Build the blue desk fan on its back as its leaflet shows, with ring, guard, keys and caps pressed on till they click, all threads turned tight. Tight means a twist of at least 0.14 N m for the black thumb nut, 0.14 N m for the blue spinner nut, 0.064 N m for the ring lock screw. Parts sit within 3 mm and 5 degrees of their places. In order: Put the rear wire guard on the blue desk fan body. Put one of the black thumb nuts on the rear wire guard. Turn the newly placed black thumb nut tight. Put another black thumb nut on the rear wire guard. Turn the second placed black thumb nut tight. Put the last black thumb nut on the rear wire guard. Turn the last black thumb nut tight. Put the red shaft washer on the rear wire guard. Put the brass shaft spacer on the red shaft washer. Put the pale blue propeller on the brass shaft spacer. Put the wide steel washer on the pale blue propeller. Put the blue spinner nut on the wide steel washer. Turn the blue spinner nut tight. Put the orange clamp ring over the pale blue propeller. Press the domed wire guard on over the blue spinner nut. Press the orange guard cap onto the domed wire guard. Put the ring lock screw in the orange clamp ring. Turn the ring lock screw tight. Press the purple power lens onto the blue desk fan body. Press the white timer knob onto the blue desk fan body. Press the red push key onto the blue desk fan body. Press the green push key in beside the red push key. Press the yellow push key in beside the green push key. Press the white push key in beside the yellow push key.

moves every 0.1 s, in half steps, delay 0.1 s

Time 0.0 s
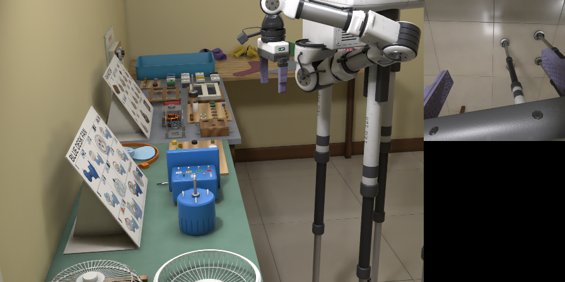C520 R538602623500600500470500595110e623572618

hold
Re494512491
Re487532477
Re481544468
Re484536474
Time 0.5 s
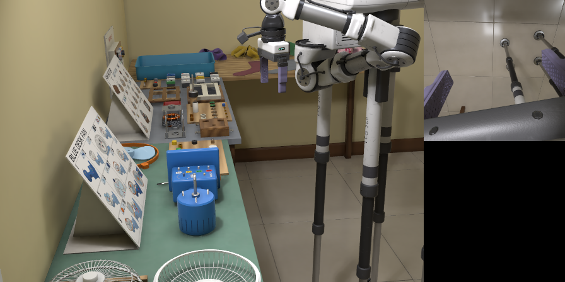C520 R538602623500600500470500595110e621577614

hold
hold
hold
B501502500
B505506501
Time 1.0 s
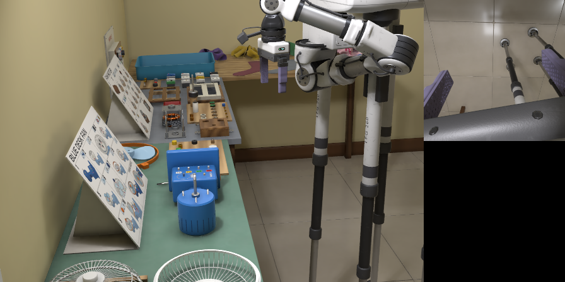C520 R538602623500600500470500595110e620579612

B511513501
R499502497 B517519501
B522525502
B526531503
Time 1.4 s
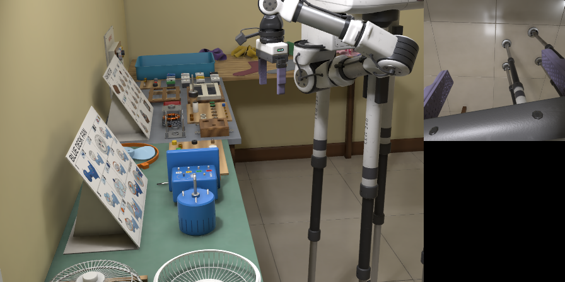C520 R535602618500600500470500595110e617579607

B529535503
B532538503
B534540503
B535542503
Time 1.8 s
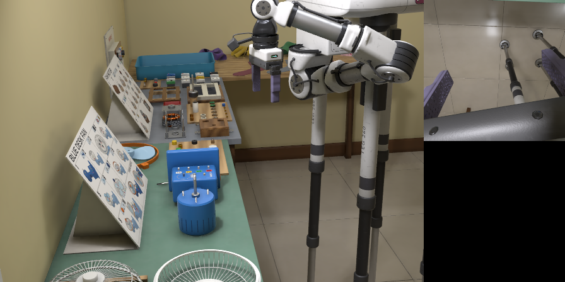C520 R529602599500600500469500595110e611579589

B535543503
B535542503
B534540503
B531537503
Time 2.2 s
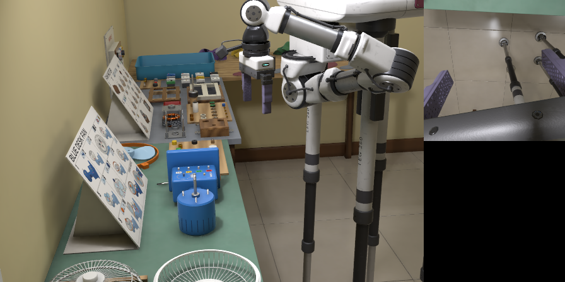C520 R521602574500600500468500595110e602579562

B528533503
B524528502
B520523502
B515518501
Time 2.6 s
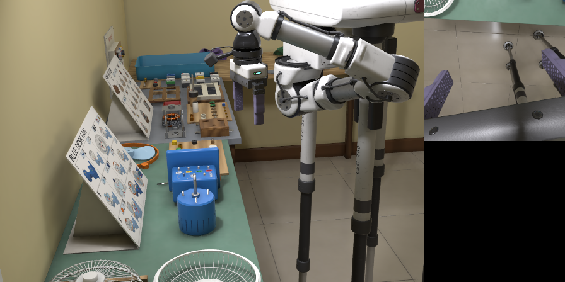C520 R515602558500600500467500594110e598579550

B510512501
hold
hold
hold
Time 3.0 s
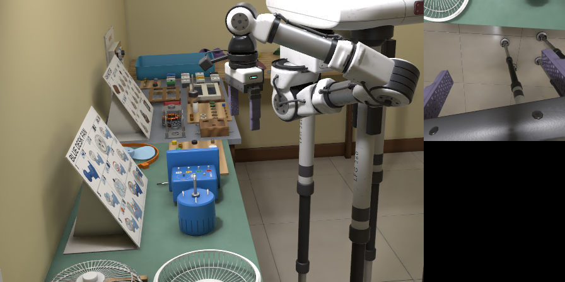C520 R513602551500600500467500594110e595579543

hold
hold
hold
hold
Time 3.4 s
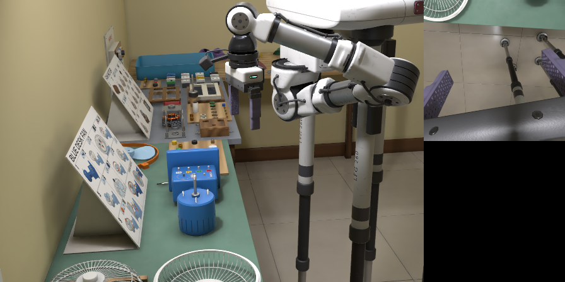C520 R513602552500600500467500594110e596579543

R495512487e505492506
R487526469500500500460e508486510
R479542449500500500460e505482511
R474556436500500500460e497486505
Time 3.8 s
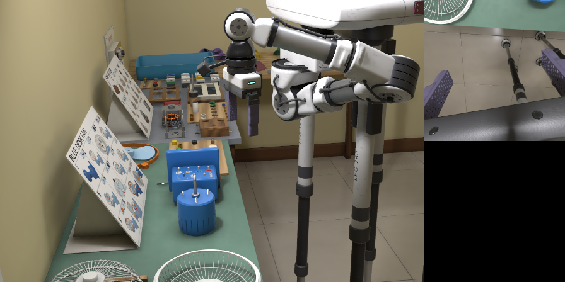C520 R511606547500600500467500594110e596578544

R469564425e486506488
R468566422499500502460e478528475
R467566421499500502460e473534472
R467568421499500502460
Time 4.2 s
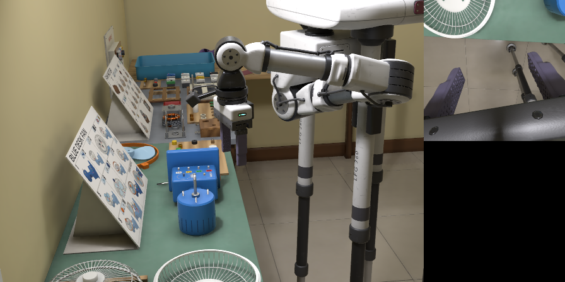C520 R505619532501600501467500594071e593579542

R467568421499500502472
R468568420
R468568420e464536475
R467568421e458532476
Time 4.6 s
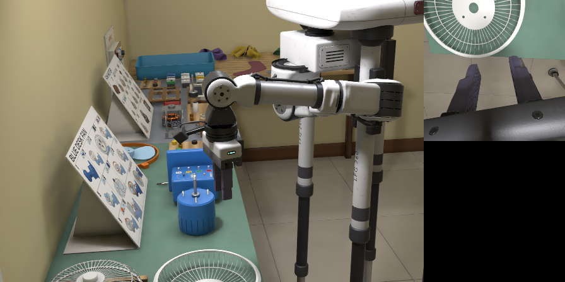C520 R498634515500600501467499594036e586587536

R467568421e455534477
R467566421e454536478
R468564427e455538481
R470558434e457532485
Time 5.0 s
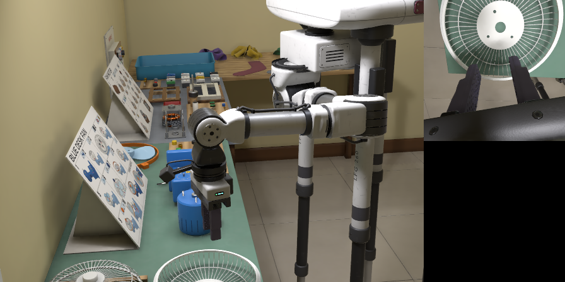C520 R491649497500600501467499595036e575596530

R477546448
R485530465
R491514482
hold
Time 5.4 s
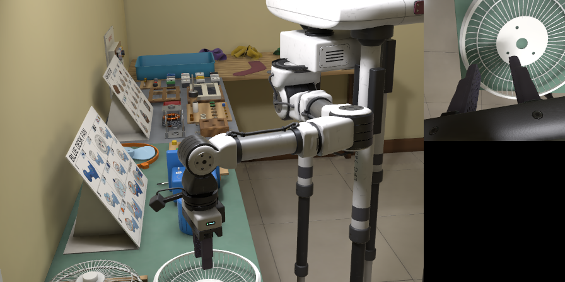C520 R488656489500600500467500595036e569600529

R500502500
hold
hold
hold
R510498492
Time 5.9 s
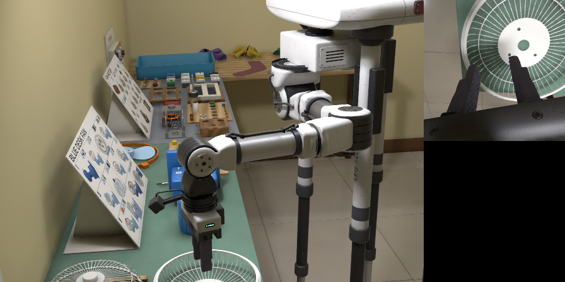C520 R487657489500600500467500595036e569600528

R522494486
R531492480
R535490478
R531492480
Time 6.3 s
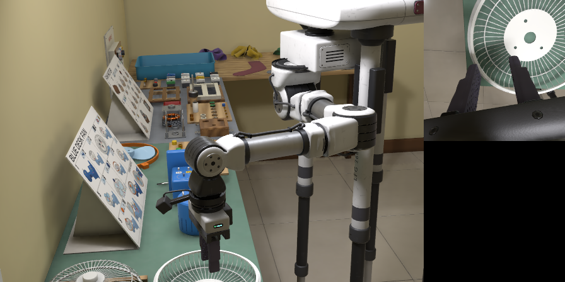C520 R492655486500600500467500595036e571600529

R523494484
R510496492
hold
R500500500
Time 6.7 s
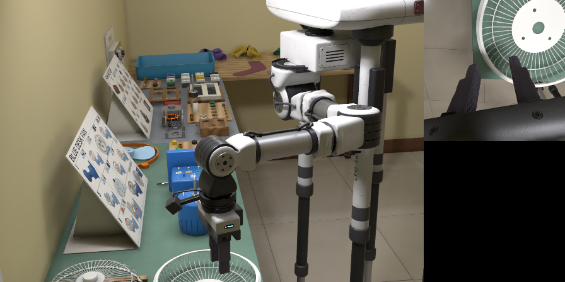C520 R496654483500600500467500595036e574600530

hold
R501504498
R502520494e500502500
R503540488499498497500
R506560480
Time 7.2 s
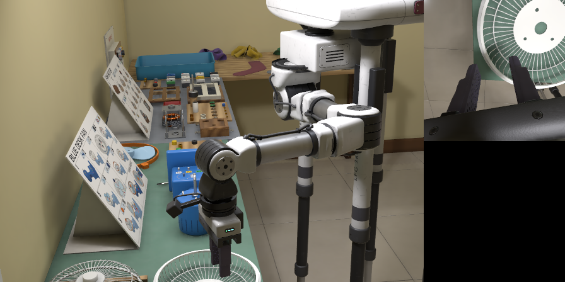C520 R497658482501600500467500594036e573601529

R509574477
R508564481
R505544486
R503522492e500506500
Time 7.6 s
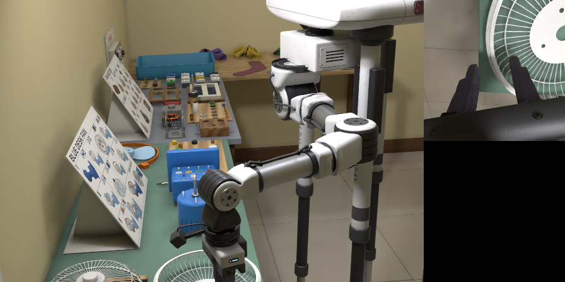C520 R498670478501600500467500594036e572607529

hold
hold
hold
R500510500
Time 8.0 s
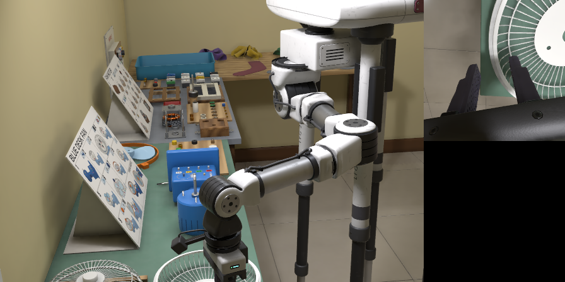C520 R498672478501600500467501594036e572608529

R499520502499502502500
R499526502
R500522500
hold
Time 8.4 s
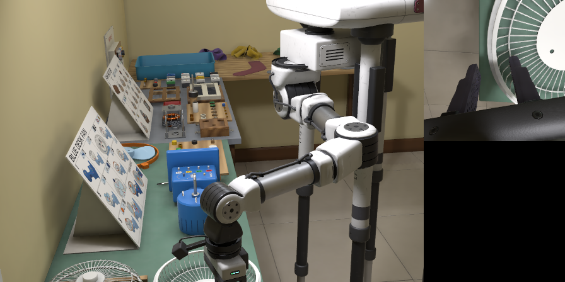C520 R498676478500600499468501595036e573610529

R499504502
R499500502502500501464
hold
R500500500500500500500
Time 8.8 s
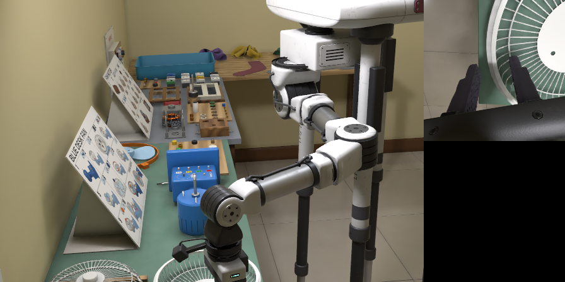C520 R498677478500600500468500595036e572611529

hold
hold
hold
hold
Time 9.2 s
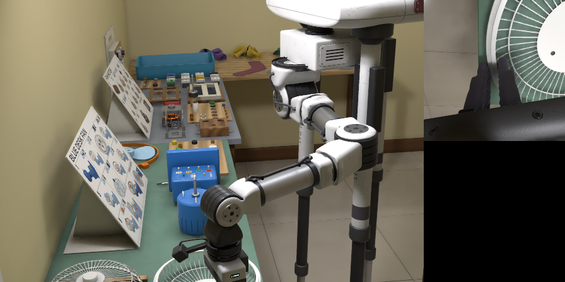C520 R498677478500600500468500595011e573611529

hold
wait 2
R498482499
R498460499
R500444500
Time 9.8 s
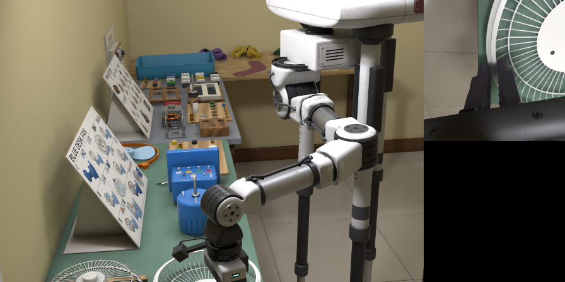C520 R498675478500600500468500595010e572610529

R499440504e502464501
R492442519502504501500e502464501
R483446535504510501500e505472503
R475446558504516501500e505474503
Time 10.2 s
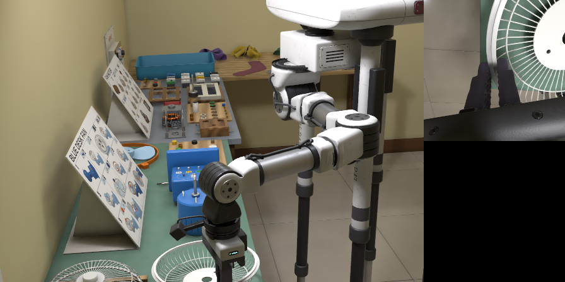C520 R497664479500600499468501595010e573604529

R468444575504520501500e501472503
R464442584504522501500e496472502
R461440585506522502500e490472500
R462440588506522502500e486474500
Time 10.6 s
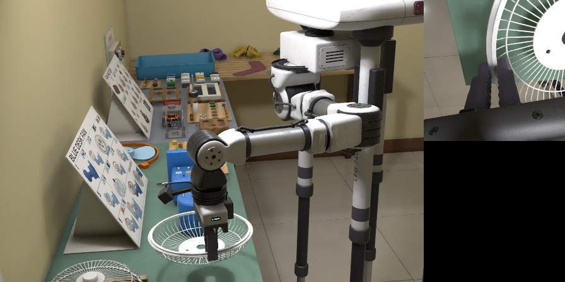C520 R491653494500600501482499598010e574598530

R462440588506524502500e483474500
R462440588507524500500e474472499
R460440587507522500500e471472500
R463442586506522499500e468472500
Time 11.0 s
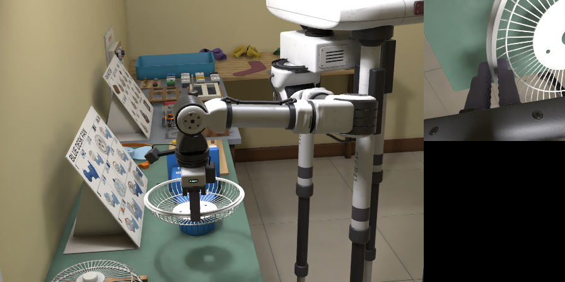C520 R483640512500600505498495600010e570592530

R463442586506524499500e464474500
R462446588506526499500e458474501
R461454589507526500500e454480500
R460474594506524499500e450488499
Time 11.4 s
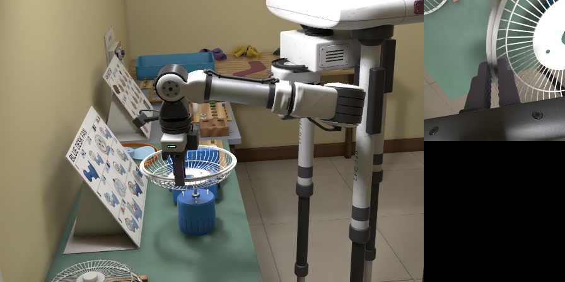C520 R475628530502600508516492598010e563586530

R456494596506520499500e447490500
R457512594506520499500
R462522583506518499500
R476526556503514499500
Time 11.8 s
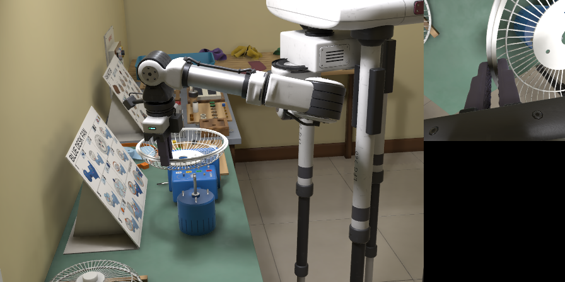C520 R466626550504599511531489594010e552584530

R487526530
R495516511503502499500
hold
hold
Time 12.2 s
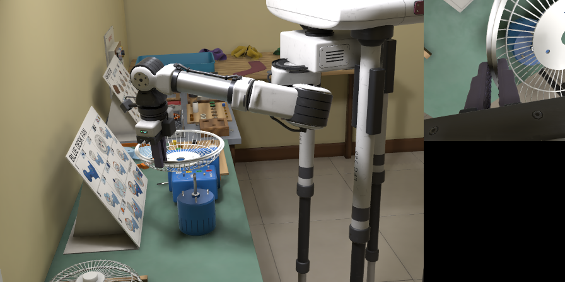C520 R462631558505599512537487592010e546587530

hold
B498502500
B494510500
B488519500
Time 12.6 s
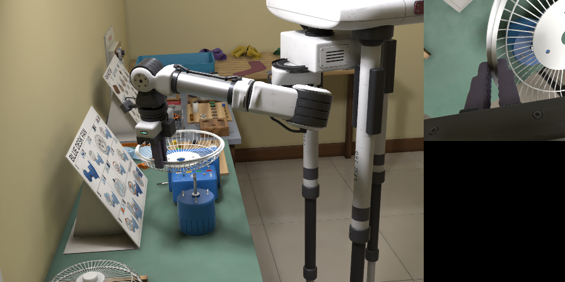C520 R463631558505599512537487592010e546587529

B485524499
B486522499
B492514500
hold
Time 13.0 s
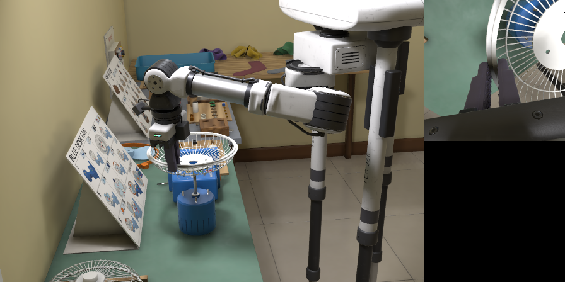C520 R472630551505599512537487592010e554587523

hold
hold
hold
hold
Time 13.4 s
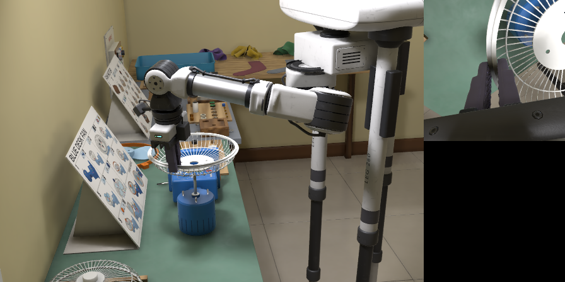C520 R472631551505599512537487592010e555587522

hold
hold
R500518500499498502500
R500538500496496502500
R500558500
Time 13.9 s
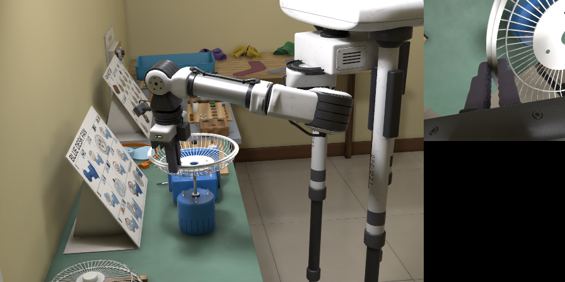C520 R472632551504599511537488592010e555588522

R500566500e505530493
R500562500e503526495
R500550500
R500536500
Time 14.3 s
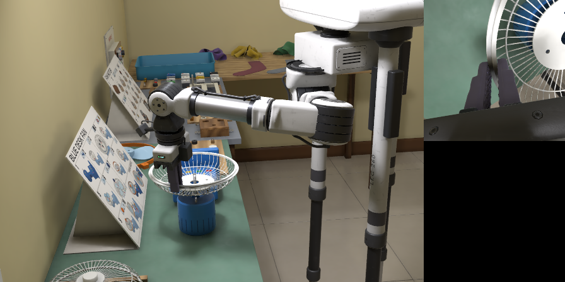C520 R472645551504599510536489593010e556594521

R502528501
R501524498
R500522500
R500512500
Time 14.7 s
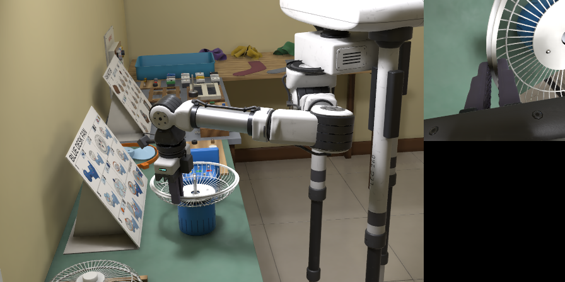C520 R472652551504599510536489593010e556598520

hold
hold
R500500500500500500520
hold
hold
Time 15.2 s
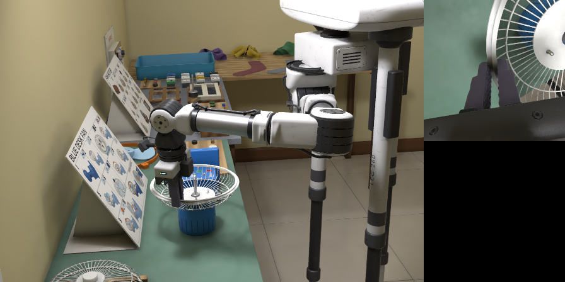C520 R472654551504599510536489593010e557599520

hold
hold
hold
R500490500
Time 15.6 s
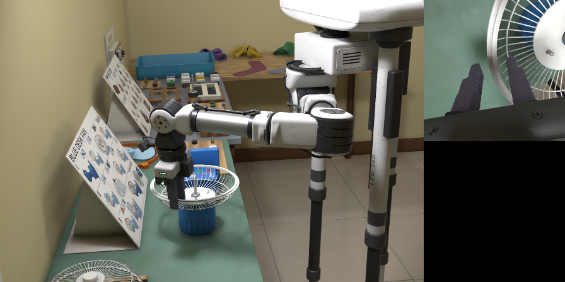C520 R472654551504599510536489593030e557599520

R500470500
R502452508e497470505
R500446522e494464505
R501454542498498499500
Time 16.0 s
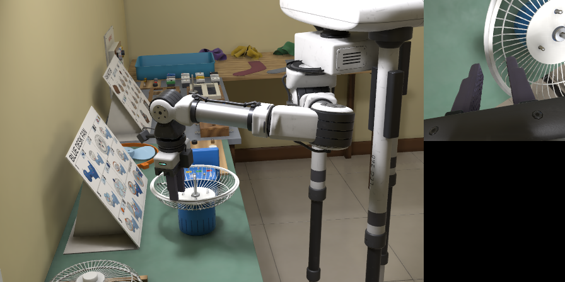C520 R472645553504599510536489593030e556594521

R500470563497492501500
R502486586497486501500
R502496603497486501500e462474510
R501500612497486501500e451468515
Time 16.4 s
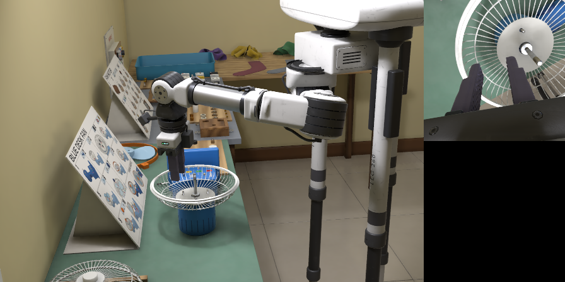C520 R472641567503600508529491595030e552590522

R500500616497486501500e442470518
R500500616500486500500e434474522
R501500615500486500500e428472528
R501500615499484502500e422468536
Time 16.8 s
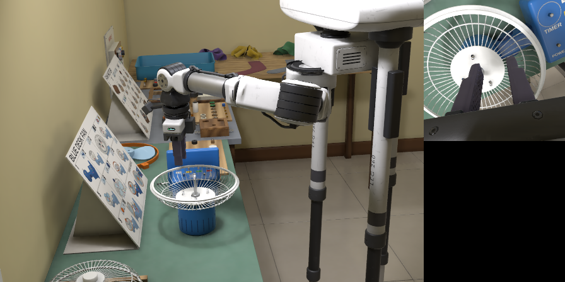C520 R472641591502600506519493598030e540583526

R502500618497486501500e412486537
R502500618497486501500e399506545
R501502615498484499500e402498554
R501506615500484500500e404502563
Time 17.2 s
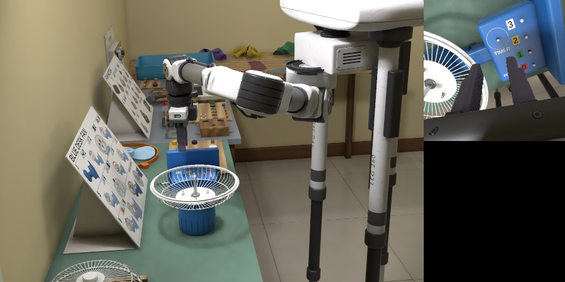C520 R473641616501600504509496600030e521580534

R502514613499484502500e403510571
R502526610497484501500e405510578
R500536609498486499500e414504587
R501548605498486499500e423504591
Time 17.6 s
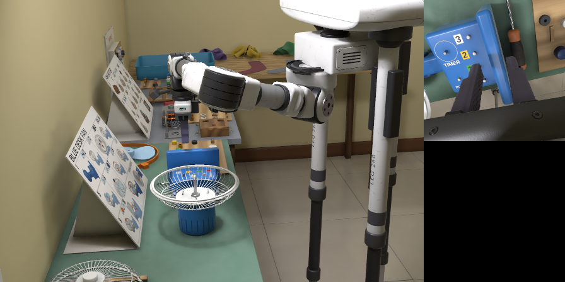C520 R473645640500600502497498600030e501580550

R503556599497486501500
R500562585499486502500
R500566568500488500500
R500568546500492500500
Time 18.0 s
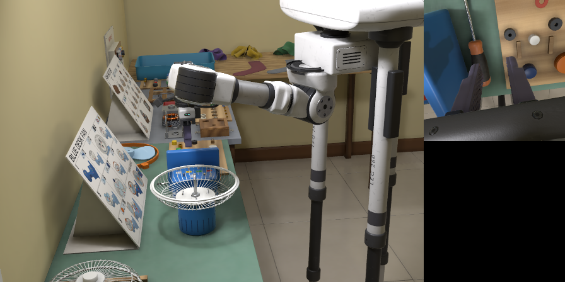C520 R474657659500600500487500599030e485583569

R500570529e476530535
R500564514e485526519
R499554504
R499536502
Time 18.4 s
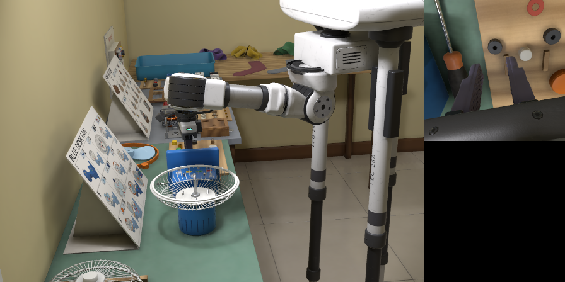C520 R474672665501600500485500599030e479591578

R500516500
hold
hold
R498500499
hold
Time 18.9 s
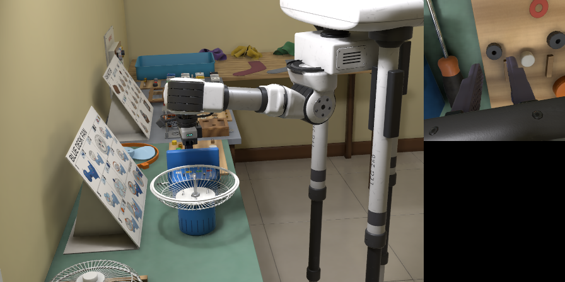C520 R474675665500600500485500599030e479592578

hold
R498500499
hold
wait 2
R493516503
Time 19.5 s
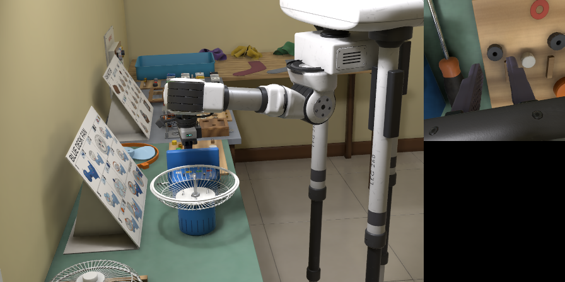C520 R474675665500600500485500599030e479592578

R489534502
R490538500
R494532501
R499518502
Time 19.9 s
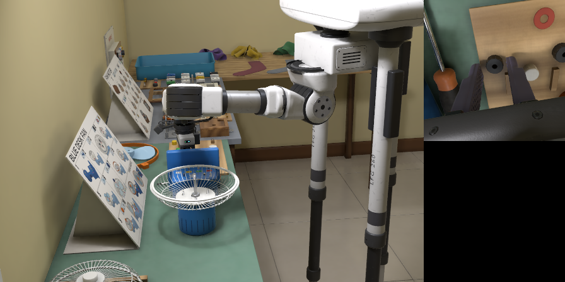C520 R472681665501600500485500599030e478597579

hold
hold
R500500500500500500495
hold
hold
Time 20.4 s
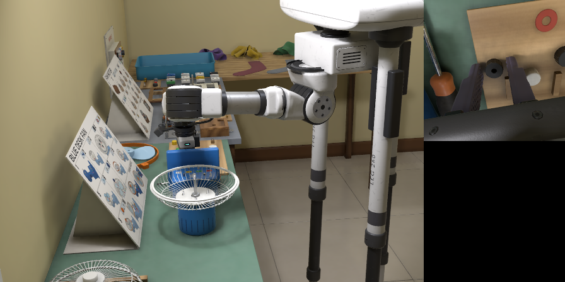C520 R472682665500600500485500599028e478597579

R500500500500500500495
hold
R500500500500500500495
hold
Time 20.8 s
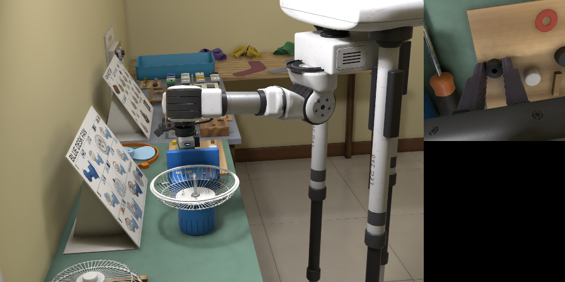C520 R472682665500600500485500599020e478597579

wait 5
R502498501e501492503
hold
hold
hold
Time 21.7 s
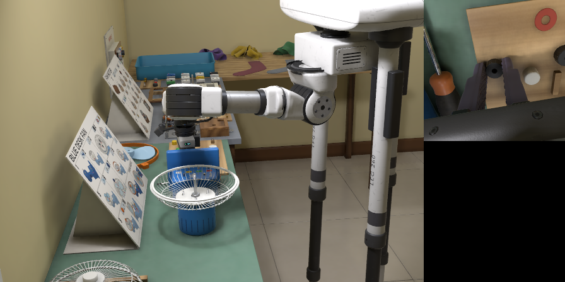C520 R472682665500600500485500599020e478596579

R500480500
R500458500
R501444498
R501438498e510464492
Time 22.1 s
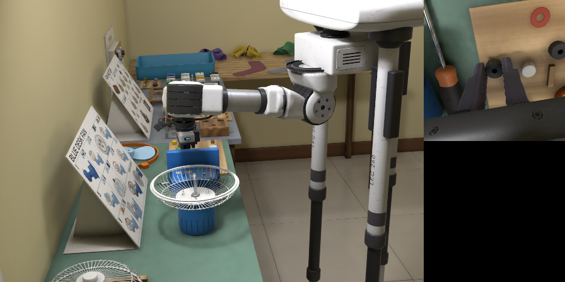C520 R472675665500600500485500599020e479593578

R501436496e512460493
R501436491
R504438481500498500500
R504438466500494500500
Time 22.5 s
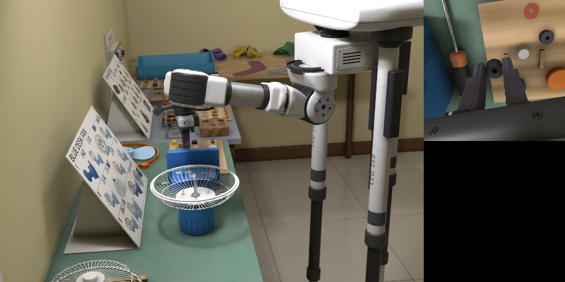C520 R472663664500600500485500599020e481587576

R505434443500490500500e540462445
R510434422498488499500e549482422
R511438406498486499500e556506408
R511448399498486499500e565508409
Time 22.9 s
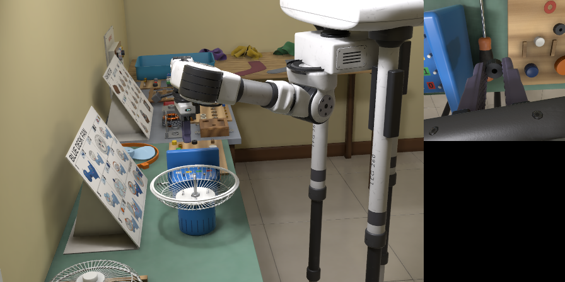C520 R474649651500600500477500597020e489581565

R510460393498486499500e578494411
R513470390498486499500
R512478387500484500500
R513486385500484500500
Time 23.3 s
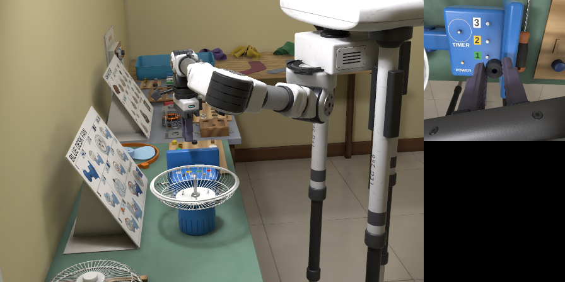C520 R476641628500600500467500594020e504581545

R513490385498484499500e602510432
R513490385498486499500e604510443
R512488387498486499500e606506451
R513488385498486499500e608498463
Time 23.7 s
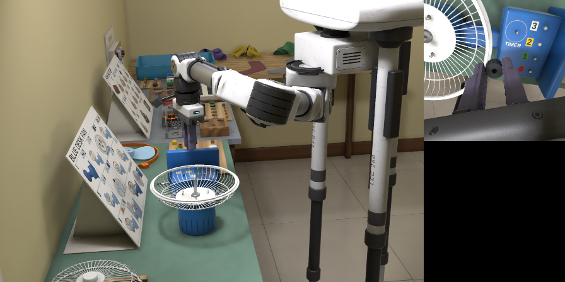C520 R479638604500600500457500590020e526584530

R512488387500486500500e604500472
R511490389500486500500e596512476
R511496396498486499500e583516482
R509506409498486499500
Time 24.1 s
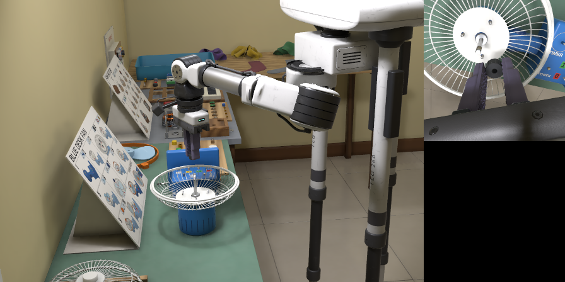C520 R481636580500600501448500585020e548586523

R507532440
R504554466
R502558487
R499546497
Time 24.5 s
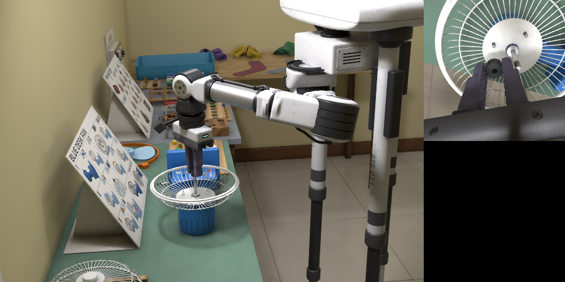C520 R482644569501600500444500583020e558591521

R500526500499498502500
hold
R500500500500500500500
hold
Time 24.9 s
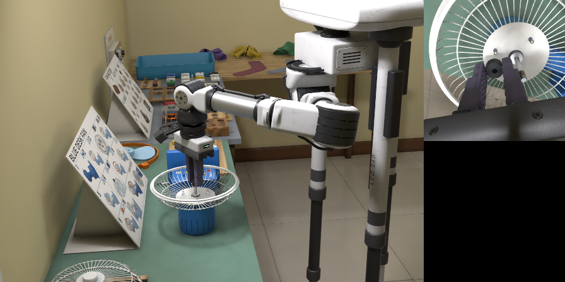C520 R482648569500600500443500582020e559595521

R499502502
R499516502e500498500
R497530501
R497536501
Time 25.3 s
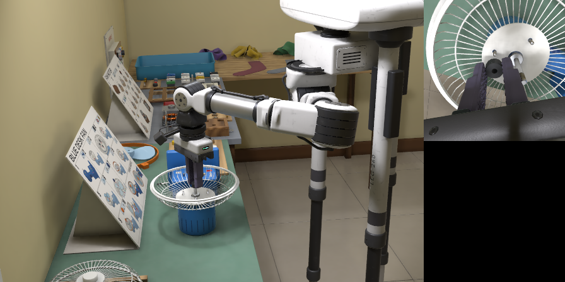C520 R482650569501600500443500582020e558595521

R497534501
R498528499
R500522500
R500518500
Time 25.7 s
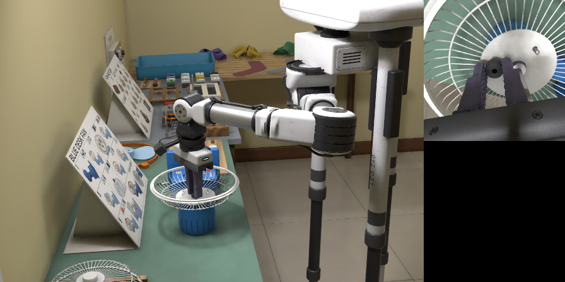C520 R482657569500600500443500582020e558598520

R500516500500506500500
R500510500500544500500
R500502500500586500500e498512499
R500504500500606500500
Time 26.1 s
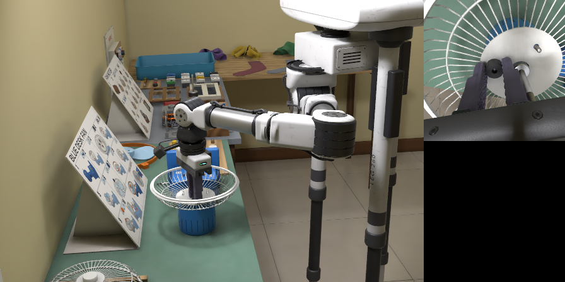C520 R482659569500600500462500592020e558600520

R500504500500610500500e501512498
R500504500500610500500
R500504500500610500500e497512501
R500504500500610500500
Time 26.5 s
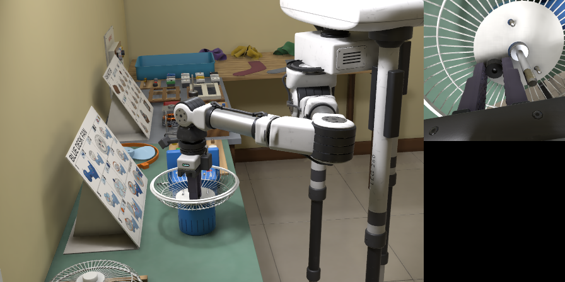C520 R482659569500600500539500592020e557603520

R499504497500610500500e500510500
R499504497500610500500
R499504497500610500500
R499504497500612500500e500508500
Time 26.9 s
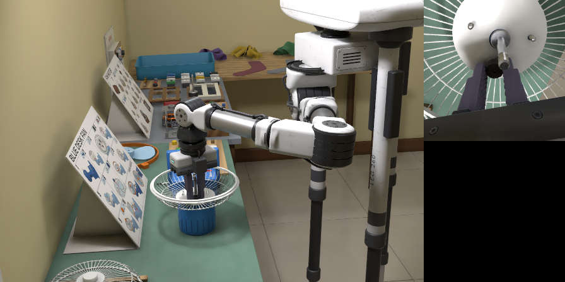C520 R482659569500600500593500536020e557605520

R499504497500610500500
R499504497500610500500
R499504497500610500500e497512501
R498504496500610500500
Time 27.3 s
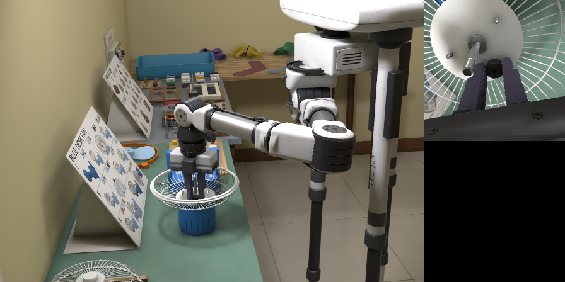C520 R482659569501600500591500458020e557608520

R497504498499610502500e501506498
R497504498499610502500
R497504498500610500500
R497504498500610500500e497508501
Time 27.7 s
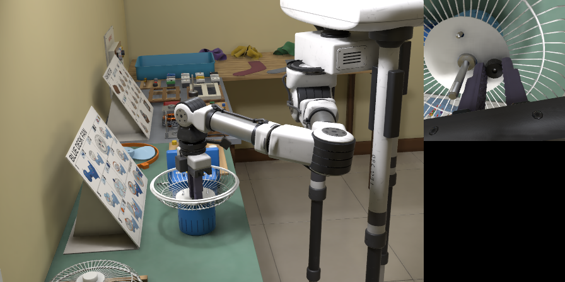C520 R482659569501600500533500406020e557609519

R497504498500604500510
R497504498500566500505
R498504499500526500500
hold
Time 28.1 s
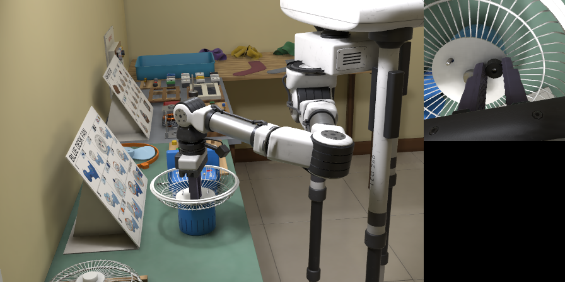C520 R482659569501600500475500403020e556611520

hold
hold
R498500499499492502500
R498500499499454502500e503494499
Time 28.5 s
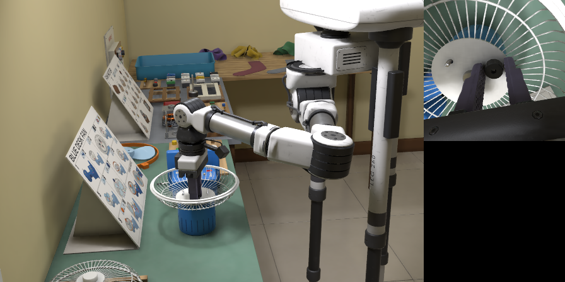C520 R482660569501600500474500403025e556611520

R499500502500412500500
R500500500500392500500e500488500
R500500500500388500500
R500500500500386500500
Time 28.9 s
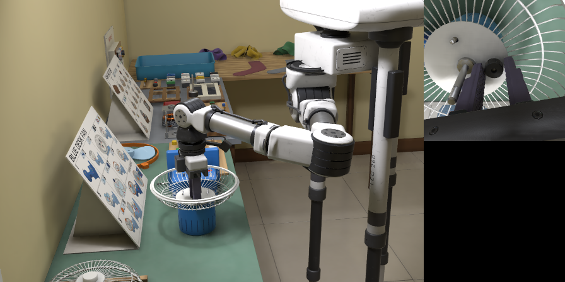C520 R482660569501600500536500407025e557610520

R500500500500386500500e499490502
R500500500500388500500
R500500500499388502500
R500500500500386500500e499490502
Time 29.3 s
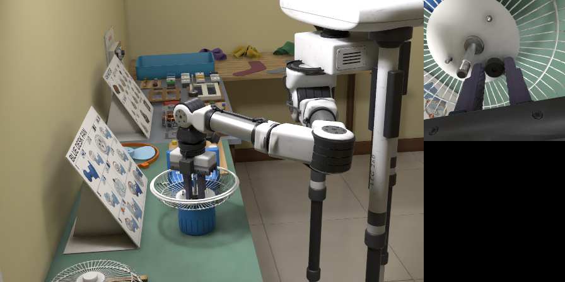C520 R482660569500600500593500463025e557608519

R500500500500386500500
R500500500500388500500e499486502
R500500500500388500500
R500500500500386500500e499486502
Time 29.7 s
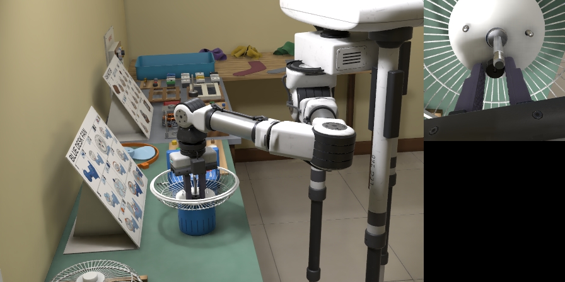C520 R482660569500600500585500552025e557606520

R500500500500386500500
R500500500500388500500e499486502
R500500500500388500500
R500500500500388500500e498480503
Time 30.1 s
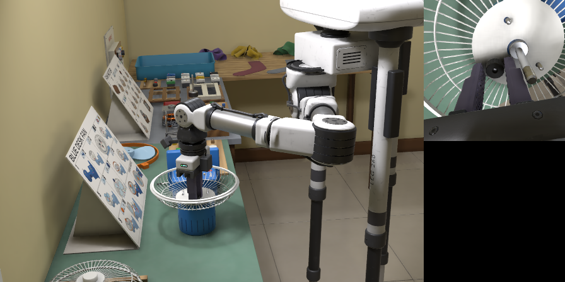C520 R482660569500600500529500596025e558604520

R500500500500386500500
R500500500500386500500
R500500500500388500500e499486502
R497500501500388500500
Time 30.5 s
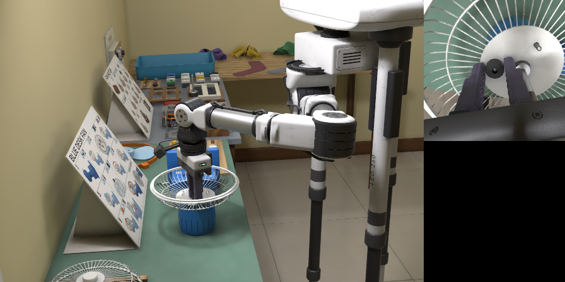C520 R482660569500600500449500586025e558601520

R499500502500386500500e502480501
R500500500500386500500
R501500498500388500500
R500500500500388500500e504484501
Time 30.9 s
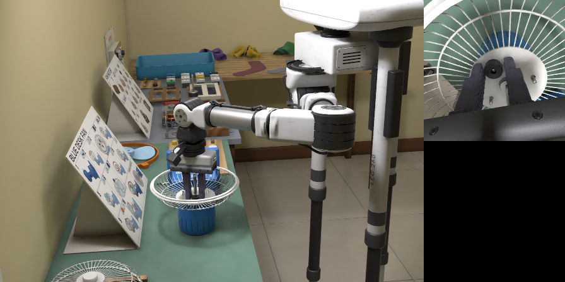C520 R482660569501600500402501521025e557597520

R500500500500394500500
R500500500500432500500
R500500500
hold
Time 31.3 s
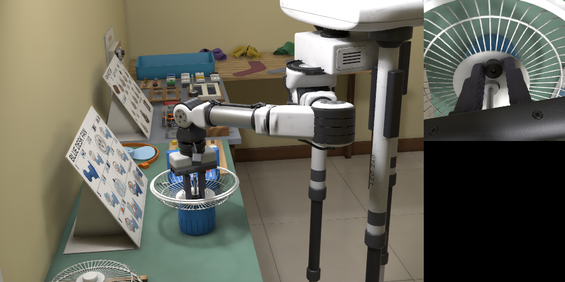C520 R482660569501600500408501461025e558594521

R500500500500500500495
hold
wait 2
R500500500500500500495
R498500499499500502495
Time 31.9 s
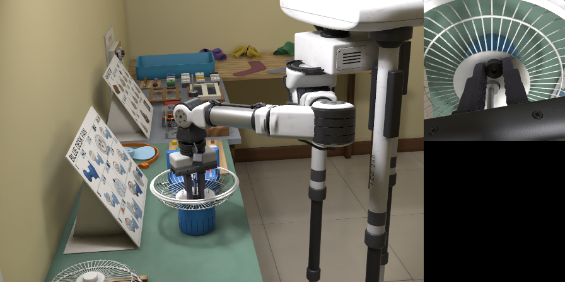C520 R482660569501600500408501461021e558594521

hold
hold
hold
hold
R498500499500546500500e500500500
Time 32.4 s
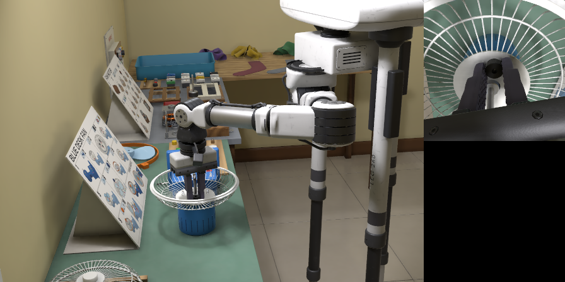C520 R482660569501600500408500461020e558594521

R498500499500592500500
R498500499500612500500
R498500499500614500500e499518497
R498500499500614500500
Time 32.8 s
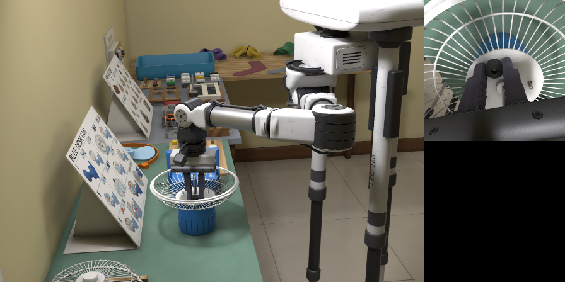C520 R482660569500600500403501522020e558597520

R498500499500614500500e498512499
R498500499500614500500
R498500499500614500500
R498500499500616500500e498514499
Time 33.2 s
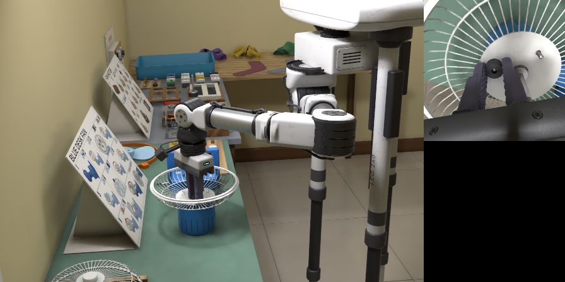C520 R482660569500600500450500587020e558600520

R498500499500616500500
R498500499500614500500
R498500499500614500500e498514499
R498500499500614500500
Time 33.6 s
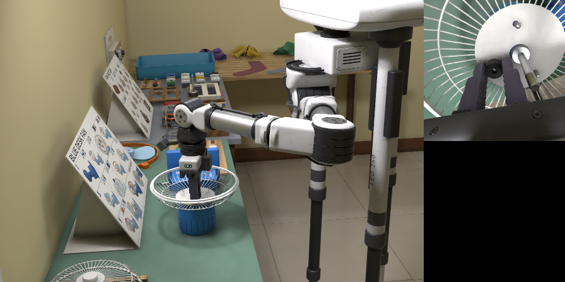C520 R482660569501600500530500595020e557603520

R498500499500614500500e501508498
R498500499500614500500
R498500499500614500500e501512498
R498500499500614500500
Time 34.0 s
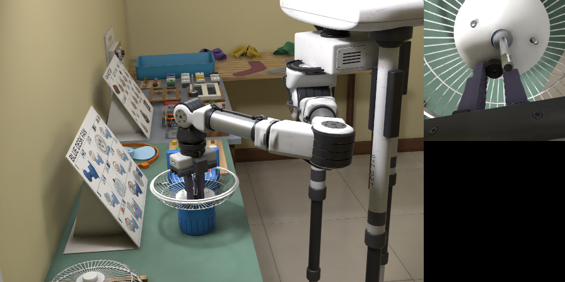C520 R482660569501600500591499542020e557606520

R498500499500614500500e497508501
R498500499500614500500
R498500499500614500500e498508499
R498500499500614500500
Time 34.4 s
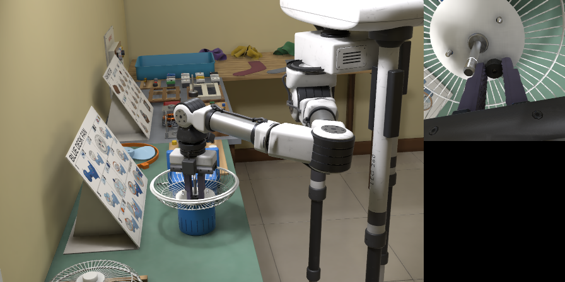C520 R482660569501600500588499453020e557608520

R498500499500614500500e497506501
R498500499500614500500
R498500499500614500500e500504500
R498500499500614500500
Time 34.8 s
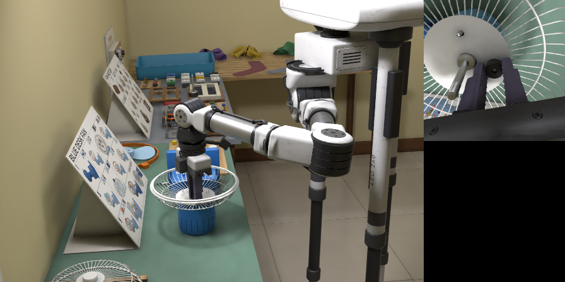C520 R482660569501600500535499406020e557610520

R500500500500606500510
R500500500500568500505
R500500500500528500500
hold
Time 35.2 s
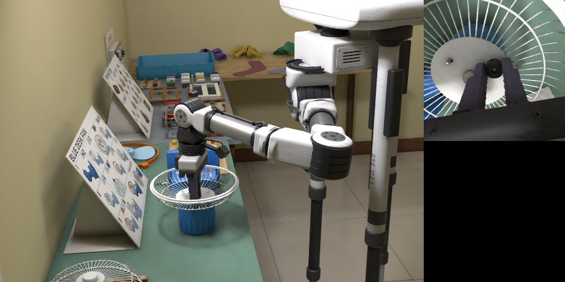C520 R482660569500600499475499403026e556612520

R501500503503492499500
R500500500500452500500e500490500
R500500500500412500500
R500500500500392500500e500486500
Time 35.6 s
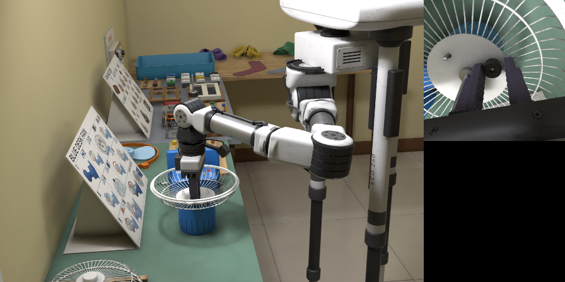C520 R482660569500600500506500400025e557611520

R500500500500388500500
R500500500500386500500
R500500500500386500500e503492499
R500500500500388500500
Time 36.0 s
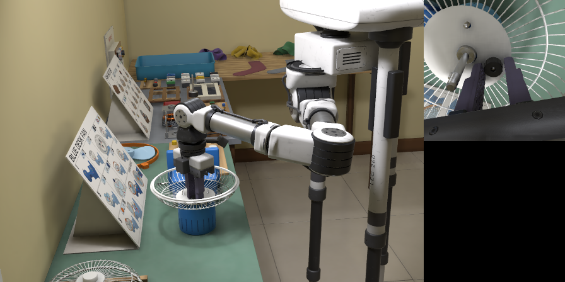C520 R482660569500600500571500429025e557609520

R500500500500388500500
R500500500500386500500e499486502
R500500500498386499500
R500500500498388499500
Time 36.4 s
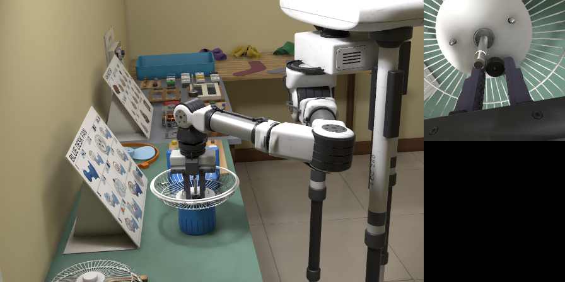C520 R482660569500600500600500504025e557607520

R500500500500388500500e499490502
R500500500500386500500
R500498500500386500500
R500498500499388502500e502486501
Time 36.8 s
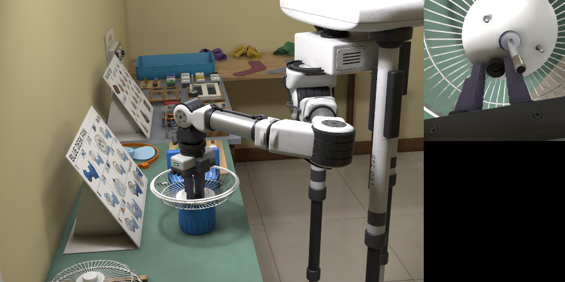C520 R482660569501600500557500583025e557605520

R500500500500388500500
R500500500500388500500e502482501
R500502500500386500500
R500500500500386500500
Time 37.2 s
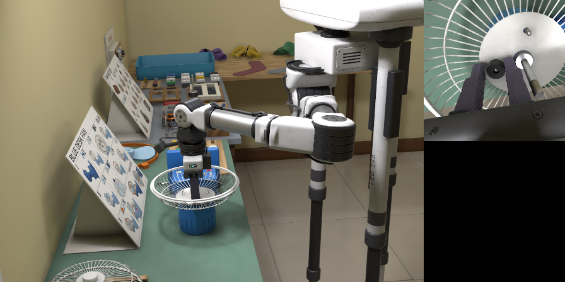C520 R482660569501600500478500598025e557601520

R500498500500388500500e502484501
R500498500500388500500
R500500500500386500500
R500502500500386500500e501480503
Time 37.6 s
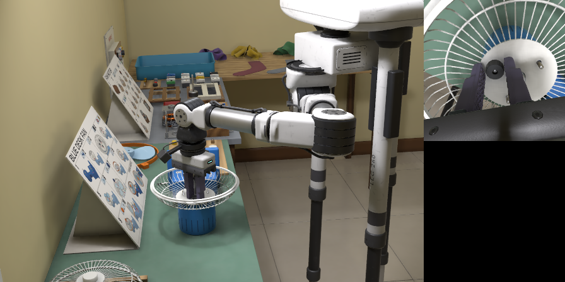C520 R482660569501600500419501559025e557599520

R500500500500388500500
R500500500500388500500
R500500500500394500500
R500500500500432500500
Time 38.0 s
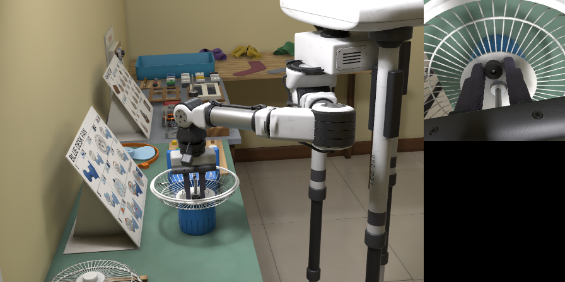C520 R482660569501600500402501480025e558596520

hold
hold
R500500500500500500495
Re499492502
hold
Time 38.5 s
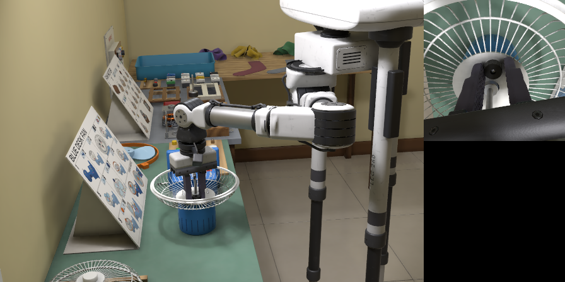C520 R482660569501600500408501461025e558595521

hold
R498500499499500502495
hold
R498500499500500500495
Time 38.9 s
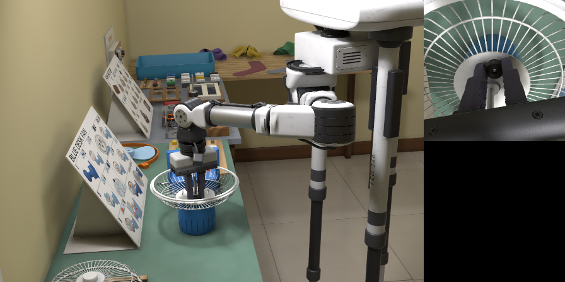C520 R482660569501600500408501461019e558594521

hold
hold
hold
R497500498499546502500
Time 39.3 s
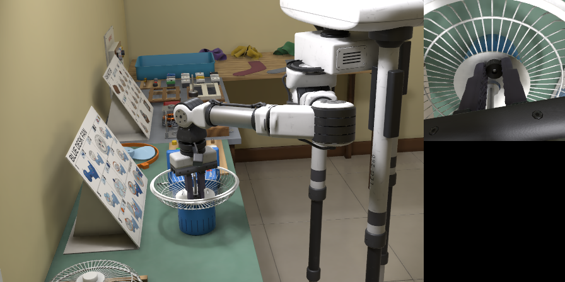C520 R482660569501600500408501461019e558594521

R497500498499592502500
R498500499502612501500e498518499
R498500499502614501500
R498500499500614500500e502512497
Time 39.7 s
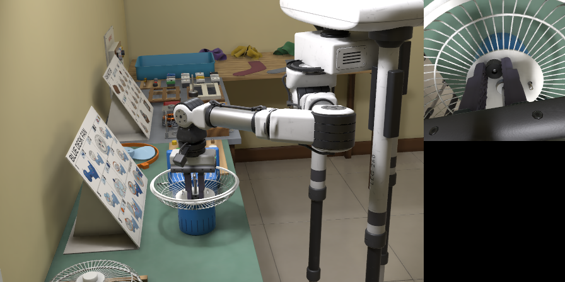C520 R482660569501600500403501522019e558597520

R498500499500614500500
R498500499500614500500
R499500497500612500500e501512498
R499500497500612500500
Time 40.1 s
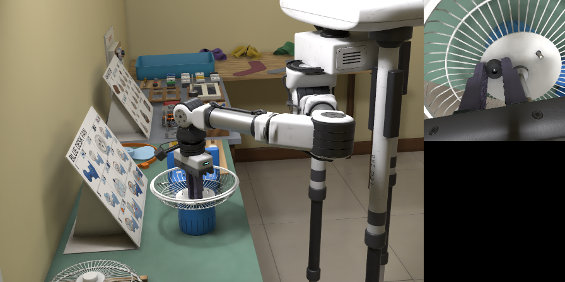C520 R482660569501600500451501587019e557600520

R499500497500614500500
R499500497500614500500e501512498
R499500497500612500500
R501500496500612500500e500510500
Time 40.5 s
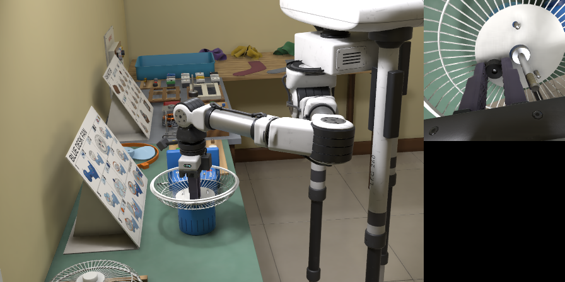C520 R482660570501600500531500595019e557603520

R501500496500612500500
R501500496500612500500e500510500
R499500497500614500500
R499500497500614500500e504510498
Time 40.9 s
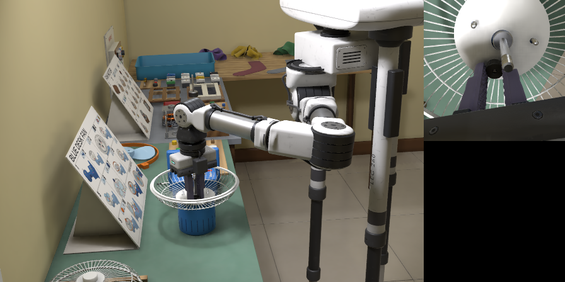C520 R482660570501600500591499542019e557606520

R499500497500612500500
R499500497500612500500e500506500
R498500496500614500500
R498500496500614500500e500506500
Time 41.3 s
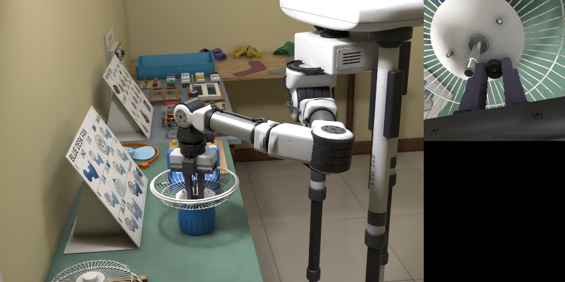C520 R482660570501600500592499462019e557608520

R498500496500612500500
R498500496500612500500e504506498
R499500497502612501500
R498500499502614501500e503506499
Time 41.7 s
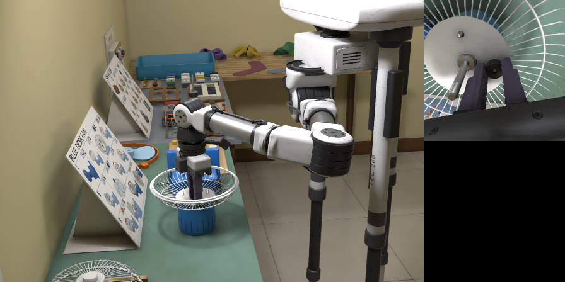C520 R482660569501600500534500406019e556610520

R498500499500606500510
R498500499500568500506
hold
R499500502502504501500
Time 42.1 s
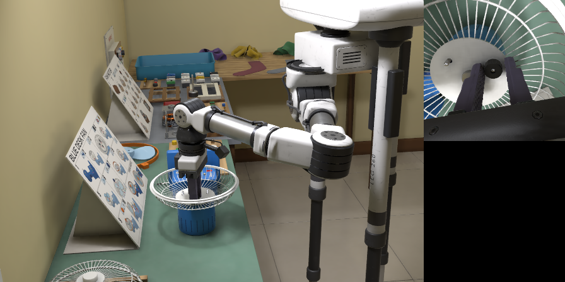C520 R482660569501600500474500403028e556611520

R502500504500492500500
R501500503500454500500
R500500500500412500500e500490500
R500500500500390500500
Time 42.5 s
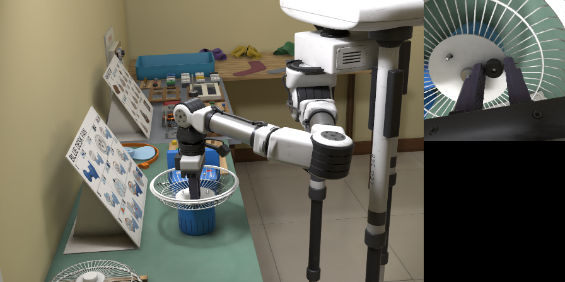C520 R482660569501600500506500400025e556611520

R500500500500388500500
R500500500500388500500e503490499
R500502500500386500500
R500500500500386500500
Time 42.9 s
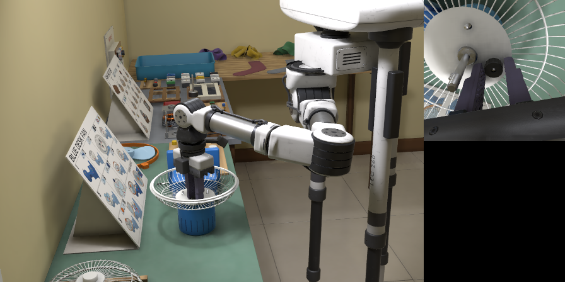C520 R482660569501600500570500429025e557610520

R500500500500388500500e499490502
R500500500498388499500
R500500500498386499500e500484500
R500500500499386502500
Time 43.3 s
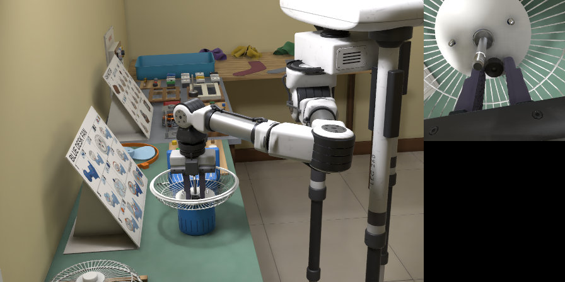C520 R482660569501600500600499504025e557607519

R500498500499388502500
R500498500500388500500e503488499
R500500500500386500500
R500502500500386500500
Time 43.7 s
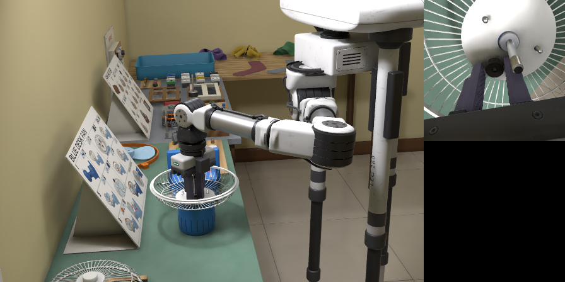C520 R482660569500600500565500576025e557605520

R500500500500388500500e499484502
R499500502500388500500
R499502502500388500500
R500500500500386500500e502486501
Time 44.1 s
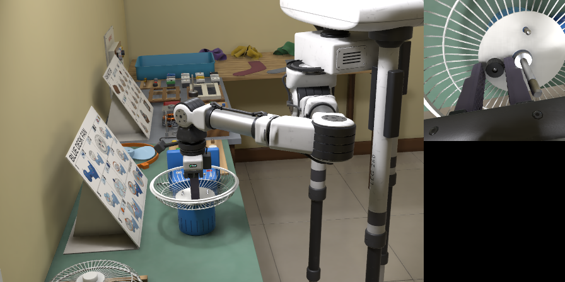C520 R482660569501600500488500599025e557602520

R500498500500386500500
R499500502500386500500
R499500502500388500500e502482501
R498500499500388500500
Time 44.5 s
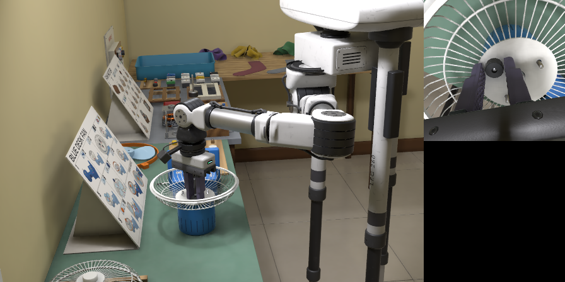C520 R482660569501600500413501550025e557599520

R500500500499386502500
R500500500500386500500e504484501
R500500500500396500500
R500500500500434500500
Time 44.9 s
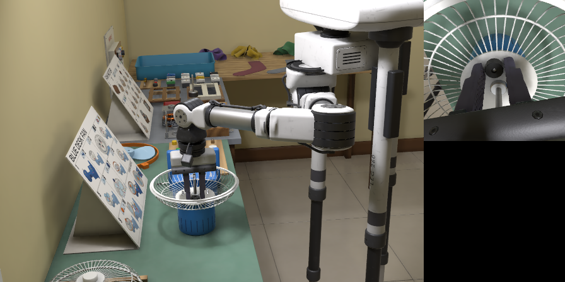C520 R482660569501600500404501472025e557595521

R500500500500474500500
hold
R500500500500500500495
hold
hold
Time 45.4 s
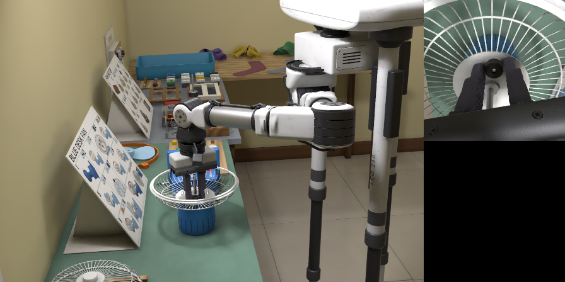C520 R482660569501600500408501461025e557595521

hold
R500500500499500502495
hold
hold
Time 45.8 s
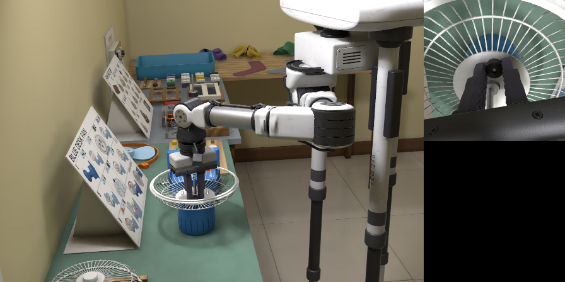C520 R482660569501600500408501461020e557595521

hold
R500500500500546500500e500502500
R500500500500592500500
R500500500501610498500
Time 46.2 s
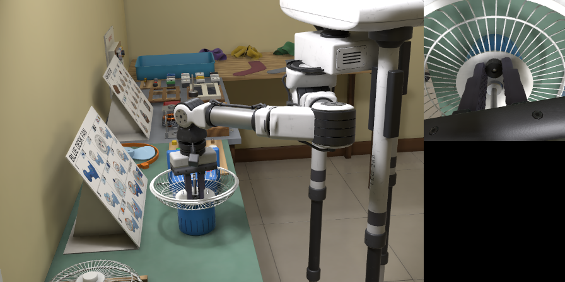C520 R482660569500600499402500482020e558595521

R500500500501612498500e499516497
R500500500500612500500
R500500500500612500500
R500500500500612500500e498514499
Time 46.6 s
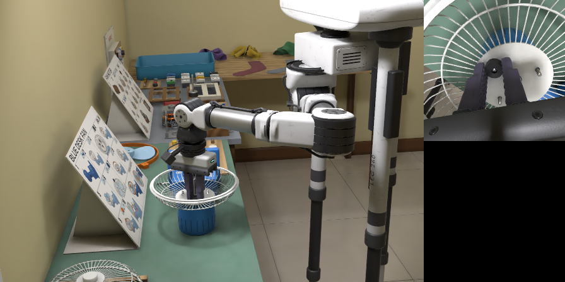C520 R482660569500600500419500559020e557599520

R500500500500612500500
R500500500500612500500e501512498
R500500500501612498500
R500500500501612498500e498510499
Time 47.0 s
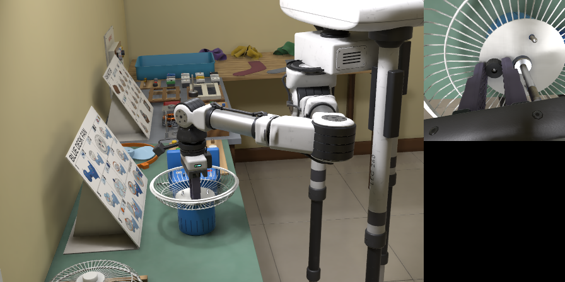C520 R482660569501600500498500600020e557603520

R501500498500612500500
R501500498500612500500e504510498
R501500498500612500500
R500500500500612500500e501510498
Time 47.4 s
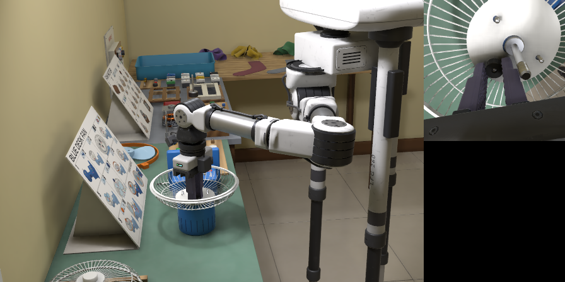C520 R482660569500600500565500576020e557605520

R500500500500612500500
R501500498500612500500e500510500
R501500498500612500500
R501500498500612500500e500508500
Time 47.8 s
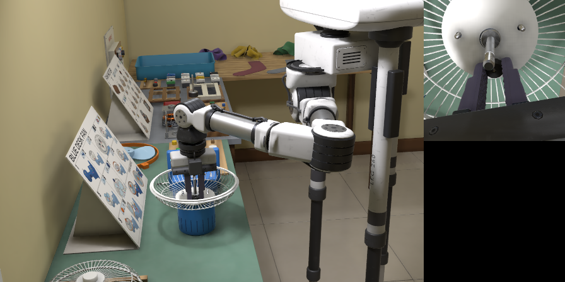C520 R482660569500600500600500505020e557607519

R501500498500612500500
R501500498500612500500e499504497
R501500498500612500500
R501500498500612500500e500504500
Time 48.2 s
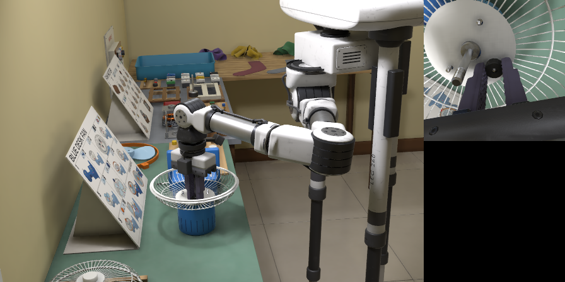C520 R482660569500600500572500430020e557609520

R501500498500612500500
R501500498500612500500
R501500498500604500500e503504499
R501500498500566500500
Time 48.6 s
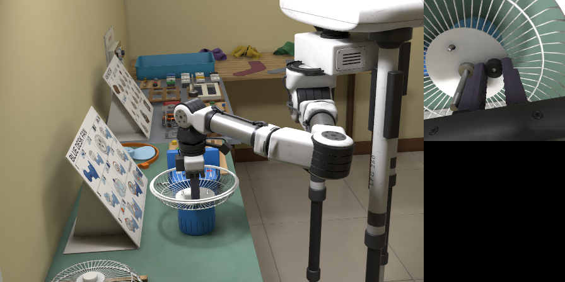C520 R482660569500600500499500400019e557611520

R501500498500526500500
hold
hold
R501500498498528499500
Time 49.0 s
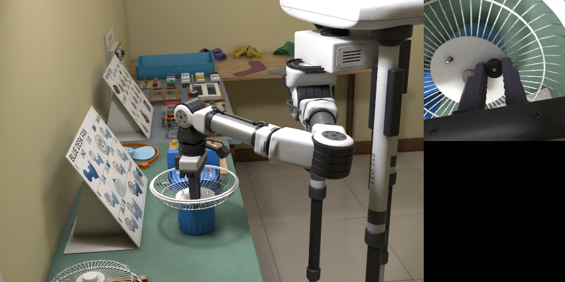C520 R482660569500600500479500402020e557611520

R501500498498550499500
R498500499500540500500
R498500499
hold
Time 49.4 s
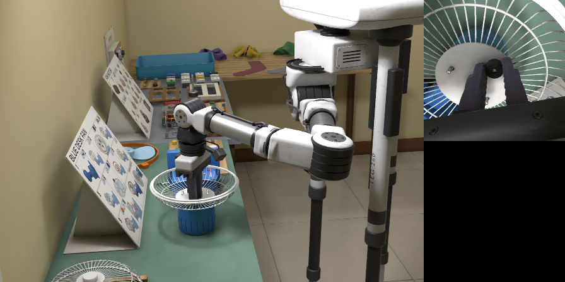C520 R482660569501600500456500410020e557612520

hold
R500500500500500500510
R500500500500500500505
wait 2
R501490503
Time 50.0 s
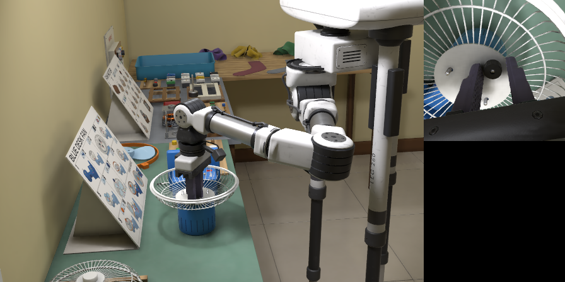C520 R482660569501600500456500410030e557612520

R499470502
R500452500
R500442500
R501438503e494462501
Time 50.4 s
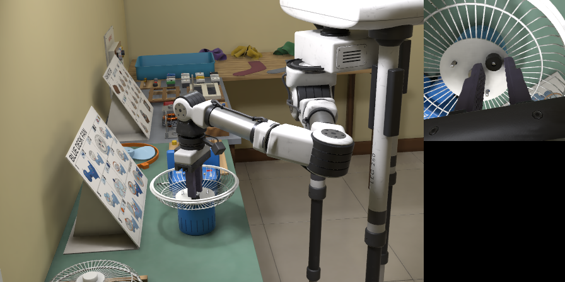C520 R482654569500600500456500410025e556609520

R499438504e491458503
R498450513500494500500e489468502
R497470525500484500500e481476504
R496490538500474500504e471476507
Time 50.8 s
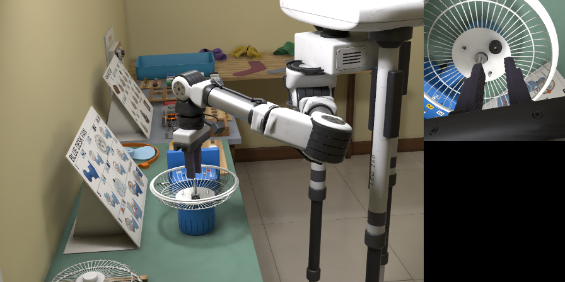C520 R482642570500600500458500409025e554602520

R494502552500466500500
R493506560500462500500
R493506563500462500500
R493506563500462500500e452476513
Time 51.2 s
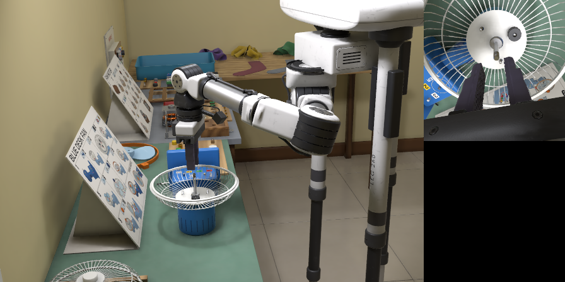C520 R480641582500600500483500402028e544597522

R493506563500462500500e454470514
R492504565502462501500
R492504565502460501500
R493506563500460500500
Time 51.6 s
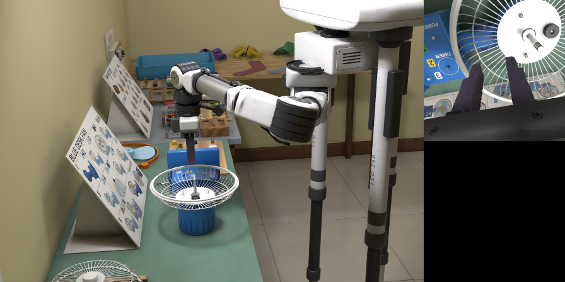C520 R479642594500600500507500400029e536592525

R493506563500462500500e446476526
R493506563502462501500e451470529
R493504563502462501500
R493504563500460500500
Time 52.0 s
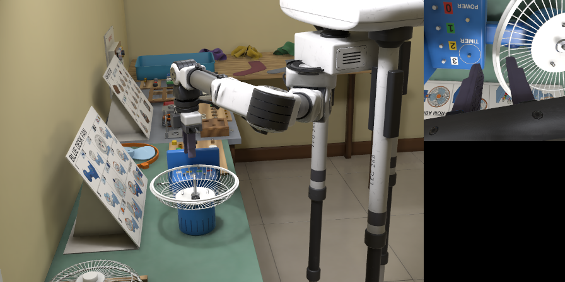C520 R478644609500600500539500408029e522585532

R493506563501460498500
R493506563500462500500
R493504563502462501500e451476544
R493504563502462501500
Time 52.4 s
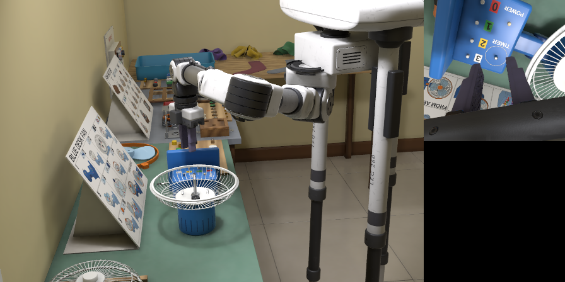C520 R476645622500600499563499422029e511580541

R494506562500462500500e447502541
R494508559500460500500e446518540
R493508556500460500500
R494508552502462501500
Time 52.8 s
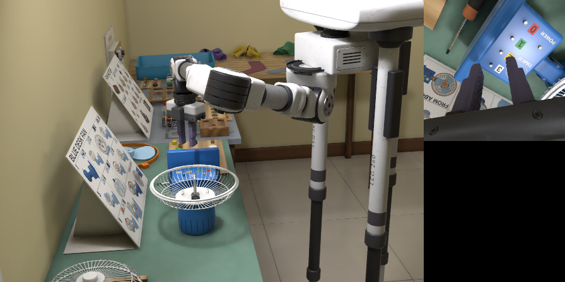C520 R475646634500600500580499441029e502581548

R495508550502462501500
R496512545500462500500e467502538
R495512543500462500500e462526534
R496516545500462500500
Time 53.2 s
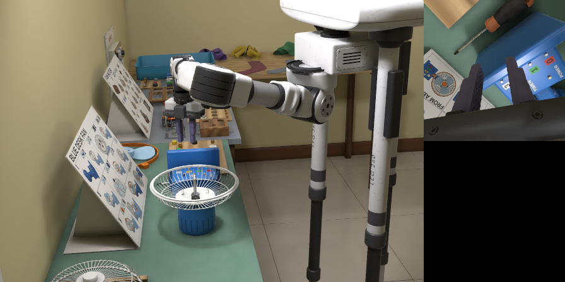C520 R474648644500600500594500466029e494580557

R494520554500462500500
R493526563500460500500
R492530568500460500500
R492534568502462501500e467504562
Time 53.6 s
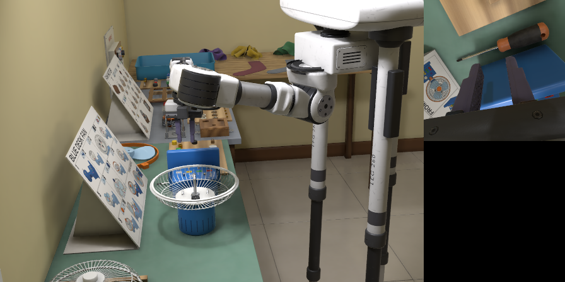C520 R473652655500600499600500494029e486583567

R493536563502462501500e471506560
R494538559500462500500e474508560
R493540556501462498500
R495542553500462500500
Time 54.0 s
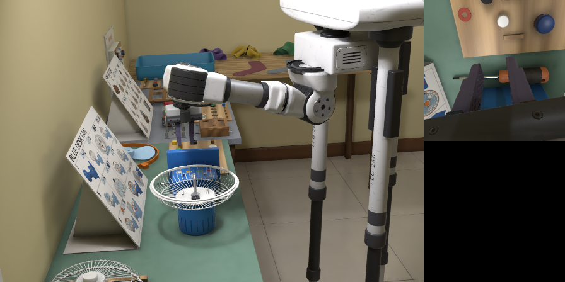C520 R471660669500600499598500522029e480585581

R495542550500462500500
R494540547502462501500
R495538543502464501500
R497532537500470500500e490512539
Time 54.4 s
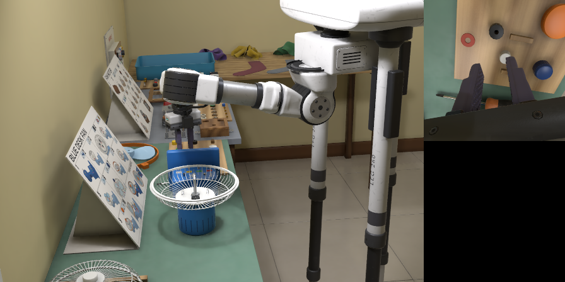C520 R470669680501600500588500548029e475590592

R498524528500478500500e494504530
R499514516500486500500e496504519
hold
hold
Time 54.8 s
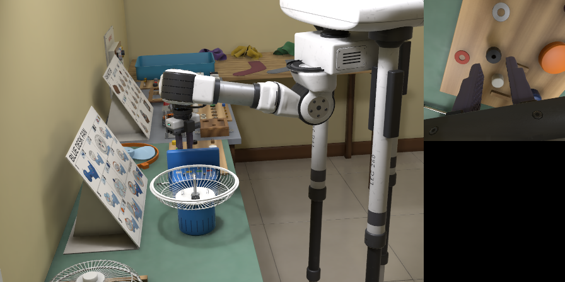C520 R470674686501600499577500563029e474592599

R500500500
hold
R500510500502500501500
R497526501
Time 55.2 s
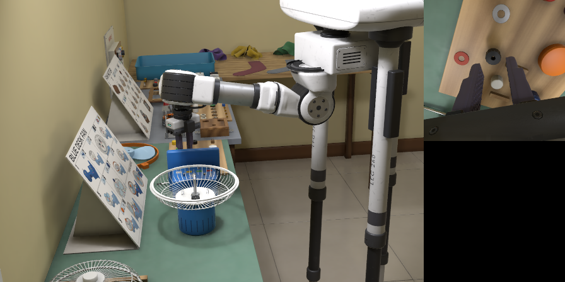C520 R470674686500600500578500563029e474592599

R497538501
R497536501
R500526500
hold
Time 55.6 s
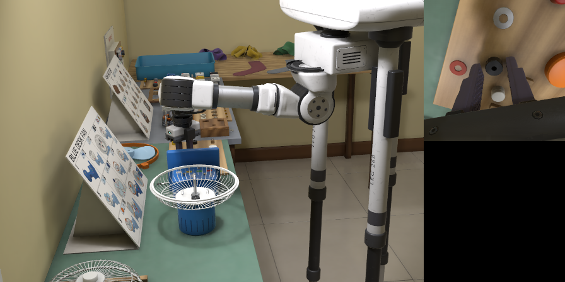C520 R469681686500600500578500563029e473596599

hold
hold
R500500500500500500495
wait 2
R500500500500500500495
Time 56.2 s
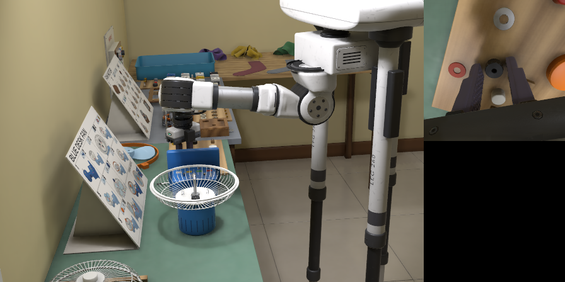C520 R469682686500600500578500563027e473597599

R500500500500500500495
R500500500500500500495
hold
hold
R500500500500500500495
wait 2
R500480500
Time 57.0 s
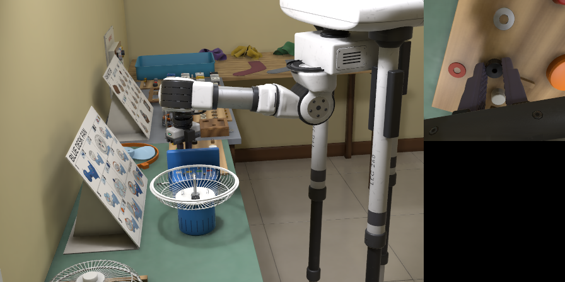C520 R469682686500600500578500563020e473597599

R499460497e505474489
R500448493e507466486
R502444487500498500500e509466480
R501442470500488500500e513466463
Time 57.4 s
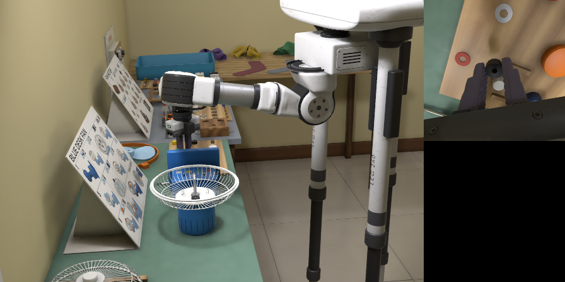C520 R469674685500600500577500563020e474593598

R501440450500476500500e520458446
R503434432501468498500e530452431
R504432423499466497500e535458424
R506434414498468499500e534488414
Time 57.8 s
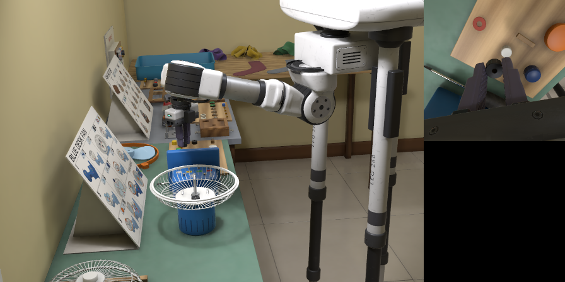C520 R470661673500600501565499576020e478584587

R503440410498468499500e540494406
R503452407500468500500e548486412
R503464410498468499500e548498416
R503474407498466499500e548518416
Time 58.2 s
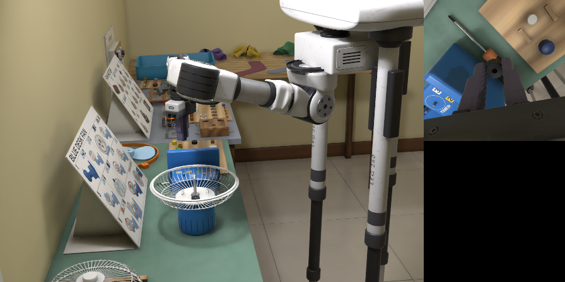C520 R470649654499600501545499589020e487580568

R503482403498464499500
R504488396500464500500
R505490394500464500500
R504490391499464497500e585498425
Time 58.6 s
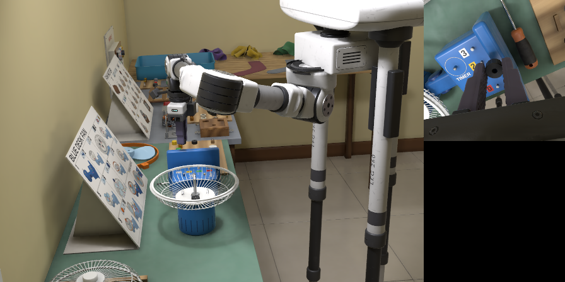C520 R471645634499600501520499598020e499582550

R504492391499464497500e588494435
R504492391498466499500e592496440
R504490391500466500500e594498448
R504490391498466499500
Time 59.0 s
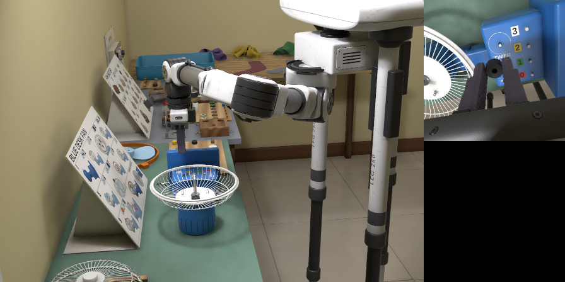C520 R472643611500600501495499600020e518582535

R504490391498464499500
R504492391498466499500
R504494399500468500500e579502477
R502510426499476502500
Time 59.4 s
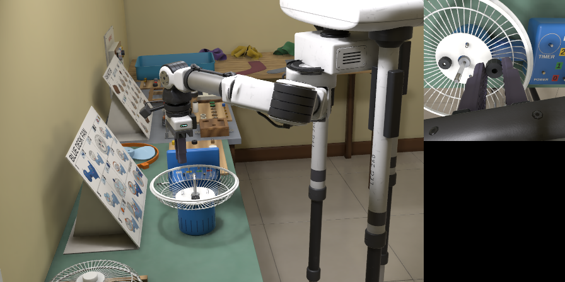C520 R473641588500600501470499595020e537584527

R502528455497486501500
R501540481498494499500
R499538494
R500524500
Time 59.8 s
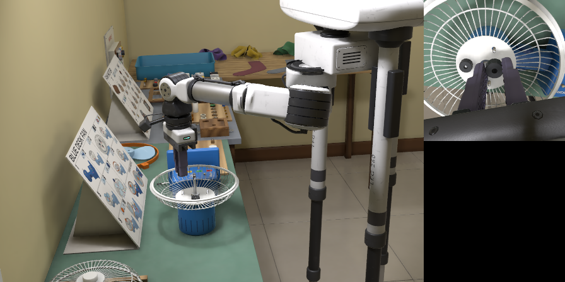C520 R473648579500600501460500592020e545587524

hold
hold
hold
R500514500
R498530499
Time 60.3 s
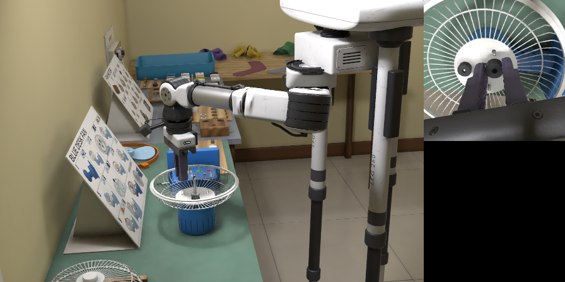C520 R473649579500600500461500592020e544587524

R497536501499500502500
R499532502
R500524500e497504501
R500520500
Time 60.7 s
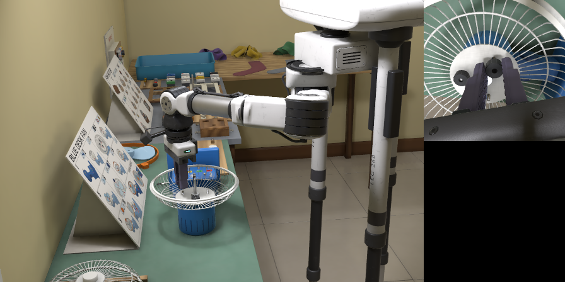C520 R473656579500600500461500592020e544591523

R500516500
R500514500500506500500
R500508500500542500500
R500504500500582500500e496516499
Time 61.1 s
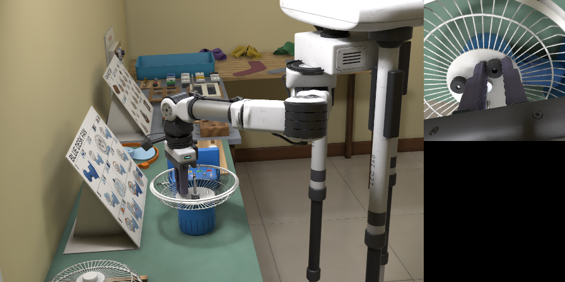C520 R473659579500600500462500593020e543592523

R500504500498602499500
R500504500498608499500e497514498
R501504498500608500500
R501504498500608500500e502518497
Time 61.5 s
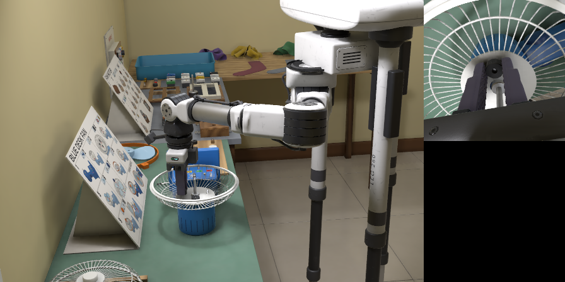C520 R473659580500600500537500593020e543596522

R499504497500606500500
R499504497498606499500e499512497
R499502497497608501500
R499502497499608502505
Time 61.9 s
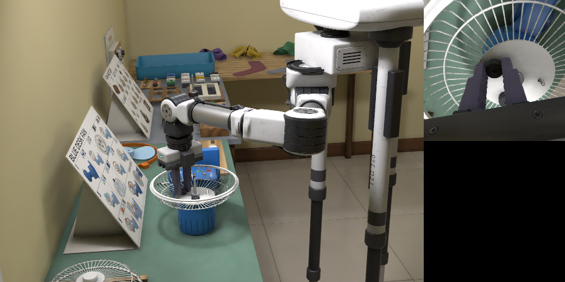C520 R473659580500600500587500549019e543599522

R499502497500606500500e497514501
R499502497500606500500
R499502497499608502500e500510500
R498502496499608502500
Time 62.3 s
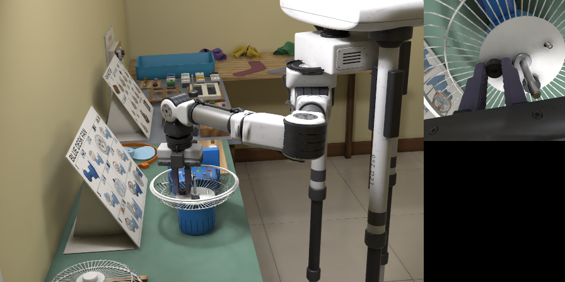C520 R473659580500600500593500464019e543602522

R497502498499608502500e501508498
R497502498499606502500
R497502498499606502500
R497502498499608502500e500506500
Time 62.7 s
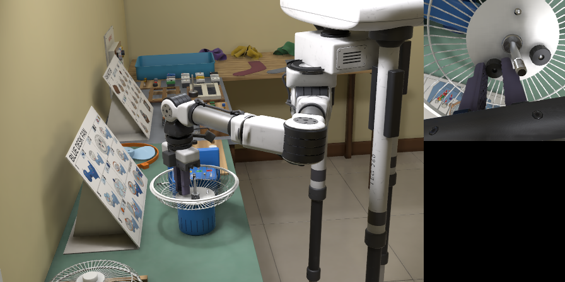C520 R473659580500600500550500413019e543604522

R497502498499608502500
R497502498499600502510
R497502498500564500506
hold
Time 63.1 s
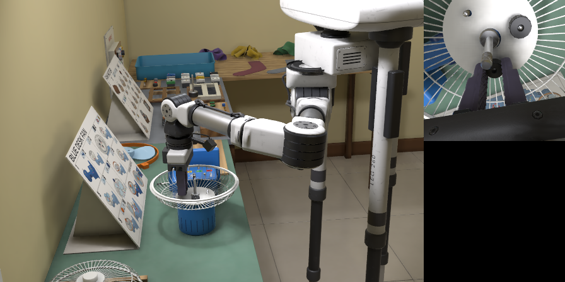C520 R473659580500600500476500403019e542606522

R498502499499504502500
R500500500499494502500
R500500500500454500500e499486502
R500500500500412500500
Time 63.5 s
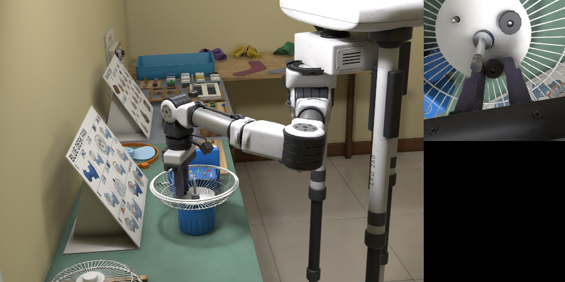C520 R473660579500600500467500406025e542607521

R500500500500390500500
R500500500500386500500e499490502
R500500500500386500500
R500500500500386500500e503486499
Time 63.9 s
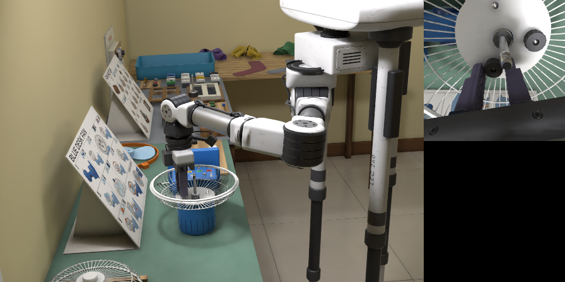C520 R473660579500600500538500408025e542604522

R500500500500386500500
R500500500500386500500e503484499
R500500500500388500500
R500498500500388500500
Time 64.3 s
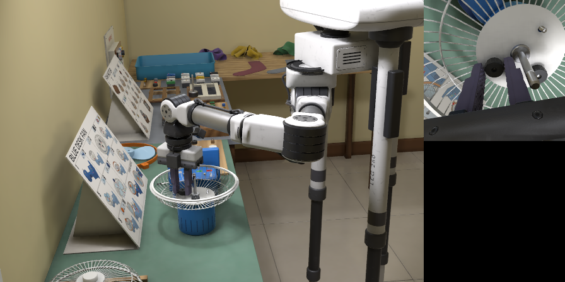C520 R473660579500600500594500466025e543602522

R500500500500386500500e502484501
R500500500500386500500
R500500500500386500500
R499500502500386500500e503484499
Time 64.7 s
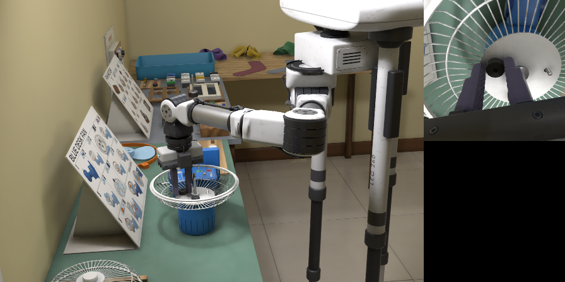C520 R473660579500600500589500546025e543599522

R500500500500386500500
R500500500500386500500e501480503
R500500500502386501500
R500500500502386501500e502480504
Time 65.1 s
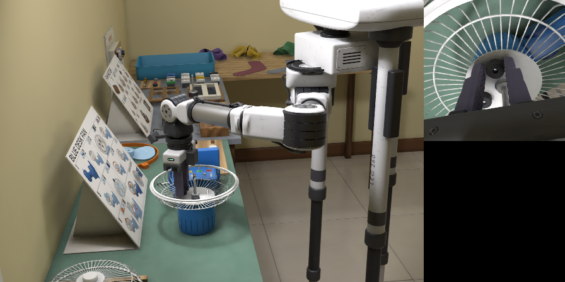C520 R473660579500600500525500597025e543595522

R500500500500386500500
R500500500500386500500e499478504
R500500500500388500500
R500498500500388500500e498478506
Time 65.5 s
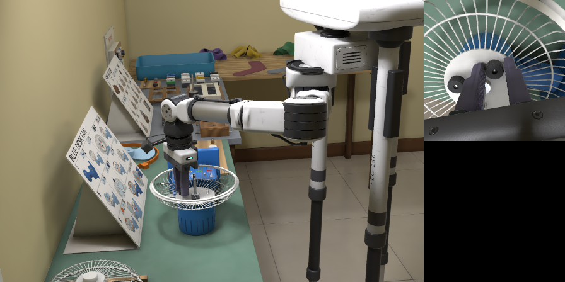C520 R473660579500600500445500584025e543591523

R499498502502386501500
R500500500502386501500e503476507
R500500500500386500500
R500500500500394500500e500474507
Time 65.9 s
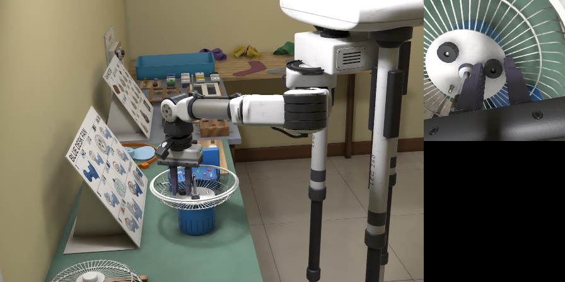C520 R473660579500600500400500506025e543585525

R499500502502432501500
hold
R500500500500496500500
R500500500500500500495
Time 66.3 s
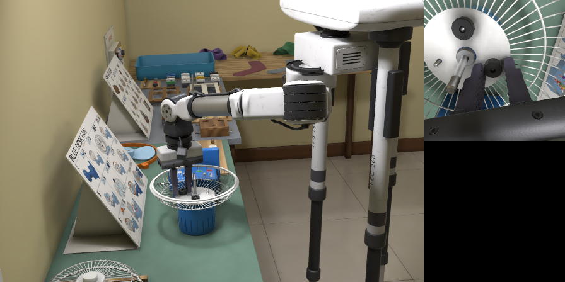C520 R473660579500600500406500466025e543583525

hold
hold
R498500499500500500495
hold
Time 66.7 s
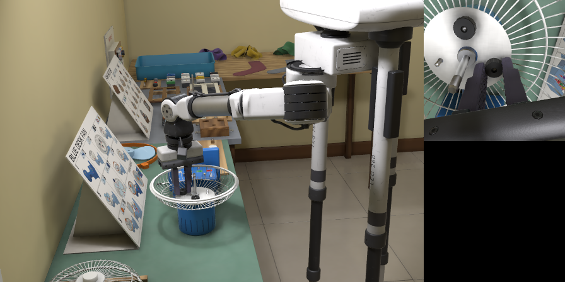C520 R473660579500600500406500466020e543583525

hold
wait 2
R498500499499548502505
R498500499499594502500e499520494
R498500499500614500500
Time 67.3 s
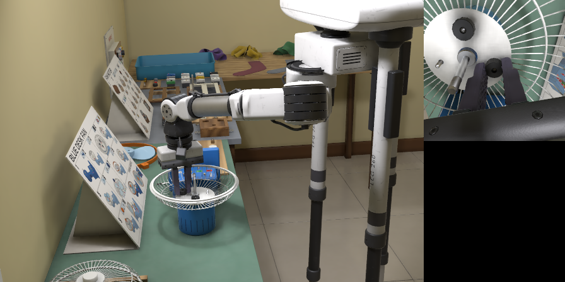C520 R473660579500600500403500477019e543584525

R498500499500614500500e499522494
R498500499500614500500
R498500499500614500500e498520496
R498500499499616502500
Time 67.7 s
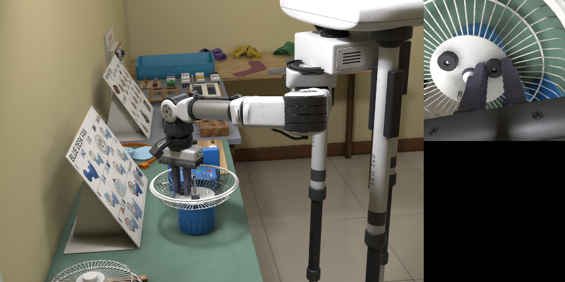C520 R473660579500600500417500556019e543589523

R498500499499616502500e499518497
R498500499500614500500
R498500499500614500500e499516497
R498500499499614502500
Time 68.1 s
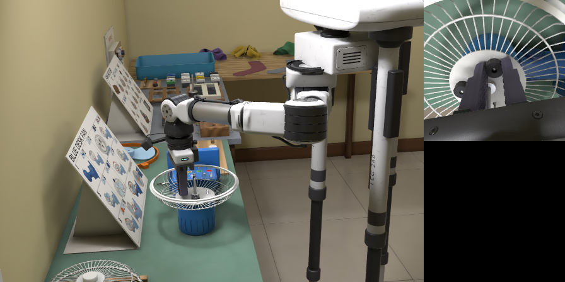C520 R473660579500600500496500600019e543594523

R498500499499614502500
R498500499500614500500e496518499
R498500499500614500500
R498500499499614502500e497512501
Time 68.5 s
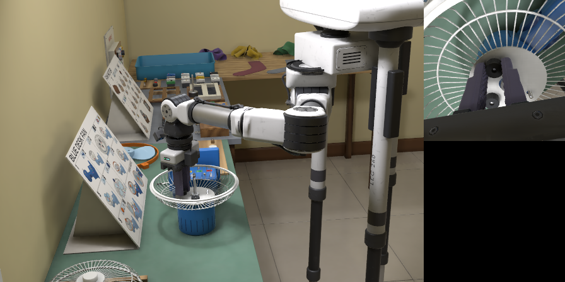C520 R473660579500600500564500577019e543598522

R498500499499614502500
R498500499499614502500e497512501
R498500499500614500500
R498500499500614500500e497512501
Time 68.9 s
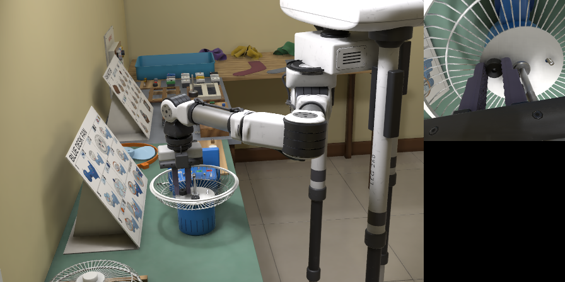C520 R473660579500600500600500505019e543601522

R498500499500614500500
R498500499499614502500e501512498
R498500499499614502500e500504500
R498500499500614500500
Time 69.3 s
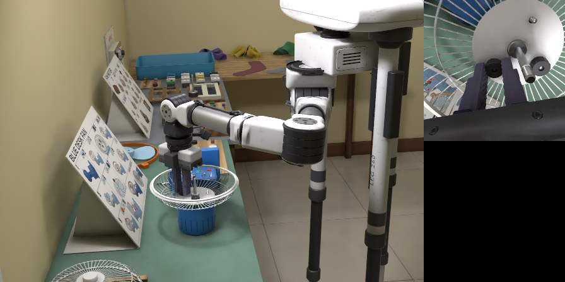C520 R473660579500600500571500429019e542604522

R498500499500614500500e501510498
R498500499500614500500
R498500499500606500510e501506498
R499500497500568500506
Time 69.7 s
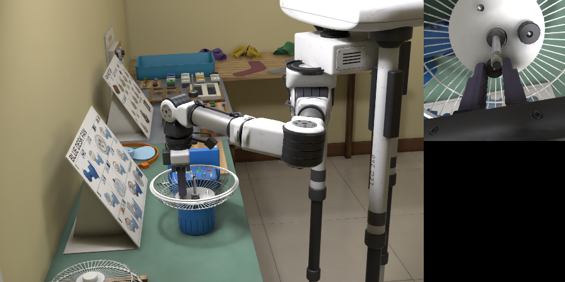C520 R473660580500600500495500400019e542606522

hold
hold
hold
R502500501500500500500
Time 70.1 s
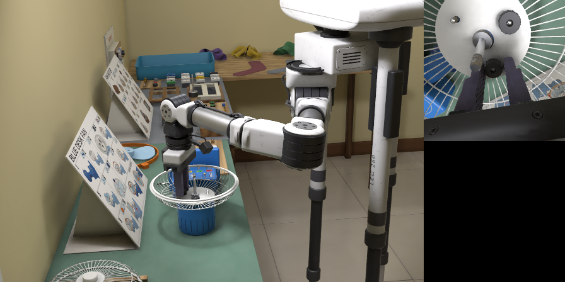C520 R473660579500600500466500406025e542606522

R501500503500492500500
R499500502500454500500
R500500500500412500500
R500500500500390500500e503488499
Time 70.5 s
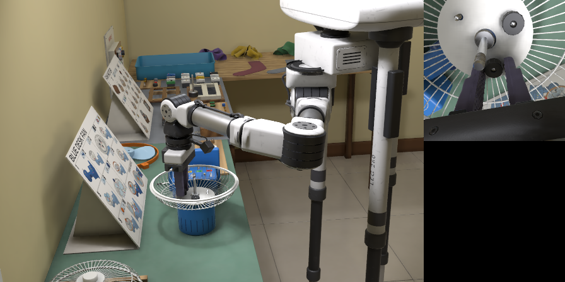C520 R473660579500600500479500402025e542606522

R500500500500386500500
R500500500500386500500
R500500500500386500500e503486499
R500500500500386500500
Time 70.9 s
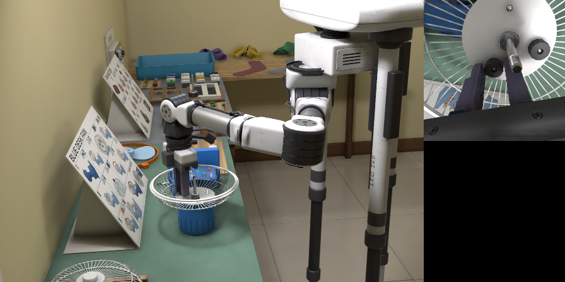C520 R473660579500600500556500417025e542604522

R500500500500388500500
R500500500500388500500e503490499
R500500500500386500500
R500500500500386500500e502482501
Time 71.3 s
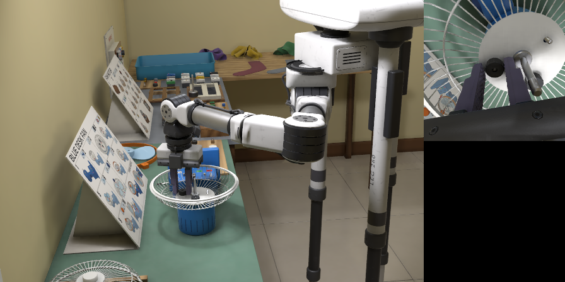C520 R473660579500600500599500485025e543602522

R500500500500386500500
R500500500500386500500e502484501
R500500500500386500500
R500500500500386500500e501480503
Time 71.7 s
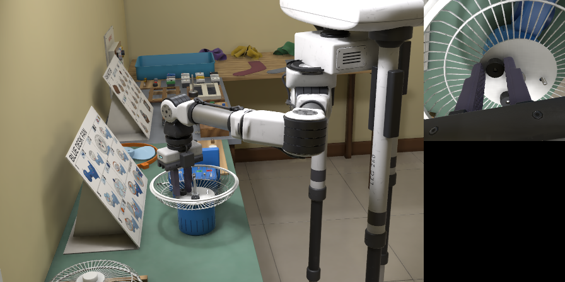C520 R473660579500600500577500564025e543599522

R500500500500386500500
R500500500500386500500e501480503
R499498502502388501500
R500500500502388501500e502480504
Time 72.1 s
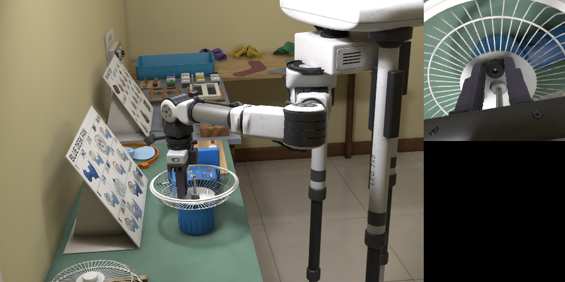C520 R473660579500600500505500600025e543595523

R500500500500386500500
R500500500500386500500
R500500500502386501500e501478506
R500500500502386501500
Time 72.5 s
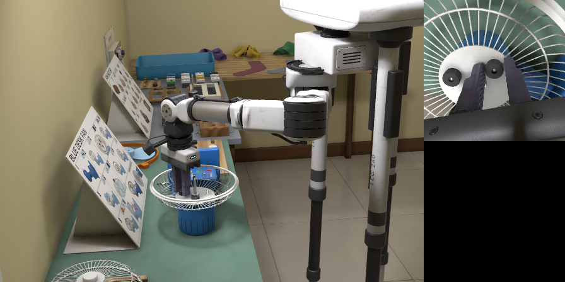C520 R473660579500600500423500563025e543590523

R500498500500386500500
R500500500501386498500e501474506
R500500500502394501500
R500500500500432500500
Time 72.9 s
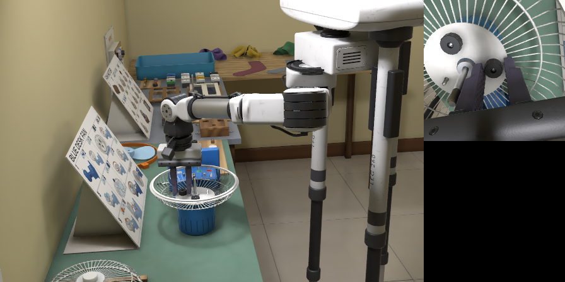C520 R473660579500600500400500495025e543586524

hold
R500500500500496500500
R500500500500500500495
hold
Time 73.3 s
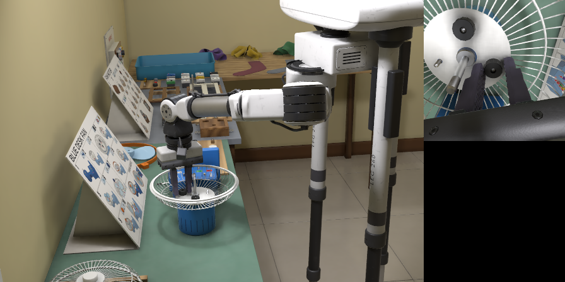C520 R473660579500600500406500466025e543584525

hold
hold
hold
R498500499501500503495
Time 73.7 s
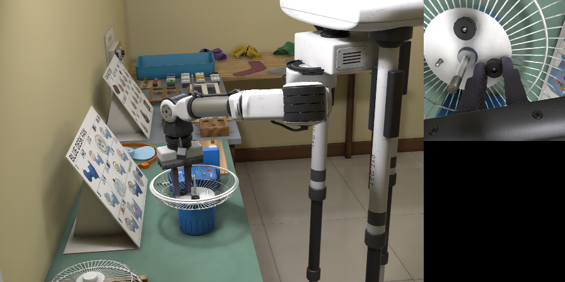C520 R473660579501600500406500466020e543584525

hold
hold
hold
hold
R498500499500548500505
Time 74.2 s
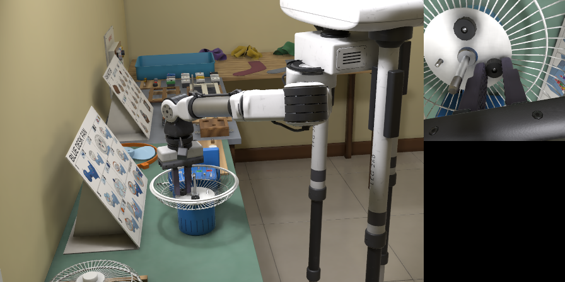C520 R473660579500600500406500466019e544584525

R498500499500594500500e498518496
R498500499500612500500
R498500499499614502500e498522496
R498500499499614502500
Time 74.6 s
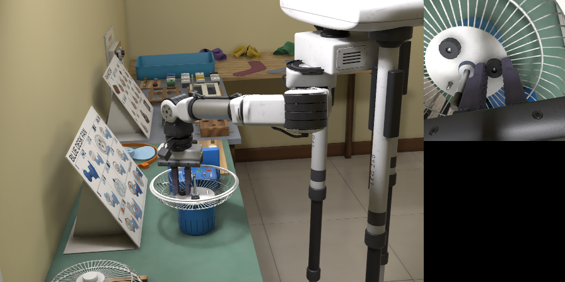C520 R473660579500600500404500528019e543587524

R498500499499614502500e499516497
R500500500498614499500
R500500500498614499500
R500500500500614500500e501520496
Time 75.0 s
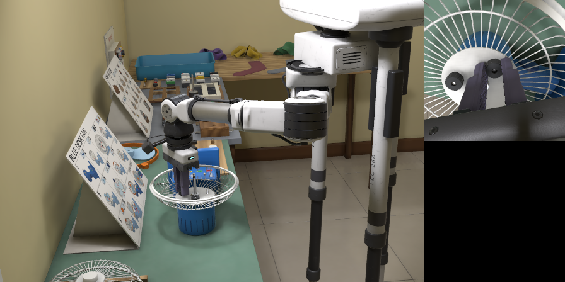C520 R473660579500600500457500590019e543592523

R500500500500614500500
R500500500500614500500e499516497
R500500500500614500500
R498500499500614500500e498512499
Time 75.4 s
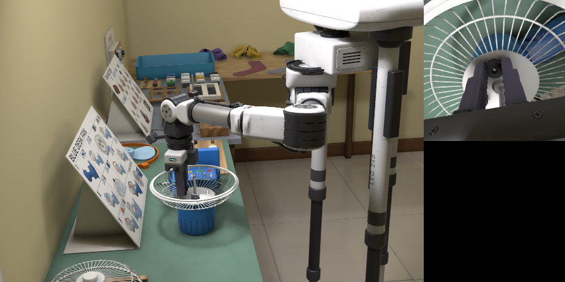C520 R473660580500600500537500593019e543596522

R499500497500614500500
R499500497499612502500
R499500497499612502500e501514498
R499500497499614502500
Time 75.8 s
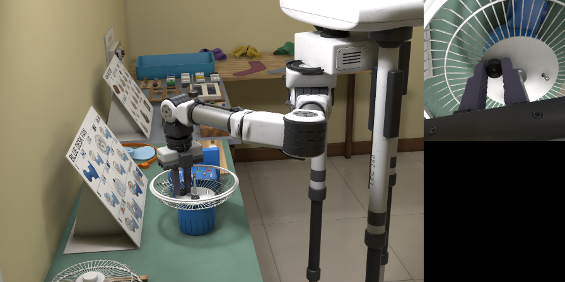C520 R473660580500600500594500535019e543600522

R499500497499614502500e500510500
R499500497499614502500
R499500497499614502500e500510500
R499500497499614502500
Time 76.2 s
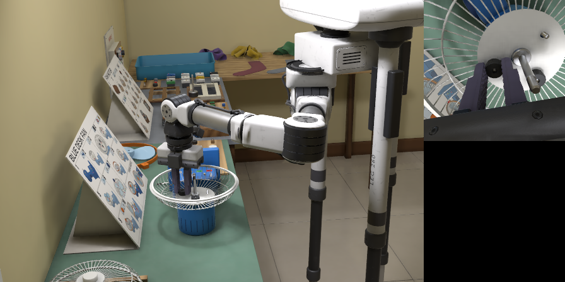C520 R473660580500600500589500454019e543603522

R499500497499614502500e500510500
R499500497500614500500
R498500499498614499500e494506501
R498500499499612502500
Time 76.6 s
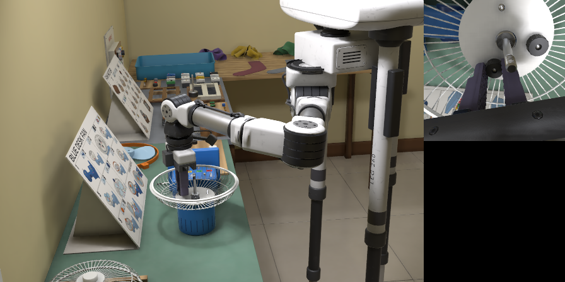C520 R473660580500600500516500401019e542606522

R498500499499606502510e500506500
R498500499500568500506
R498500499500526500500
hold
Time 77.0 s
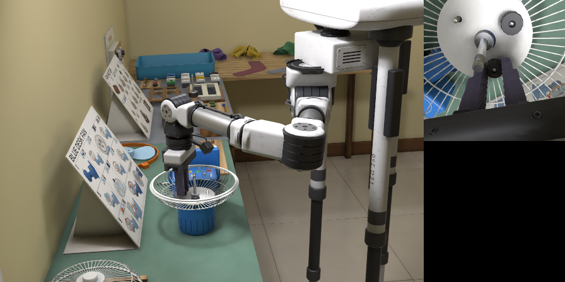C520 R473660580500600500465500406019e542607522

hold
hold
R500500500500492500500
R500500500500454500500
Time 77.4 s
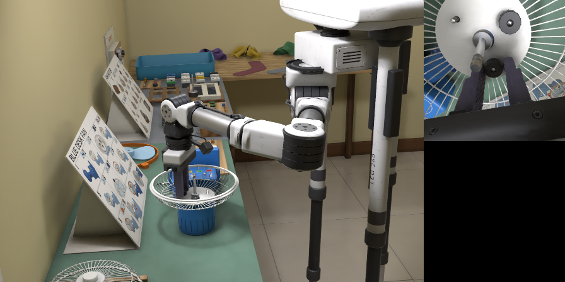C520 R473660579500600500466500406025e542607521

R500500500500412500500e499490502
R500500500500390500500
R500500500500386500500e503484499
R500500500500386500500
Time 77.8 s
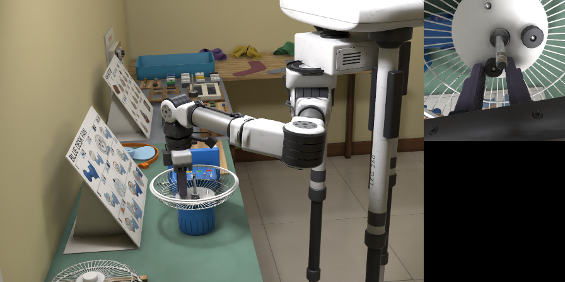C520 R473660579500600500528500404025e542605522

R500500500500386500500
R500500500500386500500e503486499
R500500500500386500500
R502500501500386500500
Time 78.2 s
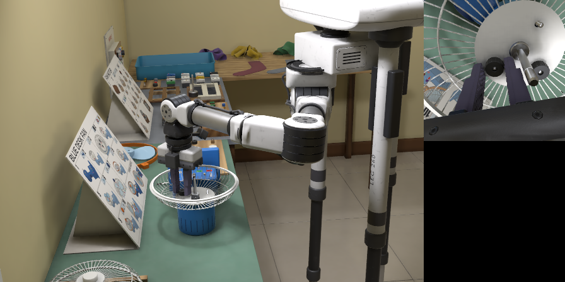C520 R473660579500600500590500456025e543603522

R500500500500386500500e503488499
R500500500500386500500
R500500500500388500500e502482501
R501500503500388500500
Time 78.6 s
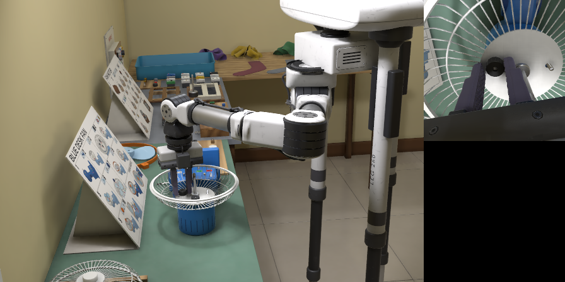C520 R473660579500600500593500537025e543600522

R500500500500386500500e502484501
R500500500502386501500
R500500500502386501500e503482502
R500500500500386500500
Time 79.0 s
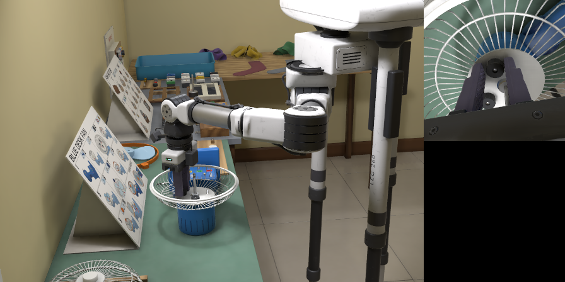C520 R473660579500600500535500594025e543597522

R500500500500386500500e501480503
R500500500500386500500
R500498500500386500500e501480503
R500498500502386501500
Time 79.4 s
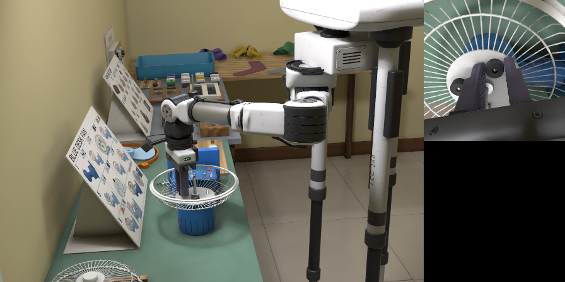C520 R473660579500600499454501589025e543593523

R500500500502386501500e501478506
R500500500502388501500
R499500502500388500500e498474506
R500500500501386498500
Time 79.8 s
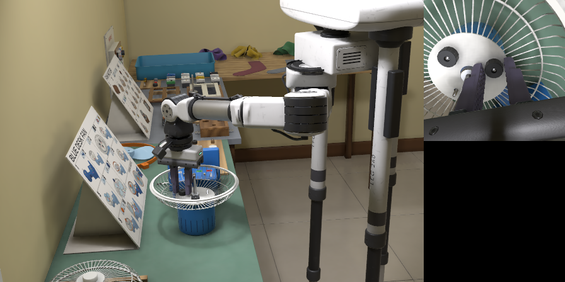C520 R473660579500600500401500517025e543588524

R500500500502394501500e500476507
R500500500502432501500
R500500500500474500500
hold
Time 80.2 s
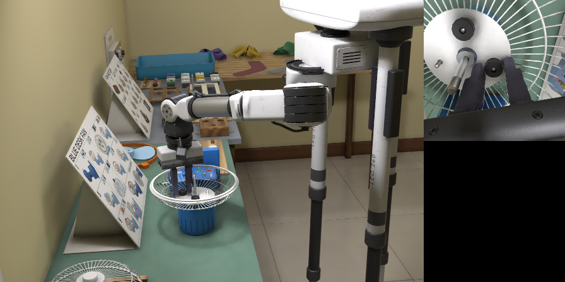C520 R473660579500600500406500466025e543584525

R500500500500500500495
hold
hold
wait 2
R498500499500500500495
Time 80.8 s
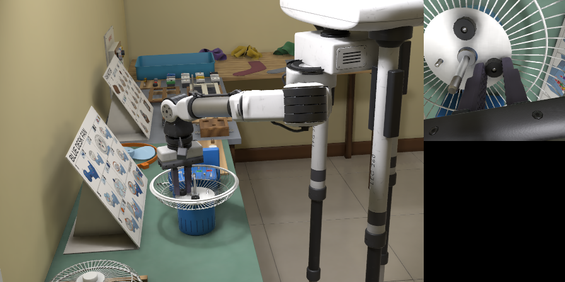C520 R473660579500600500406500466020e543584525

hold
hold
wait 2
R498500499500546500500
R498500499499592502500e501520496
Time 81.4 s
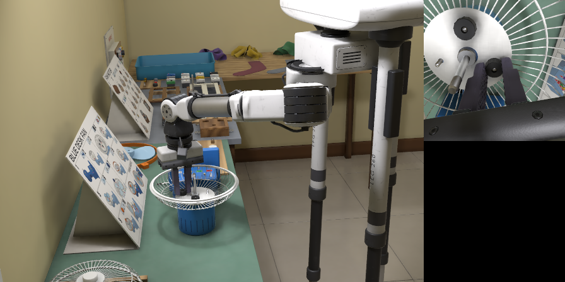C520 R473660579500600500406500466019e543584525

R498500499499612502500
R498500499500614500500e498520496
R498500499500614500500
R498500499500612500505e498520496
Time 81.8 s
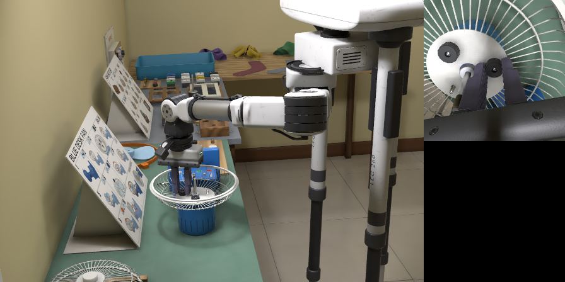C520 R473660579500600500407500538019e543589524

R500500500500612500500
R500500500499612502500e499518497
R500500500499614502500
R500500500500614500500e499516497
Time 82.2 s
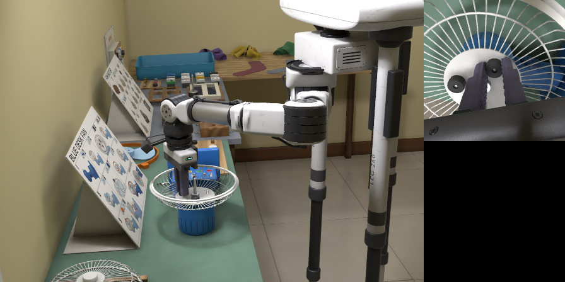C520 R473660579500600500464500593019e543594523

R500500500498612499500
R500500500498612499500e497516498
R500500500500612500500e502514497
R499500497500612500500
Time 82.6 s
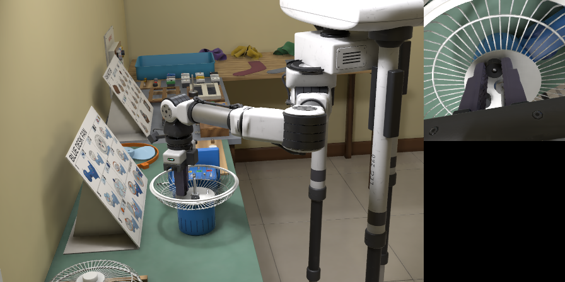C520 R473660580500600500545500590019e543597522

R499500497500612500500e501512498
R499500497500614500500
R499500497499614502500e500510500
R499500497499612502500
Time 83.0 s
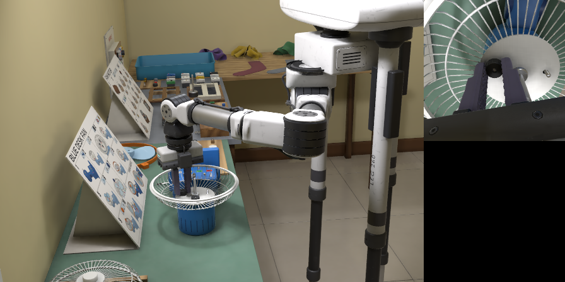C520 R473660580500600500596500528019e543600522

R499500497499612502500e500508500
R499500497499612502500
R499500497499612502500
R499500497500612500500e501510498
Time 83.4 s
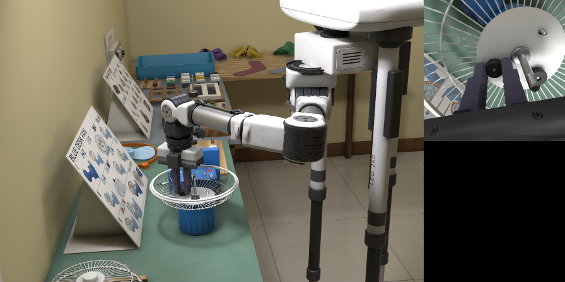C520 R473660580500600500586500449019e543603522

R498500499500614500500
R498500499499614502500e496506502
R501500498499614502505
R501500498500606500500e500510500
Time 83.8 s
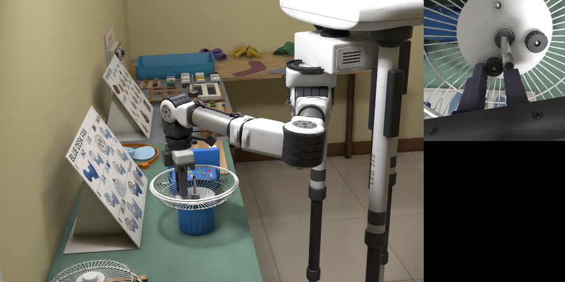C520 R473660579500600500521500402021e542605522

R501500498498568499500
hold
R501502498500506500500
hold
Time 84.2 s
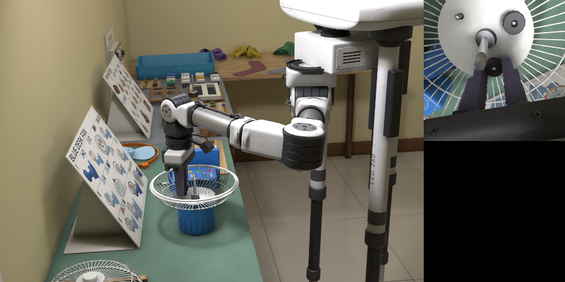C520 R473660580500600500471500404020e542607522

hold
hold
R501500498498526499500
R501500498498548499500
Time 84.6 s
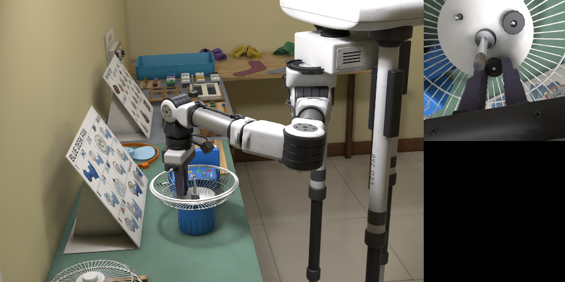C520 R473660580500600500464500407020e542607522

R499500497500538500500e499496502
R498500499500516500500
hold
hold
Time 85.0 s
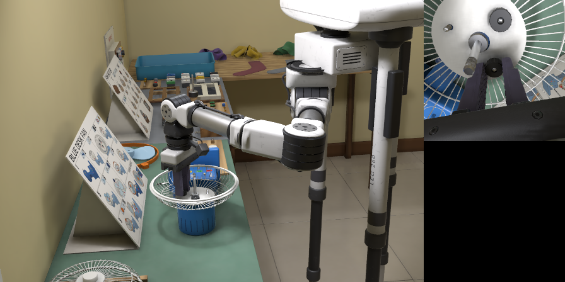C520 R473660580500600500448500414020e542607522

R499500497500500500510
R499500497500500500505
hold
hold
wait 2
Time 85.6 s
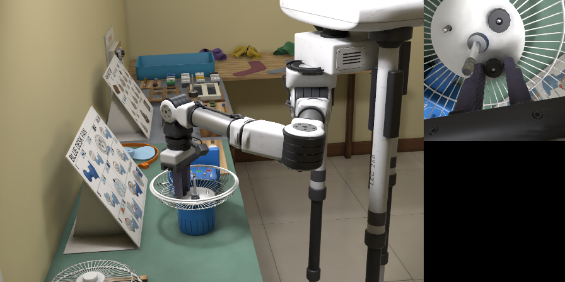C520 R473660579500600500448500415025e542607522

R501498503
R501480503
R500460500
R500444500
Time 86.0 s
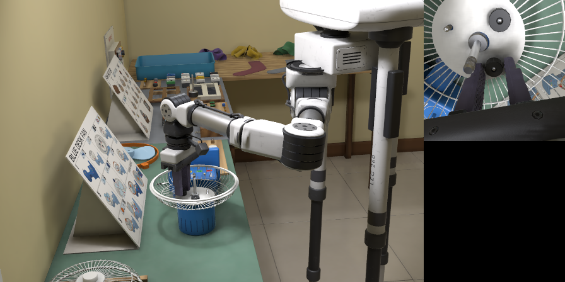C520 R473658579500600500448500414025e542606522

R501440506500498500500
R500454522500492500500
R501472542500484500504e472474510
R501488573500474500500e453470516
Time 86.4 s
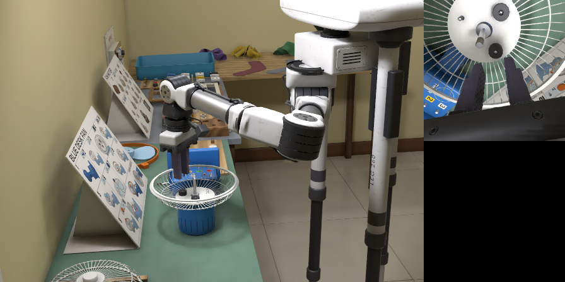C520 R473646582500600500452500412025e539600523

R501496598500466500500e431468526
R500500609500462500500e419470534
R499500611500460500500e414472541
R502500610500460500500e413472549
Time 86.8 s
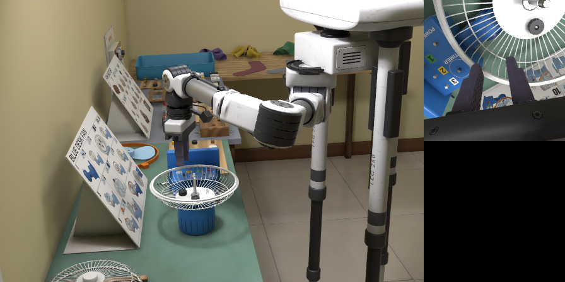C520 R473645600500600500471500404029e527594528

R502500610502460501500e416472556
R502500610502460501500e417470564
R502500610502460501500e419470573
R502502610503460499500e422472582
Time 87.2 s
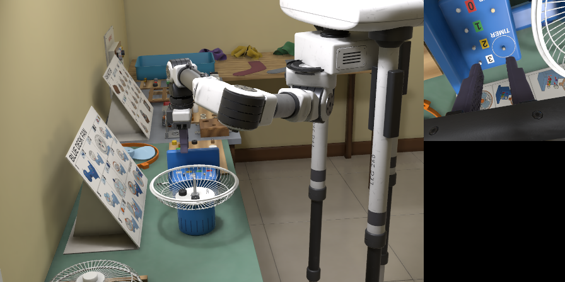C520 R474645623500600499500499400029e509588540

R500506609503460499500e427476586
R500510609500460500500e431478591
R500512609500460500500e436484594
R501516608502460501500e443490597
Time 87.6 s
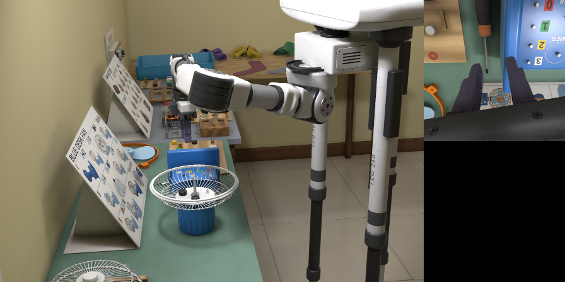C520 R474647646500600499529499404029e492582558

R503520606502460501500e450494597
R502524603502460501500e457500599
R502528603502460501500e461504599
R500532602500462500500e467508601
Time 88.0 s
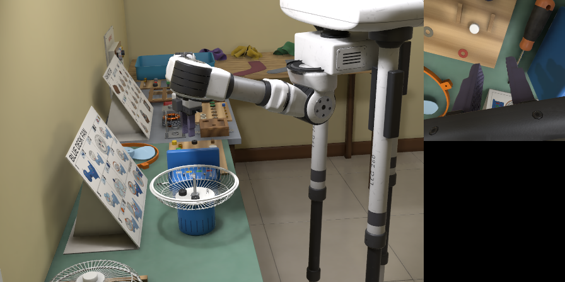C520 R474651669500600499556500417029e481581580

R500536602501462498500e473514603
R500538602503460499500e479520602
R502538603502460501500e484522601
R502538603502460501500e490524603
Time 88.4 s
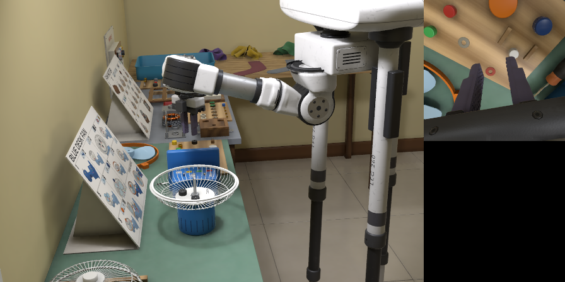C520 R474658690500600500577499436029e475584602

R500538602500460500500e498526603
R500538602500460500500e503532602
R500538602502462501500e510532599
R501538598502462501500e515534595
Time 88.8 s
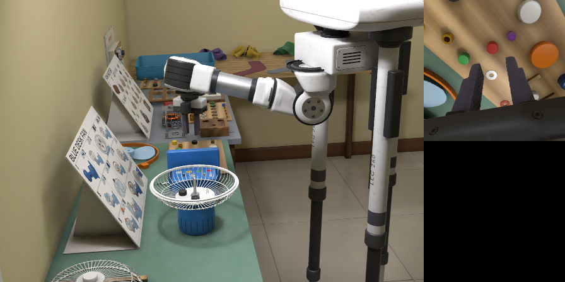C520 R475666712500600499592499462029e475589624

R501534590502464501500e519532588
R501528569500472500500e519528568
R500518546500482500500e516516545
R497508522502492501500
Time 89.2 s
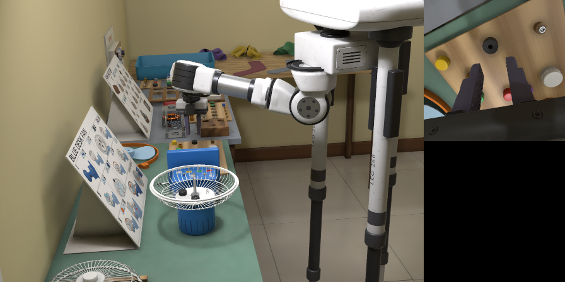C520 R475673731500600499599500486029e479596643

R497502508
hold
hold
R499518497501500498500
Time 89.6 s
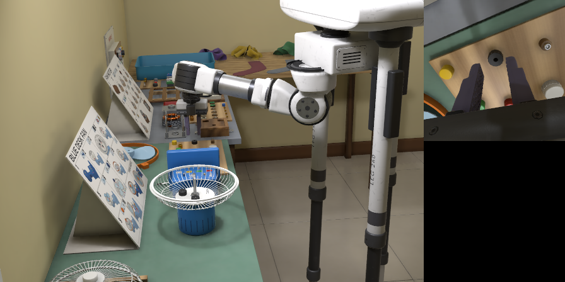C520 R475675734500600500599500489029e480597646

R501534496
R501540496
R502530501
R502518501
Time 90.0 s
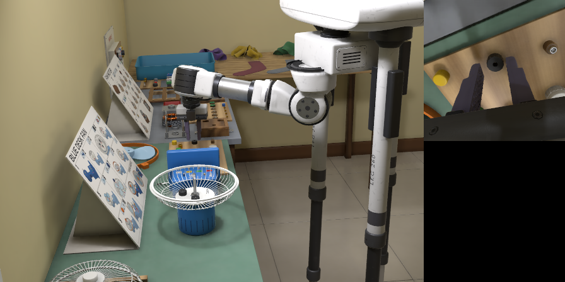C520 R475680733500600500599500489029e479600645

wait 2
R500500500500500500495
hold
R500500500
hold
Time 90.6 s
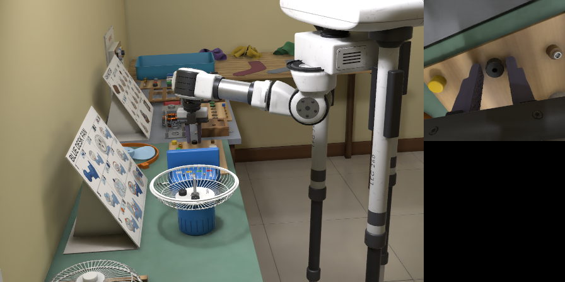C520 R475682733500600500599500489029e479602645

hold
R500500500500500500495
hold
R500500500500500500495
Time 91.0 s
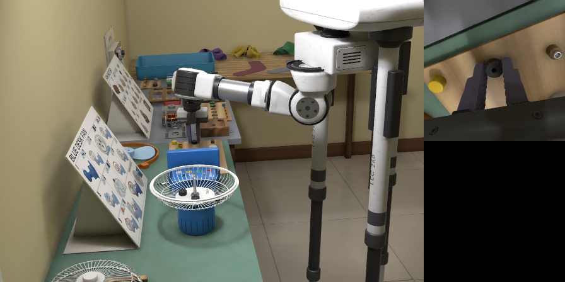C520 R475682733500600500599500489020e479602645

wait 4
R500480500
R499460497e501474496
R501448491e499464487
R502448482500498500500e496466478
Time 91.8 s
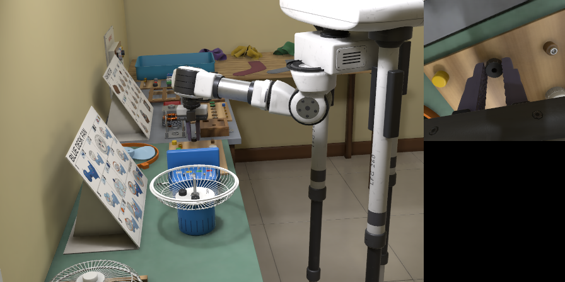C520 R475678733500600500599500489020e479599645

R503456463500486500500e490470462
R505466443498474499500e488464443
R507468422499466497500e486460425
R508466411499464497500e488458412
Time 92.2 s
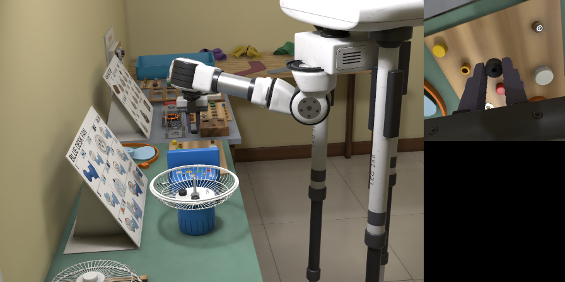C520 R476669726500600500600500499020e477592637

R508464404498462499500e494454406
R511464403498462499500e500456408
R511464403498462499500e497482401
R509464402498462499500e500496398
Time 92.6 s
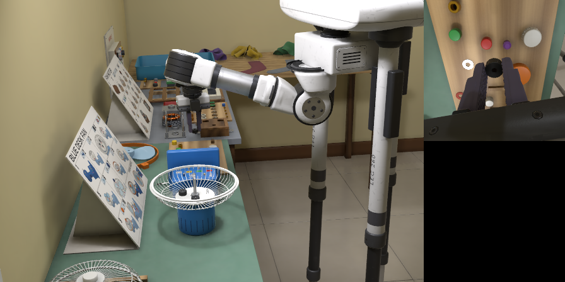C520 R478662706500600501597499526020e476582618

R506464402498462499500e504506396
R509464402498462499500e513498400
R509466402498462499500e522488401
R509468402498462499500e523504399
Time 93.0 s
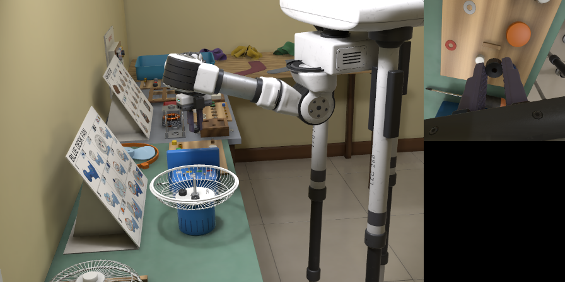C520 R480653683500600501584499555020e478581590

R509470402498462499500e528508403
R508474404500462500500e540496403
R509476402500460500500e551484404
R510480400498460499500e559482407
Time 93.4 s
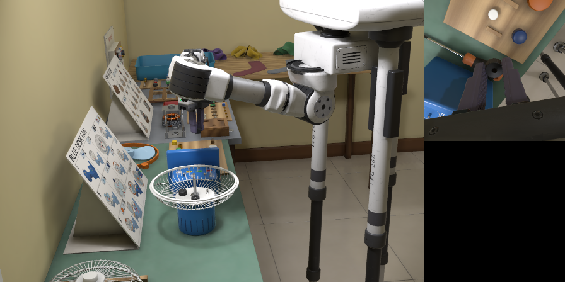C520 R482647665500600501568499573020e483581575

R509484399498462499500e566488407
R510488397498462499500e574492406
R509490395498462499500e582496408
R511494396498462499500e588500415
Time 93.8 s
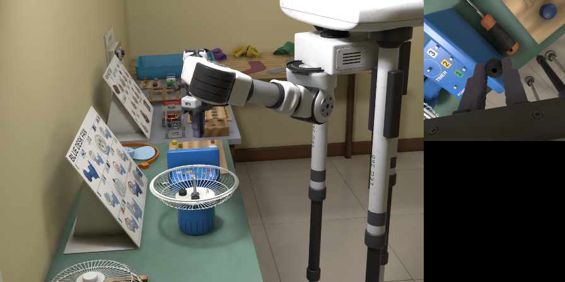C520 R484644644500600501544499590020e497578554

R510498397498464499500e593502421
R510500397498462499500e599506427
R511500396500462500500e607506435
R511502396500462500500
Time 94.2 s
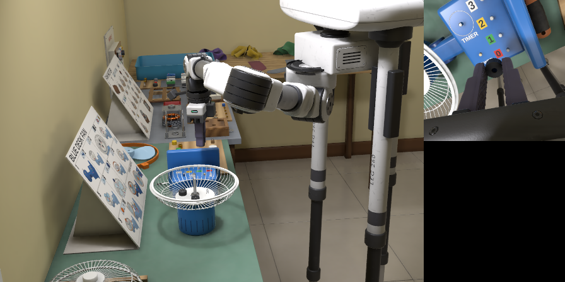C520 R486643622500600500518500598020e517579537

R510502397498462499500
R510500397498462499500
R511500396498462499500e607510471
R511500399500464500500e603508481
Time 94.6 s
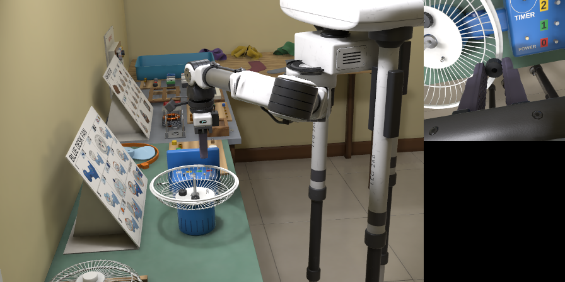C520 R488643600501600501490500599020e540582526

R509506416498468499500e582506486
R505512436498476499500e556508492
R502524462498486499500
R501530484
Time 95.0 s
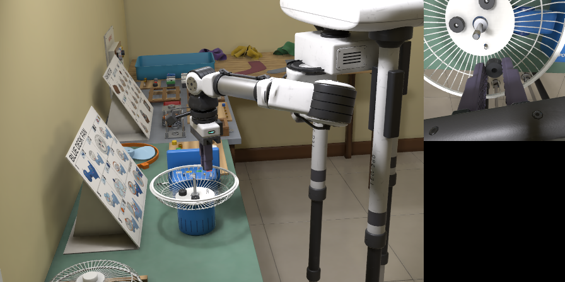C520 R490644582501600501467500595020e558584523

R499522497
R500508500
hold
hold
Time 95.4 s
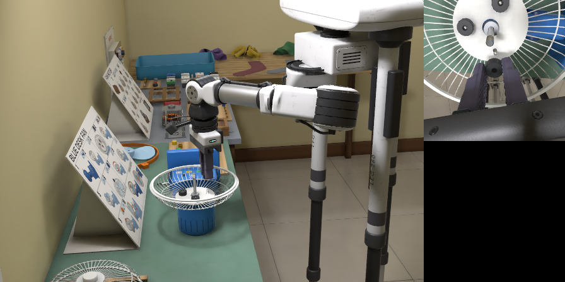C520 R490649580501600500465500594020e559586522

R497516501
R496532502
R496536502501500503500
R499532502
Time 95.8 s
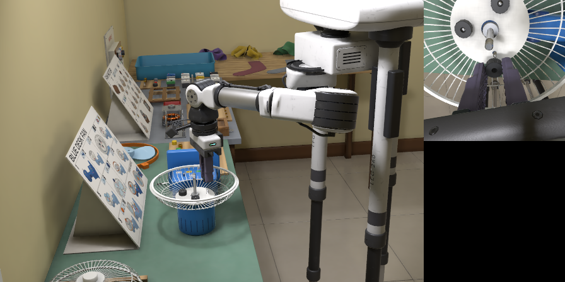C520 R490652580501600500465500594020e558588522

R500526500
R500520500
R500516500
R500514500500508500500e497500501
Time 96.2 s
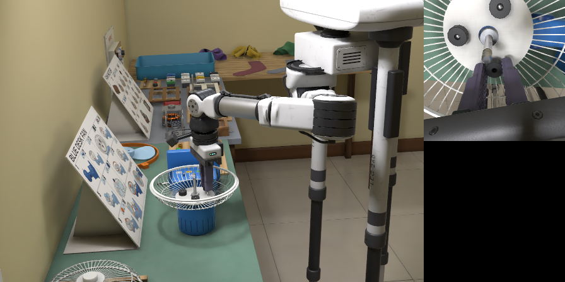C520 R489658580500600501465499594020e558591521

R500510500500542500500e498504499
R500504500500582500500e496514499
R500504500500602500500
R500504500500606500500
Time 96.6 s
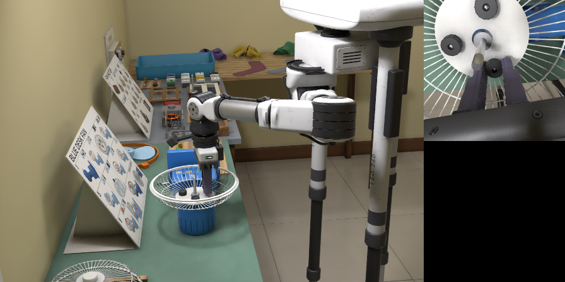C520 R489659580500600501504499600020e558594521

R500504500499606502500e499520497
R500504500499608502500
R500504500500608500500e496518499
R498504499500608500500
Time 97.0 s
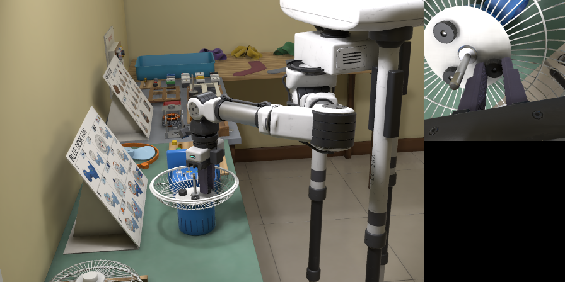C520 R489659580500600500566500575020e557597520

R498504499500606500500e499516497
R498504499499606502500
R498504499499608502500
R498504499499608502500e497514501
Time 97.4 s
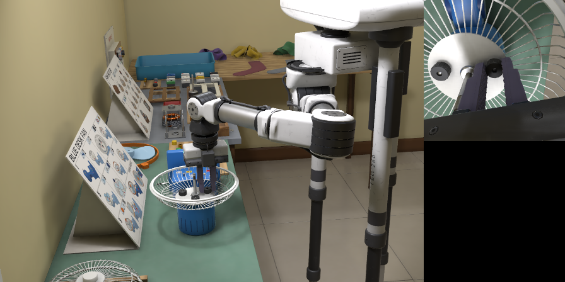C520 R490659580500600501600500508020e557600520

R498504499500608500500
R498504499500606500500
R498504499499606502500e497516501
R498504499499608502500
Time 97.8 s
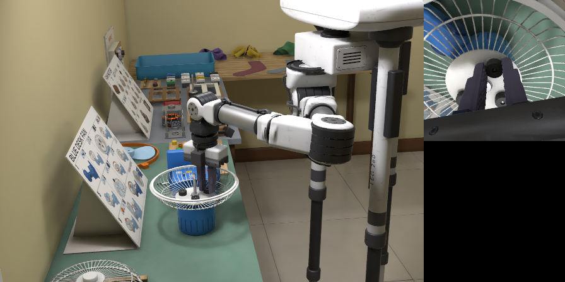C520 R490659580500600501577500436020e557604520

R498504499500608500500
R498504499500606500500e501514498
R498504499500606500500
R498504499500600500510
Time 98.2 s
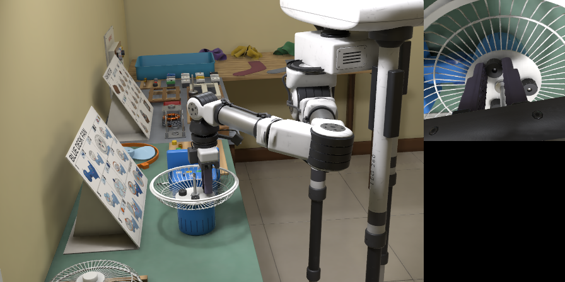C520 R490659580500600500510500401020e556607520

R498504499500564500505e500504500
R498504499500526500500
hold
R500502500500492500500
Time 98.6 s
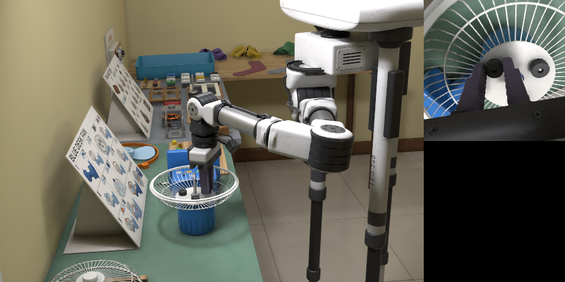C520 R489660580500600500463500407025e556608520

R500500500500454500500
R500500500500412500500
R500500500500390500500e503490499
R500500500500386500500
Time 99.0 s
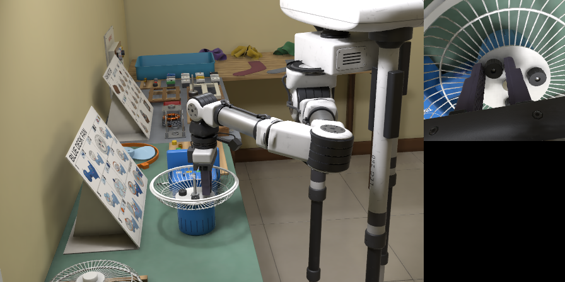C520 R489660580500600500494500400025e556608520

R500498500500386500500e502480501
R500500500500386500500
R500500500500386500500
R500500500500386500500e502484501
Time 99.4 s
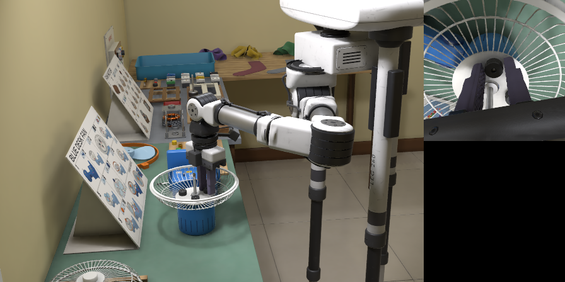C520 R489660580500600500577500436025e557604520

R500500500500386500500
R500500500500388500500e502482501
R499500497500386500500
R499500497500386500500e501480503
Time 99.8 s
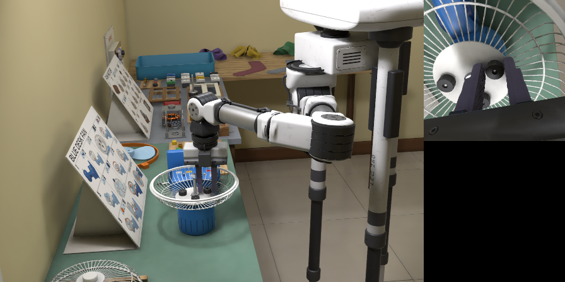C520 R489660581500600500599500513025e557600520

R500500500501386498500
R500500500501386498500e501476503
R500500500500386500500
R500500500500386500500
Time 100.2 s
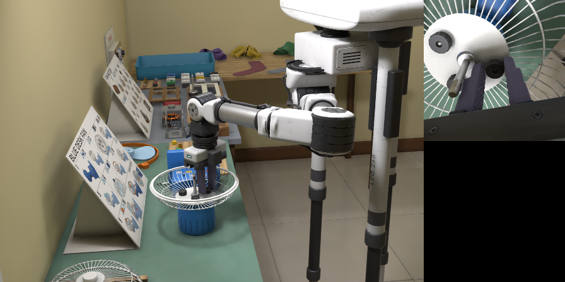C520 R489660580500600501565500576025e557597520

R500500500500386500500e503478502
R500500500500386500500
R500500500500386500500e502474504
R500500500503386499500
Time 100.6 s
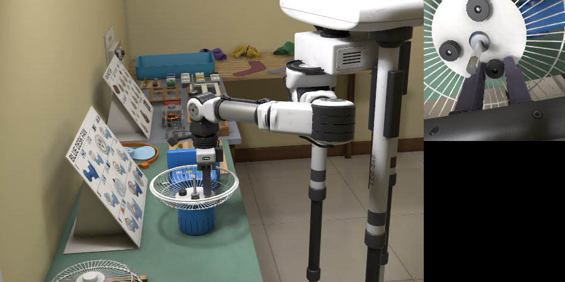C520 R489660580500600500487500599025e557592521

R500500500503386499500
R500500500500386500500e497474508
R500500500500386500500
R499500502500386500500e500470507
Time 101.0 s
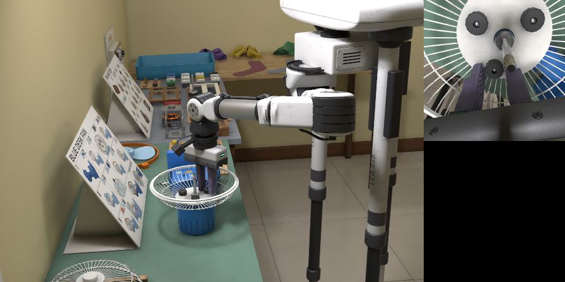C520 R489660580500600500418500557025e558588522

R500500500500386500500
R498500499500394500500e500472507
R500500500502432501500
R500500500
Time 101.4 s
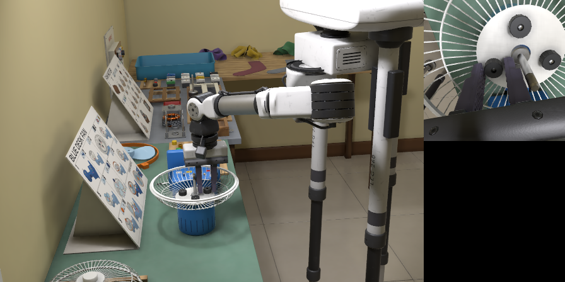C520 R489660580500600500402500479025e557582524

R500500500500496500500
R500500500500500500495
hold
hold
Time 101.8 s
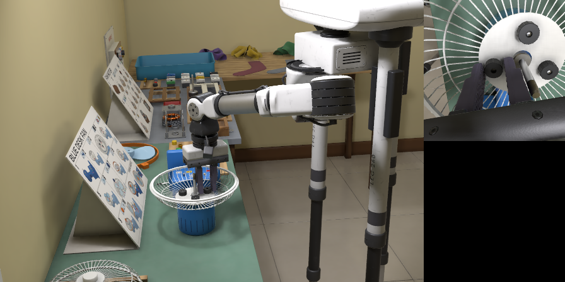C520 R489660580500600500405500468025e558581524

hold
R498500499500500500495
hold
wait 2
R498500499500546500500
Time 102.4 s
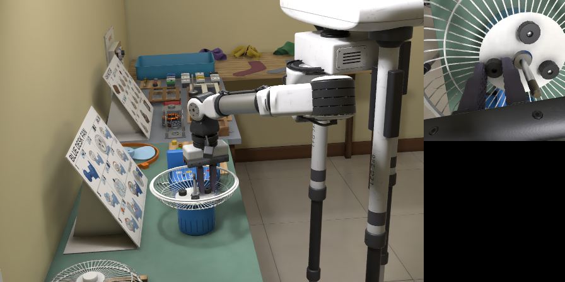C520 R490660580500600500405500468020e558581524

R498500499500594500500e499522494
R498500499500614500500
R498500499500614500500e497526493
R498500499500614500500
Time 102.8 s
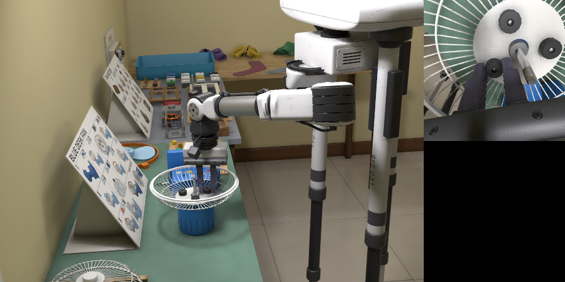C520 R490660580500600501402500520020e558585523

R498500499499616502500e499524494
R498500499499616502500
R498500499499616502500e497522498
R498500499499616502500
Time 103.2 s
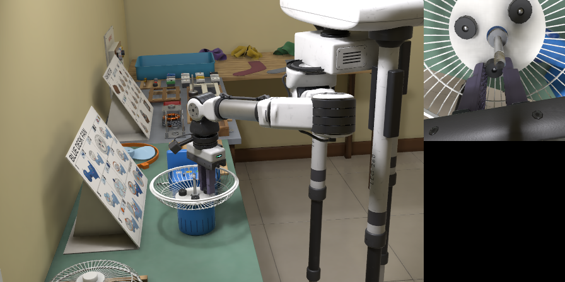C520 R490660580500600501458500591020e558592521

R498500499499614502500e497524498
R498500499500614500500
R498500499500614500500e497518498
R497500501499616502500
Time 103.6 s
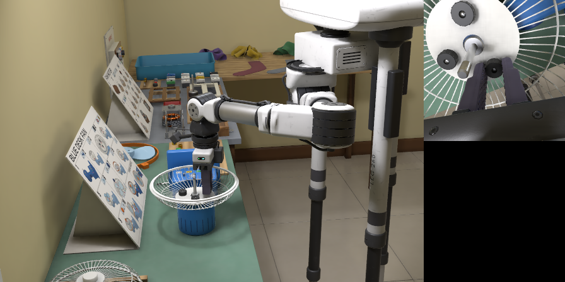C520 R490660580500600501529499596020e557596520

R497500501499616502500e499514497
R497500501499614502500
R500500500500614500500
R500500500500614500500e499520497
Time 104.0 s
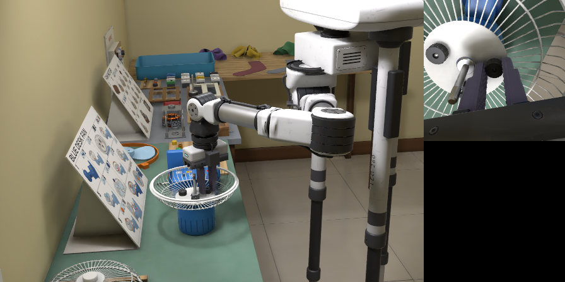C520 R490660580500600500591500542020e557599520

R500500500500614500500e498514499
R500500500500614500500
R500500500500614500500e498516499
R500500500502614501500
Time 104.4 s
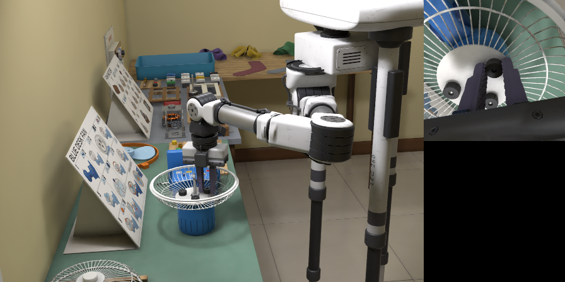C520 R489660580500600500588500452020e556604520

R500500500502614501500e503512499
R500500500500614500500
R500500500499614502500e500510500
R500500500499614502500
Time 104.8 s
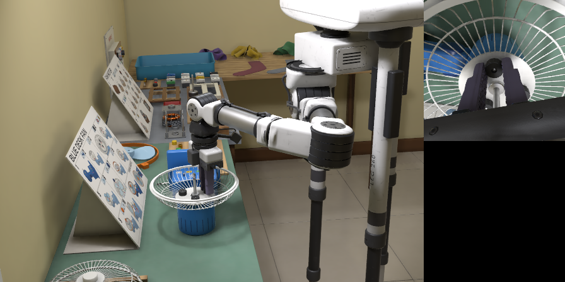C520 R489660580500600500533500406020e556606520

R500500500500606500510e498514499
R500500500500568500505
R501500498500526500500
hold
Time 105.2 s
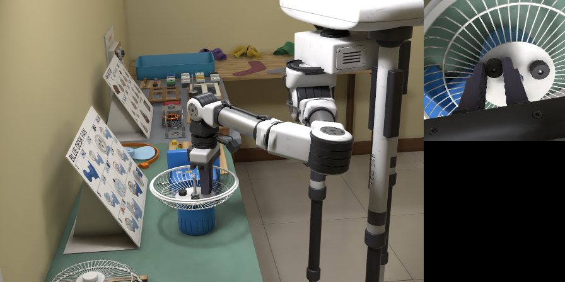C520 R489660580500600500465500406027e556609520

R500500500
hold
R500500500500492500500
R500500500500454500500e499490502
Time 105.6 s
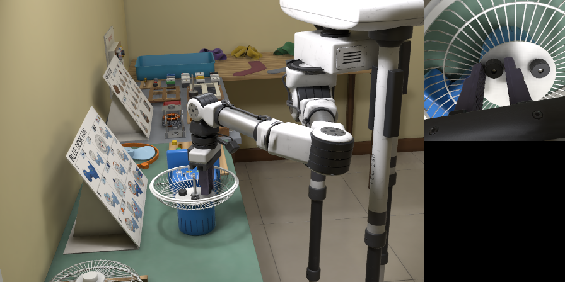C520 R489660580500600500463500407025e556609520

R500500500500412500500
R500500500500390500500e499486502
R500500500500386500500
R500500500500386500500e503484499
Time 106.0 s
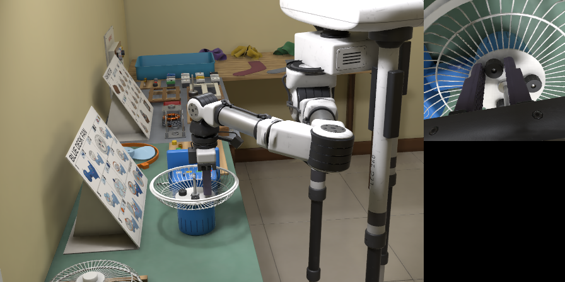C520 R489660580500600500515500401025e556607520

R500500500500386500500
R500500500500386500500e503484499
R499500502500386500500
R500500500500386500500e502480501
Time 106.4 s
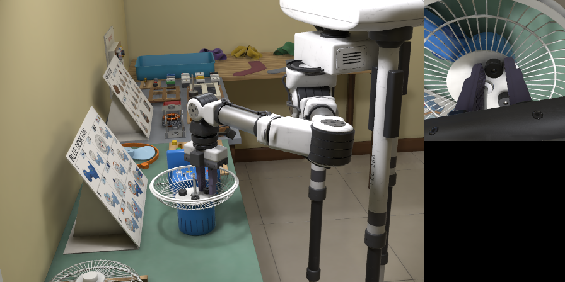C520 R489660580500600500583500445025e557604520

R500500500500388500500
R499500497500386500500e504482501
R499502497500386500500
R500500500500386500500e502480501
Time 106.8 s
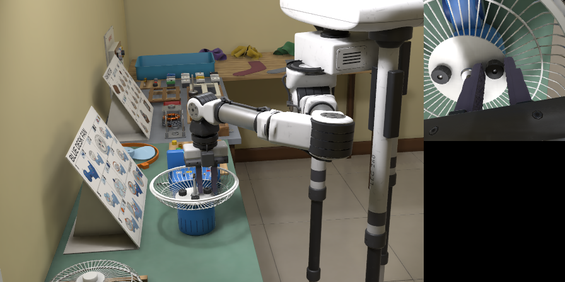C520 R489660580500600500597500524025e557600520

R500500500500386500500
R499500497501386498500e504482501
R499500497503386499500
R500500500500386500500e503476502
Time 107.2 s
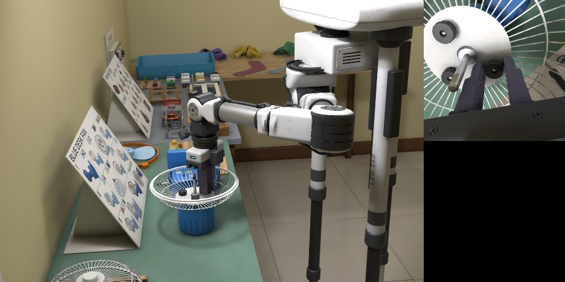C520 R489660580500600500548500588025e557597520

R501500503500386500500
R499500502500386500500e499474504
R500500500500386500500
R500500500500386500500e501474506
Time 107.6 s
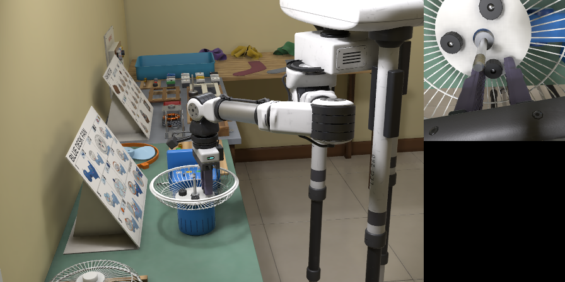C520 R489660580500600500467500594025e557592521

R500500500502386501500
R500500500502386501500e503474507
R500498500501386498500
R500498500501386498500
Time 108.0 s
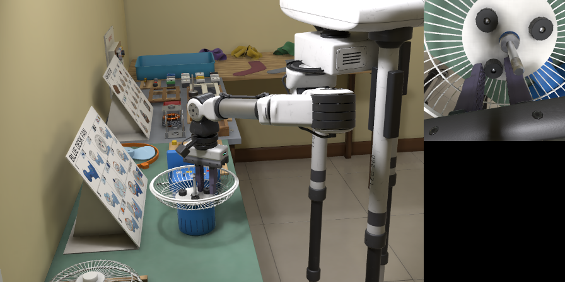C520 R489660580500600500408500539025e558587522

R498500499500394500500e503472507
R500502500500432500500
hold
R500500500500496500500
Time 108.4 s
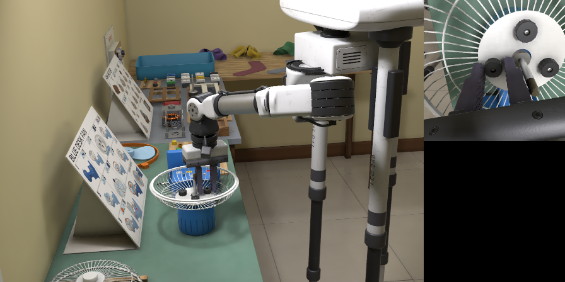C520 R489660580500600500405500470025e557581524

R500500500500500500495
hold
hold
hold
R498500499500500500495
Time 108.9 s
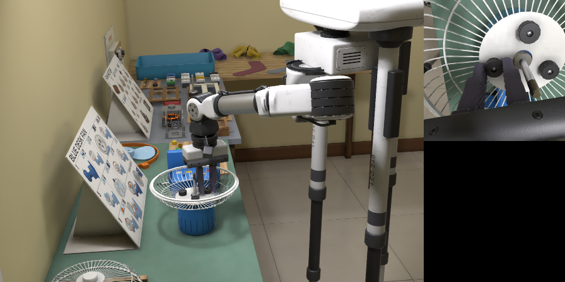C520 R490660580500600500405500468021e557581524

hold
hold
hold
R498500499500546500500
R498500499499594502500e503524492
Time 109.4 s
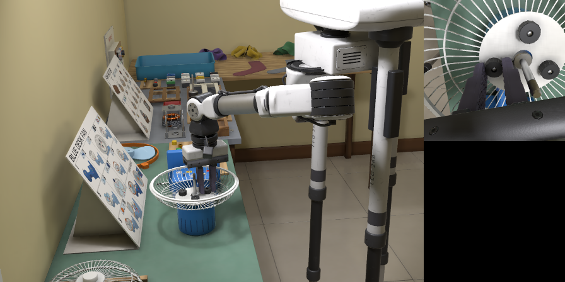C520 R490660580501600500404501471020e557581524

R498500499501614503500
R498500499500614500500e501526491
R498500499500614500500
R498500499499616502500e498524496
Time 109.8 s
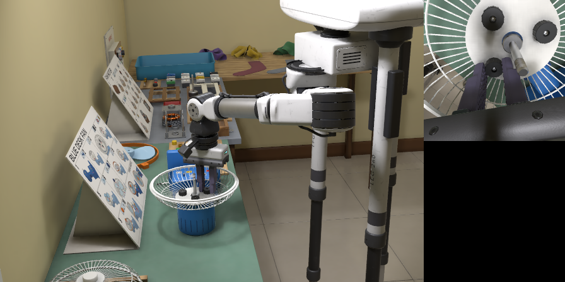C520 R490660580500600500413500549020e558587522

R498500499499616502500
R498500499500616500500e498522496
R497500501500616500500
R497500501499614502500e497518498
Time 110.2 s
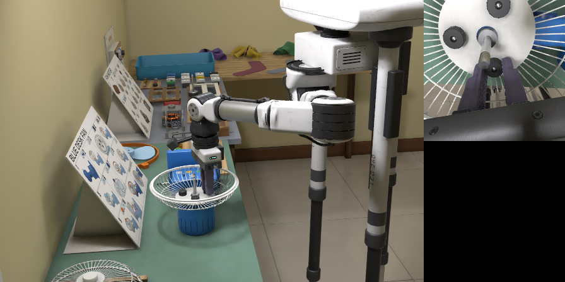C520 R490660580501600500478500598020e557592521

R497500501501614503500
R497500501502616501500
R497500501500616500500e497518498
R497500501500616500500
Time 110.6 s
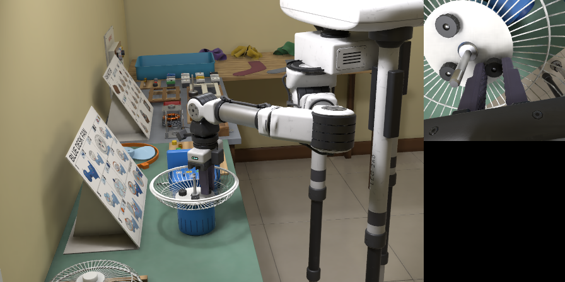C520 R490660580500600500557500582020e557597520

R497500501500616500500e497516498
R499500502502616501500
R499500502502616501500e501516498
R499500502502616501500
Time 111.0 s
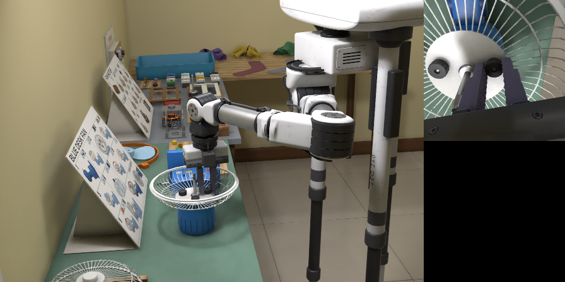C520 R490660580500600500599500513020e557601520

R499500502499614502500
R499500502499614502500e498514499
R501500503500614500500
R501500503500614500500e501512498
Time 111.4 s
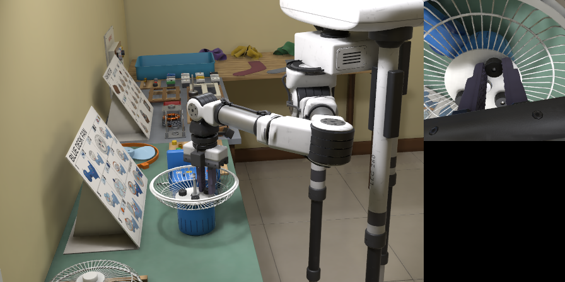C520 R489660580500600500576500435020e556604520

R502500501500614500500
R502500501501614498500e498518499
R502500501501614498500
R502500501500606500510e503508499
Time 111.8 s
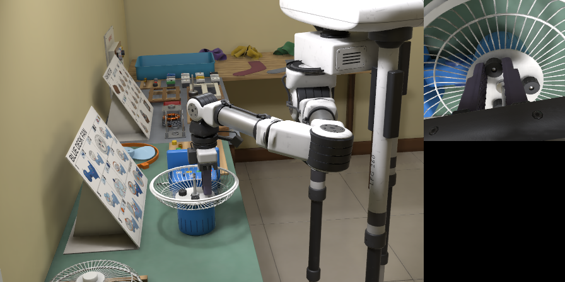C520 R489660580500600500503500400020e556607520

R502500501500568500505
R503500499500526500500
hold
hold
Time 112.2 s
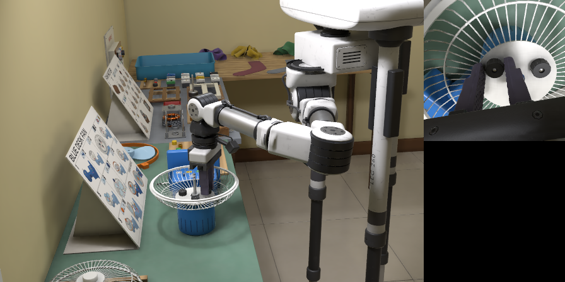C520 R490660580500600500463500407025e557609520

hold
R498500499500492500500
R498500499500454500500
R500500500501412498500e500492500
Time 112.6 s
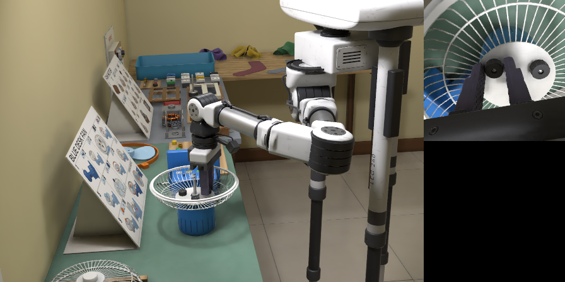C520 R489660580500600500468500405025e556609520

R500500500501390498500
R500500500500386500500e499486502
R499500502500386500500
R500500500500386500500e502480501
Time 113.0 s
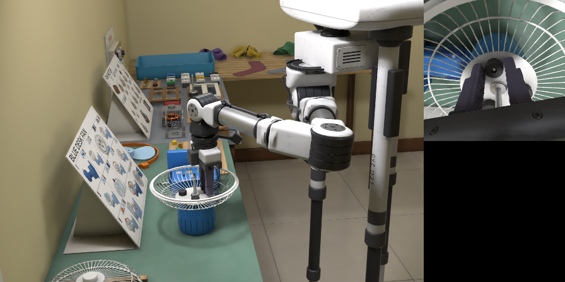C520 R489660580500600500545500411025e556607520

R500500500500386500500
R500500500500386500500
R500498500500388500500e502482501
R500500500500388500500
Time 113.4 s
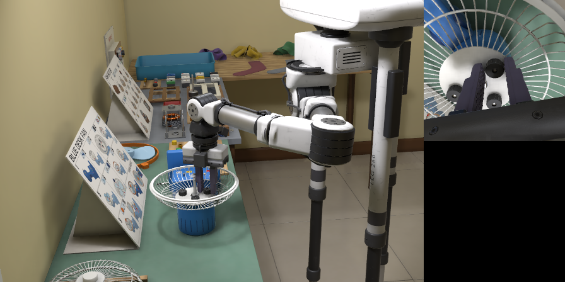C520 R489660581500600501598500483025e557603520

R499500497500386500500e501482503
R499500497500384500500
R500500500500386500500e501476503
R500500500500386500500
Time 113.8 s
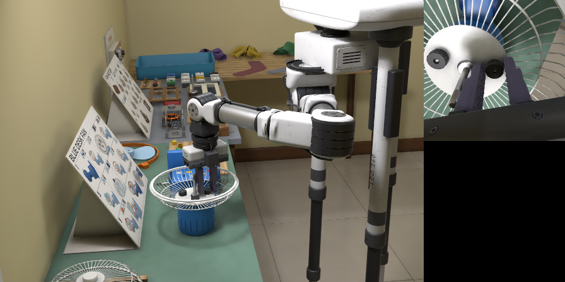C520 R489660581500600500579500561025e557599520

R499500497501386498500
R498500499503386499500e503482502
R500500500500386500500
R502500501500386500500
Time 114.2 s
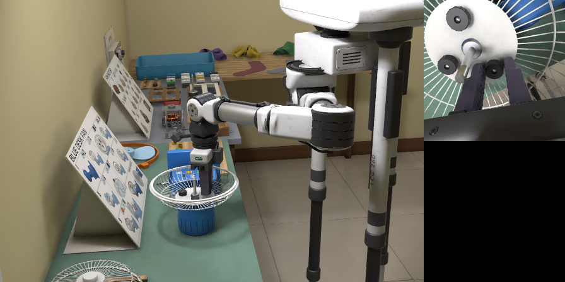C520 R489660580500600500518500598025e557596520

R502500501500386500500e503478502
R500500500502386501500
R500500500500386500500e502474504
R500500500500386500500
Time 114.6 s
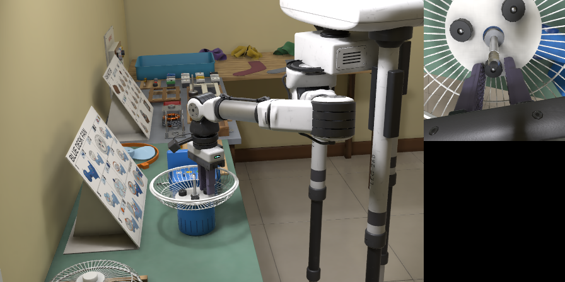C520 R489660580500600500439500579025e558591521

R500500500500386500500e500472507
R499500502502386501500
R500500500502386501500e502472508
R500500500502394501500
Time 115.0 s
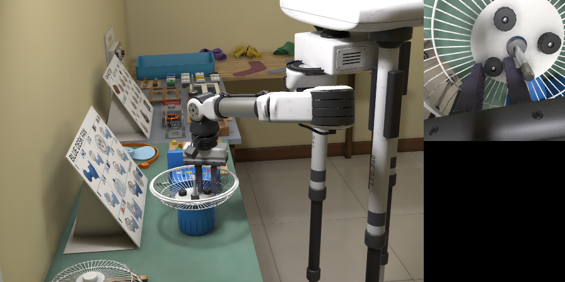C520 R489660581500600500400500508025e557586523

R499500497500432500500
hold
hold
R500500500500500500495
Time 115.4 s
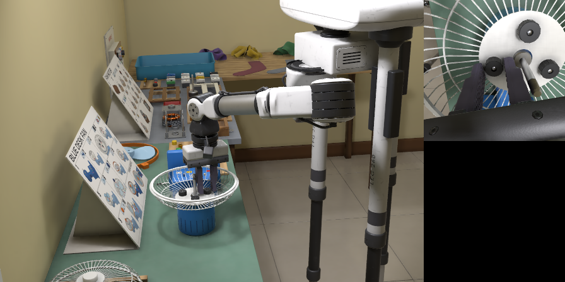C520 R489660580500600500405500468025e558582523

hold
hold
hold
R500500500500500500495
hold
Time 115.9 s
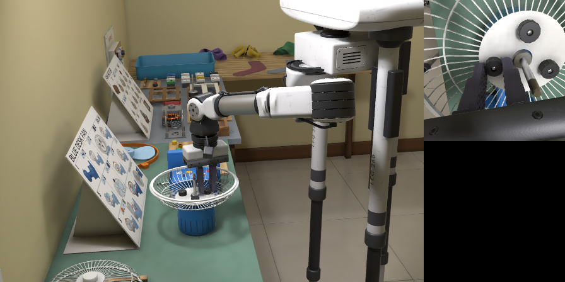C520 R489660580500600500405500468020e558582523

R500500500500500500495
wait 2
R500500500500546500500
R500500500500592500500e498520496
R500500500500612500500
R498500499500612500500
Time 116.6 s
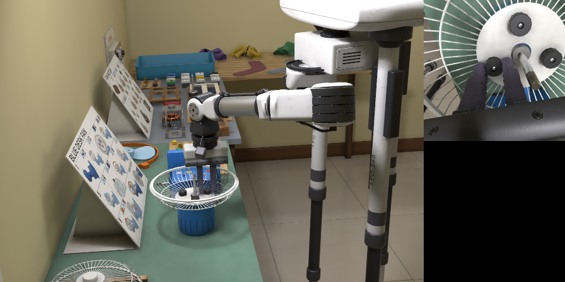C520 R490660580500600500400500500020e558585523

R498500499500612500500e499524494
R498500499500614500500
R497500501499614502500e498520496
R497500501499614502500
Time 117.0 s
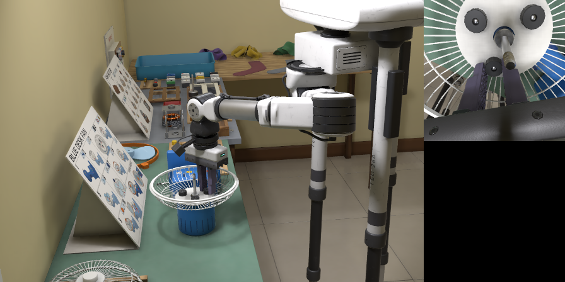C520 R490660580501600500440500580020e558591521

R496500502499614502500e499520494
R496500502500612500500
R496500502502612501505e499518497
R496500502502614501500
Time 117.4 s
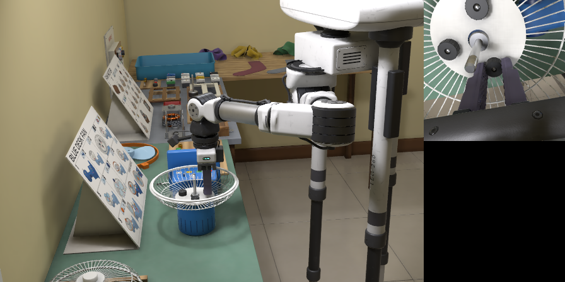C520 R490660580501600500517500598019e557595520

R498500503502614501500
R498500503502614501500e496520499
R498500503502614501500
R498500503502614501500
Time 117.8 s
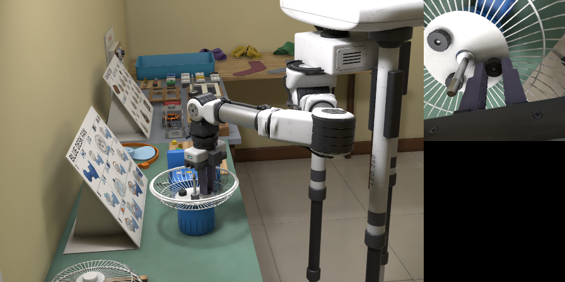C520 R490660580500600500584500554019e557600520

R499500504502614501500e498520499
R499500504502614501500
R499500504502614501500e497514501
R499500504500614500500
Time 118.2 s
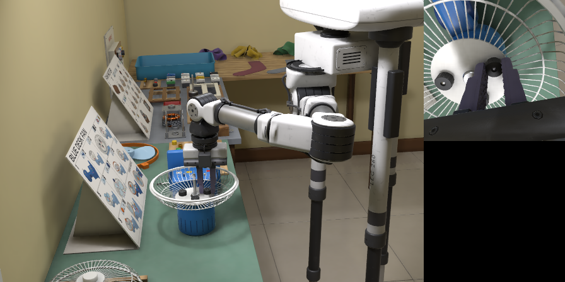C520 R489660580500600500599500485019e557603520

R501500506500614500500e499514497
R501500506502612501500
R502500504502612501500e499516502
R502500504500614500500
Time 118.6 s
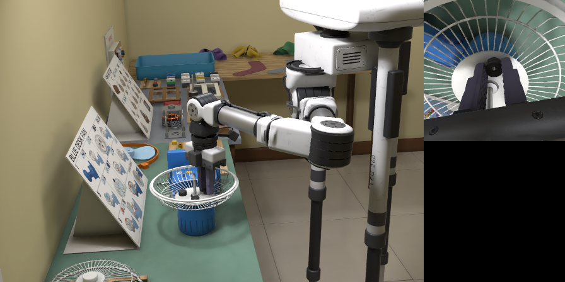C520 R489660580500600500548500412019e557607520

R502500504500616500500e496510502
R501500503501608498500
R499500502501568498505
R499500502500526500500
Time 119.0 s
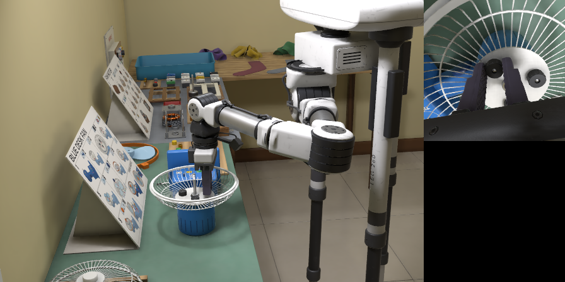C520 R489660580500600500473500404020e556609520

hold
hold
hold
hold
R501500503500528500500
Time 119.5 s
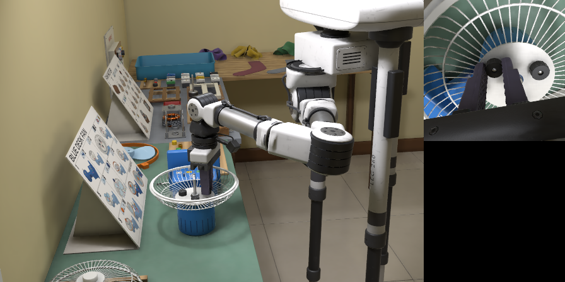C520 R489660580500600500468500405020e556609520

R501500503500550500500e501502498
R501500503501540498500
R501500503501516498505
hold
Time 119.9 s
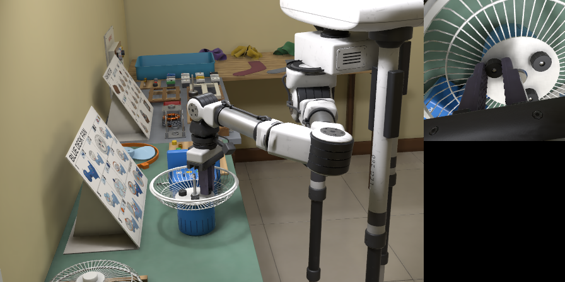C520 R489660580500600500446500416019e556609520

hold
R499500502502500501500
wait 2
R501500503500500500510
R501500503500500500506
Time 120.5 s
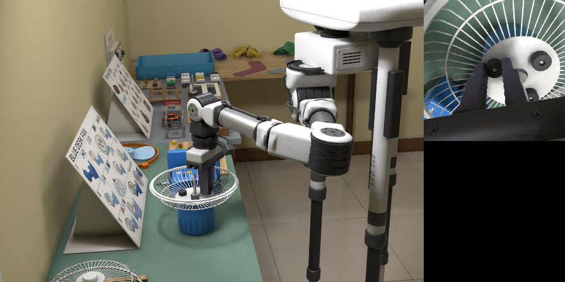C520 R489660580500600500446500416019e556609520

hold
hold
R500490500
R500472500
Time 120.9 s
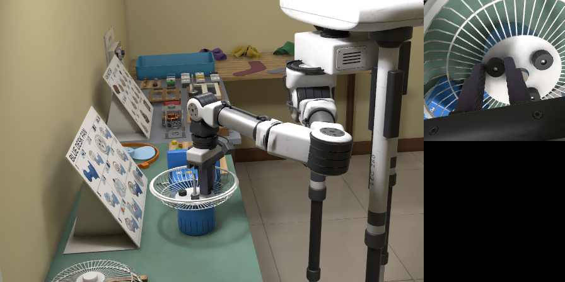C520 R490660580500600500446500416025e556609520

R498454499
R500444500
R502438501e496464502
R499438504e493460503
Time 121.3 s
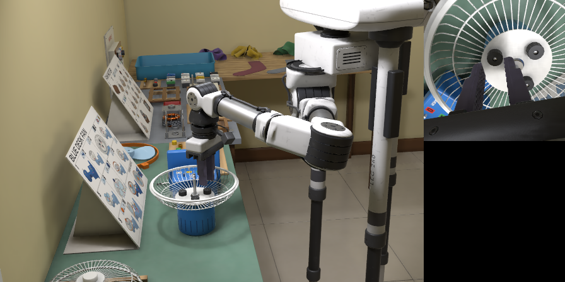C520 R489651580500600500446500416025e555606520

R494450520500498500500e479468503
R484474548500494500500e448472508
R475494575500488500500e419472515
R470504593501484498500e400466526
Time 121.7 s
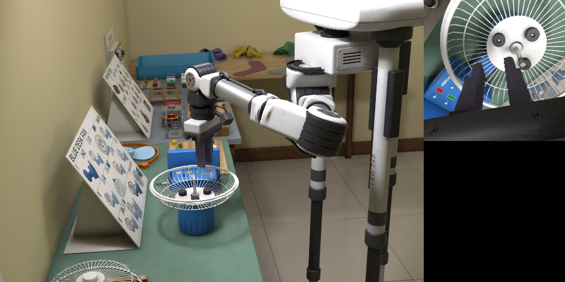C520 R488641585500600500448500415025e550598521

R468508604501484498500e389468535
R468510607502482501500e389470545
R468510607502482501500e391474554
R466510606502484501500e394476563
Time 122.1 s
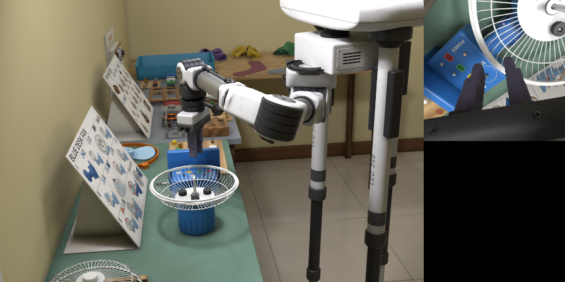C520 R482643606500600500458500409025e527591528

R465510607502484501500e398482568
R468512607500482500500e402486576
R468512607500482500500e409486583
R466512606502482501500e418488587
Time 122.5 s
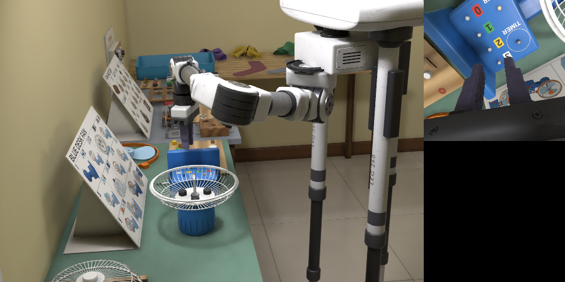C520 R475645628500600500470500404025e505587543

R468518604502482501500e427496586
R470530601502482501500e433506587
R469542598502482501500e439514589
R470552593500482500500e446520586
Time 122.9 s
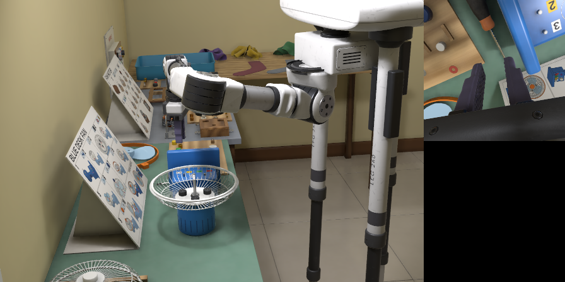C520 R468649650500600500483500401025e488586562

R472562587500484500500e452530584
R473572581502484501500e459538581
R476574571502484501500e468538568
R480570561502486501500
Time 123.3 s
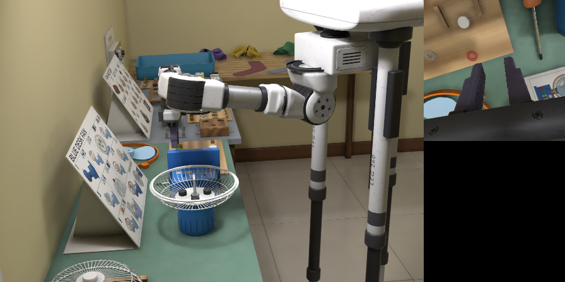C520 R462662669501600500496500400025e478591581

R484560545502490501500
R490550525
R494534508
R499516502
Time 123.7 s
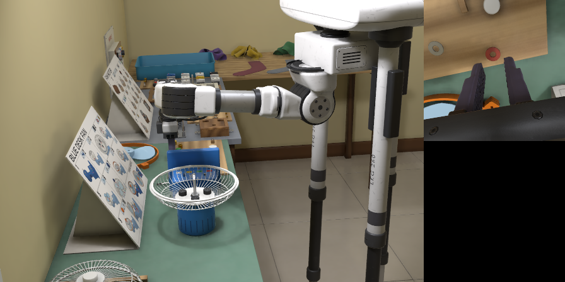C520 R459675679500600500503500400025e474599591

hold
hold
hold
R501514498
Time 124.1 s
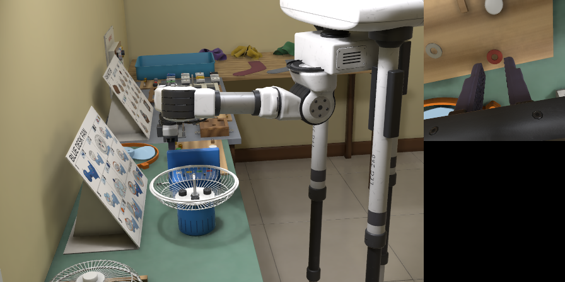C520 R459677679500600501503501400025e474600591

R501530498498498499500
R501534498e497514508
R500528500e498508506
R503516499
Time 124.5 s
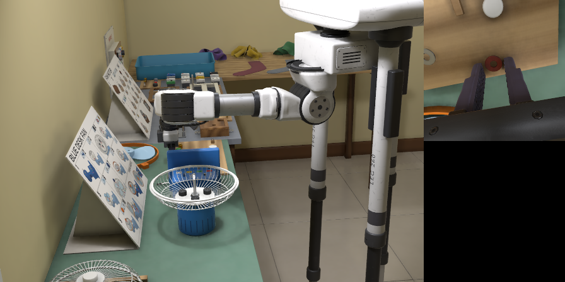C520 R459682679501600500504500400025e473603592

hold
R500500500500500500496
hold
hold
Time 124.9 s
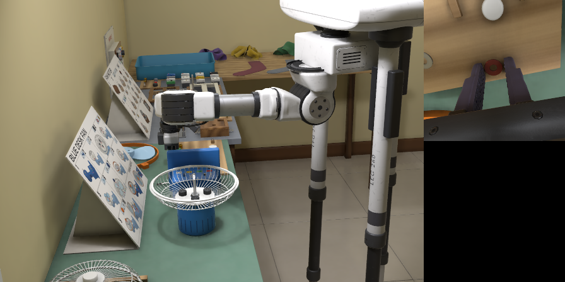C520 R460683679501600500504500400025e473603592

R500500500500500500496
hold
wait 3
R500480500
R500460500
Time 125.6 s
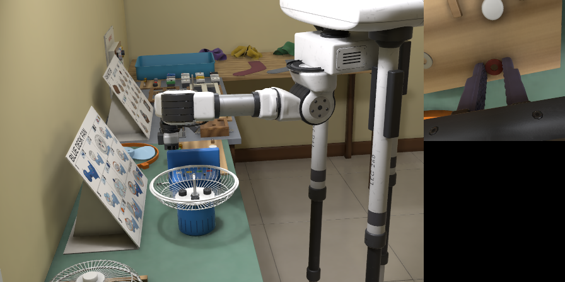C520 R459682679501600500504500400021e473603592

R501446496
R503442488e508464481
R507434468500494500500e514456466
R511430449500486500500e521458449
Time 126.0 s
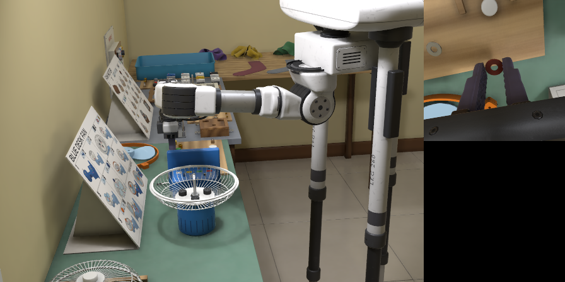C520 R460672677500600500505500400021e474598590

R516426434500482500500e530454431
R518422425498484499500e537452428
R518424420498484499500e543454427
R519430416498484499500e549460422
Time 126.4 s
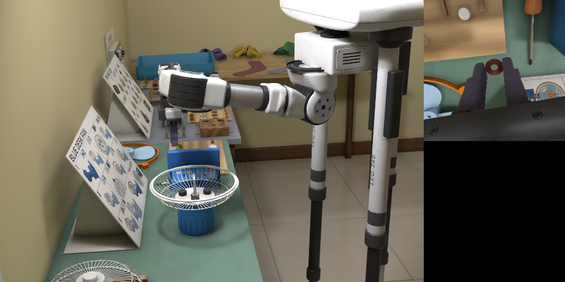C520 R463655663500600500516500401021e480588577

R522440408500482500500e557470418
R523450402498480499500e565472416
R523462399499480497500e572480416
R524468395499480497500e579486416
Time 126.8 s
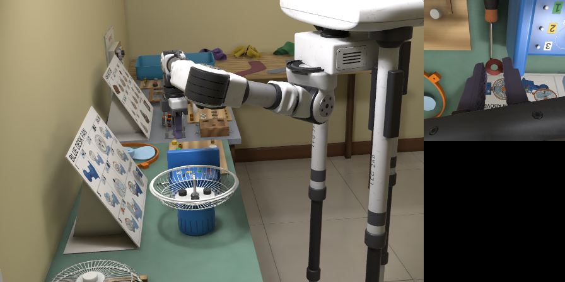C520 R468643643500600500530500405021e492581559

R523474392500482500500e585494418
R523478392500482500500e591496424
R523480392498482499500e595502429
R524480390498482499500e599506437
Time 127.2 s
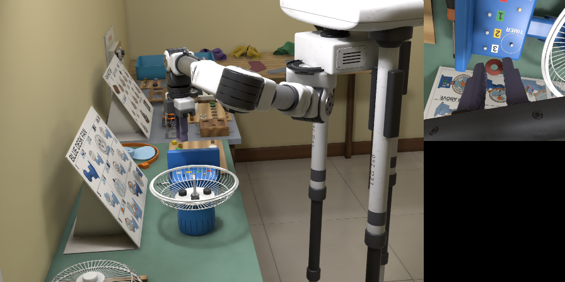C520 R472638621500600500543500410021e510579542

R525480393498482499500e599508444
R525478393498482499500e602508451
R523478392498482499500e600510460
R525480393500482500500e603512466
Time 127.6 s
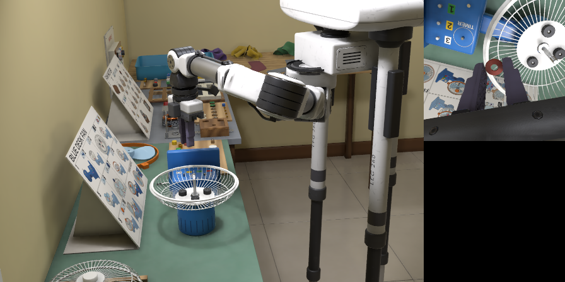C520 R478633595500600500556500417021e537581527

R522486404500484500500e589512476
R519496419498486499500e572512484
R511514449498492499500
R503528478
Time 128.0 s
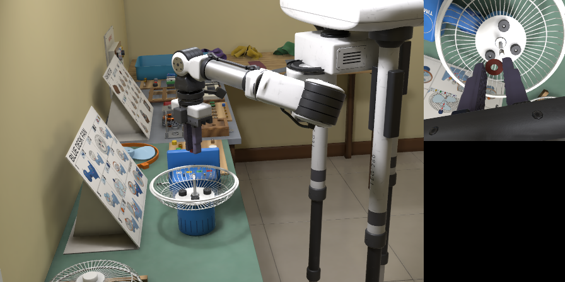C520 R482631579500600500563500423021e551584524

R499522494
hold
hold
R498518499
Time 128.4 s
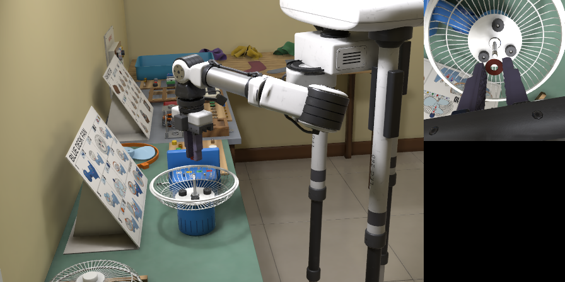C520 R482635578500600500564500423021e553586523

R497536498
R495544497e498516496
R495540497
R497530498
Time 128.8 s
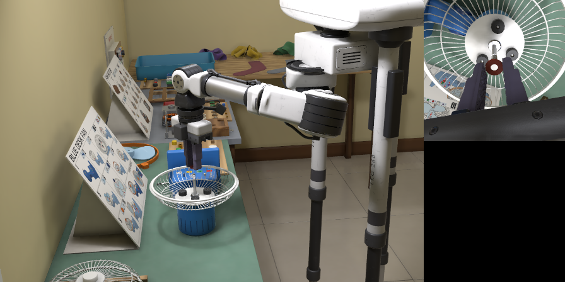C520 R481642577501600500563500423021e552589522

R500522500
R500522500
R500526500
R500534500
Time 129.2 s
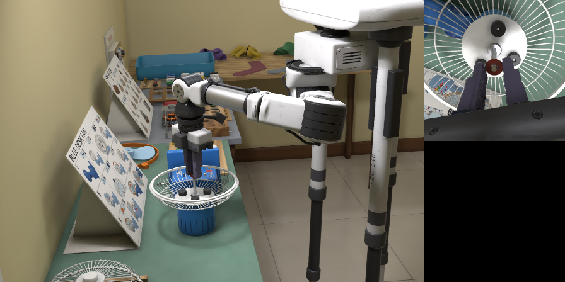C520 R481647577500600500563500423021e552592521

R500540500e498512499
R499544497
R499542497
R500532500
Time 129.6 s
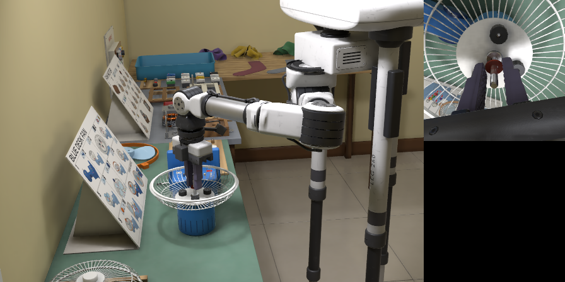C520 R481657577500600500563500423021e552597521

R500522500
hold
hold
hold
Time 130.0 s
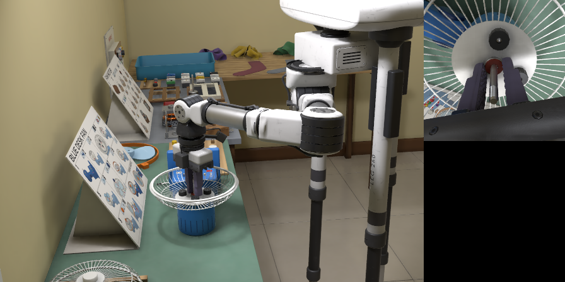C520 R481660577500600500563500423021e552598521

R500500500500498500510
R500500500500498500505
hold
hold
hold
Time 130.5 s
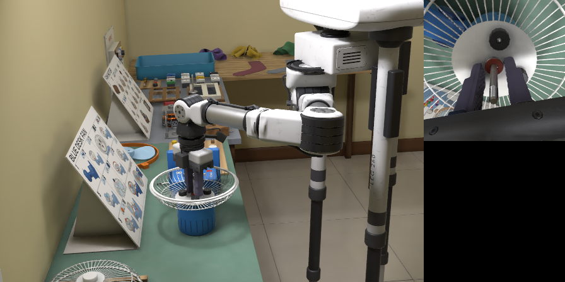C520 R481660577500600500564500423026e552598521

hold
R500490500
R500472500
R500454500
R500444500e504466505
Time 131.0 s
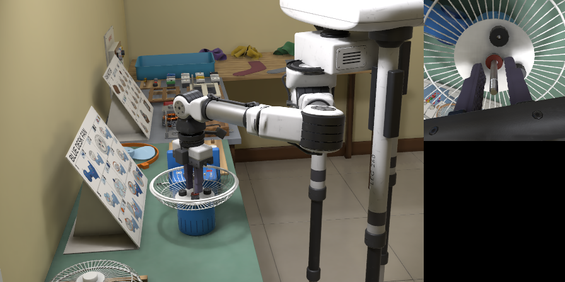C520 R481654577500600500564500423026e552596521

R501438503
R499438504
R497452522
R494476552
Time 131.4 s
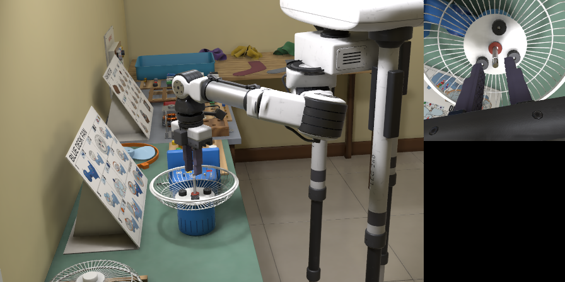C520 R481643578500600500564500423026e552590522

R489494580500502500497e435476516
R487506597e418474524
R485510606e405478532
R486512609e400482540
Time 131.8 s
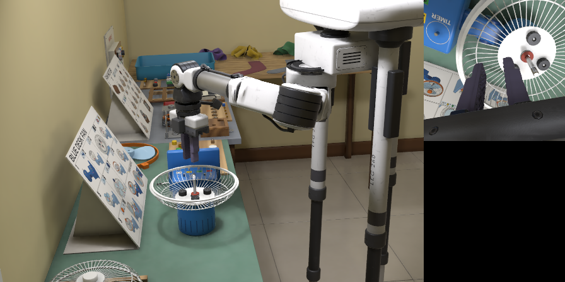C520 R479642595500600499563499423023e539585525

R485512611e400482548
R485512611e398486556
R486510609e403486564
R486512609e405490571
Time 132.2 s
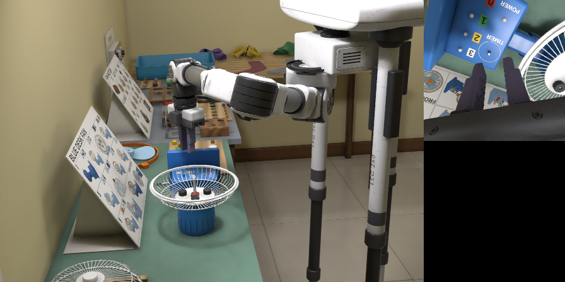C520 R476644618500600499564499423023e518582536

R486514609e411492577
R486516609e415500582
R485518606e421504587
R485520606e428504591
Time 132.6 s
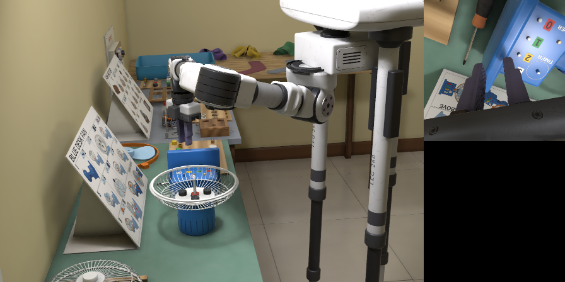C520 R473648641500600499564499423023e498580552

R487524607e436506594
R487528607e441512600
R486530605e449518596
R485532604503500499500e456522596
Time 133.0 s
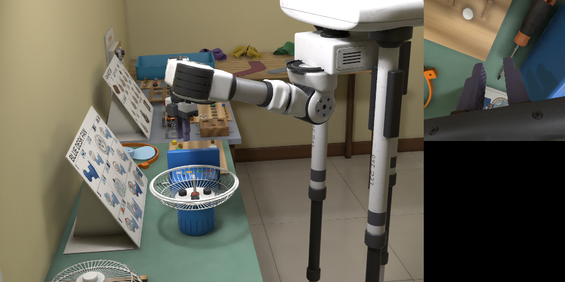C520 R470653664500600499564499423023e484581573

R486534605e462526598
R485536604e468528599
R486538602e475530604
R486536602e482530604
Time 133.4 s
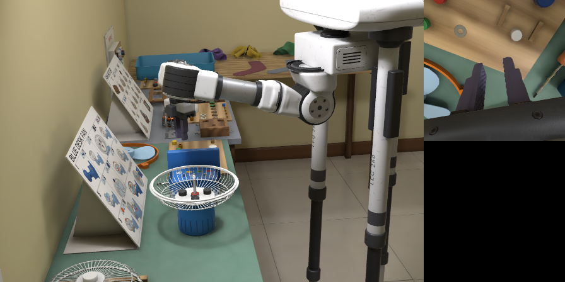C520 R467661686501600500564499423023e475587595

R486536602e489534601
R486536602e495534599
R487536600e501536600
R486534595e508532598
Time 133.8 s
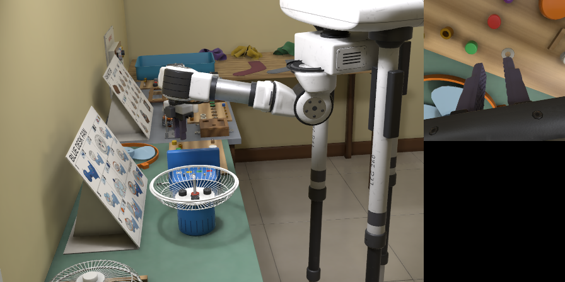C520 R464668708501600500564499423023e473594617

R487530579e511528583
R490522556
R493512532
R497504512500498500500
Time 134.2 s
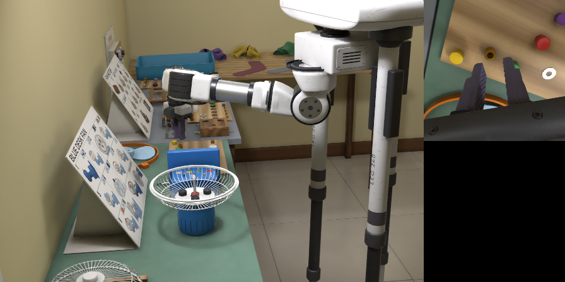C520 R462674723500600500563499423023e475600634

hold
hold
hold
hold
R500518500
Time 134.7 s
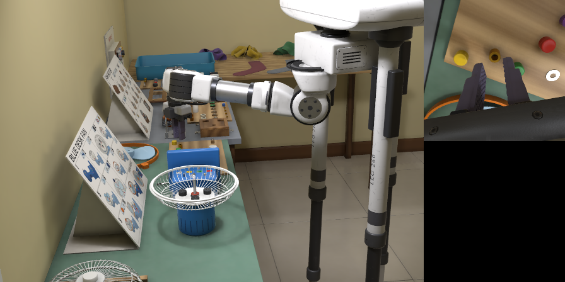C520 R462674724500600499564499423023e476600636

R502536501503500499500
R502540501
R502532501
R502518501
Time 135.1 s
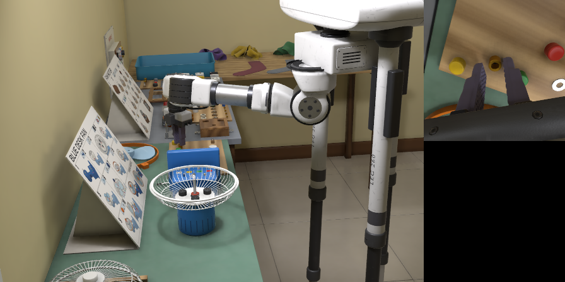C520 R462681724501600501564500423023e475604635

hold
hold
R500500500500500500496
hold
hold
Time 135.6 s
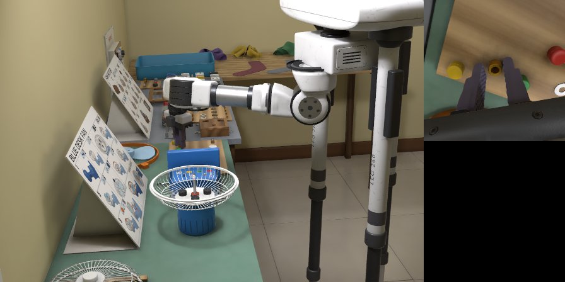C520 R463682724501600501564500423021e475605636

R500500500500500500496
hold
R500500500500500500496
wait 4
R501480498e500484500
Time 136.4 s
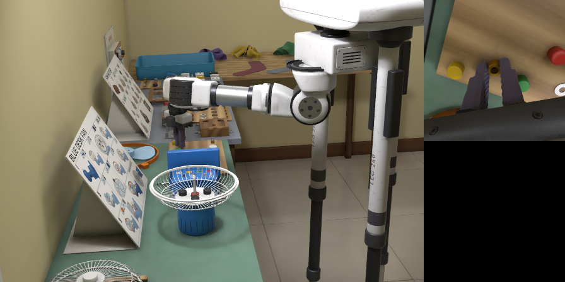C520 R463682724501600501564500423015e475605636

R499460497e501470496
R500446490
R503446478
R507452451
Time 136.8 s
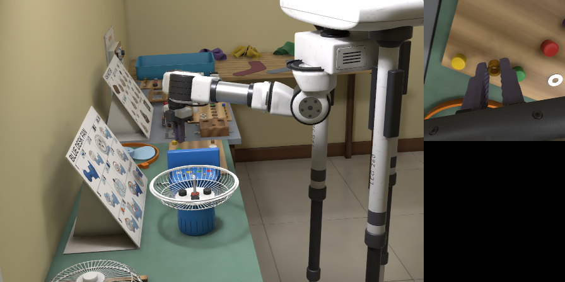C520 R463675723500600501564500423015e475601634

R510462425e489466427
R511464406e492462409
R512464397e497462401
R514464395e504466396
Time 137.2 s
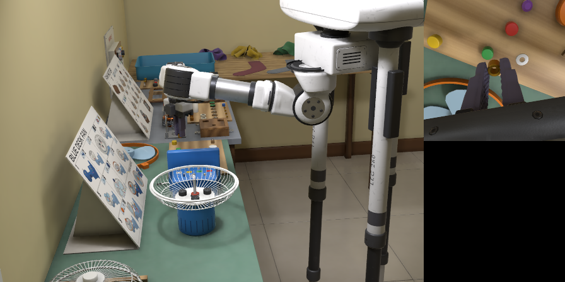C520 R465665706500600501564501423015e473591614

R514464395498502499500e510468400
R512464394e517470398
R513462393e525468396
R513462393
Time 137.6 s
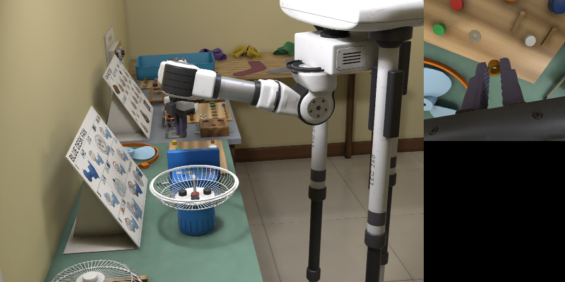C520 R467658687500600501564500423015e475586597

R515464394
R513466393e546478398
R513466393e553478401
R513468393e559484403
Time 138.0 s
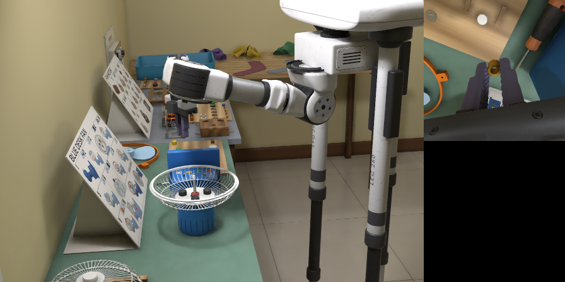C520 R470650661500600501564500423015e486580570

R514470391e567488405
R514472391
R514474391
R513476390499500502500e584502420
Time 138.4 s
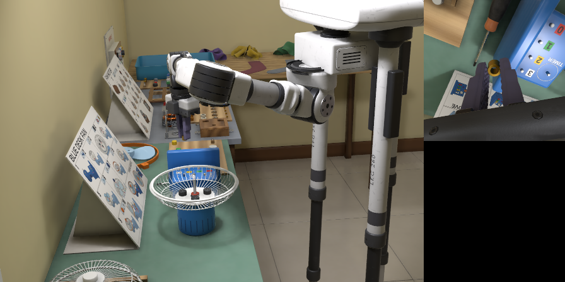C520 R473644642501600501564500423015e497579554

R513476390e592502422
R514478391e595508429
R514478391e596512437
R513478390e596516445
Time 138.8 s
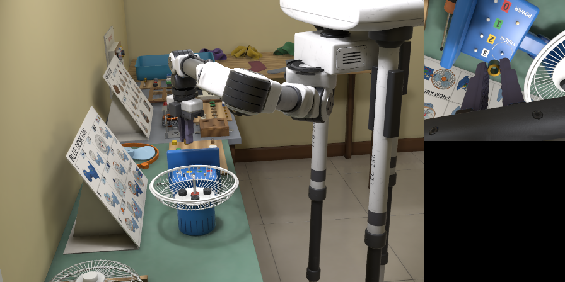C520 R476639619500600501564501423015e516580537

R513478390e595518454
R514480391e595518461
R514480391498498499500e592518468
R513484400e579518477
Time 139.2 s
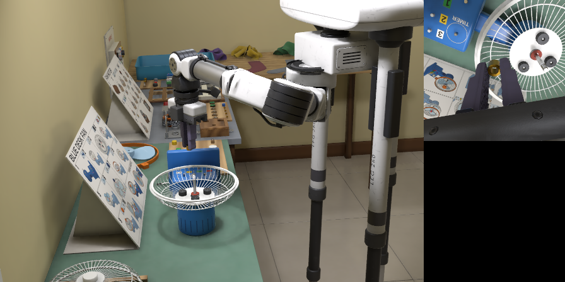C520 R478634595500600501564501423015e537584526

R513492414e565520484
R506512446e538518490
R503528475e516518494
R499524494e505510496
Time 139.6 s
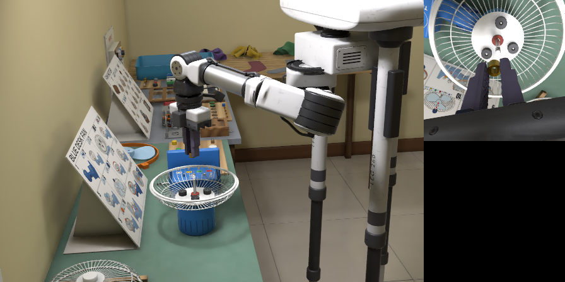C520 R481633578500600501564500423015e551589522

hold
hold
hold
R502518501
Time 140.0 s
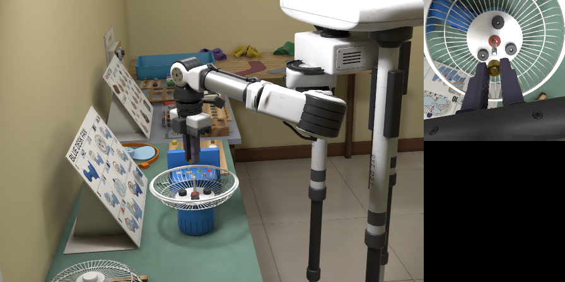C520 R481636577500600500564500423015e552590522

R502534501
R502536501
R502528501
R502524501
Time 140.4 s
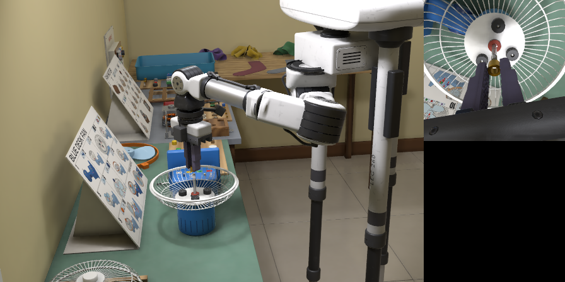C520 R481642577500600500564500423015e551593521

R500524500
R500532500e501510498
R498540499e501512498
R500546500e498518499
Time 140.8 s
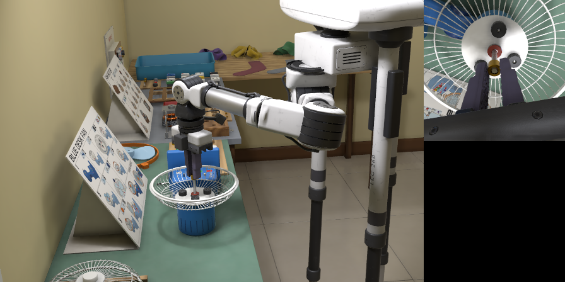C520 R481649577500600500564500423015e552596521

R500544500
R500534500
R500522500
R500512500
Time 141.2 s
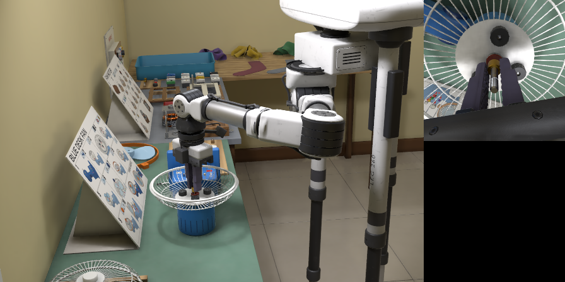C520 R481657577500600500564500423015e552600520

R500504500
hold
hold
R500500500500500500510
R500500500500500500506
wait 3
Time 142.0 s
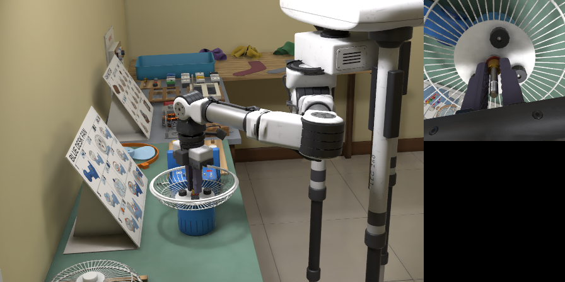C520 R481658577500600500564500423019e552600520

hold
R500488500
R500468500
R500450500
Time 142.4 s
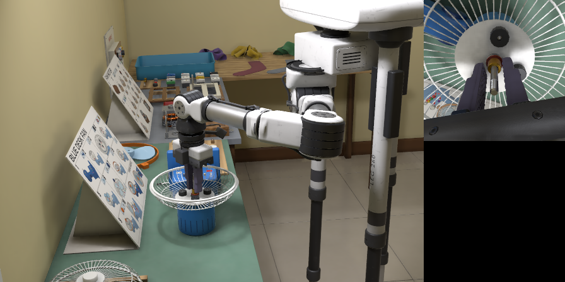C520 R481656577500600500564500423021e552600520

R500440500e498466506
R499436502e498462506
R499436504e495466507
R497442515e484470509
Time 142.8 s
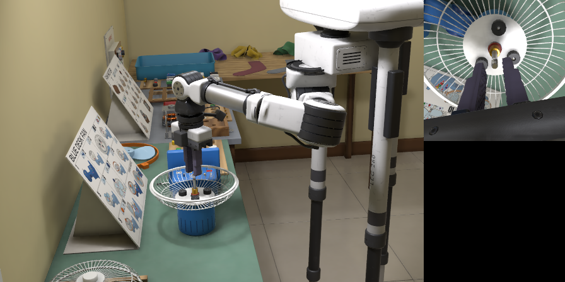C520 R481643577500600500564500423021e552594521

R491450530e470468511
R483466556500500500529e448468515
R475488582e424470523
R470504601e405474532
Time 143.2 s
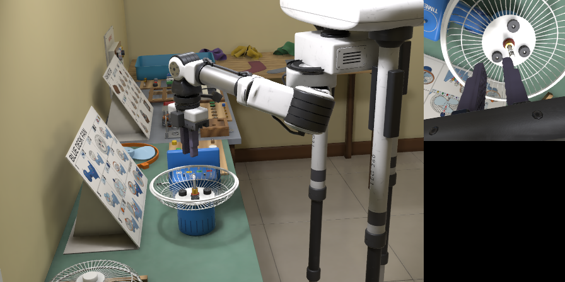C520 R479634586500600500564500423021e546587524

R468510607e397478541
R468510611e396480550
R468512611e397482558
R468512611e400484565
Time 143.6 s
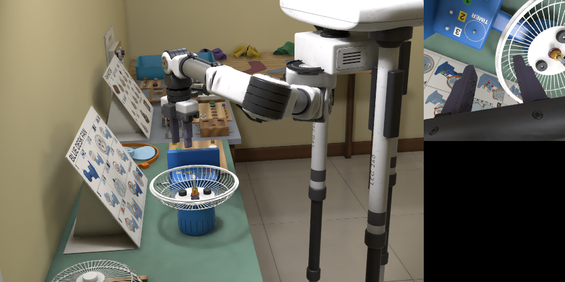C520 R472636609500600500564499423050e524582532

R468512611e404486573
R466514610e408494578
R464516609e413498584
R458518607e420500588
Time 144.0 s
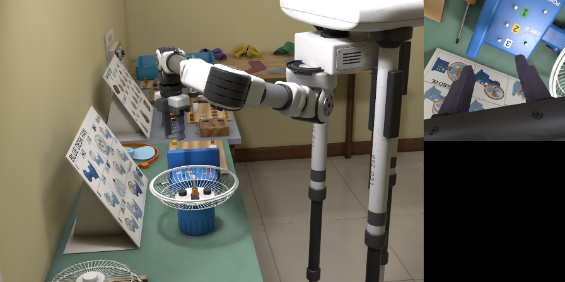C520 R465639632500600499564499423050e503579548

R455522605e426508590
R452526603e432516592
R448530600e439522592
R444532595e447524595
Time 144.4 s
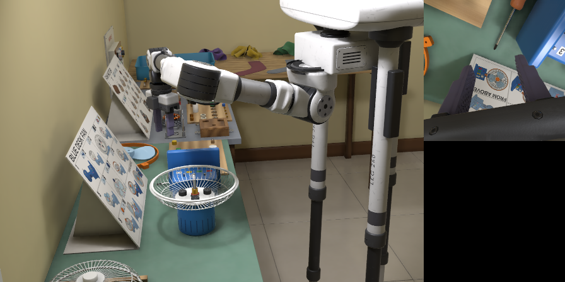C520 R455644654500600499564499423050e487580567

R441536593e454526595
R438538591e460534594
R436540587e466536596
R436542587503500499500e473536600
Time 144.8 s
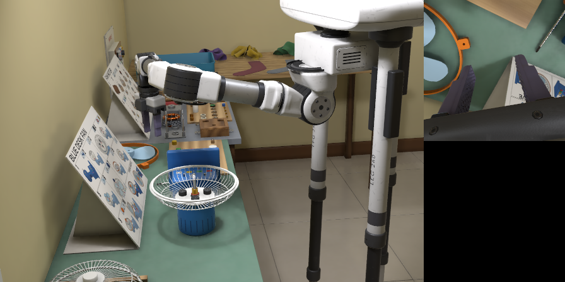C520 R443651674500600499564499423050e477586588

R436540587e479538605
R436540587e487540607
R436542587e495542618
R437542585e505544624
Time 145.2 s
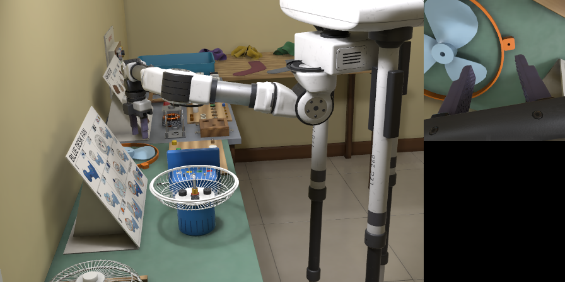C520 R430660693501600500564499423050e473594611

R437540581e517546631
R449538564e523542618
R468538539
R484528516
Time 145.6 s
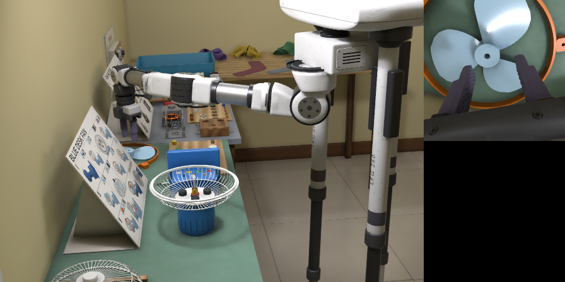C520 R419668709501600500564499423050e476603638

R491514503
hold
hold
hold
R498506499498494499500
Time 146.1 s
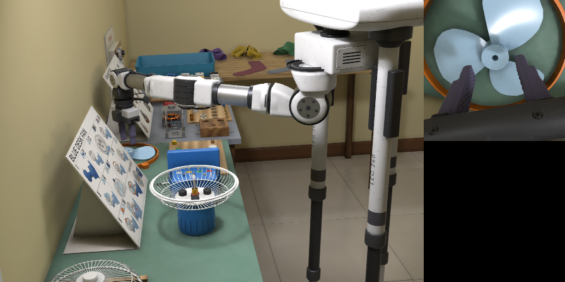C520 R417670710500600500564500423050e478606643

R498512499498488499500
R498520499499484502500
R498524496499482502500
R499524497497484501500
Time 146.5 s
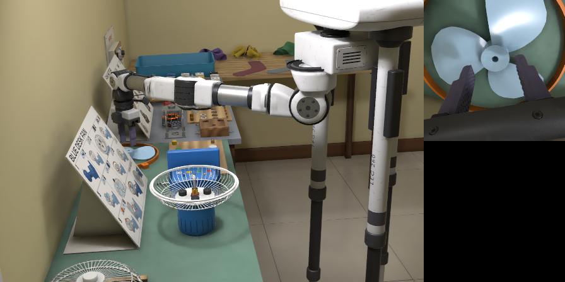C520 R417673710500600500569500428050e478607644

R498522499500490500500
R500520500500496500500
R498520499
R500514500
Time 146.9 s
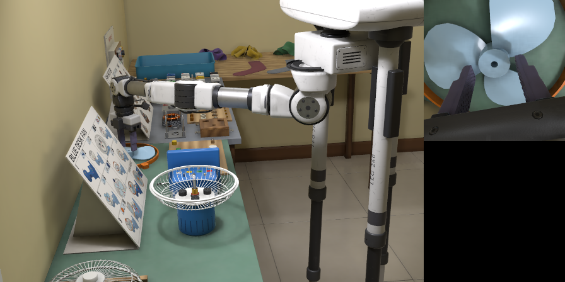C520 R417677710500600499575499434050e478610644

hold
hold
R500500500500500500460
R500500500500500500460
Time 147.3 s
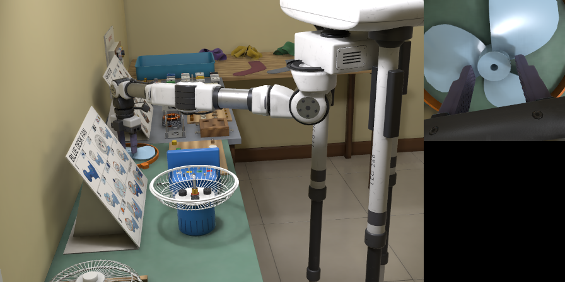C520 R417679710500600499575499434050e478611644

R500500500500500500460
hold
R500502500500500500460
R500502500500500500490
R500502500500500500490
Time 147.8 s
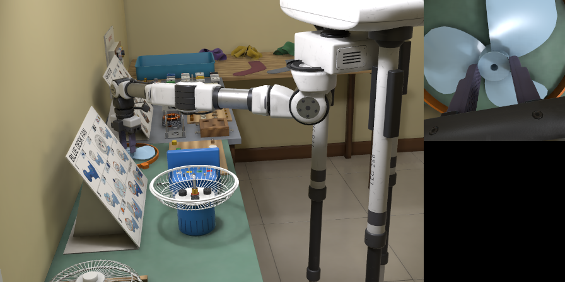C520 R417679710499600499575500434036e478611644

R500502500500500500490
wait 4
R500480500
R502460501
R504442498
R511438495e494456477
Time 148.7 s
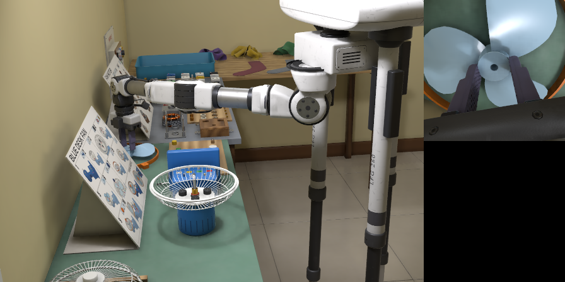C520 R417675710499600499575500434036e478609644

R532440485500504500500
R555444472500506500500
R573444460501508498500
R584440456499508497500
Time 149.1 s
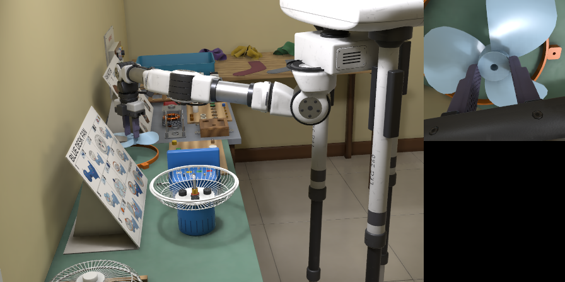C520 R423663707499600499574500432036e475599632

R587440451499510497500e497450408
R585442447499510497500e505450411
R580448436498508499500e509454412
R575454426498508499500e514460408
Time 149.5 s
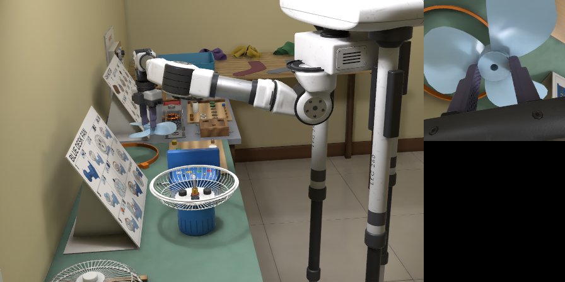C520 R441651696499600499569500428036e474589612

R564460413499510497500e520466400
R553466405499510497500e525474400
R541476397501510498500e531482395
R533484392501510498500e537488392
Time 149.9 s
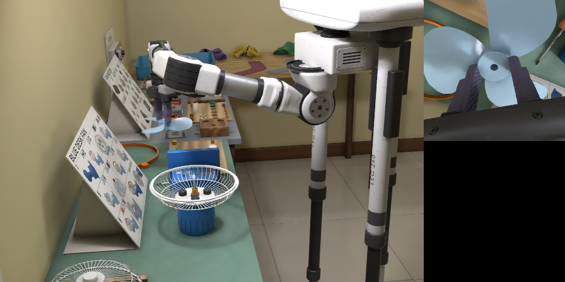C520 R455642679499600499564500423036e478581592

R526488387498510499500e544494394
R525490386498510499500e550500396
R524490388500510500500e557502399
R522490387500510500500e563506400
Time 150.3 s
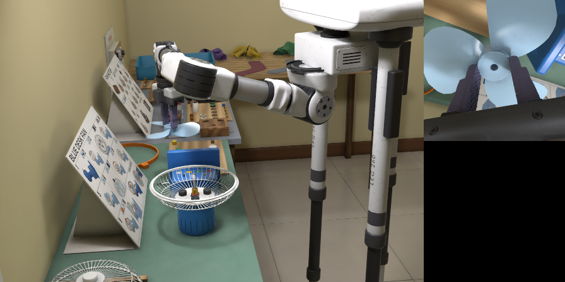C520 R462639652500600499558500418036e490580563

R522490387498510499500e569508407
R522492387499508497500e575510411
R522492387501508498500e582514416
R522490387500510500500e588516422
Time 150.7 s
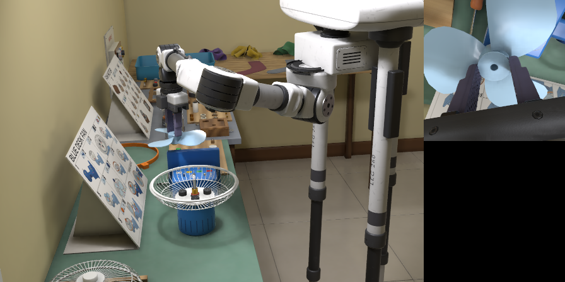C520 R466638632500600499553500415036e501581549

R524490388498510499500e590518428
R524490388498508499500e592522437
R521492391500508500500e593522445
R520494400500508500500e585522457
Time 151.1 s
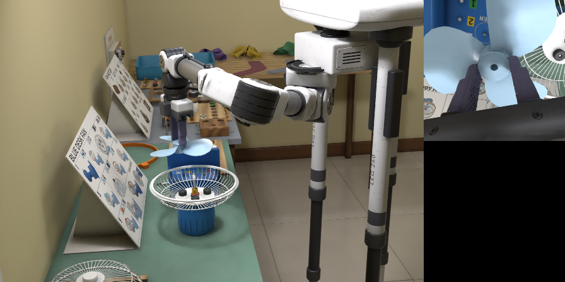C520 R471636608500600500547500412036e521585533

R516494424498506499500e564516471
R511496449e540510484
R504498473e523502491
R501498491
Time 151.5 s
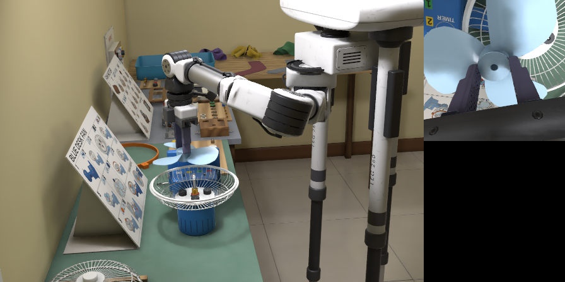C520 R474634591500600500543500410036e535589526

hold
hold
R507502483
R518504464500502500500
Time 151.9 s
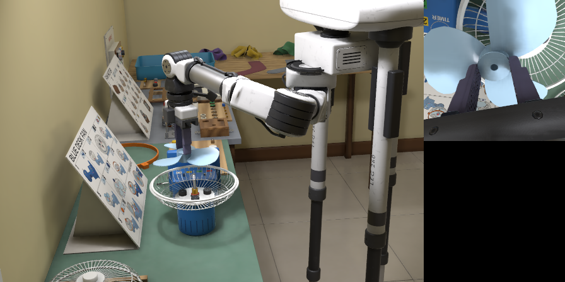C520 R475634590500600499543499410036e536589526

R525506449502502501500
R526508448e560520483
R519514458e550512488
R512518472e532510493
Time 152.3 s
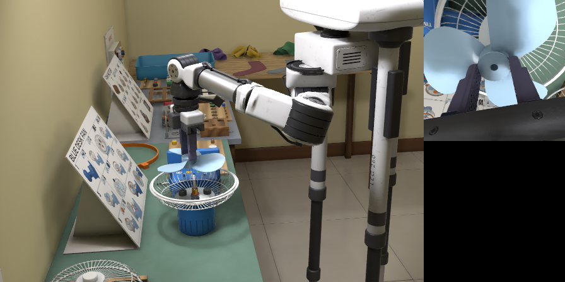C520 R479635581500600500542500409036e546593522

R506512487e515508496
Re504506498
hold
R500500500
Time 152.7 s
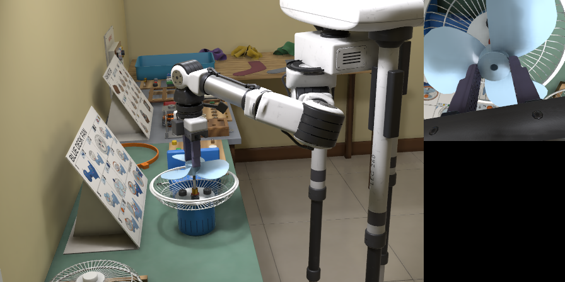C520 R481638577500600500542500409036e550595521

hold
R501506498
R501514498499498502500
R501520498
R501520498
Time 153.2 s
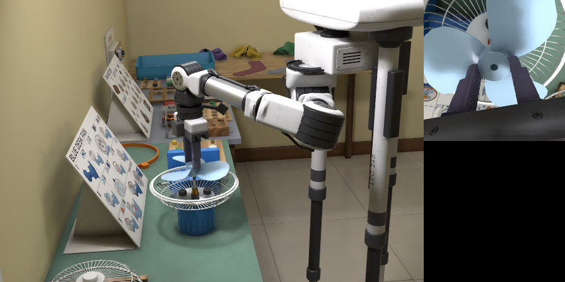C520 R481639577500600500543500410036e551596521

R498520499
R498522499
R498528499
R498540499e500512500
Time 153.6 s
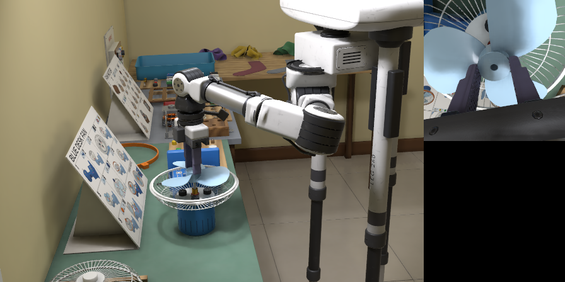C520 R481643577499600500543500410036e551598521

R499540497
R501518498
hold
R499504497498500499500
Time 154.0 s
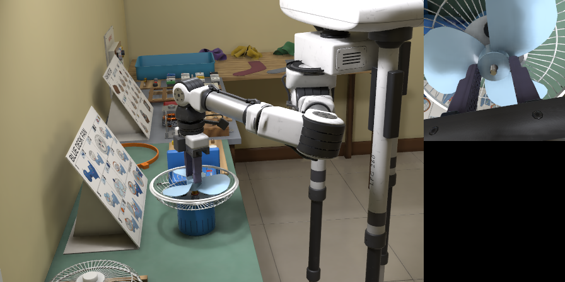C520 R481649577499600500543500410036e551601520

hold
hold
R499502497500500500510
hold
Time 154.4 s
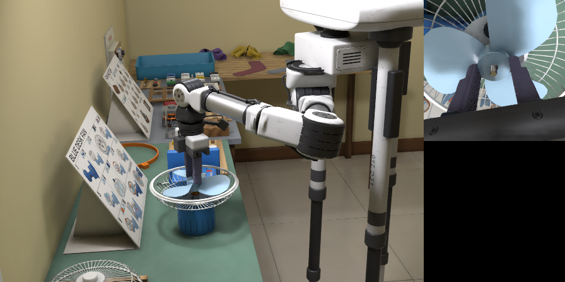C520 R481649577500600500543500410036e551600520

hold
hold
hold
hold
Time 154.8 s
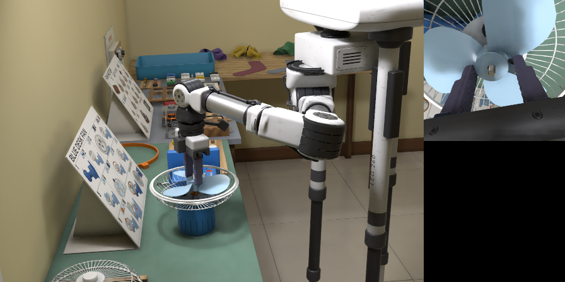C520 R481650577499600500543500410046e551601520

R499490502
R501470503
R499454509
R497446522
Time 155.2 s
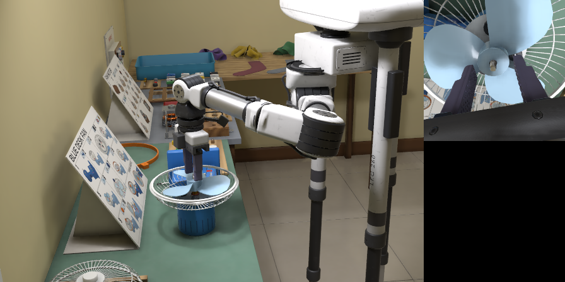C520 R481644577499600500543500410046e550598521

R495452543500496500480e465458512
R492462568500486500500e446452519
R489472590500480500500e426454527
R486480605500480500500e413456535
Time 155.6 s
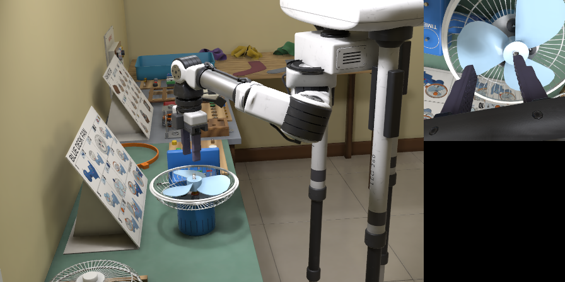C520 R479636591499600499551499414039e539589524

R485488611501482498500e406456545
R485498614503482499500e407460550
R484510612502480501500e404468558
R485520611500478500500e405474564
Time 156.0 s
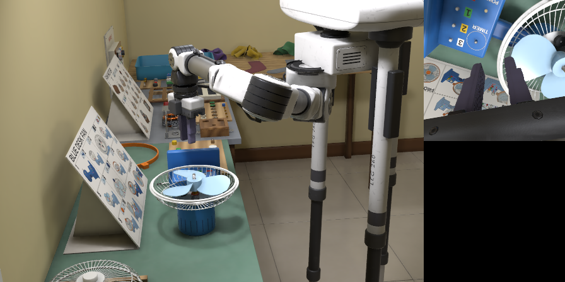C520 R477634611500600499561499420026e524582532

R485528611500478500500e400500568
R485532611502478501500e400522572
R486534609503478499500
R487534607503480499500
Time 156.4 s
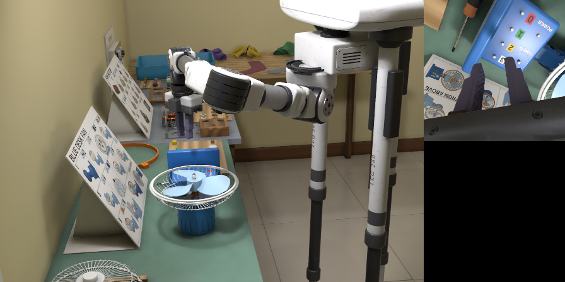C520 R473641637500600499574499433026e498582551

R486532609502480501500e429496592
R484532608502480501500
R484532608502480501500
R486534609500480500500e447510602
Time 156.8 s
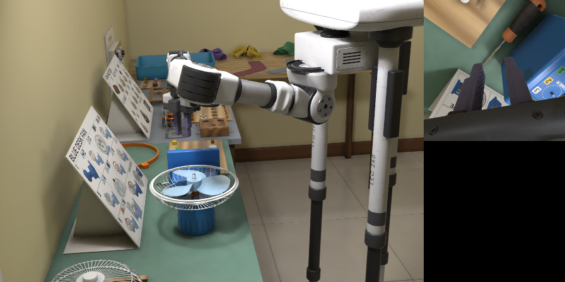C520 R471647657500600499582499443026e487581566

R486534609500480500500e455510605
R484532608502480501500e463514603
R485534604502478501500e470520601
R486536595502476501500e477522593
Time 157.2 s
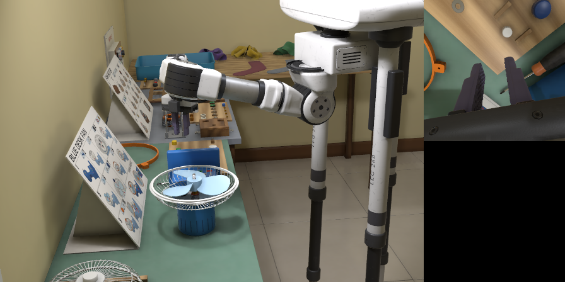C520 R468655681501600499590499456026e477584589

R488542577502480501500e484524576
R491548559
R493558542
R494566527
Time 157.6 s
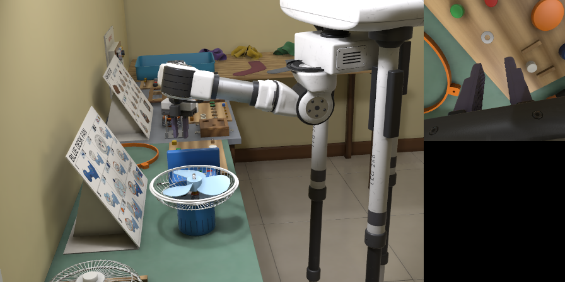C520 R466664696500600499594500466026e473590606

R495564514e495530518
R498554506500498500500
R500536500
hold
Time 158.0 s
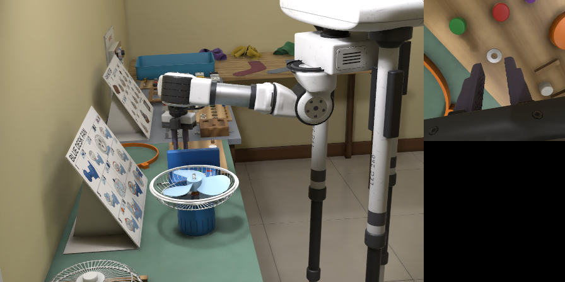C520 R465677699500600499594499467026e472597611

hold
hold
hold
R499514502
R499528502502500501500
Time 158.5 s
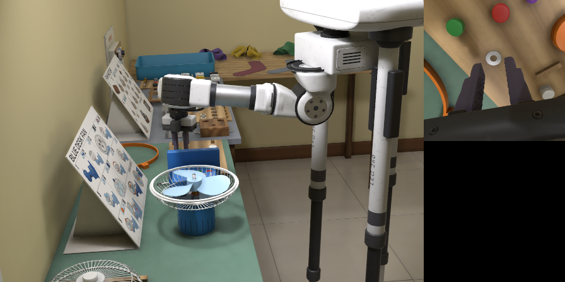C520 R465678698500600499594500467026e472598611

R499532502
R499526502
hold
R500504500
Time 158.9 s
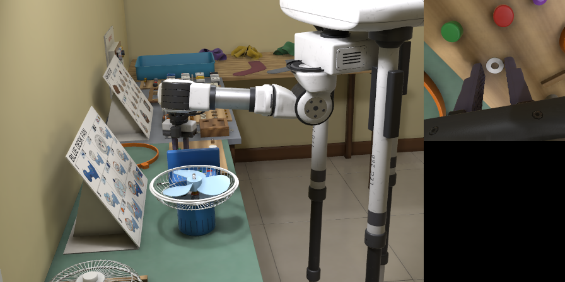C520 R465684699500600500594500467026e472602612

R500502500500500500496
hold
hold
hold
R500502500500500500496
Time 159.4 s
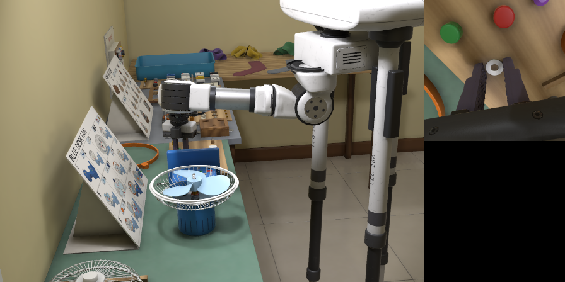C520 R465684699500600500594500467022e472602612

hold
R500502500500500500496
hold
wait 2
R500482500
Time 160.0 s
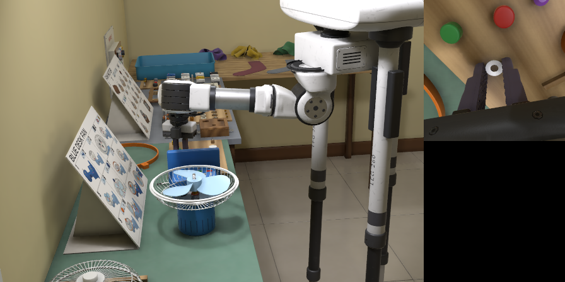C520 R465684699500600500594500467020e472602612

R501460498e502474497
R503446492e503466488
R504444481e505462475
R504450455500492500500
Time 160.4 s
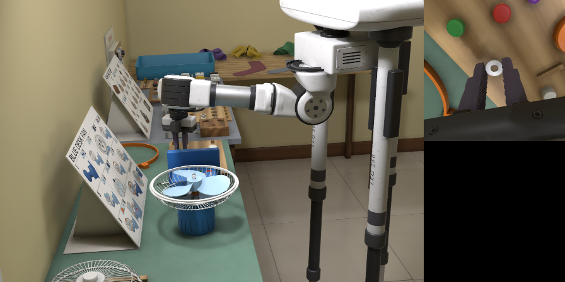C520 R466675698500600500594500467020e472595609

R508454428500484500500
R512456409500480500500e518464410
R513454400498482499500e526460402
R514454398499482497500e535460400
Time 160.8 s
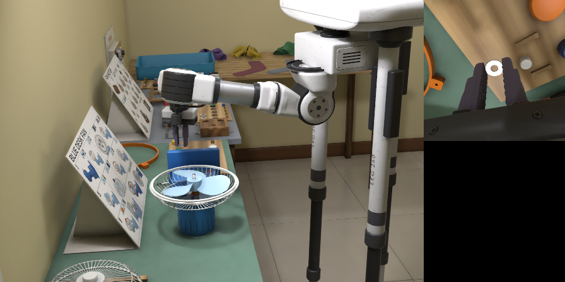C520 R467666685499600501597501476020e474590596

R514454398499480497500e542462400
R514454398498480499500e548464402
R515454396498480499500e550490399
R514456395498480499500e552512395
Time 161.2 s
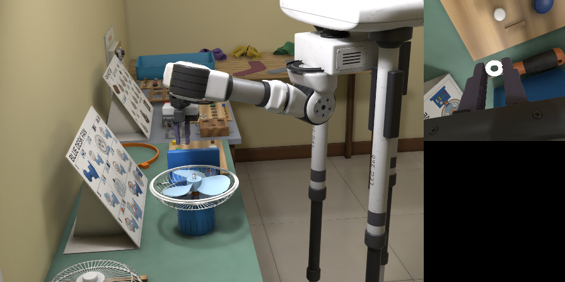C520 R470655661499600500600501491020e486581569

R512458394500480500500e563504400
R513460393500480500500e575488408
R515462394498480499500e583486411
R515466394498480499500e587492419
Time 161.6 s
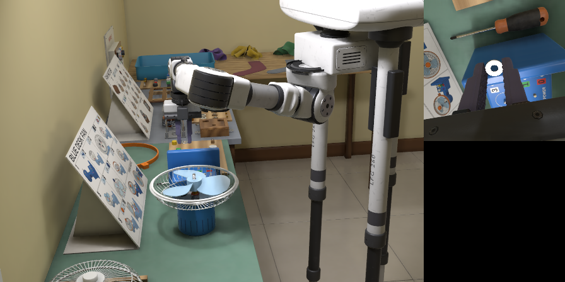C520 R473646638499600501600501506020e501581549

R514468391498480499500e592496425
R514468391499480497500e599496430
R514470391498482499500e602500436
R514474391500482500500e601506448
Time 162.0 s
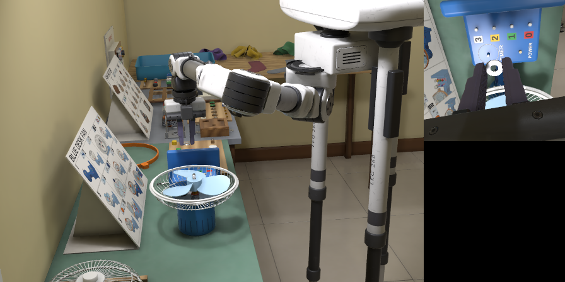C520 R476639615500600501598500521020e522580534

R514474391500480500500e602510454
R514474391498480499500e597506465
R514474391498480499500e594506472
R513480400498482499500e585508478
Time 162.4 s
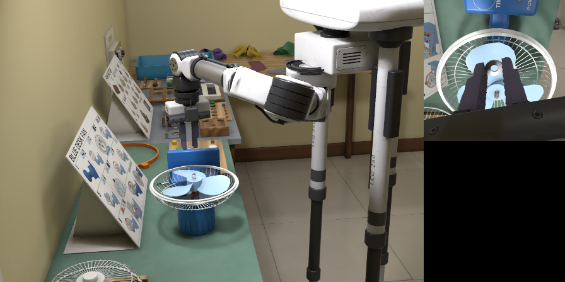C520 R479634595500600501595500532020e538582527

R512490416500484500500e576496489
R506510446500490500500e547496496
R503526475e521502497
R499524494
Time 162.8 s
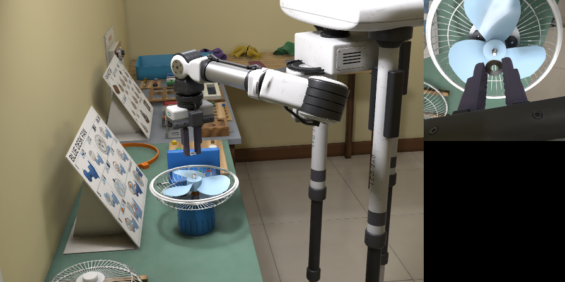C520 R481633577500600501590500543020e554583524

hold
hold
hold
R500520500
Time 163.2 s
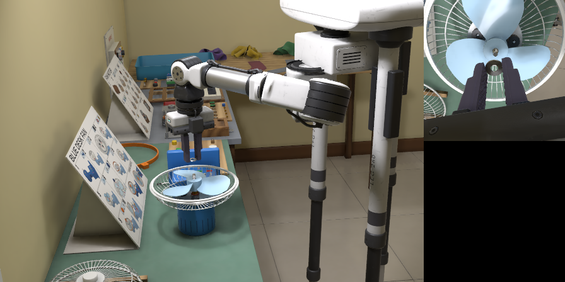C520 R481636577500600500590500543020e554583524

R503538499498500499500
R503544499
R502536501
R500528500
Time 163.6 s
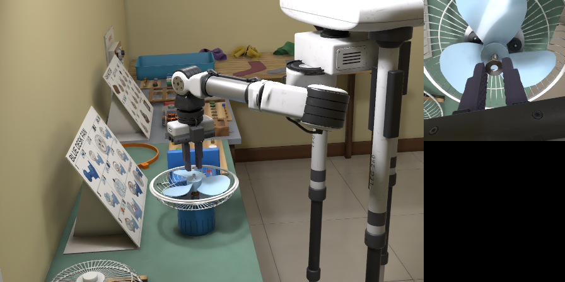C520 R481643577501600500590500543020e553586523

R500522500
R500520500
R500520500e500500500
R500514500e500498500
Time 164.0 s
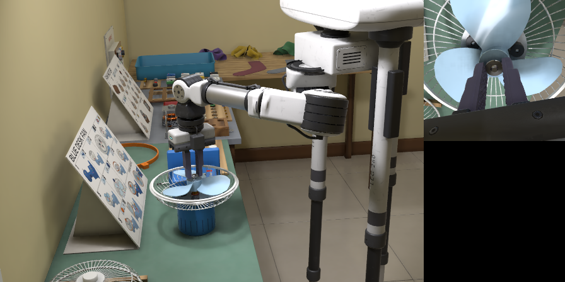C520 R481648577500600500590500543020e553589522

R500504500
hold
hold
R500500500500500500510
R500500500500500500507
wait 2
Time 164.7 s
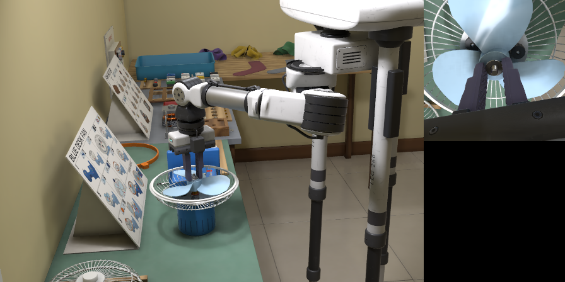C520 R481649577500600500590500543021e553588522

hold
hold
R500490500
R500472500
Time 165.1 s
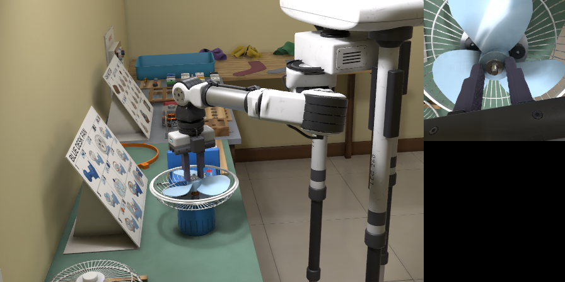C520 R481649577500600500590500543027e553588522

R502460508500498500500
R503460524500494500500
R505472549500488500511
R506488579500482500500e454464517
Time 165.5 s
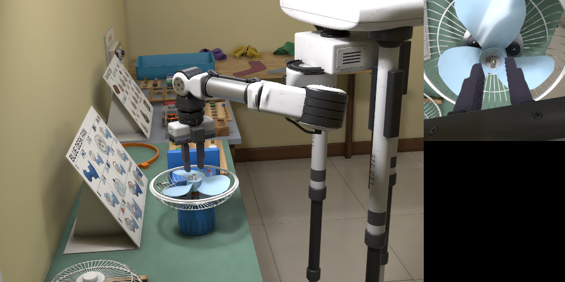C520 R482642579500600500590500545027e552585523

R510498599500480500500e437460525
R510500606500478500500e420482525
R511502607500476500500e407500526
R510504609503476499500e403498535
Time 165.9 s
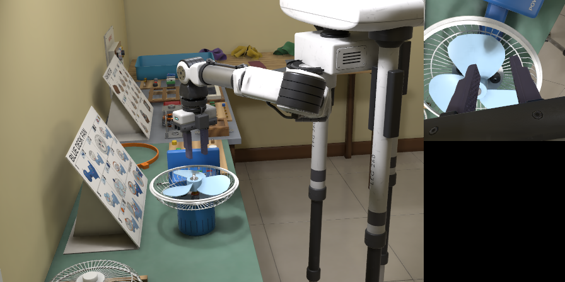C520 R483640598500600499582501557038e539579528

R510506609503476499500e396508542
R510512609500476500500e394502551
R510516606500476500500e394508563
R510520606502476501500e398512571
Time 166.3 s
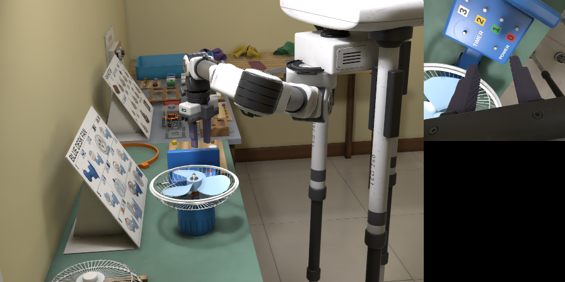C520 R486642621500600499571500571038e517579537

R510524606503474499500e407504579
R511528604501474498500
R509530603500476500500e416510595
R509532603502476501500e419532597
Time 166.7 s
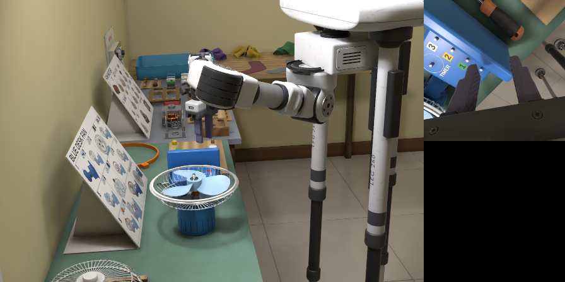C520 R488647643501600499557500582038e497579554

R509536601502476501500
R509538596502474501500
R508540583502476501500
R506546562502484501500
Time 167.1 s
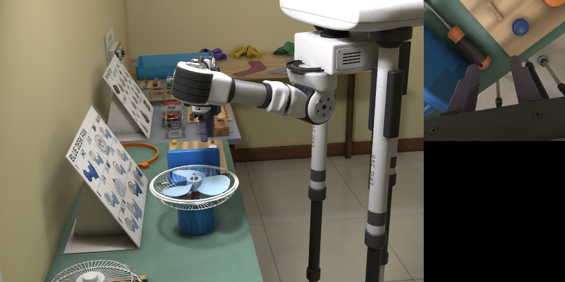C520 R490654665500600499541501591038e482583576

R503552541501492498500
R502560526501496498500
R500560514e488526521
R500550507
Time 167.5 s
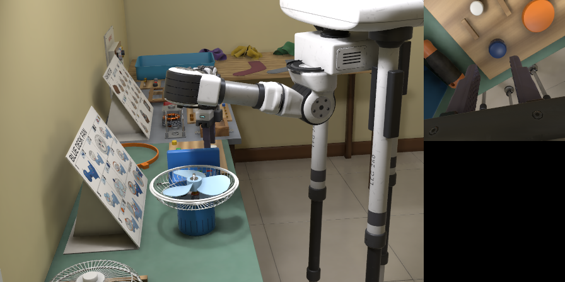C520 R491665675501600499533500594038e476589587

R499532502
hold
R500502500
hold
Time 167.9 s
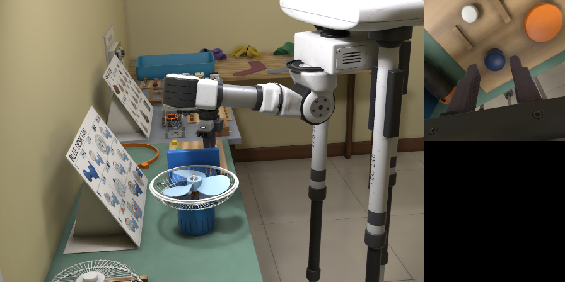C520 R491673675501600500533500594038e475592589

hold
R504514498
R508526496501500503500
R508532496
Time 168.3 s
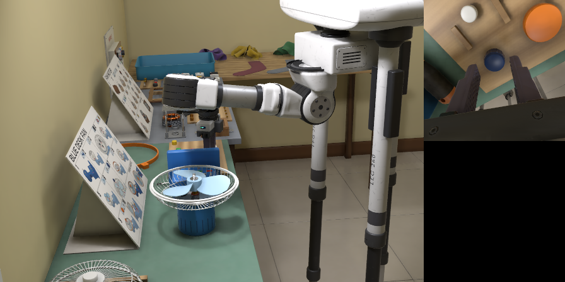C520 R491674675500600500533500594038e475593589

R504530498
R501528498
R500524500
R500514500
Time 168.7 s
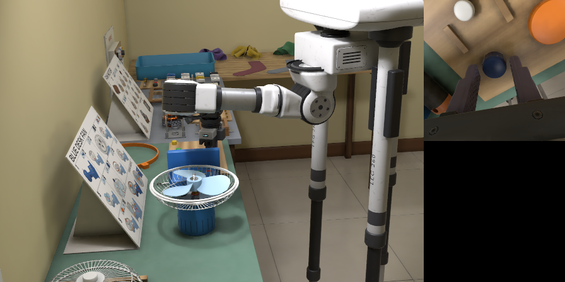C520 R492681675499600500533500594038e474597590

Re501496503
hold
R500500500500500500497
R500500500500500500497
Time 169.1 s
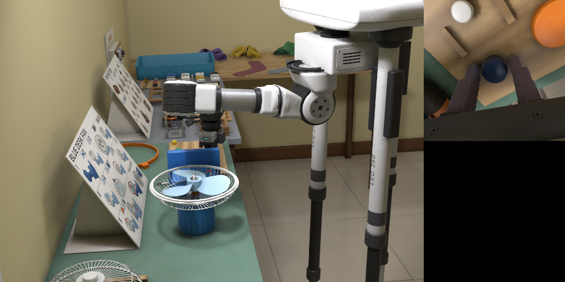C520 R493682675499600500533500594038e474597590

hold
R500500500500500500497
hold
R500500500500500500497
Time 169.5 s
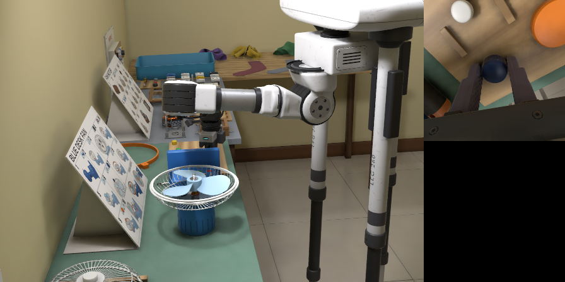C520 R493682675499600500533500594032e474597590

hold
R500498500500500500497
hold
R500500500500500500497
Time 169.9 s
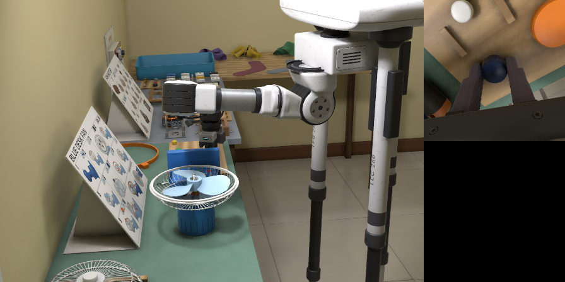C520 R493682675499600500533500594029e474597590

R500500500500500500497
R500500500500500500497
R500500500500500500497
R500500500500500500497
R500500500500500500497
R500498500500500500497
R500480500500500500497
R500460500500500500497
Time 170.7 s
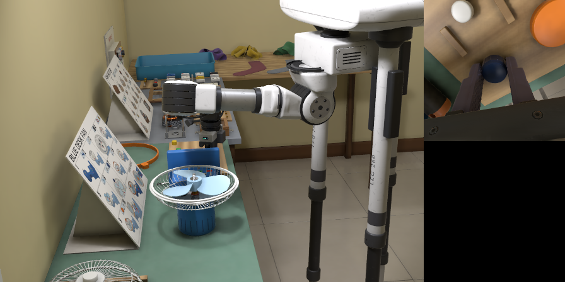C520 R493681675499600500533500594029e474597590

R501446496500500500497
R500442490500500500497e511464484
R498442482500498500497e515462474
R498444472500496500497e519466462
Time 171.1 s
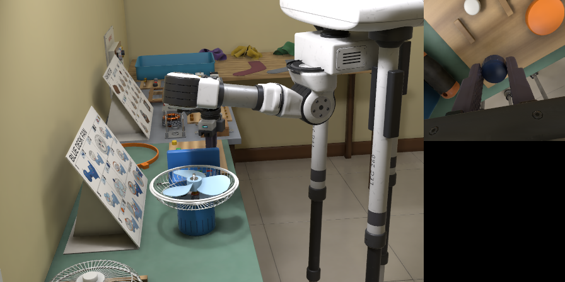C520 R492670673499600500533500594029e476591587

R496442449498488499497e528468442
R493440429498480499497e540466421
R490440416500478500497e553468405
R491438411500478500497e563470400
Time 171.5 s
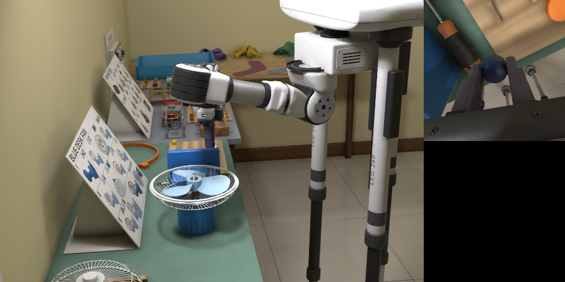C520 R491657662499600500523500597029e482584576

R490438408500478500500e571474403
R491440407498478499497e577480405
R491442404498476499500e583486411
R489446403498476499500e588492417
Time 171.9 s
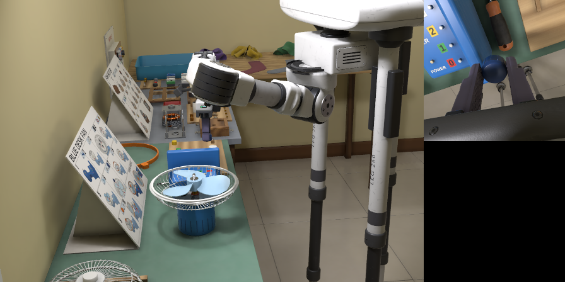C520 R489644642499600500507500600029e497578555

R489450400498478499500e593496421
R488456397500478500500e596502430
R487462394500476500500
R489468393498478499500
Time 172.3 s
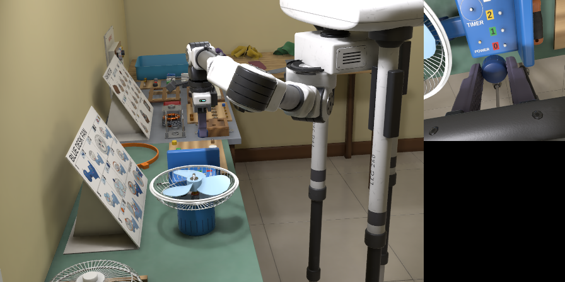C520 R487634621499600501490499600029e517578538

R487474392498478499500
R488478390500478500500e591516463
R486482389500478500500
R488484390498478499500
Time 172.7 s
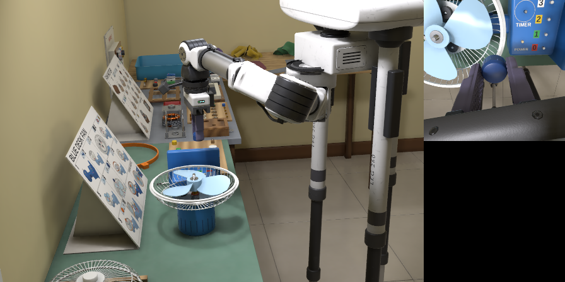C520 R484628595500600501472499596029e541583526

R487490402498480499500
R489498417499482502500
R493514447e533510494
R497528476498496499500
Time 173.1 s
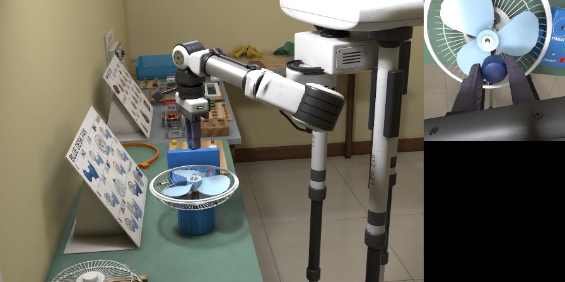C520 R482627578499600500461499592029e550586523

R499524494
hold
hold
hold
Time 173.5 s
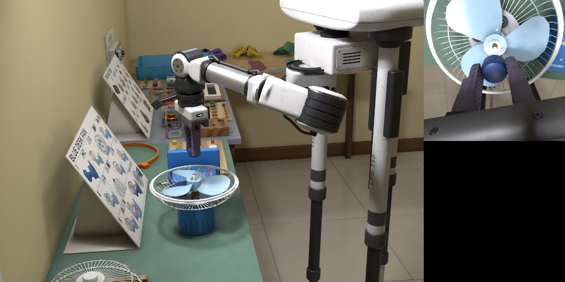C520 R482631577500600500460500592029e552587523

R499516502
R497532501
R497544501
R497546501
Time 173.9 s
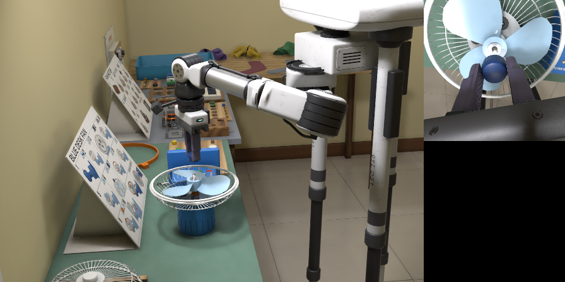C520 R481635577500600500460500592029e552589522

R497538501
R497528501
R500522500
R500518500
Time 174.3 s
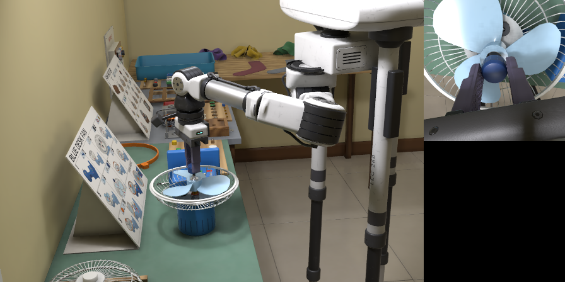C520 R481643577500600500460500592029e551594521

R500514500
R500512500500506500500
R500508500499542502500e501510498
R500504500499582502500e501522496
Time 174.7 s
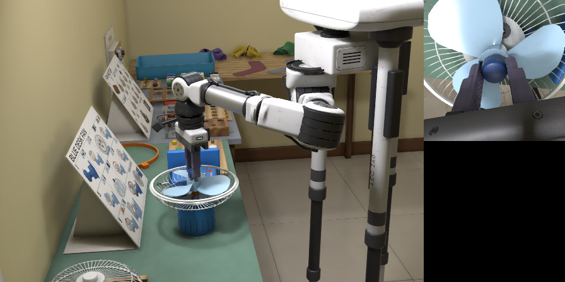C520 R481646577500600500465500594029e551595521

R500502500500602500500
R500502500500608500500e491532499
R500502500500608500500e493522500
R500502500500608500500e502492501
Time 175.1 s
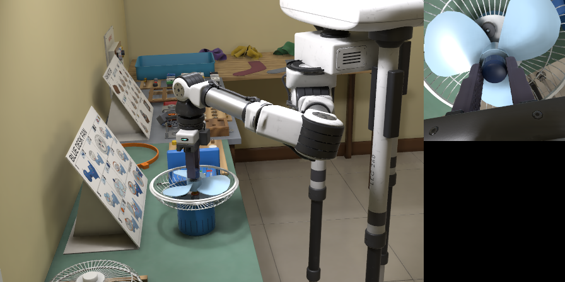C520 R481646577499600500537500593029e550601520

R498502499500608500497e506490499
R499502497499606502500
R499502497497606501497e496514499
R498502499497606501500e503488499
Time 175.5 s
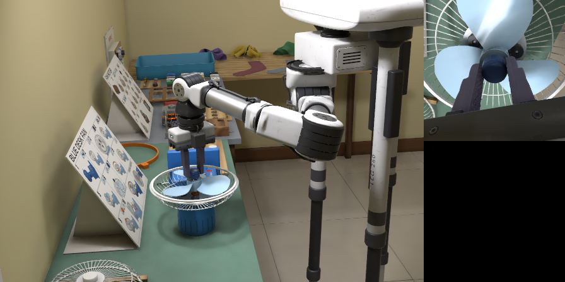C520 R481646577500600501592500540029e550601520

R498502499499606502500e504488501
R498502499499608502500
R498502499499608502500e498514499
R497502498499606502500e504488501
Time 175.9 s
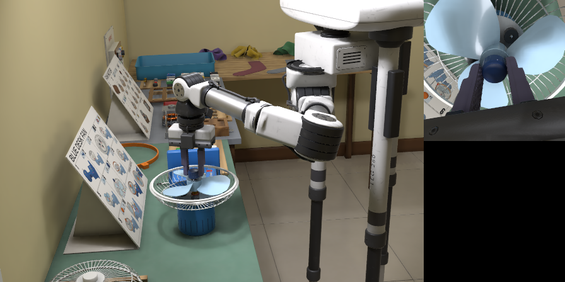C520 R481646577500600500593500464029e550601520

R497502498499606502497e504490501
R497502498499606502500
R497502498499608502497e500504500
R497502498499608502500e503482502
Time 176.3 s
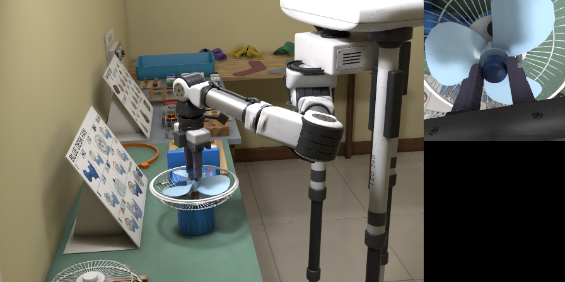C520 R481646577500600500541500409029e550602520

R498502499499606502500
R498502499500598500510e496516499
R498502499500564500506
hold
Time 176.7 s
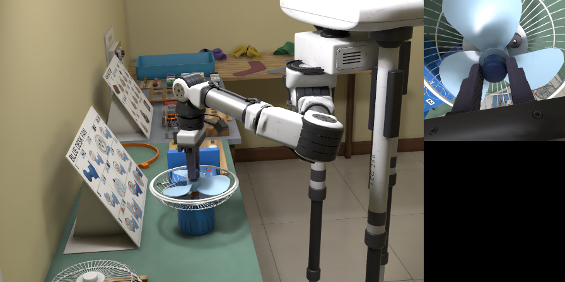C520 R481646577500600501470501405029e550602520

hold
R500500500500500500500
hold
R500500500500492500500
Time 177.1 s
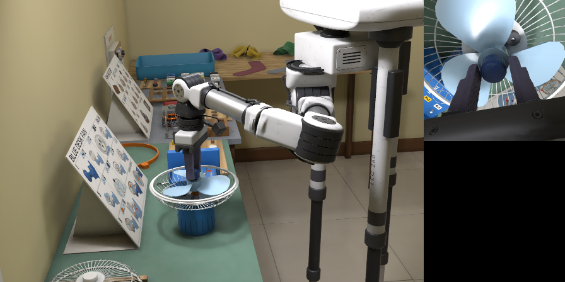C520 R481646577500600500466500406035e550603520

R500500500500454500500
R500500500500414500500e506474502
R500500500500392500500
R500500500500388500500e505470503
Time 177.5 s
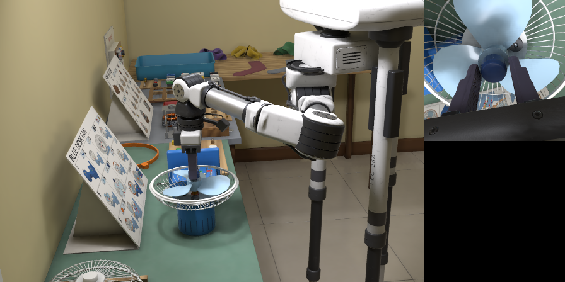C520 R481646577499600500517500402035e551599521

R499500502500386500500e505468503
R499498502502386501500
R500498500502388501500e508466506
R501500498501388498500
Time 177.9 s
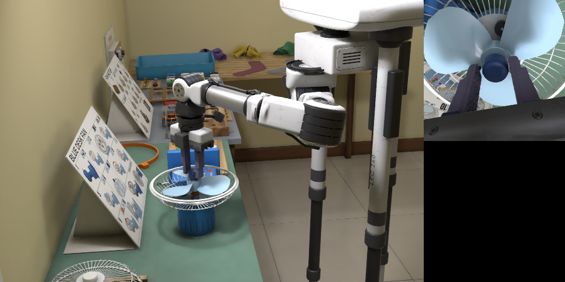C520 R481646577499600500578501438035e552594521

R500500500501388498500e507462507
R499500502502388501500
R500500500500388500500e508460510
R500500500500386500500
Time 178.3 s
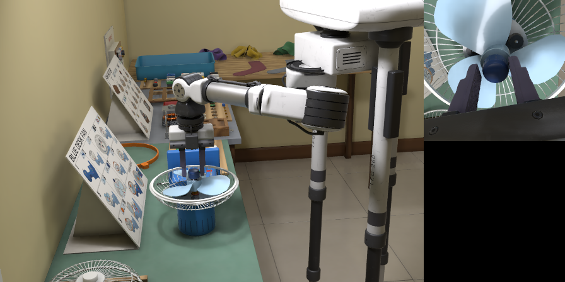C520 R481646577499600500599501515035e553586523

R500500500502386501500
R500500500502388501500e501494503
R500500500501388498500
R500500500501388498500e497508498
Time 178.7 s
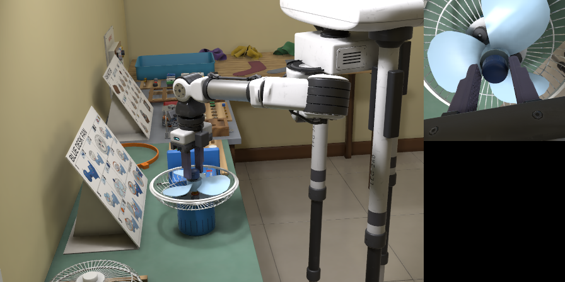C520 R481646577499600500556500583035e555581524

R500500500500388500500
R500500500502388501500e503494502
R500500500502386501500e501504498
R500500500503386499500
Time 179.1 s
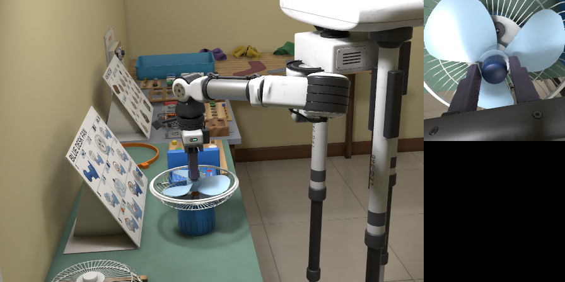C520 R481646577499600500477500597035e554580525

R500500500501388498500e497506498
R500500500500388500500
R500500500500388500500e498506499
R500500500500388500500e502504497
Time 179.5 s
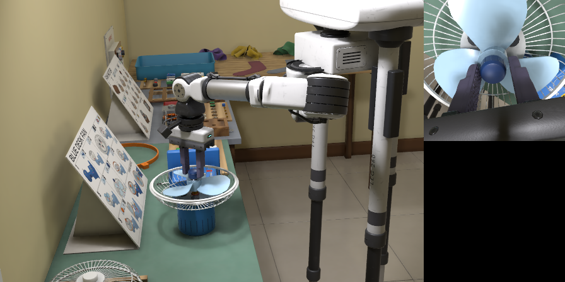C520 R481646577499600500413500549035e554580524

R500500500502388501500
R500500500502394501500
R500500500501432498500
R500500500500474500500
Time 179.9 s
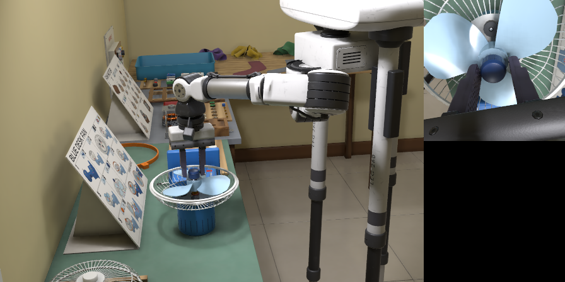C520 R481646577499600500403499475035e555578525

hold
R500498500500500500497
R500498500500502500497
hold
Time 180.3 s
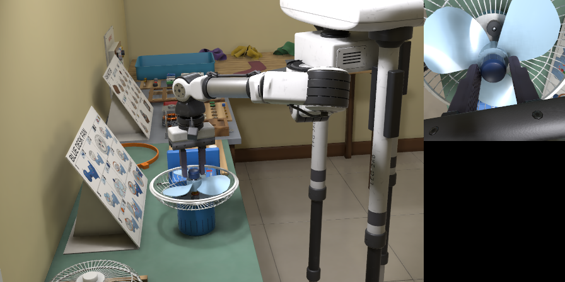C520 R481646577500600500405500470035e555577525

hold
R500500500500500500497
hold
R497500501500500500497
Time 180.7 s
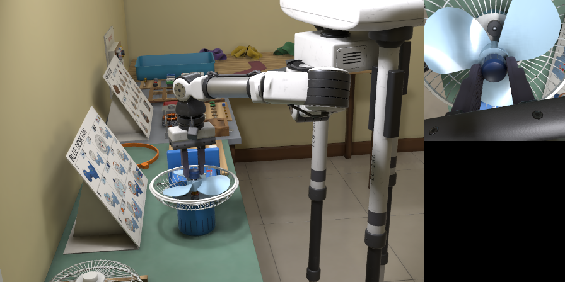C520 R481646577500600500404500471029e555577525

hold
R497500501500500500497
R497500501500500500497
R497500501502500501497
R497500501502500501497
R497500501500500500497
R497500501500508500497
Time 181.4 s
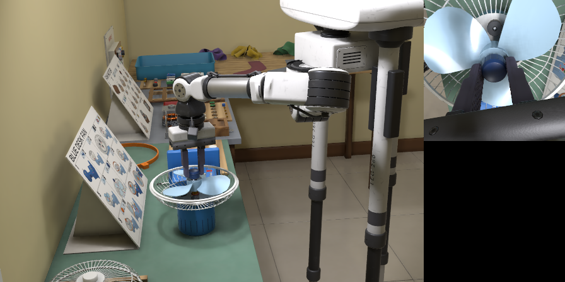C520 R481646577500600500404500471029e555577525

R497500501500546500497e496514495
R497500501500586500497
R498500499499608502497e495536489
R498500499499614502497
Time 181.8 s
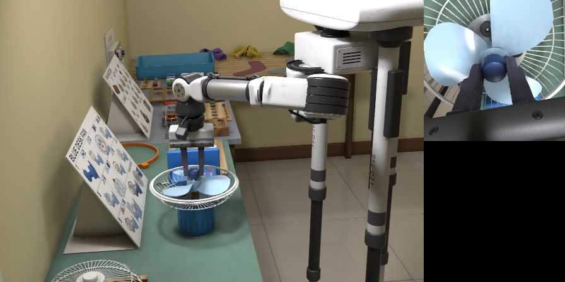C520 R481646577500600500401500511029e554581524

R498500499500614500500
R497500501500614500500e491538492
R497500501499614502500
R498500499499614502497e492536494
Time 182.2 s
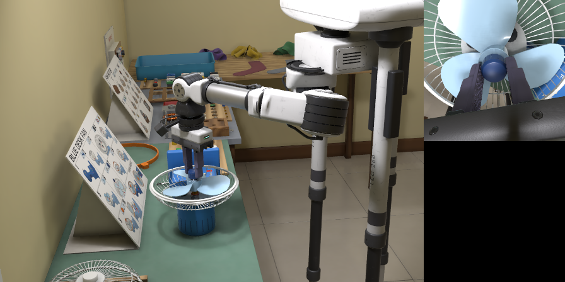C520 R481646577500600500441500581029e553589522

R498500499500614500500
R498500499500614500497e493530495
R497502501499614502500
R497502501499614502497e492530497
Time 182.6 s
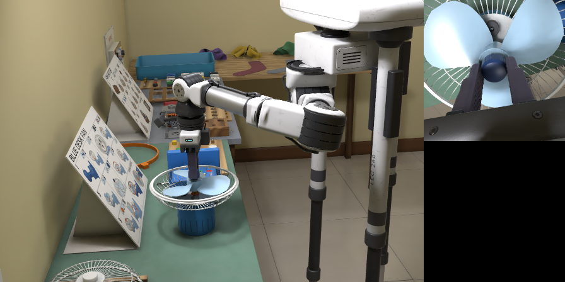C520 R481646577500600500520500598029e552596521

R497502501499614502500
R498502499499614502500e494514501
R497502501499614502500e502490501
R497502501499614502497e503494499
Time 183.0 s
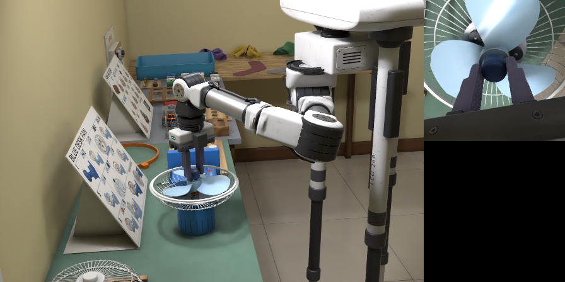C520 R481646577500600500585500552029e550602520

R497502501499614502500
R497502501499612502497e500500500
R497502501499612502500e504484501
R498502499499614502500
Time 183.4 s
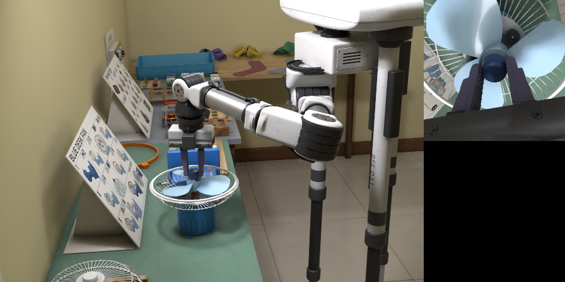C520 R481646577500600500596500473029e550601520

R498502499500614500500e496518499
R498502499500612500500e502492501
R498502499499612502500e504490501
R498502499499612502497e500504500
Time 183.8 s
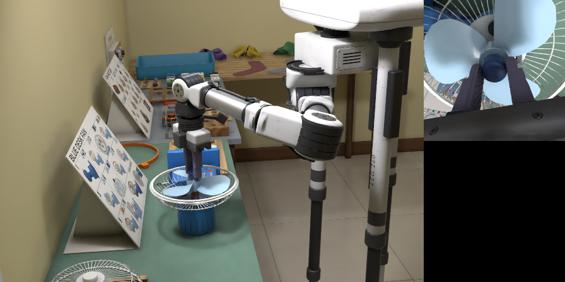C520 R481646577500600500545500411029e550601520

R498502499500614500500
R500502500500606500510e493524500
R498502499500566500506
R498502499500524500500
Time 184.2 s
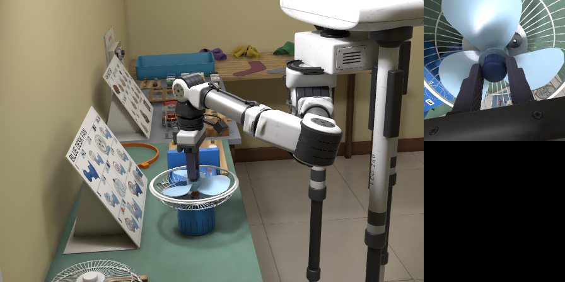C520 R481646577500600500470500405029e550604520

hold
hold
R500500500500500500500
R502498501500492500500
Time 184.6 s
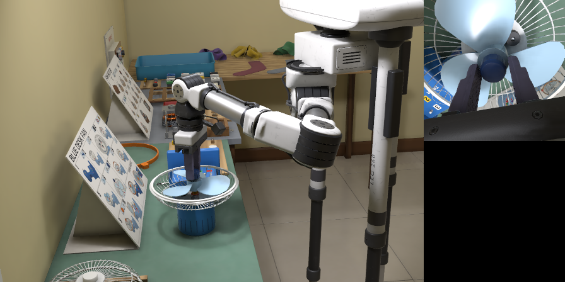C520 R481646577500600500466500406035e549605520

R500498500500454500500
R500500500500412500500e507478500
R500500500500392500500
R500500500500388500500e509468501
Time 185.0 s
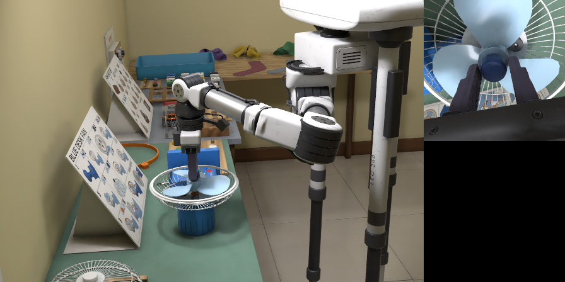C520 R481646577500600500508500400035e550603520

R500500500502388501500
R500500500500388500500e509470501
R500500500500388500500
R500500500500386500500e507466505
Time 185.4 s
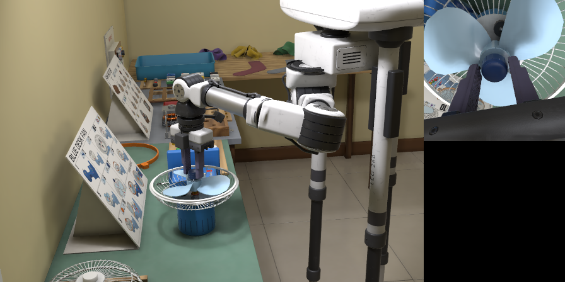C520 R481646577500600500578500438035e551597521

R501500503502386501500
R500498500503388499500e510462507
R500500500503388499500
R500500500500388500500e506462509
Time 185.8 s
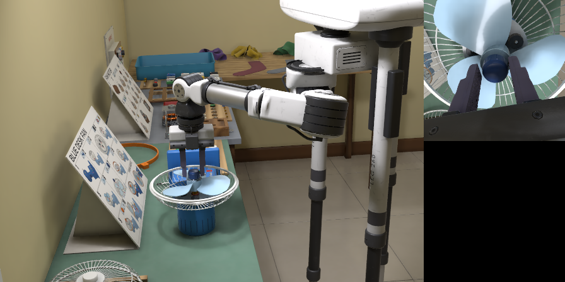C520 R481646577500600500597500525035e553588522

R500500500500388500500
R500498500500388500500e507458512
R500500500503388499500e502478508
R500500500503388499500e502496501
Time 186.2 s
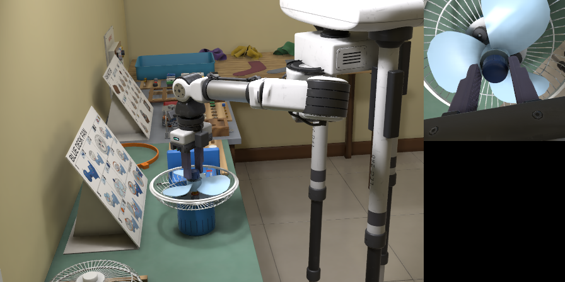C520 R481646577499600500556501583035e554582524

R500500500502386501500
R500500500500386500500e497502501
R500500500501388498500
R500500500503388499500e498506499
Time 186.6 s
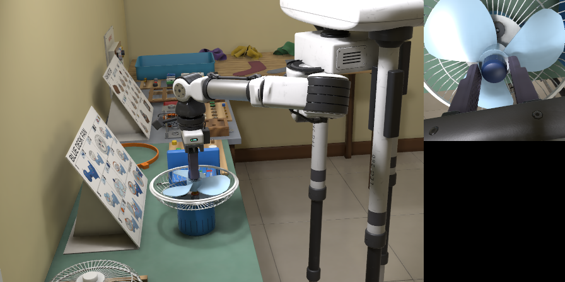C520 R481646577499600500477500597035e554580524

R500500500500388500500e498504499
R500500500500388500500
R500500500500388500500e498504499
R500498500502386501500
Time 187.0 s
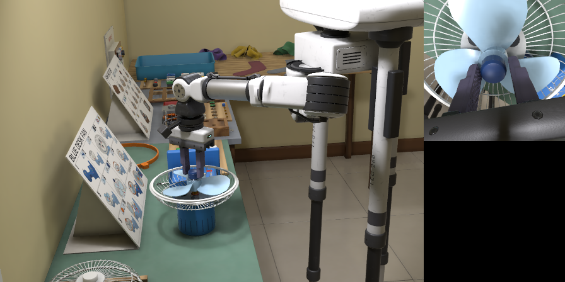C520 R481646577500600500408500540035e554580524

R500500500502386501500e500502500
R500500500501394498500e498504499
R499500502501434498500
R500500500500476500500
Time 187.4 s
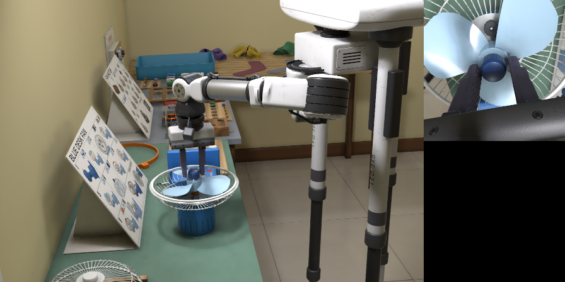C520 R481646577500600500404500472035e554581524

hold
R500500500500500500497
R500500500500500500497
hold
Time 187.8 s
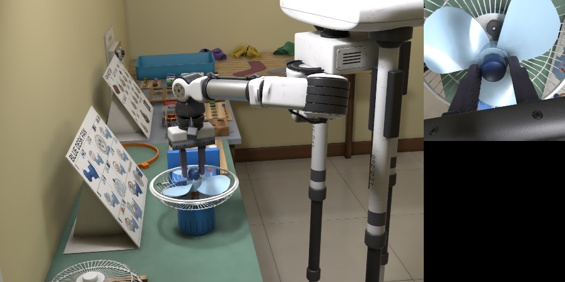C520 R481646577500600500405500470032e554580524

R500500500500500500497
hold
R498500499500500500497
hold
R498500499500500500497
R498500499500500500497
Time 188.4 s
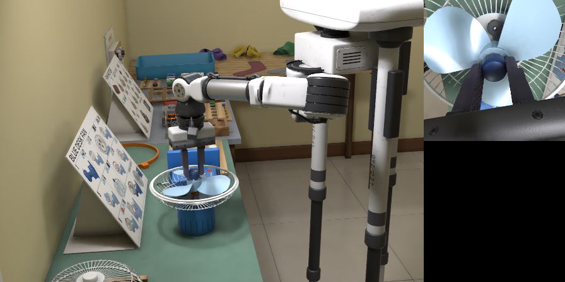C520 R481646577500600500405500470029e554580524

R498500499500500500497
R498500499500500500497
R498500499500500500497
R498500499500500500497
R498500499500508500497
R498500499499546502497
R498500499499588502497
R498500499500608500500e496538488
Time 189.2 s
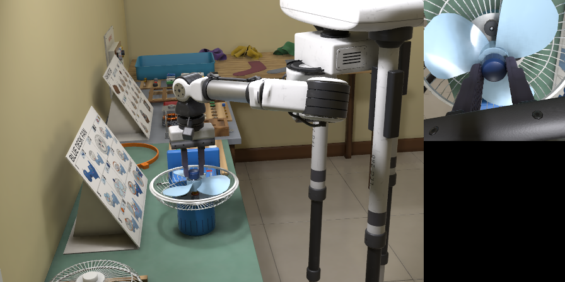C520 R481646577500600500400500492029e554582524

R498500499500612500500
R497500498499614502500e493536493
R497500498499614502500
R497500498499614502500e493530495
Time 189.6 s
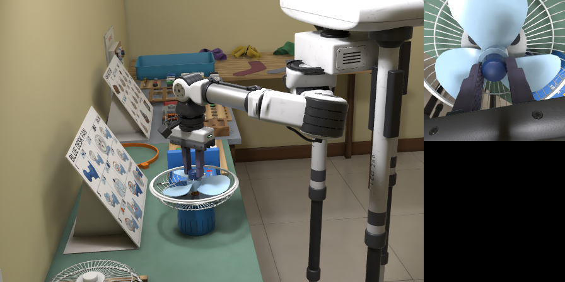C520 R481646577500600500426500567029e553590522

R498500499499614502500
R498500499499612502497
R497500498499612502500e491528499
R497500501499614502500
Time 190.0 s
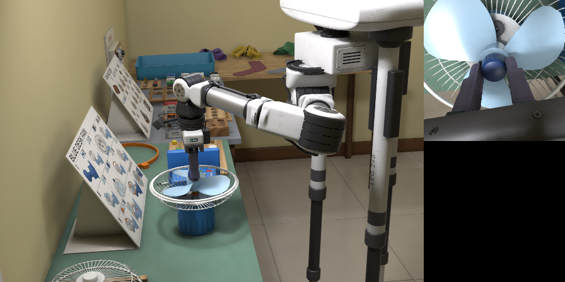C520 R481646577500600500499500600029e551598521

R497502501499614502497e490524500
R497500501499614502500e499494502
R497500501499614502500e502488501
R497500501499612502500
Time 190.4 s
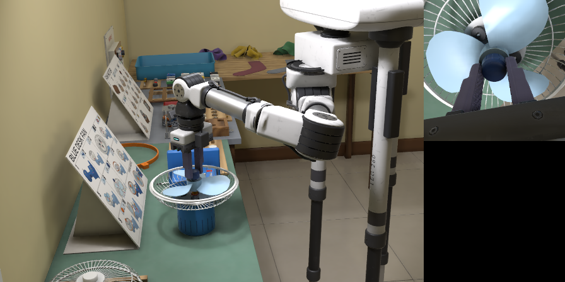C520 R481646577500600500580500560029e551600520

R497500501499612502500e496514499
R497500501499614502500e502488501
R499502502499614502500e502490501
R499502502499614502500
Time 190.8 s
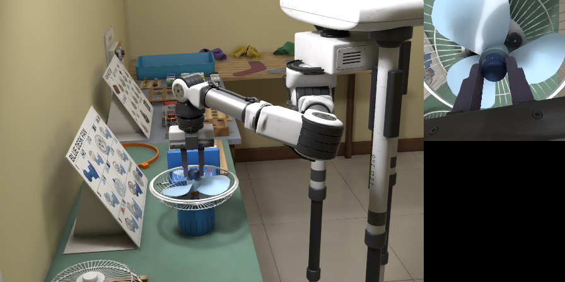C520 R481646577500600500600500493029e550601520

R499502502500612500500e501504498
R499502502500612500500e504486501
R500502500500612500500e503498499
R500502500500614500500
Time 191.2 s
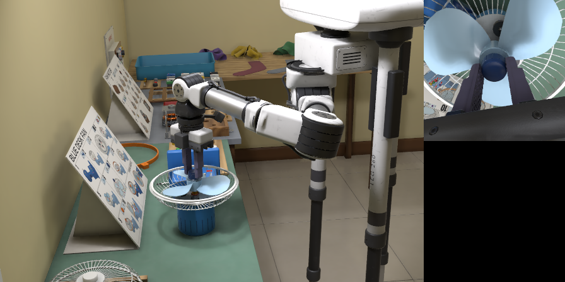C520 R481646577500600500563500422029e550600521

R500500500500614500497e503496499
R500500500500614500497e504486501
R500500500500604500510
R500500500500566500506e498510499
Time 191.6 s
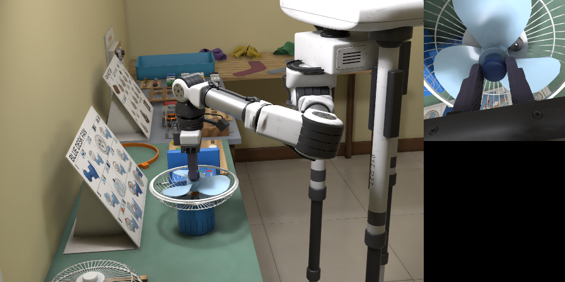C520 R481646577500600500485500401029e550600521

R500500500500526500500
hold
R500502500500492500500
R500502500500454500500
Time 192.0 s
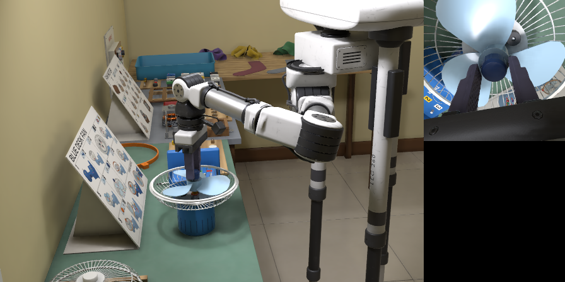C520 R481646577500600500466500406035e550602520

R500500500500412500500e507480500
R500498500500392500500
R500498500500388500500e508468503
R500500500502386501500
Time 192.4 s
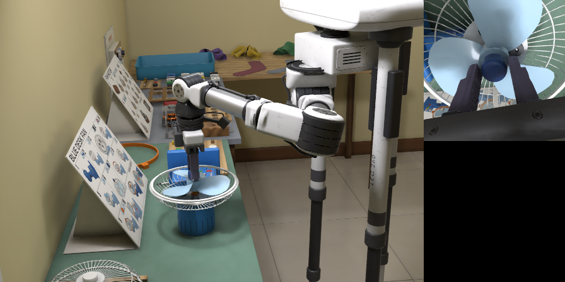C520 R481646577500600500527500404035e551599521

R500500500502386501500e508466506
R500500500500388500500
R500500500501388498500e504462508
R500500500502388501500
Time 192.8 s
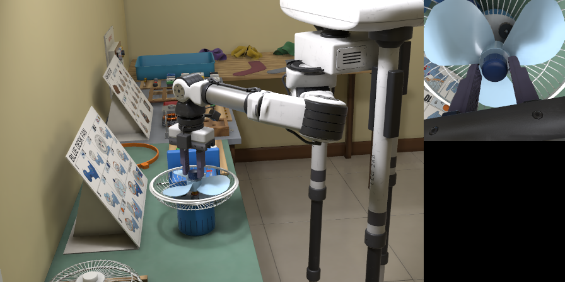C520 R481646577500600500589500455035e552592522

R500498500502388501500e508462510
R500500500501388498500
R500500500501386498500e504458512
R499500502500388500500e501480506
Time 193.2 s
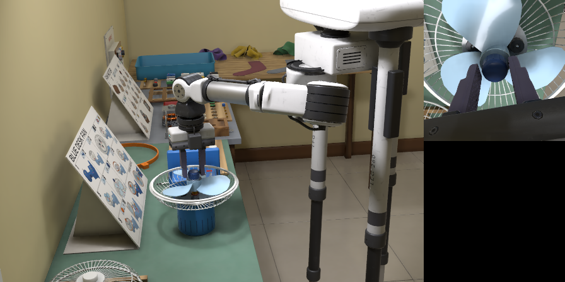C520 R481646577500600500594500535035e554584523

R500498500500388500500e502496501
R500500500502388501500
R500500500502386501500e499500502
R500500500501386498500
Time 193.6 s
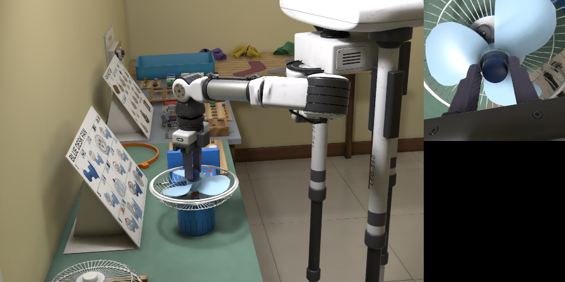C520 R481646577499600500538500593035e554580524

R500500500501388498500e497506498
R500500500500388500500e499506497
R500500500502388501500
R500500500502388501500e500504500
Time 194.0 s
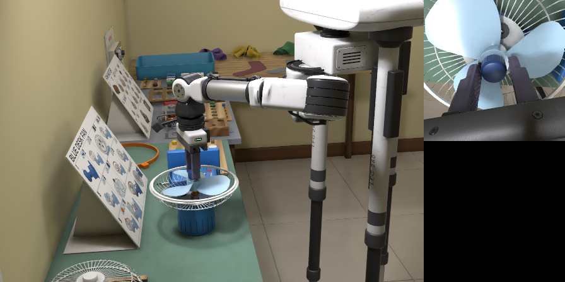C520 R481646577499600500458500591035e554581524

R500500500501388498500
R500500500501388498500e497500501
R500500500500386500500e500500500
R500500500502386501500
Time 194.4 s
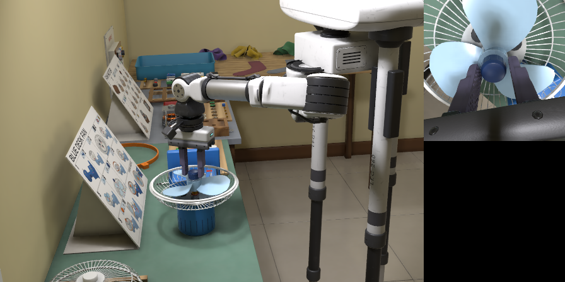C520 R481646577500600500405500531035e554580524

R500500500502394501500
R500500500500434500500
R500500500500476500500
hold
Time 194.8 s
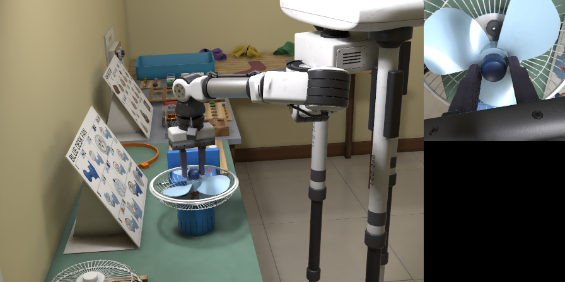C520 R481646577500600500404500470035e555577526

R500500500500500500497
R500498500500500500497
hold
R500500500500500500497
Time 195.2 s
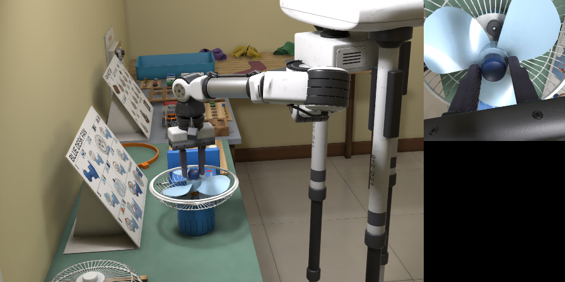C520 R481646577499600500405500470035e555577526

R500500500500500500497
R500500500500500500497
R500500500
R498500499500500500497
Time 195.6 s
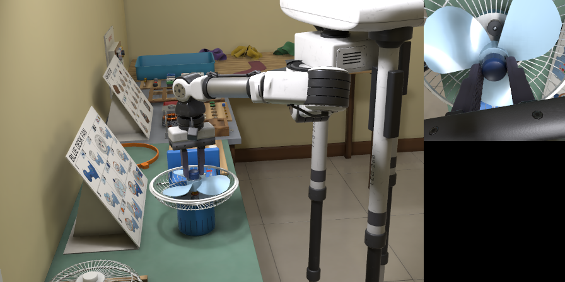C520 R481646577500600500405500470029e555577526

hold
R498500499500500500497
R498500499500500500497
R498500499500500500497
R498500499500500500497
R498500499500500500497
R498500499500500500497
R498500499499508502497
R498500499499546502497e498512496
R498500499500586500500
R498500499500608500500e493538488
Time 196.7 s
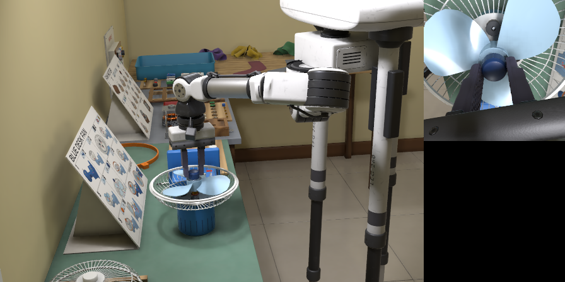C520 R481646577500600500401500483029e555578525

R498500499499612502500
R498500499499612502500e491538492
R498500499499612502500
R498500499499614502500e493536493
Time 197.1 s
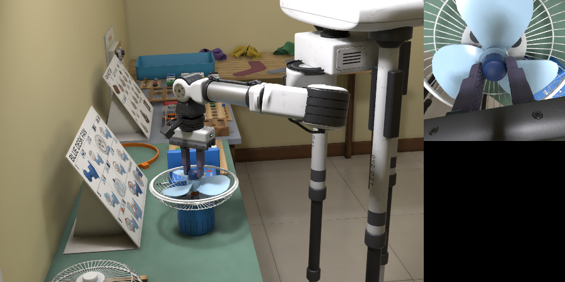C520 R481646577500600500425500566029e553589522

R498500499499614502497
R498500499499612502500e493532495
R498500499497612501500
R497500501497612501497e492532494
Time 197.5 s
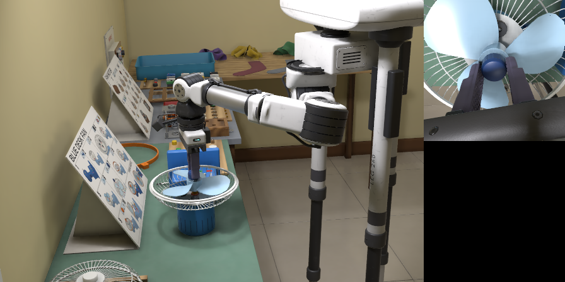C520 R481646577500600501487499599029e552594521

R497500501500612500500e493530495
R497502501500612500500
R497502501499614502500e495530497
R497502501499614502500e500500500
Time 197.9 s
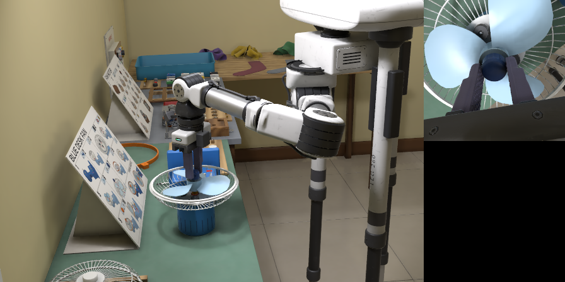C520 R481646577500600500563500578029e550600520

R497502501499612502500e504484501
R499502502499612502500
R499502502500612500500e493520500
R499502502500612500500e503494499
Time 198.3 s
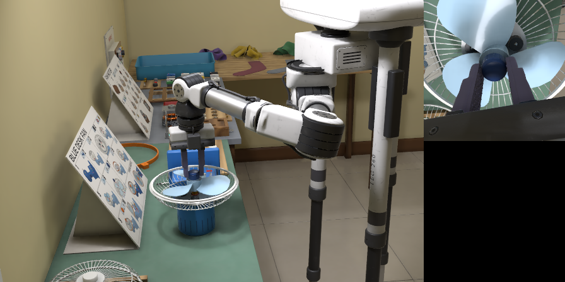C520 R481646577500600500600500507029e550601520

R499500502500612500500e506486499
R500502500499612502500
R500502500500612500500e498514499
R499500502500612500500e506488499
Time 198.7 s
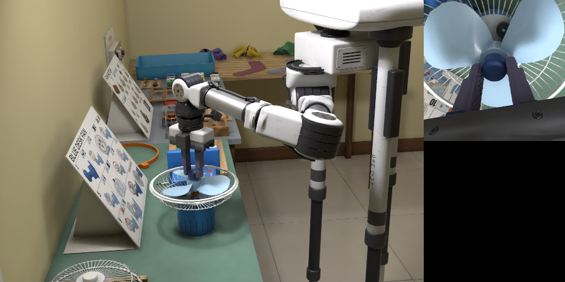C520 R481646577500600500573500432029e550602520

R500500500500612500500e506492499
R500500500500612500500e498512499
R500500500500606500500
R500500500500568500500
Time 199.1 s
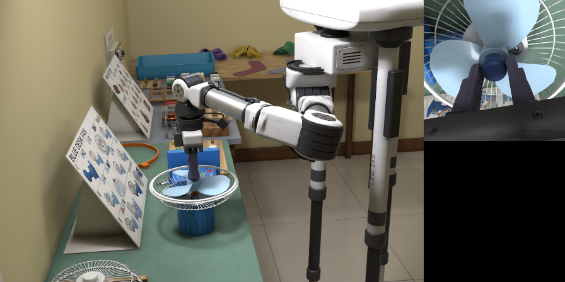C520 R481646577500600500501500400030e550602520

R500500500500528500500
hold
hold
R501500498500526500500e503500499
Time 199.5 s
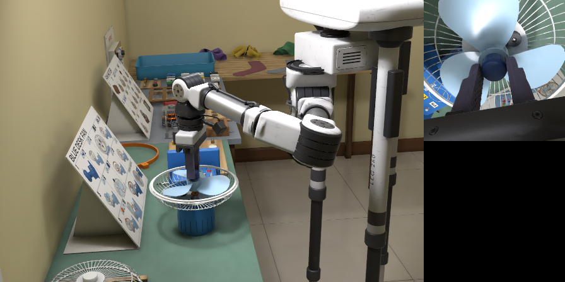C520 R481646577500600500471500404029e549605520

R501500498500550500500
R501500498500540500500
hold
hold
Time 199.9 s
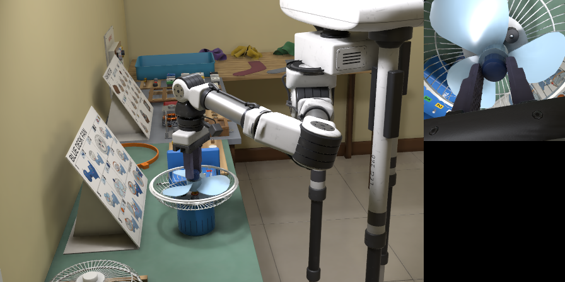C520 R481646577500600501450500414029e549606520

R500500500499500502497
R500500500499500502497
hold
R500500500498500499507
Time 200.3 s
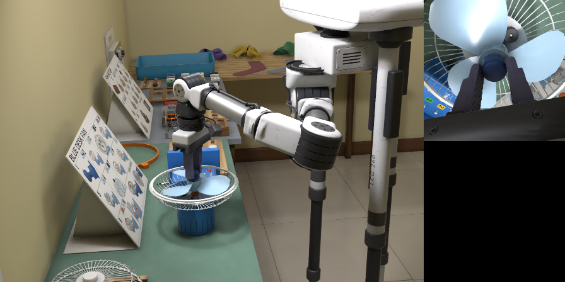C520 R481646577499600501449500414029e549606520

hold
hold
hold
hold
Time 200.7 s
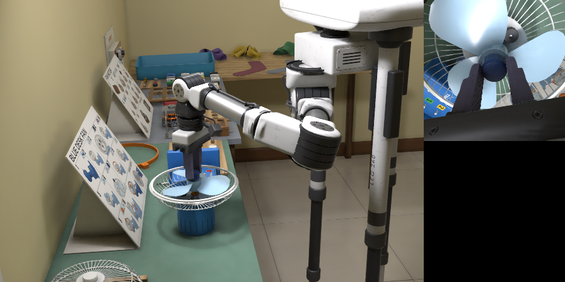C520 R481646577500600500449500414033e549606520

hold
R500498500
R500480500
R499462502
R494458515500498500500e482468505
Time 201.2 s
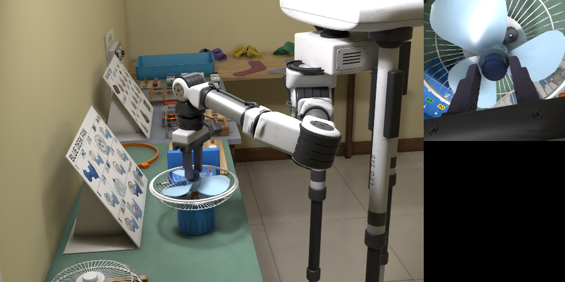C520 R481645577500600500449500414036e549605520

R488466535500492500497e464464510
R478480565500486500500e438466516
R468494589503480499500e414470526
R462500602502478501500e400470536
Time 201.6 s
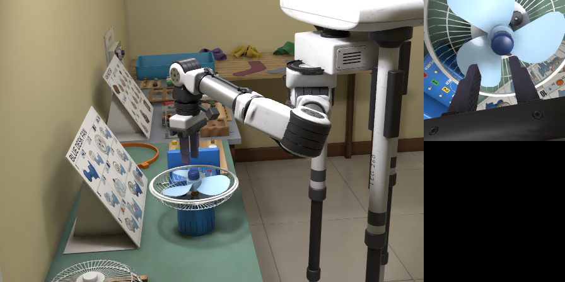C520 R478638585499600500454499411036e541598522

R461500607500476500500e396466545
R461500609500476500497e399466552
R463500608502476501500e402472561
R461498607502476501500e408474568
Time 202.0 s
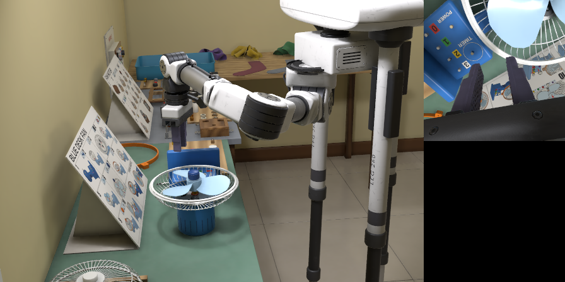C520 R470638607500600499470499405030e519591532

R461500607502476501500e411478573
R463500608502476501500e417480579
R461500607502476501500e423482583
R461500607500476500500e429484590
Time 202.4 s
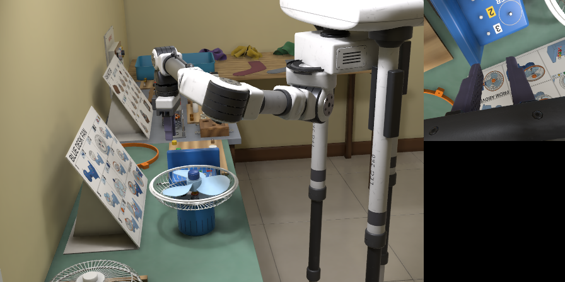C520 R461638632500600500489500401030e496585552

R459502605502474501500e437486592
R456510603502472501500e442496591
R449518599502472501500e447506592
R444532592500474500500e452516591
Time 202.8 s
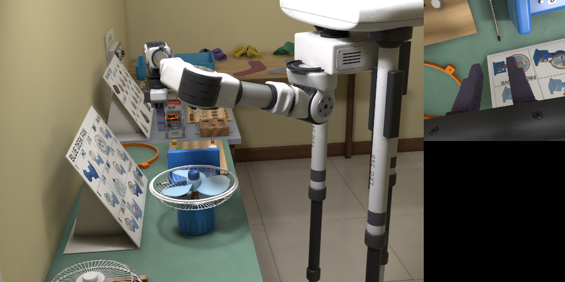C520 R454638652500600500506500400030e486583567

R440542585500476500500e459522588
R435554574502478501500e465530583
R431562565502478501500e470534579
R429566558502476501500
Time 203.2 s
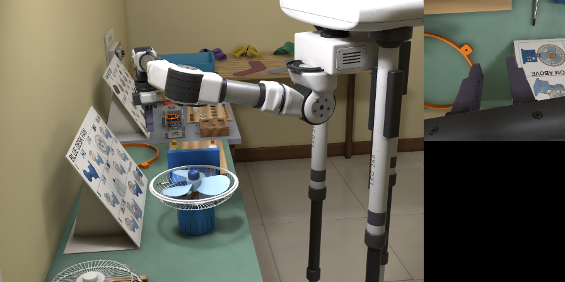C520 R441647670500600500524500403030e477587587

R432568553502476501500
R446568540502482501500
R461564529501488503500
R478554514499494502500e495526528
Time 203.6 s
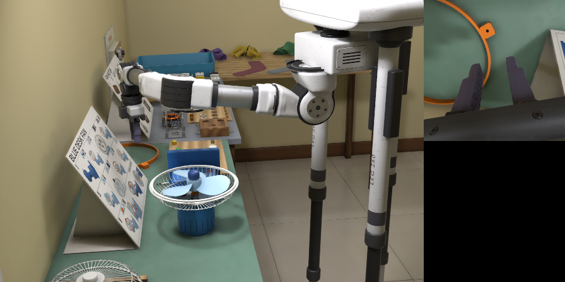C520 R428661682500600500540500408030e472597603

R491544503e499518509
R496526499502500501500
hold
hold
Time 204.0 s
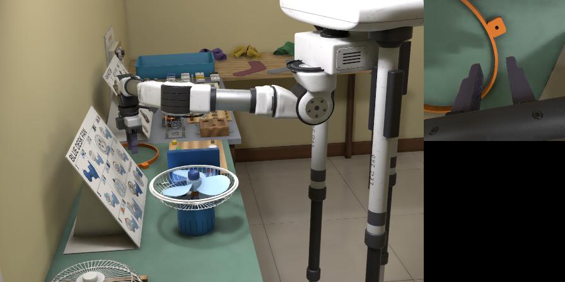C520 R425670684500600500542500409030e472601606

hold
R503520499
R507540500
R509552501498500499500
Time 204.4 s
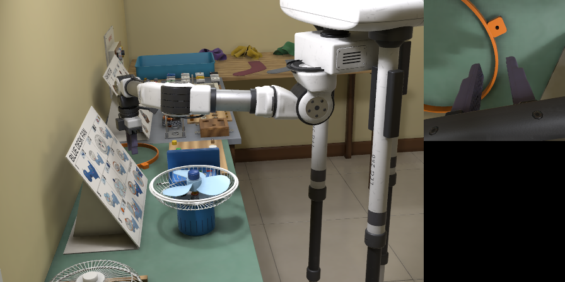C520 R425671684499600500542501409030e472602606

R507552500e498520506
R504548501
R502538501
R500522500
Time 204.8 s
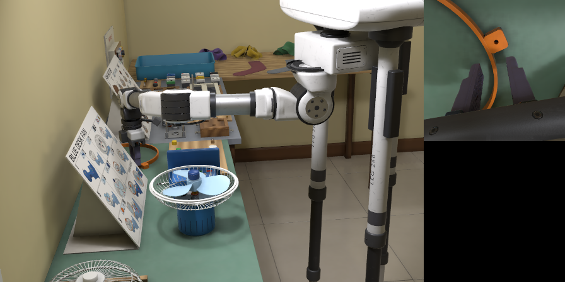C520 R427682684500600500542500409030e471607607

hold
hold
hold
R500500500500500500470
hold
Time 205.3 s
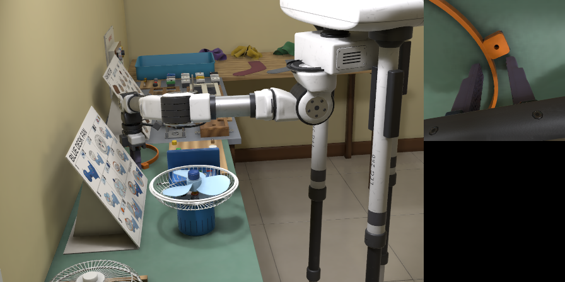C520 R427685684500600500542500409030e471609607

hold
hold
hold
hold
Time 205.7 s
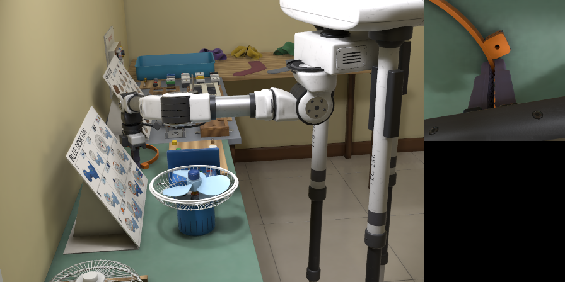C520 R427685684500600500542500409004e471609607

R500488500
R502468501
R506456502500496500500
R513454502500492500500
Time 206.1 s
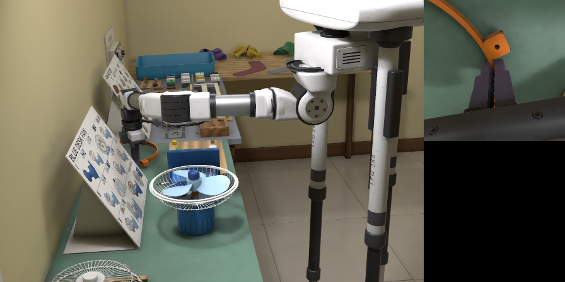C520 R427681684500600500542500409004e471608607

R528450505500484500500e503468485
R548442508501474498500e504456483
R562436509501466498500e505452482
R568434510498462499500e507454486
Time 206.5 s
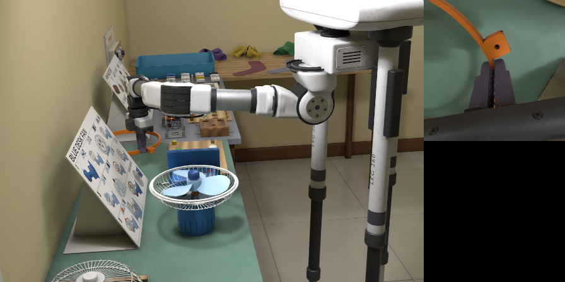C520 R435669685500600500555500417004e472601604

R570432511498462499500e508456488
R571432513499462497500e509454494
R570430511501460498500e511450495
R570430511500460500500e512450496
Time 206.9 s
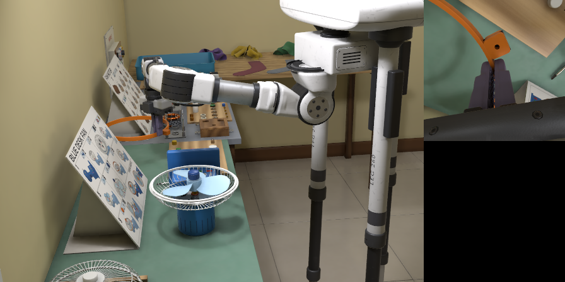C520 R451653688500600500579500439004e474588600

R570430511500462500500e514448500
R571430513499462497500e513456502
R570432511499462497500e506480502
R568434508498462499500e506482502
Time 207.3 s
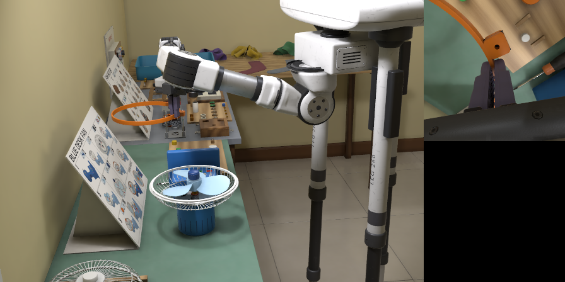C520 R464640690500600500592500460004e477580600

R563442500500462500500e507484497
R559446492500462500500e505492493
R551456482499460497500
R544466472499460497500
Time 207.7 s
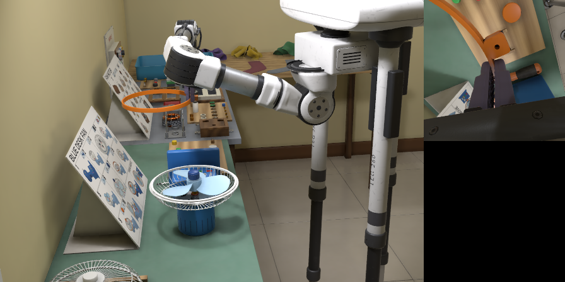C520 R477628689500600500599500488004e478577599

R537476460500462500500e505502465
R530484453500462500500e503512456
R521494444498462499500e511502449
R515502435498460499500e521492434
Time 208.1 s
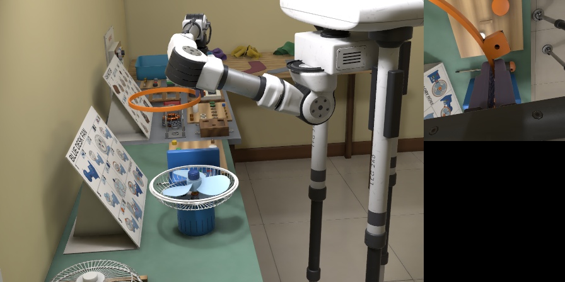C520 R485623680500600500599500517004e479577592

R509510424500460500500e527496422
R504516413500462500500e534502412
R500522408498462499500e539506408
R498524407498462499500e545508410
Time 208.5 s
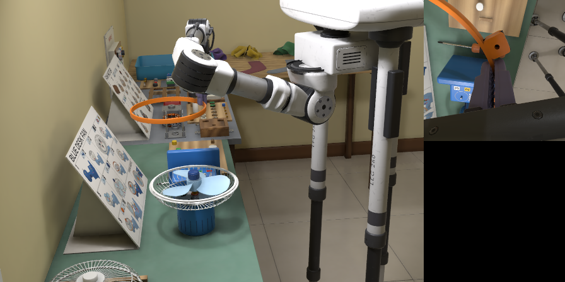C520 R486626663500600500590500544004e485576576

R500526405498462499500e552510410
R500526405500462500500e559514410
R498524404500462500500e565518412
R498524404498460499500e571516418
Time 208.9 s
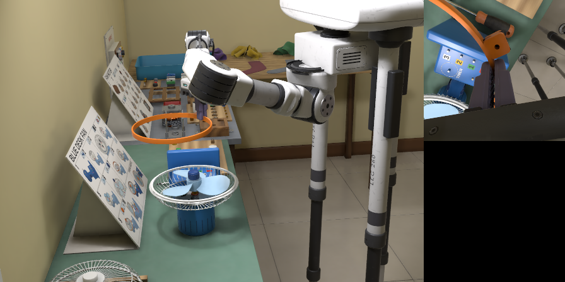C520 R486631644501600501574499567004e496578556

R500526405498460499500e576516424
R500526405498462499500e580518429
R498524404497462501500e584520434
R498524404497462501500e587520441
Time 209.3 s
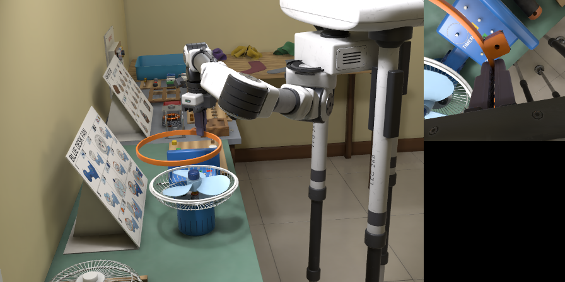C520 R486637623501600501552499586004e512583539

R498524407500462500500e591518448
R499524412500464500500e589508459
R500520425498470499500e577496473
R500512444497478501500e555494484
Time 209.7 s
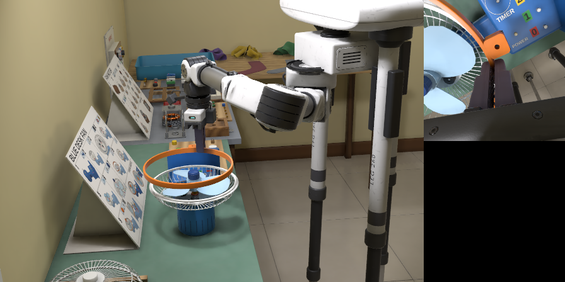C520 R486642604501600501527499596004e531586528

R498508467497486501500e530498492
R499504487e509500497
R499500497e501502498
R500498500500500500500e500498500
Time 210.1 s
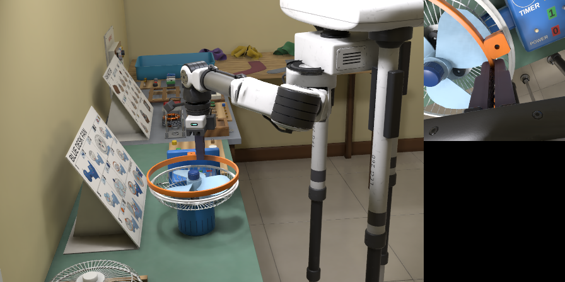C520 R486643598501600500518500598004e539586525

hold
hold
R501508516
R502514528500502500500
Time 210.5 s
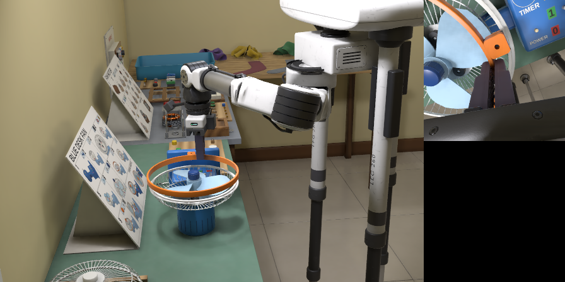C520 R486644599501600500518500598004e538586526

R502520533
R502520528502502501500
R502520518
R500520507
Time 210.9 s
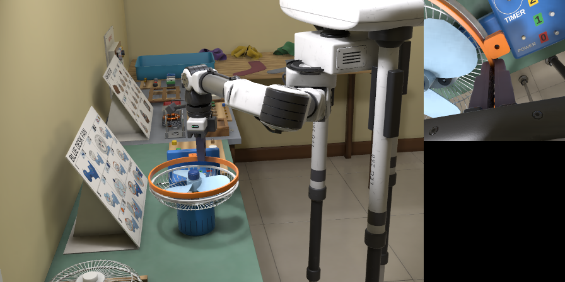C520 R486647605501600501520499598004e533586527

R499518502
R500514500
R500508500
hold
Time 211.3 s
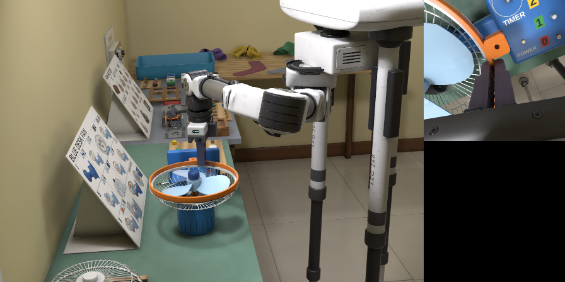C520 R486651605500600500520500598004e532588527

hold
R500504500500500500512
hold
hold
hold
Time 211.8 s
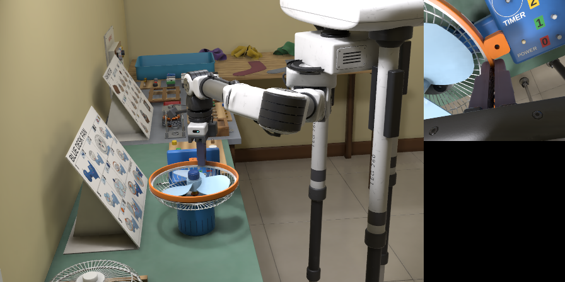C520 R486651605500600500520500598015e532588527

hold
hold
R501492498
R499472497e509482501
R496454492
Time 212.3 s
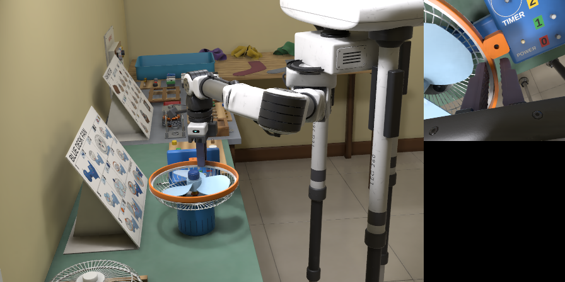C520 R486650605500600500520500598016e532588527

R491446484
R482456466
R471474446
R459490428500500500528
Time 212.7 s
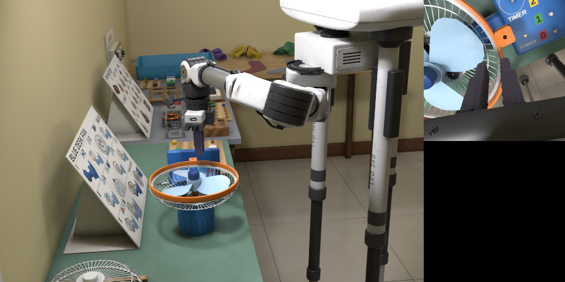C520 R483640600500600500520500598016e537585526

R449502412e530516489
R445508404e527516489
R444510398e518522491
R444510398e509520494
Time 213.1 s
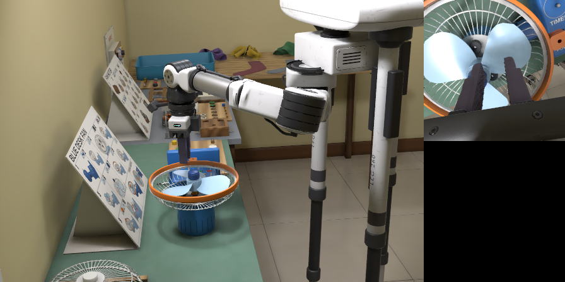C520 R474640584500600501520499598033e542588524

R442510400e502514497
R442510400e497514498
R442510400e487512501
R442510400e482512502
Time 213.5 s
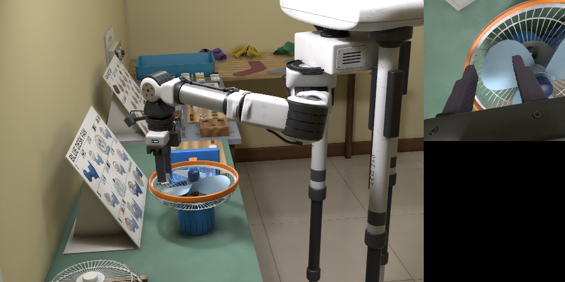C520 R461642560501600501520499598044e542593523

R442510400e476514503
R442514400e469512506
R441520402e466514508
R443524403e459514511
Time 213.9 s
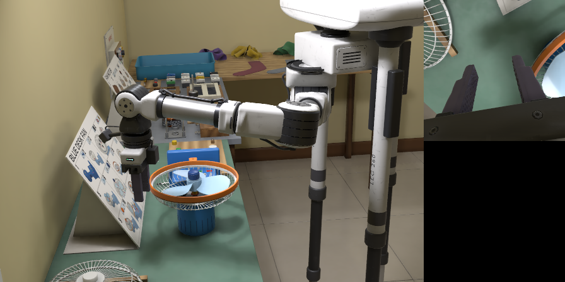C520 R450644541501600501520499598044e538595524

R442528404e454514514
R444534406499500502500
R442540407
R446544409
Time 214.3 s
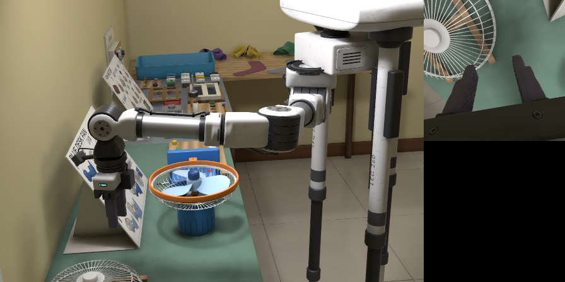C520 R438650521501600501520499598044e528599527

R448546416
R458542430
R466532450
R479518471
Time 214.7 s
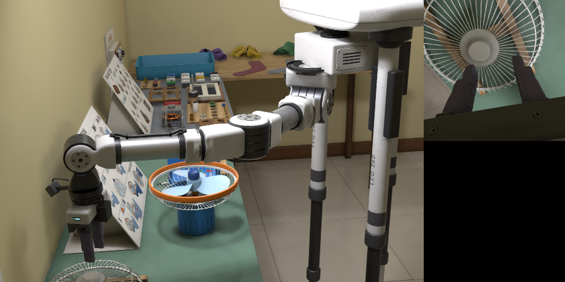C520 R428659503501600501520499598044e513604534

R489506488499500502500
hold
hold
hold
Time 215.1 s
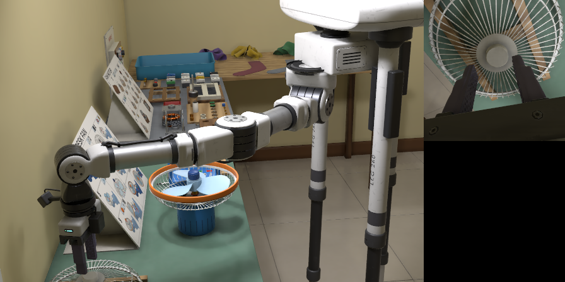C520 R426661499500600501520499598044e507606538

hold
R501514503497500501500
R502528504
R502532504
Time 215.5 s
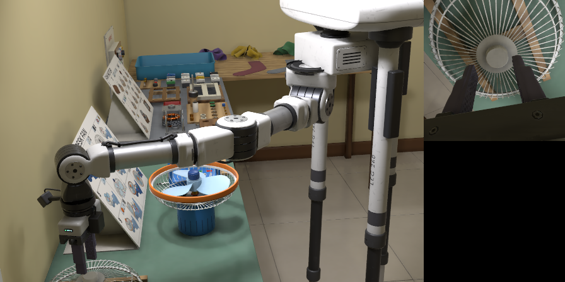C520 R426662500500600500520500598044e508606537

R501528503498500499500
R501524503e502506497
R500522500e501502498
R501512498
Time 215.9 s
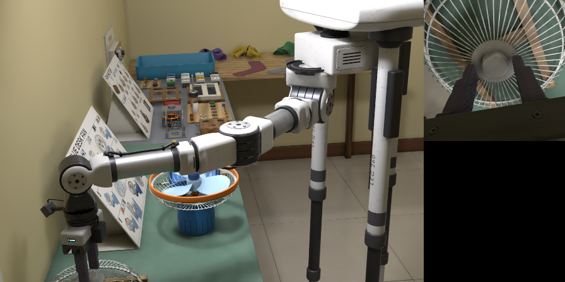C520 R426669500500600499520501598044e509609536

R500504500
hold
R499500502500500500460
R500500500500500500460
R500500500500500500460
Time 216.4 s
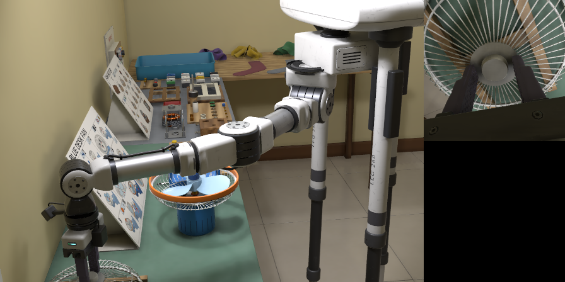C520 R426670500500600499520501598044e509609536

R500500500500500500462
hold
hold
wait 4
R500482500
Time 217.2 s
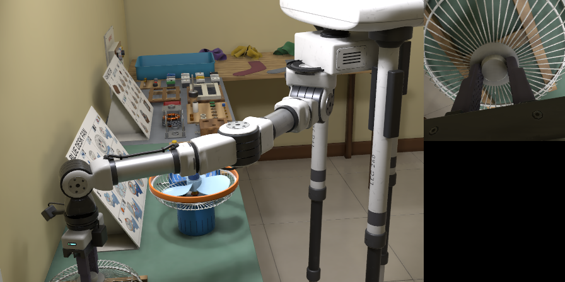C520 R426670500501600499520501598030e509609536

R503462502
R514448512
R527444521
R542440534
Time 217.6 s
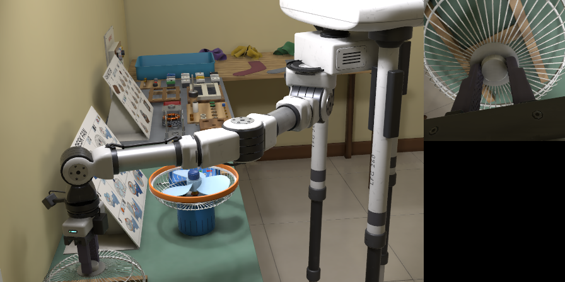C520 R428662502500600498520502598030e511606535

R556434546e579460462
R563432553
R565432554
R565432554
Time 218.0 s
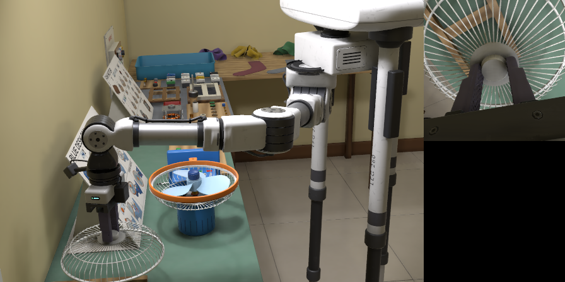C520 R441647513500600498520502598030e530597526

R566432555e571462485
R566434560e563462490
R565438564e561466493
R563448570e554472496
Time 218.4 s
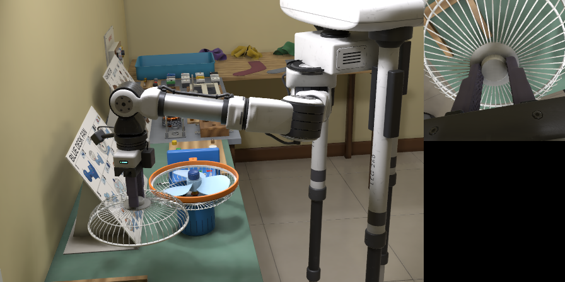C520 R453635524500600498520502598030e541591524

R561458578e550476498
R555470586e542480499
R552480591e533482501
R548492596e523488501
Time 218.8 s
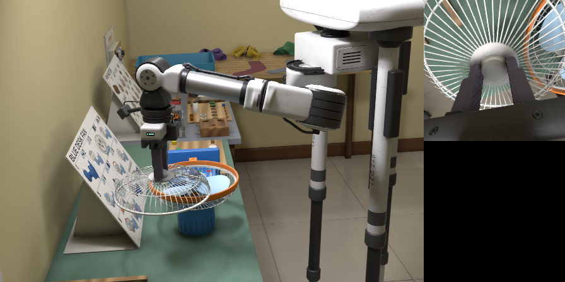C520 R467627543500600498520502598030e554585523

R544502598e516492501
R539508602e506492502
R538512601e496494502
R534512596e491490503
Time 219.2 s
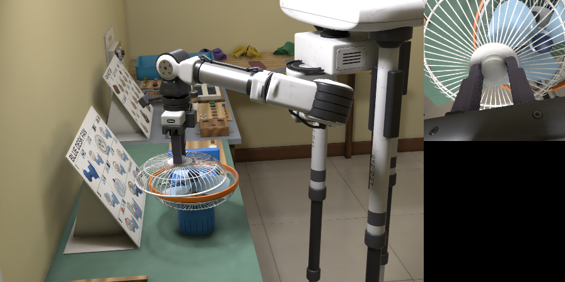C520 R475628561500600499519501598030e556584523

R531514586e488490504
R521518561
R511520534
R503514514
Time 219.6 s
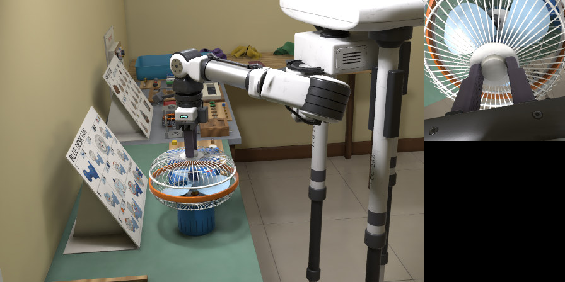C520 R481632576500600499520501598030e554582524

hold
hold
hold
R498508499
R498518499
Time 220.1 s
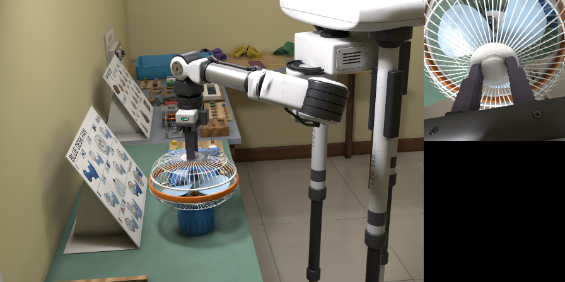C520 R481633577500600499520501598030e553583524

R498518499
R499514497
R501514498
R500516500
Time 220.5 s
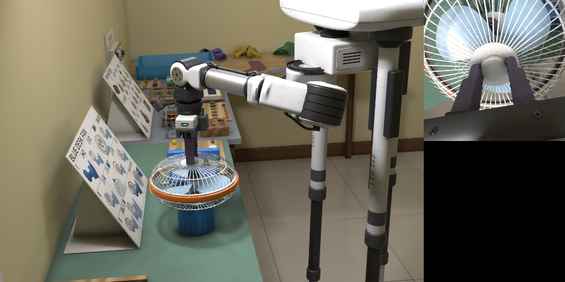C520 R481637577500600499520501598030e553584523

R500516500
R500516500
R500520500
R500524500
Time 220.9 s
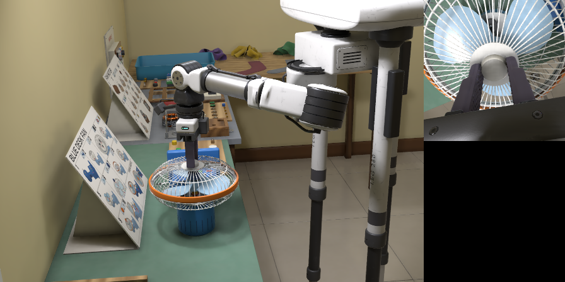C520 R481639577500600499520501598030e553586523

R500524500
R500520500
R499508502e502496501
R499496502e501490503
R499492502500502500500
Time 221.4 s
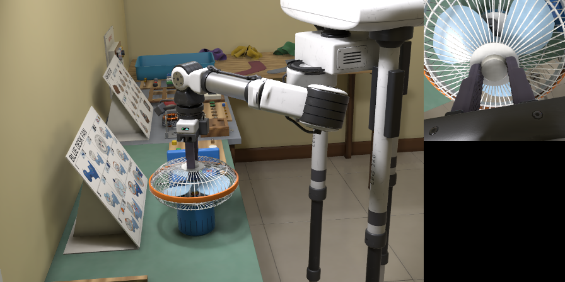C520 R481639577500600499519501598030e553586523

hold
hold
R499494502502502501510
R499494502502502501508
hold
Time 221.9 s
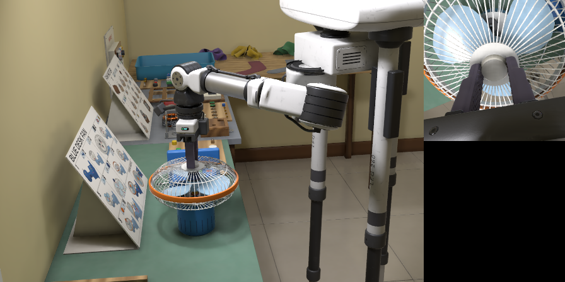C520 R481639577500600499520501598030e553585523

hold
R500496500500500500500
R502482501
R502466508
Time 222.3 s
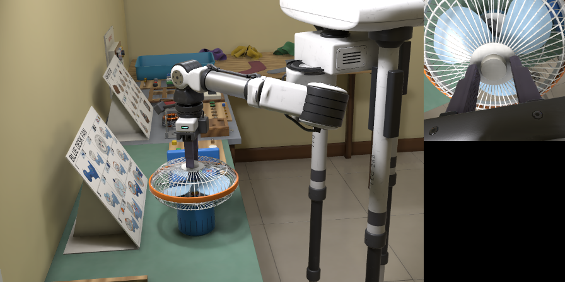C520 R481638577500600500520500598038e553585523

R503472534
R504488561500500500515e464474514
R506504587500498500500e446472519
R508510602e430472525
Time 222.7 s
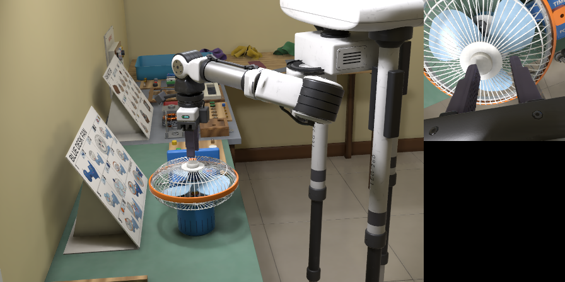C520 R481633584500600500520501598038e549581525

R507514609500498500500e414492523
R507516609501498498500e400508529
R506516608501498498500e399502538
R507518607502498501500e398508546
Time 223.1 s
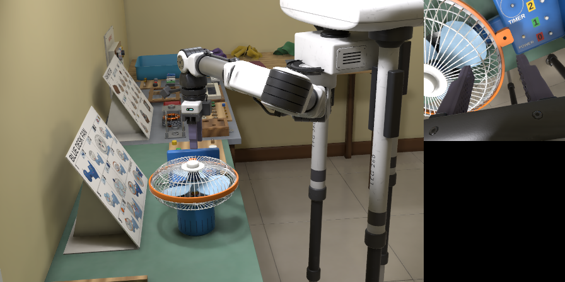C520 R483635606500600499518501598053e531578530

R509522608502498501500e393518553
R509526608e397510565
R507530607500498500500
R508534605500496500500
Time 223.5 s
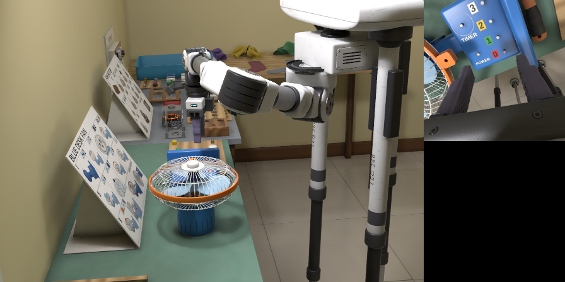C520 R485640629500600499517501599053e509580542

R506538604
R506542601503498499500
R505546598e436506594
R505548598502498501500
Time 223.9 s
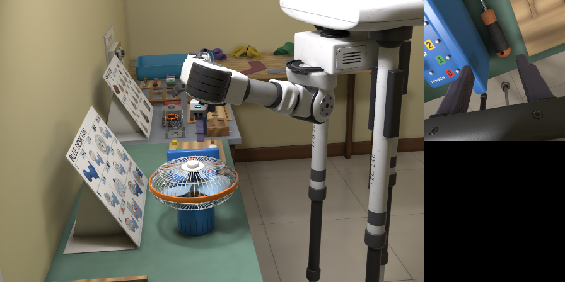C520 R486648651500600499515501599053e491579562

R507550597
R505552595502498501500
R505552595
R505552595502498501500e467528601
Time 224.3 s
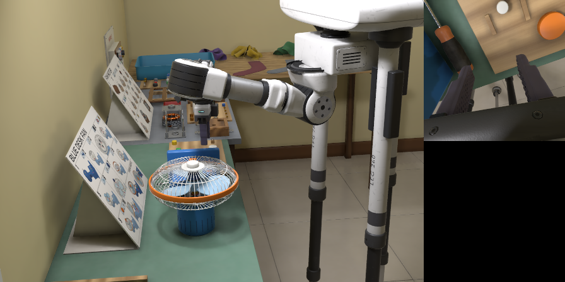C520 R488659671500600499514501599053e479583583

R504550593502496501500e475526597
R504546583e482530587
R502540557e489526558
R501534530
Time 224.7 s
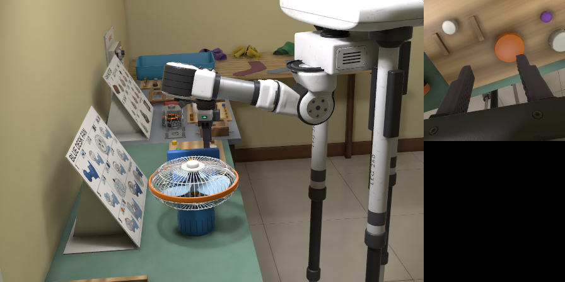C520 R489669690500600499511501599053e474589604

R499520512
hold
hold
hold
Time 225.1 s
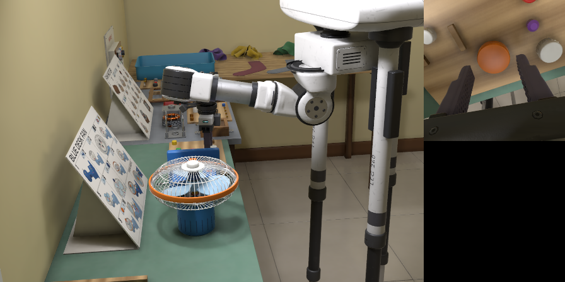C520 R489674694499600500512500599053e473592609

R499512497501500498500
R499526497
R499532497
R500528500
R503524499
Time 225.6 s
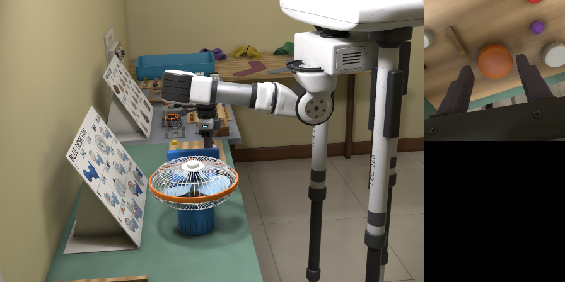C520 R489679694500600500512500599053e472596609

R500522500
R500514500e499502502
Re500496500
hold
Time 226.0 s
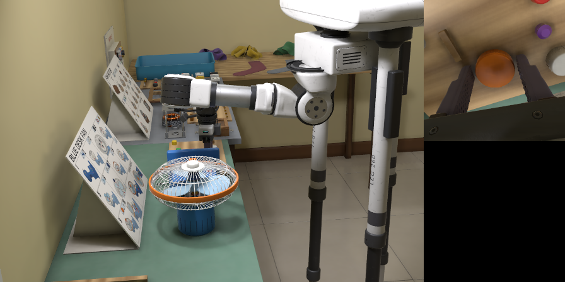C520 R489683694500600500512500599053e472597609

R500500500500500500460
R500498500500500500460
R500500500500500500460
hold
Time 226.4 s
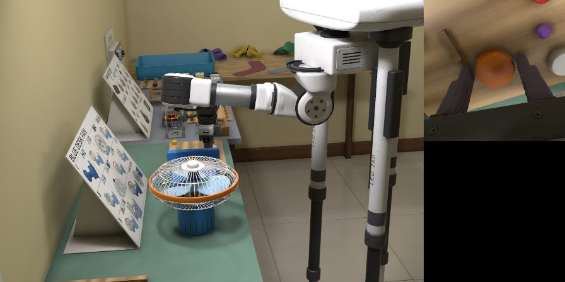C520 R490683694500600500512500599053e472597609

hold
R500500500500500500490
R500500500500500500490
R500500500500500500490
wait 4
R500480500
R498460499
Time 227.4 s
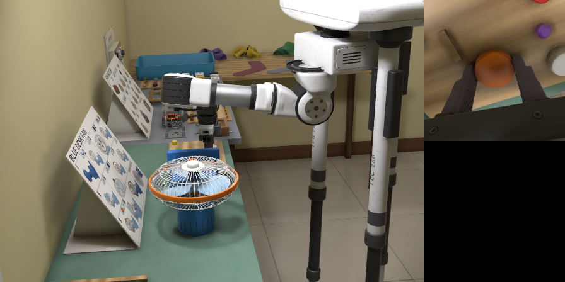C520 R490682694500600500512500599045e472596609

R498446492
R499444480e507468476
R498446457e511460452
R495448433e516460426
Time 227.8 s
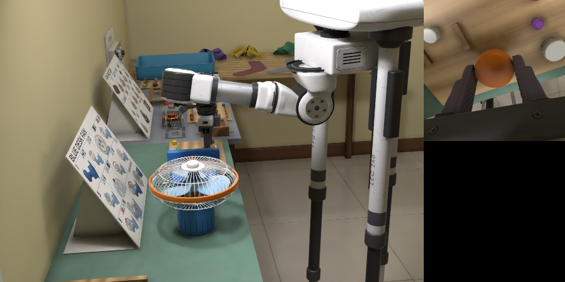C520 R489673692500600500512500599045e473592606

R494446413498502499500e523466407
R494444406e530468399
R494442406500502500500e540468396
R495442405500502500500e547470396
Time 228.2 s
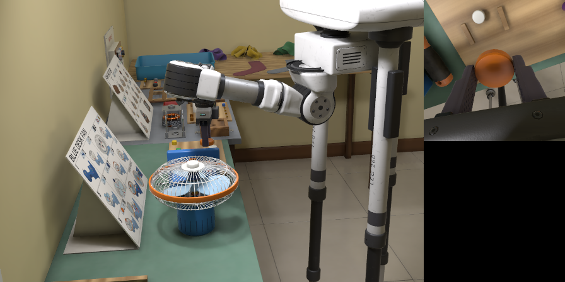C520 R488661676500600500512500599045e478584587

R493444403498502499500e547496396
R493444403498502499500e547518399
R493446403498502499500
R493448401498502499500
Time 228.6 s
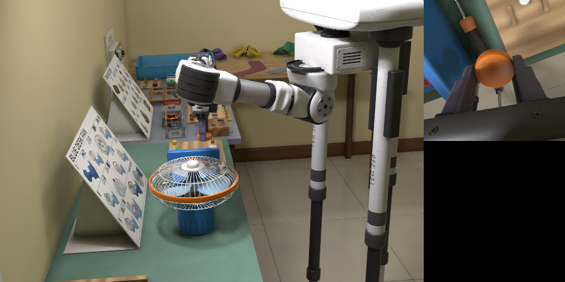C520 R487649656500600501514499599045e488582565

R494452399498502499500
R492454398
R492458395500502500500e589502423
R492462395e598490431
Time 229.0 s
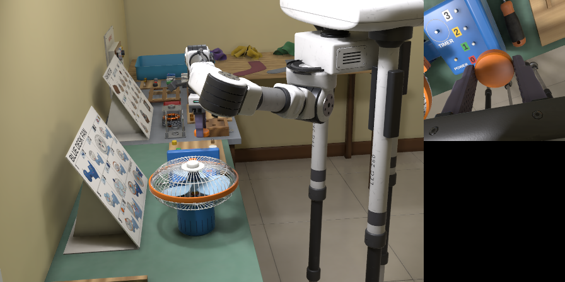C520 R485638634500600501515499599045e503584546

R493464393498502499500e595498439
R493468393498502499500e588516446
R491472392e584526451
R491472392500502500500e589510462
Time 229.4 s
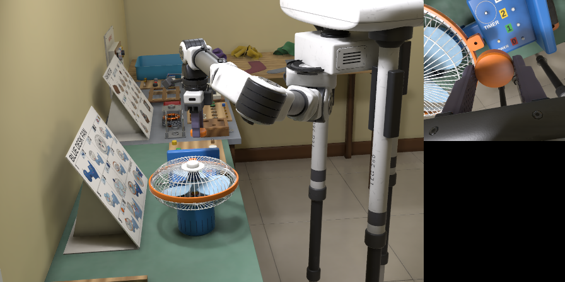C520 R484630612500600501517499599045e524585532

R493472393e597486472
R493474393498502499500e595472482
R493480401e575490486
R494488413e562492491
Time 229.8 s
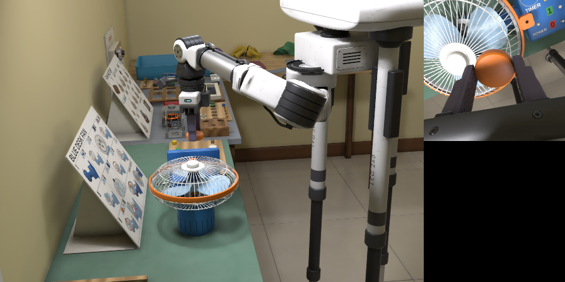C520 R482625589501600501518499598045e543584525

R496510446e546486497
R497526476e526492498
R499522494
hold
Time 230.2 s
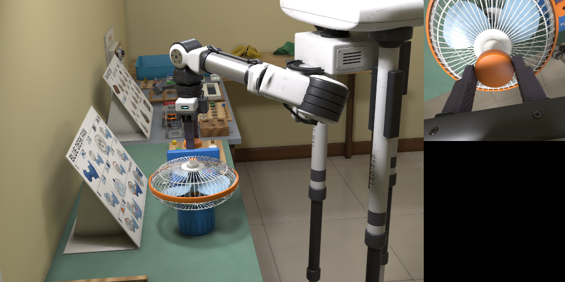C520 R481626577501600501518499598045e553582524

hold
hold
R497518501499500502500
R497534501
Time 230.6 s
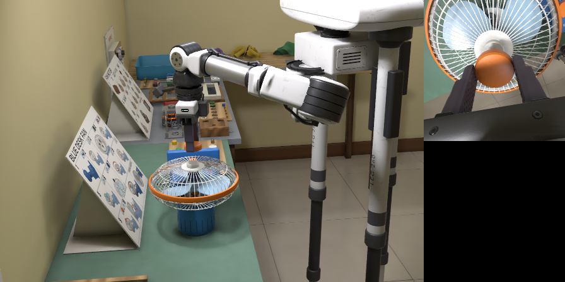C520 R481627577501600500518500598045e553582524

R497540501
R497534501
R497526501
R497520501499500502500
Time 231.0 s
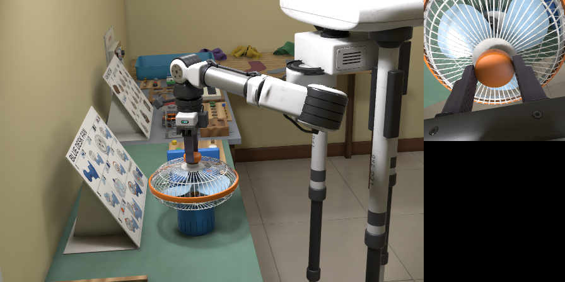C520 R481635577500600500518500598045e552586523

R500518500e504504498
R500518500e504504498
R500518500e501506498
R500516500e502508497
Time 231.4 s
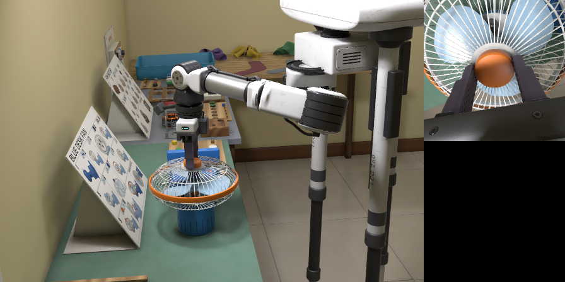C520 R481639577500600500518500598045e552587522

R498514499e501504498
hold
R500506500
R500498500
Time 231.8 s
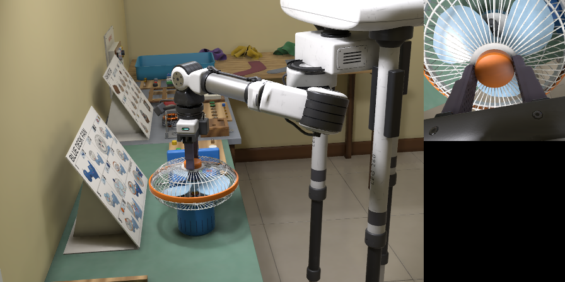C520 R481639577500600500518500598045e552588522

R500496500
hold
hold
R500496500500502500510
hold
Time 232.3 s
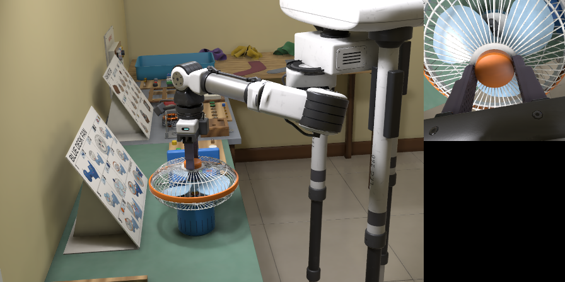C520 R481639577500600500519500598045e553588522

R500496500500500500500
hold
hold
hold
R500490500
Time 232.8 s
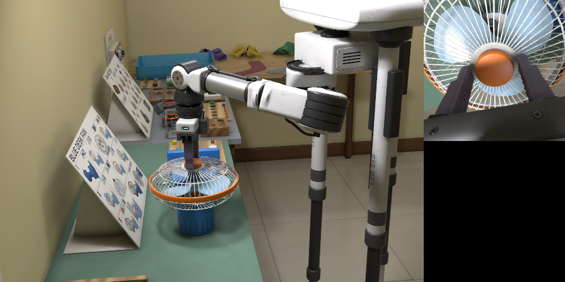C520 R481638577500600500519500598055e553588522

R499470502
R501462516
R503468538
R505480567500500500461e460470516
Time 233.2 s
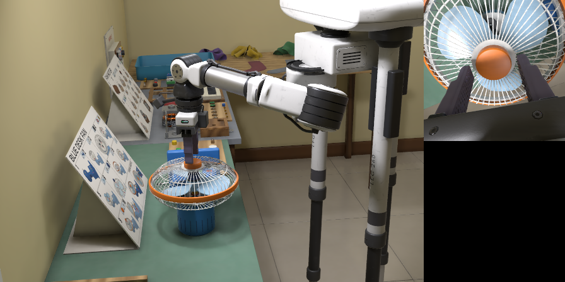C520 R481633578500600500518500598055e552585523

R507492592e445466520
R507500607e430464527
R506502611e418472531
R508508612e403500533
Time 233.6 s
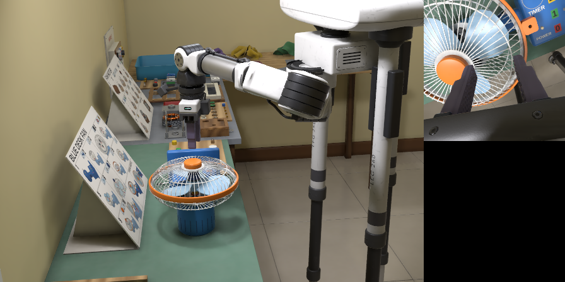C520 R482631596500600499518501598039e541578527

R509512611e398506539
R507520609e400498550
R507524609e393512557
R509530608e394516566
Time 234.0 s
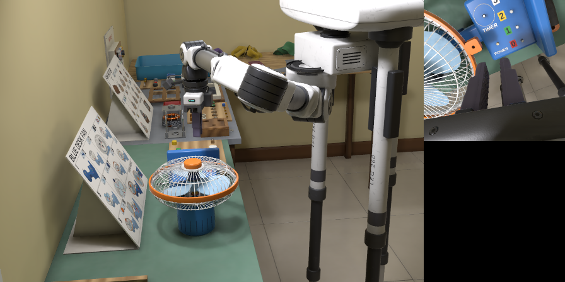C520 R484633619500600500518501598016e520577536

R507534607
R506536604
R506536604e409528590
R506538604e414536594
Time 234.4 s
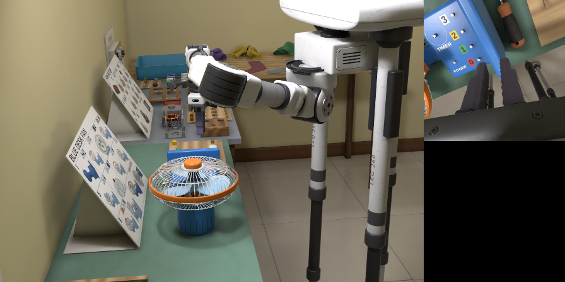C520 R486640642500600499518501598016e499578553

R506540604
R508538605
R508536605
R505538605
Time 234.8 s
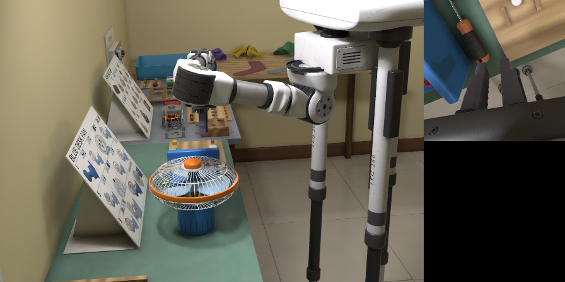C520 R487649664500600499518501598016e483583574

R506538604e465516607
R508538605e474514608
R508536605e481516608
R506536604e487526607
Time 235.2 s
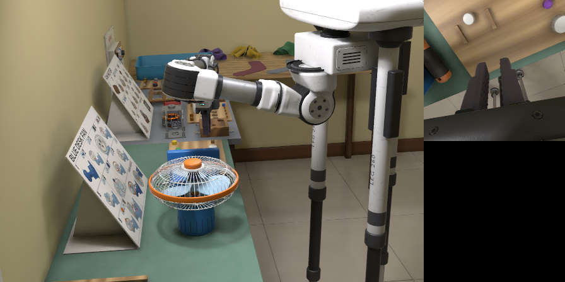C520 R489657686500600499518501598016e475587598

R506538604e494528605
R505538605e500528602
R505538605e508530602
R504536600e514530597
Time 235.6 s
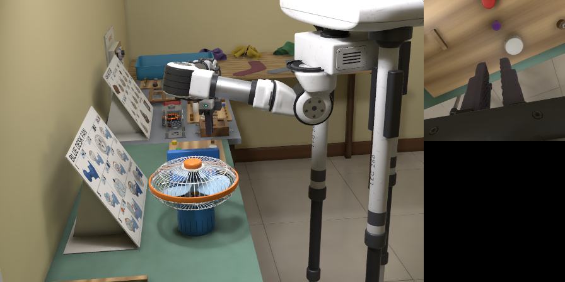C520 R491665708499600499519501598016e474592621

R505534595503500499500e518530590
R503528580e518528573
R503520560e516522555
R498512535e510512531
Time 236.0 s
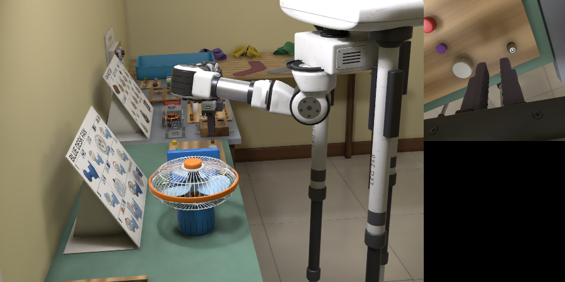C520 R492672728500600500519500598016e477599640

R498506513e505500513
Re500500500
R498498499500500500500
hold
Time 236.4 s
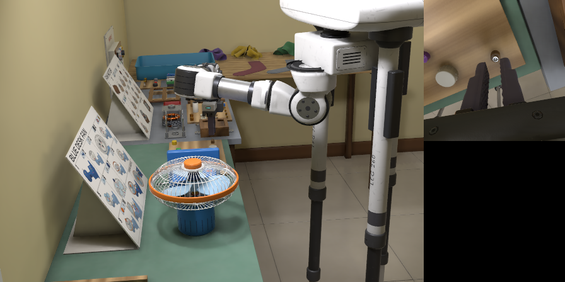C520 R493674732499600500519500598016e479600644

R500500500
R500508500
R501524503
R501532503
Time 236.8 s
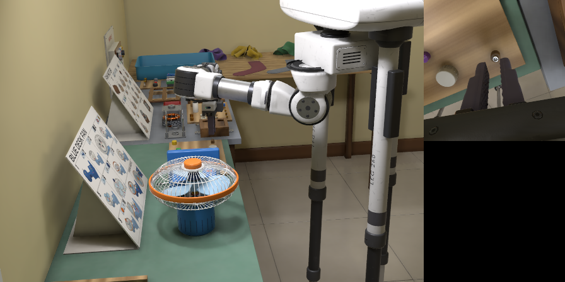C520 R492674732499600500518500598016e479601644

R502532501
R500522500501500498500
hold
hold
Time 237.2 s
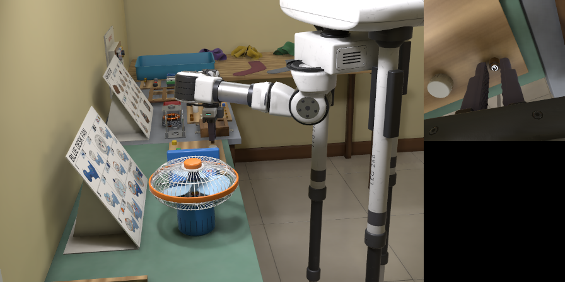C520 R493680733500600500519500598016e479604645

hold
R500500500500500500495
hold
R500500500500500500495
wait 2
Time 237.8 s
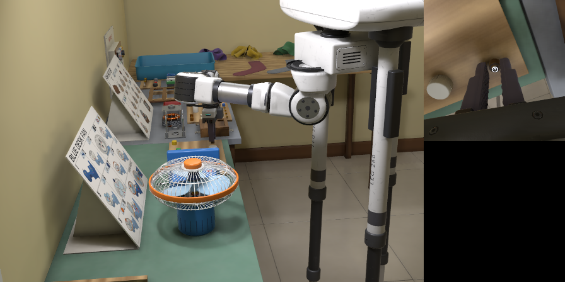C520 R492680733500600500518500598013e478605645

R500500500500500500497
hold
R500500500500500500497
hold
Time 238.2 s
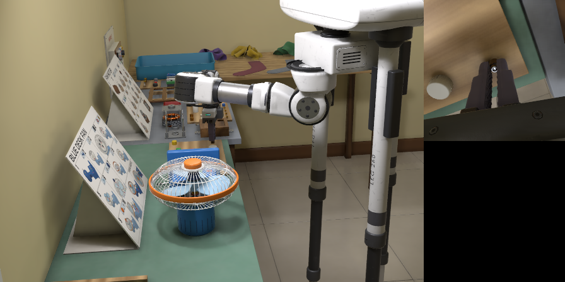C520 R492680733500600500518500598008e478605645

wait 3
R500480500e502480501
R500460500e501472498
R498446492
R499446477
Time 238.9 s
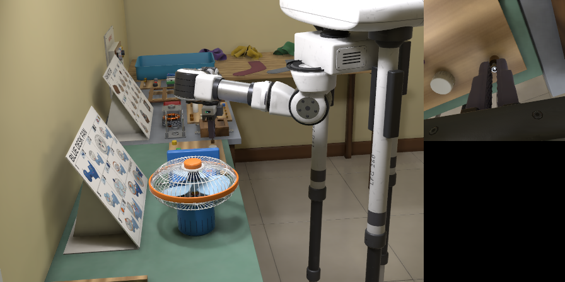C520 R492675733500600500518500598008e478600644

R495450451
R492454427e483464430
R490456408500498500500e483458411
R490454401
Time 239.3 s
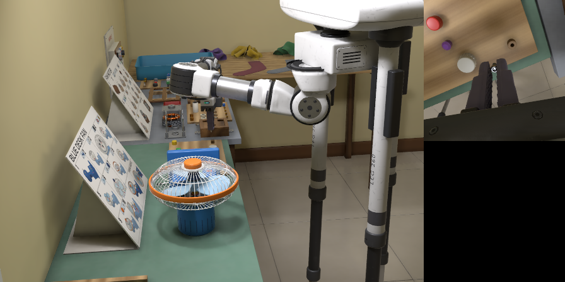C520 R491666723500600500518500598008e476595635

R491454397498498499500
R491454397497498501500
R491456397e505468397
R489456396498498499500e511470391
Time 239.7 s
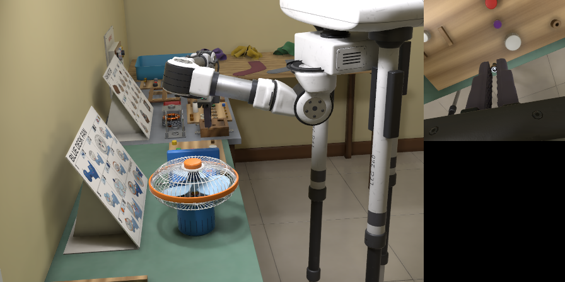C520 R489656702500600500517500599008e474588613

R487458394e518474389
R489460393498498499500e525480389
R491464392500498500500e534484387
R490468391500498500500e541490387
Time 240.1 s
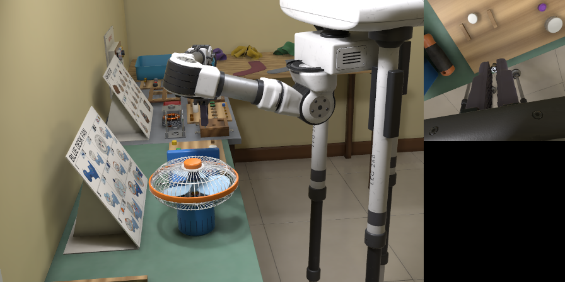C520 R487647680500600500516500599008e477583590

R488472390498498499500e547496389
R488476390498498499500e554502394
R489480388498498499500e561506396
R489482388
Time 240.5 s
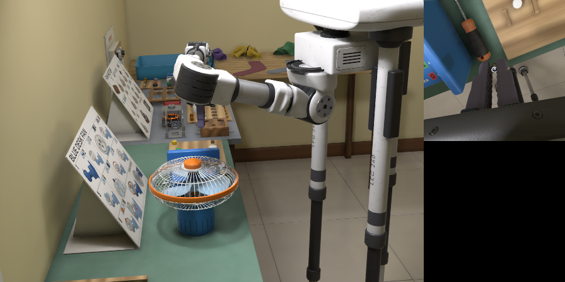C520 R485640654500600501514499599008e491582561

R489484388498498499500
R489486388
R488488387500496500500e587520416
R489488388e590520426
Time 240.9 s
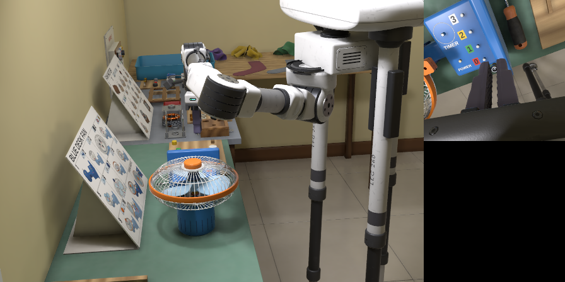C520 R483637634500600500513500599008e503586546

R491492397e583522438
R492500412497498501500
R494518445
R497530476
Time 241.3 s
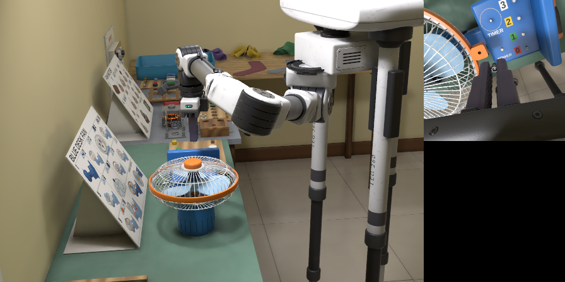C520 R480636611500600500511500599008e522592530

R497524493
hold
R500500500
hold
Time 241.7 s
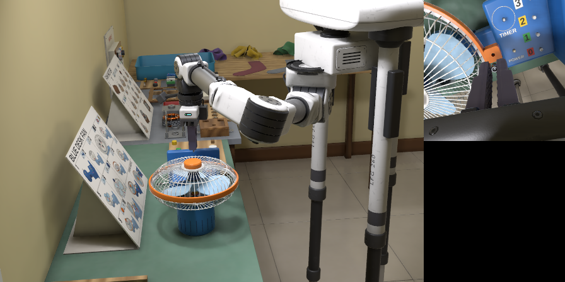C520 R480640609500600500511500599008e522593530

R500502500
R497516501
R494530498
R494532498
R497524501
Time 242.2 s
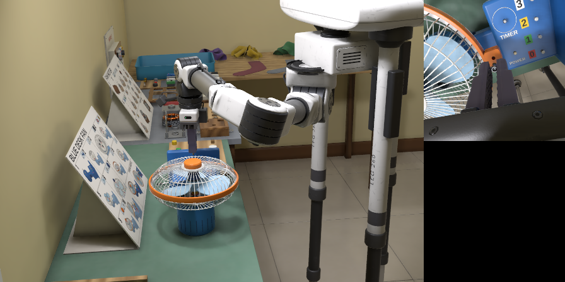C520 R480643609500600500511500599008e522595530

R500518500
R500514500500508500500
R500508500500542500500e498512499
R500502500500580500500e496520499
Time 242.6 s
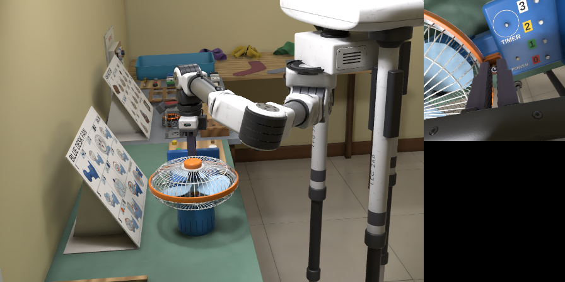C520 R479647609500600500516500599008e522598529

R500502500500600500500
R500502500500604500500e492530502
R500502500500604500500e500500500
R500502500500604500500e507482497
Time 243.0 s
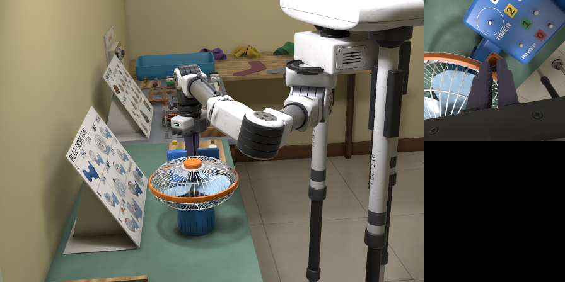C520 R479647609500600500577500564008e521602530

R498502499500604500500
R498502499500604500500e494520501
R498502499500604500500e504490498
R498502499499604502500e507482497
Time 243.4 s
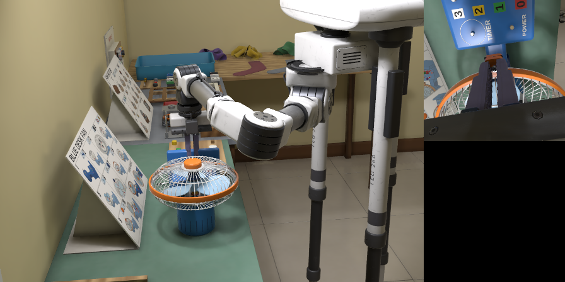C520 R480647609501600500600499502008e520603530

R498502499499604502500
R498502499500604500500e497522498
R498502499500604500500e501496498
R497502498501604503500e506488499
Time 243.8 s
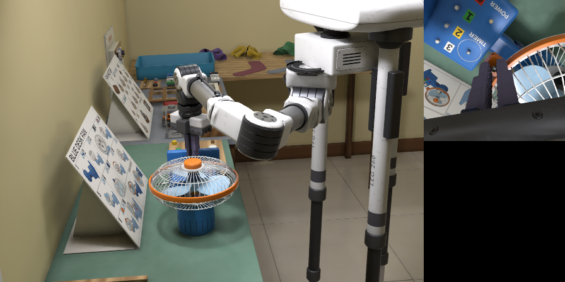C520 R480647609501600500574499433008e520603530

R497502498501604503500
R496502499500604500500e498510499
R497502501500604500500e503486499
R497502501500604500500e504488498
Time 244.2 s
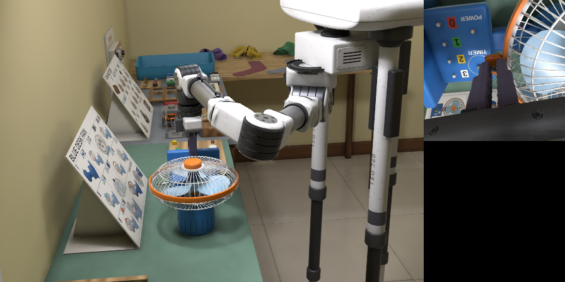C520 R480647609501600500507500400008e521603530

R497502501502604501500
R497502501502596501505e493526503
R497502501502562501500
hold
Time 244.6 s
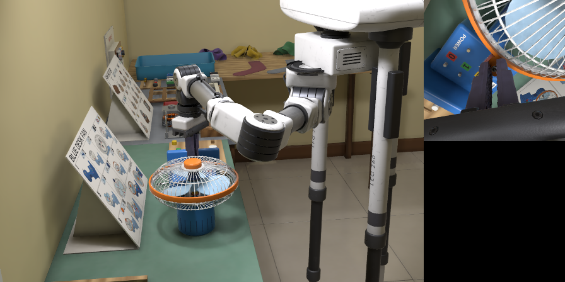C520 R480647609501600500438501422008e520604530

hold
R499502502499492502500
R500500500499454502500
R500498500500412500500e504476501
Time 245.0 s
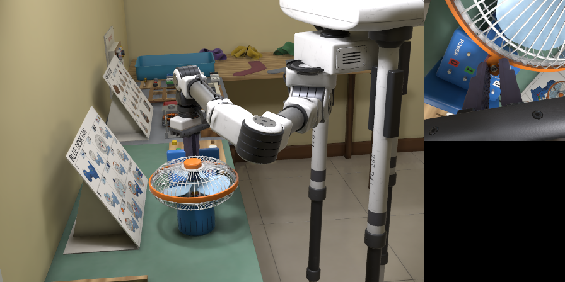C520 R479648609500600500431500427013e520605530

R500500500500392500500e508466498
R501500498500388500500
R500500500500388500500e508470498
R499500502500388500500e507466500
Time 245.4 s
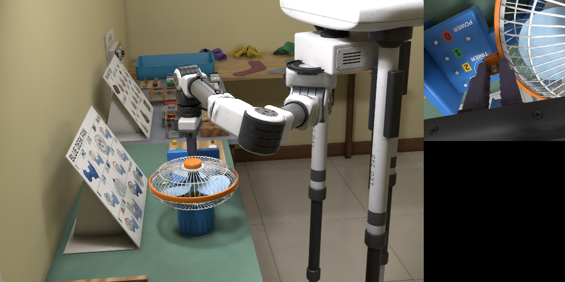C520 R479648609500600500495500400013e521599529

R500500500500388500500
R500500500500388500500e512462501
R500500500500388500500
R500498500500388500500e509462504
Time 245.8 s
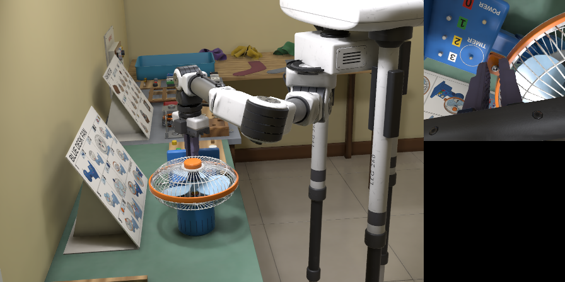C520 R479648609500600500570500428013e523592530

R500498500500388500500
R500500500500390500500e510460507
R500500500500390500500
R500500500500388500500
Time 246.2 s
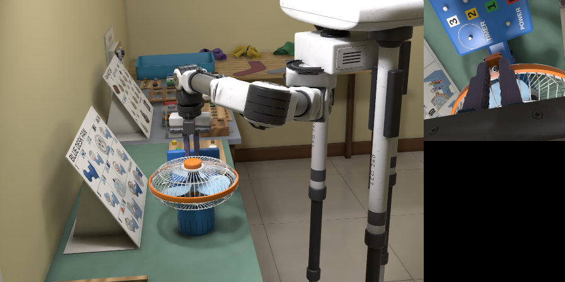C520 R479648609500600500600500502013e525584531

R500500500502388501500e504494501
R500500500502388501500
R500500500501388498500e498508499
R500500500501388498500
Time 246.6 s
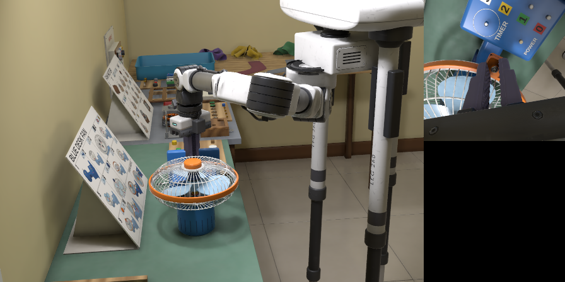C520 R479648609500600500567500574013e526580532

R502500501500388500500e497508498
R500500500500388500500e498504499
R500500500500388500500
R500500500500388500500e500500500
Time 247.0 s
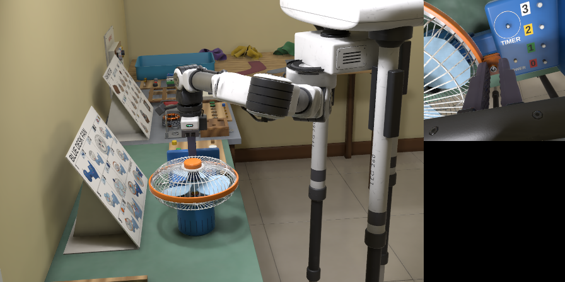C520 R479648609500600500481500598013e526580532

R502500501500388500500
R500500500500388500500e497510498
R498500499500388500500e498506499
R499500502502396501500
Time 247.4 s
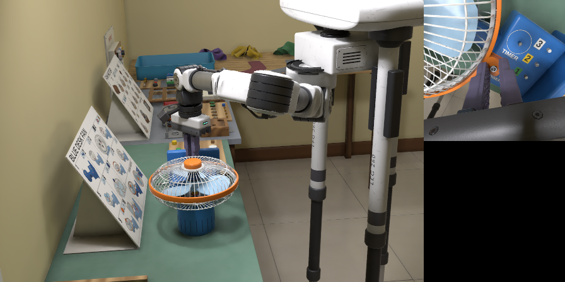C520 R480648609500600499421500562013e526580532

R500500500500434500500
hold
R500500500500496500500
R500500500500500500496
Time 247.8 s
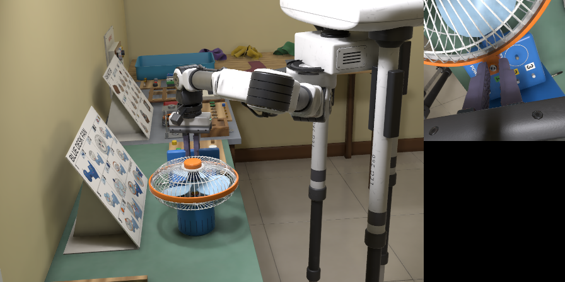C520 R479648609500600500401500517013e526579532

hold
R500500500500500500496
hold
hold
R498500499500500500497
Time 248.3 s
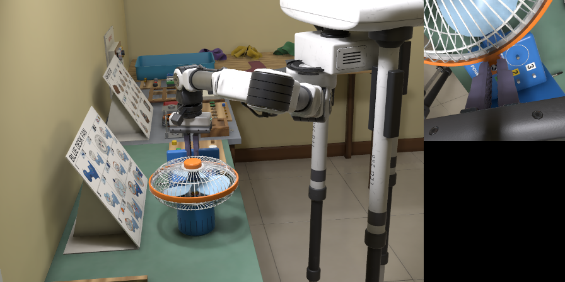C520 R480648609500600500401500516009e526579532

hold
hold
hold
hold
R498500499500546500500
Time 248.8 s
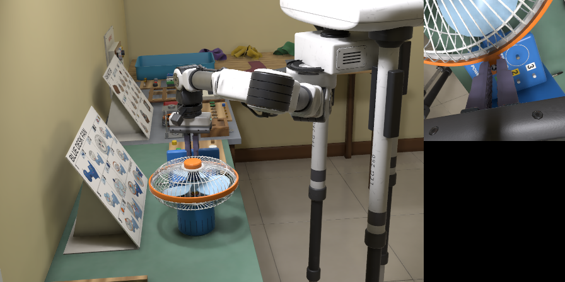C520 R480648609501600500401501516008e526579532

R498500499500592500500e492534490
R498500499502610501500
R498500499502612501500
R498500499499614502500e491536496
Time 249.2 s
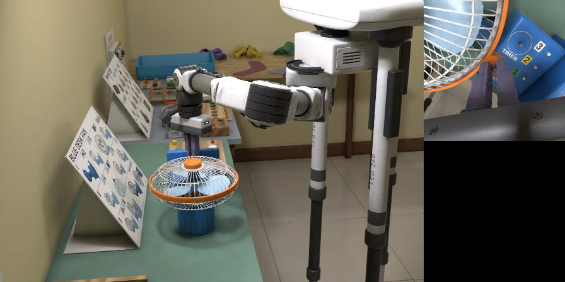C520 R480648609501600500429500571008e525585531

R497500501499614502500
R497500501499612502500e491534496
R497500501500612500500
R497500501500612500500e492530497
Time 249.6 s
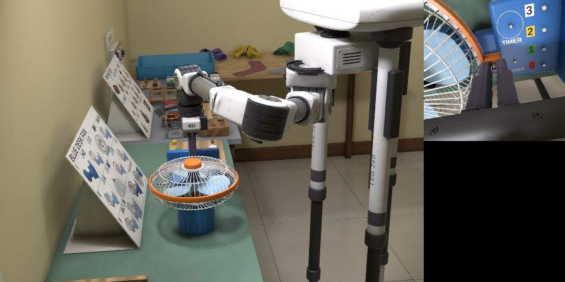C520 R480648609500600500503500600008e523593530

R497500501502612501500
R497500501502612501500
R497500501502614501500e492532502
R497500501500614500500
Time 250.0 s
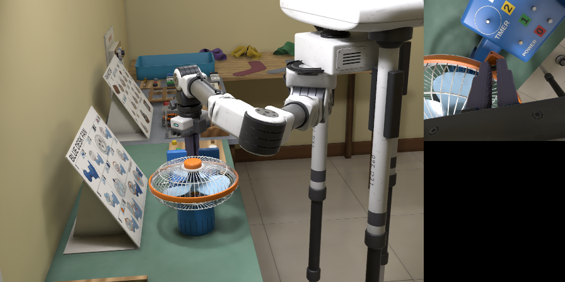C520 R480648609501600500582499558008e521601529

R498500503501612503500e502490501
R499500502502612501500e504484501
R499500502502612501500
R499500502500612500500e496514499
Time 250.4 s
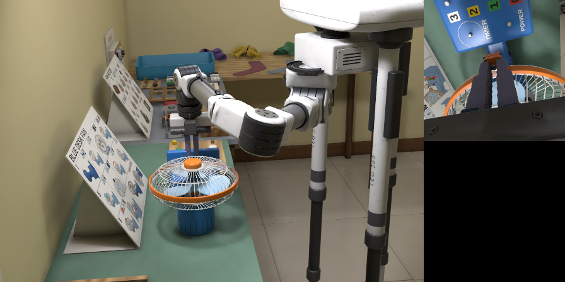C520 R480648609501600500599499490008e521601529

R499500502500612500500e501490498
R501500503500612500500e501492498
R501500503502612501500
R501500503502614501500e500506500
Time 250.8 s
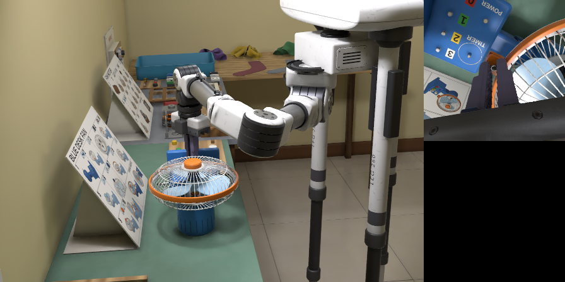C520 R479648609500600499561499421008e521601530

R502500501500612500500e502488501
R502500501500612500500e499500502
R502500501501612498500e498516499
R500500500501612498500
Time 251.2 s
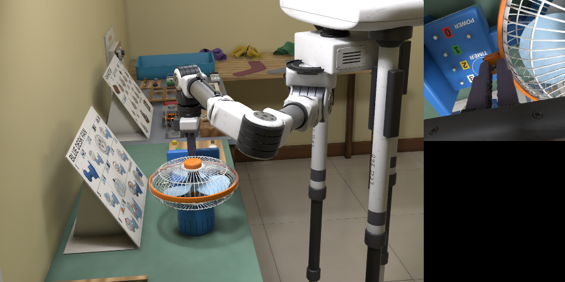C520 R479648609500600500473500404008e520603530

R500500500500604500505e496526499
R501500498500566500500
R501500498500526500500
hold
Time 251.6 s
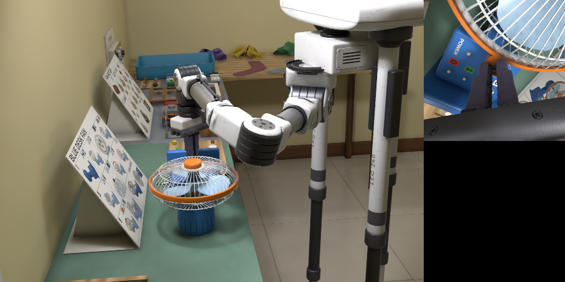C520 R479648609500600500430500429013e520607530

R500500500500492500500
R500500500500454500500e506478499
R499500502500412500500e514440497
R500500500500392500500e516434499
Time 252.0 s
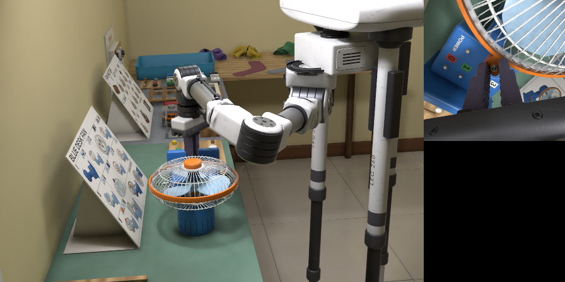C520 R479648609500600500455500410013e521601530

R501498498500388500500
R500500500500388500500e509466501
R500500500500388500500
R500500500500388500500e511462502
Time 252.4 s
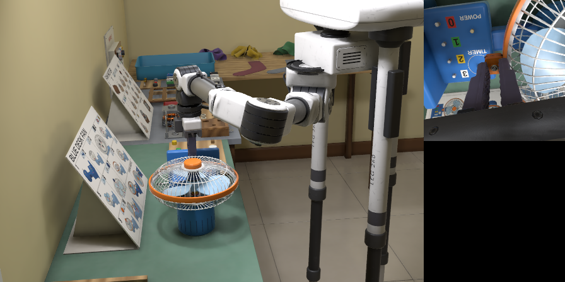C520 R479648609500600500525500403013e522594530

R500498500500388500500e506476502
R502500501500388500500
R500500500500388500500
R500500500500388500500e509466504
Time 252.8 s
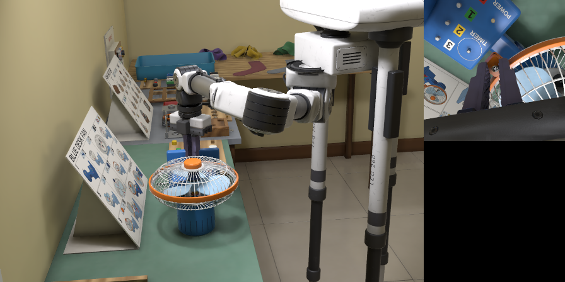C520 R479648609500600500588500452013e524589530

R500500500500388500500e510460507
R500500500500388500500
R500500500500388500500
R500500500500388500500e501500498
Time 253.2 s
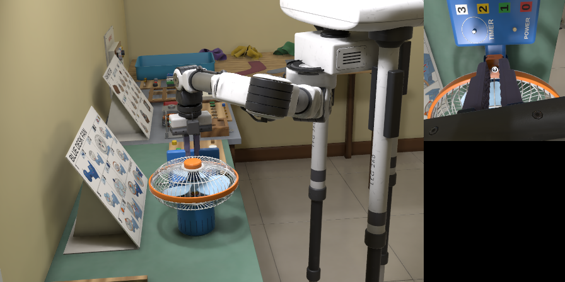C520 R479648609500600500591500542013e526580532

R500500500502388501500e499510497
R500500500502388501500e503500499
R500500500500388500500e498504499
R502500501501388498500
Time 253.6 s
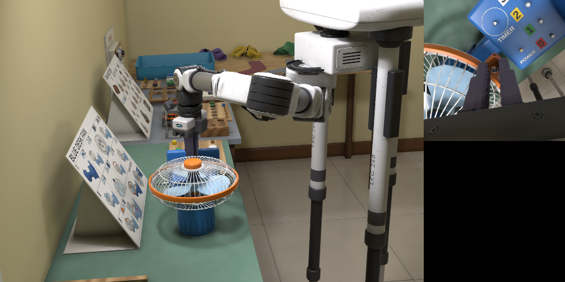C520 R479648609500600500541500591013e526580532

R500500500501388498500e500500500
R498500499500388500500e500500500
R500500500500390500500e501496503
R500500500500390500500e498506499
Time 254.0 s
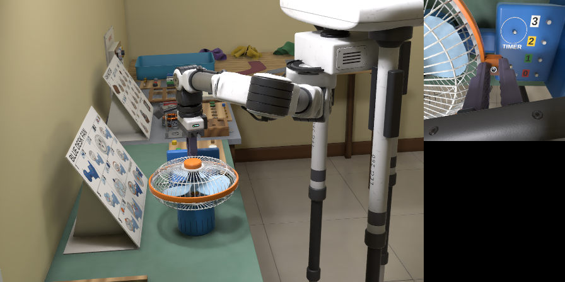C520 R479648609500600500462500592013e526581532

R500500500500388500500
R500500500500388500500e497510498
R500498500500396500500
R500500500500434500500
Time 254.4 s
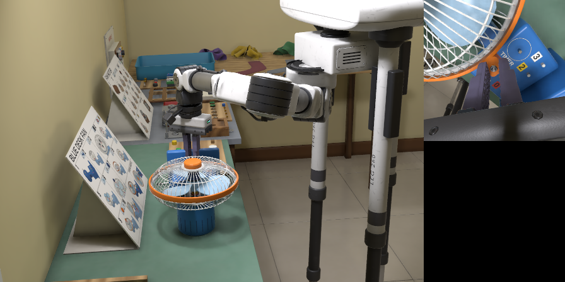C520 R479648609500600500407500536013e526581532

R500500500500474500500
hold
R500500500500500500496
hold
R500500500500500500496
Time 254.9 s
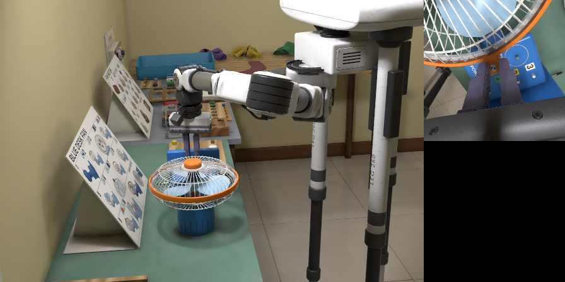C520 R479648609500600500401500516013e526580532

hold
R500500500500500500497
hold
hold
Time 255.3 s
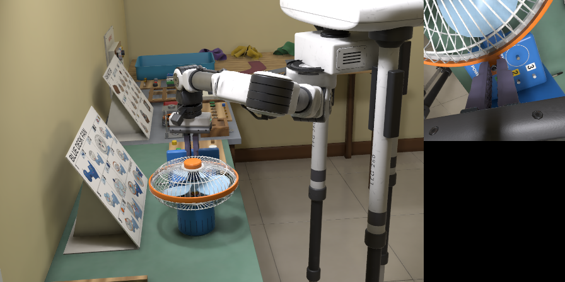C520 R480648609500600500401500516008e526580532

hold
R500500500500546500500
R500500500500592500500
R498500499500610500500
R498500499500612500500e489540495
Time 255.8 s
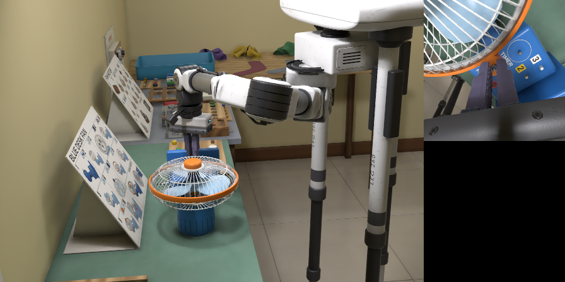C520 R480648609500600500417500555008e524587531

R498500499500612500500
R497500501500612500500e489534498
R497500501500612500500
R497500501500612500500e493532495
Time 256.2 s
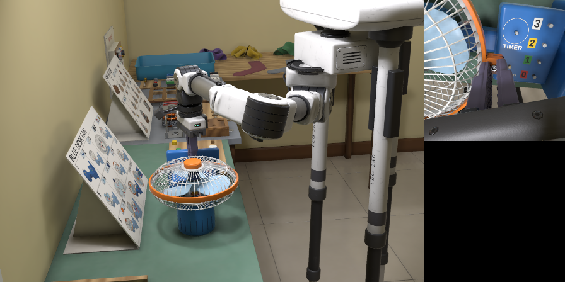C520 R480648609500600500474500596008e523592530

R497500501500612500500
R497500501500612500500e492532497
R497500501502612501500
R499500502502610501500e496528499
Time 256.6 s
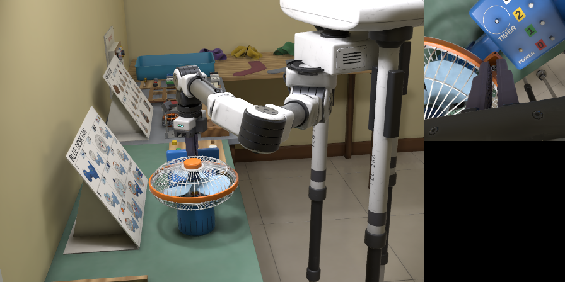C520 R480648609501600500561500579008e521601529

R499500502502612501500e502498501
R499500502500612500500e504484498
R499500502499612502500
R499500502502612501500e494522501
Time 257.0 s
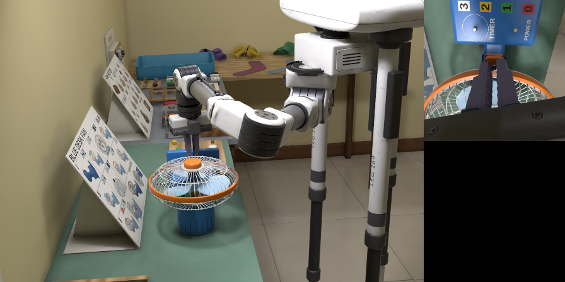C520 R480648609501600500598499520008e521601529

R499500502502612501500e502496501
R499500502500612500500e505486496
R500500500500612500500
R500500500500612500500e501502498
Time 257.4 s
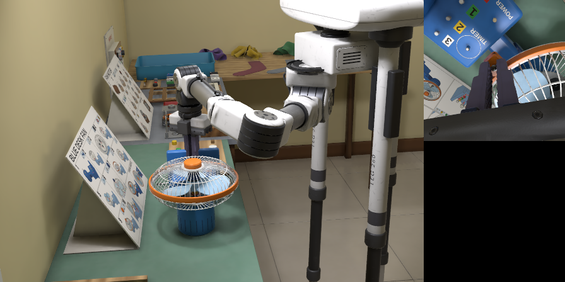C520 R479648609500600500582500442008e521601530

R500500500502612501500e504486501
R500500500500612500500e504494498
R500500500500612500500
R500500500500612500500e500500500
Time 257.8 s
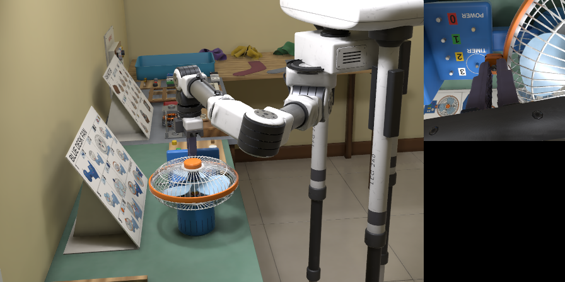C520 R479648609500600500513500401008e521601529

R500500500500612500500e504486498
R500500500500604500505
R500500500500566500500
R500500500500526500500
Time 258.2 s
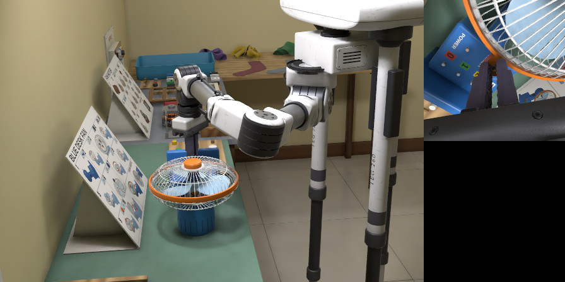C520 R479648609500600500438500421008e521602530

R500500500500504500500
R500500500500492500500e503490499
R500500500500454500500e507480497
R500500500500412500500
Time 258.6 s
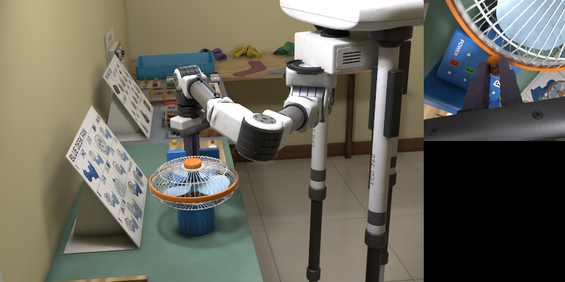C520 R479648609500600500434500425013e521602530

R500500500500392500500e509472497
R501500498500388500500
R500500500500388500500e507470500
R500500500500388500500e510464500
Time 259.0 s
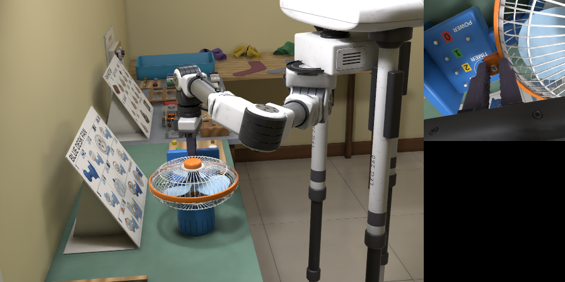C520 R479648609500600500495500400013e522597530

R500500500500388500500
R502500501500388500500e511462502
R500500500500388500500
R500498500500388500500e509464504
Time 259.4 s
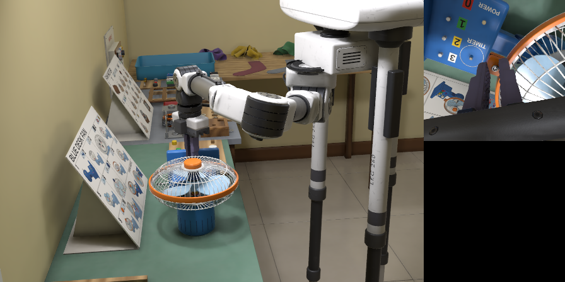C520 R479648609500600500570500428013e524590530

R500498500500388500500e510462507
R500500500500388500500
R500500500500388500500
R500500500500388500500e502492501
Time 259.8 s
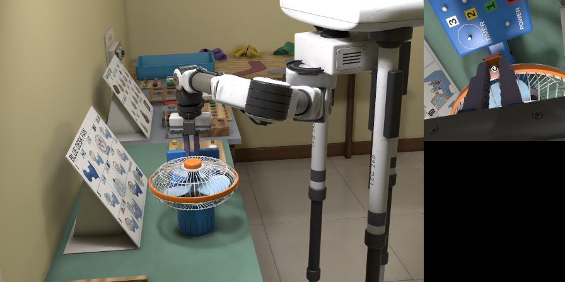C520 R479648609500600500600500502013e525582532

R500500500500388500500
R499500502502390501500e499508497
R500500500500390500500
R500500500500388500500e502494501
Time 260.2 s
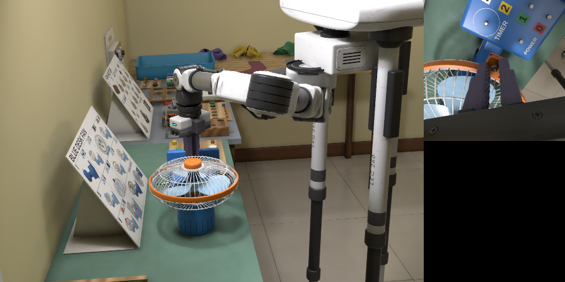C520 R479648609500600500567500574013e526581532

R500500500500388500500e498504499
R500500500500388500500
R500500500500388500500e499506497
R500500500500388500500
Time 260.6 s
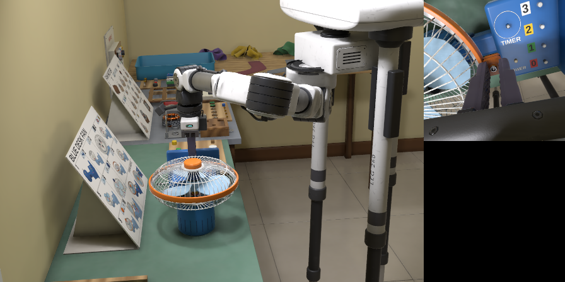C520 R479648609500600500492500600013e526580532

R500500500502388501500e502506497
R500500500500388500500e501504496
R502500501500388500500
R500500500500396500500e502488504
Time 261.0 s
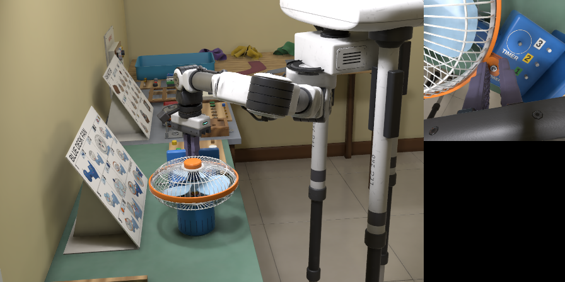C520 R479648609500600500421500562013e526581532

R500500500500434500500
hold
R500500500500496500500
R500498500502500501496
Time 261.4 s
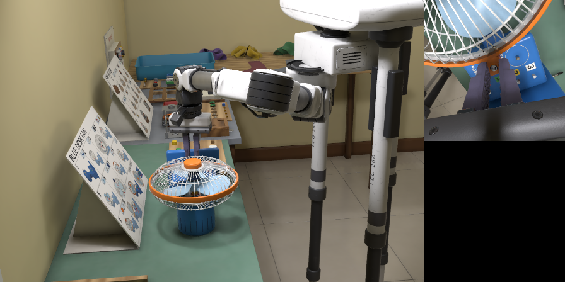C520 R479648609500600500401500517013e526579532

hold
R500500500500500500496
hold
hold
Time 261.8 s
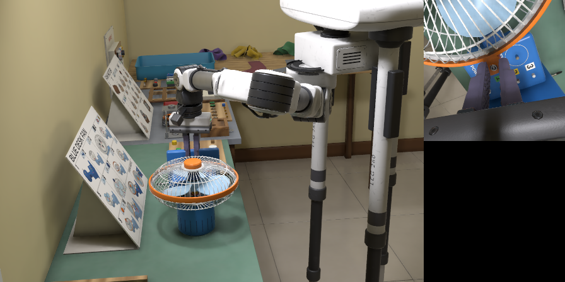C520 R480648609500600500401500516009e526579532

R500500500500500500497
hold
hold
hold
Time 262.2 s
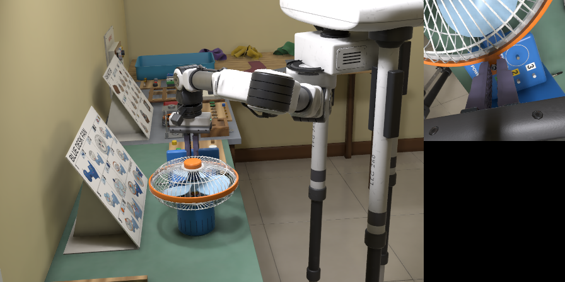C520 R480648609500600500401500516008e526579532

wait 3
R500500500500546500500
R500500500500590500500
R498500499500608500500e490542490
R498500499500610500500
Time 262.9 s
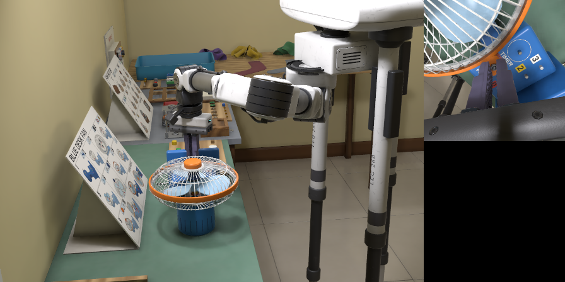C520 R480648609500600500416500555008e525585531

R498502499500612500500e492536494
R498502499500612500500
R497500501500610500500
R497500501500610500500e489534498
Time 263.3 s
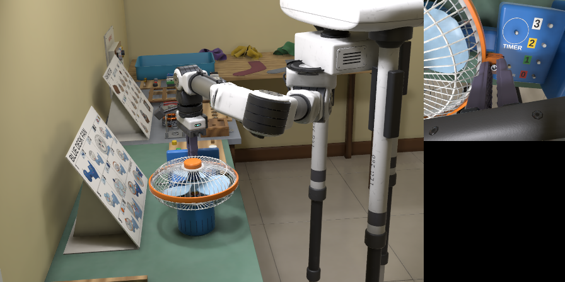C520 R480648609500600500473500596008e524591530

R497502501500610500500
R497502501501610503500e493530500
R497502501502612501500
R499502502500612500500e493526500
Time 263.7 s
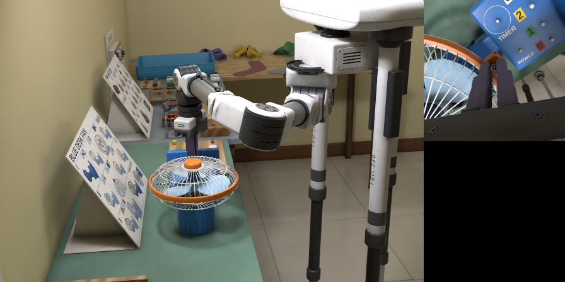C520 R480648609500600500550500586008e522598529

R499502502500610500500
R499502502502610501500e503496499
R499502502502610501500e506486499
R499502502500612500500
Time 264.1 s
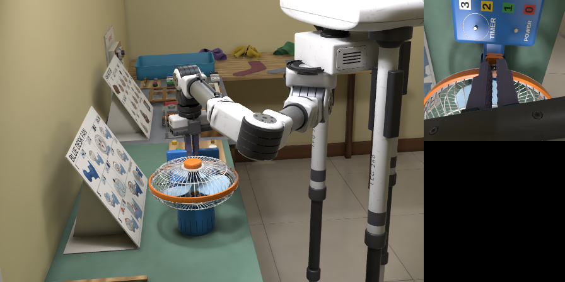C520 R480648609501600500597499523008e521602529

R499502502500612500500e496518499
R499502502502610501500e506488499
R499502502502610501500
R500502500500612500500e498514499
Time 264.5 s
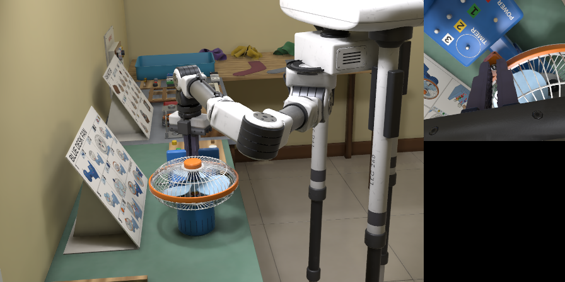C520 R479648609500600500584500445008e521601529

R502502501500612500500e500500500
R502502501500610500500e503488499
R502502501500610500500e500502500
R500502500500612500500
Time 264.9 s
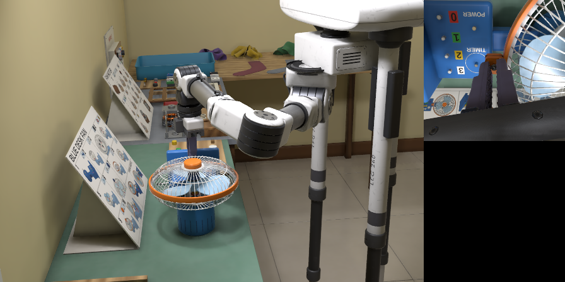C520 R479648609500600500508500400008e521602530

R500502500501612498500e496526499
R500502500501604498500
R500502500500566500500
hold
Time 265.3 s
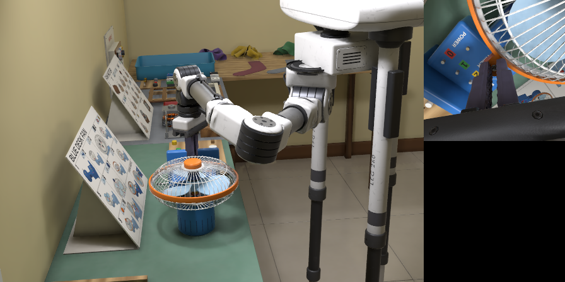C520 R479648609500600500442500418008e520606530

R500502500500504500500
hold
hold
R500502500500526500500
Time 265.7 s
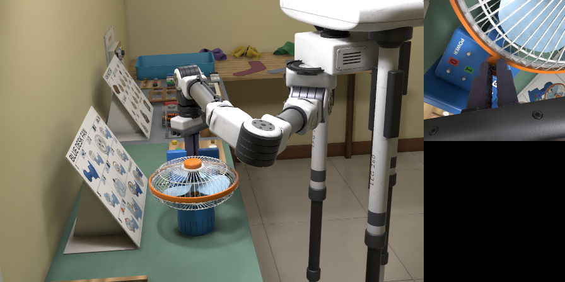C520 R479648609500600500433500426008e519607530

R500502500500548500500
R500502500500538500500e498508499
hold
hold
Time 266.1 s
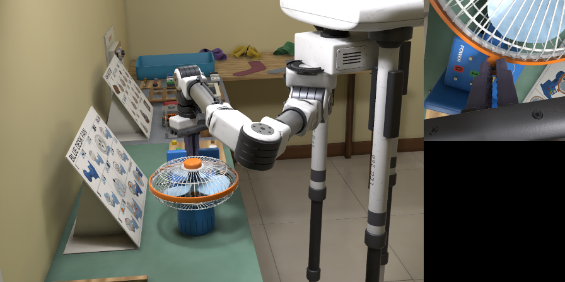C520 R479648609500600500418500443008e519608530

hold
R500502500500500500506
hold
hold
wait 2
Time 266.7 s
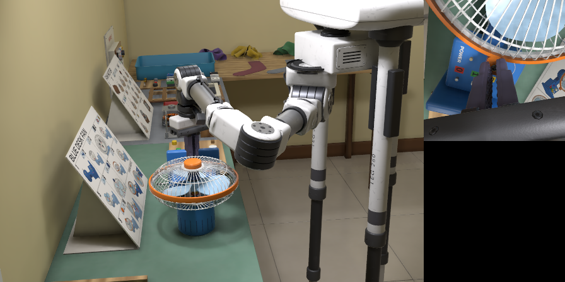C520 R479648609500600500417500444010e519608530

hold
R500496500
R500480500e506464499
R499462502e508436498
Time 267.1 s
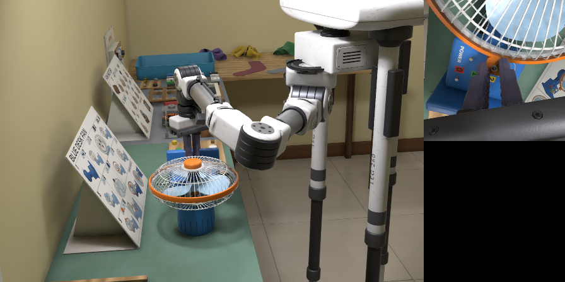C520 R479647609500600500417500443013e519606530

R500452510500498500500e499442504
R501456520500494500508
R503484546501484498500
R502508572501472498500
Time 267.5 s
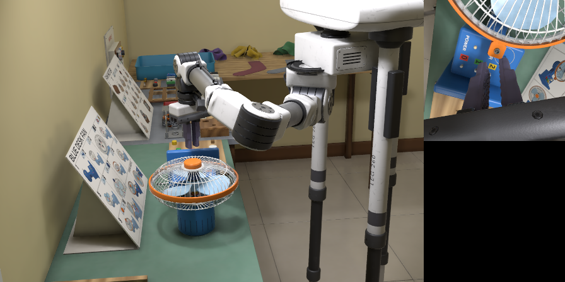C520 R480639612500600500419500441013e519597531

R500524592500466500500e428474552
R501530600500462500500e422474565
R504532604500462500500e420478574
R503532606502462501500e422486582
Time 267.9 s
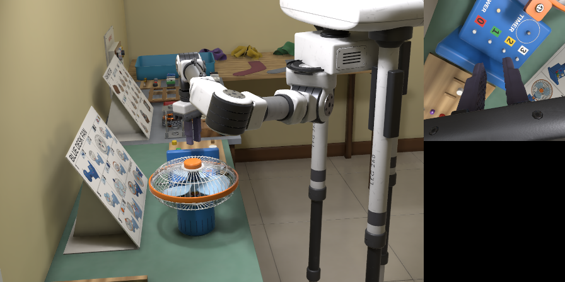C520 R480644631501600500437500422021e504592542

R503532606502462501500e427484588
R504534604500462500500
R502536603500460500500
R502538603502460501500
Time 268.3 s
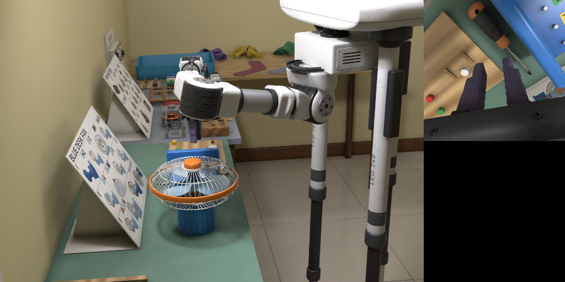C520 R481651653501600499461499408021e488589561

R503538602502462501500e452506598
R503538602502462501500e459506598
R503540602502462501500e465514604
R503542602502462501500e471518599
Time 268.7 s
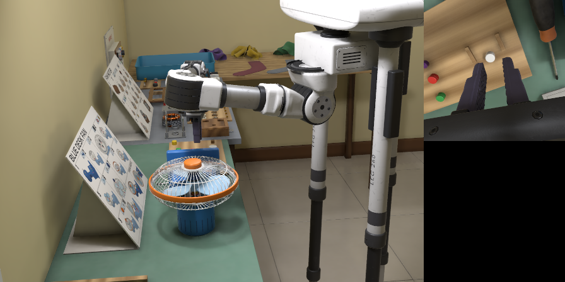C520 R482659675500600500489500401021e478590582

R501544600500462500500e478520603
R503544599500462500500e484524601
R503542594503464499500e490528595
R503538587502466501500e497522585
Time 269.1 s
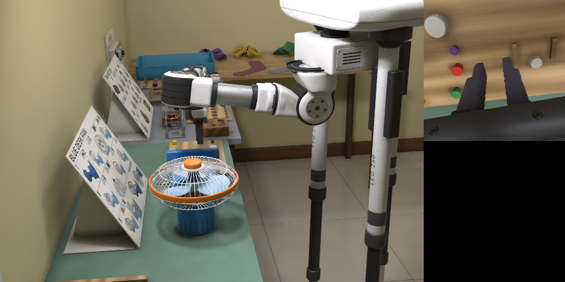C520 R482668696500600499516499401021e473595605

R502530567502474501500
R501520544500482500500
R499508523
hold
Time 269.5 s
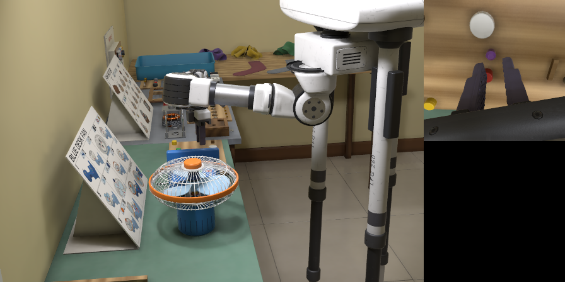C520 R483674709500600499533499406021e472599620

R500500500502500501500
hold
hold
R499512502
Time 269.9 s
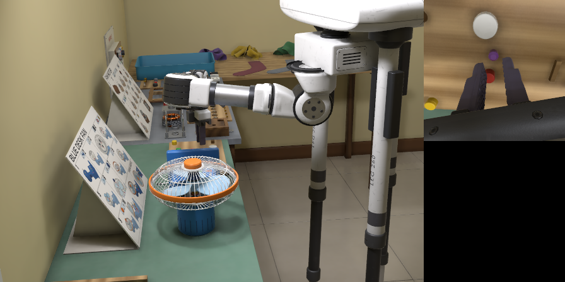C520 R483674709500600500533500406021e472599620

R501524503
R503532502
R502530501
R500526500
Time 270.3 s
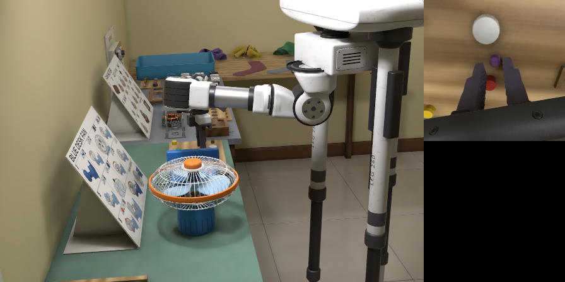C520 R483679709500600500533500406021e472602621

R500522500501500498500e500504500
Re500500500
R500504500
hold
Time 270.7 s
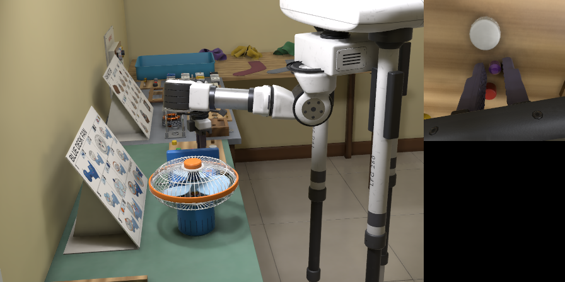C520 R483683709501600501533500406021e472604621

R501500498500500500478
hold
R500500500
hold
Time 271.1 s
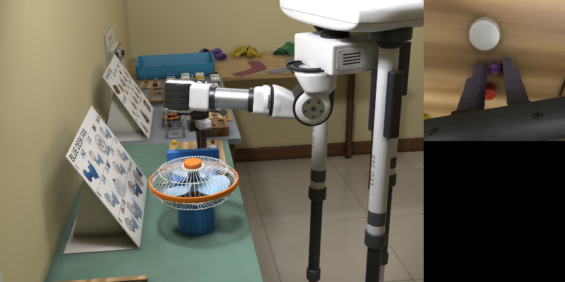C520 R483683709501600501533500406019e472604621

hold
hold
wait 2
R500480500
R501458498
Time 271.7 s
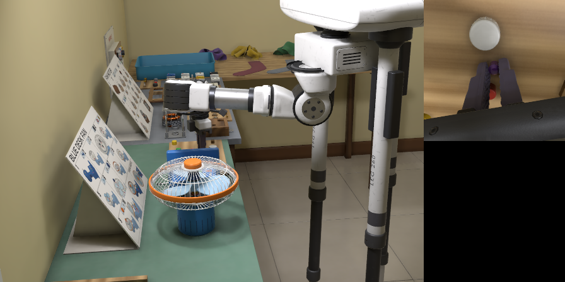C520 R483683709501600500533500406013e472604621

R501446491500498500500
R501448481500496500500e500470478
R501456457498484499500e501462460
R502462433498472499500e501468438
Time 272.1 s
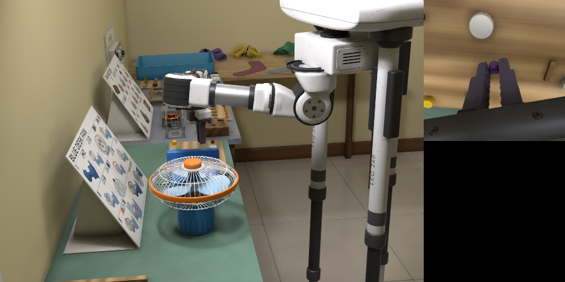C520 R483672706500600501536500407013e472599618

R503464415500464500500e504472416
R503462403500462500500e511468403
R504460399498460499500e518464399
R507460398498460499500e526464399
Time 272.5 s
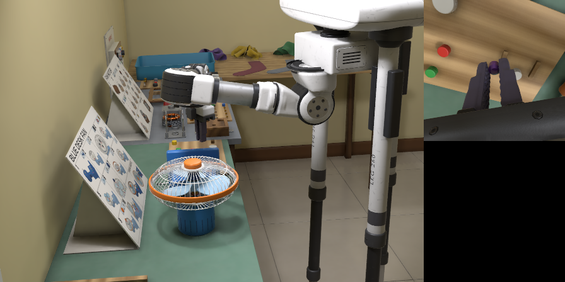C520 R484664688500600501559501419013e473592601

R504460399498460499500e533466399
R504460399498460499500e540468399
R505462397498460499500e550470399
R505462397498460499500e559470400
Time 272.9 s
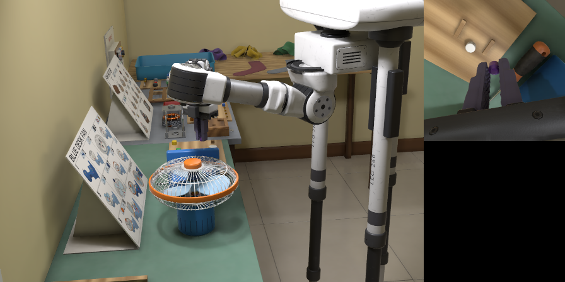C520 R485655666500600501580500440013e480585579

R505462401498460499500e564474403
R504466406498460499500e568476411
R504476409498462499500
R503488407498464499500e568516415
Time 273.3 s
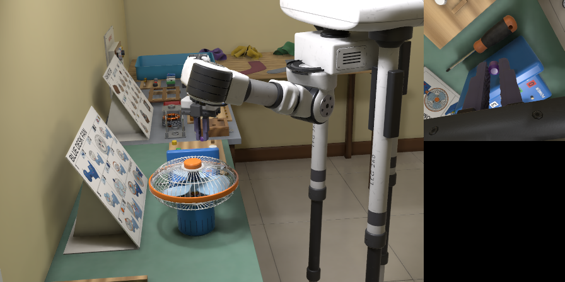C520 R486648646500600500594500466013e494579559

R503502400498464499500e569546409
R504516396500462500500e583540414
R506524407500464500500e585522430
R505530426498470499500
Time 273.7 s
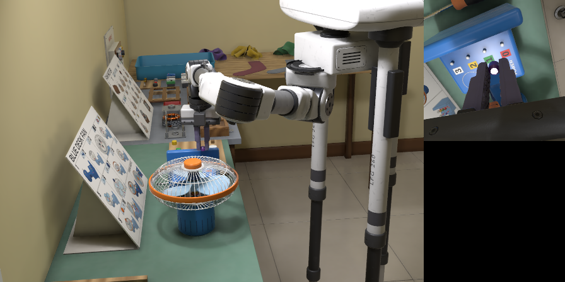C520 R487649625500600501600500492013e510585540

R502536455498484499500
R499538480
R500524493
R501508498
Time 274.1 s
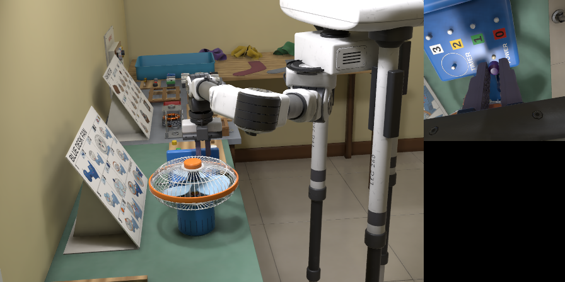C520 R487656617501600500600499502013e519589533

R500500500
hold
R500502500
R497514501499498502500
R497524501
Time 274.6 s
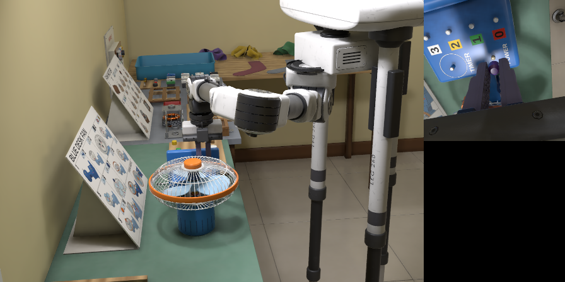C520 R487656617501600500600499502013e519590532

R498524499
R498518499
R500516500
R500514500e499500502
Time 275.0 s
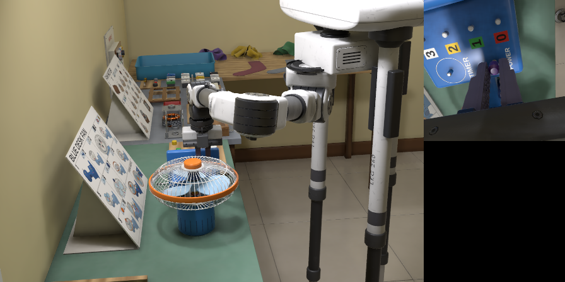C520 R487661616500600500600500503013e518592532

R500516500
R500516500
hold
hold
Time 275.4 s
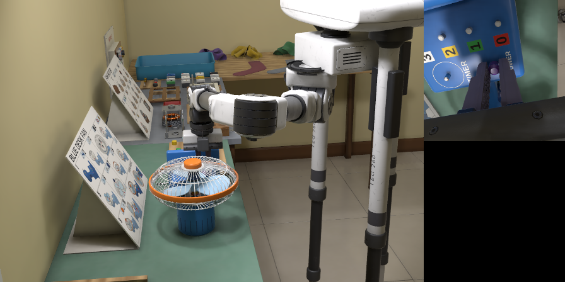C520 R487663617500600500600500503013e518592533

R500504500
R500498500
hold
R500496500
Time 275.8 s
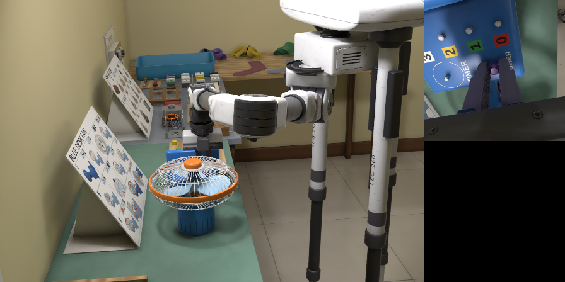C520 R487663617500600500600500503013e518592533

hold
hold
R499496502500500500510
R499496502500500500508
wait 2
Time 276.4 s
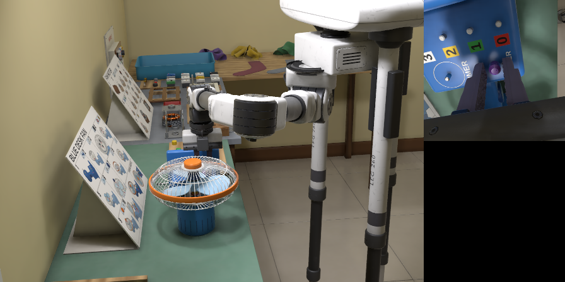C520 R487663617500600500600500503023e518592533

R501490498
R500470500
R501452506
R501444516e495468511
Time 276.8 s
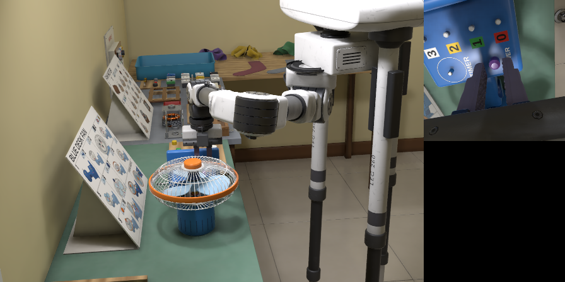C520 R487658617500600500600500503021e518591533

R502446536e475462526
R503452563
R505464588500502500517
R505478605
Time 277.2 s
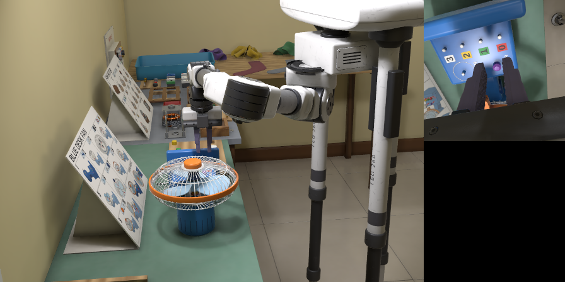C520 R487648626500600500600500503021e513584538

R507496614e410474596
R507512614e413488603
R506528611e410528603
R506538611e416542605
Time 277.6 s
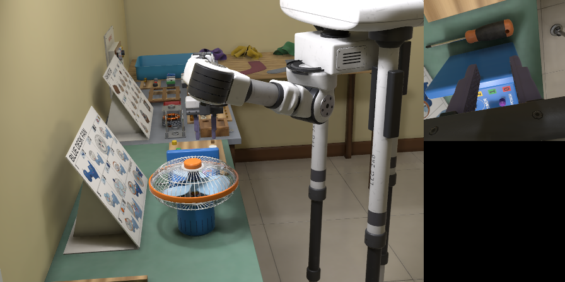C520 R489648650500600499600500502038e494579558

R506544608503500499500e433534609
R506544608e448520612
R506544608e458516612
R506544608
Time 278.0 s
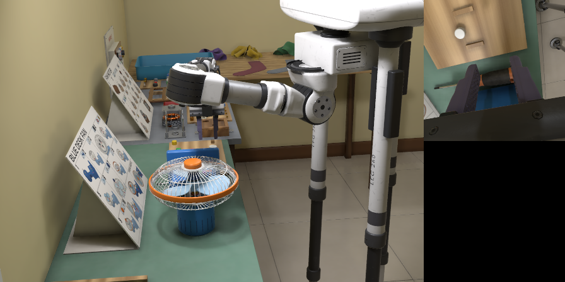C520 R490657673500600500600500503038e479586581

R506544608
R504544607
R504544604e490530607
R504542600e498528603
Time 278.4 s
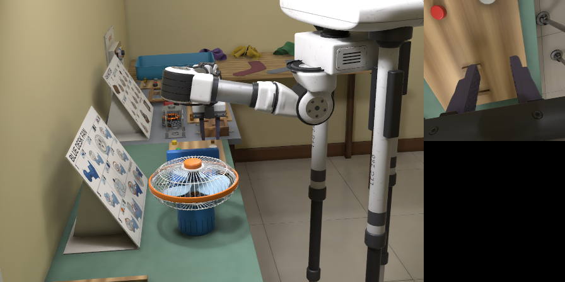C520 R492667698500600500600500502038e473593612

R504536585e503522584
R501526562
R500516536
R499506516
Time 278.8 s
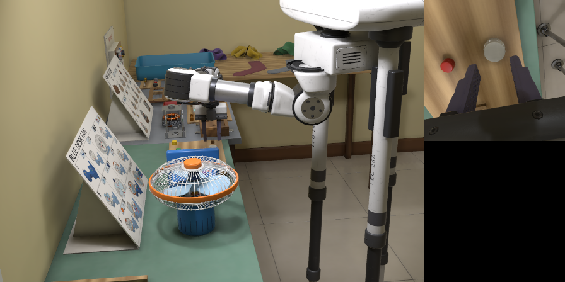C520 R493673712500600500600500502038e473597626

hold
R498498499500498500500
hold
R500500500
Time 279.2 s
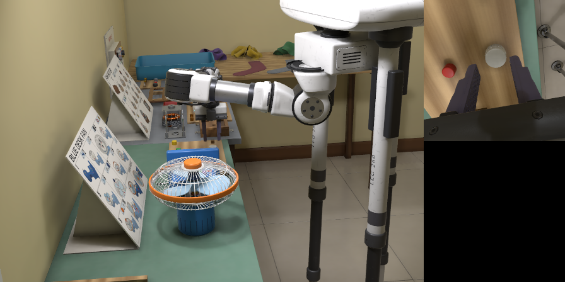C520 R492673713500600500600500503038e474598626

R500508500
R503522499
R503530499501500498500
R502532501
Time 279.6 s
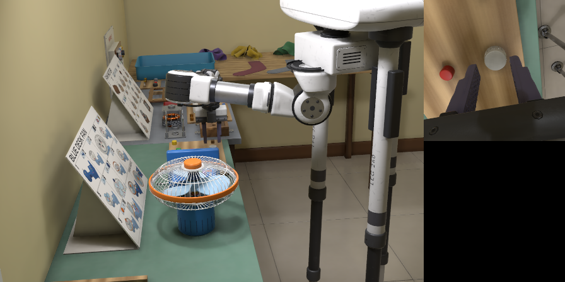C520 R493677713500600500600500503038e473600626

R500530500
R500526500
R500518500
Re501498503
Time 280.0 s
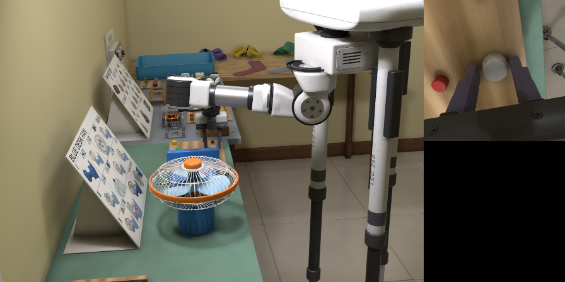C520 R493682713501600500600499503038e473603626

R500502500
hold
R500500500500500500462
R500500500
hold
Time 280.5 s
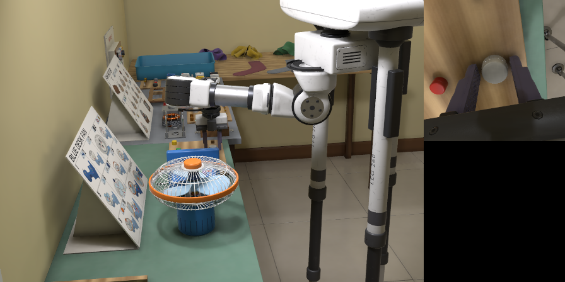C520 R493683713501600500600499503038e473603627

hold
hold
hold
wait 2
R500480500
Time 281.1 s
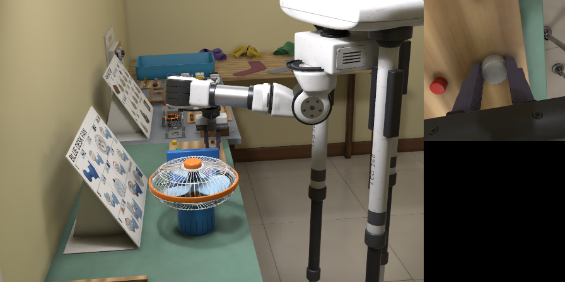C520 R493683713500600500600500503028e473603627

R499460497
R498448492
R496448481e500468476
R490454454e498464450
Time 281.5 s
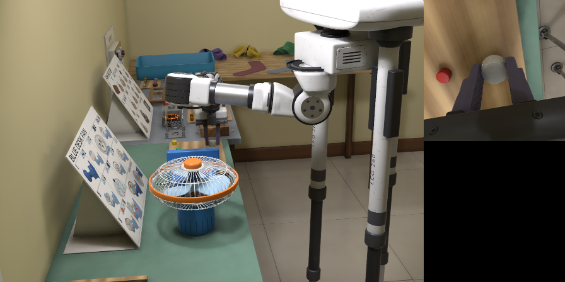C520 R493676712500600500600500503028e473600625

R484462428e498468426
R482464410e500474405
R479464403e505474397
R477462399e512474394
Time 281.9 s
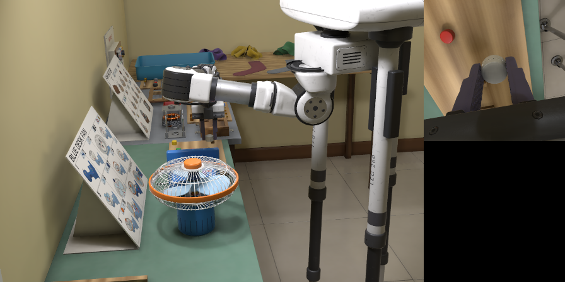C520 R490667699500600501600500503028e473593611

R478462398e519478394
R478464398e527478393
R478464398
R478462398
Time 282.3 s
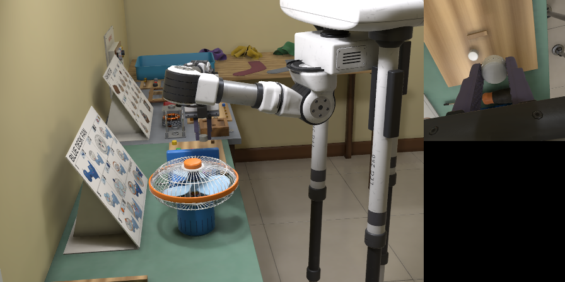C520 R485659677501600501600499503028e477588588

R480462399e547484399
R480462399e555484402
R478464398e561490404
R476470397e565498409
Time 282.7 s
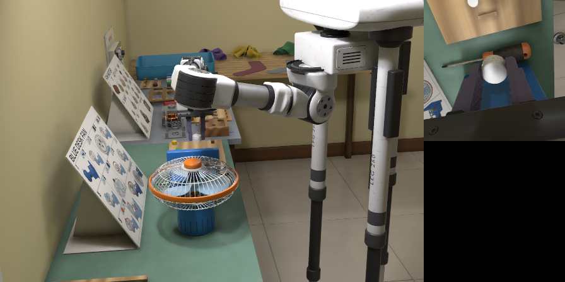C520 R481651656501600501600499503028e487585565

R476476397e568502415
R477484395e571508420
R477492395e573516426
R480502402e567520437
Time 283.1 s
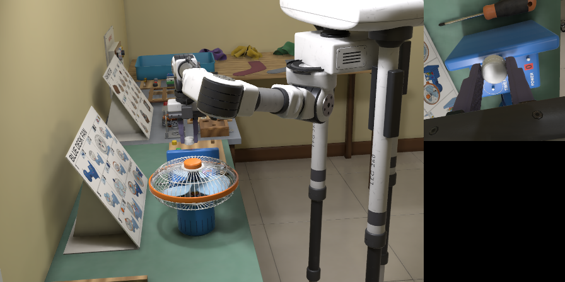C520 R476645634501600501600499503028e501585547

R483512415499500502500e560514451
R489524449e535516470
R495532479e511518488
R498522496
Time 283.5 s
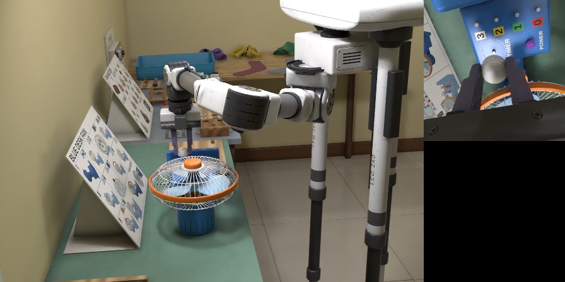C520 R472647617500600501600500503028e513589536

hold
R500500500
hold
R500504500
R500518500
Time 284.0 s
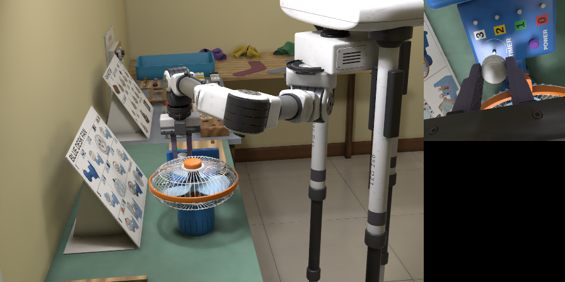C520 R472650616500600500600500503028e513591536

R500532500
R500540500
R500540500
R500532500
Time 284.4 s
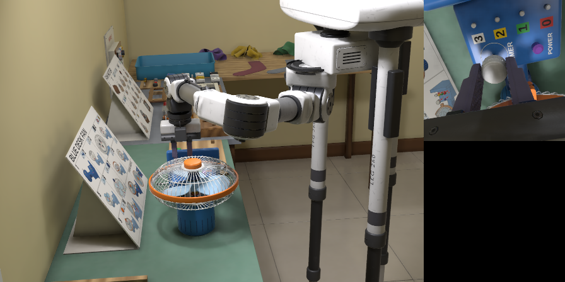C520 R472656616500600500600500503028e513594535

R500522500
R500516500e499500502
R498516499
R498518499
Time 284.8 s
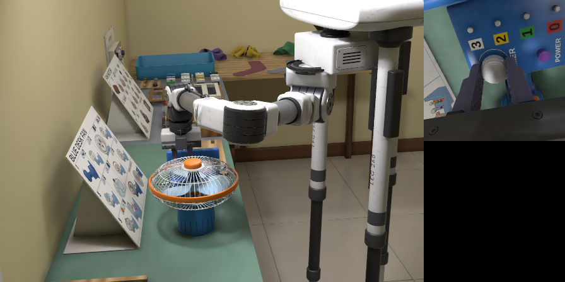C520 R472662616500600500600500503028e512596535

R500518500
R500514500
hold
R500506500
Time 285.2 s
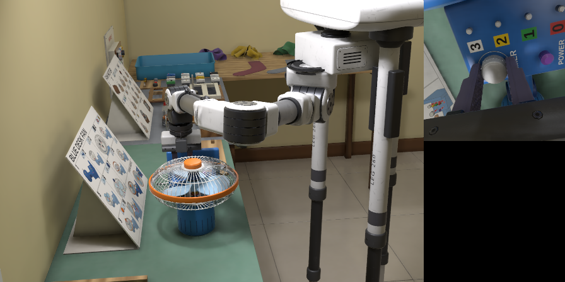C520 R472663616500600500600500503028e512597535

R500498500
hold
hold
R500498500500500500510
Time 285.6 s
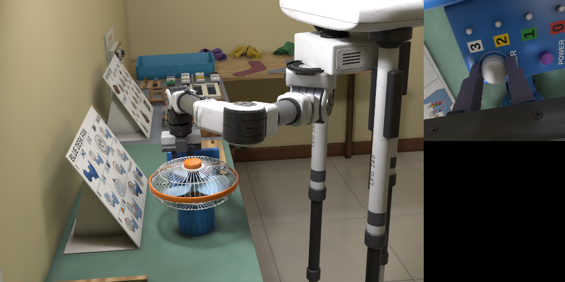C520 R472663616500600500600500503028e512597535

R500498500500500500509
hold
hold
R500498500
hold
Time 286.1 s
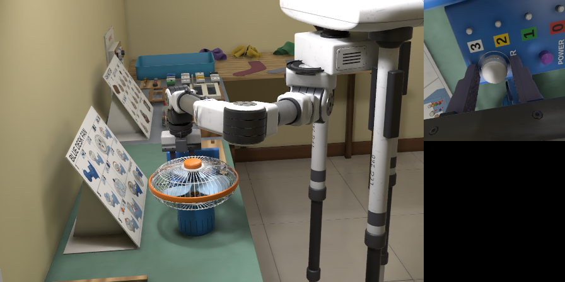C520 R472663616500600501600500503037e512597535

R500496500
R500480500
R501460503
R500448510
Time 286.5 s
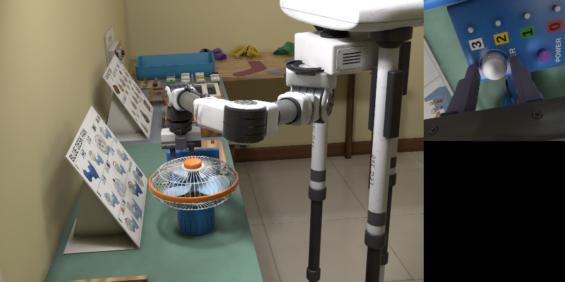C520 R472660616500600501600500503037e512596535

R500444524498498499500e484466516
R500448549498490499500e466460532
R502456572500482500488e451462547
R503470594500478500500e435466567
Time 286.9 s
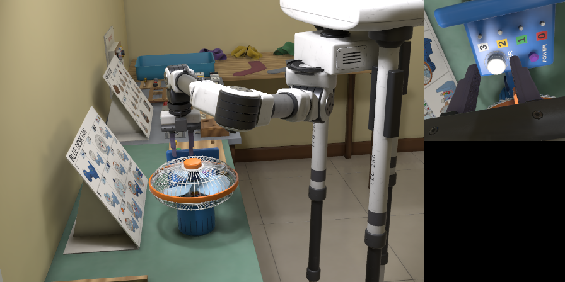C520 R472649623500600500600500508037e509589539

R501484608501476498500e427474578
R502504613501474498500e426482587
R502522610500472500500e431490591
R503536609502472501500e437498592
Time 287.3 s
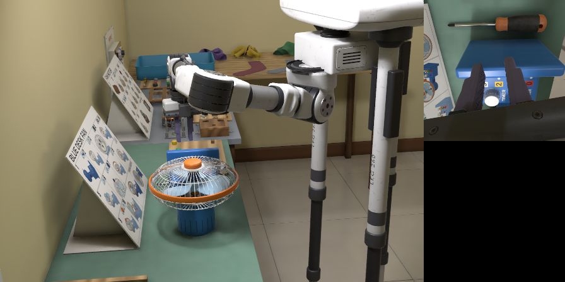C520 R473647646501600500596499526025e494584555

R503542606502472501500e442508596
R501544605502474501500e447514599
R503546606500474500500e453518601
R503546606500474500500e459522605
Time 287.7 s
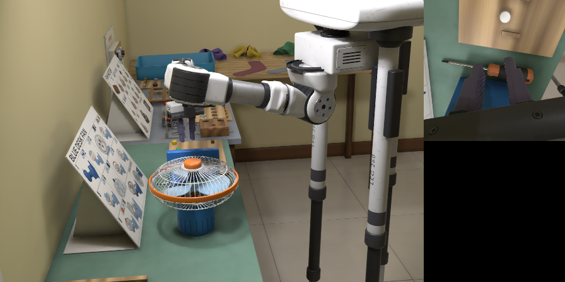C520 R473657671501600499588500547025e479585582

R501546608502476501500e468524604
R500546607502476501500e475526604
R501546605503474499500e482528604
R501544600503474499500
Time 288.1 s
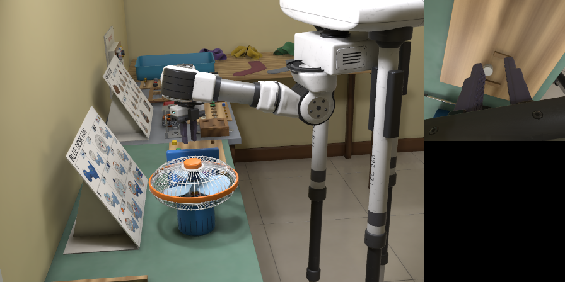C520 R474666691501600499579500561025e474589599

R502540593500478500500
R502532572500484500500
R500522549502488501500
R499510523
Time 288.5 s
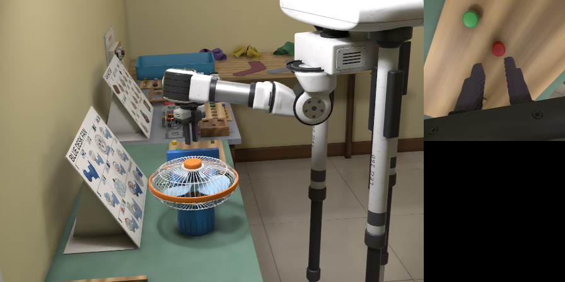C520 R474673708501600499570500572025e473596619

hold
hold
hold
R500518500e501500503
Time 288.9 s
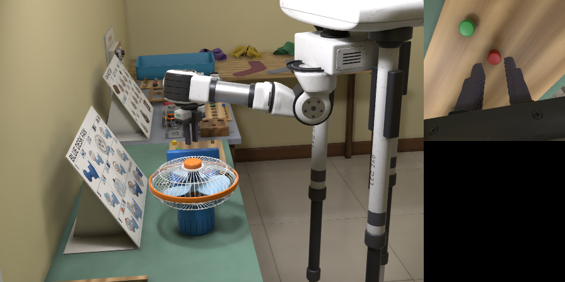C520 R474674710500600500568500573025e473597621

R500536500e499512502
R498540499e498520503
R498534499
R500520500
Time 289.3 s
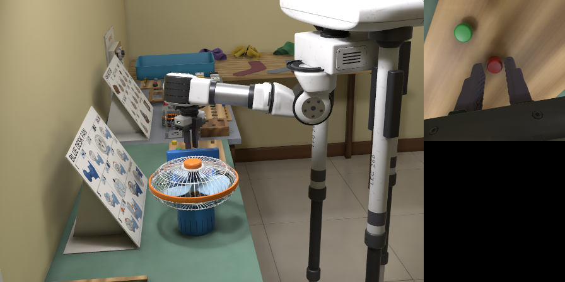C520 R474681710500600500569500573025e473599622

hold
hold
R500498500500500500475
hold
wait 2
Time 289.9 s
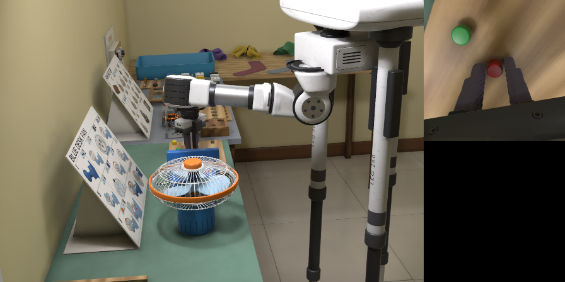C520 R474682710500600500569499573025e473601622

hold
hold
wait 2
R500480500
R499460497
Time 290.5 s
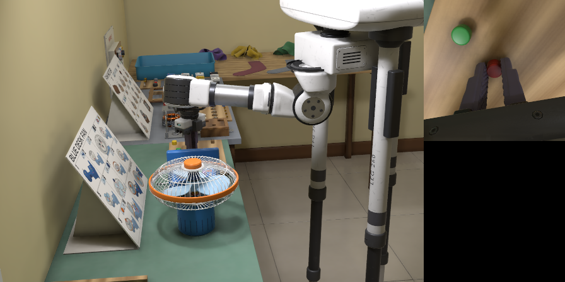C520 R474682710500600500569499573018e473601622

R501446491500498500500
R505444482500496500500e503462478
R509444458500488500500e503454456
R515446433500480500500e505456433
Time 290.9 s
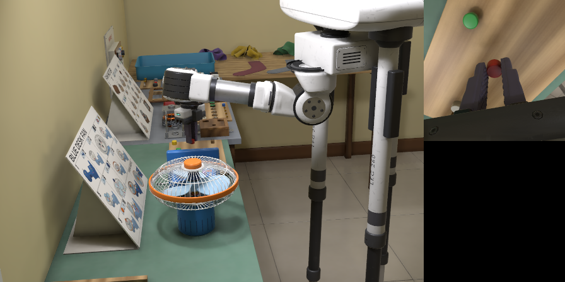C520 R475671707500600501567500574018e473595619

R517444415498474499500e509456416
R518442406498472499500e516454409
R518442403498470499500e522452404
R519444401498470499500e523476399
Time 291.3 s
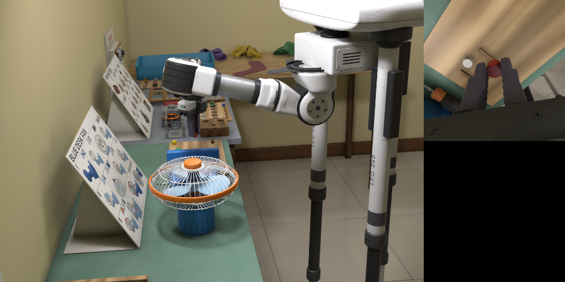C520 R479657687500600501549500587018e476583597

R521450398498470499500e525496396
R521460395498470499500e535494393
R521468391498470499500e547484392
R522476389498470499500e557484391
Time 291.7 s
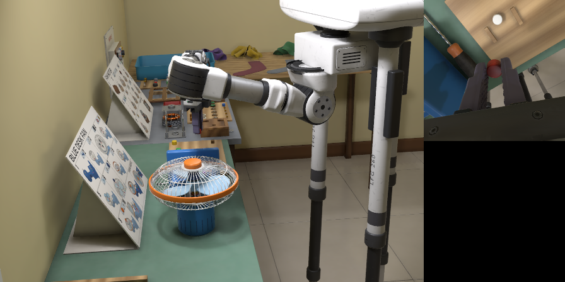C520 R482649668500600500531500595018e481581580

R522488389498472499500e565490392
R521496388500472500500e576494392
R522498387501472498500e587502395
R521502391499472497500e590506404
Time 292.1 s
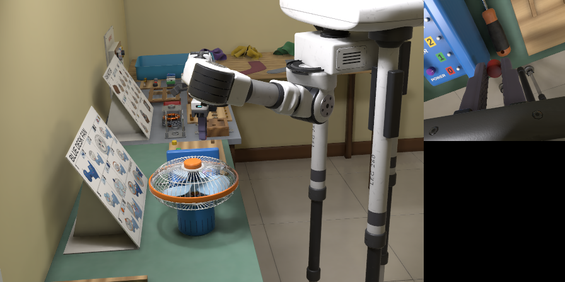C520 R487646644499600501511499599018e495579557

R515520418498478499500
R509536448498486499500
R504544476
R500542493
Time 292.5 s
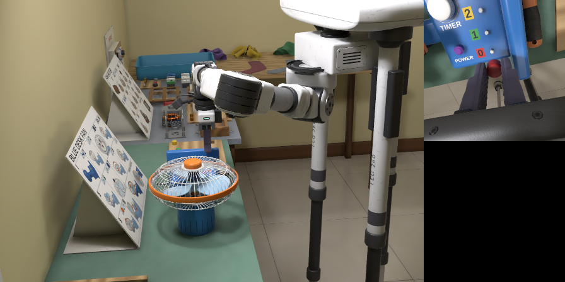C520 R490651629501600500497500600018e509582541

R500526500
hold
hold
hold
R497514501499500502500
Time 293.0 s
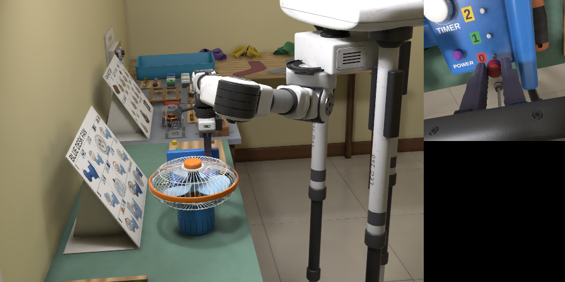C520 R490655629501600500497500600018e509584541

R497526501
R497526501
R498520499
R500516500
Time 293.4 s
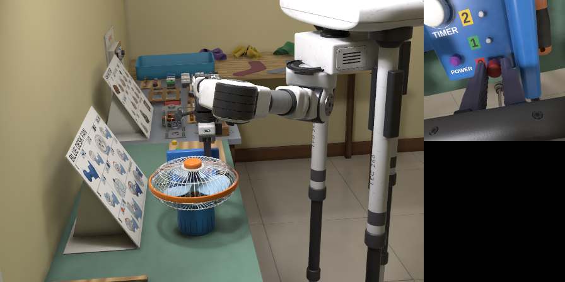C520 R490660629500600500497500600018e507586541

R500516500
R500516500
R500516500
R500512500
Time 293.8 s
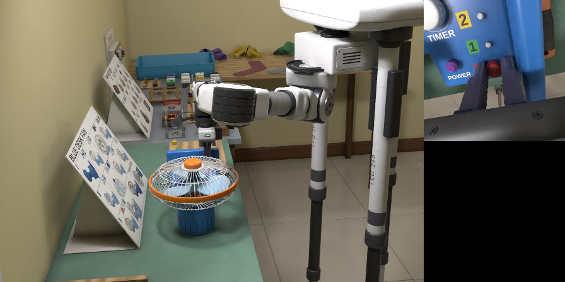C520 R490663629500600500497500600018e507588541

R498510499
R498504499500500500500e502494501
R498498499
R498496499
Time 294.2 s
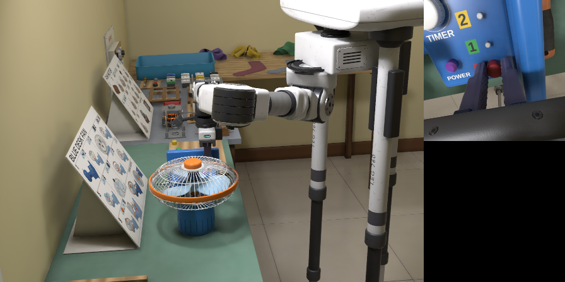C520 R490663629500600500497500600018e507587541

hold
hold
R500496500499500502510
R500496500500500500504
hold
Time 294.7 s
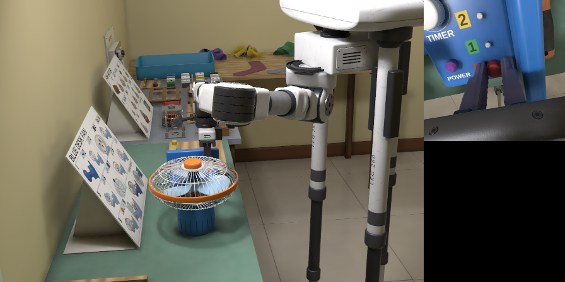C520 R490663629499600500497500600018e507587541

hold
hold
hold
hold
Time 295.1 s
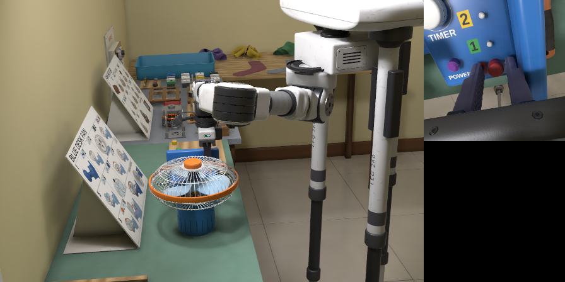C520 R490662628500600500497500600027e507587541

hold
hold
hold
R500490500
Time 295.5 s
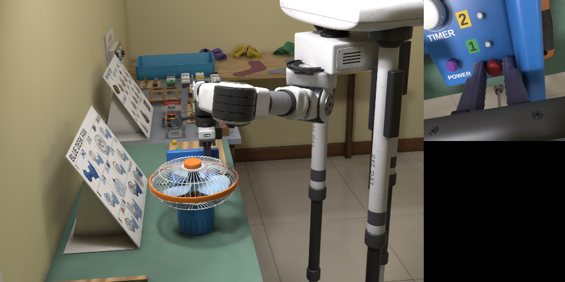C520 R490662629500600500497500600022e507587541

R500472500
R500454500
R501444498
R499442504
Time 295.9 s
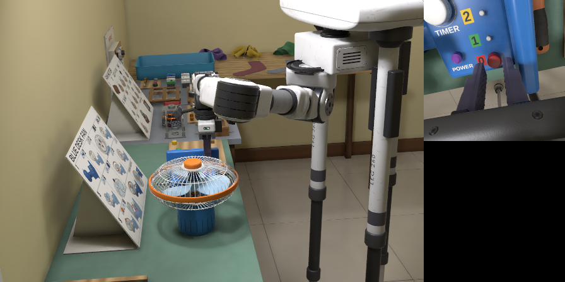C520 R490655629500600500497500600022e508585541

R495444514e500468514
R490458532
R482482555
R474508577500500500504e423510566
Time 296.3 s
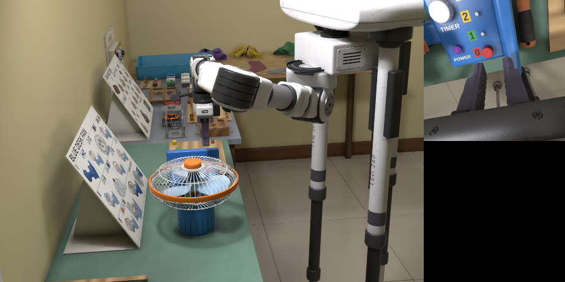C520 R488645633500600500497500600022e508579544

R468526589
R466534596
R468536597
R468538597
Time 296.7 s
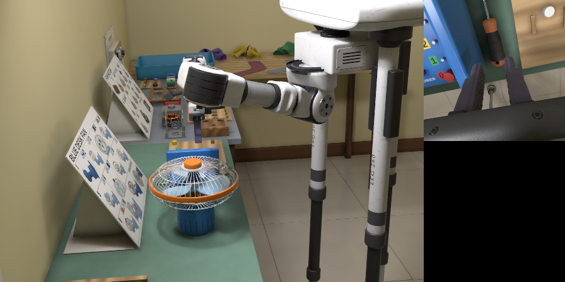C520 R482650652500600500497500600026e491581560

R465538597e446518596
R465536597e454518595
R467536598e460524597
R467538598e466528596
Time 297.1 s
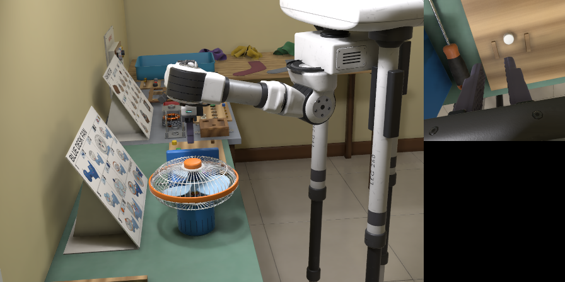C520 R475658673500600499497501600026e479585581

R465538597e473530596
R465536597e479532597
R465536597e486532595
R467536594e492534594
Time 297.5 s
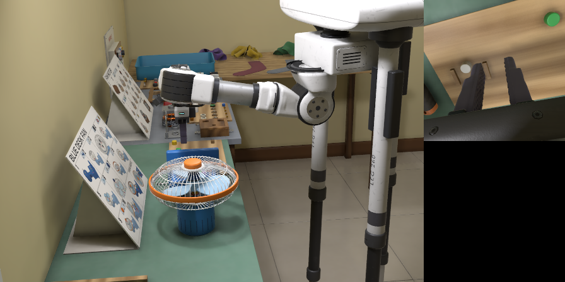C520 R467667696500600499497501600026e473593607

R469536588e498532588
R474528574e502528572
R480520554e504522551
R486512531e503514531
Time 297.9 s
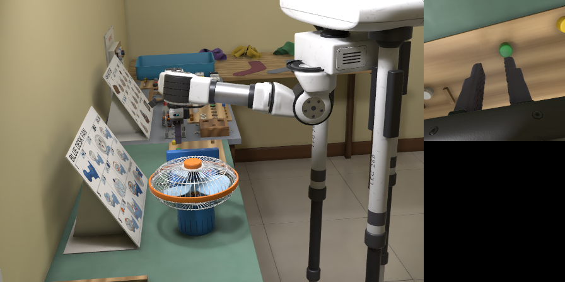C520 R462673711500600499497501600026e473598621

Re501506513
hold
R500500500501500498500
hold
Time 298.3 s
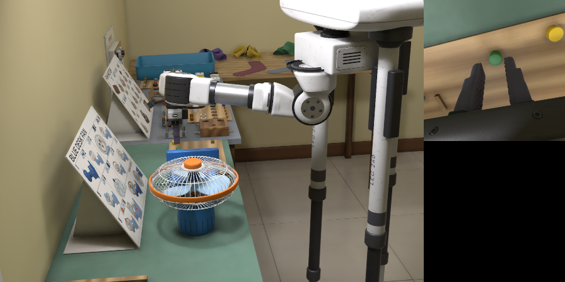C520 R461674713499600500497500600026e473600625

hold
R501512498
R503526499
R502532501
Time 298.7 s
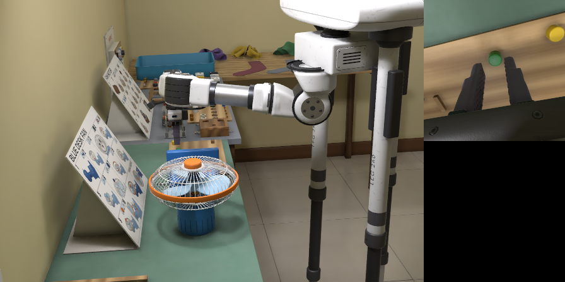C520 R461675713500600500497500600026e473601625

R502530501e500510500
R502526501e500510500
R502522501e501506503
Re501504503
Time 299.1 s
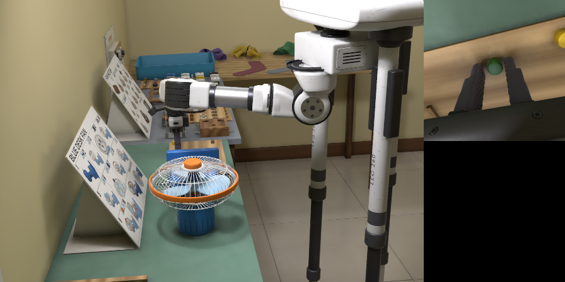C520 R461681713500600500497500600026e473604626

R500504500
hold
R500500500502500501474
hold
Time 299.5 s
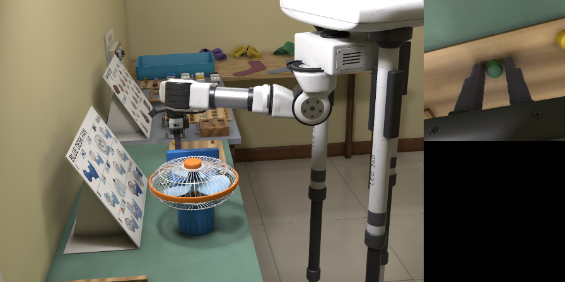C520 R461682713500600500497500600026e473604626

R500500500500500500500
hold
hold
hold
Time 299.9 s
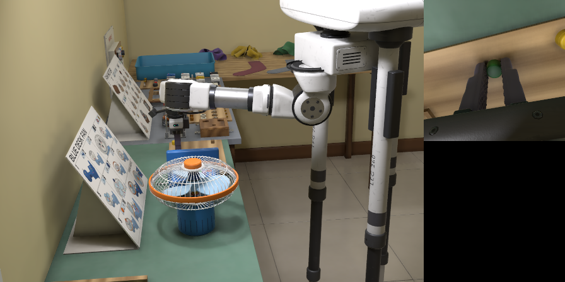C520 R461682713500600500497500600018e473604626

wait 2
R500480500
R499460497
R501448491
R506448480e500466476
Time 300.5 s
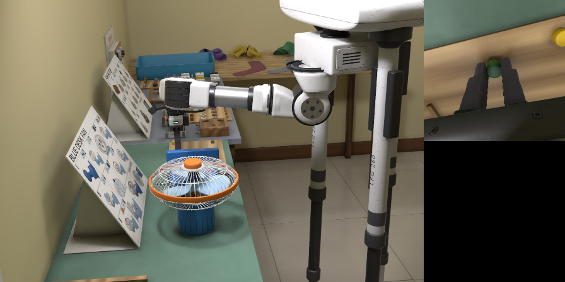C520 R461678713500600500497500600017e473603625

R512454455e498464450
R518460428e498466426
R522466408e502466409
R525466400
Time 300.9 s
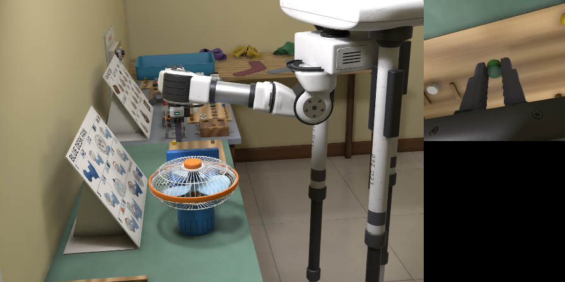C520 R464668702499600501497499600017e473594610

R526464399
R526464399e520470400
R526464399e527468400
R526464399e535470400
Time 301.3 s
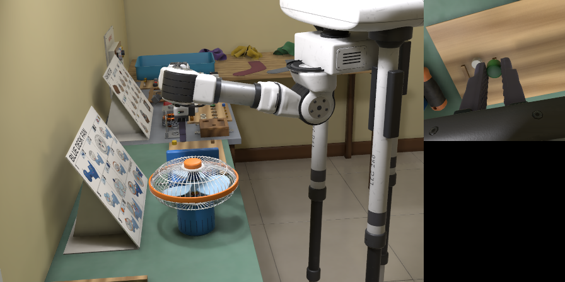C520 R469661683500600501497499600017e475589593

R527464397e541476402
R525464396e549478400
R527464397e557478403
R526464399
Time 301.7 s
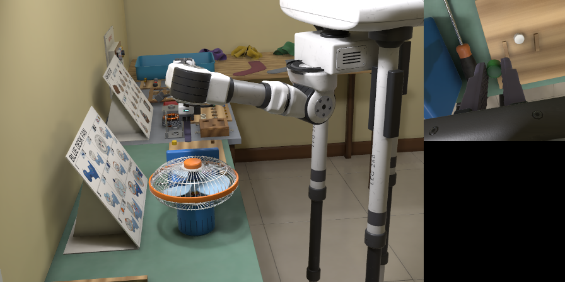C520 R474653662500600501497499600017e484583572

R526464399
R526466399
R523476407e577496419
R519492419
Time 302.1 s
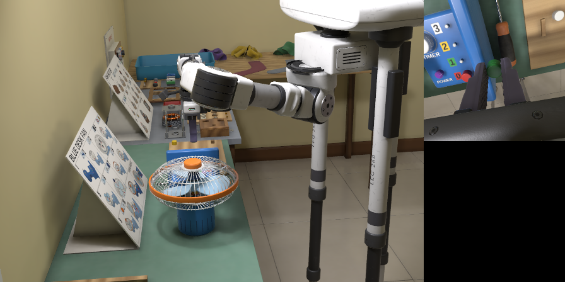C520 R481645638500600501497499600017e502581547

R512524447
R505552475
R501556491
R499544497499500502500
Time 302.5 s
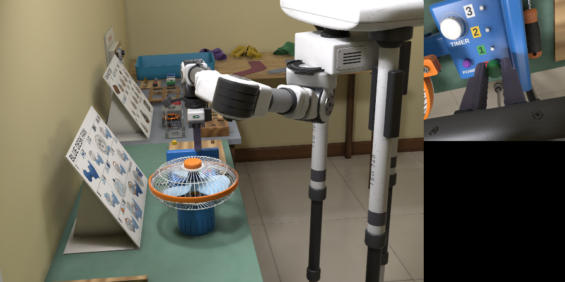C520 R483650629500600501497499600017e508584542

R500524500
hold
hold
hold
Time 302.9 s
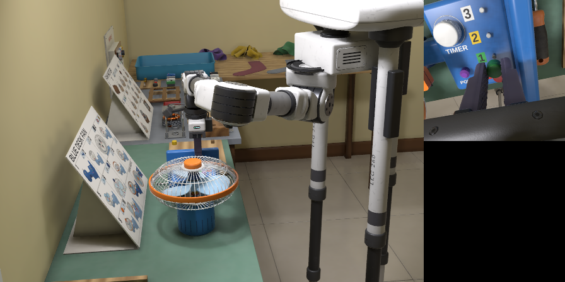C520 R483656628500600500497500600017e507587541

R498514499
R496526499
R497526501e495504504
R499518502
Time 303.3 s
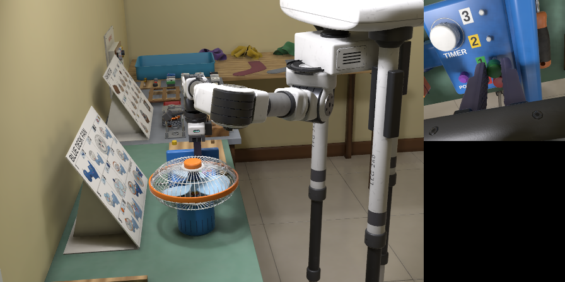C520 R482659628500600500497500600017e506589541

R500514500
R500516500
R500516500
R500516500
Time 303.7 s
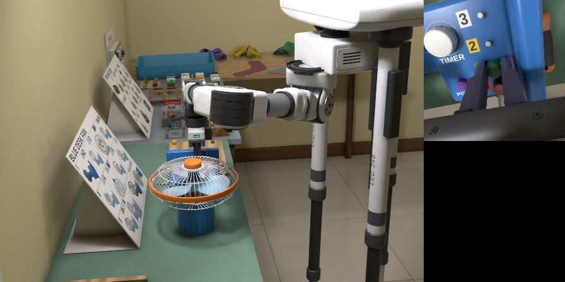C520 R482663628500600500497500600017e505589542

R500512500
hold
R500504500
R500496500
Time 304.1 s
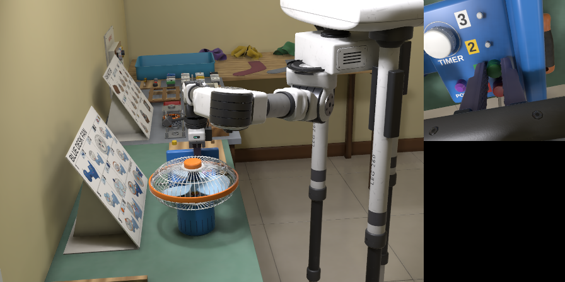C520 R482663628500600500497500600017e505590542

hold
hold
R500496500500500500510
R500496500500500500505
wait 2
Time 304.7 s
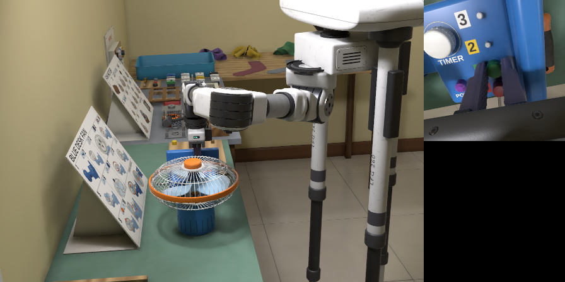C520 R482663628500600501497499600017e505590542

hold
hold
R500496500
R500480500
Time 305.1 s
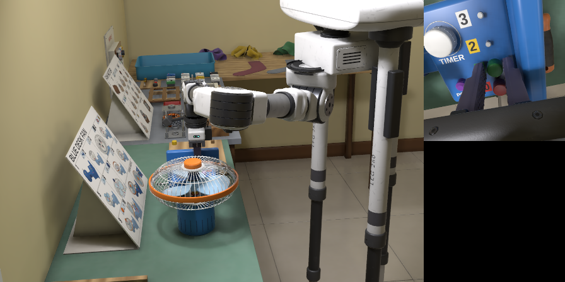C520 R482662628500600500497500600022e505590542

R500460500
R500444500
R501438503e511468502
R498440511e501466513
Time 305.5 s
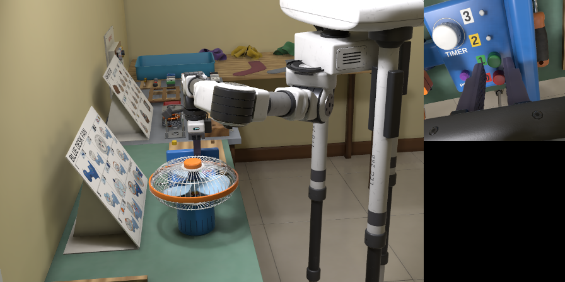C520 R482655628500600500497500600022e507587542

R495448525
R488472550
R481498574500500500503
R477518593
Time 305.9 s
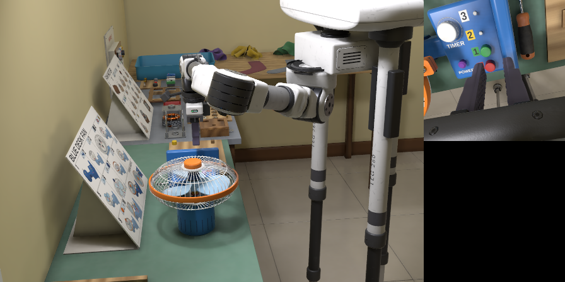C520 R481645634500600500497500600022e504581546

R475528604e423500595
R473532607e428504601
R473532607e435514601
R474532608501500498500e444516602
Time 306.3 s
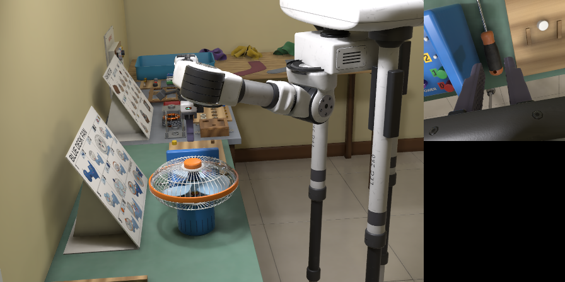C520 R476650655500600500497500600025e488581566

R475532607
R473532607
R473534607
R473534607e475526604
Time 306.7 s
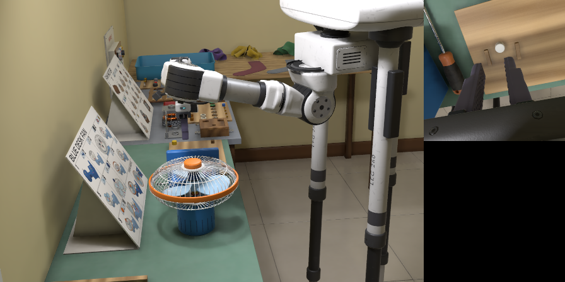C520 R470656677501600499497501600025e477586588

R474534606e483524602
R473532607e490528607
R473534607e496534604
R473534607e504534607
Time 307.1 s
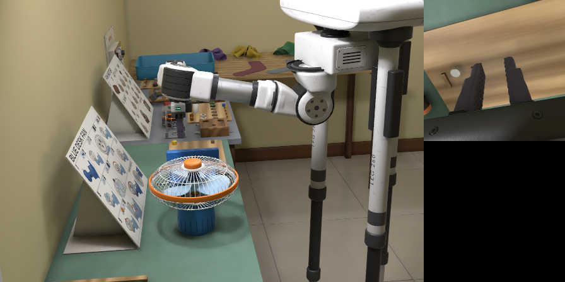C520 R464664703501600499497501600025e473594617

R472534604e511536607
R474532601e519534603
R476530592502500501500
R479522573
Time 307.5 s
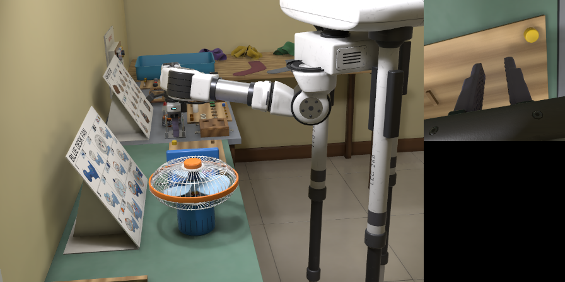C520 R460670722501600499497501600025e475599635

R486516549
R493508524
R495504507
hold
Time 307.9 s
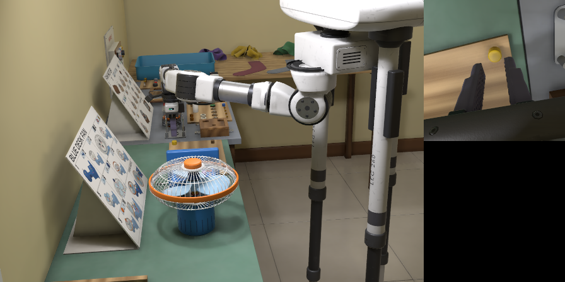C520 R457674734500600499497501600025e480604647

R498500499
R500502500
R500512500
R497522501
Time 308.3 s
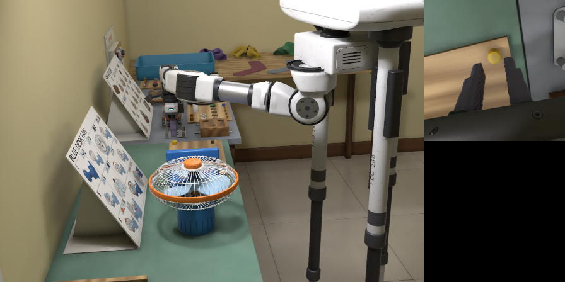C520 R457674734500600500497500600025e479604647

R497528501
R498530499
R500526500
R500520500e502504501
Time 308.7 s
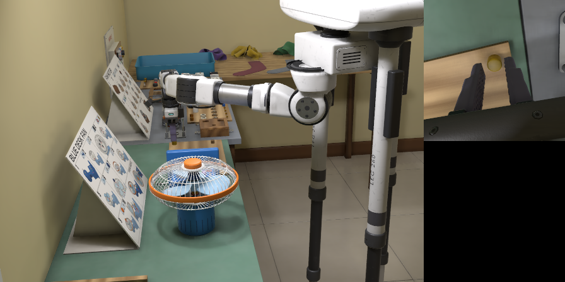C520 R456679734500600500497500600025e480607647

R500512500
R500504500
hold
R500500500500500500475
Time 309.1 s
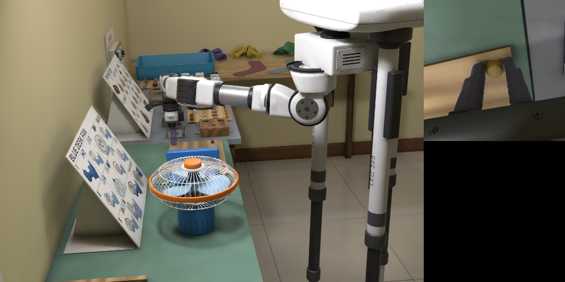C520 R456682734500600500497500600025e480608648

R500500500
hold
hold
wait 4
R500482500
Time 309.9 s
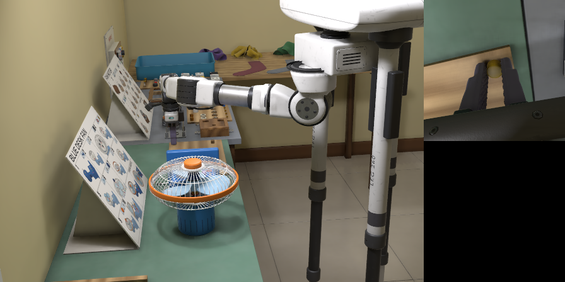C520 R456682734500600500497500600018e480608648

R500460500
R501444496
R502442489
R503446478e492466470
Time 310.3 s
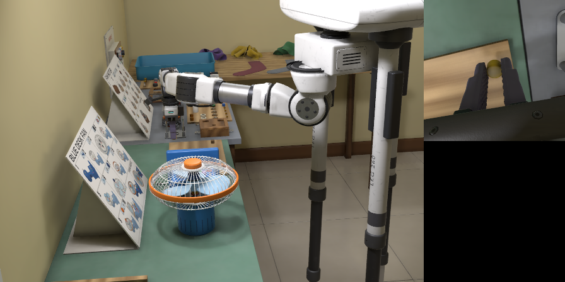C520 R456675734500600500497500600018e479605647

R507450466e488462458
R511456442e481462439
R514462423e479466413
R516464406500500500500e480468402
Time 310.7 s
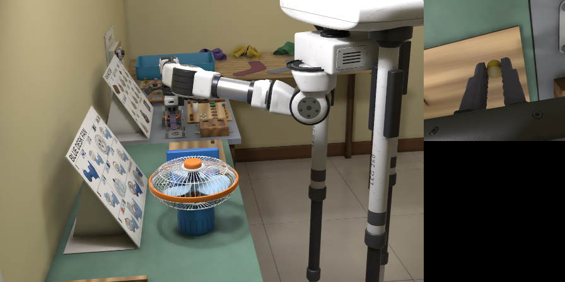C520 R458665726500600500497500600018e477597638

R517466400e487466399
R520466397e495464395
R520466397e501468396
R518464396e508470396
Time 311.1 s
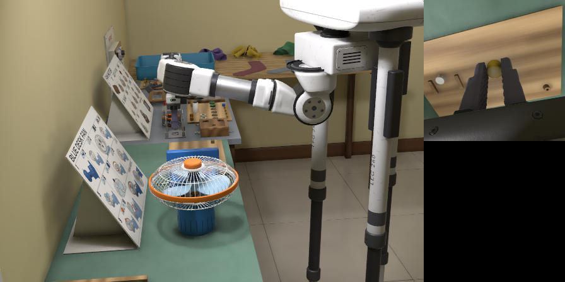C520 R461657706499600501497499600018e474590616

R518464396e514472398
R518466396e521474398
R518466396e527476400
R520466397e535478400
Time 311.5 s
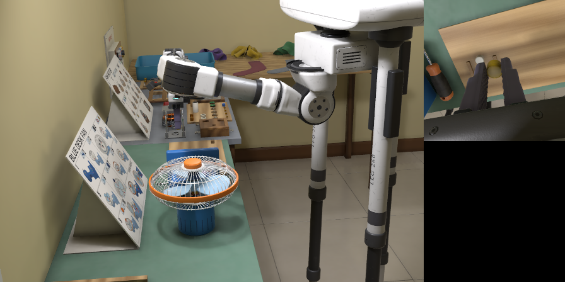C520 R465650684499600501497499600018e476584594

R518466396e541480402
R519472394e546486401
R517482393e553492401
R519494392
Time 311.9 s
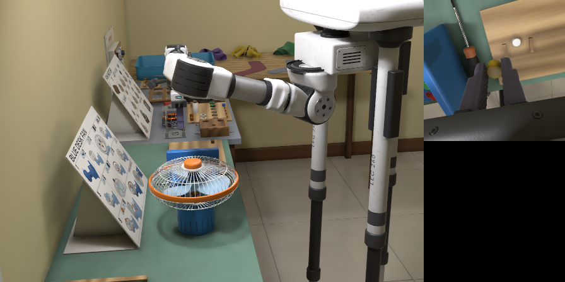C520 R470642659500600501497499600018e488579567

R519506392
R519516394e567514410
R516524402
R512538426
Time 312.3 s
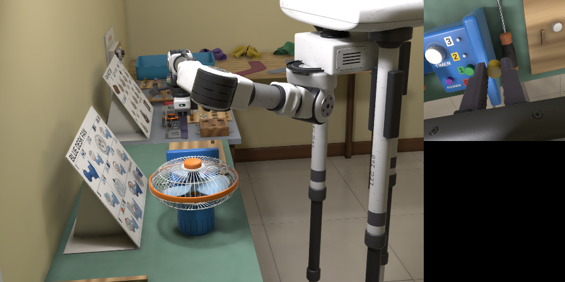C520 R474644637500600501497499600018e502582548

R507550454
R502550479
R501540496499500502500
R500522500
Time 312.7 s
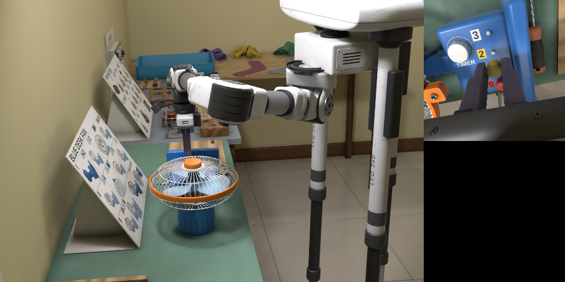C520 R475653628501600501497499600018e505587543

R500508500
hold
hold
R500514500e499498502
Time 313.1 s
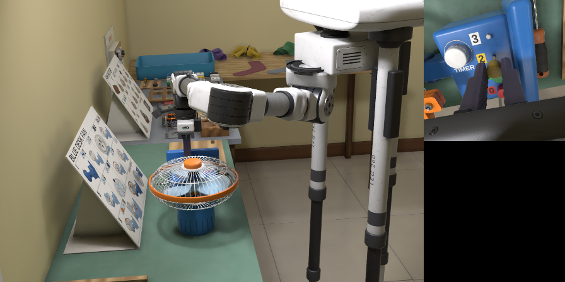C520 R475656628500600500497500600018e505588543

R498526499
R498526499
R497518501
R500516500
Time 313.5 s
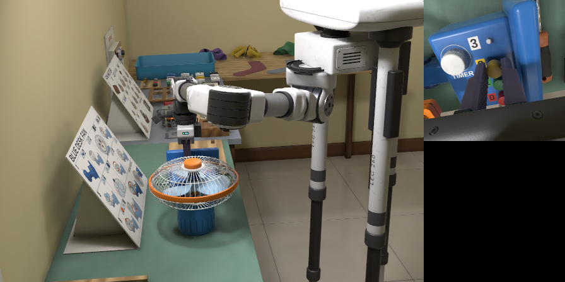C520 R475660628500600500497500600018e504589543

R500516500
R500516500
R500514500498500499500
R500512500
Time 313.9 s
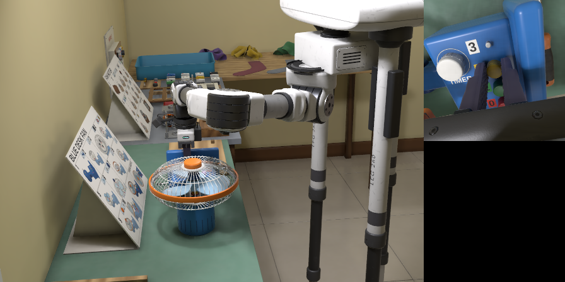C520 R475663628500600500497500600018e503591543

R500510500
R500504500
R500498500
R500496500
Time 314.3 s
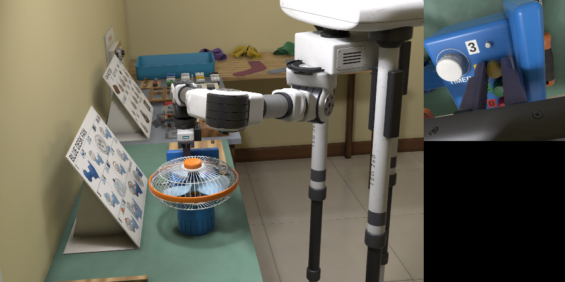C520 R475663628500600500497500600018e503591543

hold
hold
R500496500500500500510
R500496500500500500504
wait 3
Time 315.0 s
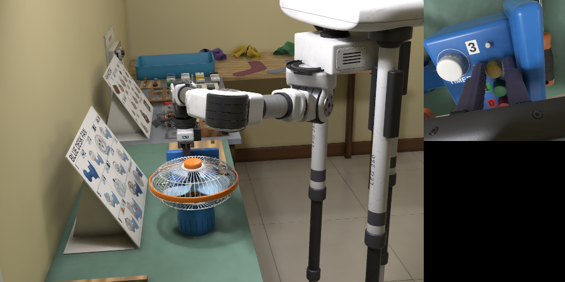C520 R475663628501600499497501600027e503591543

hold
hold
hold
R500490500
R500470500
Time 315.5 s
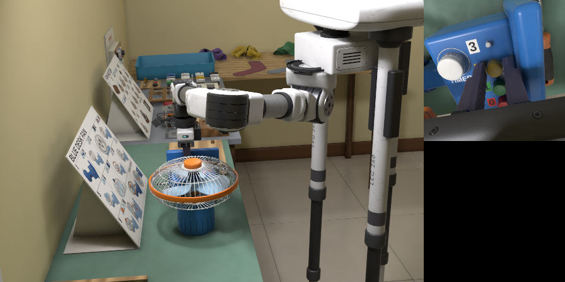C520 R475662628500600500497500600022e503591543

R500452500
R500440500e511470498
R500444507500504500500e505466506
R501454520500510500500
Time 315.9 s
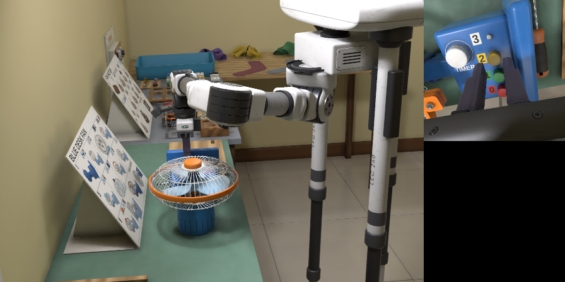C520 R475653628500600500497500600022e504587543

R501472542500518500504
R501488566500528500500
R500500582500536500500
R499510587500540500500
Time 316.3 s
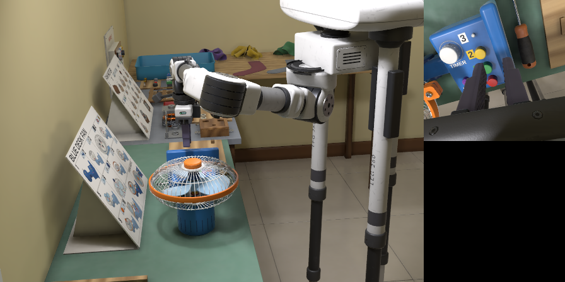C520 R475647636500600500510500600022e499584550

R500520582500540500500e444512568
R501530573503540499500e453514565
R501540566503538499500e459524557
R500550560500538500500
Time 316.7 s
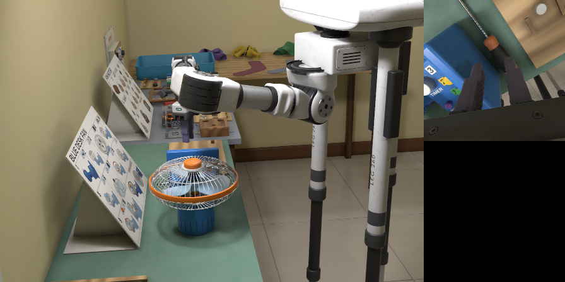C520 R475650654501600500538500592026e487586564

R499558558500540500500
R499562558502540501500
R499562555502538501500
R500560553502536501500e476532556
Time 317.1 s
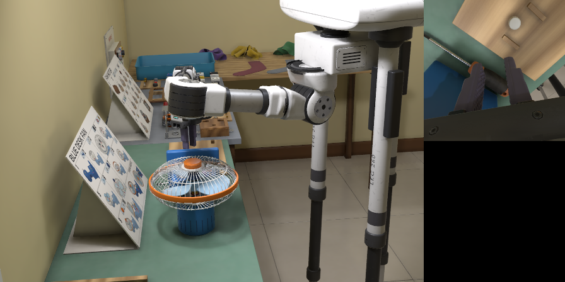C520 R475662666501600500563500578026e479594576

R501550544500530500500
R500536532500522500500
R501520520502512501500
R499508509
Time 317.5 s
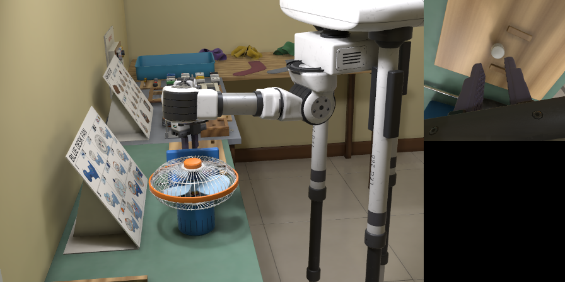C520 R475674676501600500580500561026e475601587

hold
R500500500500500500500
hold
R501506498
R503518499
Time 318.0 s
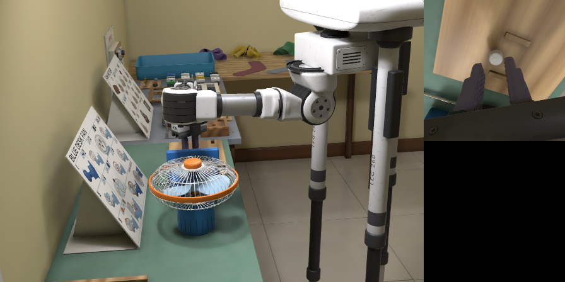C520 R475674677500600500580500560026e475601587

R503526499
R502530501
R502528501
R500522500
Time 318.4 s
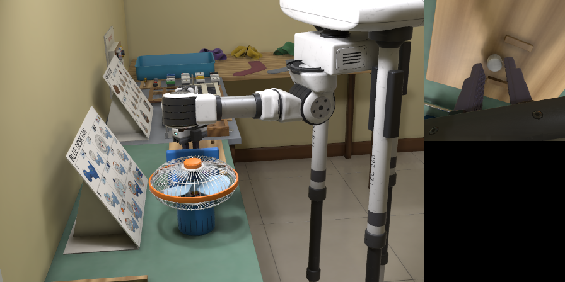C520 R475680677500600500580500560026e474604588

R500516500
Re499496504
R500502500
hold
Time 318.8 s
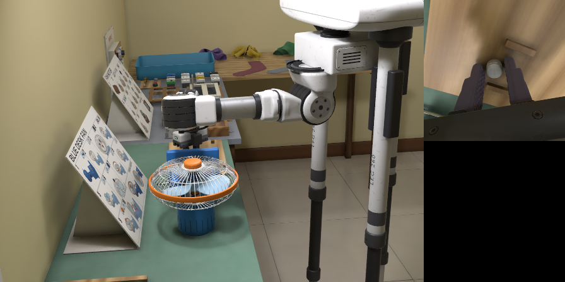C520 R475682677500600500580500560026e474605588

R501500498500500500474
hold
R500500500
hold
hold
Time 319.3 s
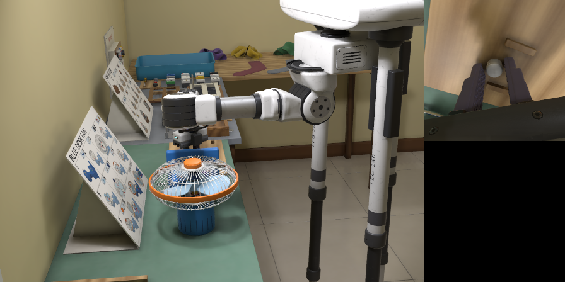C520 R476682677500600500580500560019e474605588

hold
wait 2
R500480500
R500460500
R499448494
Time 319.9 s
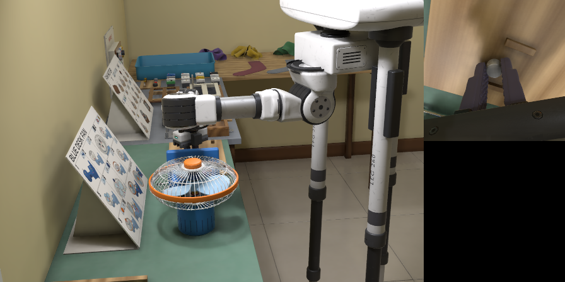C520 R475680677500600500580500560018e474603588

R498446489
R497450476500488500500e511470474
R495456465500476500500e515470464
R492454451500468500500e521468451
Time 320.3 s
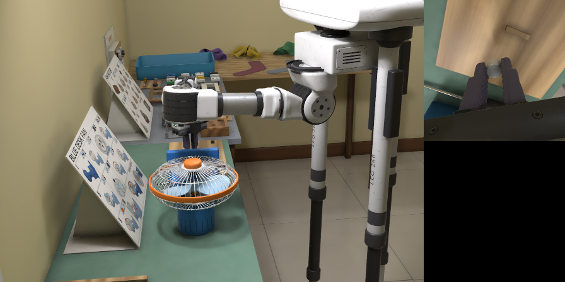C520 R475669673500600500576500565018e476597582

R490448440498464499500e527466443
R491444436498462499500e532466439
R490444437500462500500e536466440
R490446437500464500500
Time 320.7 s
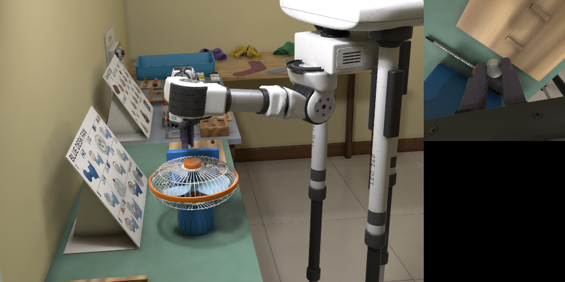C520 R473659662500600500560500580018e481592573

R490446437498464499500
R491446436498462499500
R491448436500462500500
R490460437500464500500e546474451
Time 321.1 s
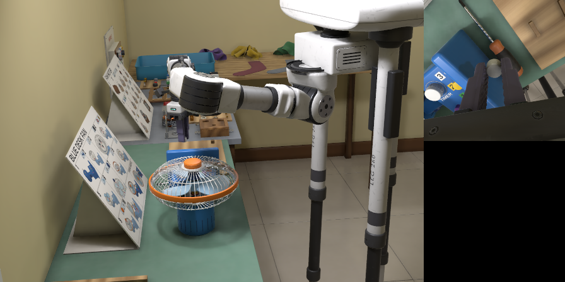C520 R471648649500600500535500593018e490585561

R490478437498464499500e543482455
R490504433498464499500e544494453
R489526432500466500500
R491542450500476500500
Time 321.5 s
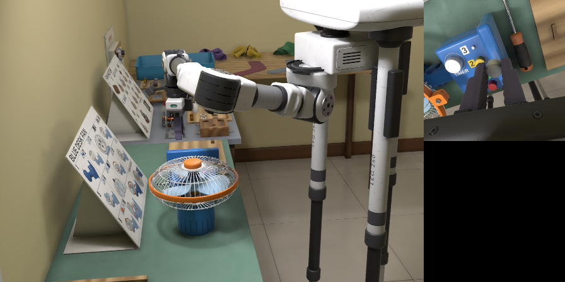C520 R469643635500600500509500600018e499582550

R495552472500488500500
R498550489
R498540496500498500500
R500522500
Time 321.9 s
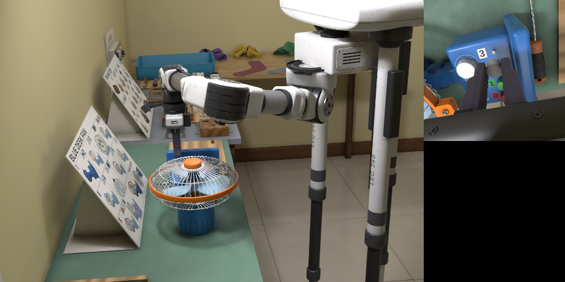C520 R468652628500600500498500600018e503587545

R500508500
hold
R500500500
R500502500
R500514500e499498502
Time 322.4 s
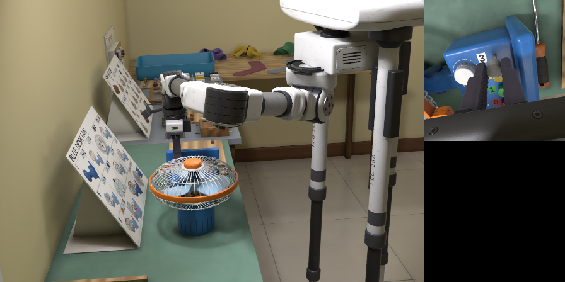C520 R468655628500600500497500600018e502589545

R500526500
R500526500
R500522500
R500518500499500502500
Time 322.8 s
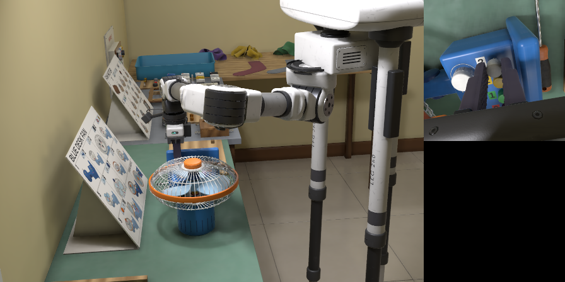C520 R467659628500600500497500600018e502590545

R500516500
R500516500
R500516500
R500512500
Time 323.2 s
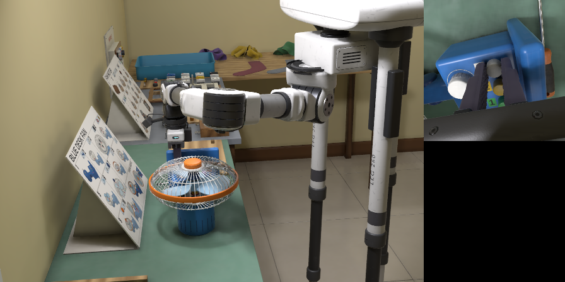C520 R468663628500600500497500600018e501591545

R500510500
R500504500
R500498500
R500496500
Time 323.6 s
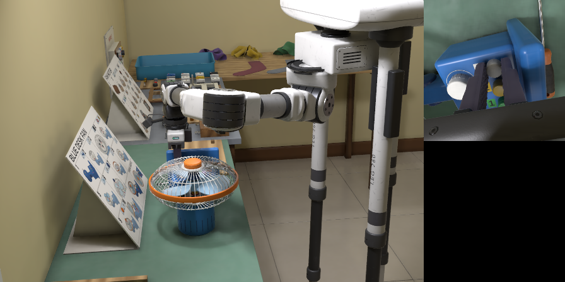C520 R468663628500600500497500600018e501592545

hold
hold
R500496500500500500510
R500496500500500500504
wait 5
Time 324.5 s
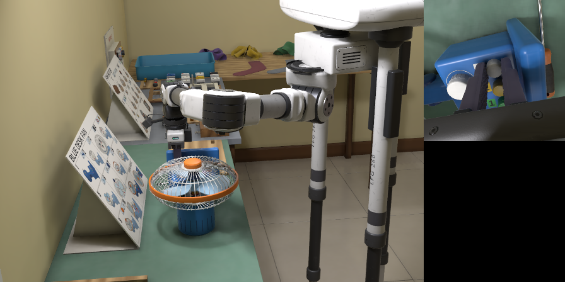C520 R468663628500600500497500600018e501592545

hold
R500490500
R500470500
R501450498e510472500
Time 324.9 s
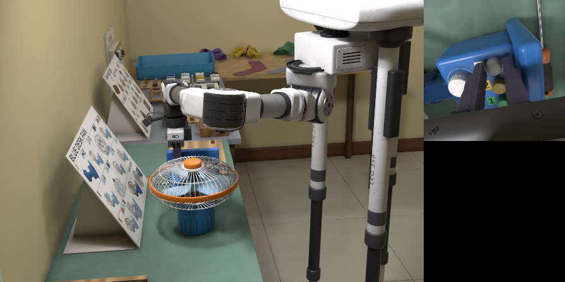C520 R467661628500600500497500600022e501591545

R503436499e512464501
R508430506e511464502
R516428511e509464504
R529428518500500500528e509464508
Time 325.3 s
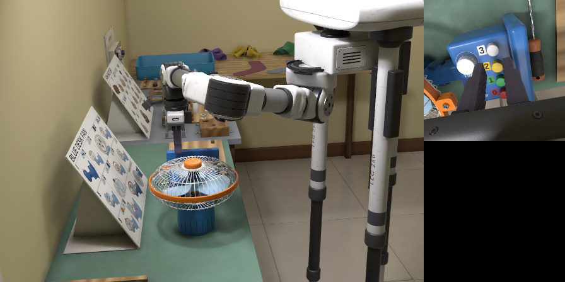C520 R469647629500600500497500600022e503585545

R542428524e507462512
R545440526e499476512
R534458521e489504509
R520476514e485518504
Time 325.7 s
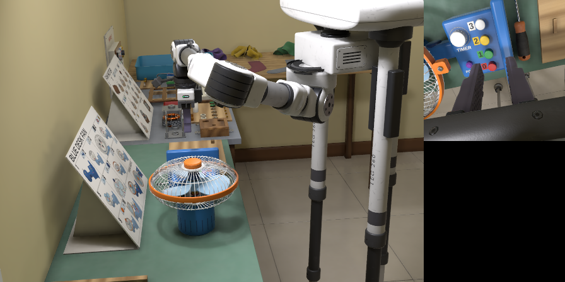C520 R477633634499600500497500600043e504578547

R508490506
hold
hold
hold
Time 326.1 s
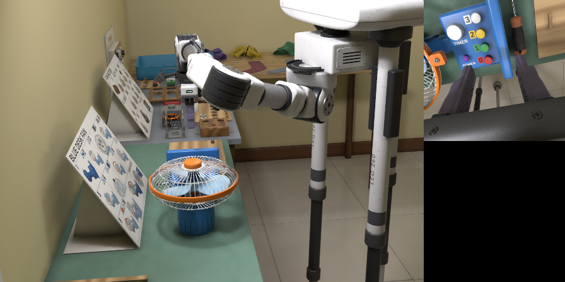C520 R478631634499600500497500600050e503580548

hold
hold
hold
hold
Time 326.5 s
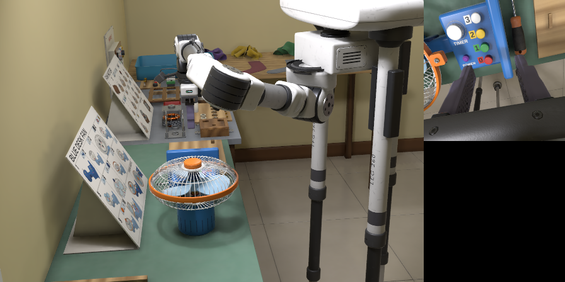C520 R478631634500600500497500600050e503580548

hold
hold
hold
hold
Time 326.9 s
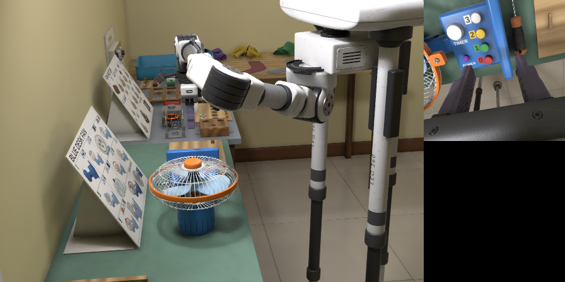C520 R478631634500600500497500600050e503580548

done
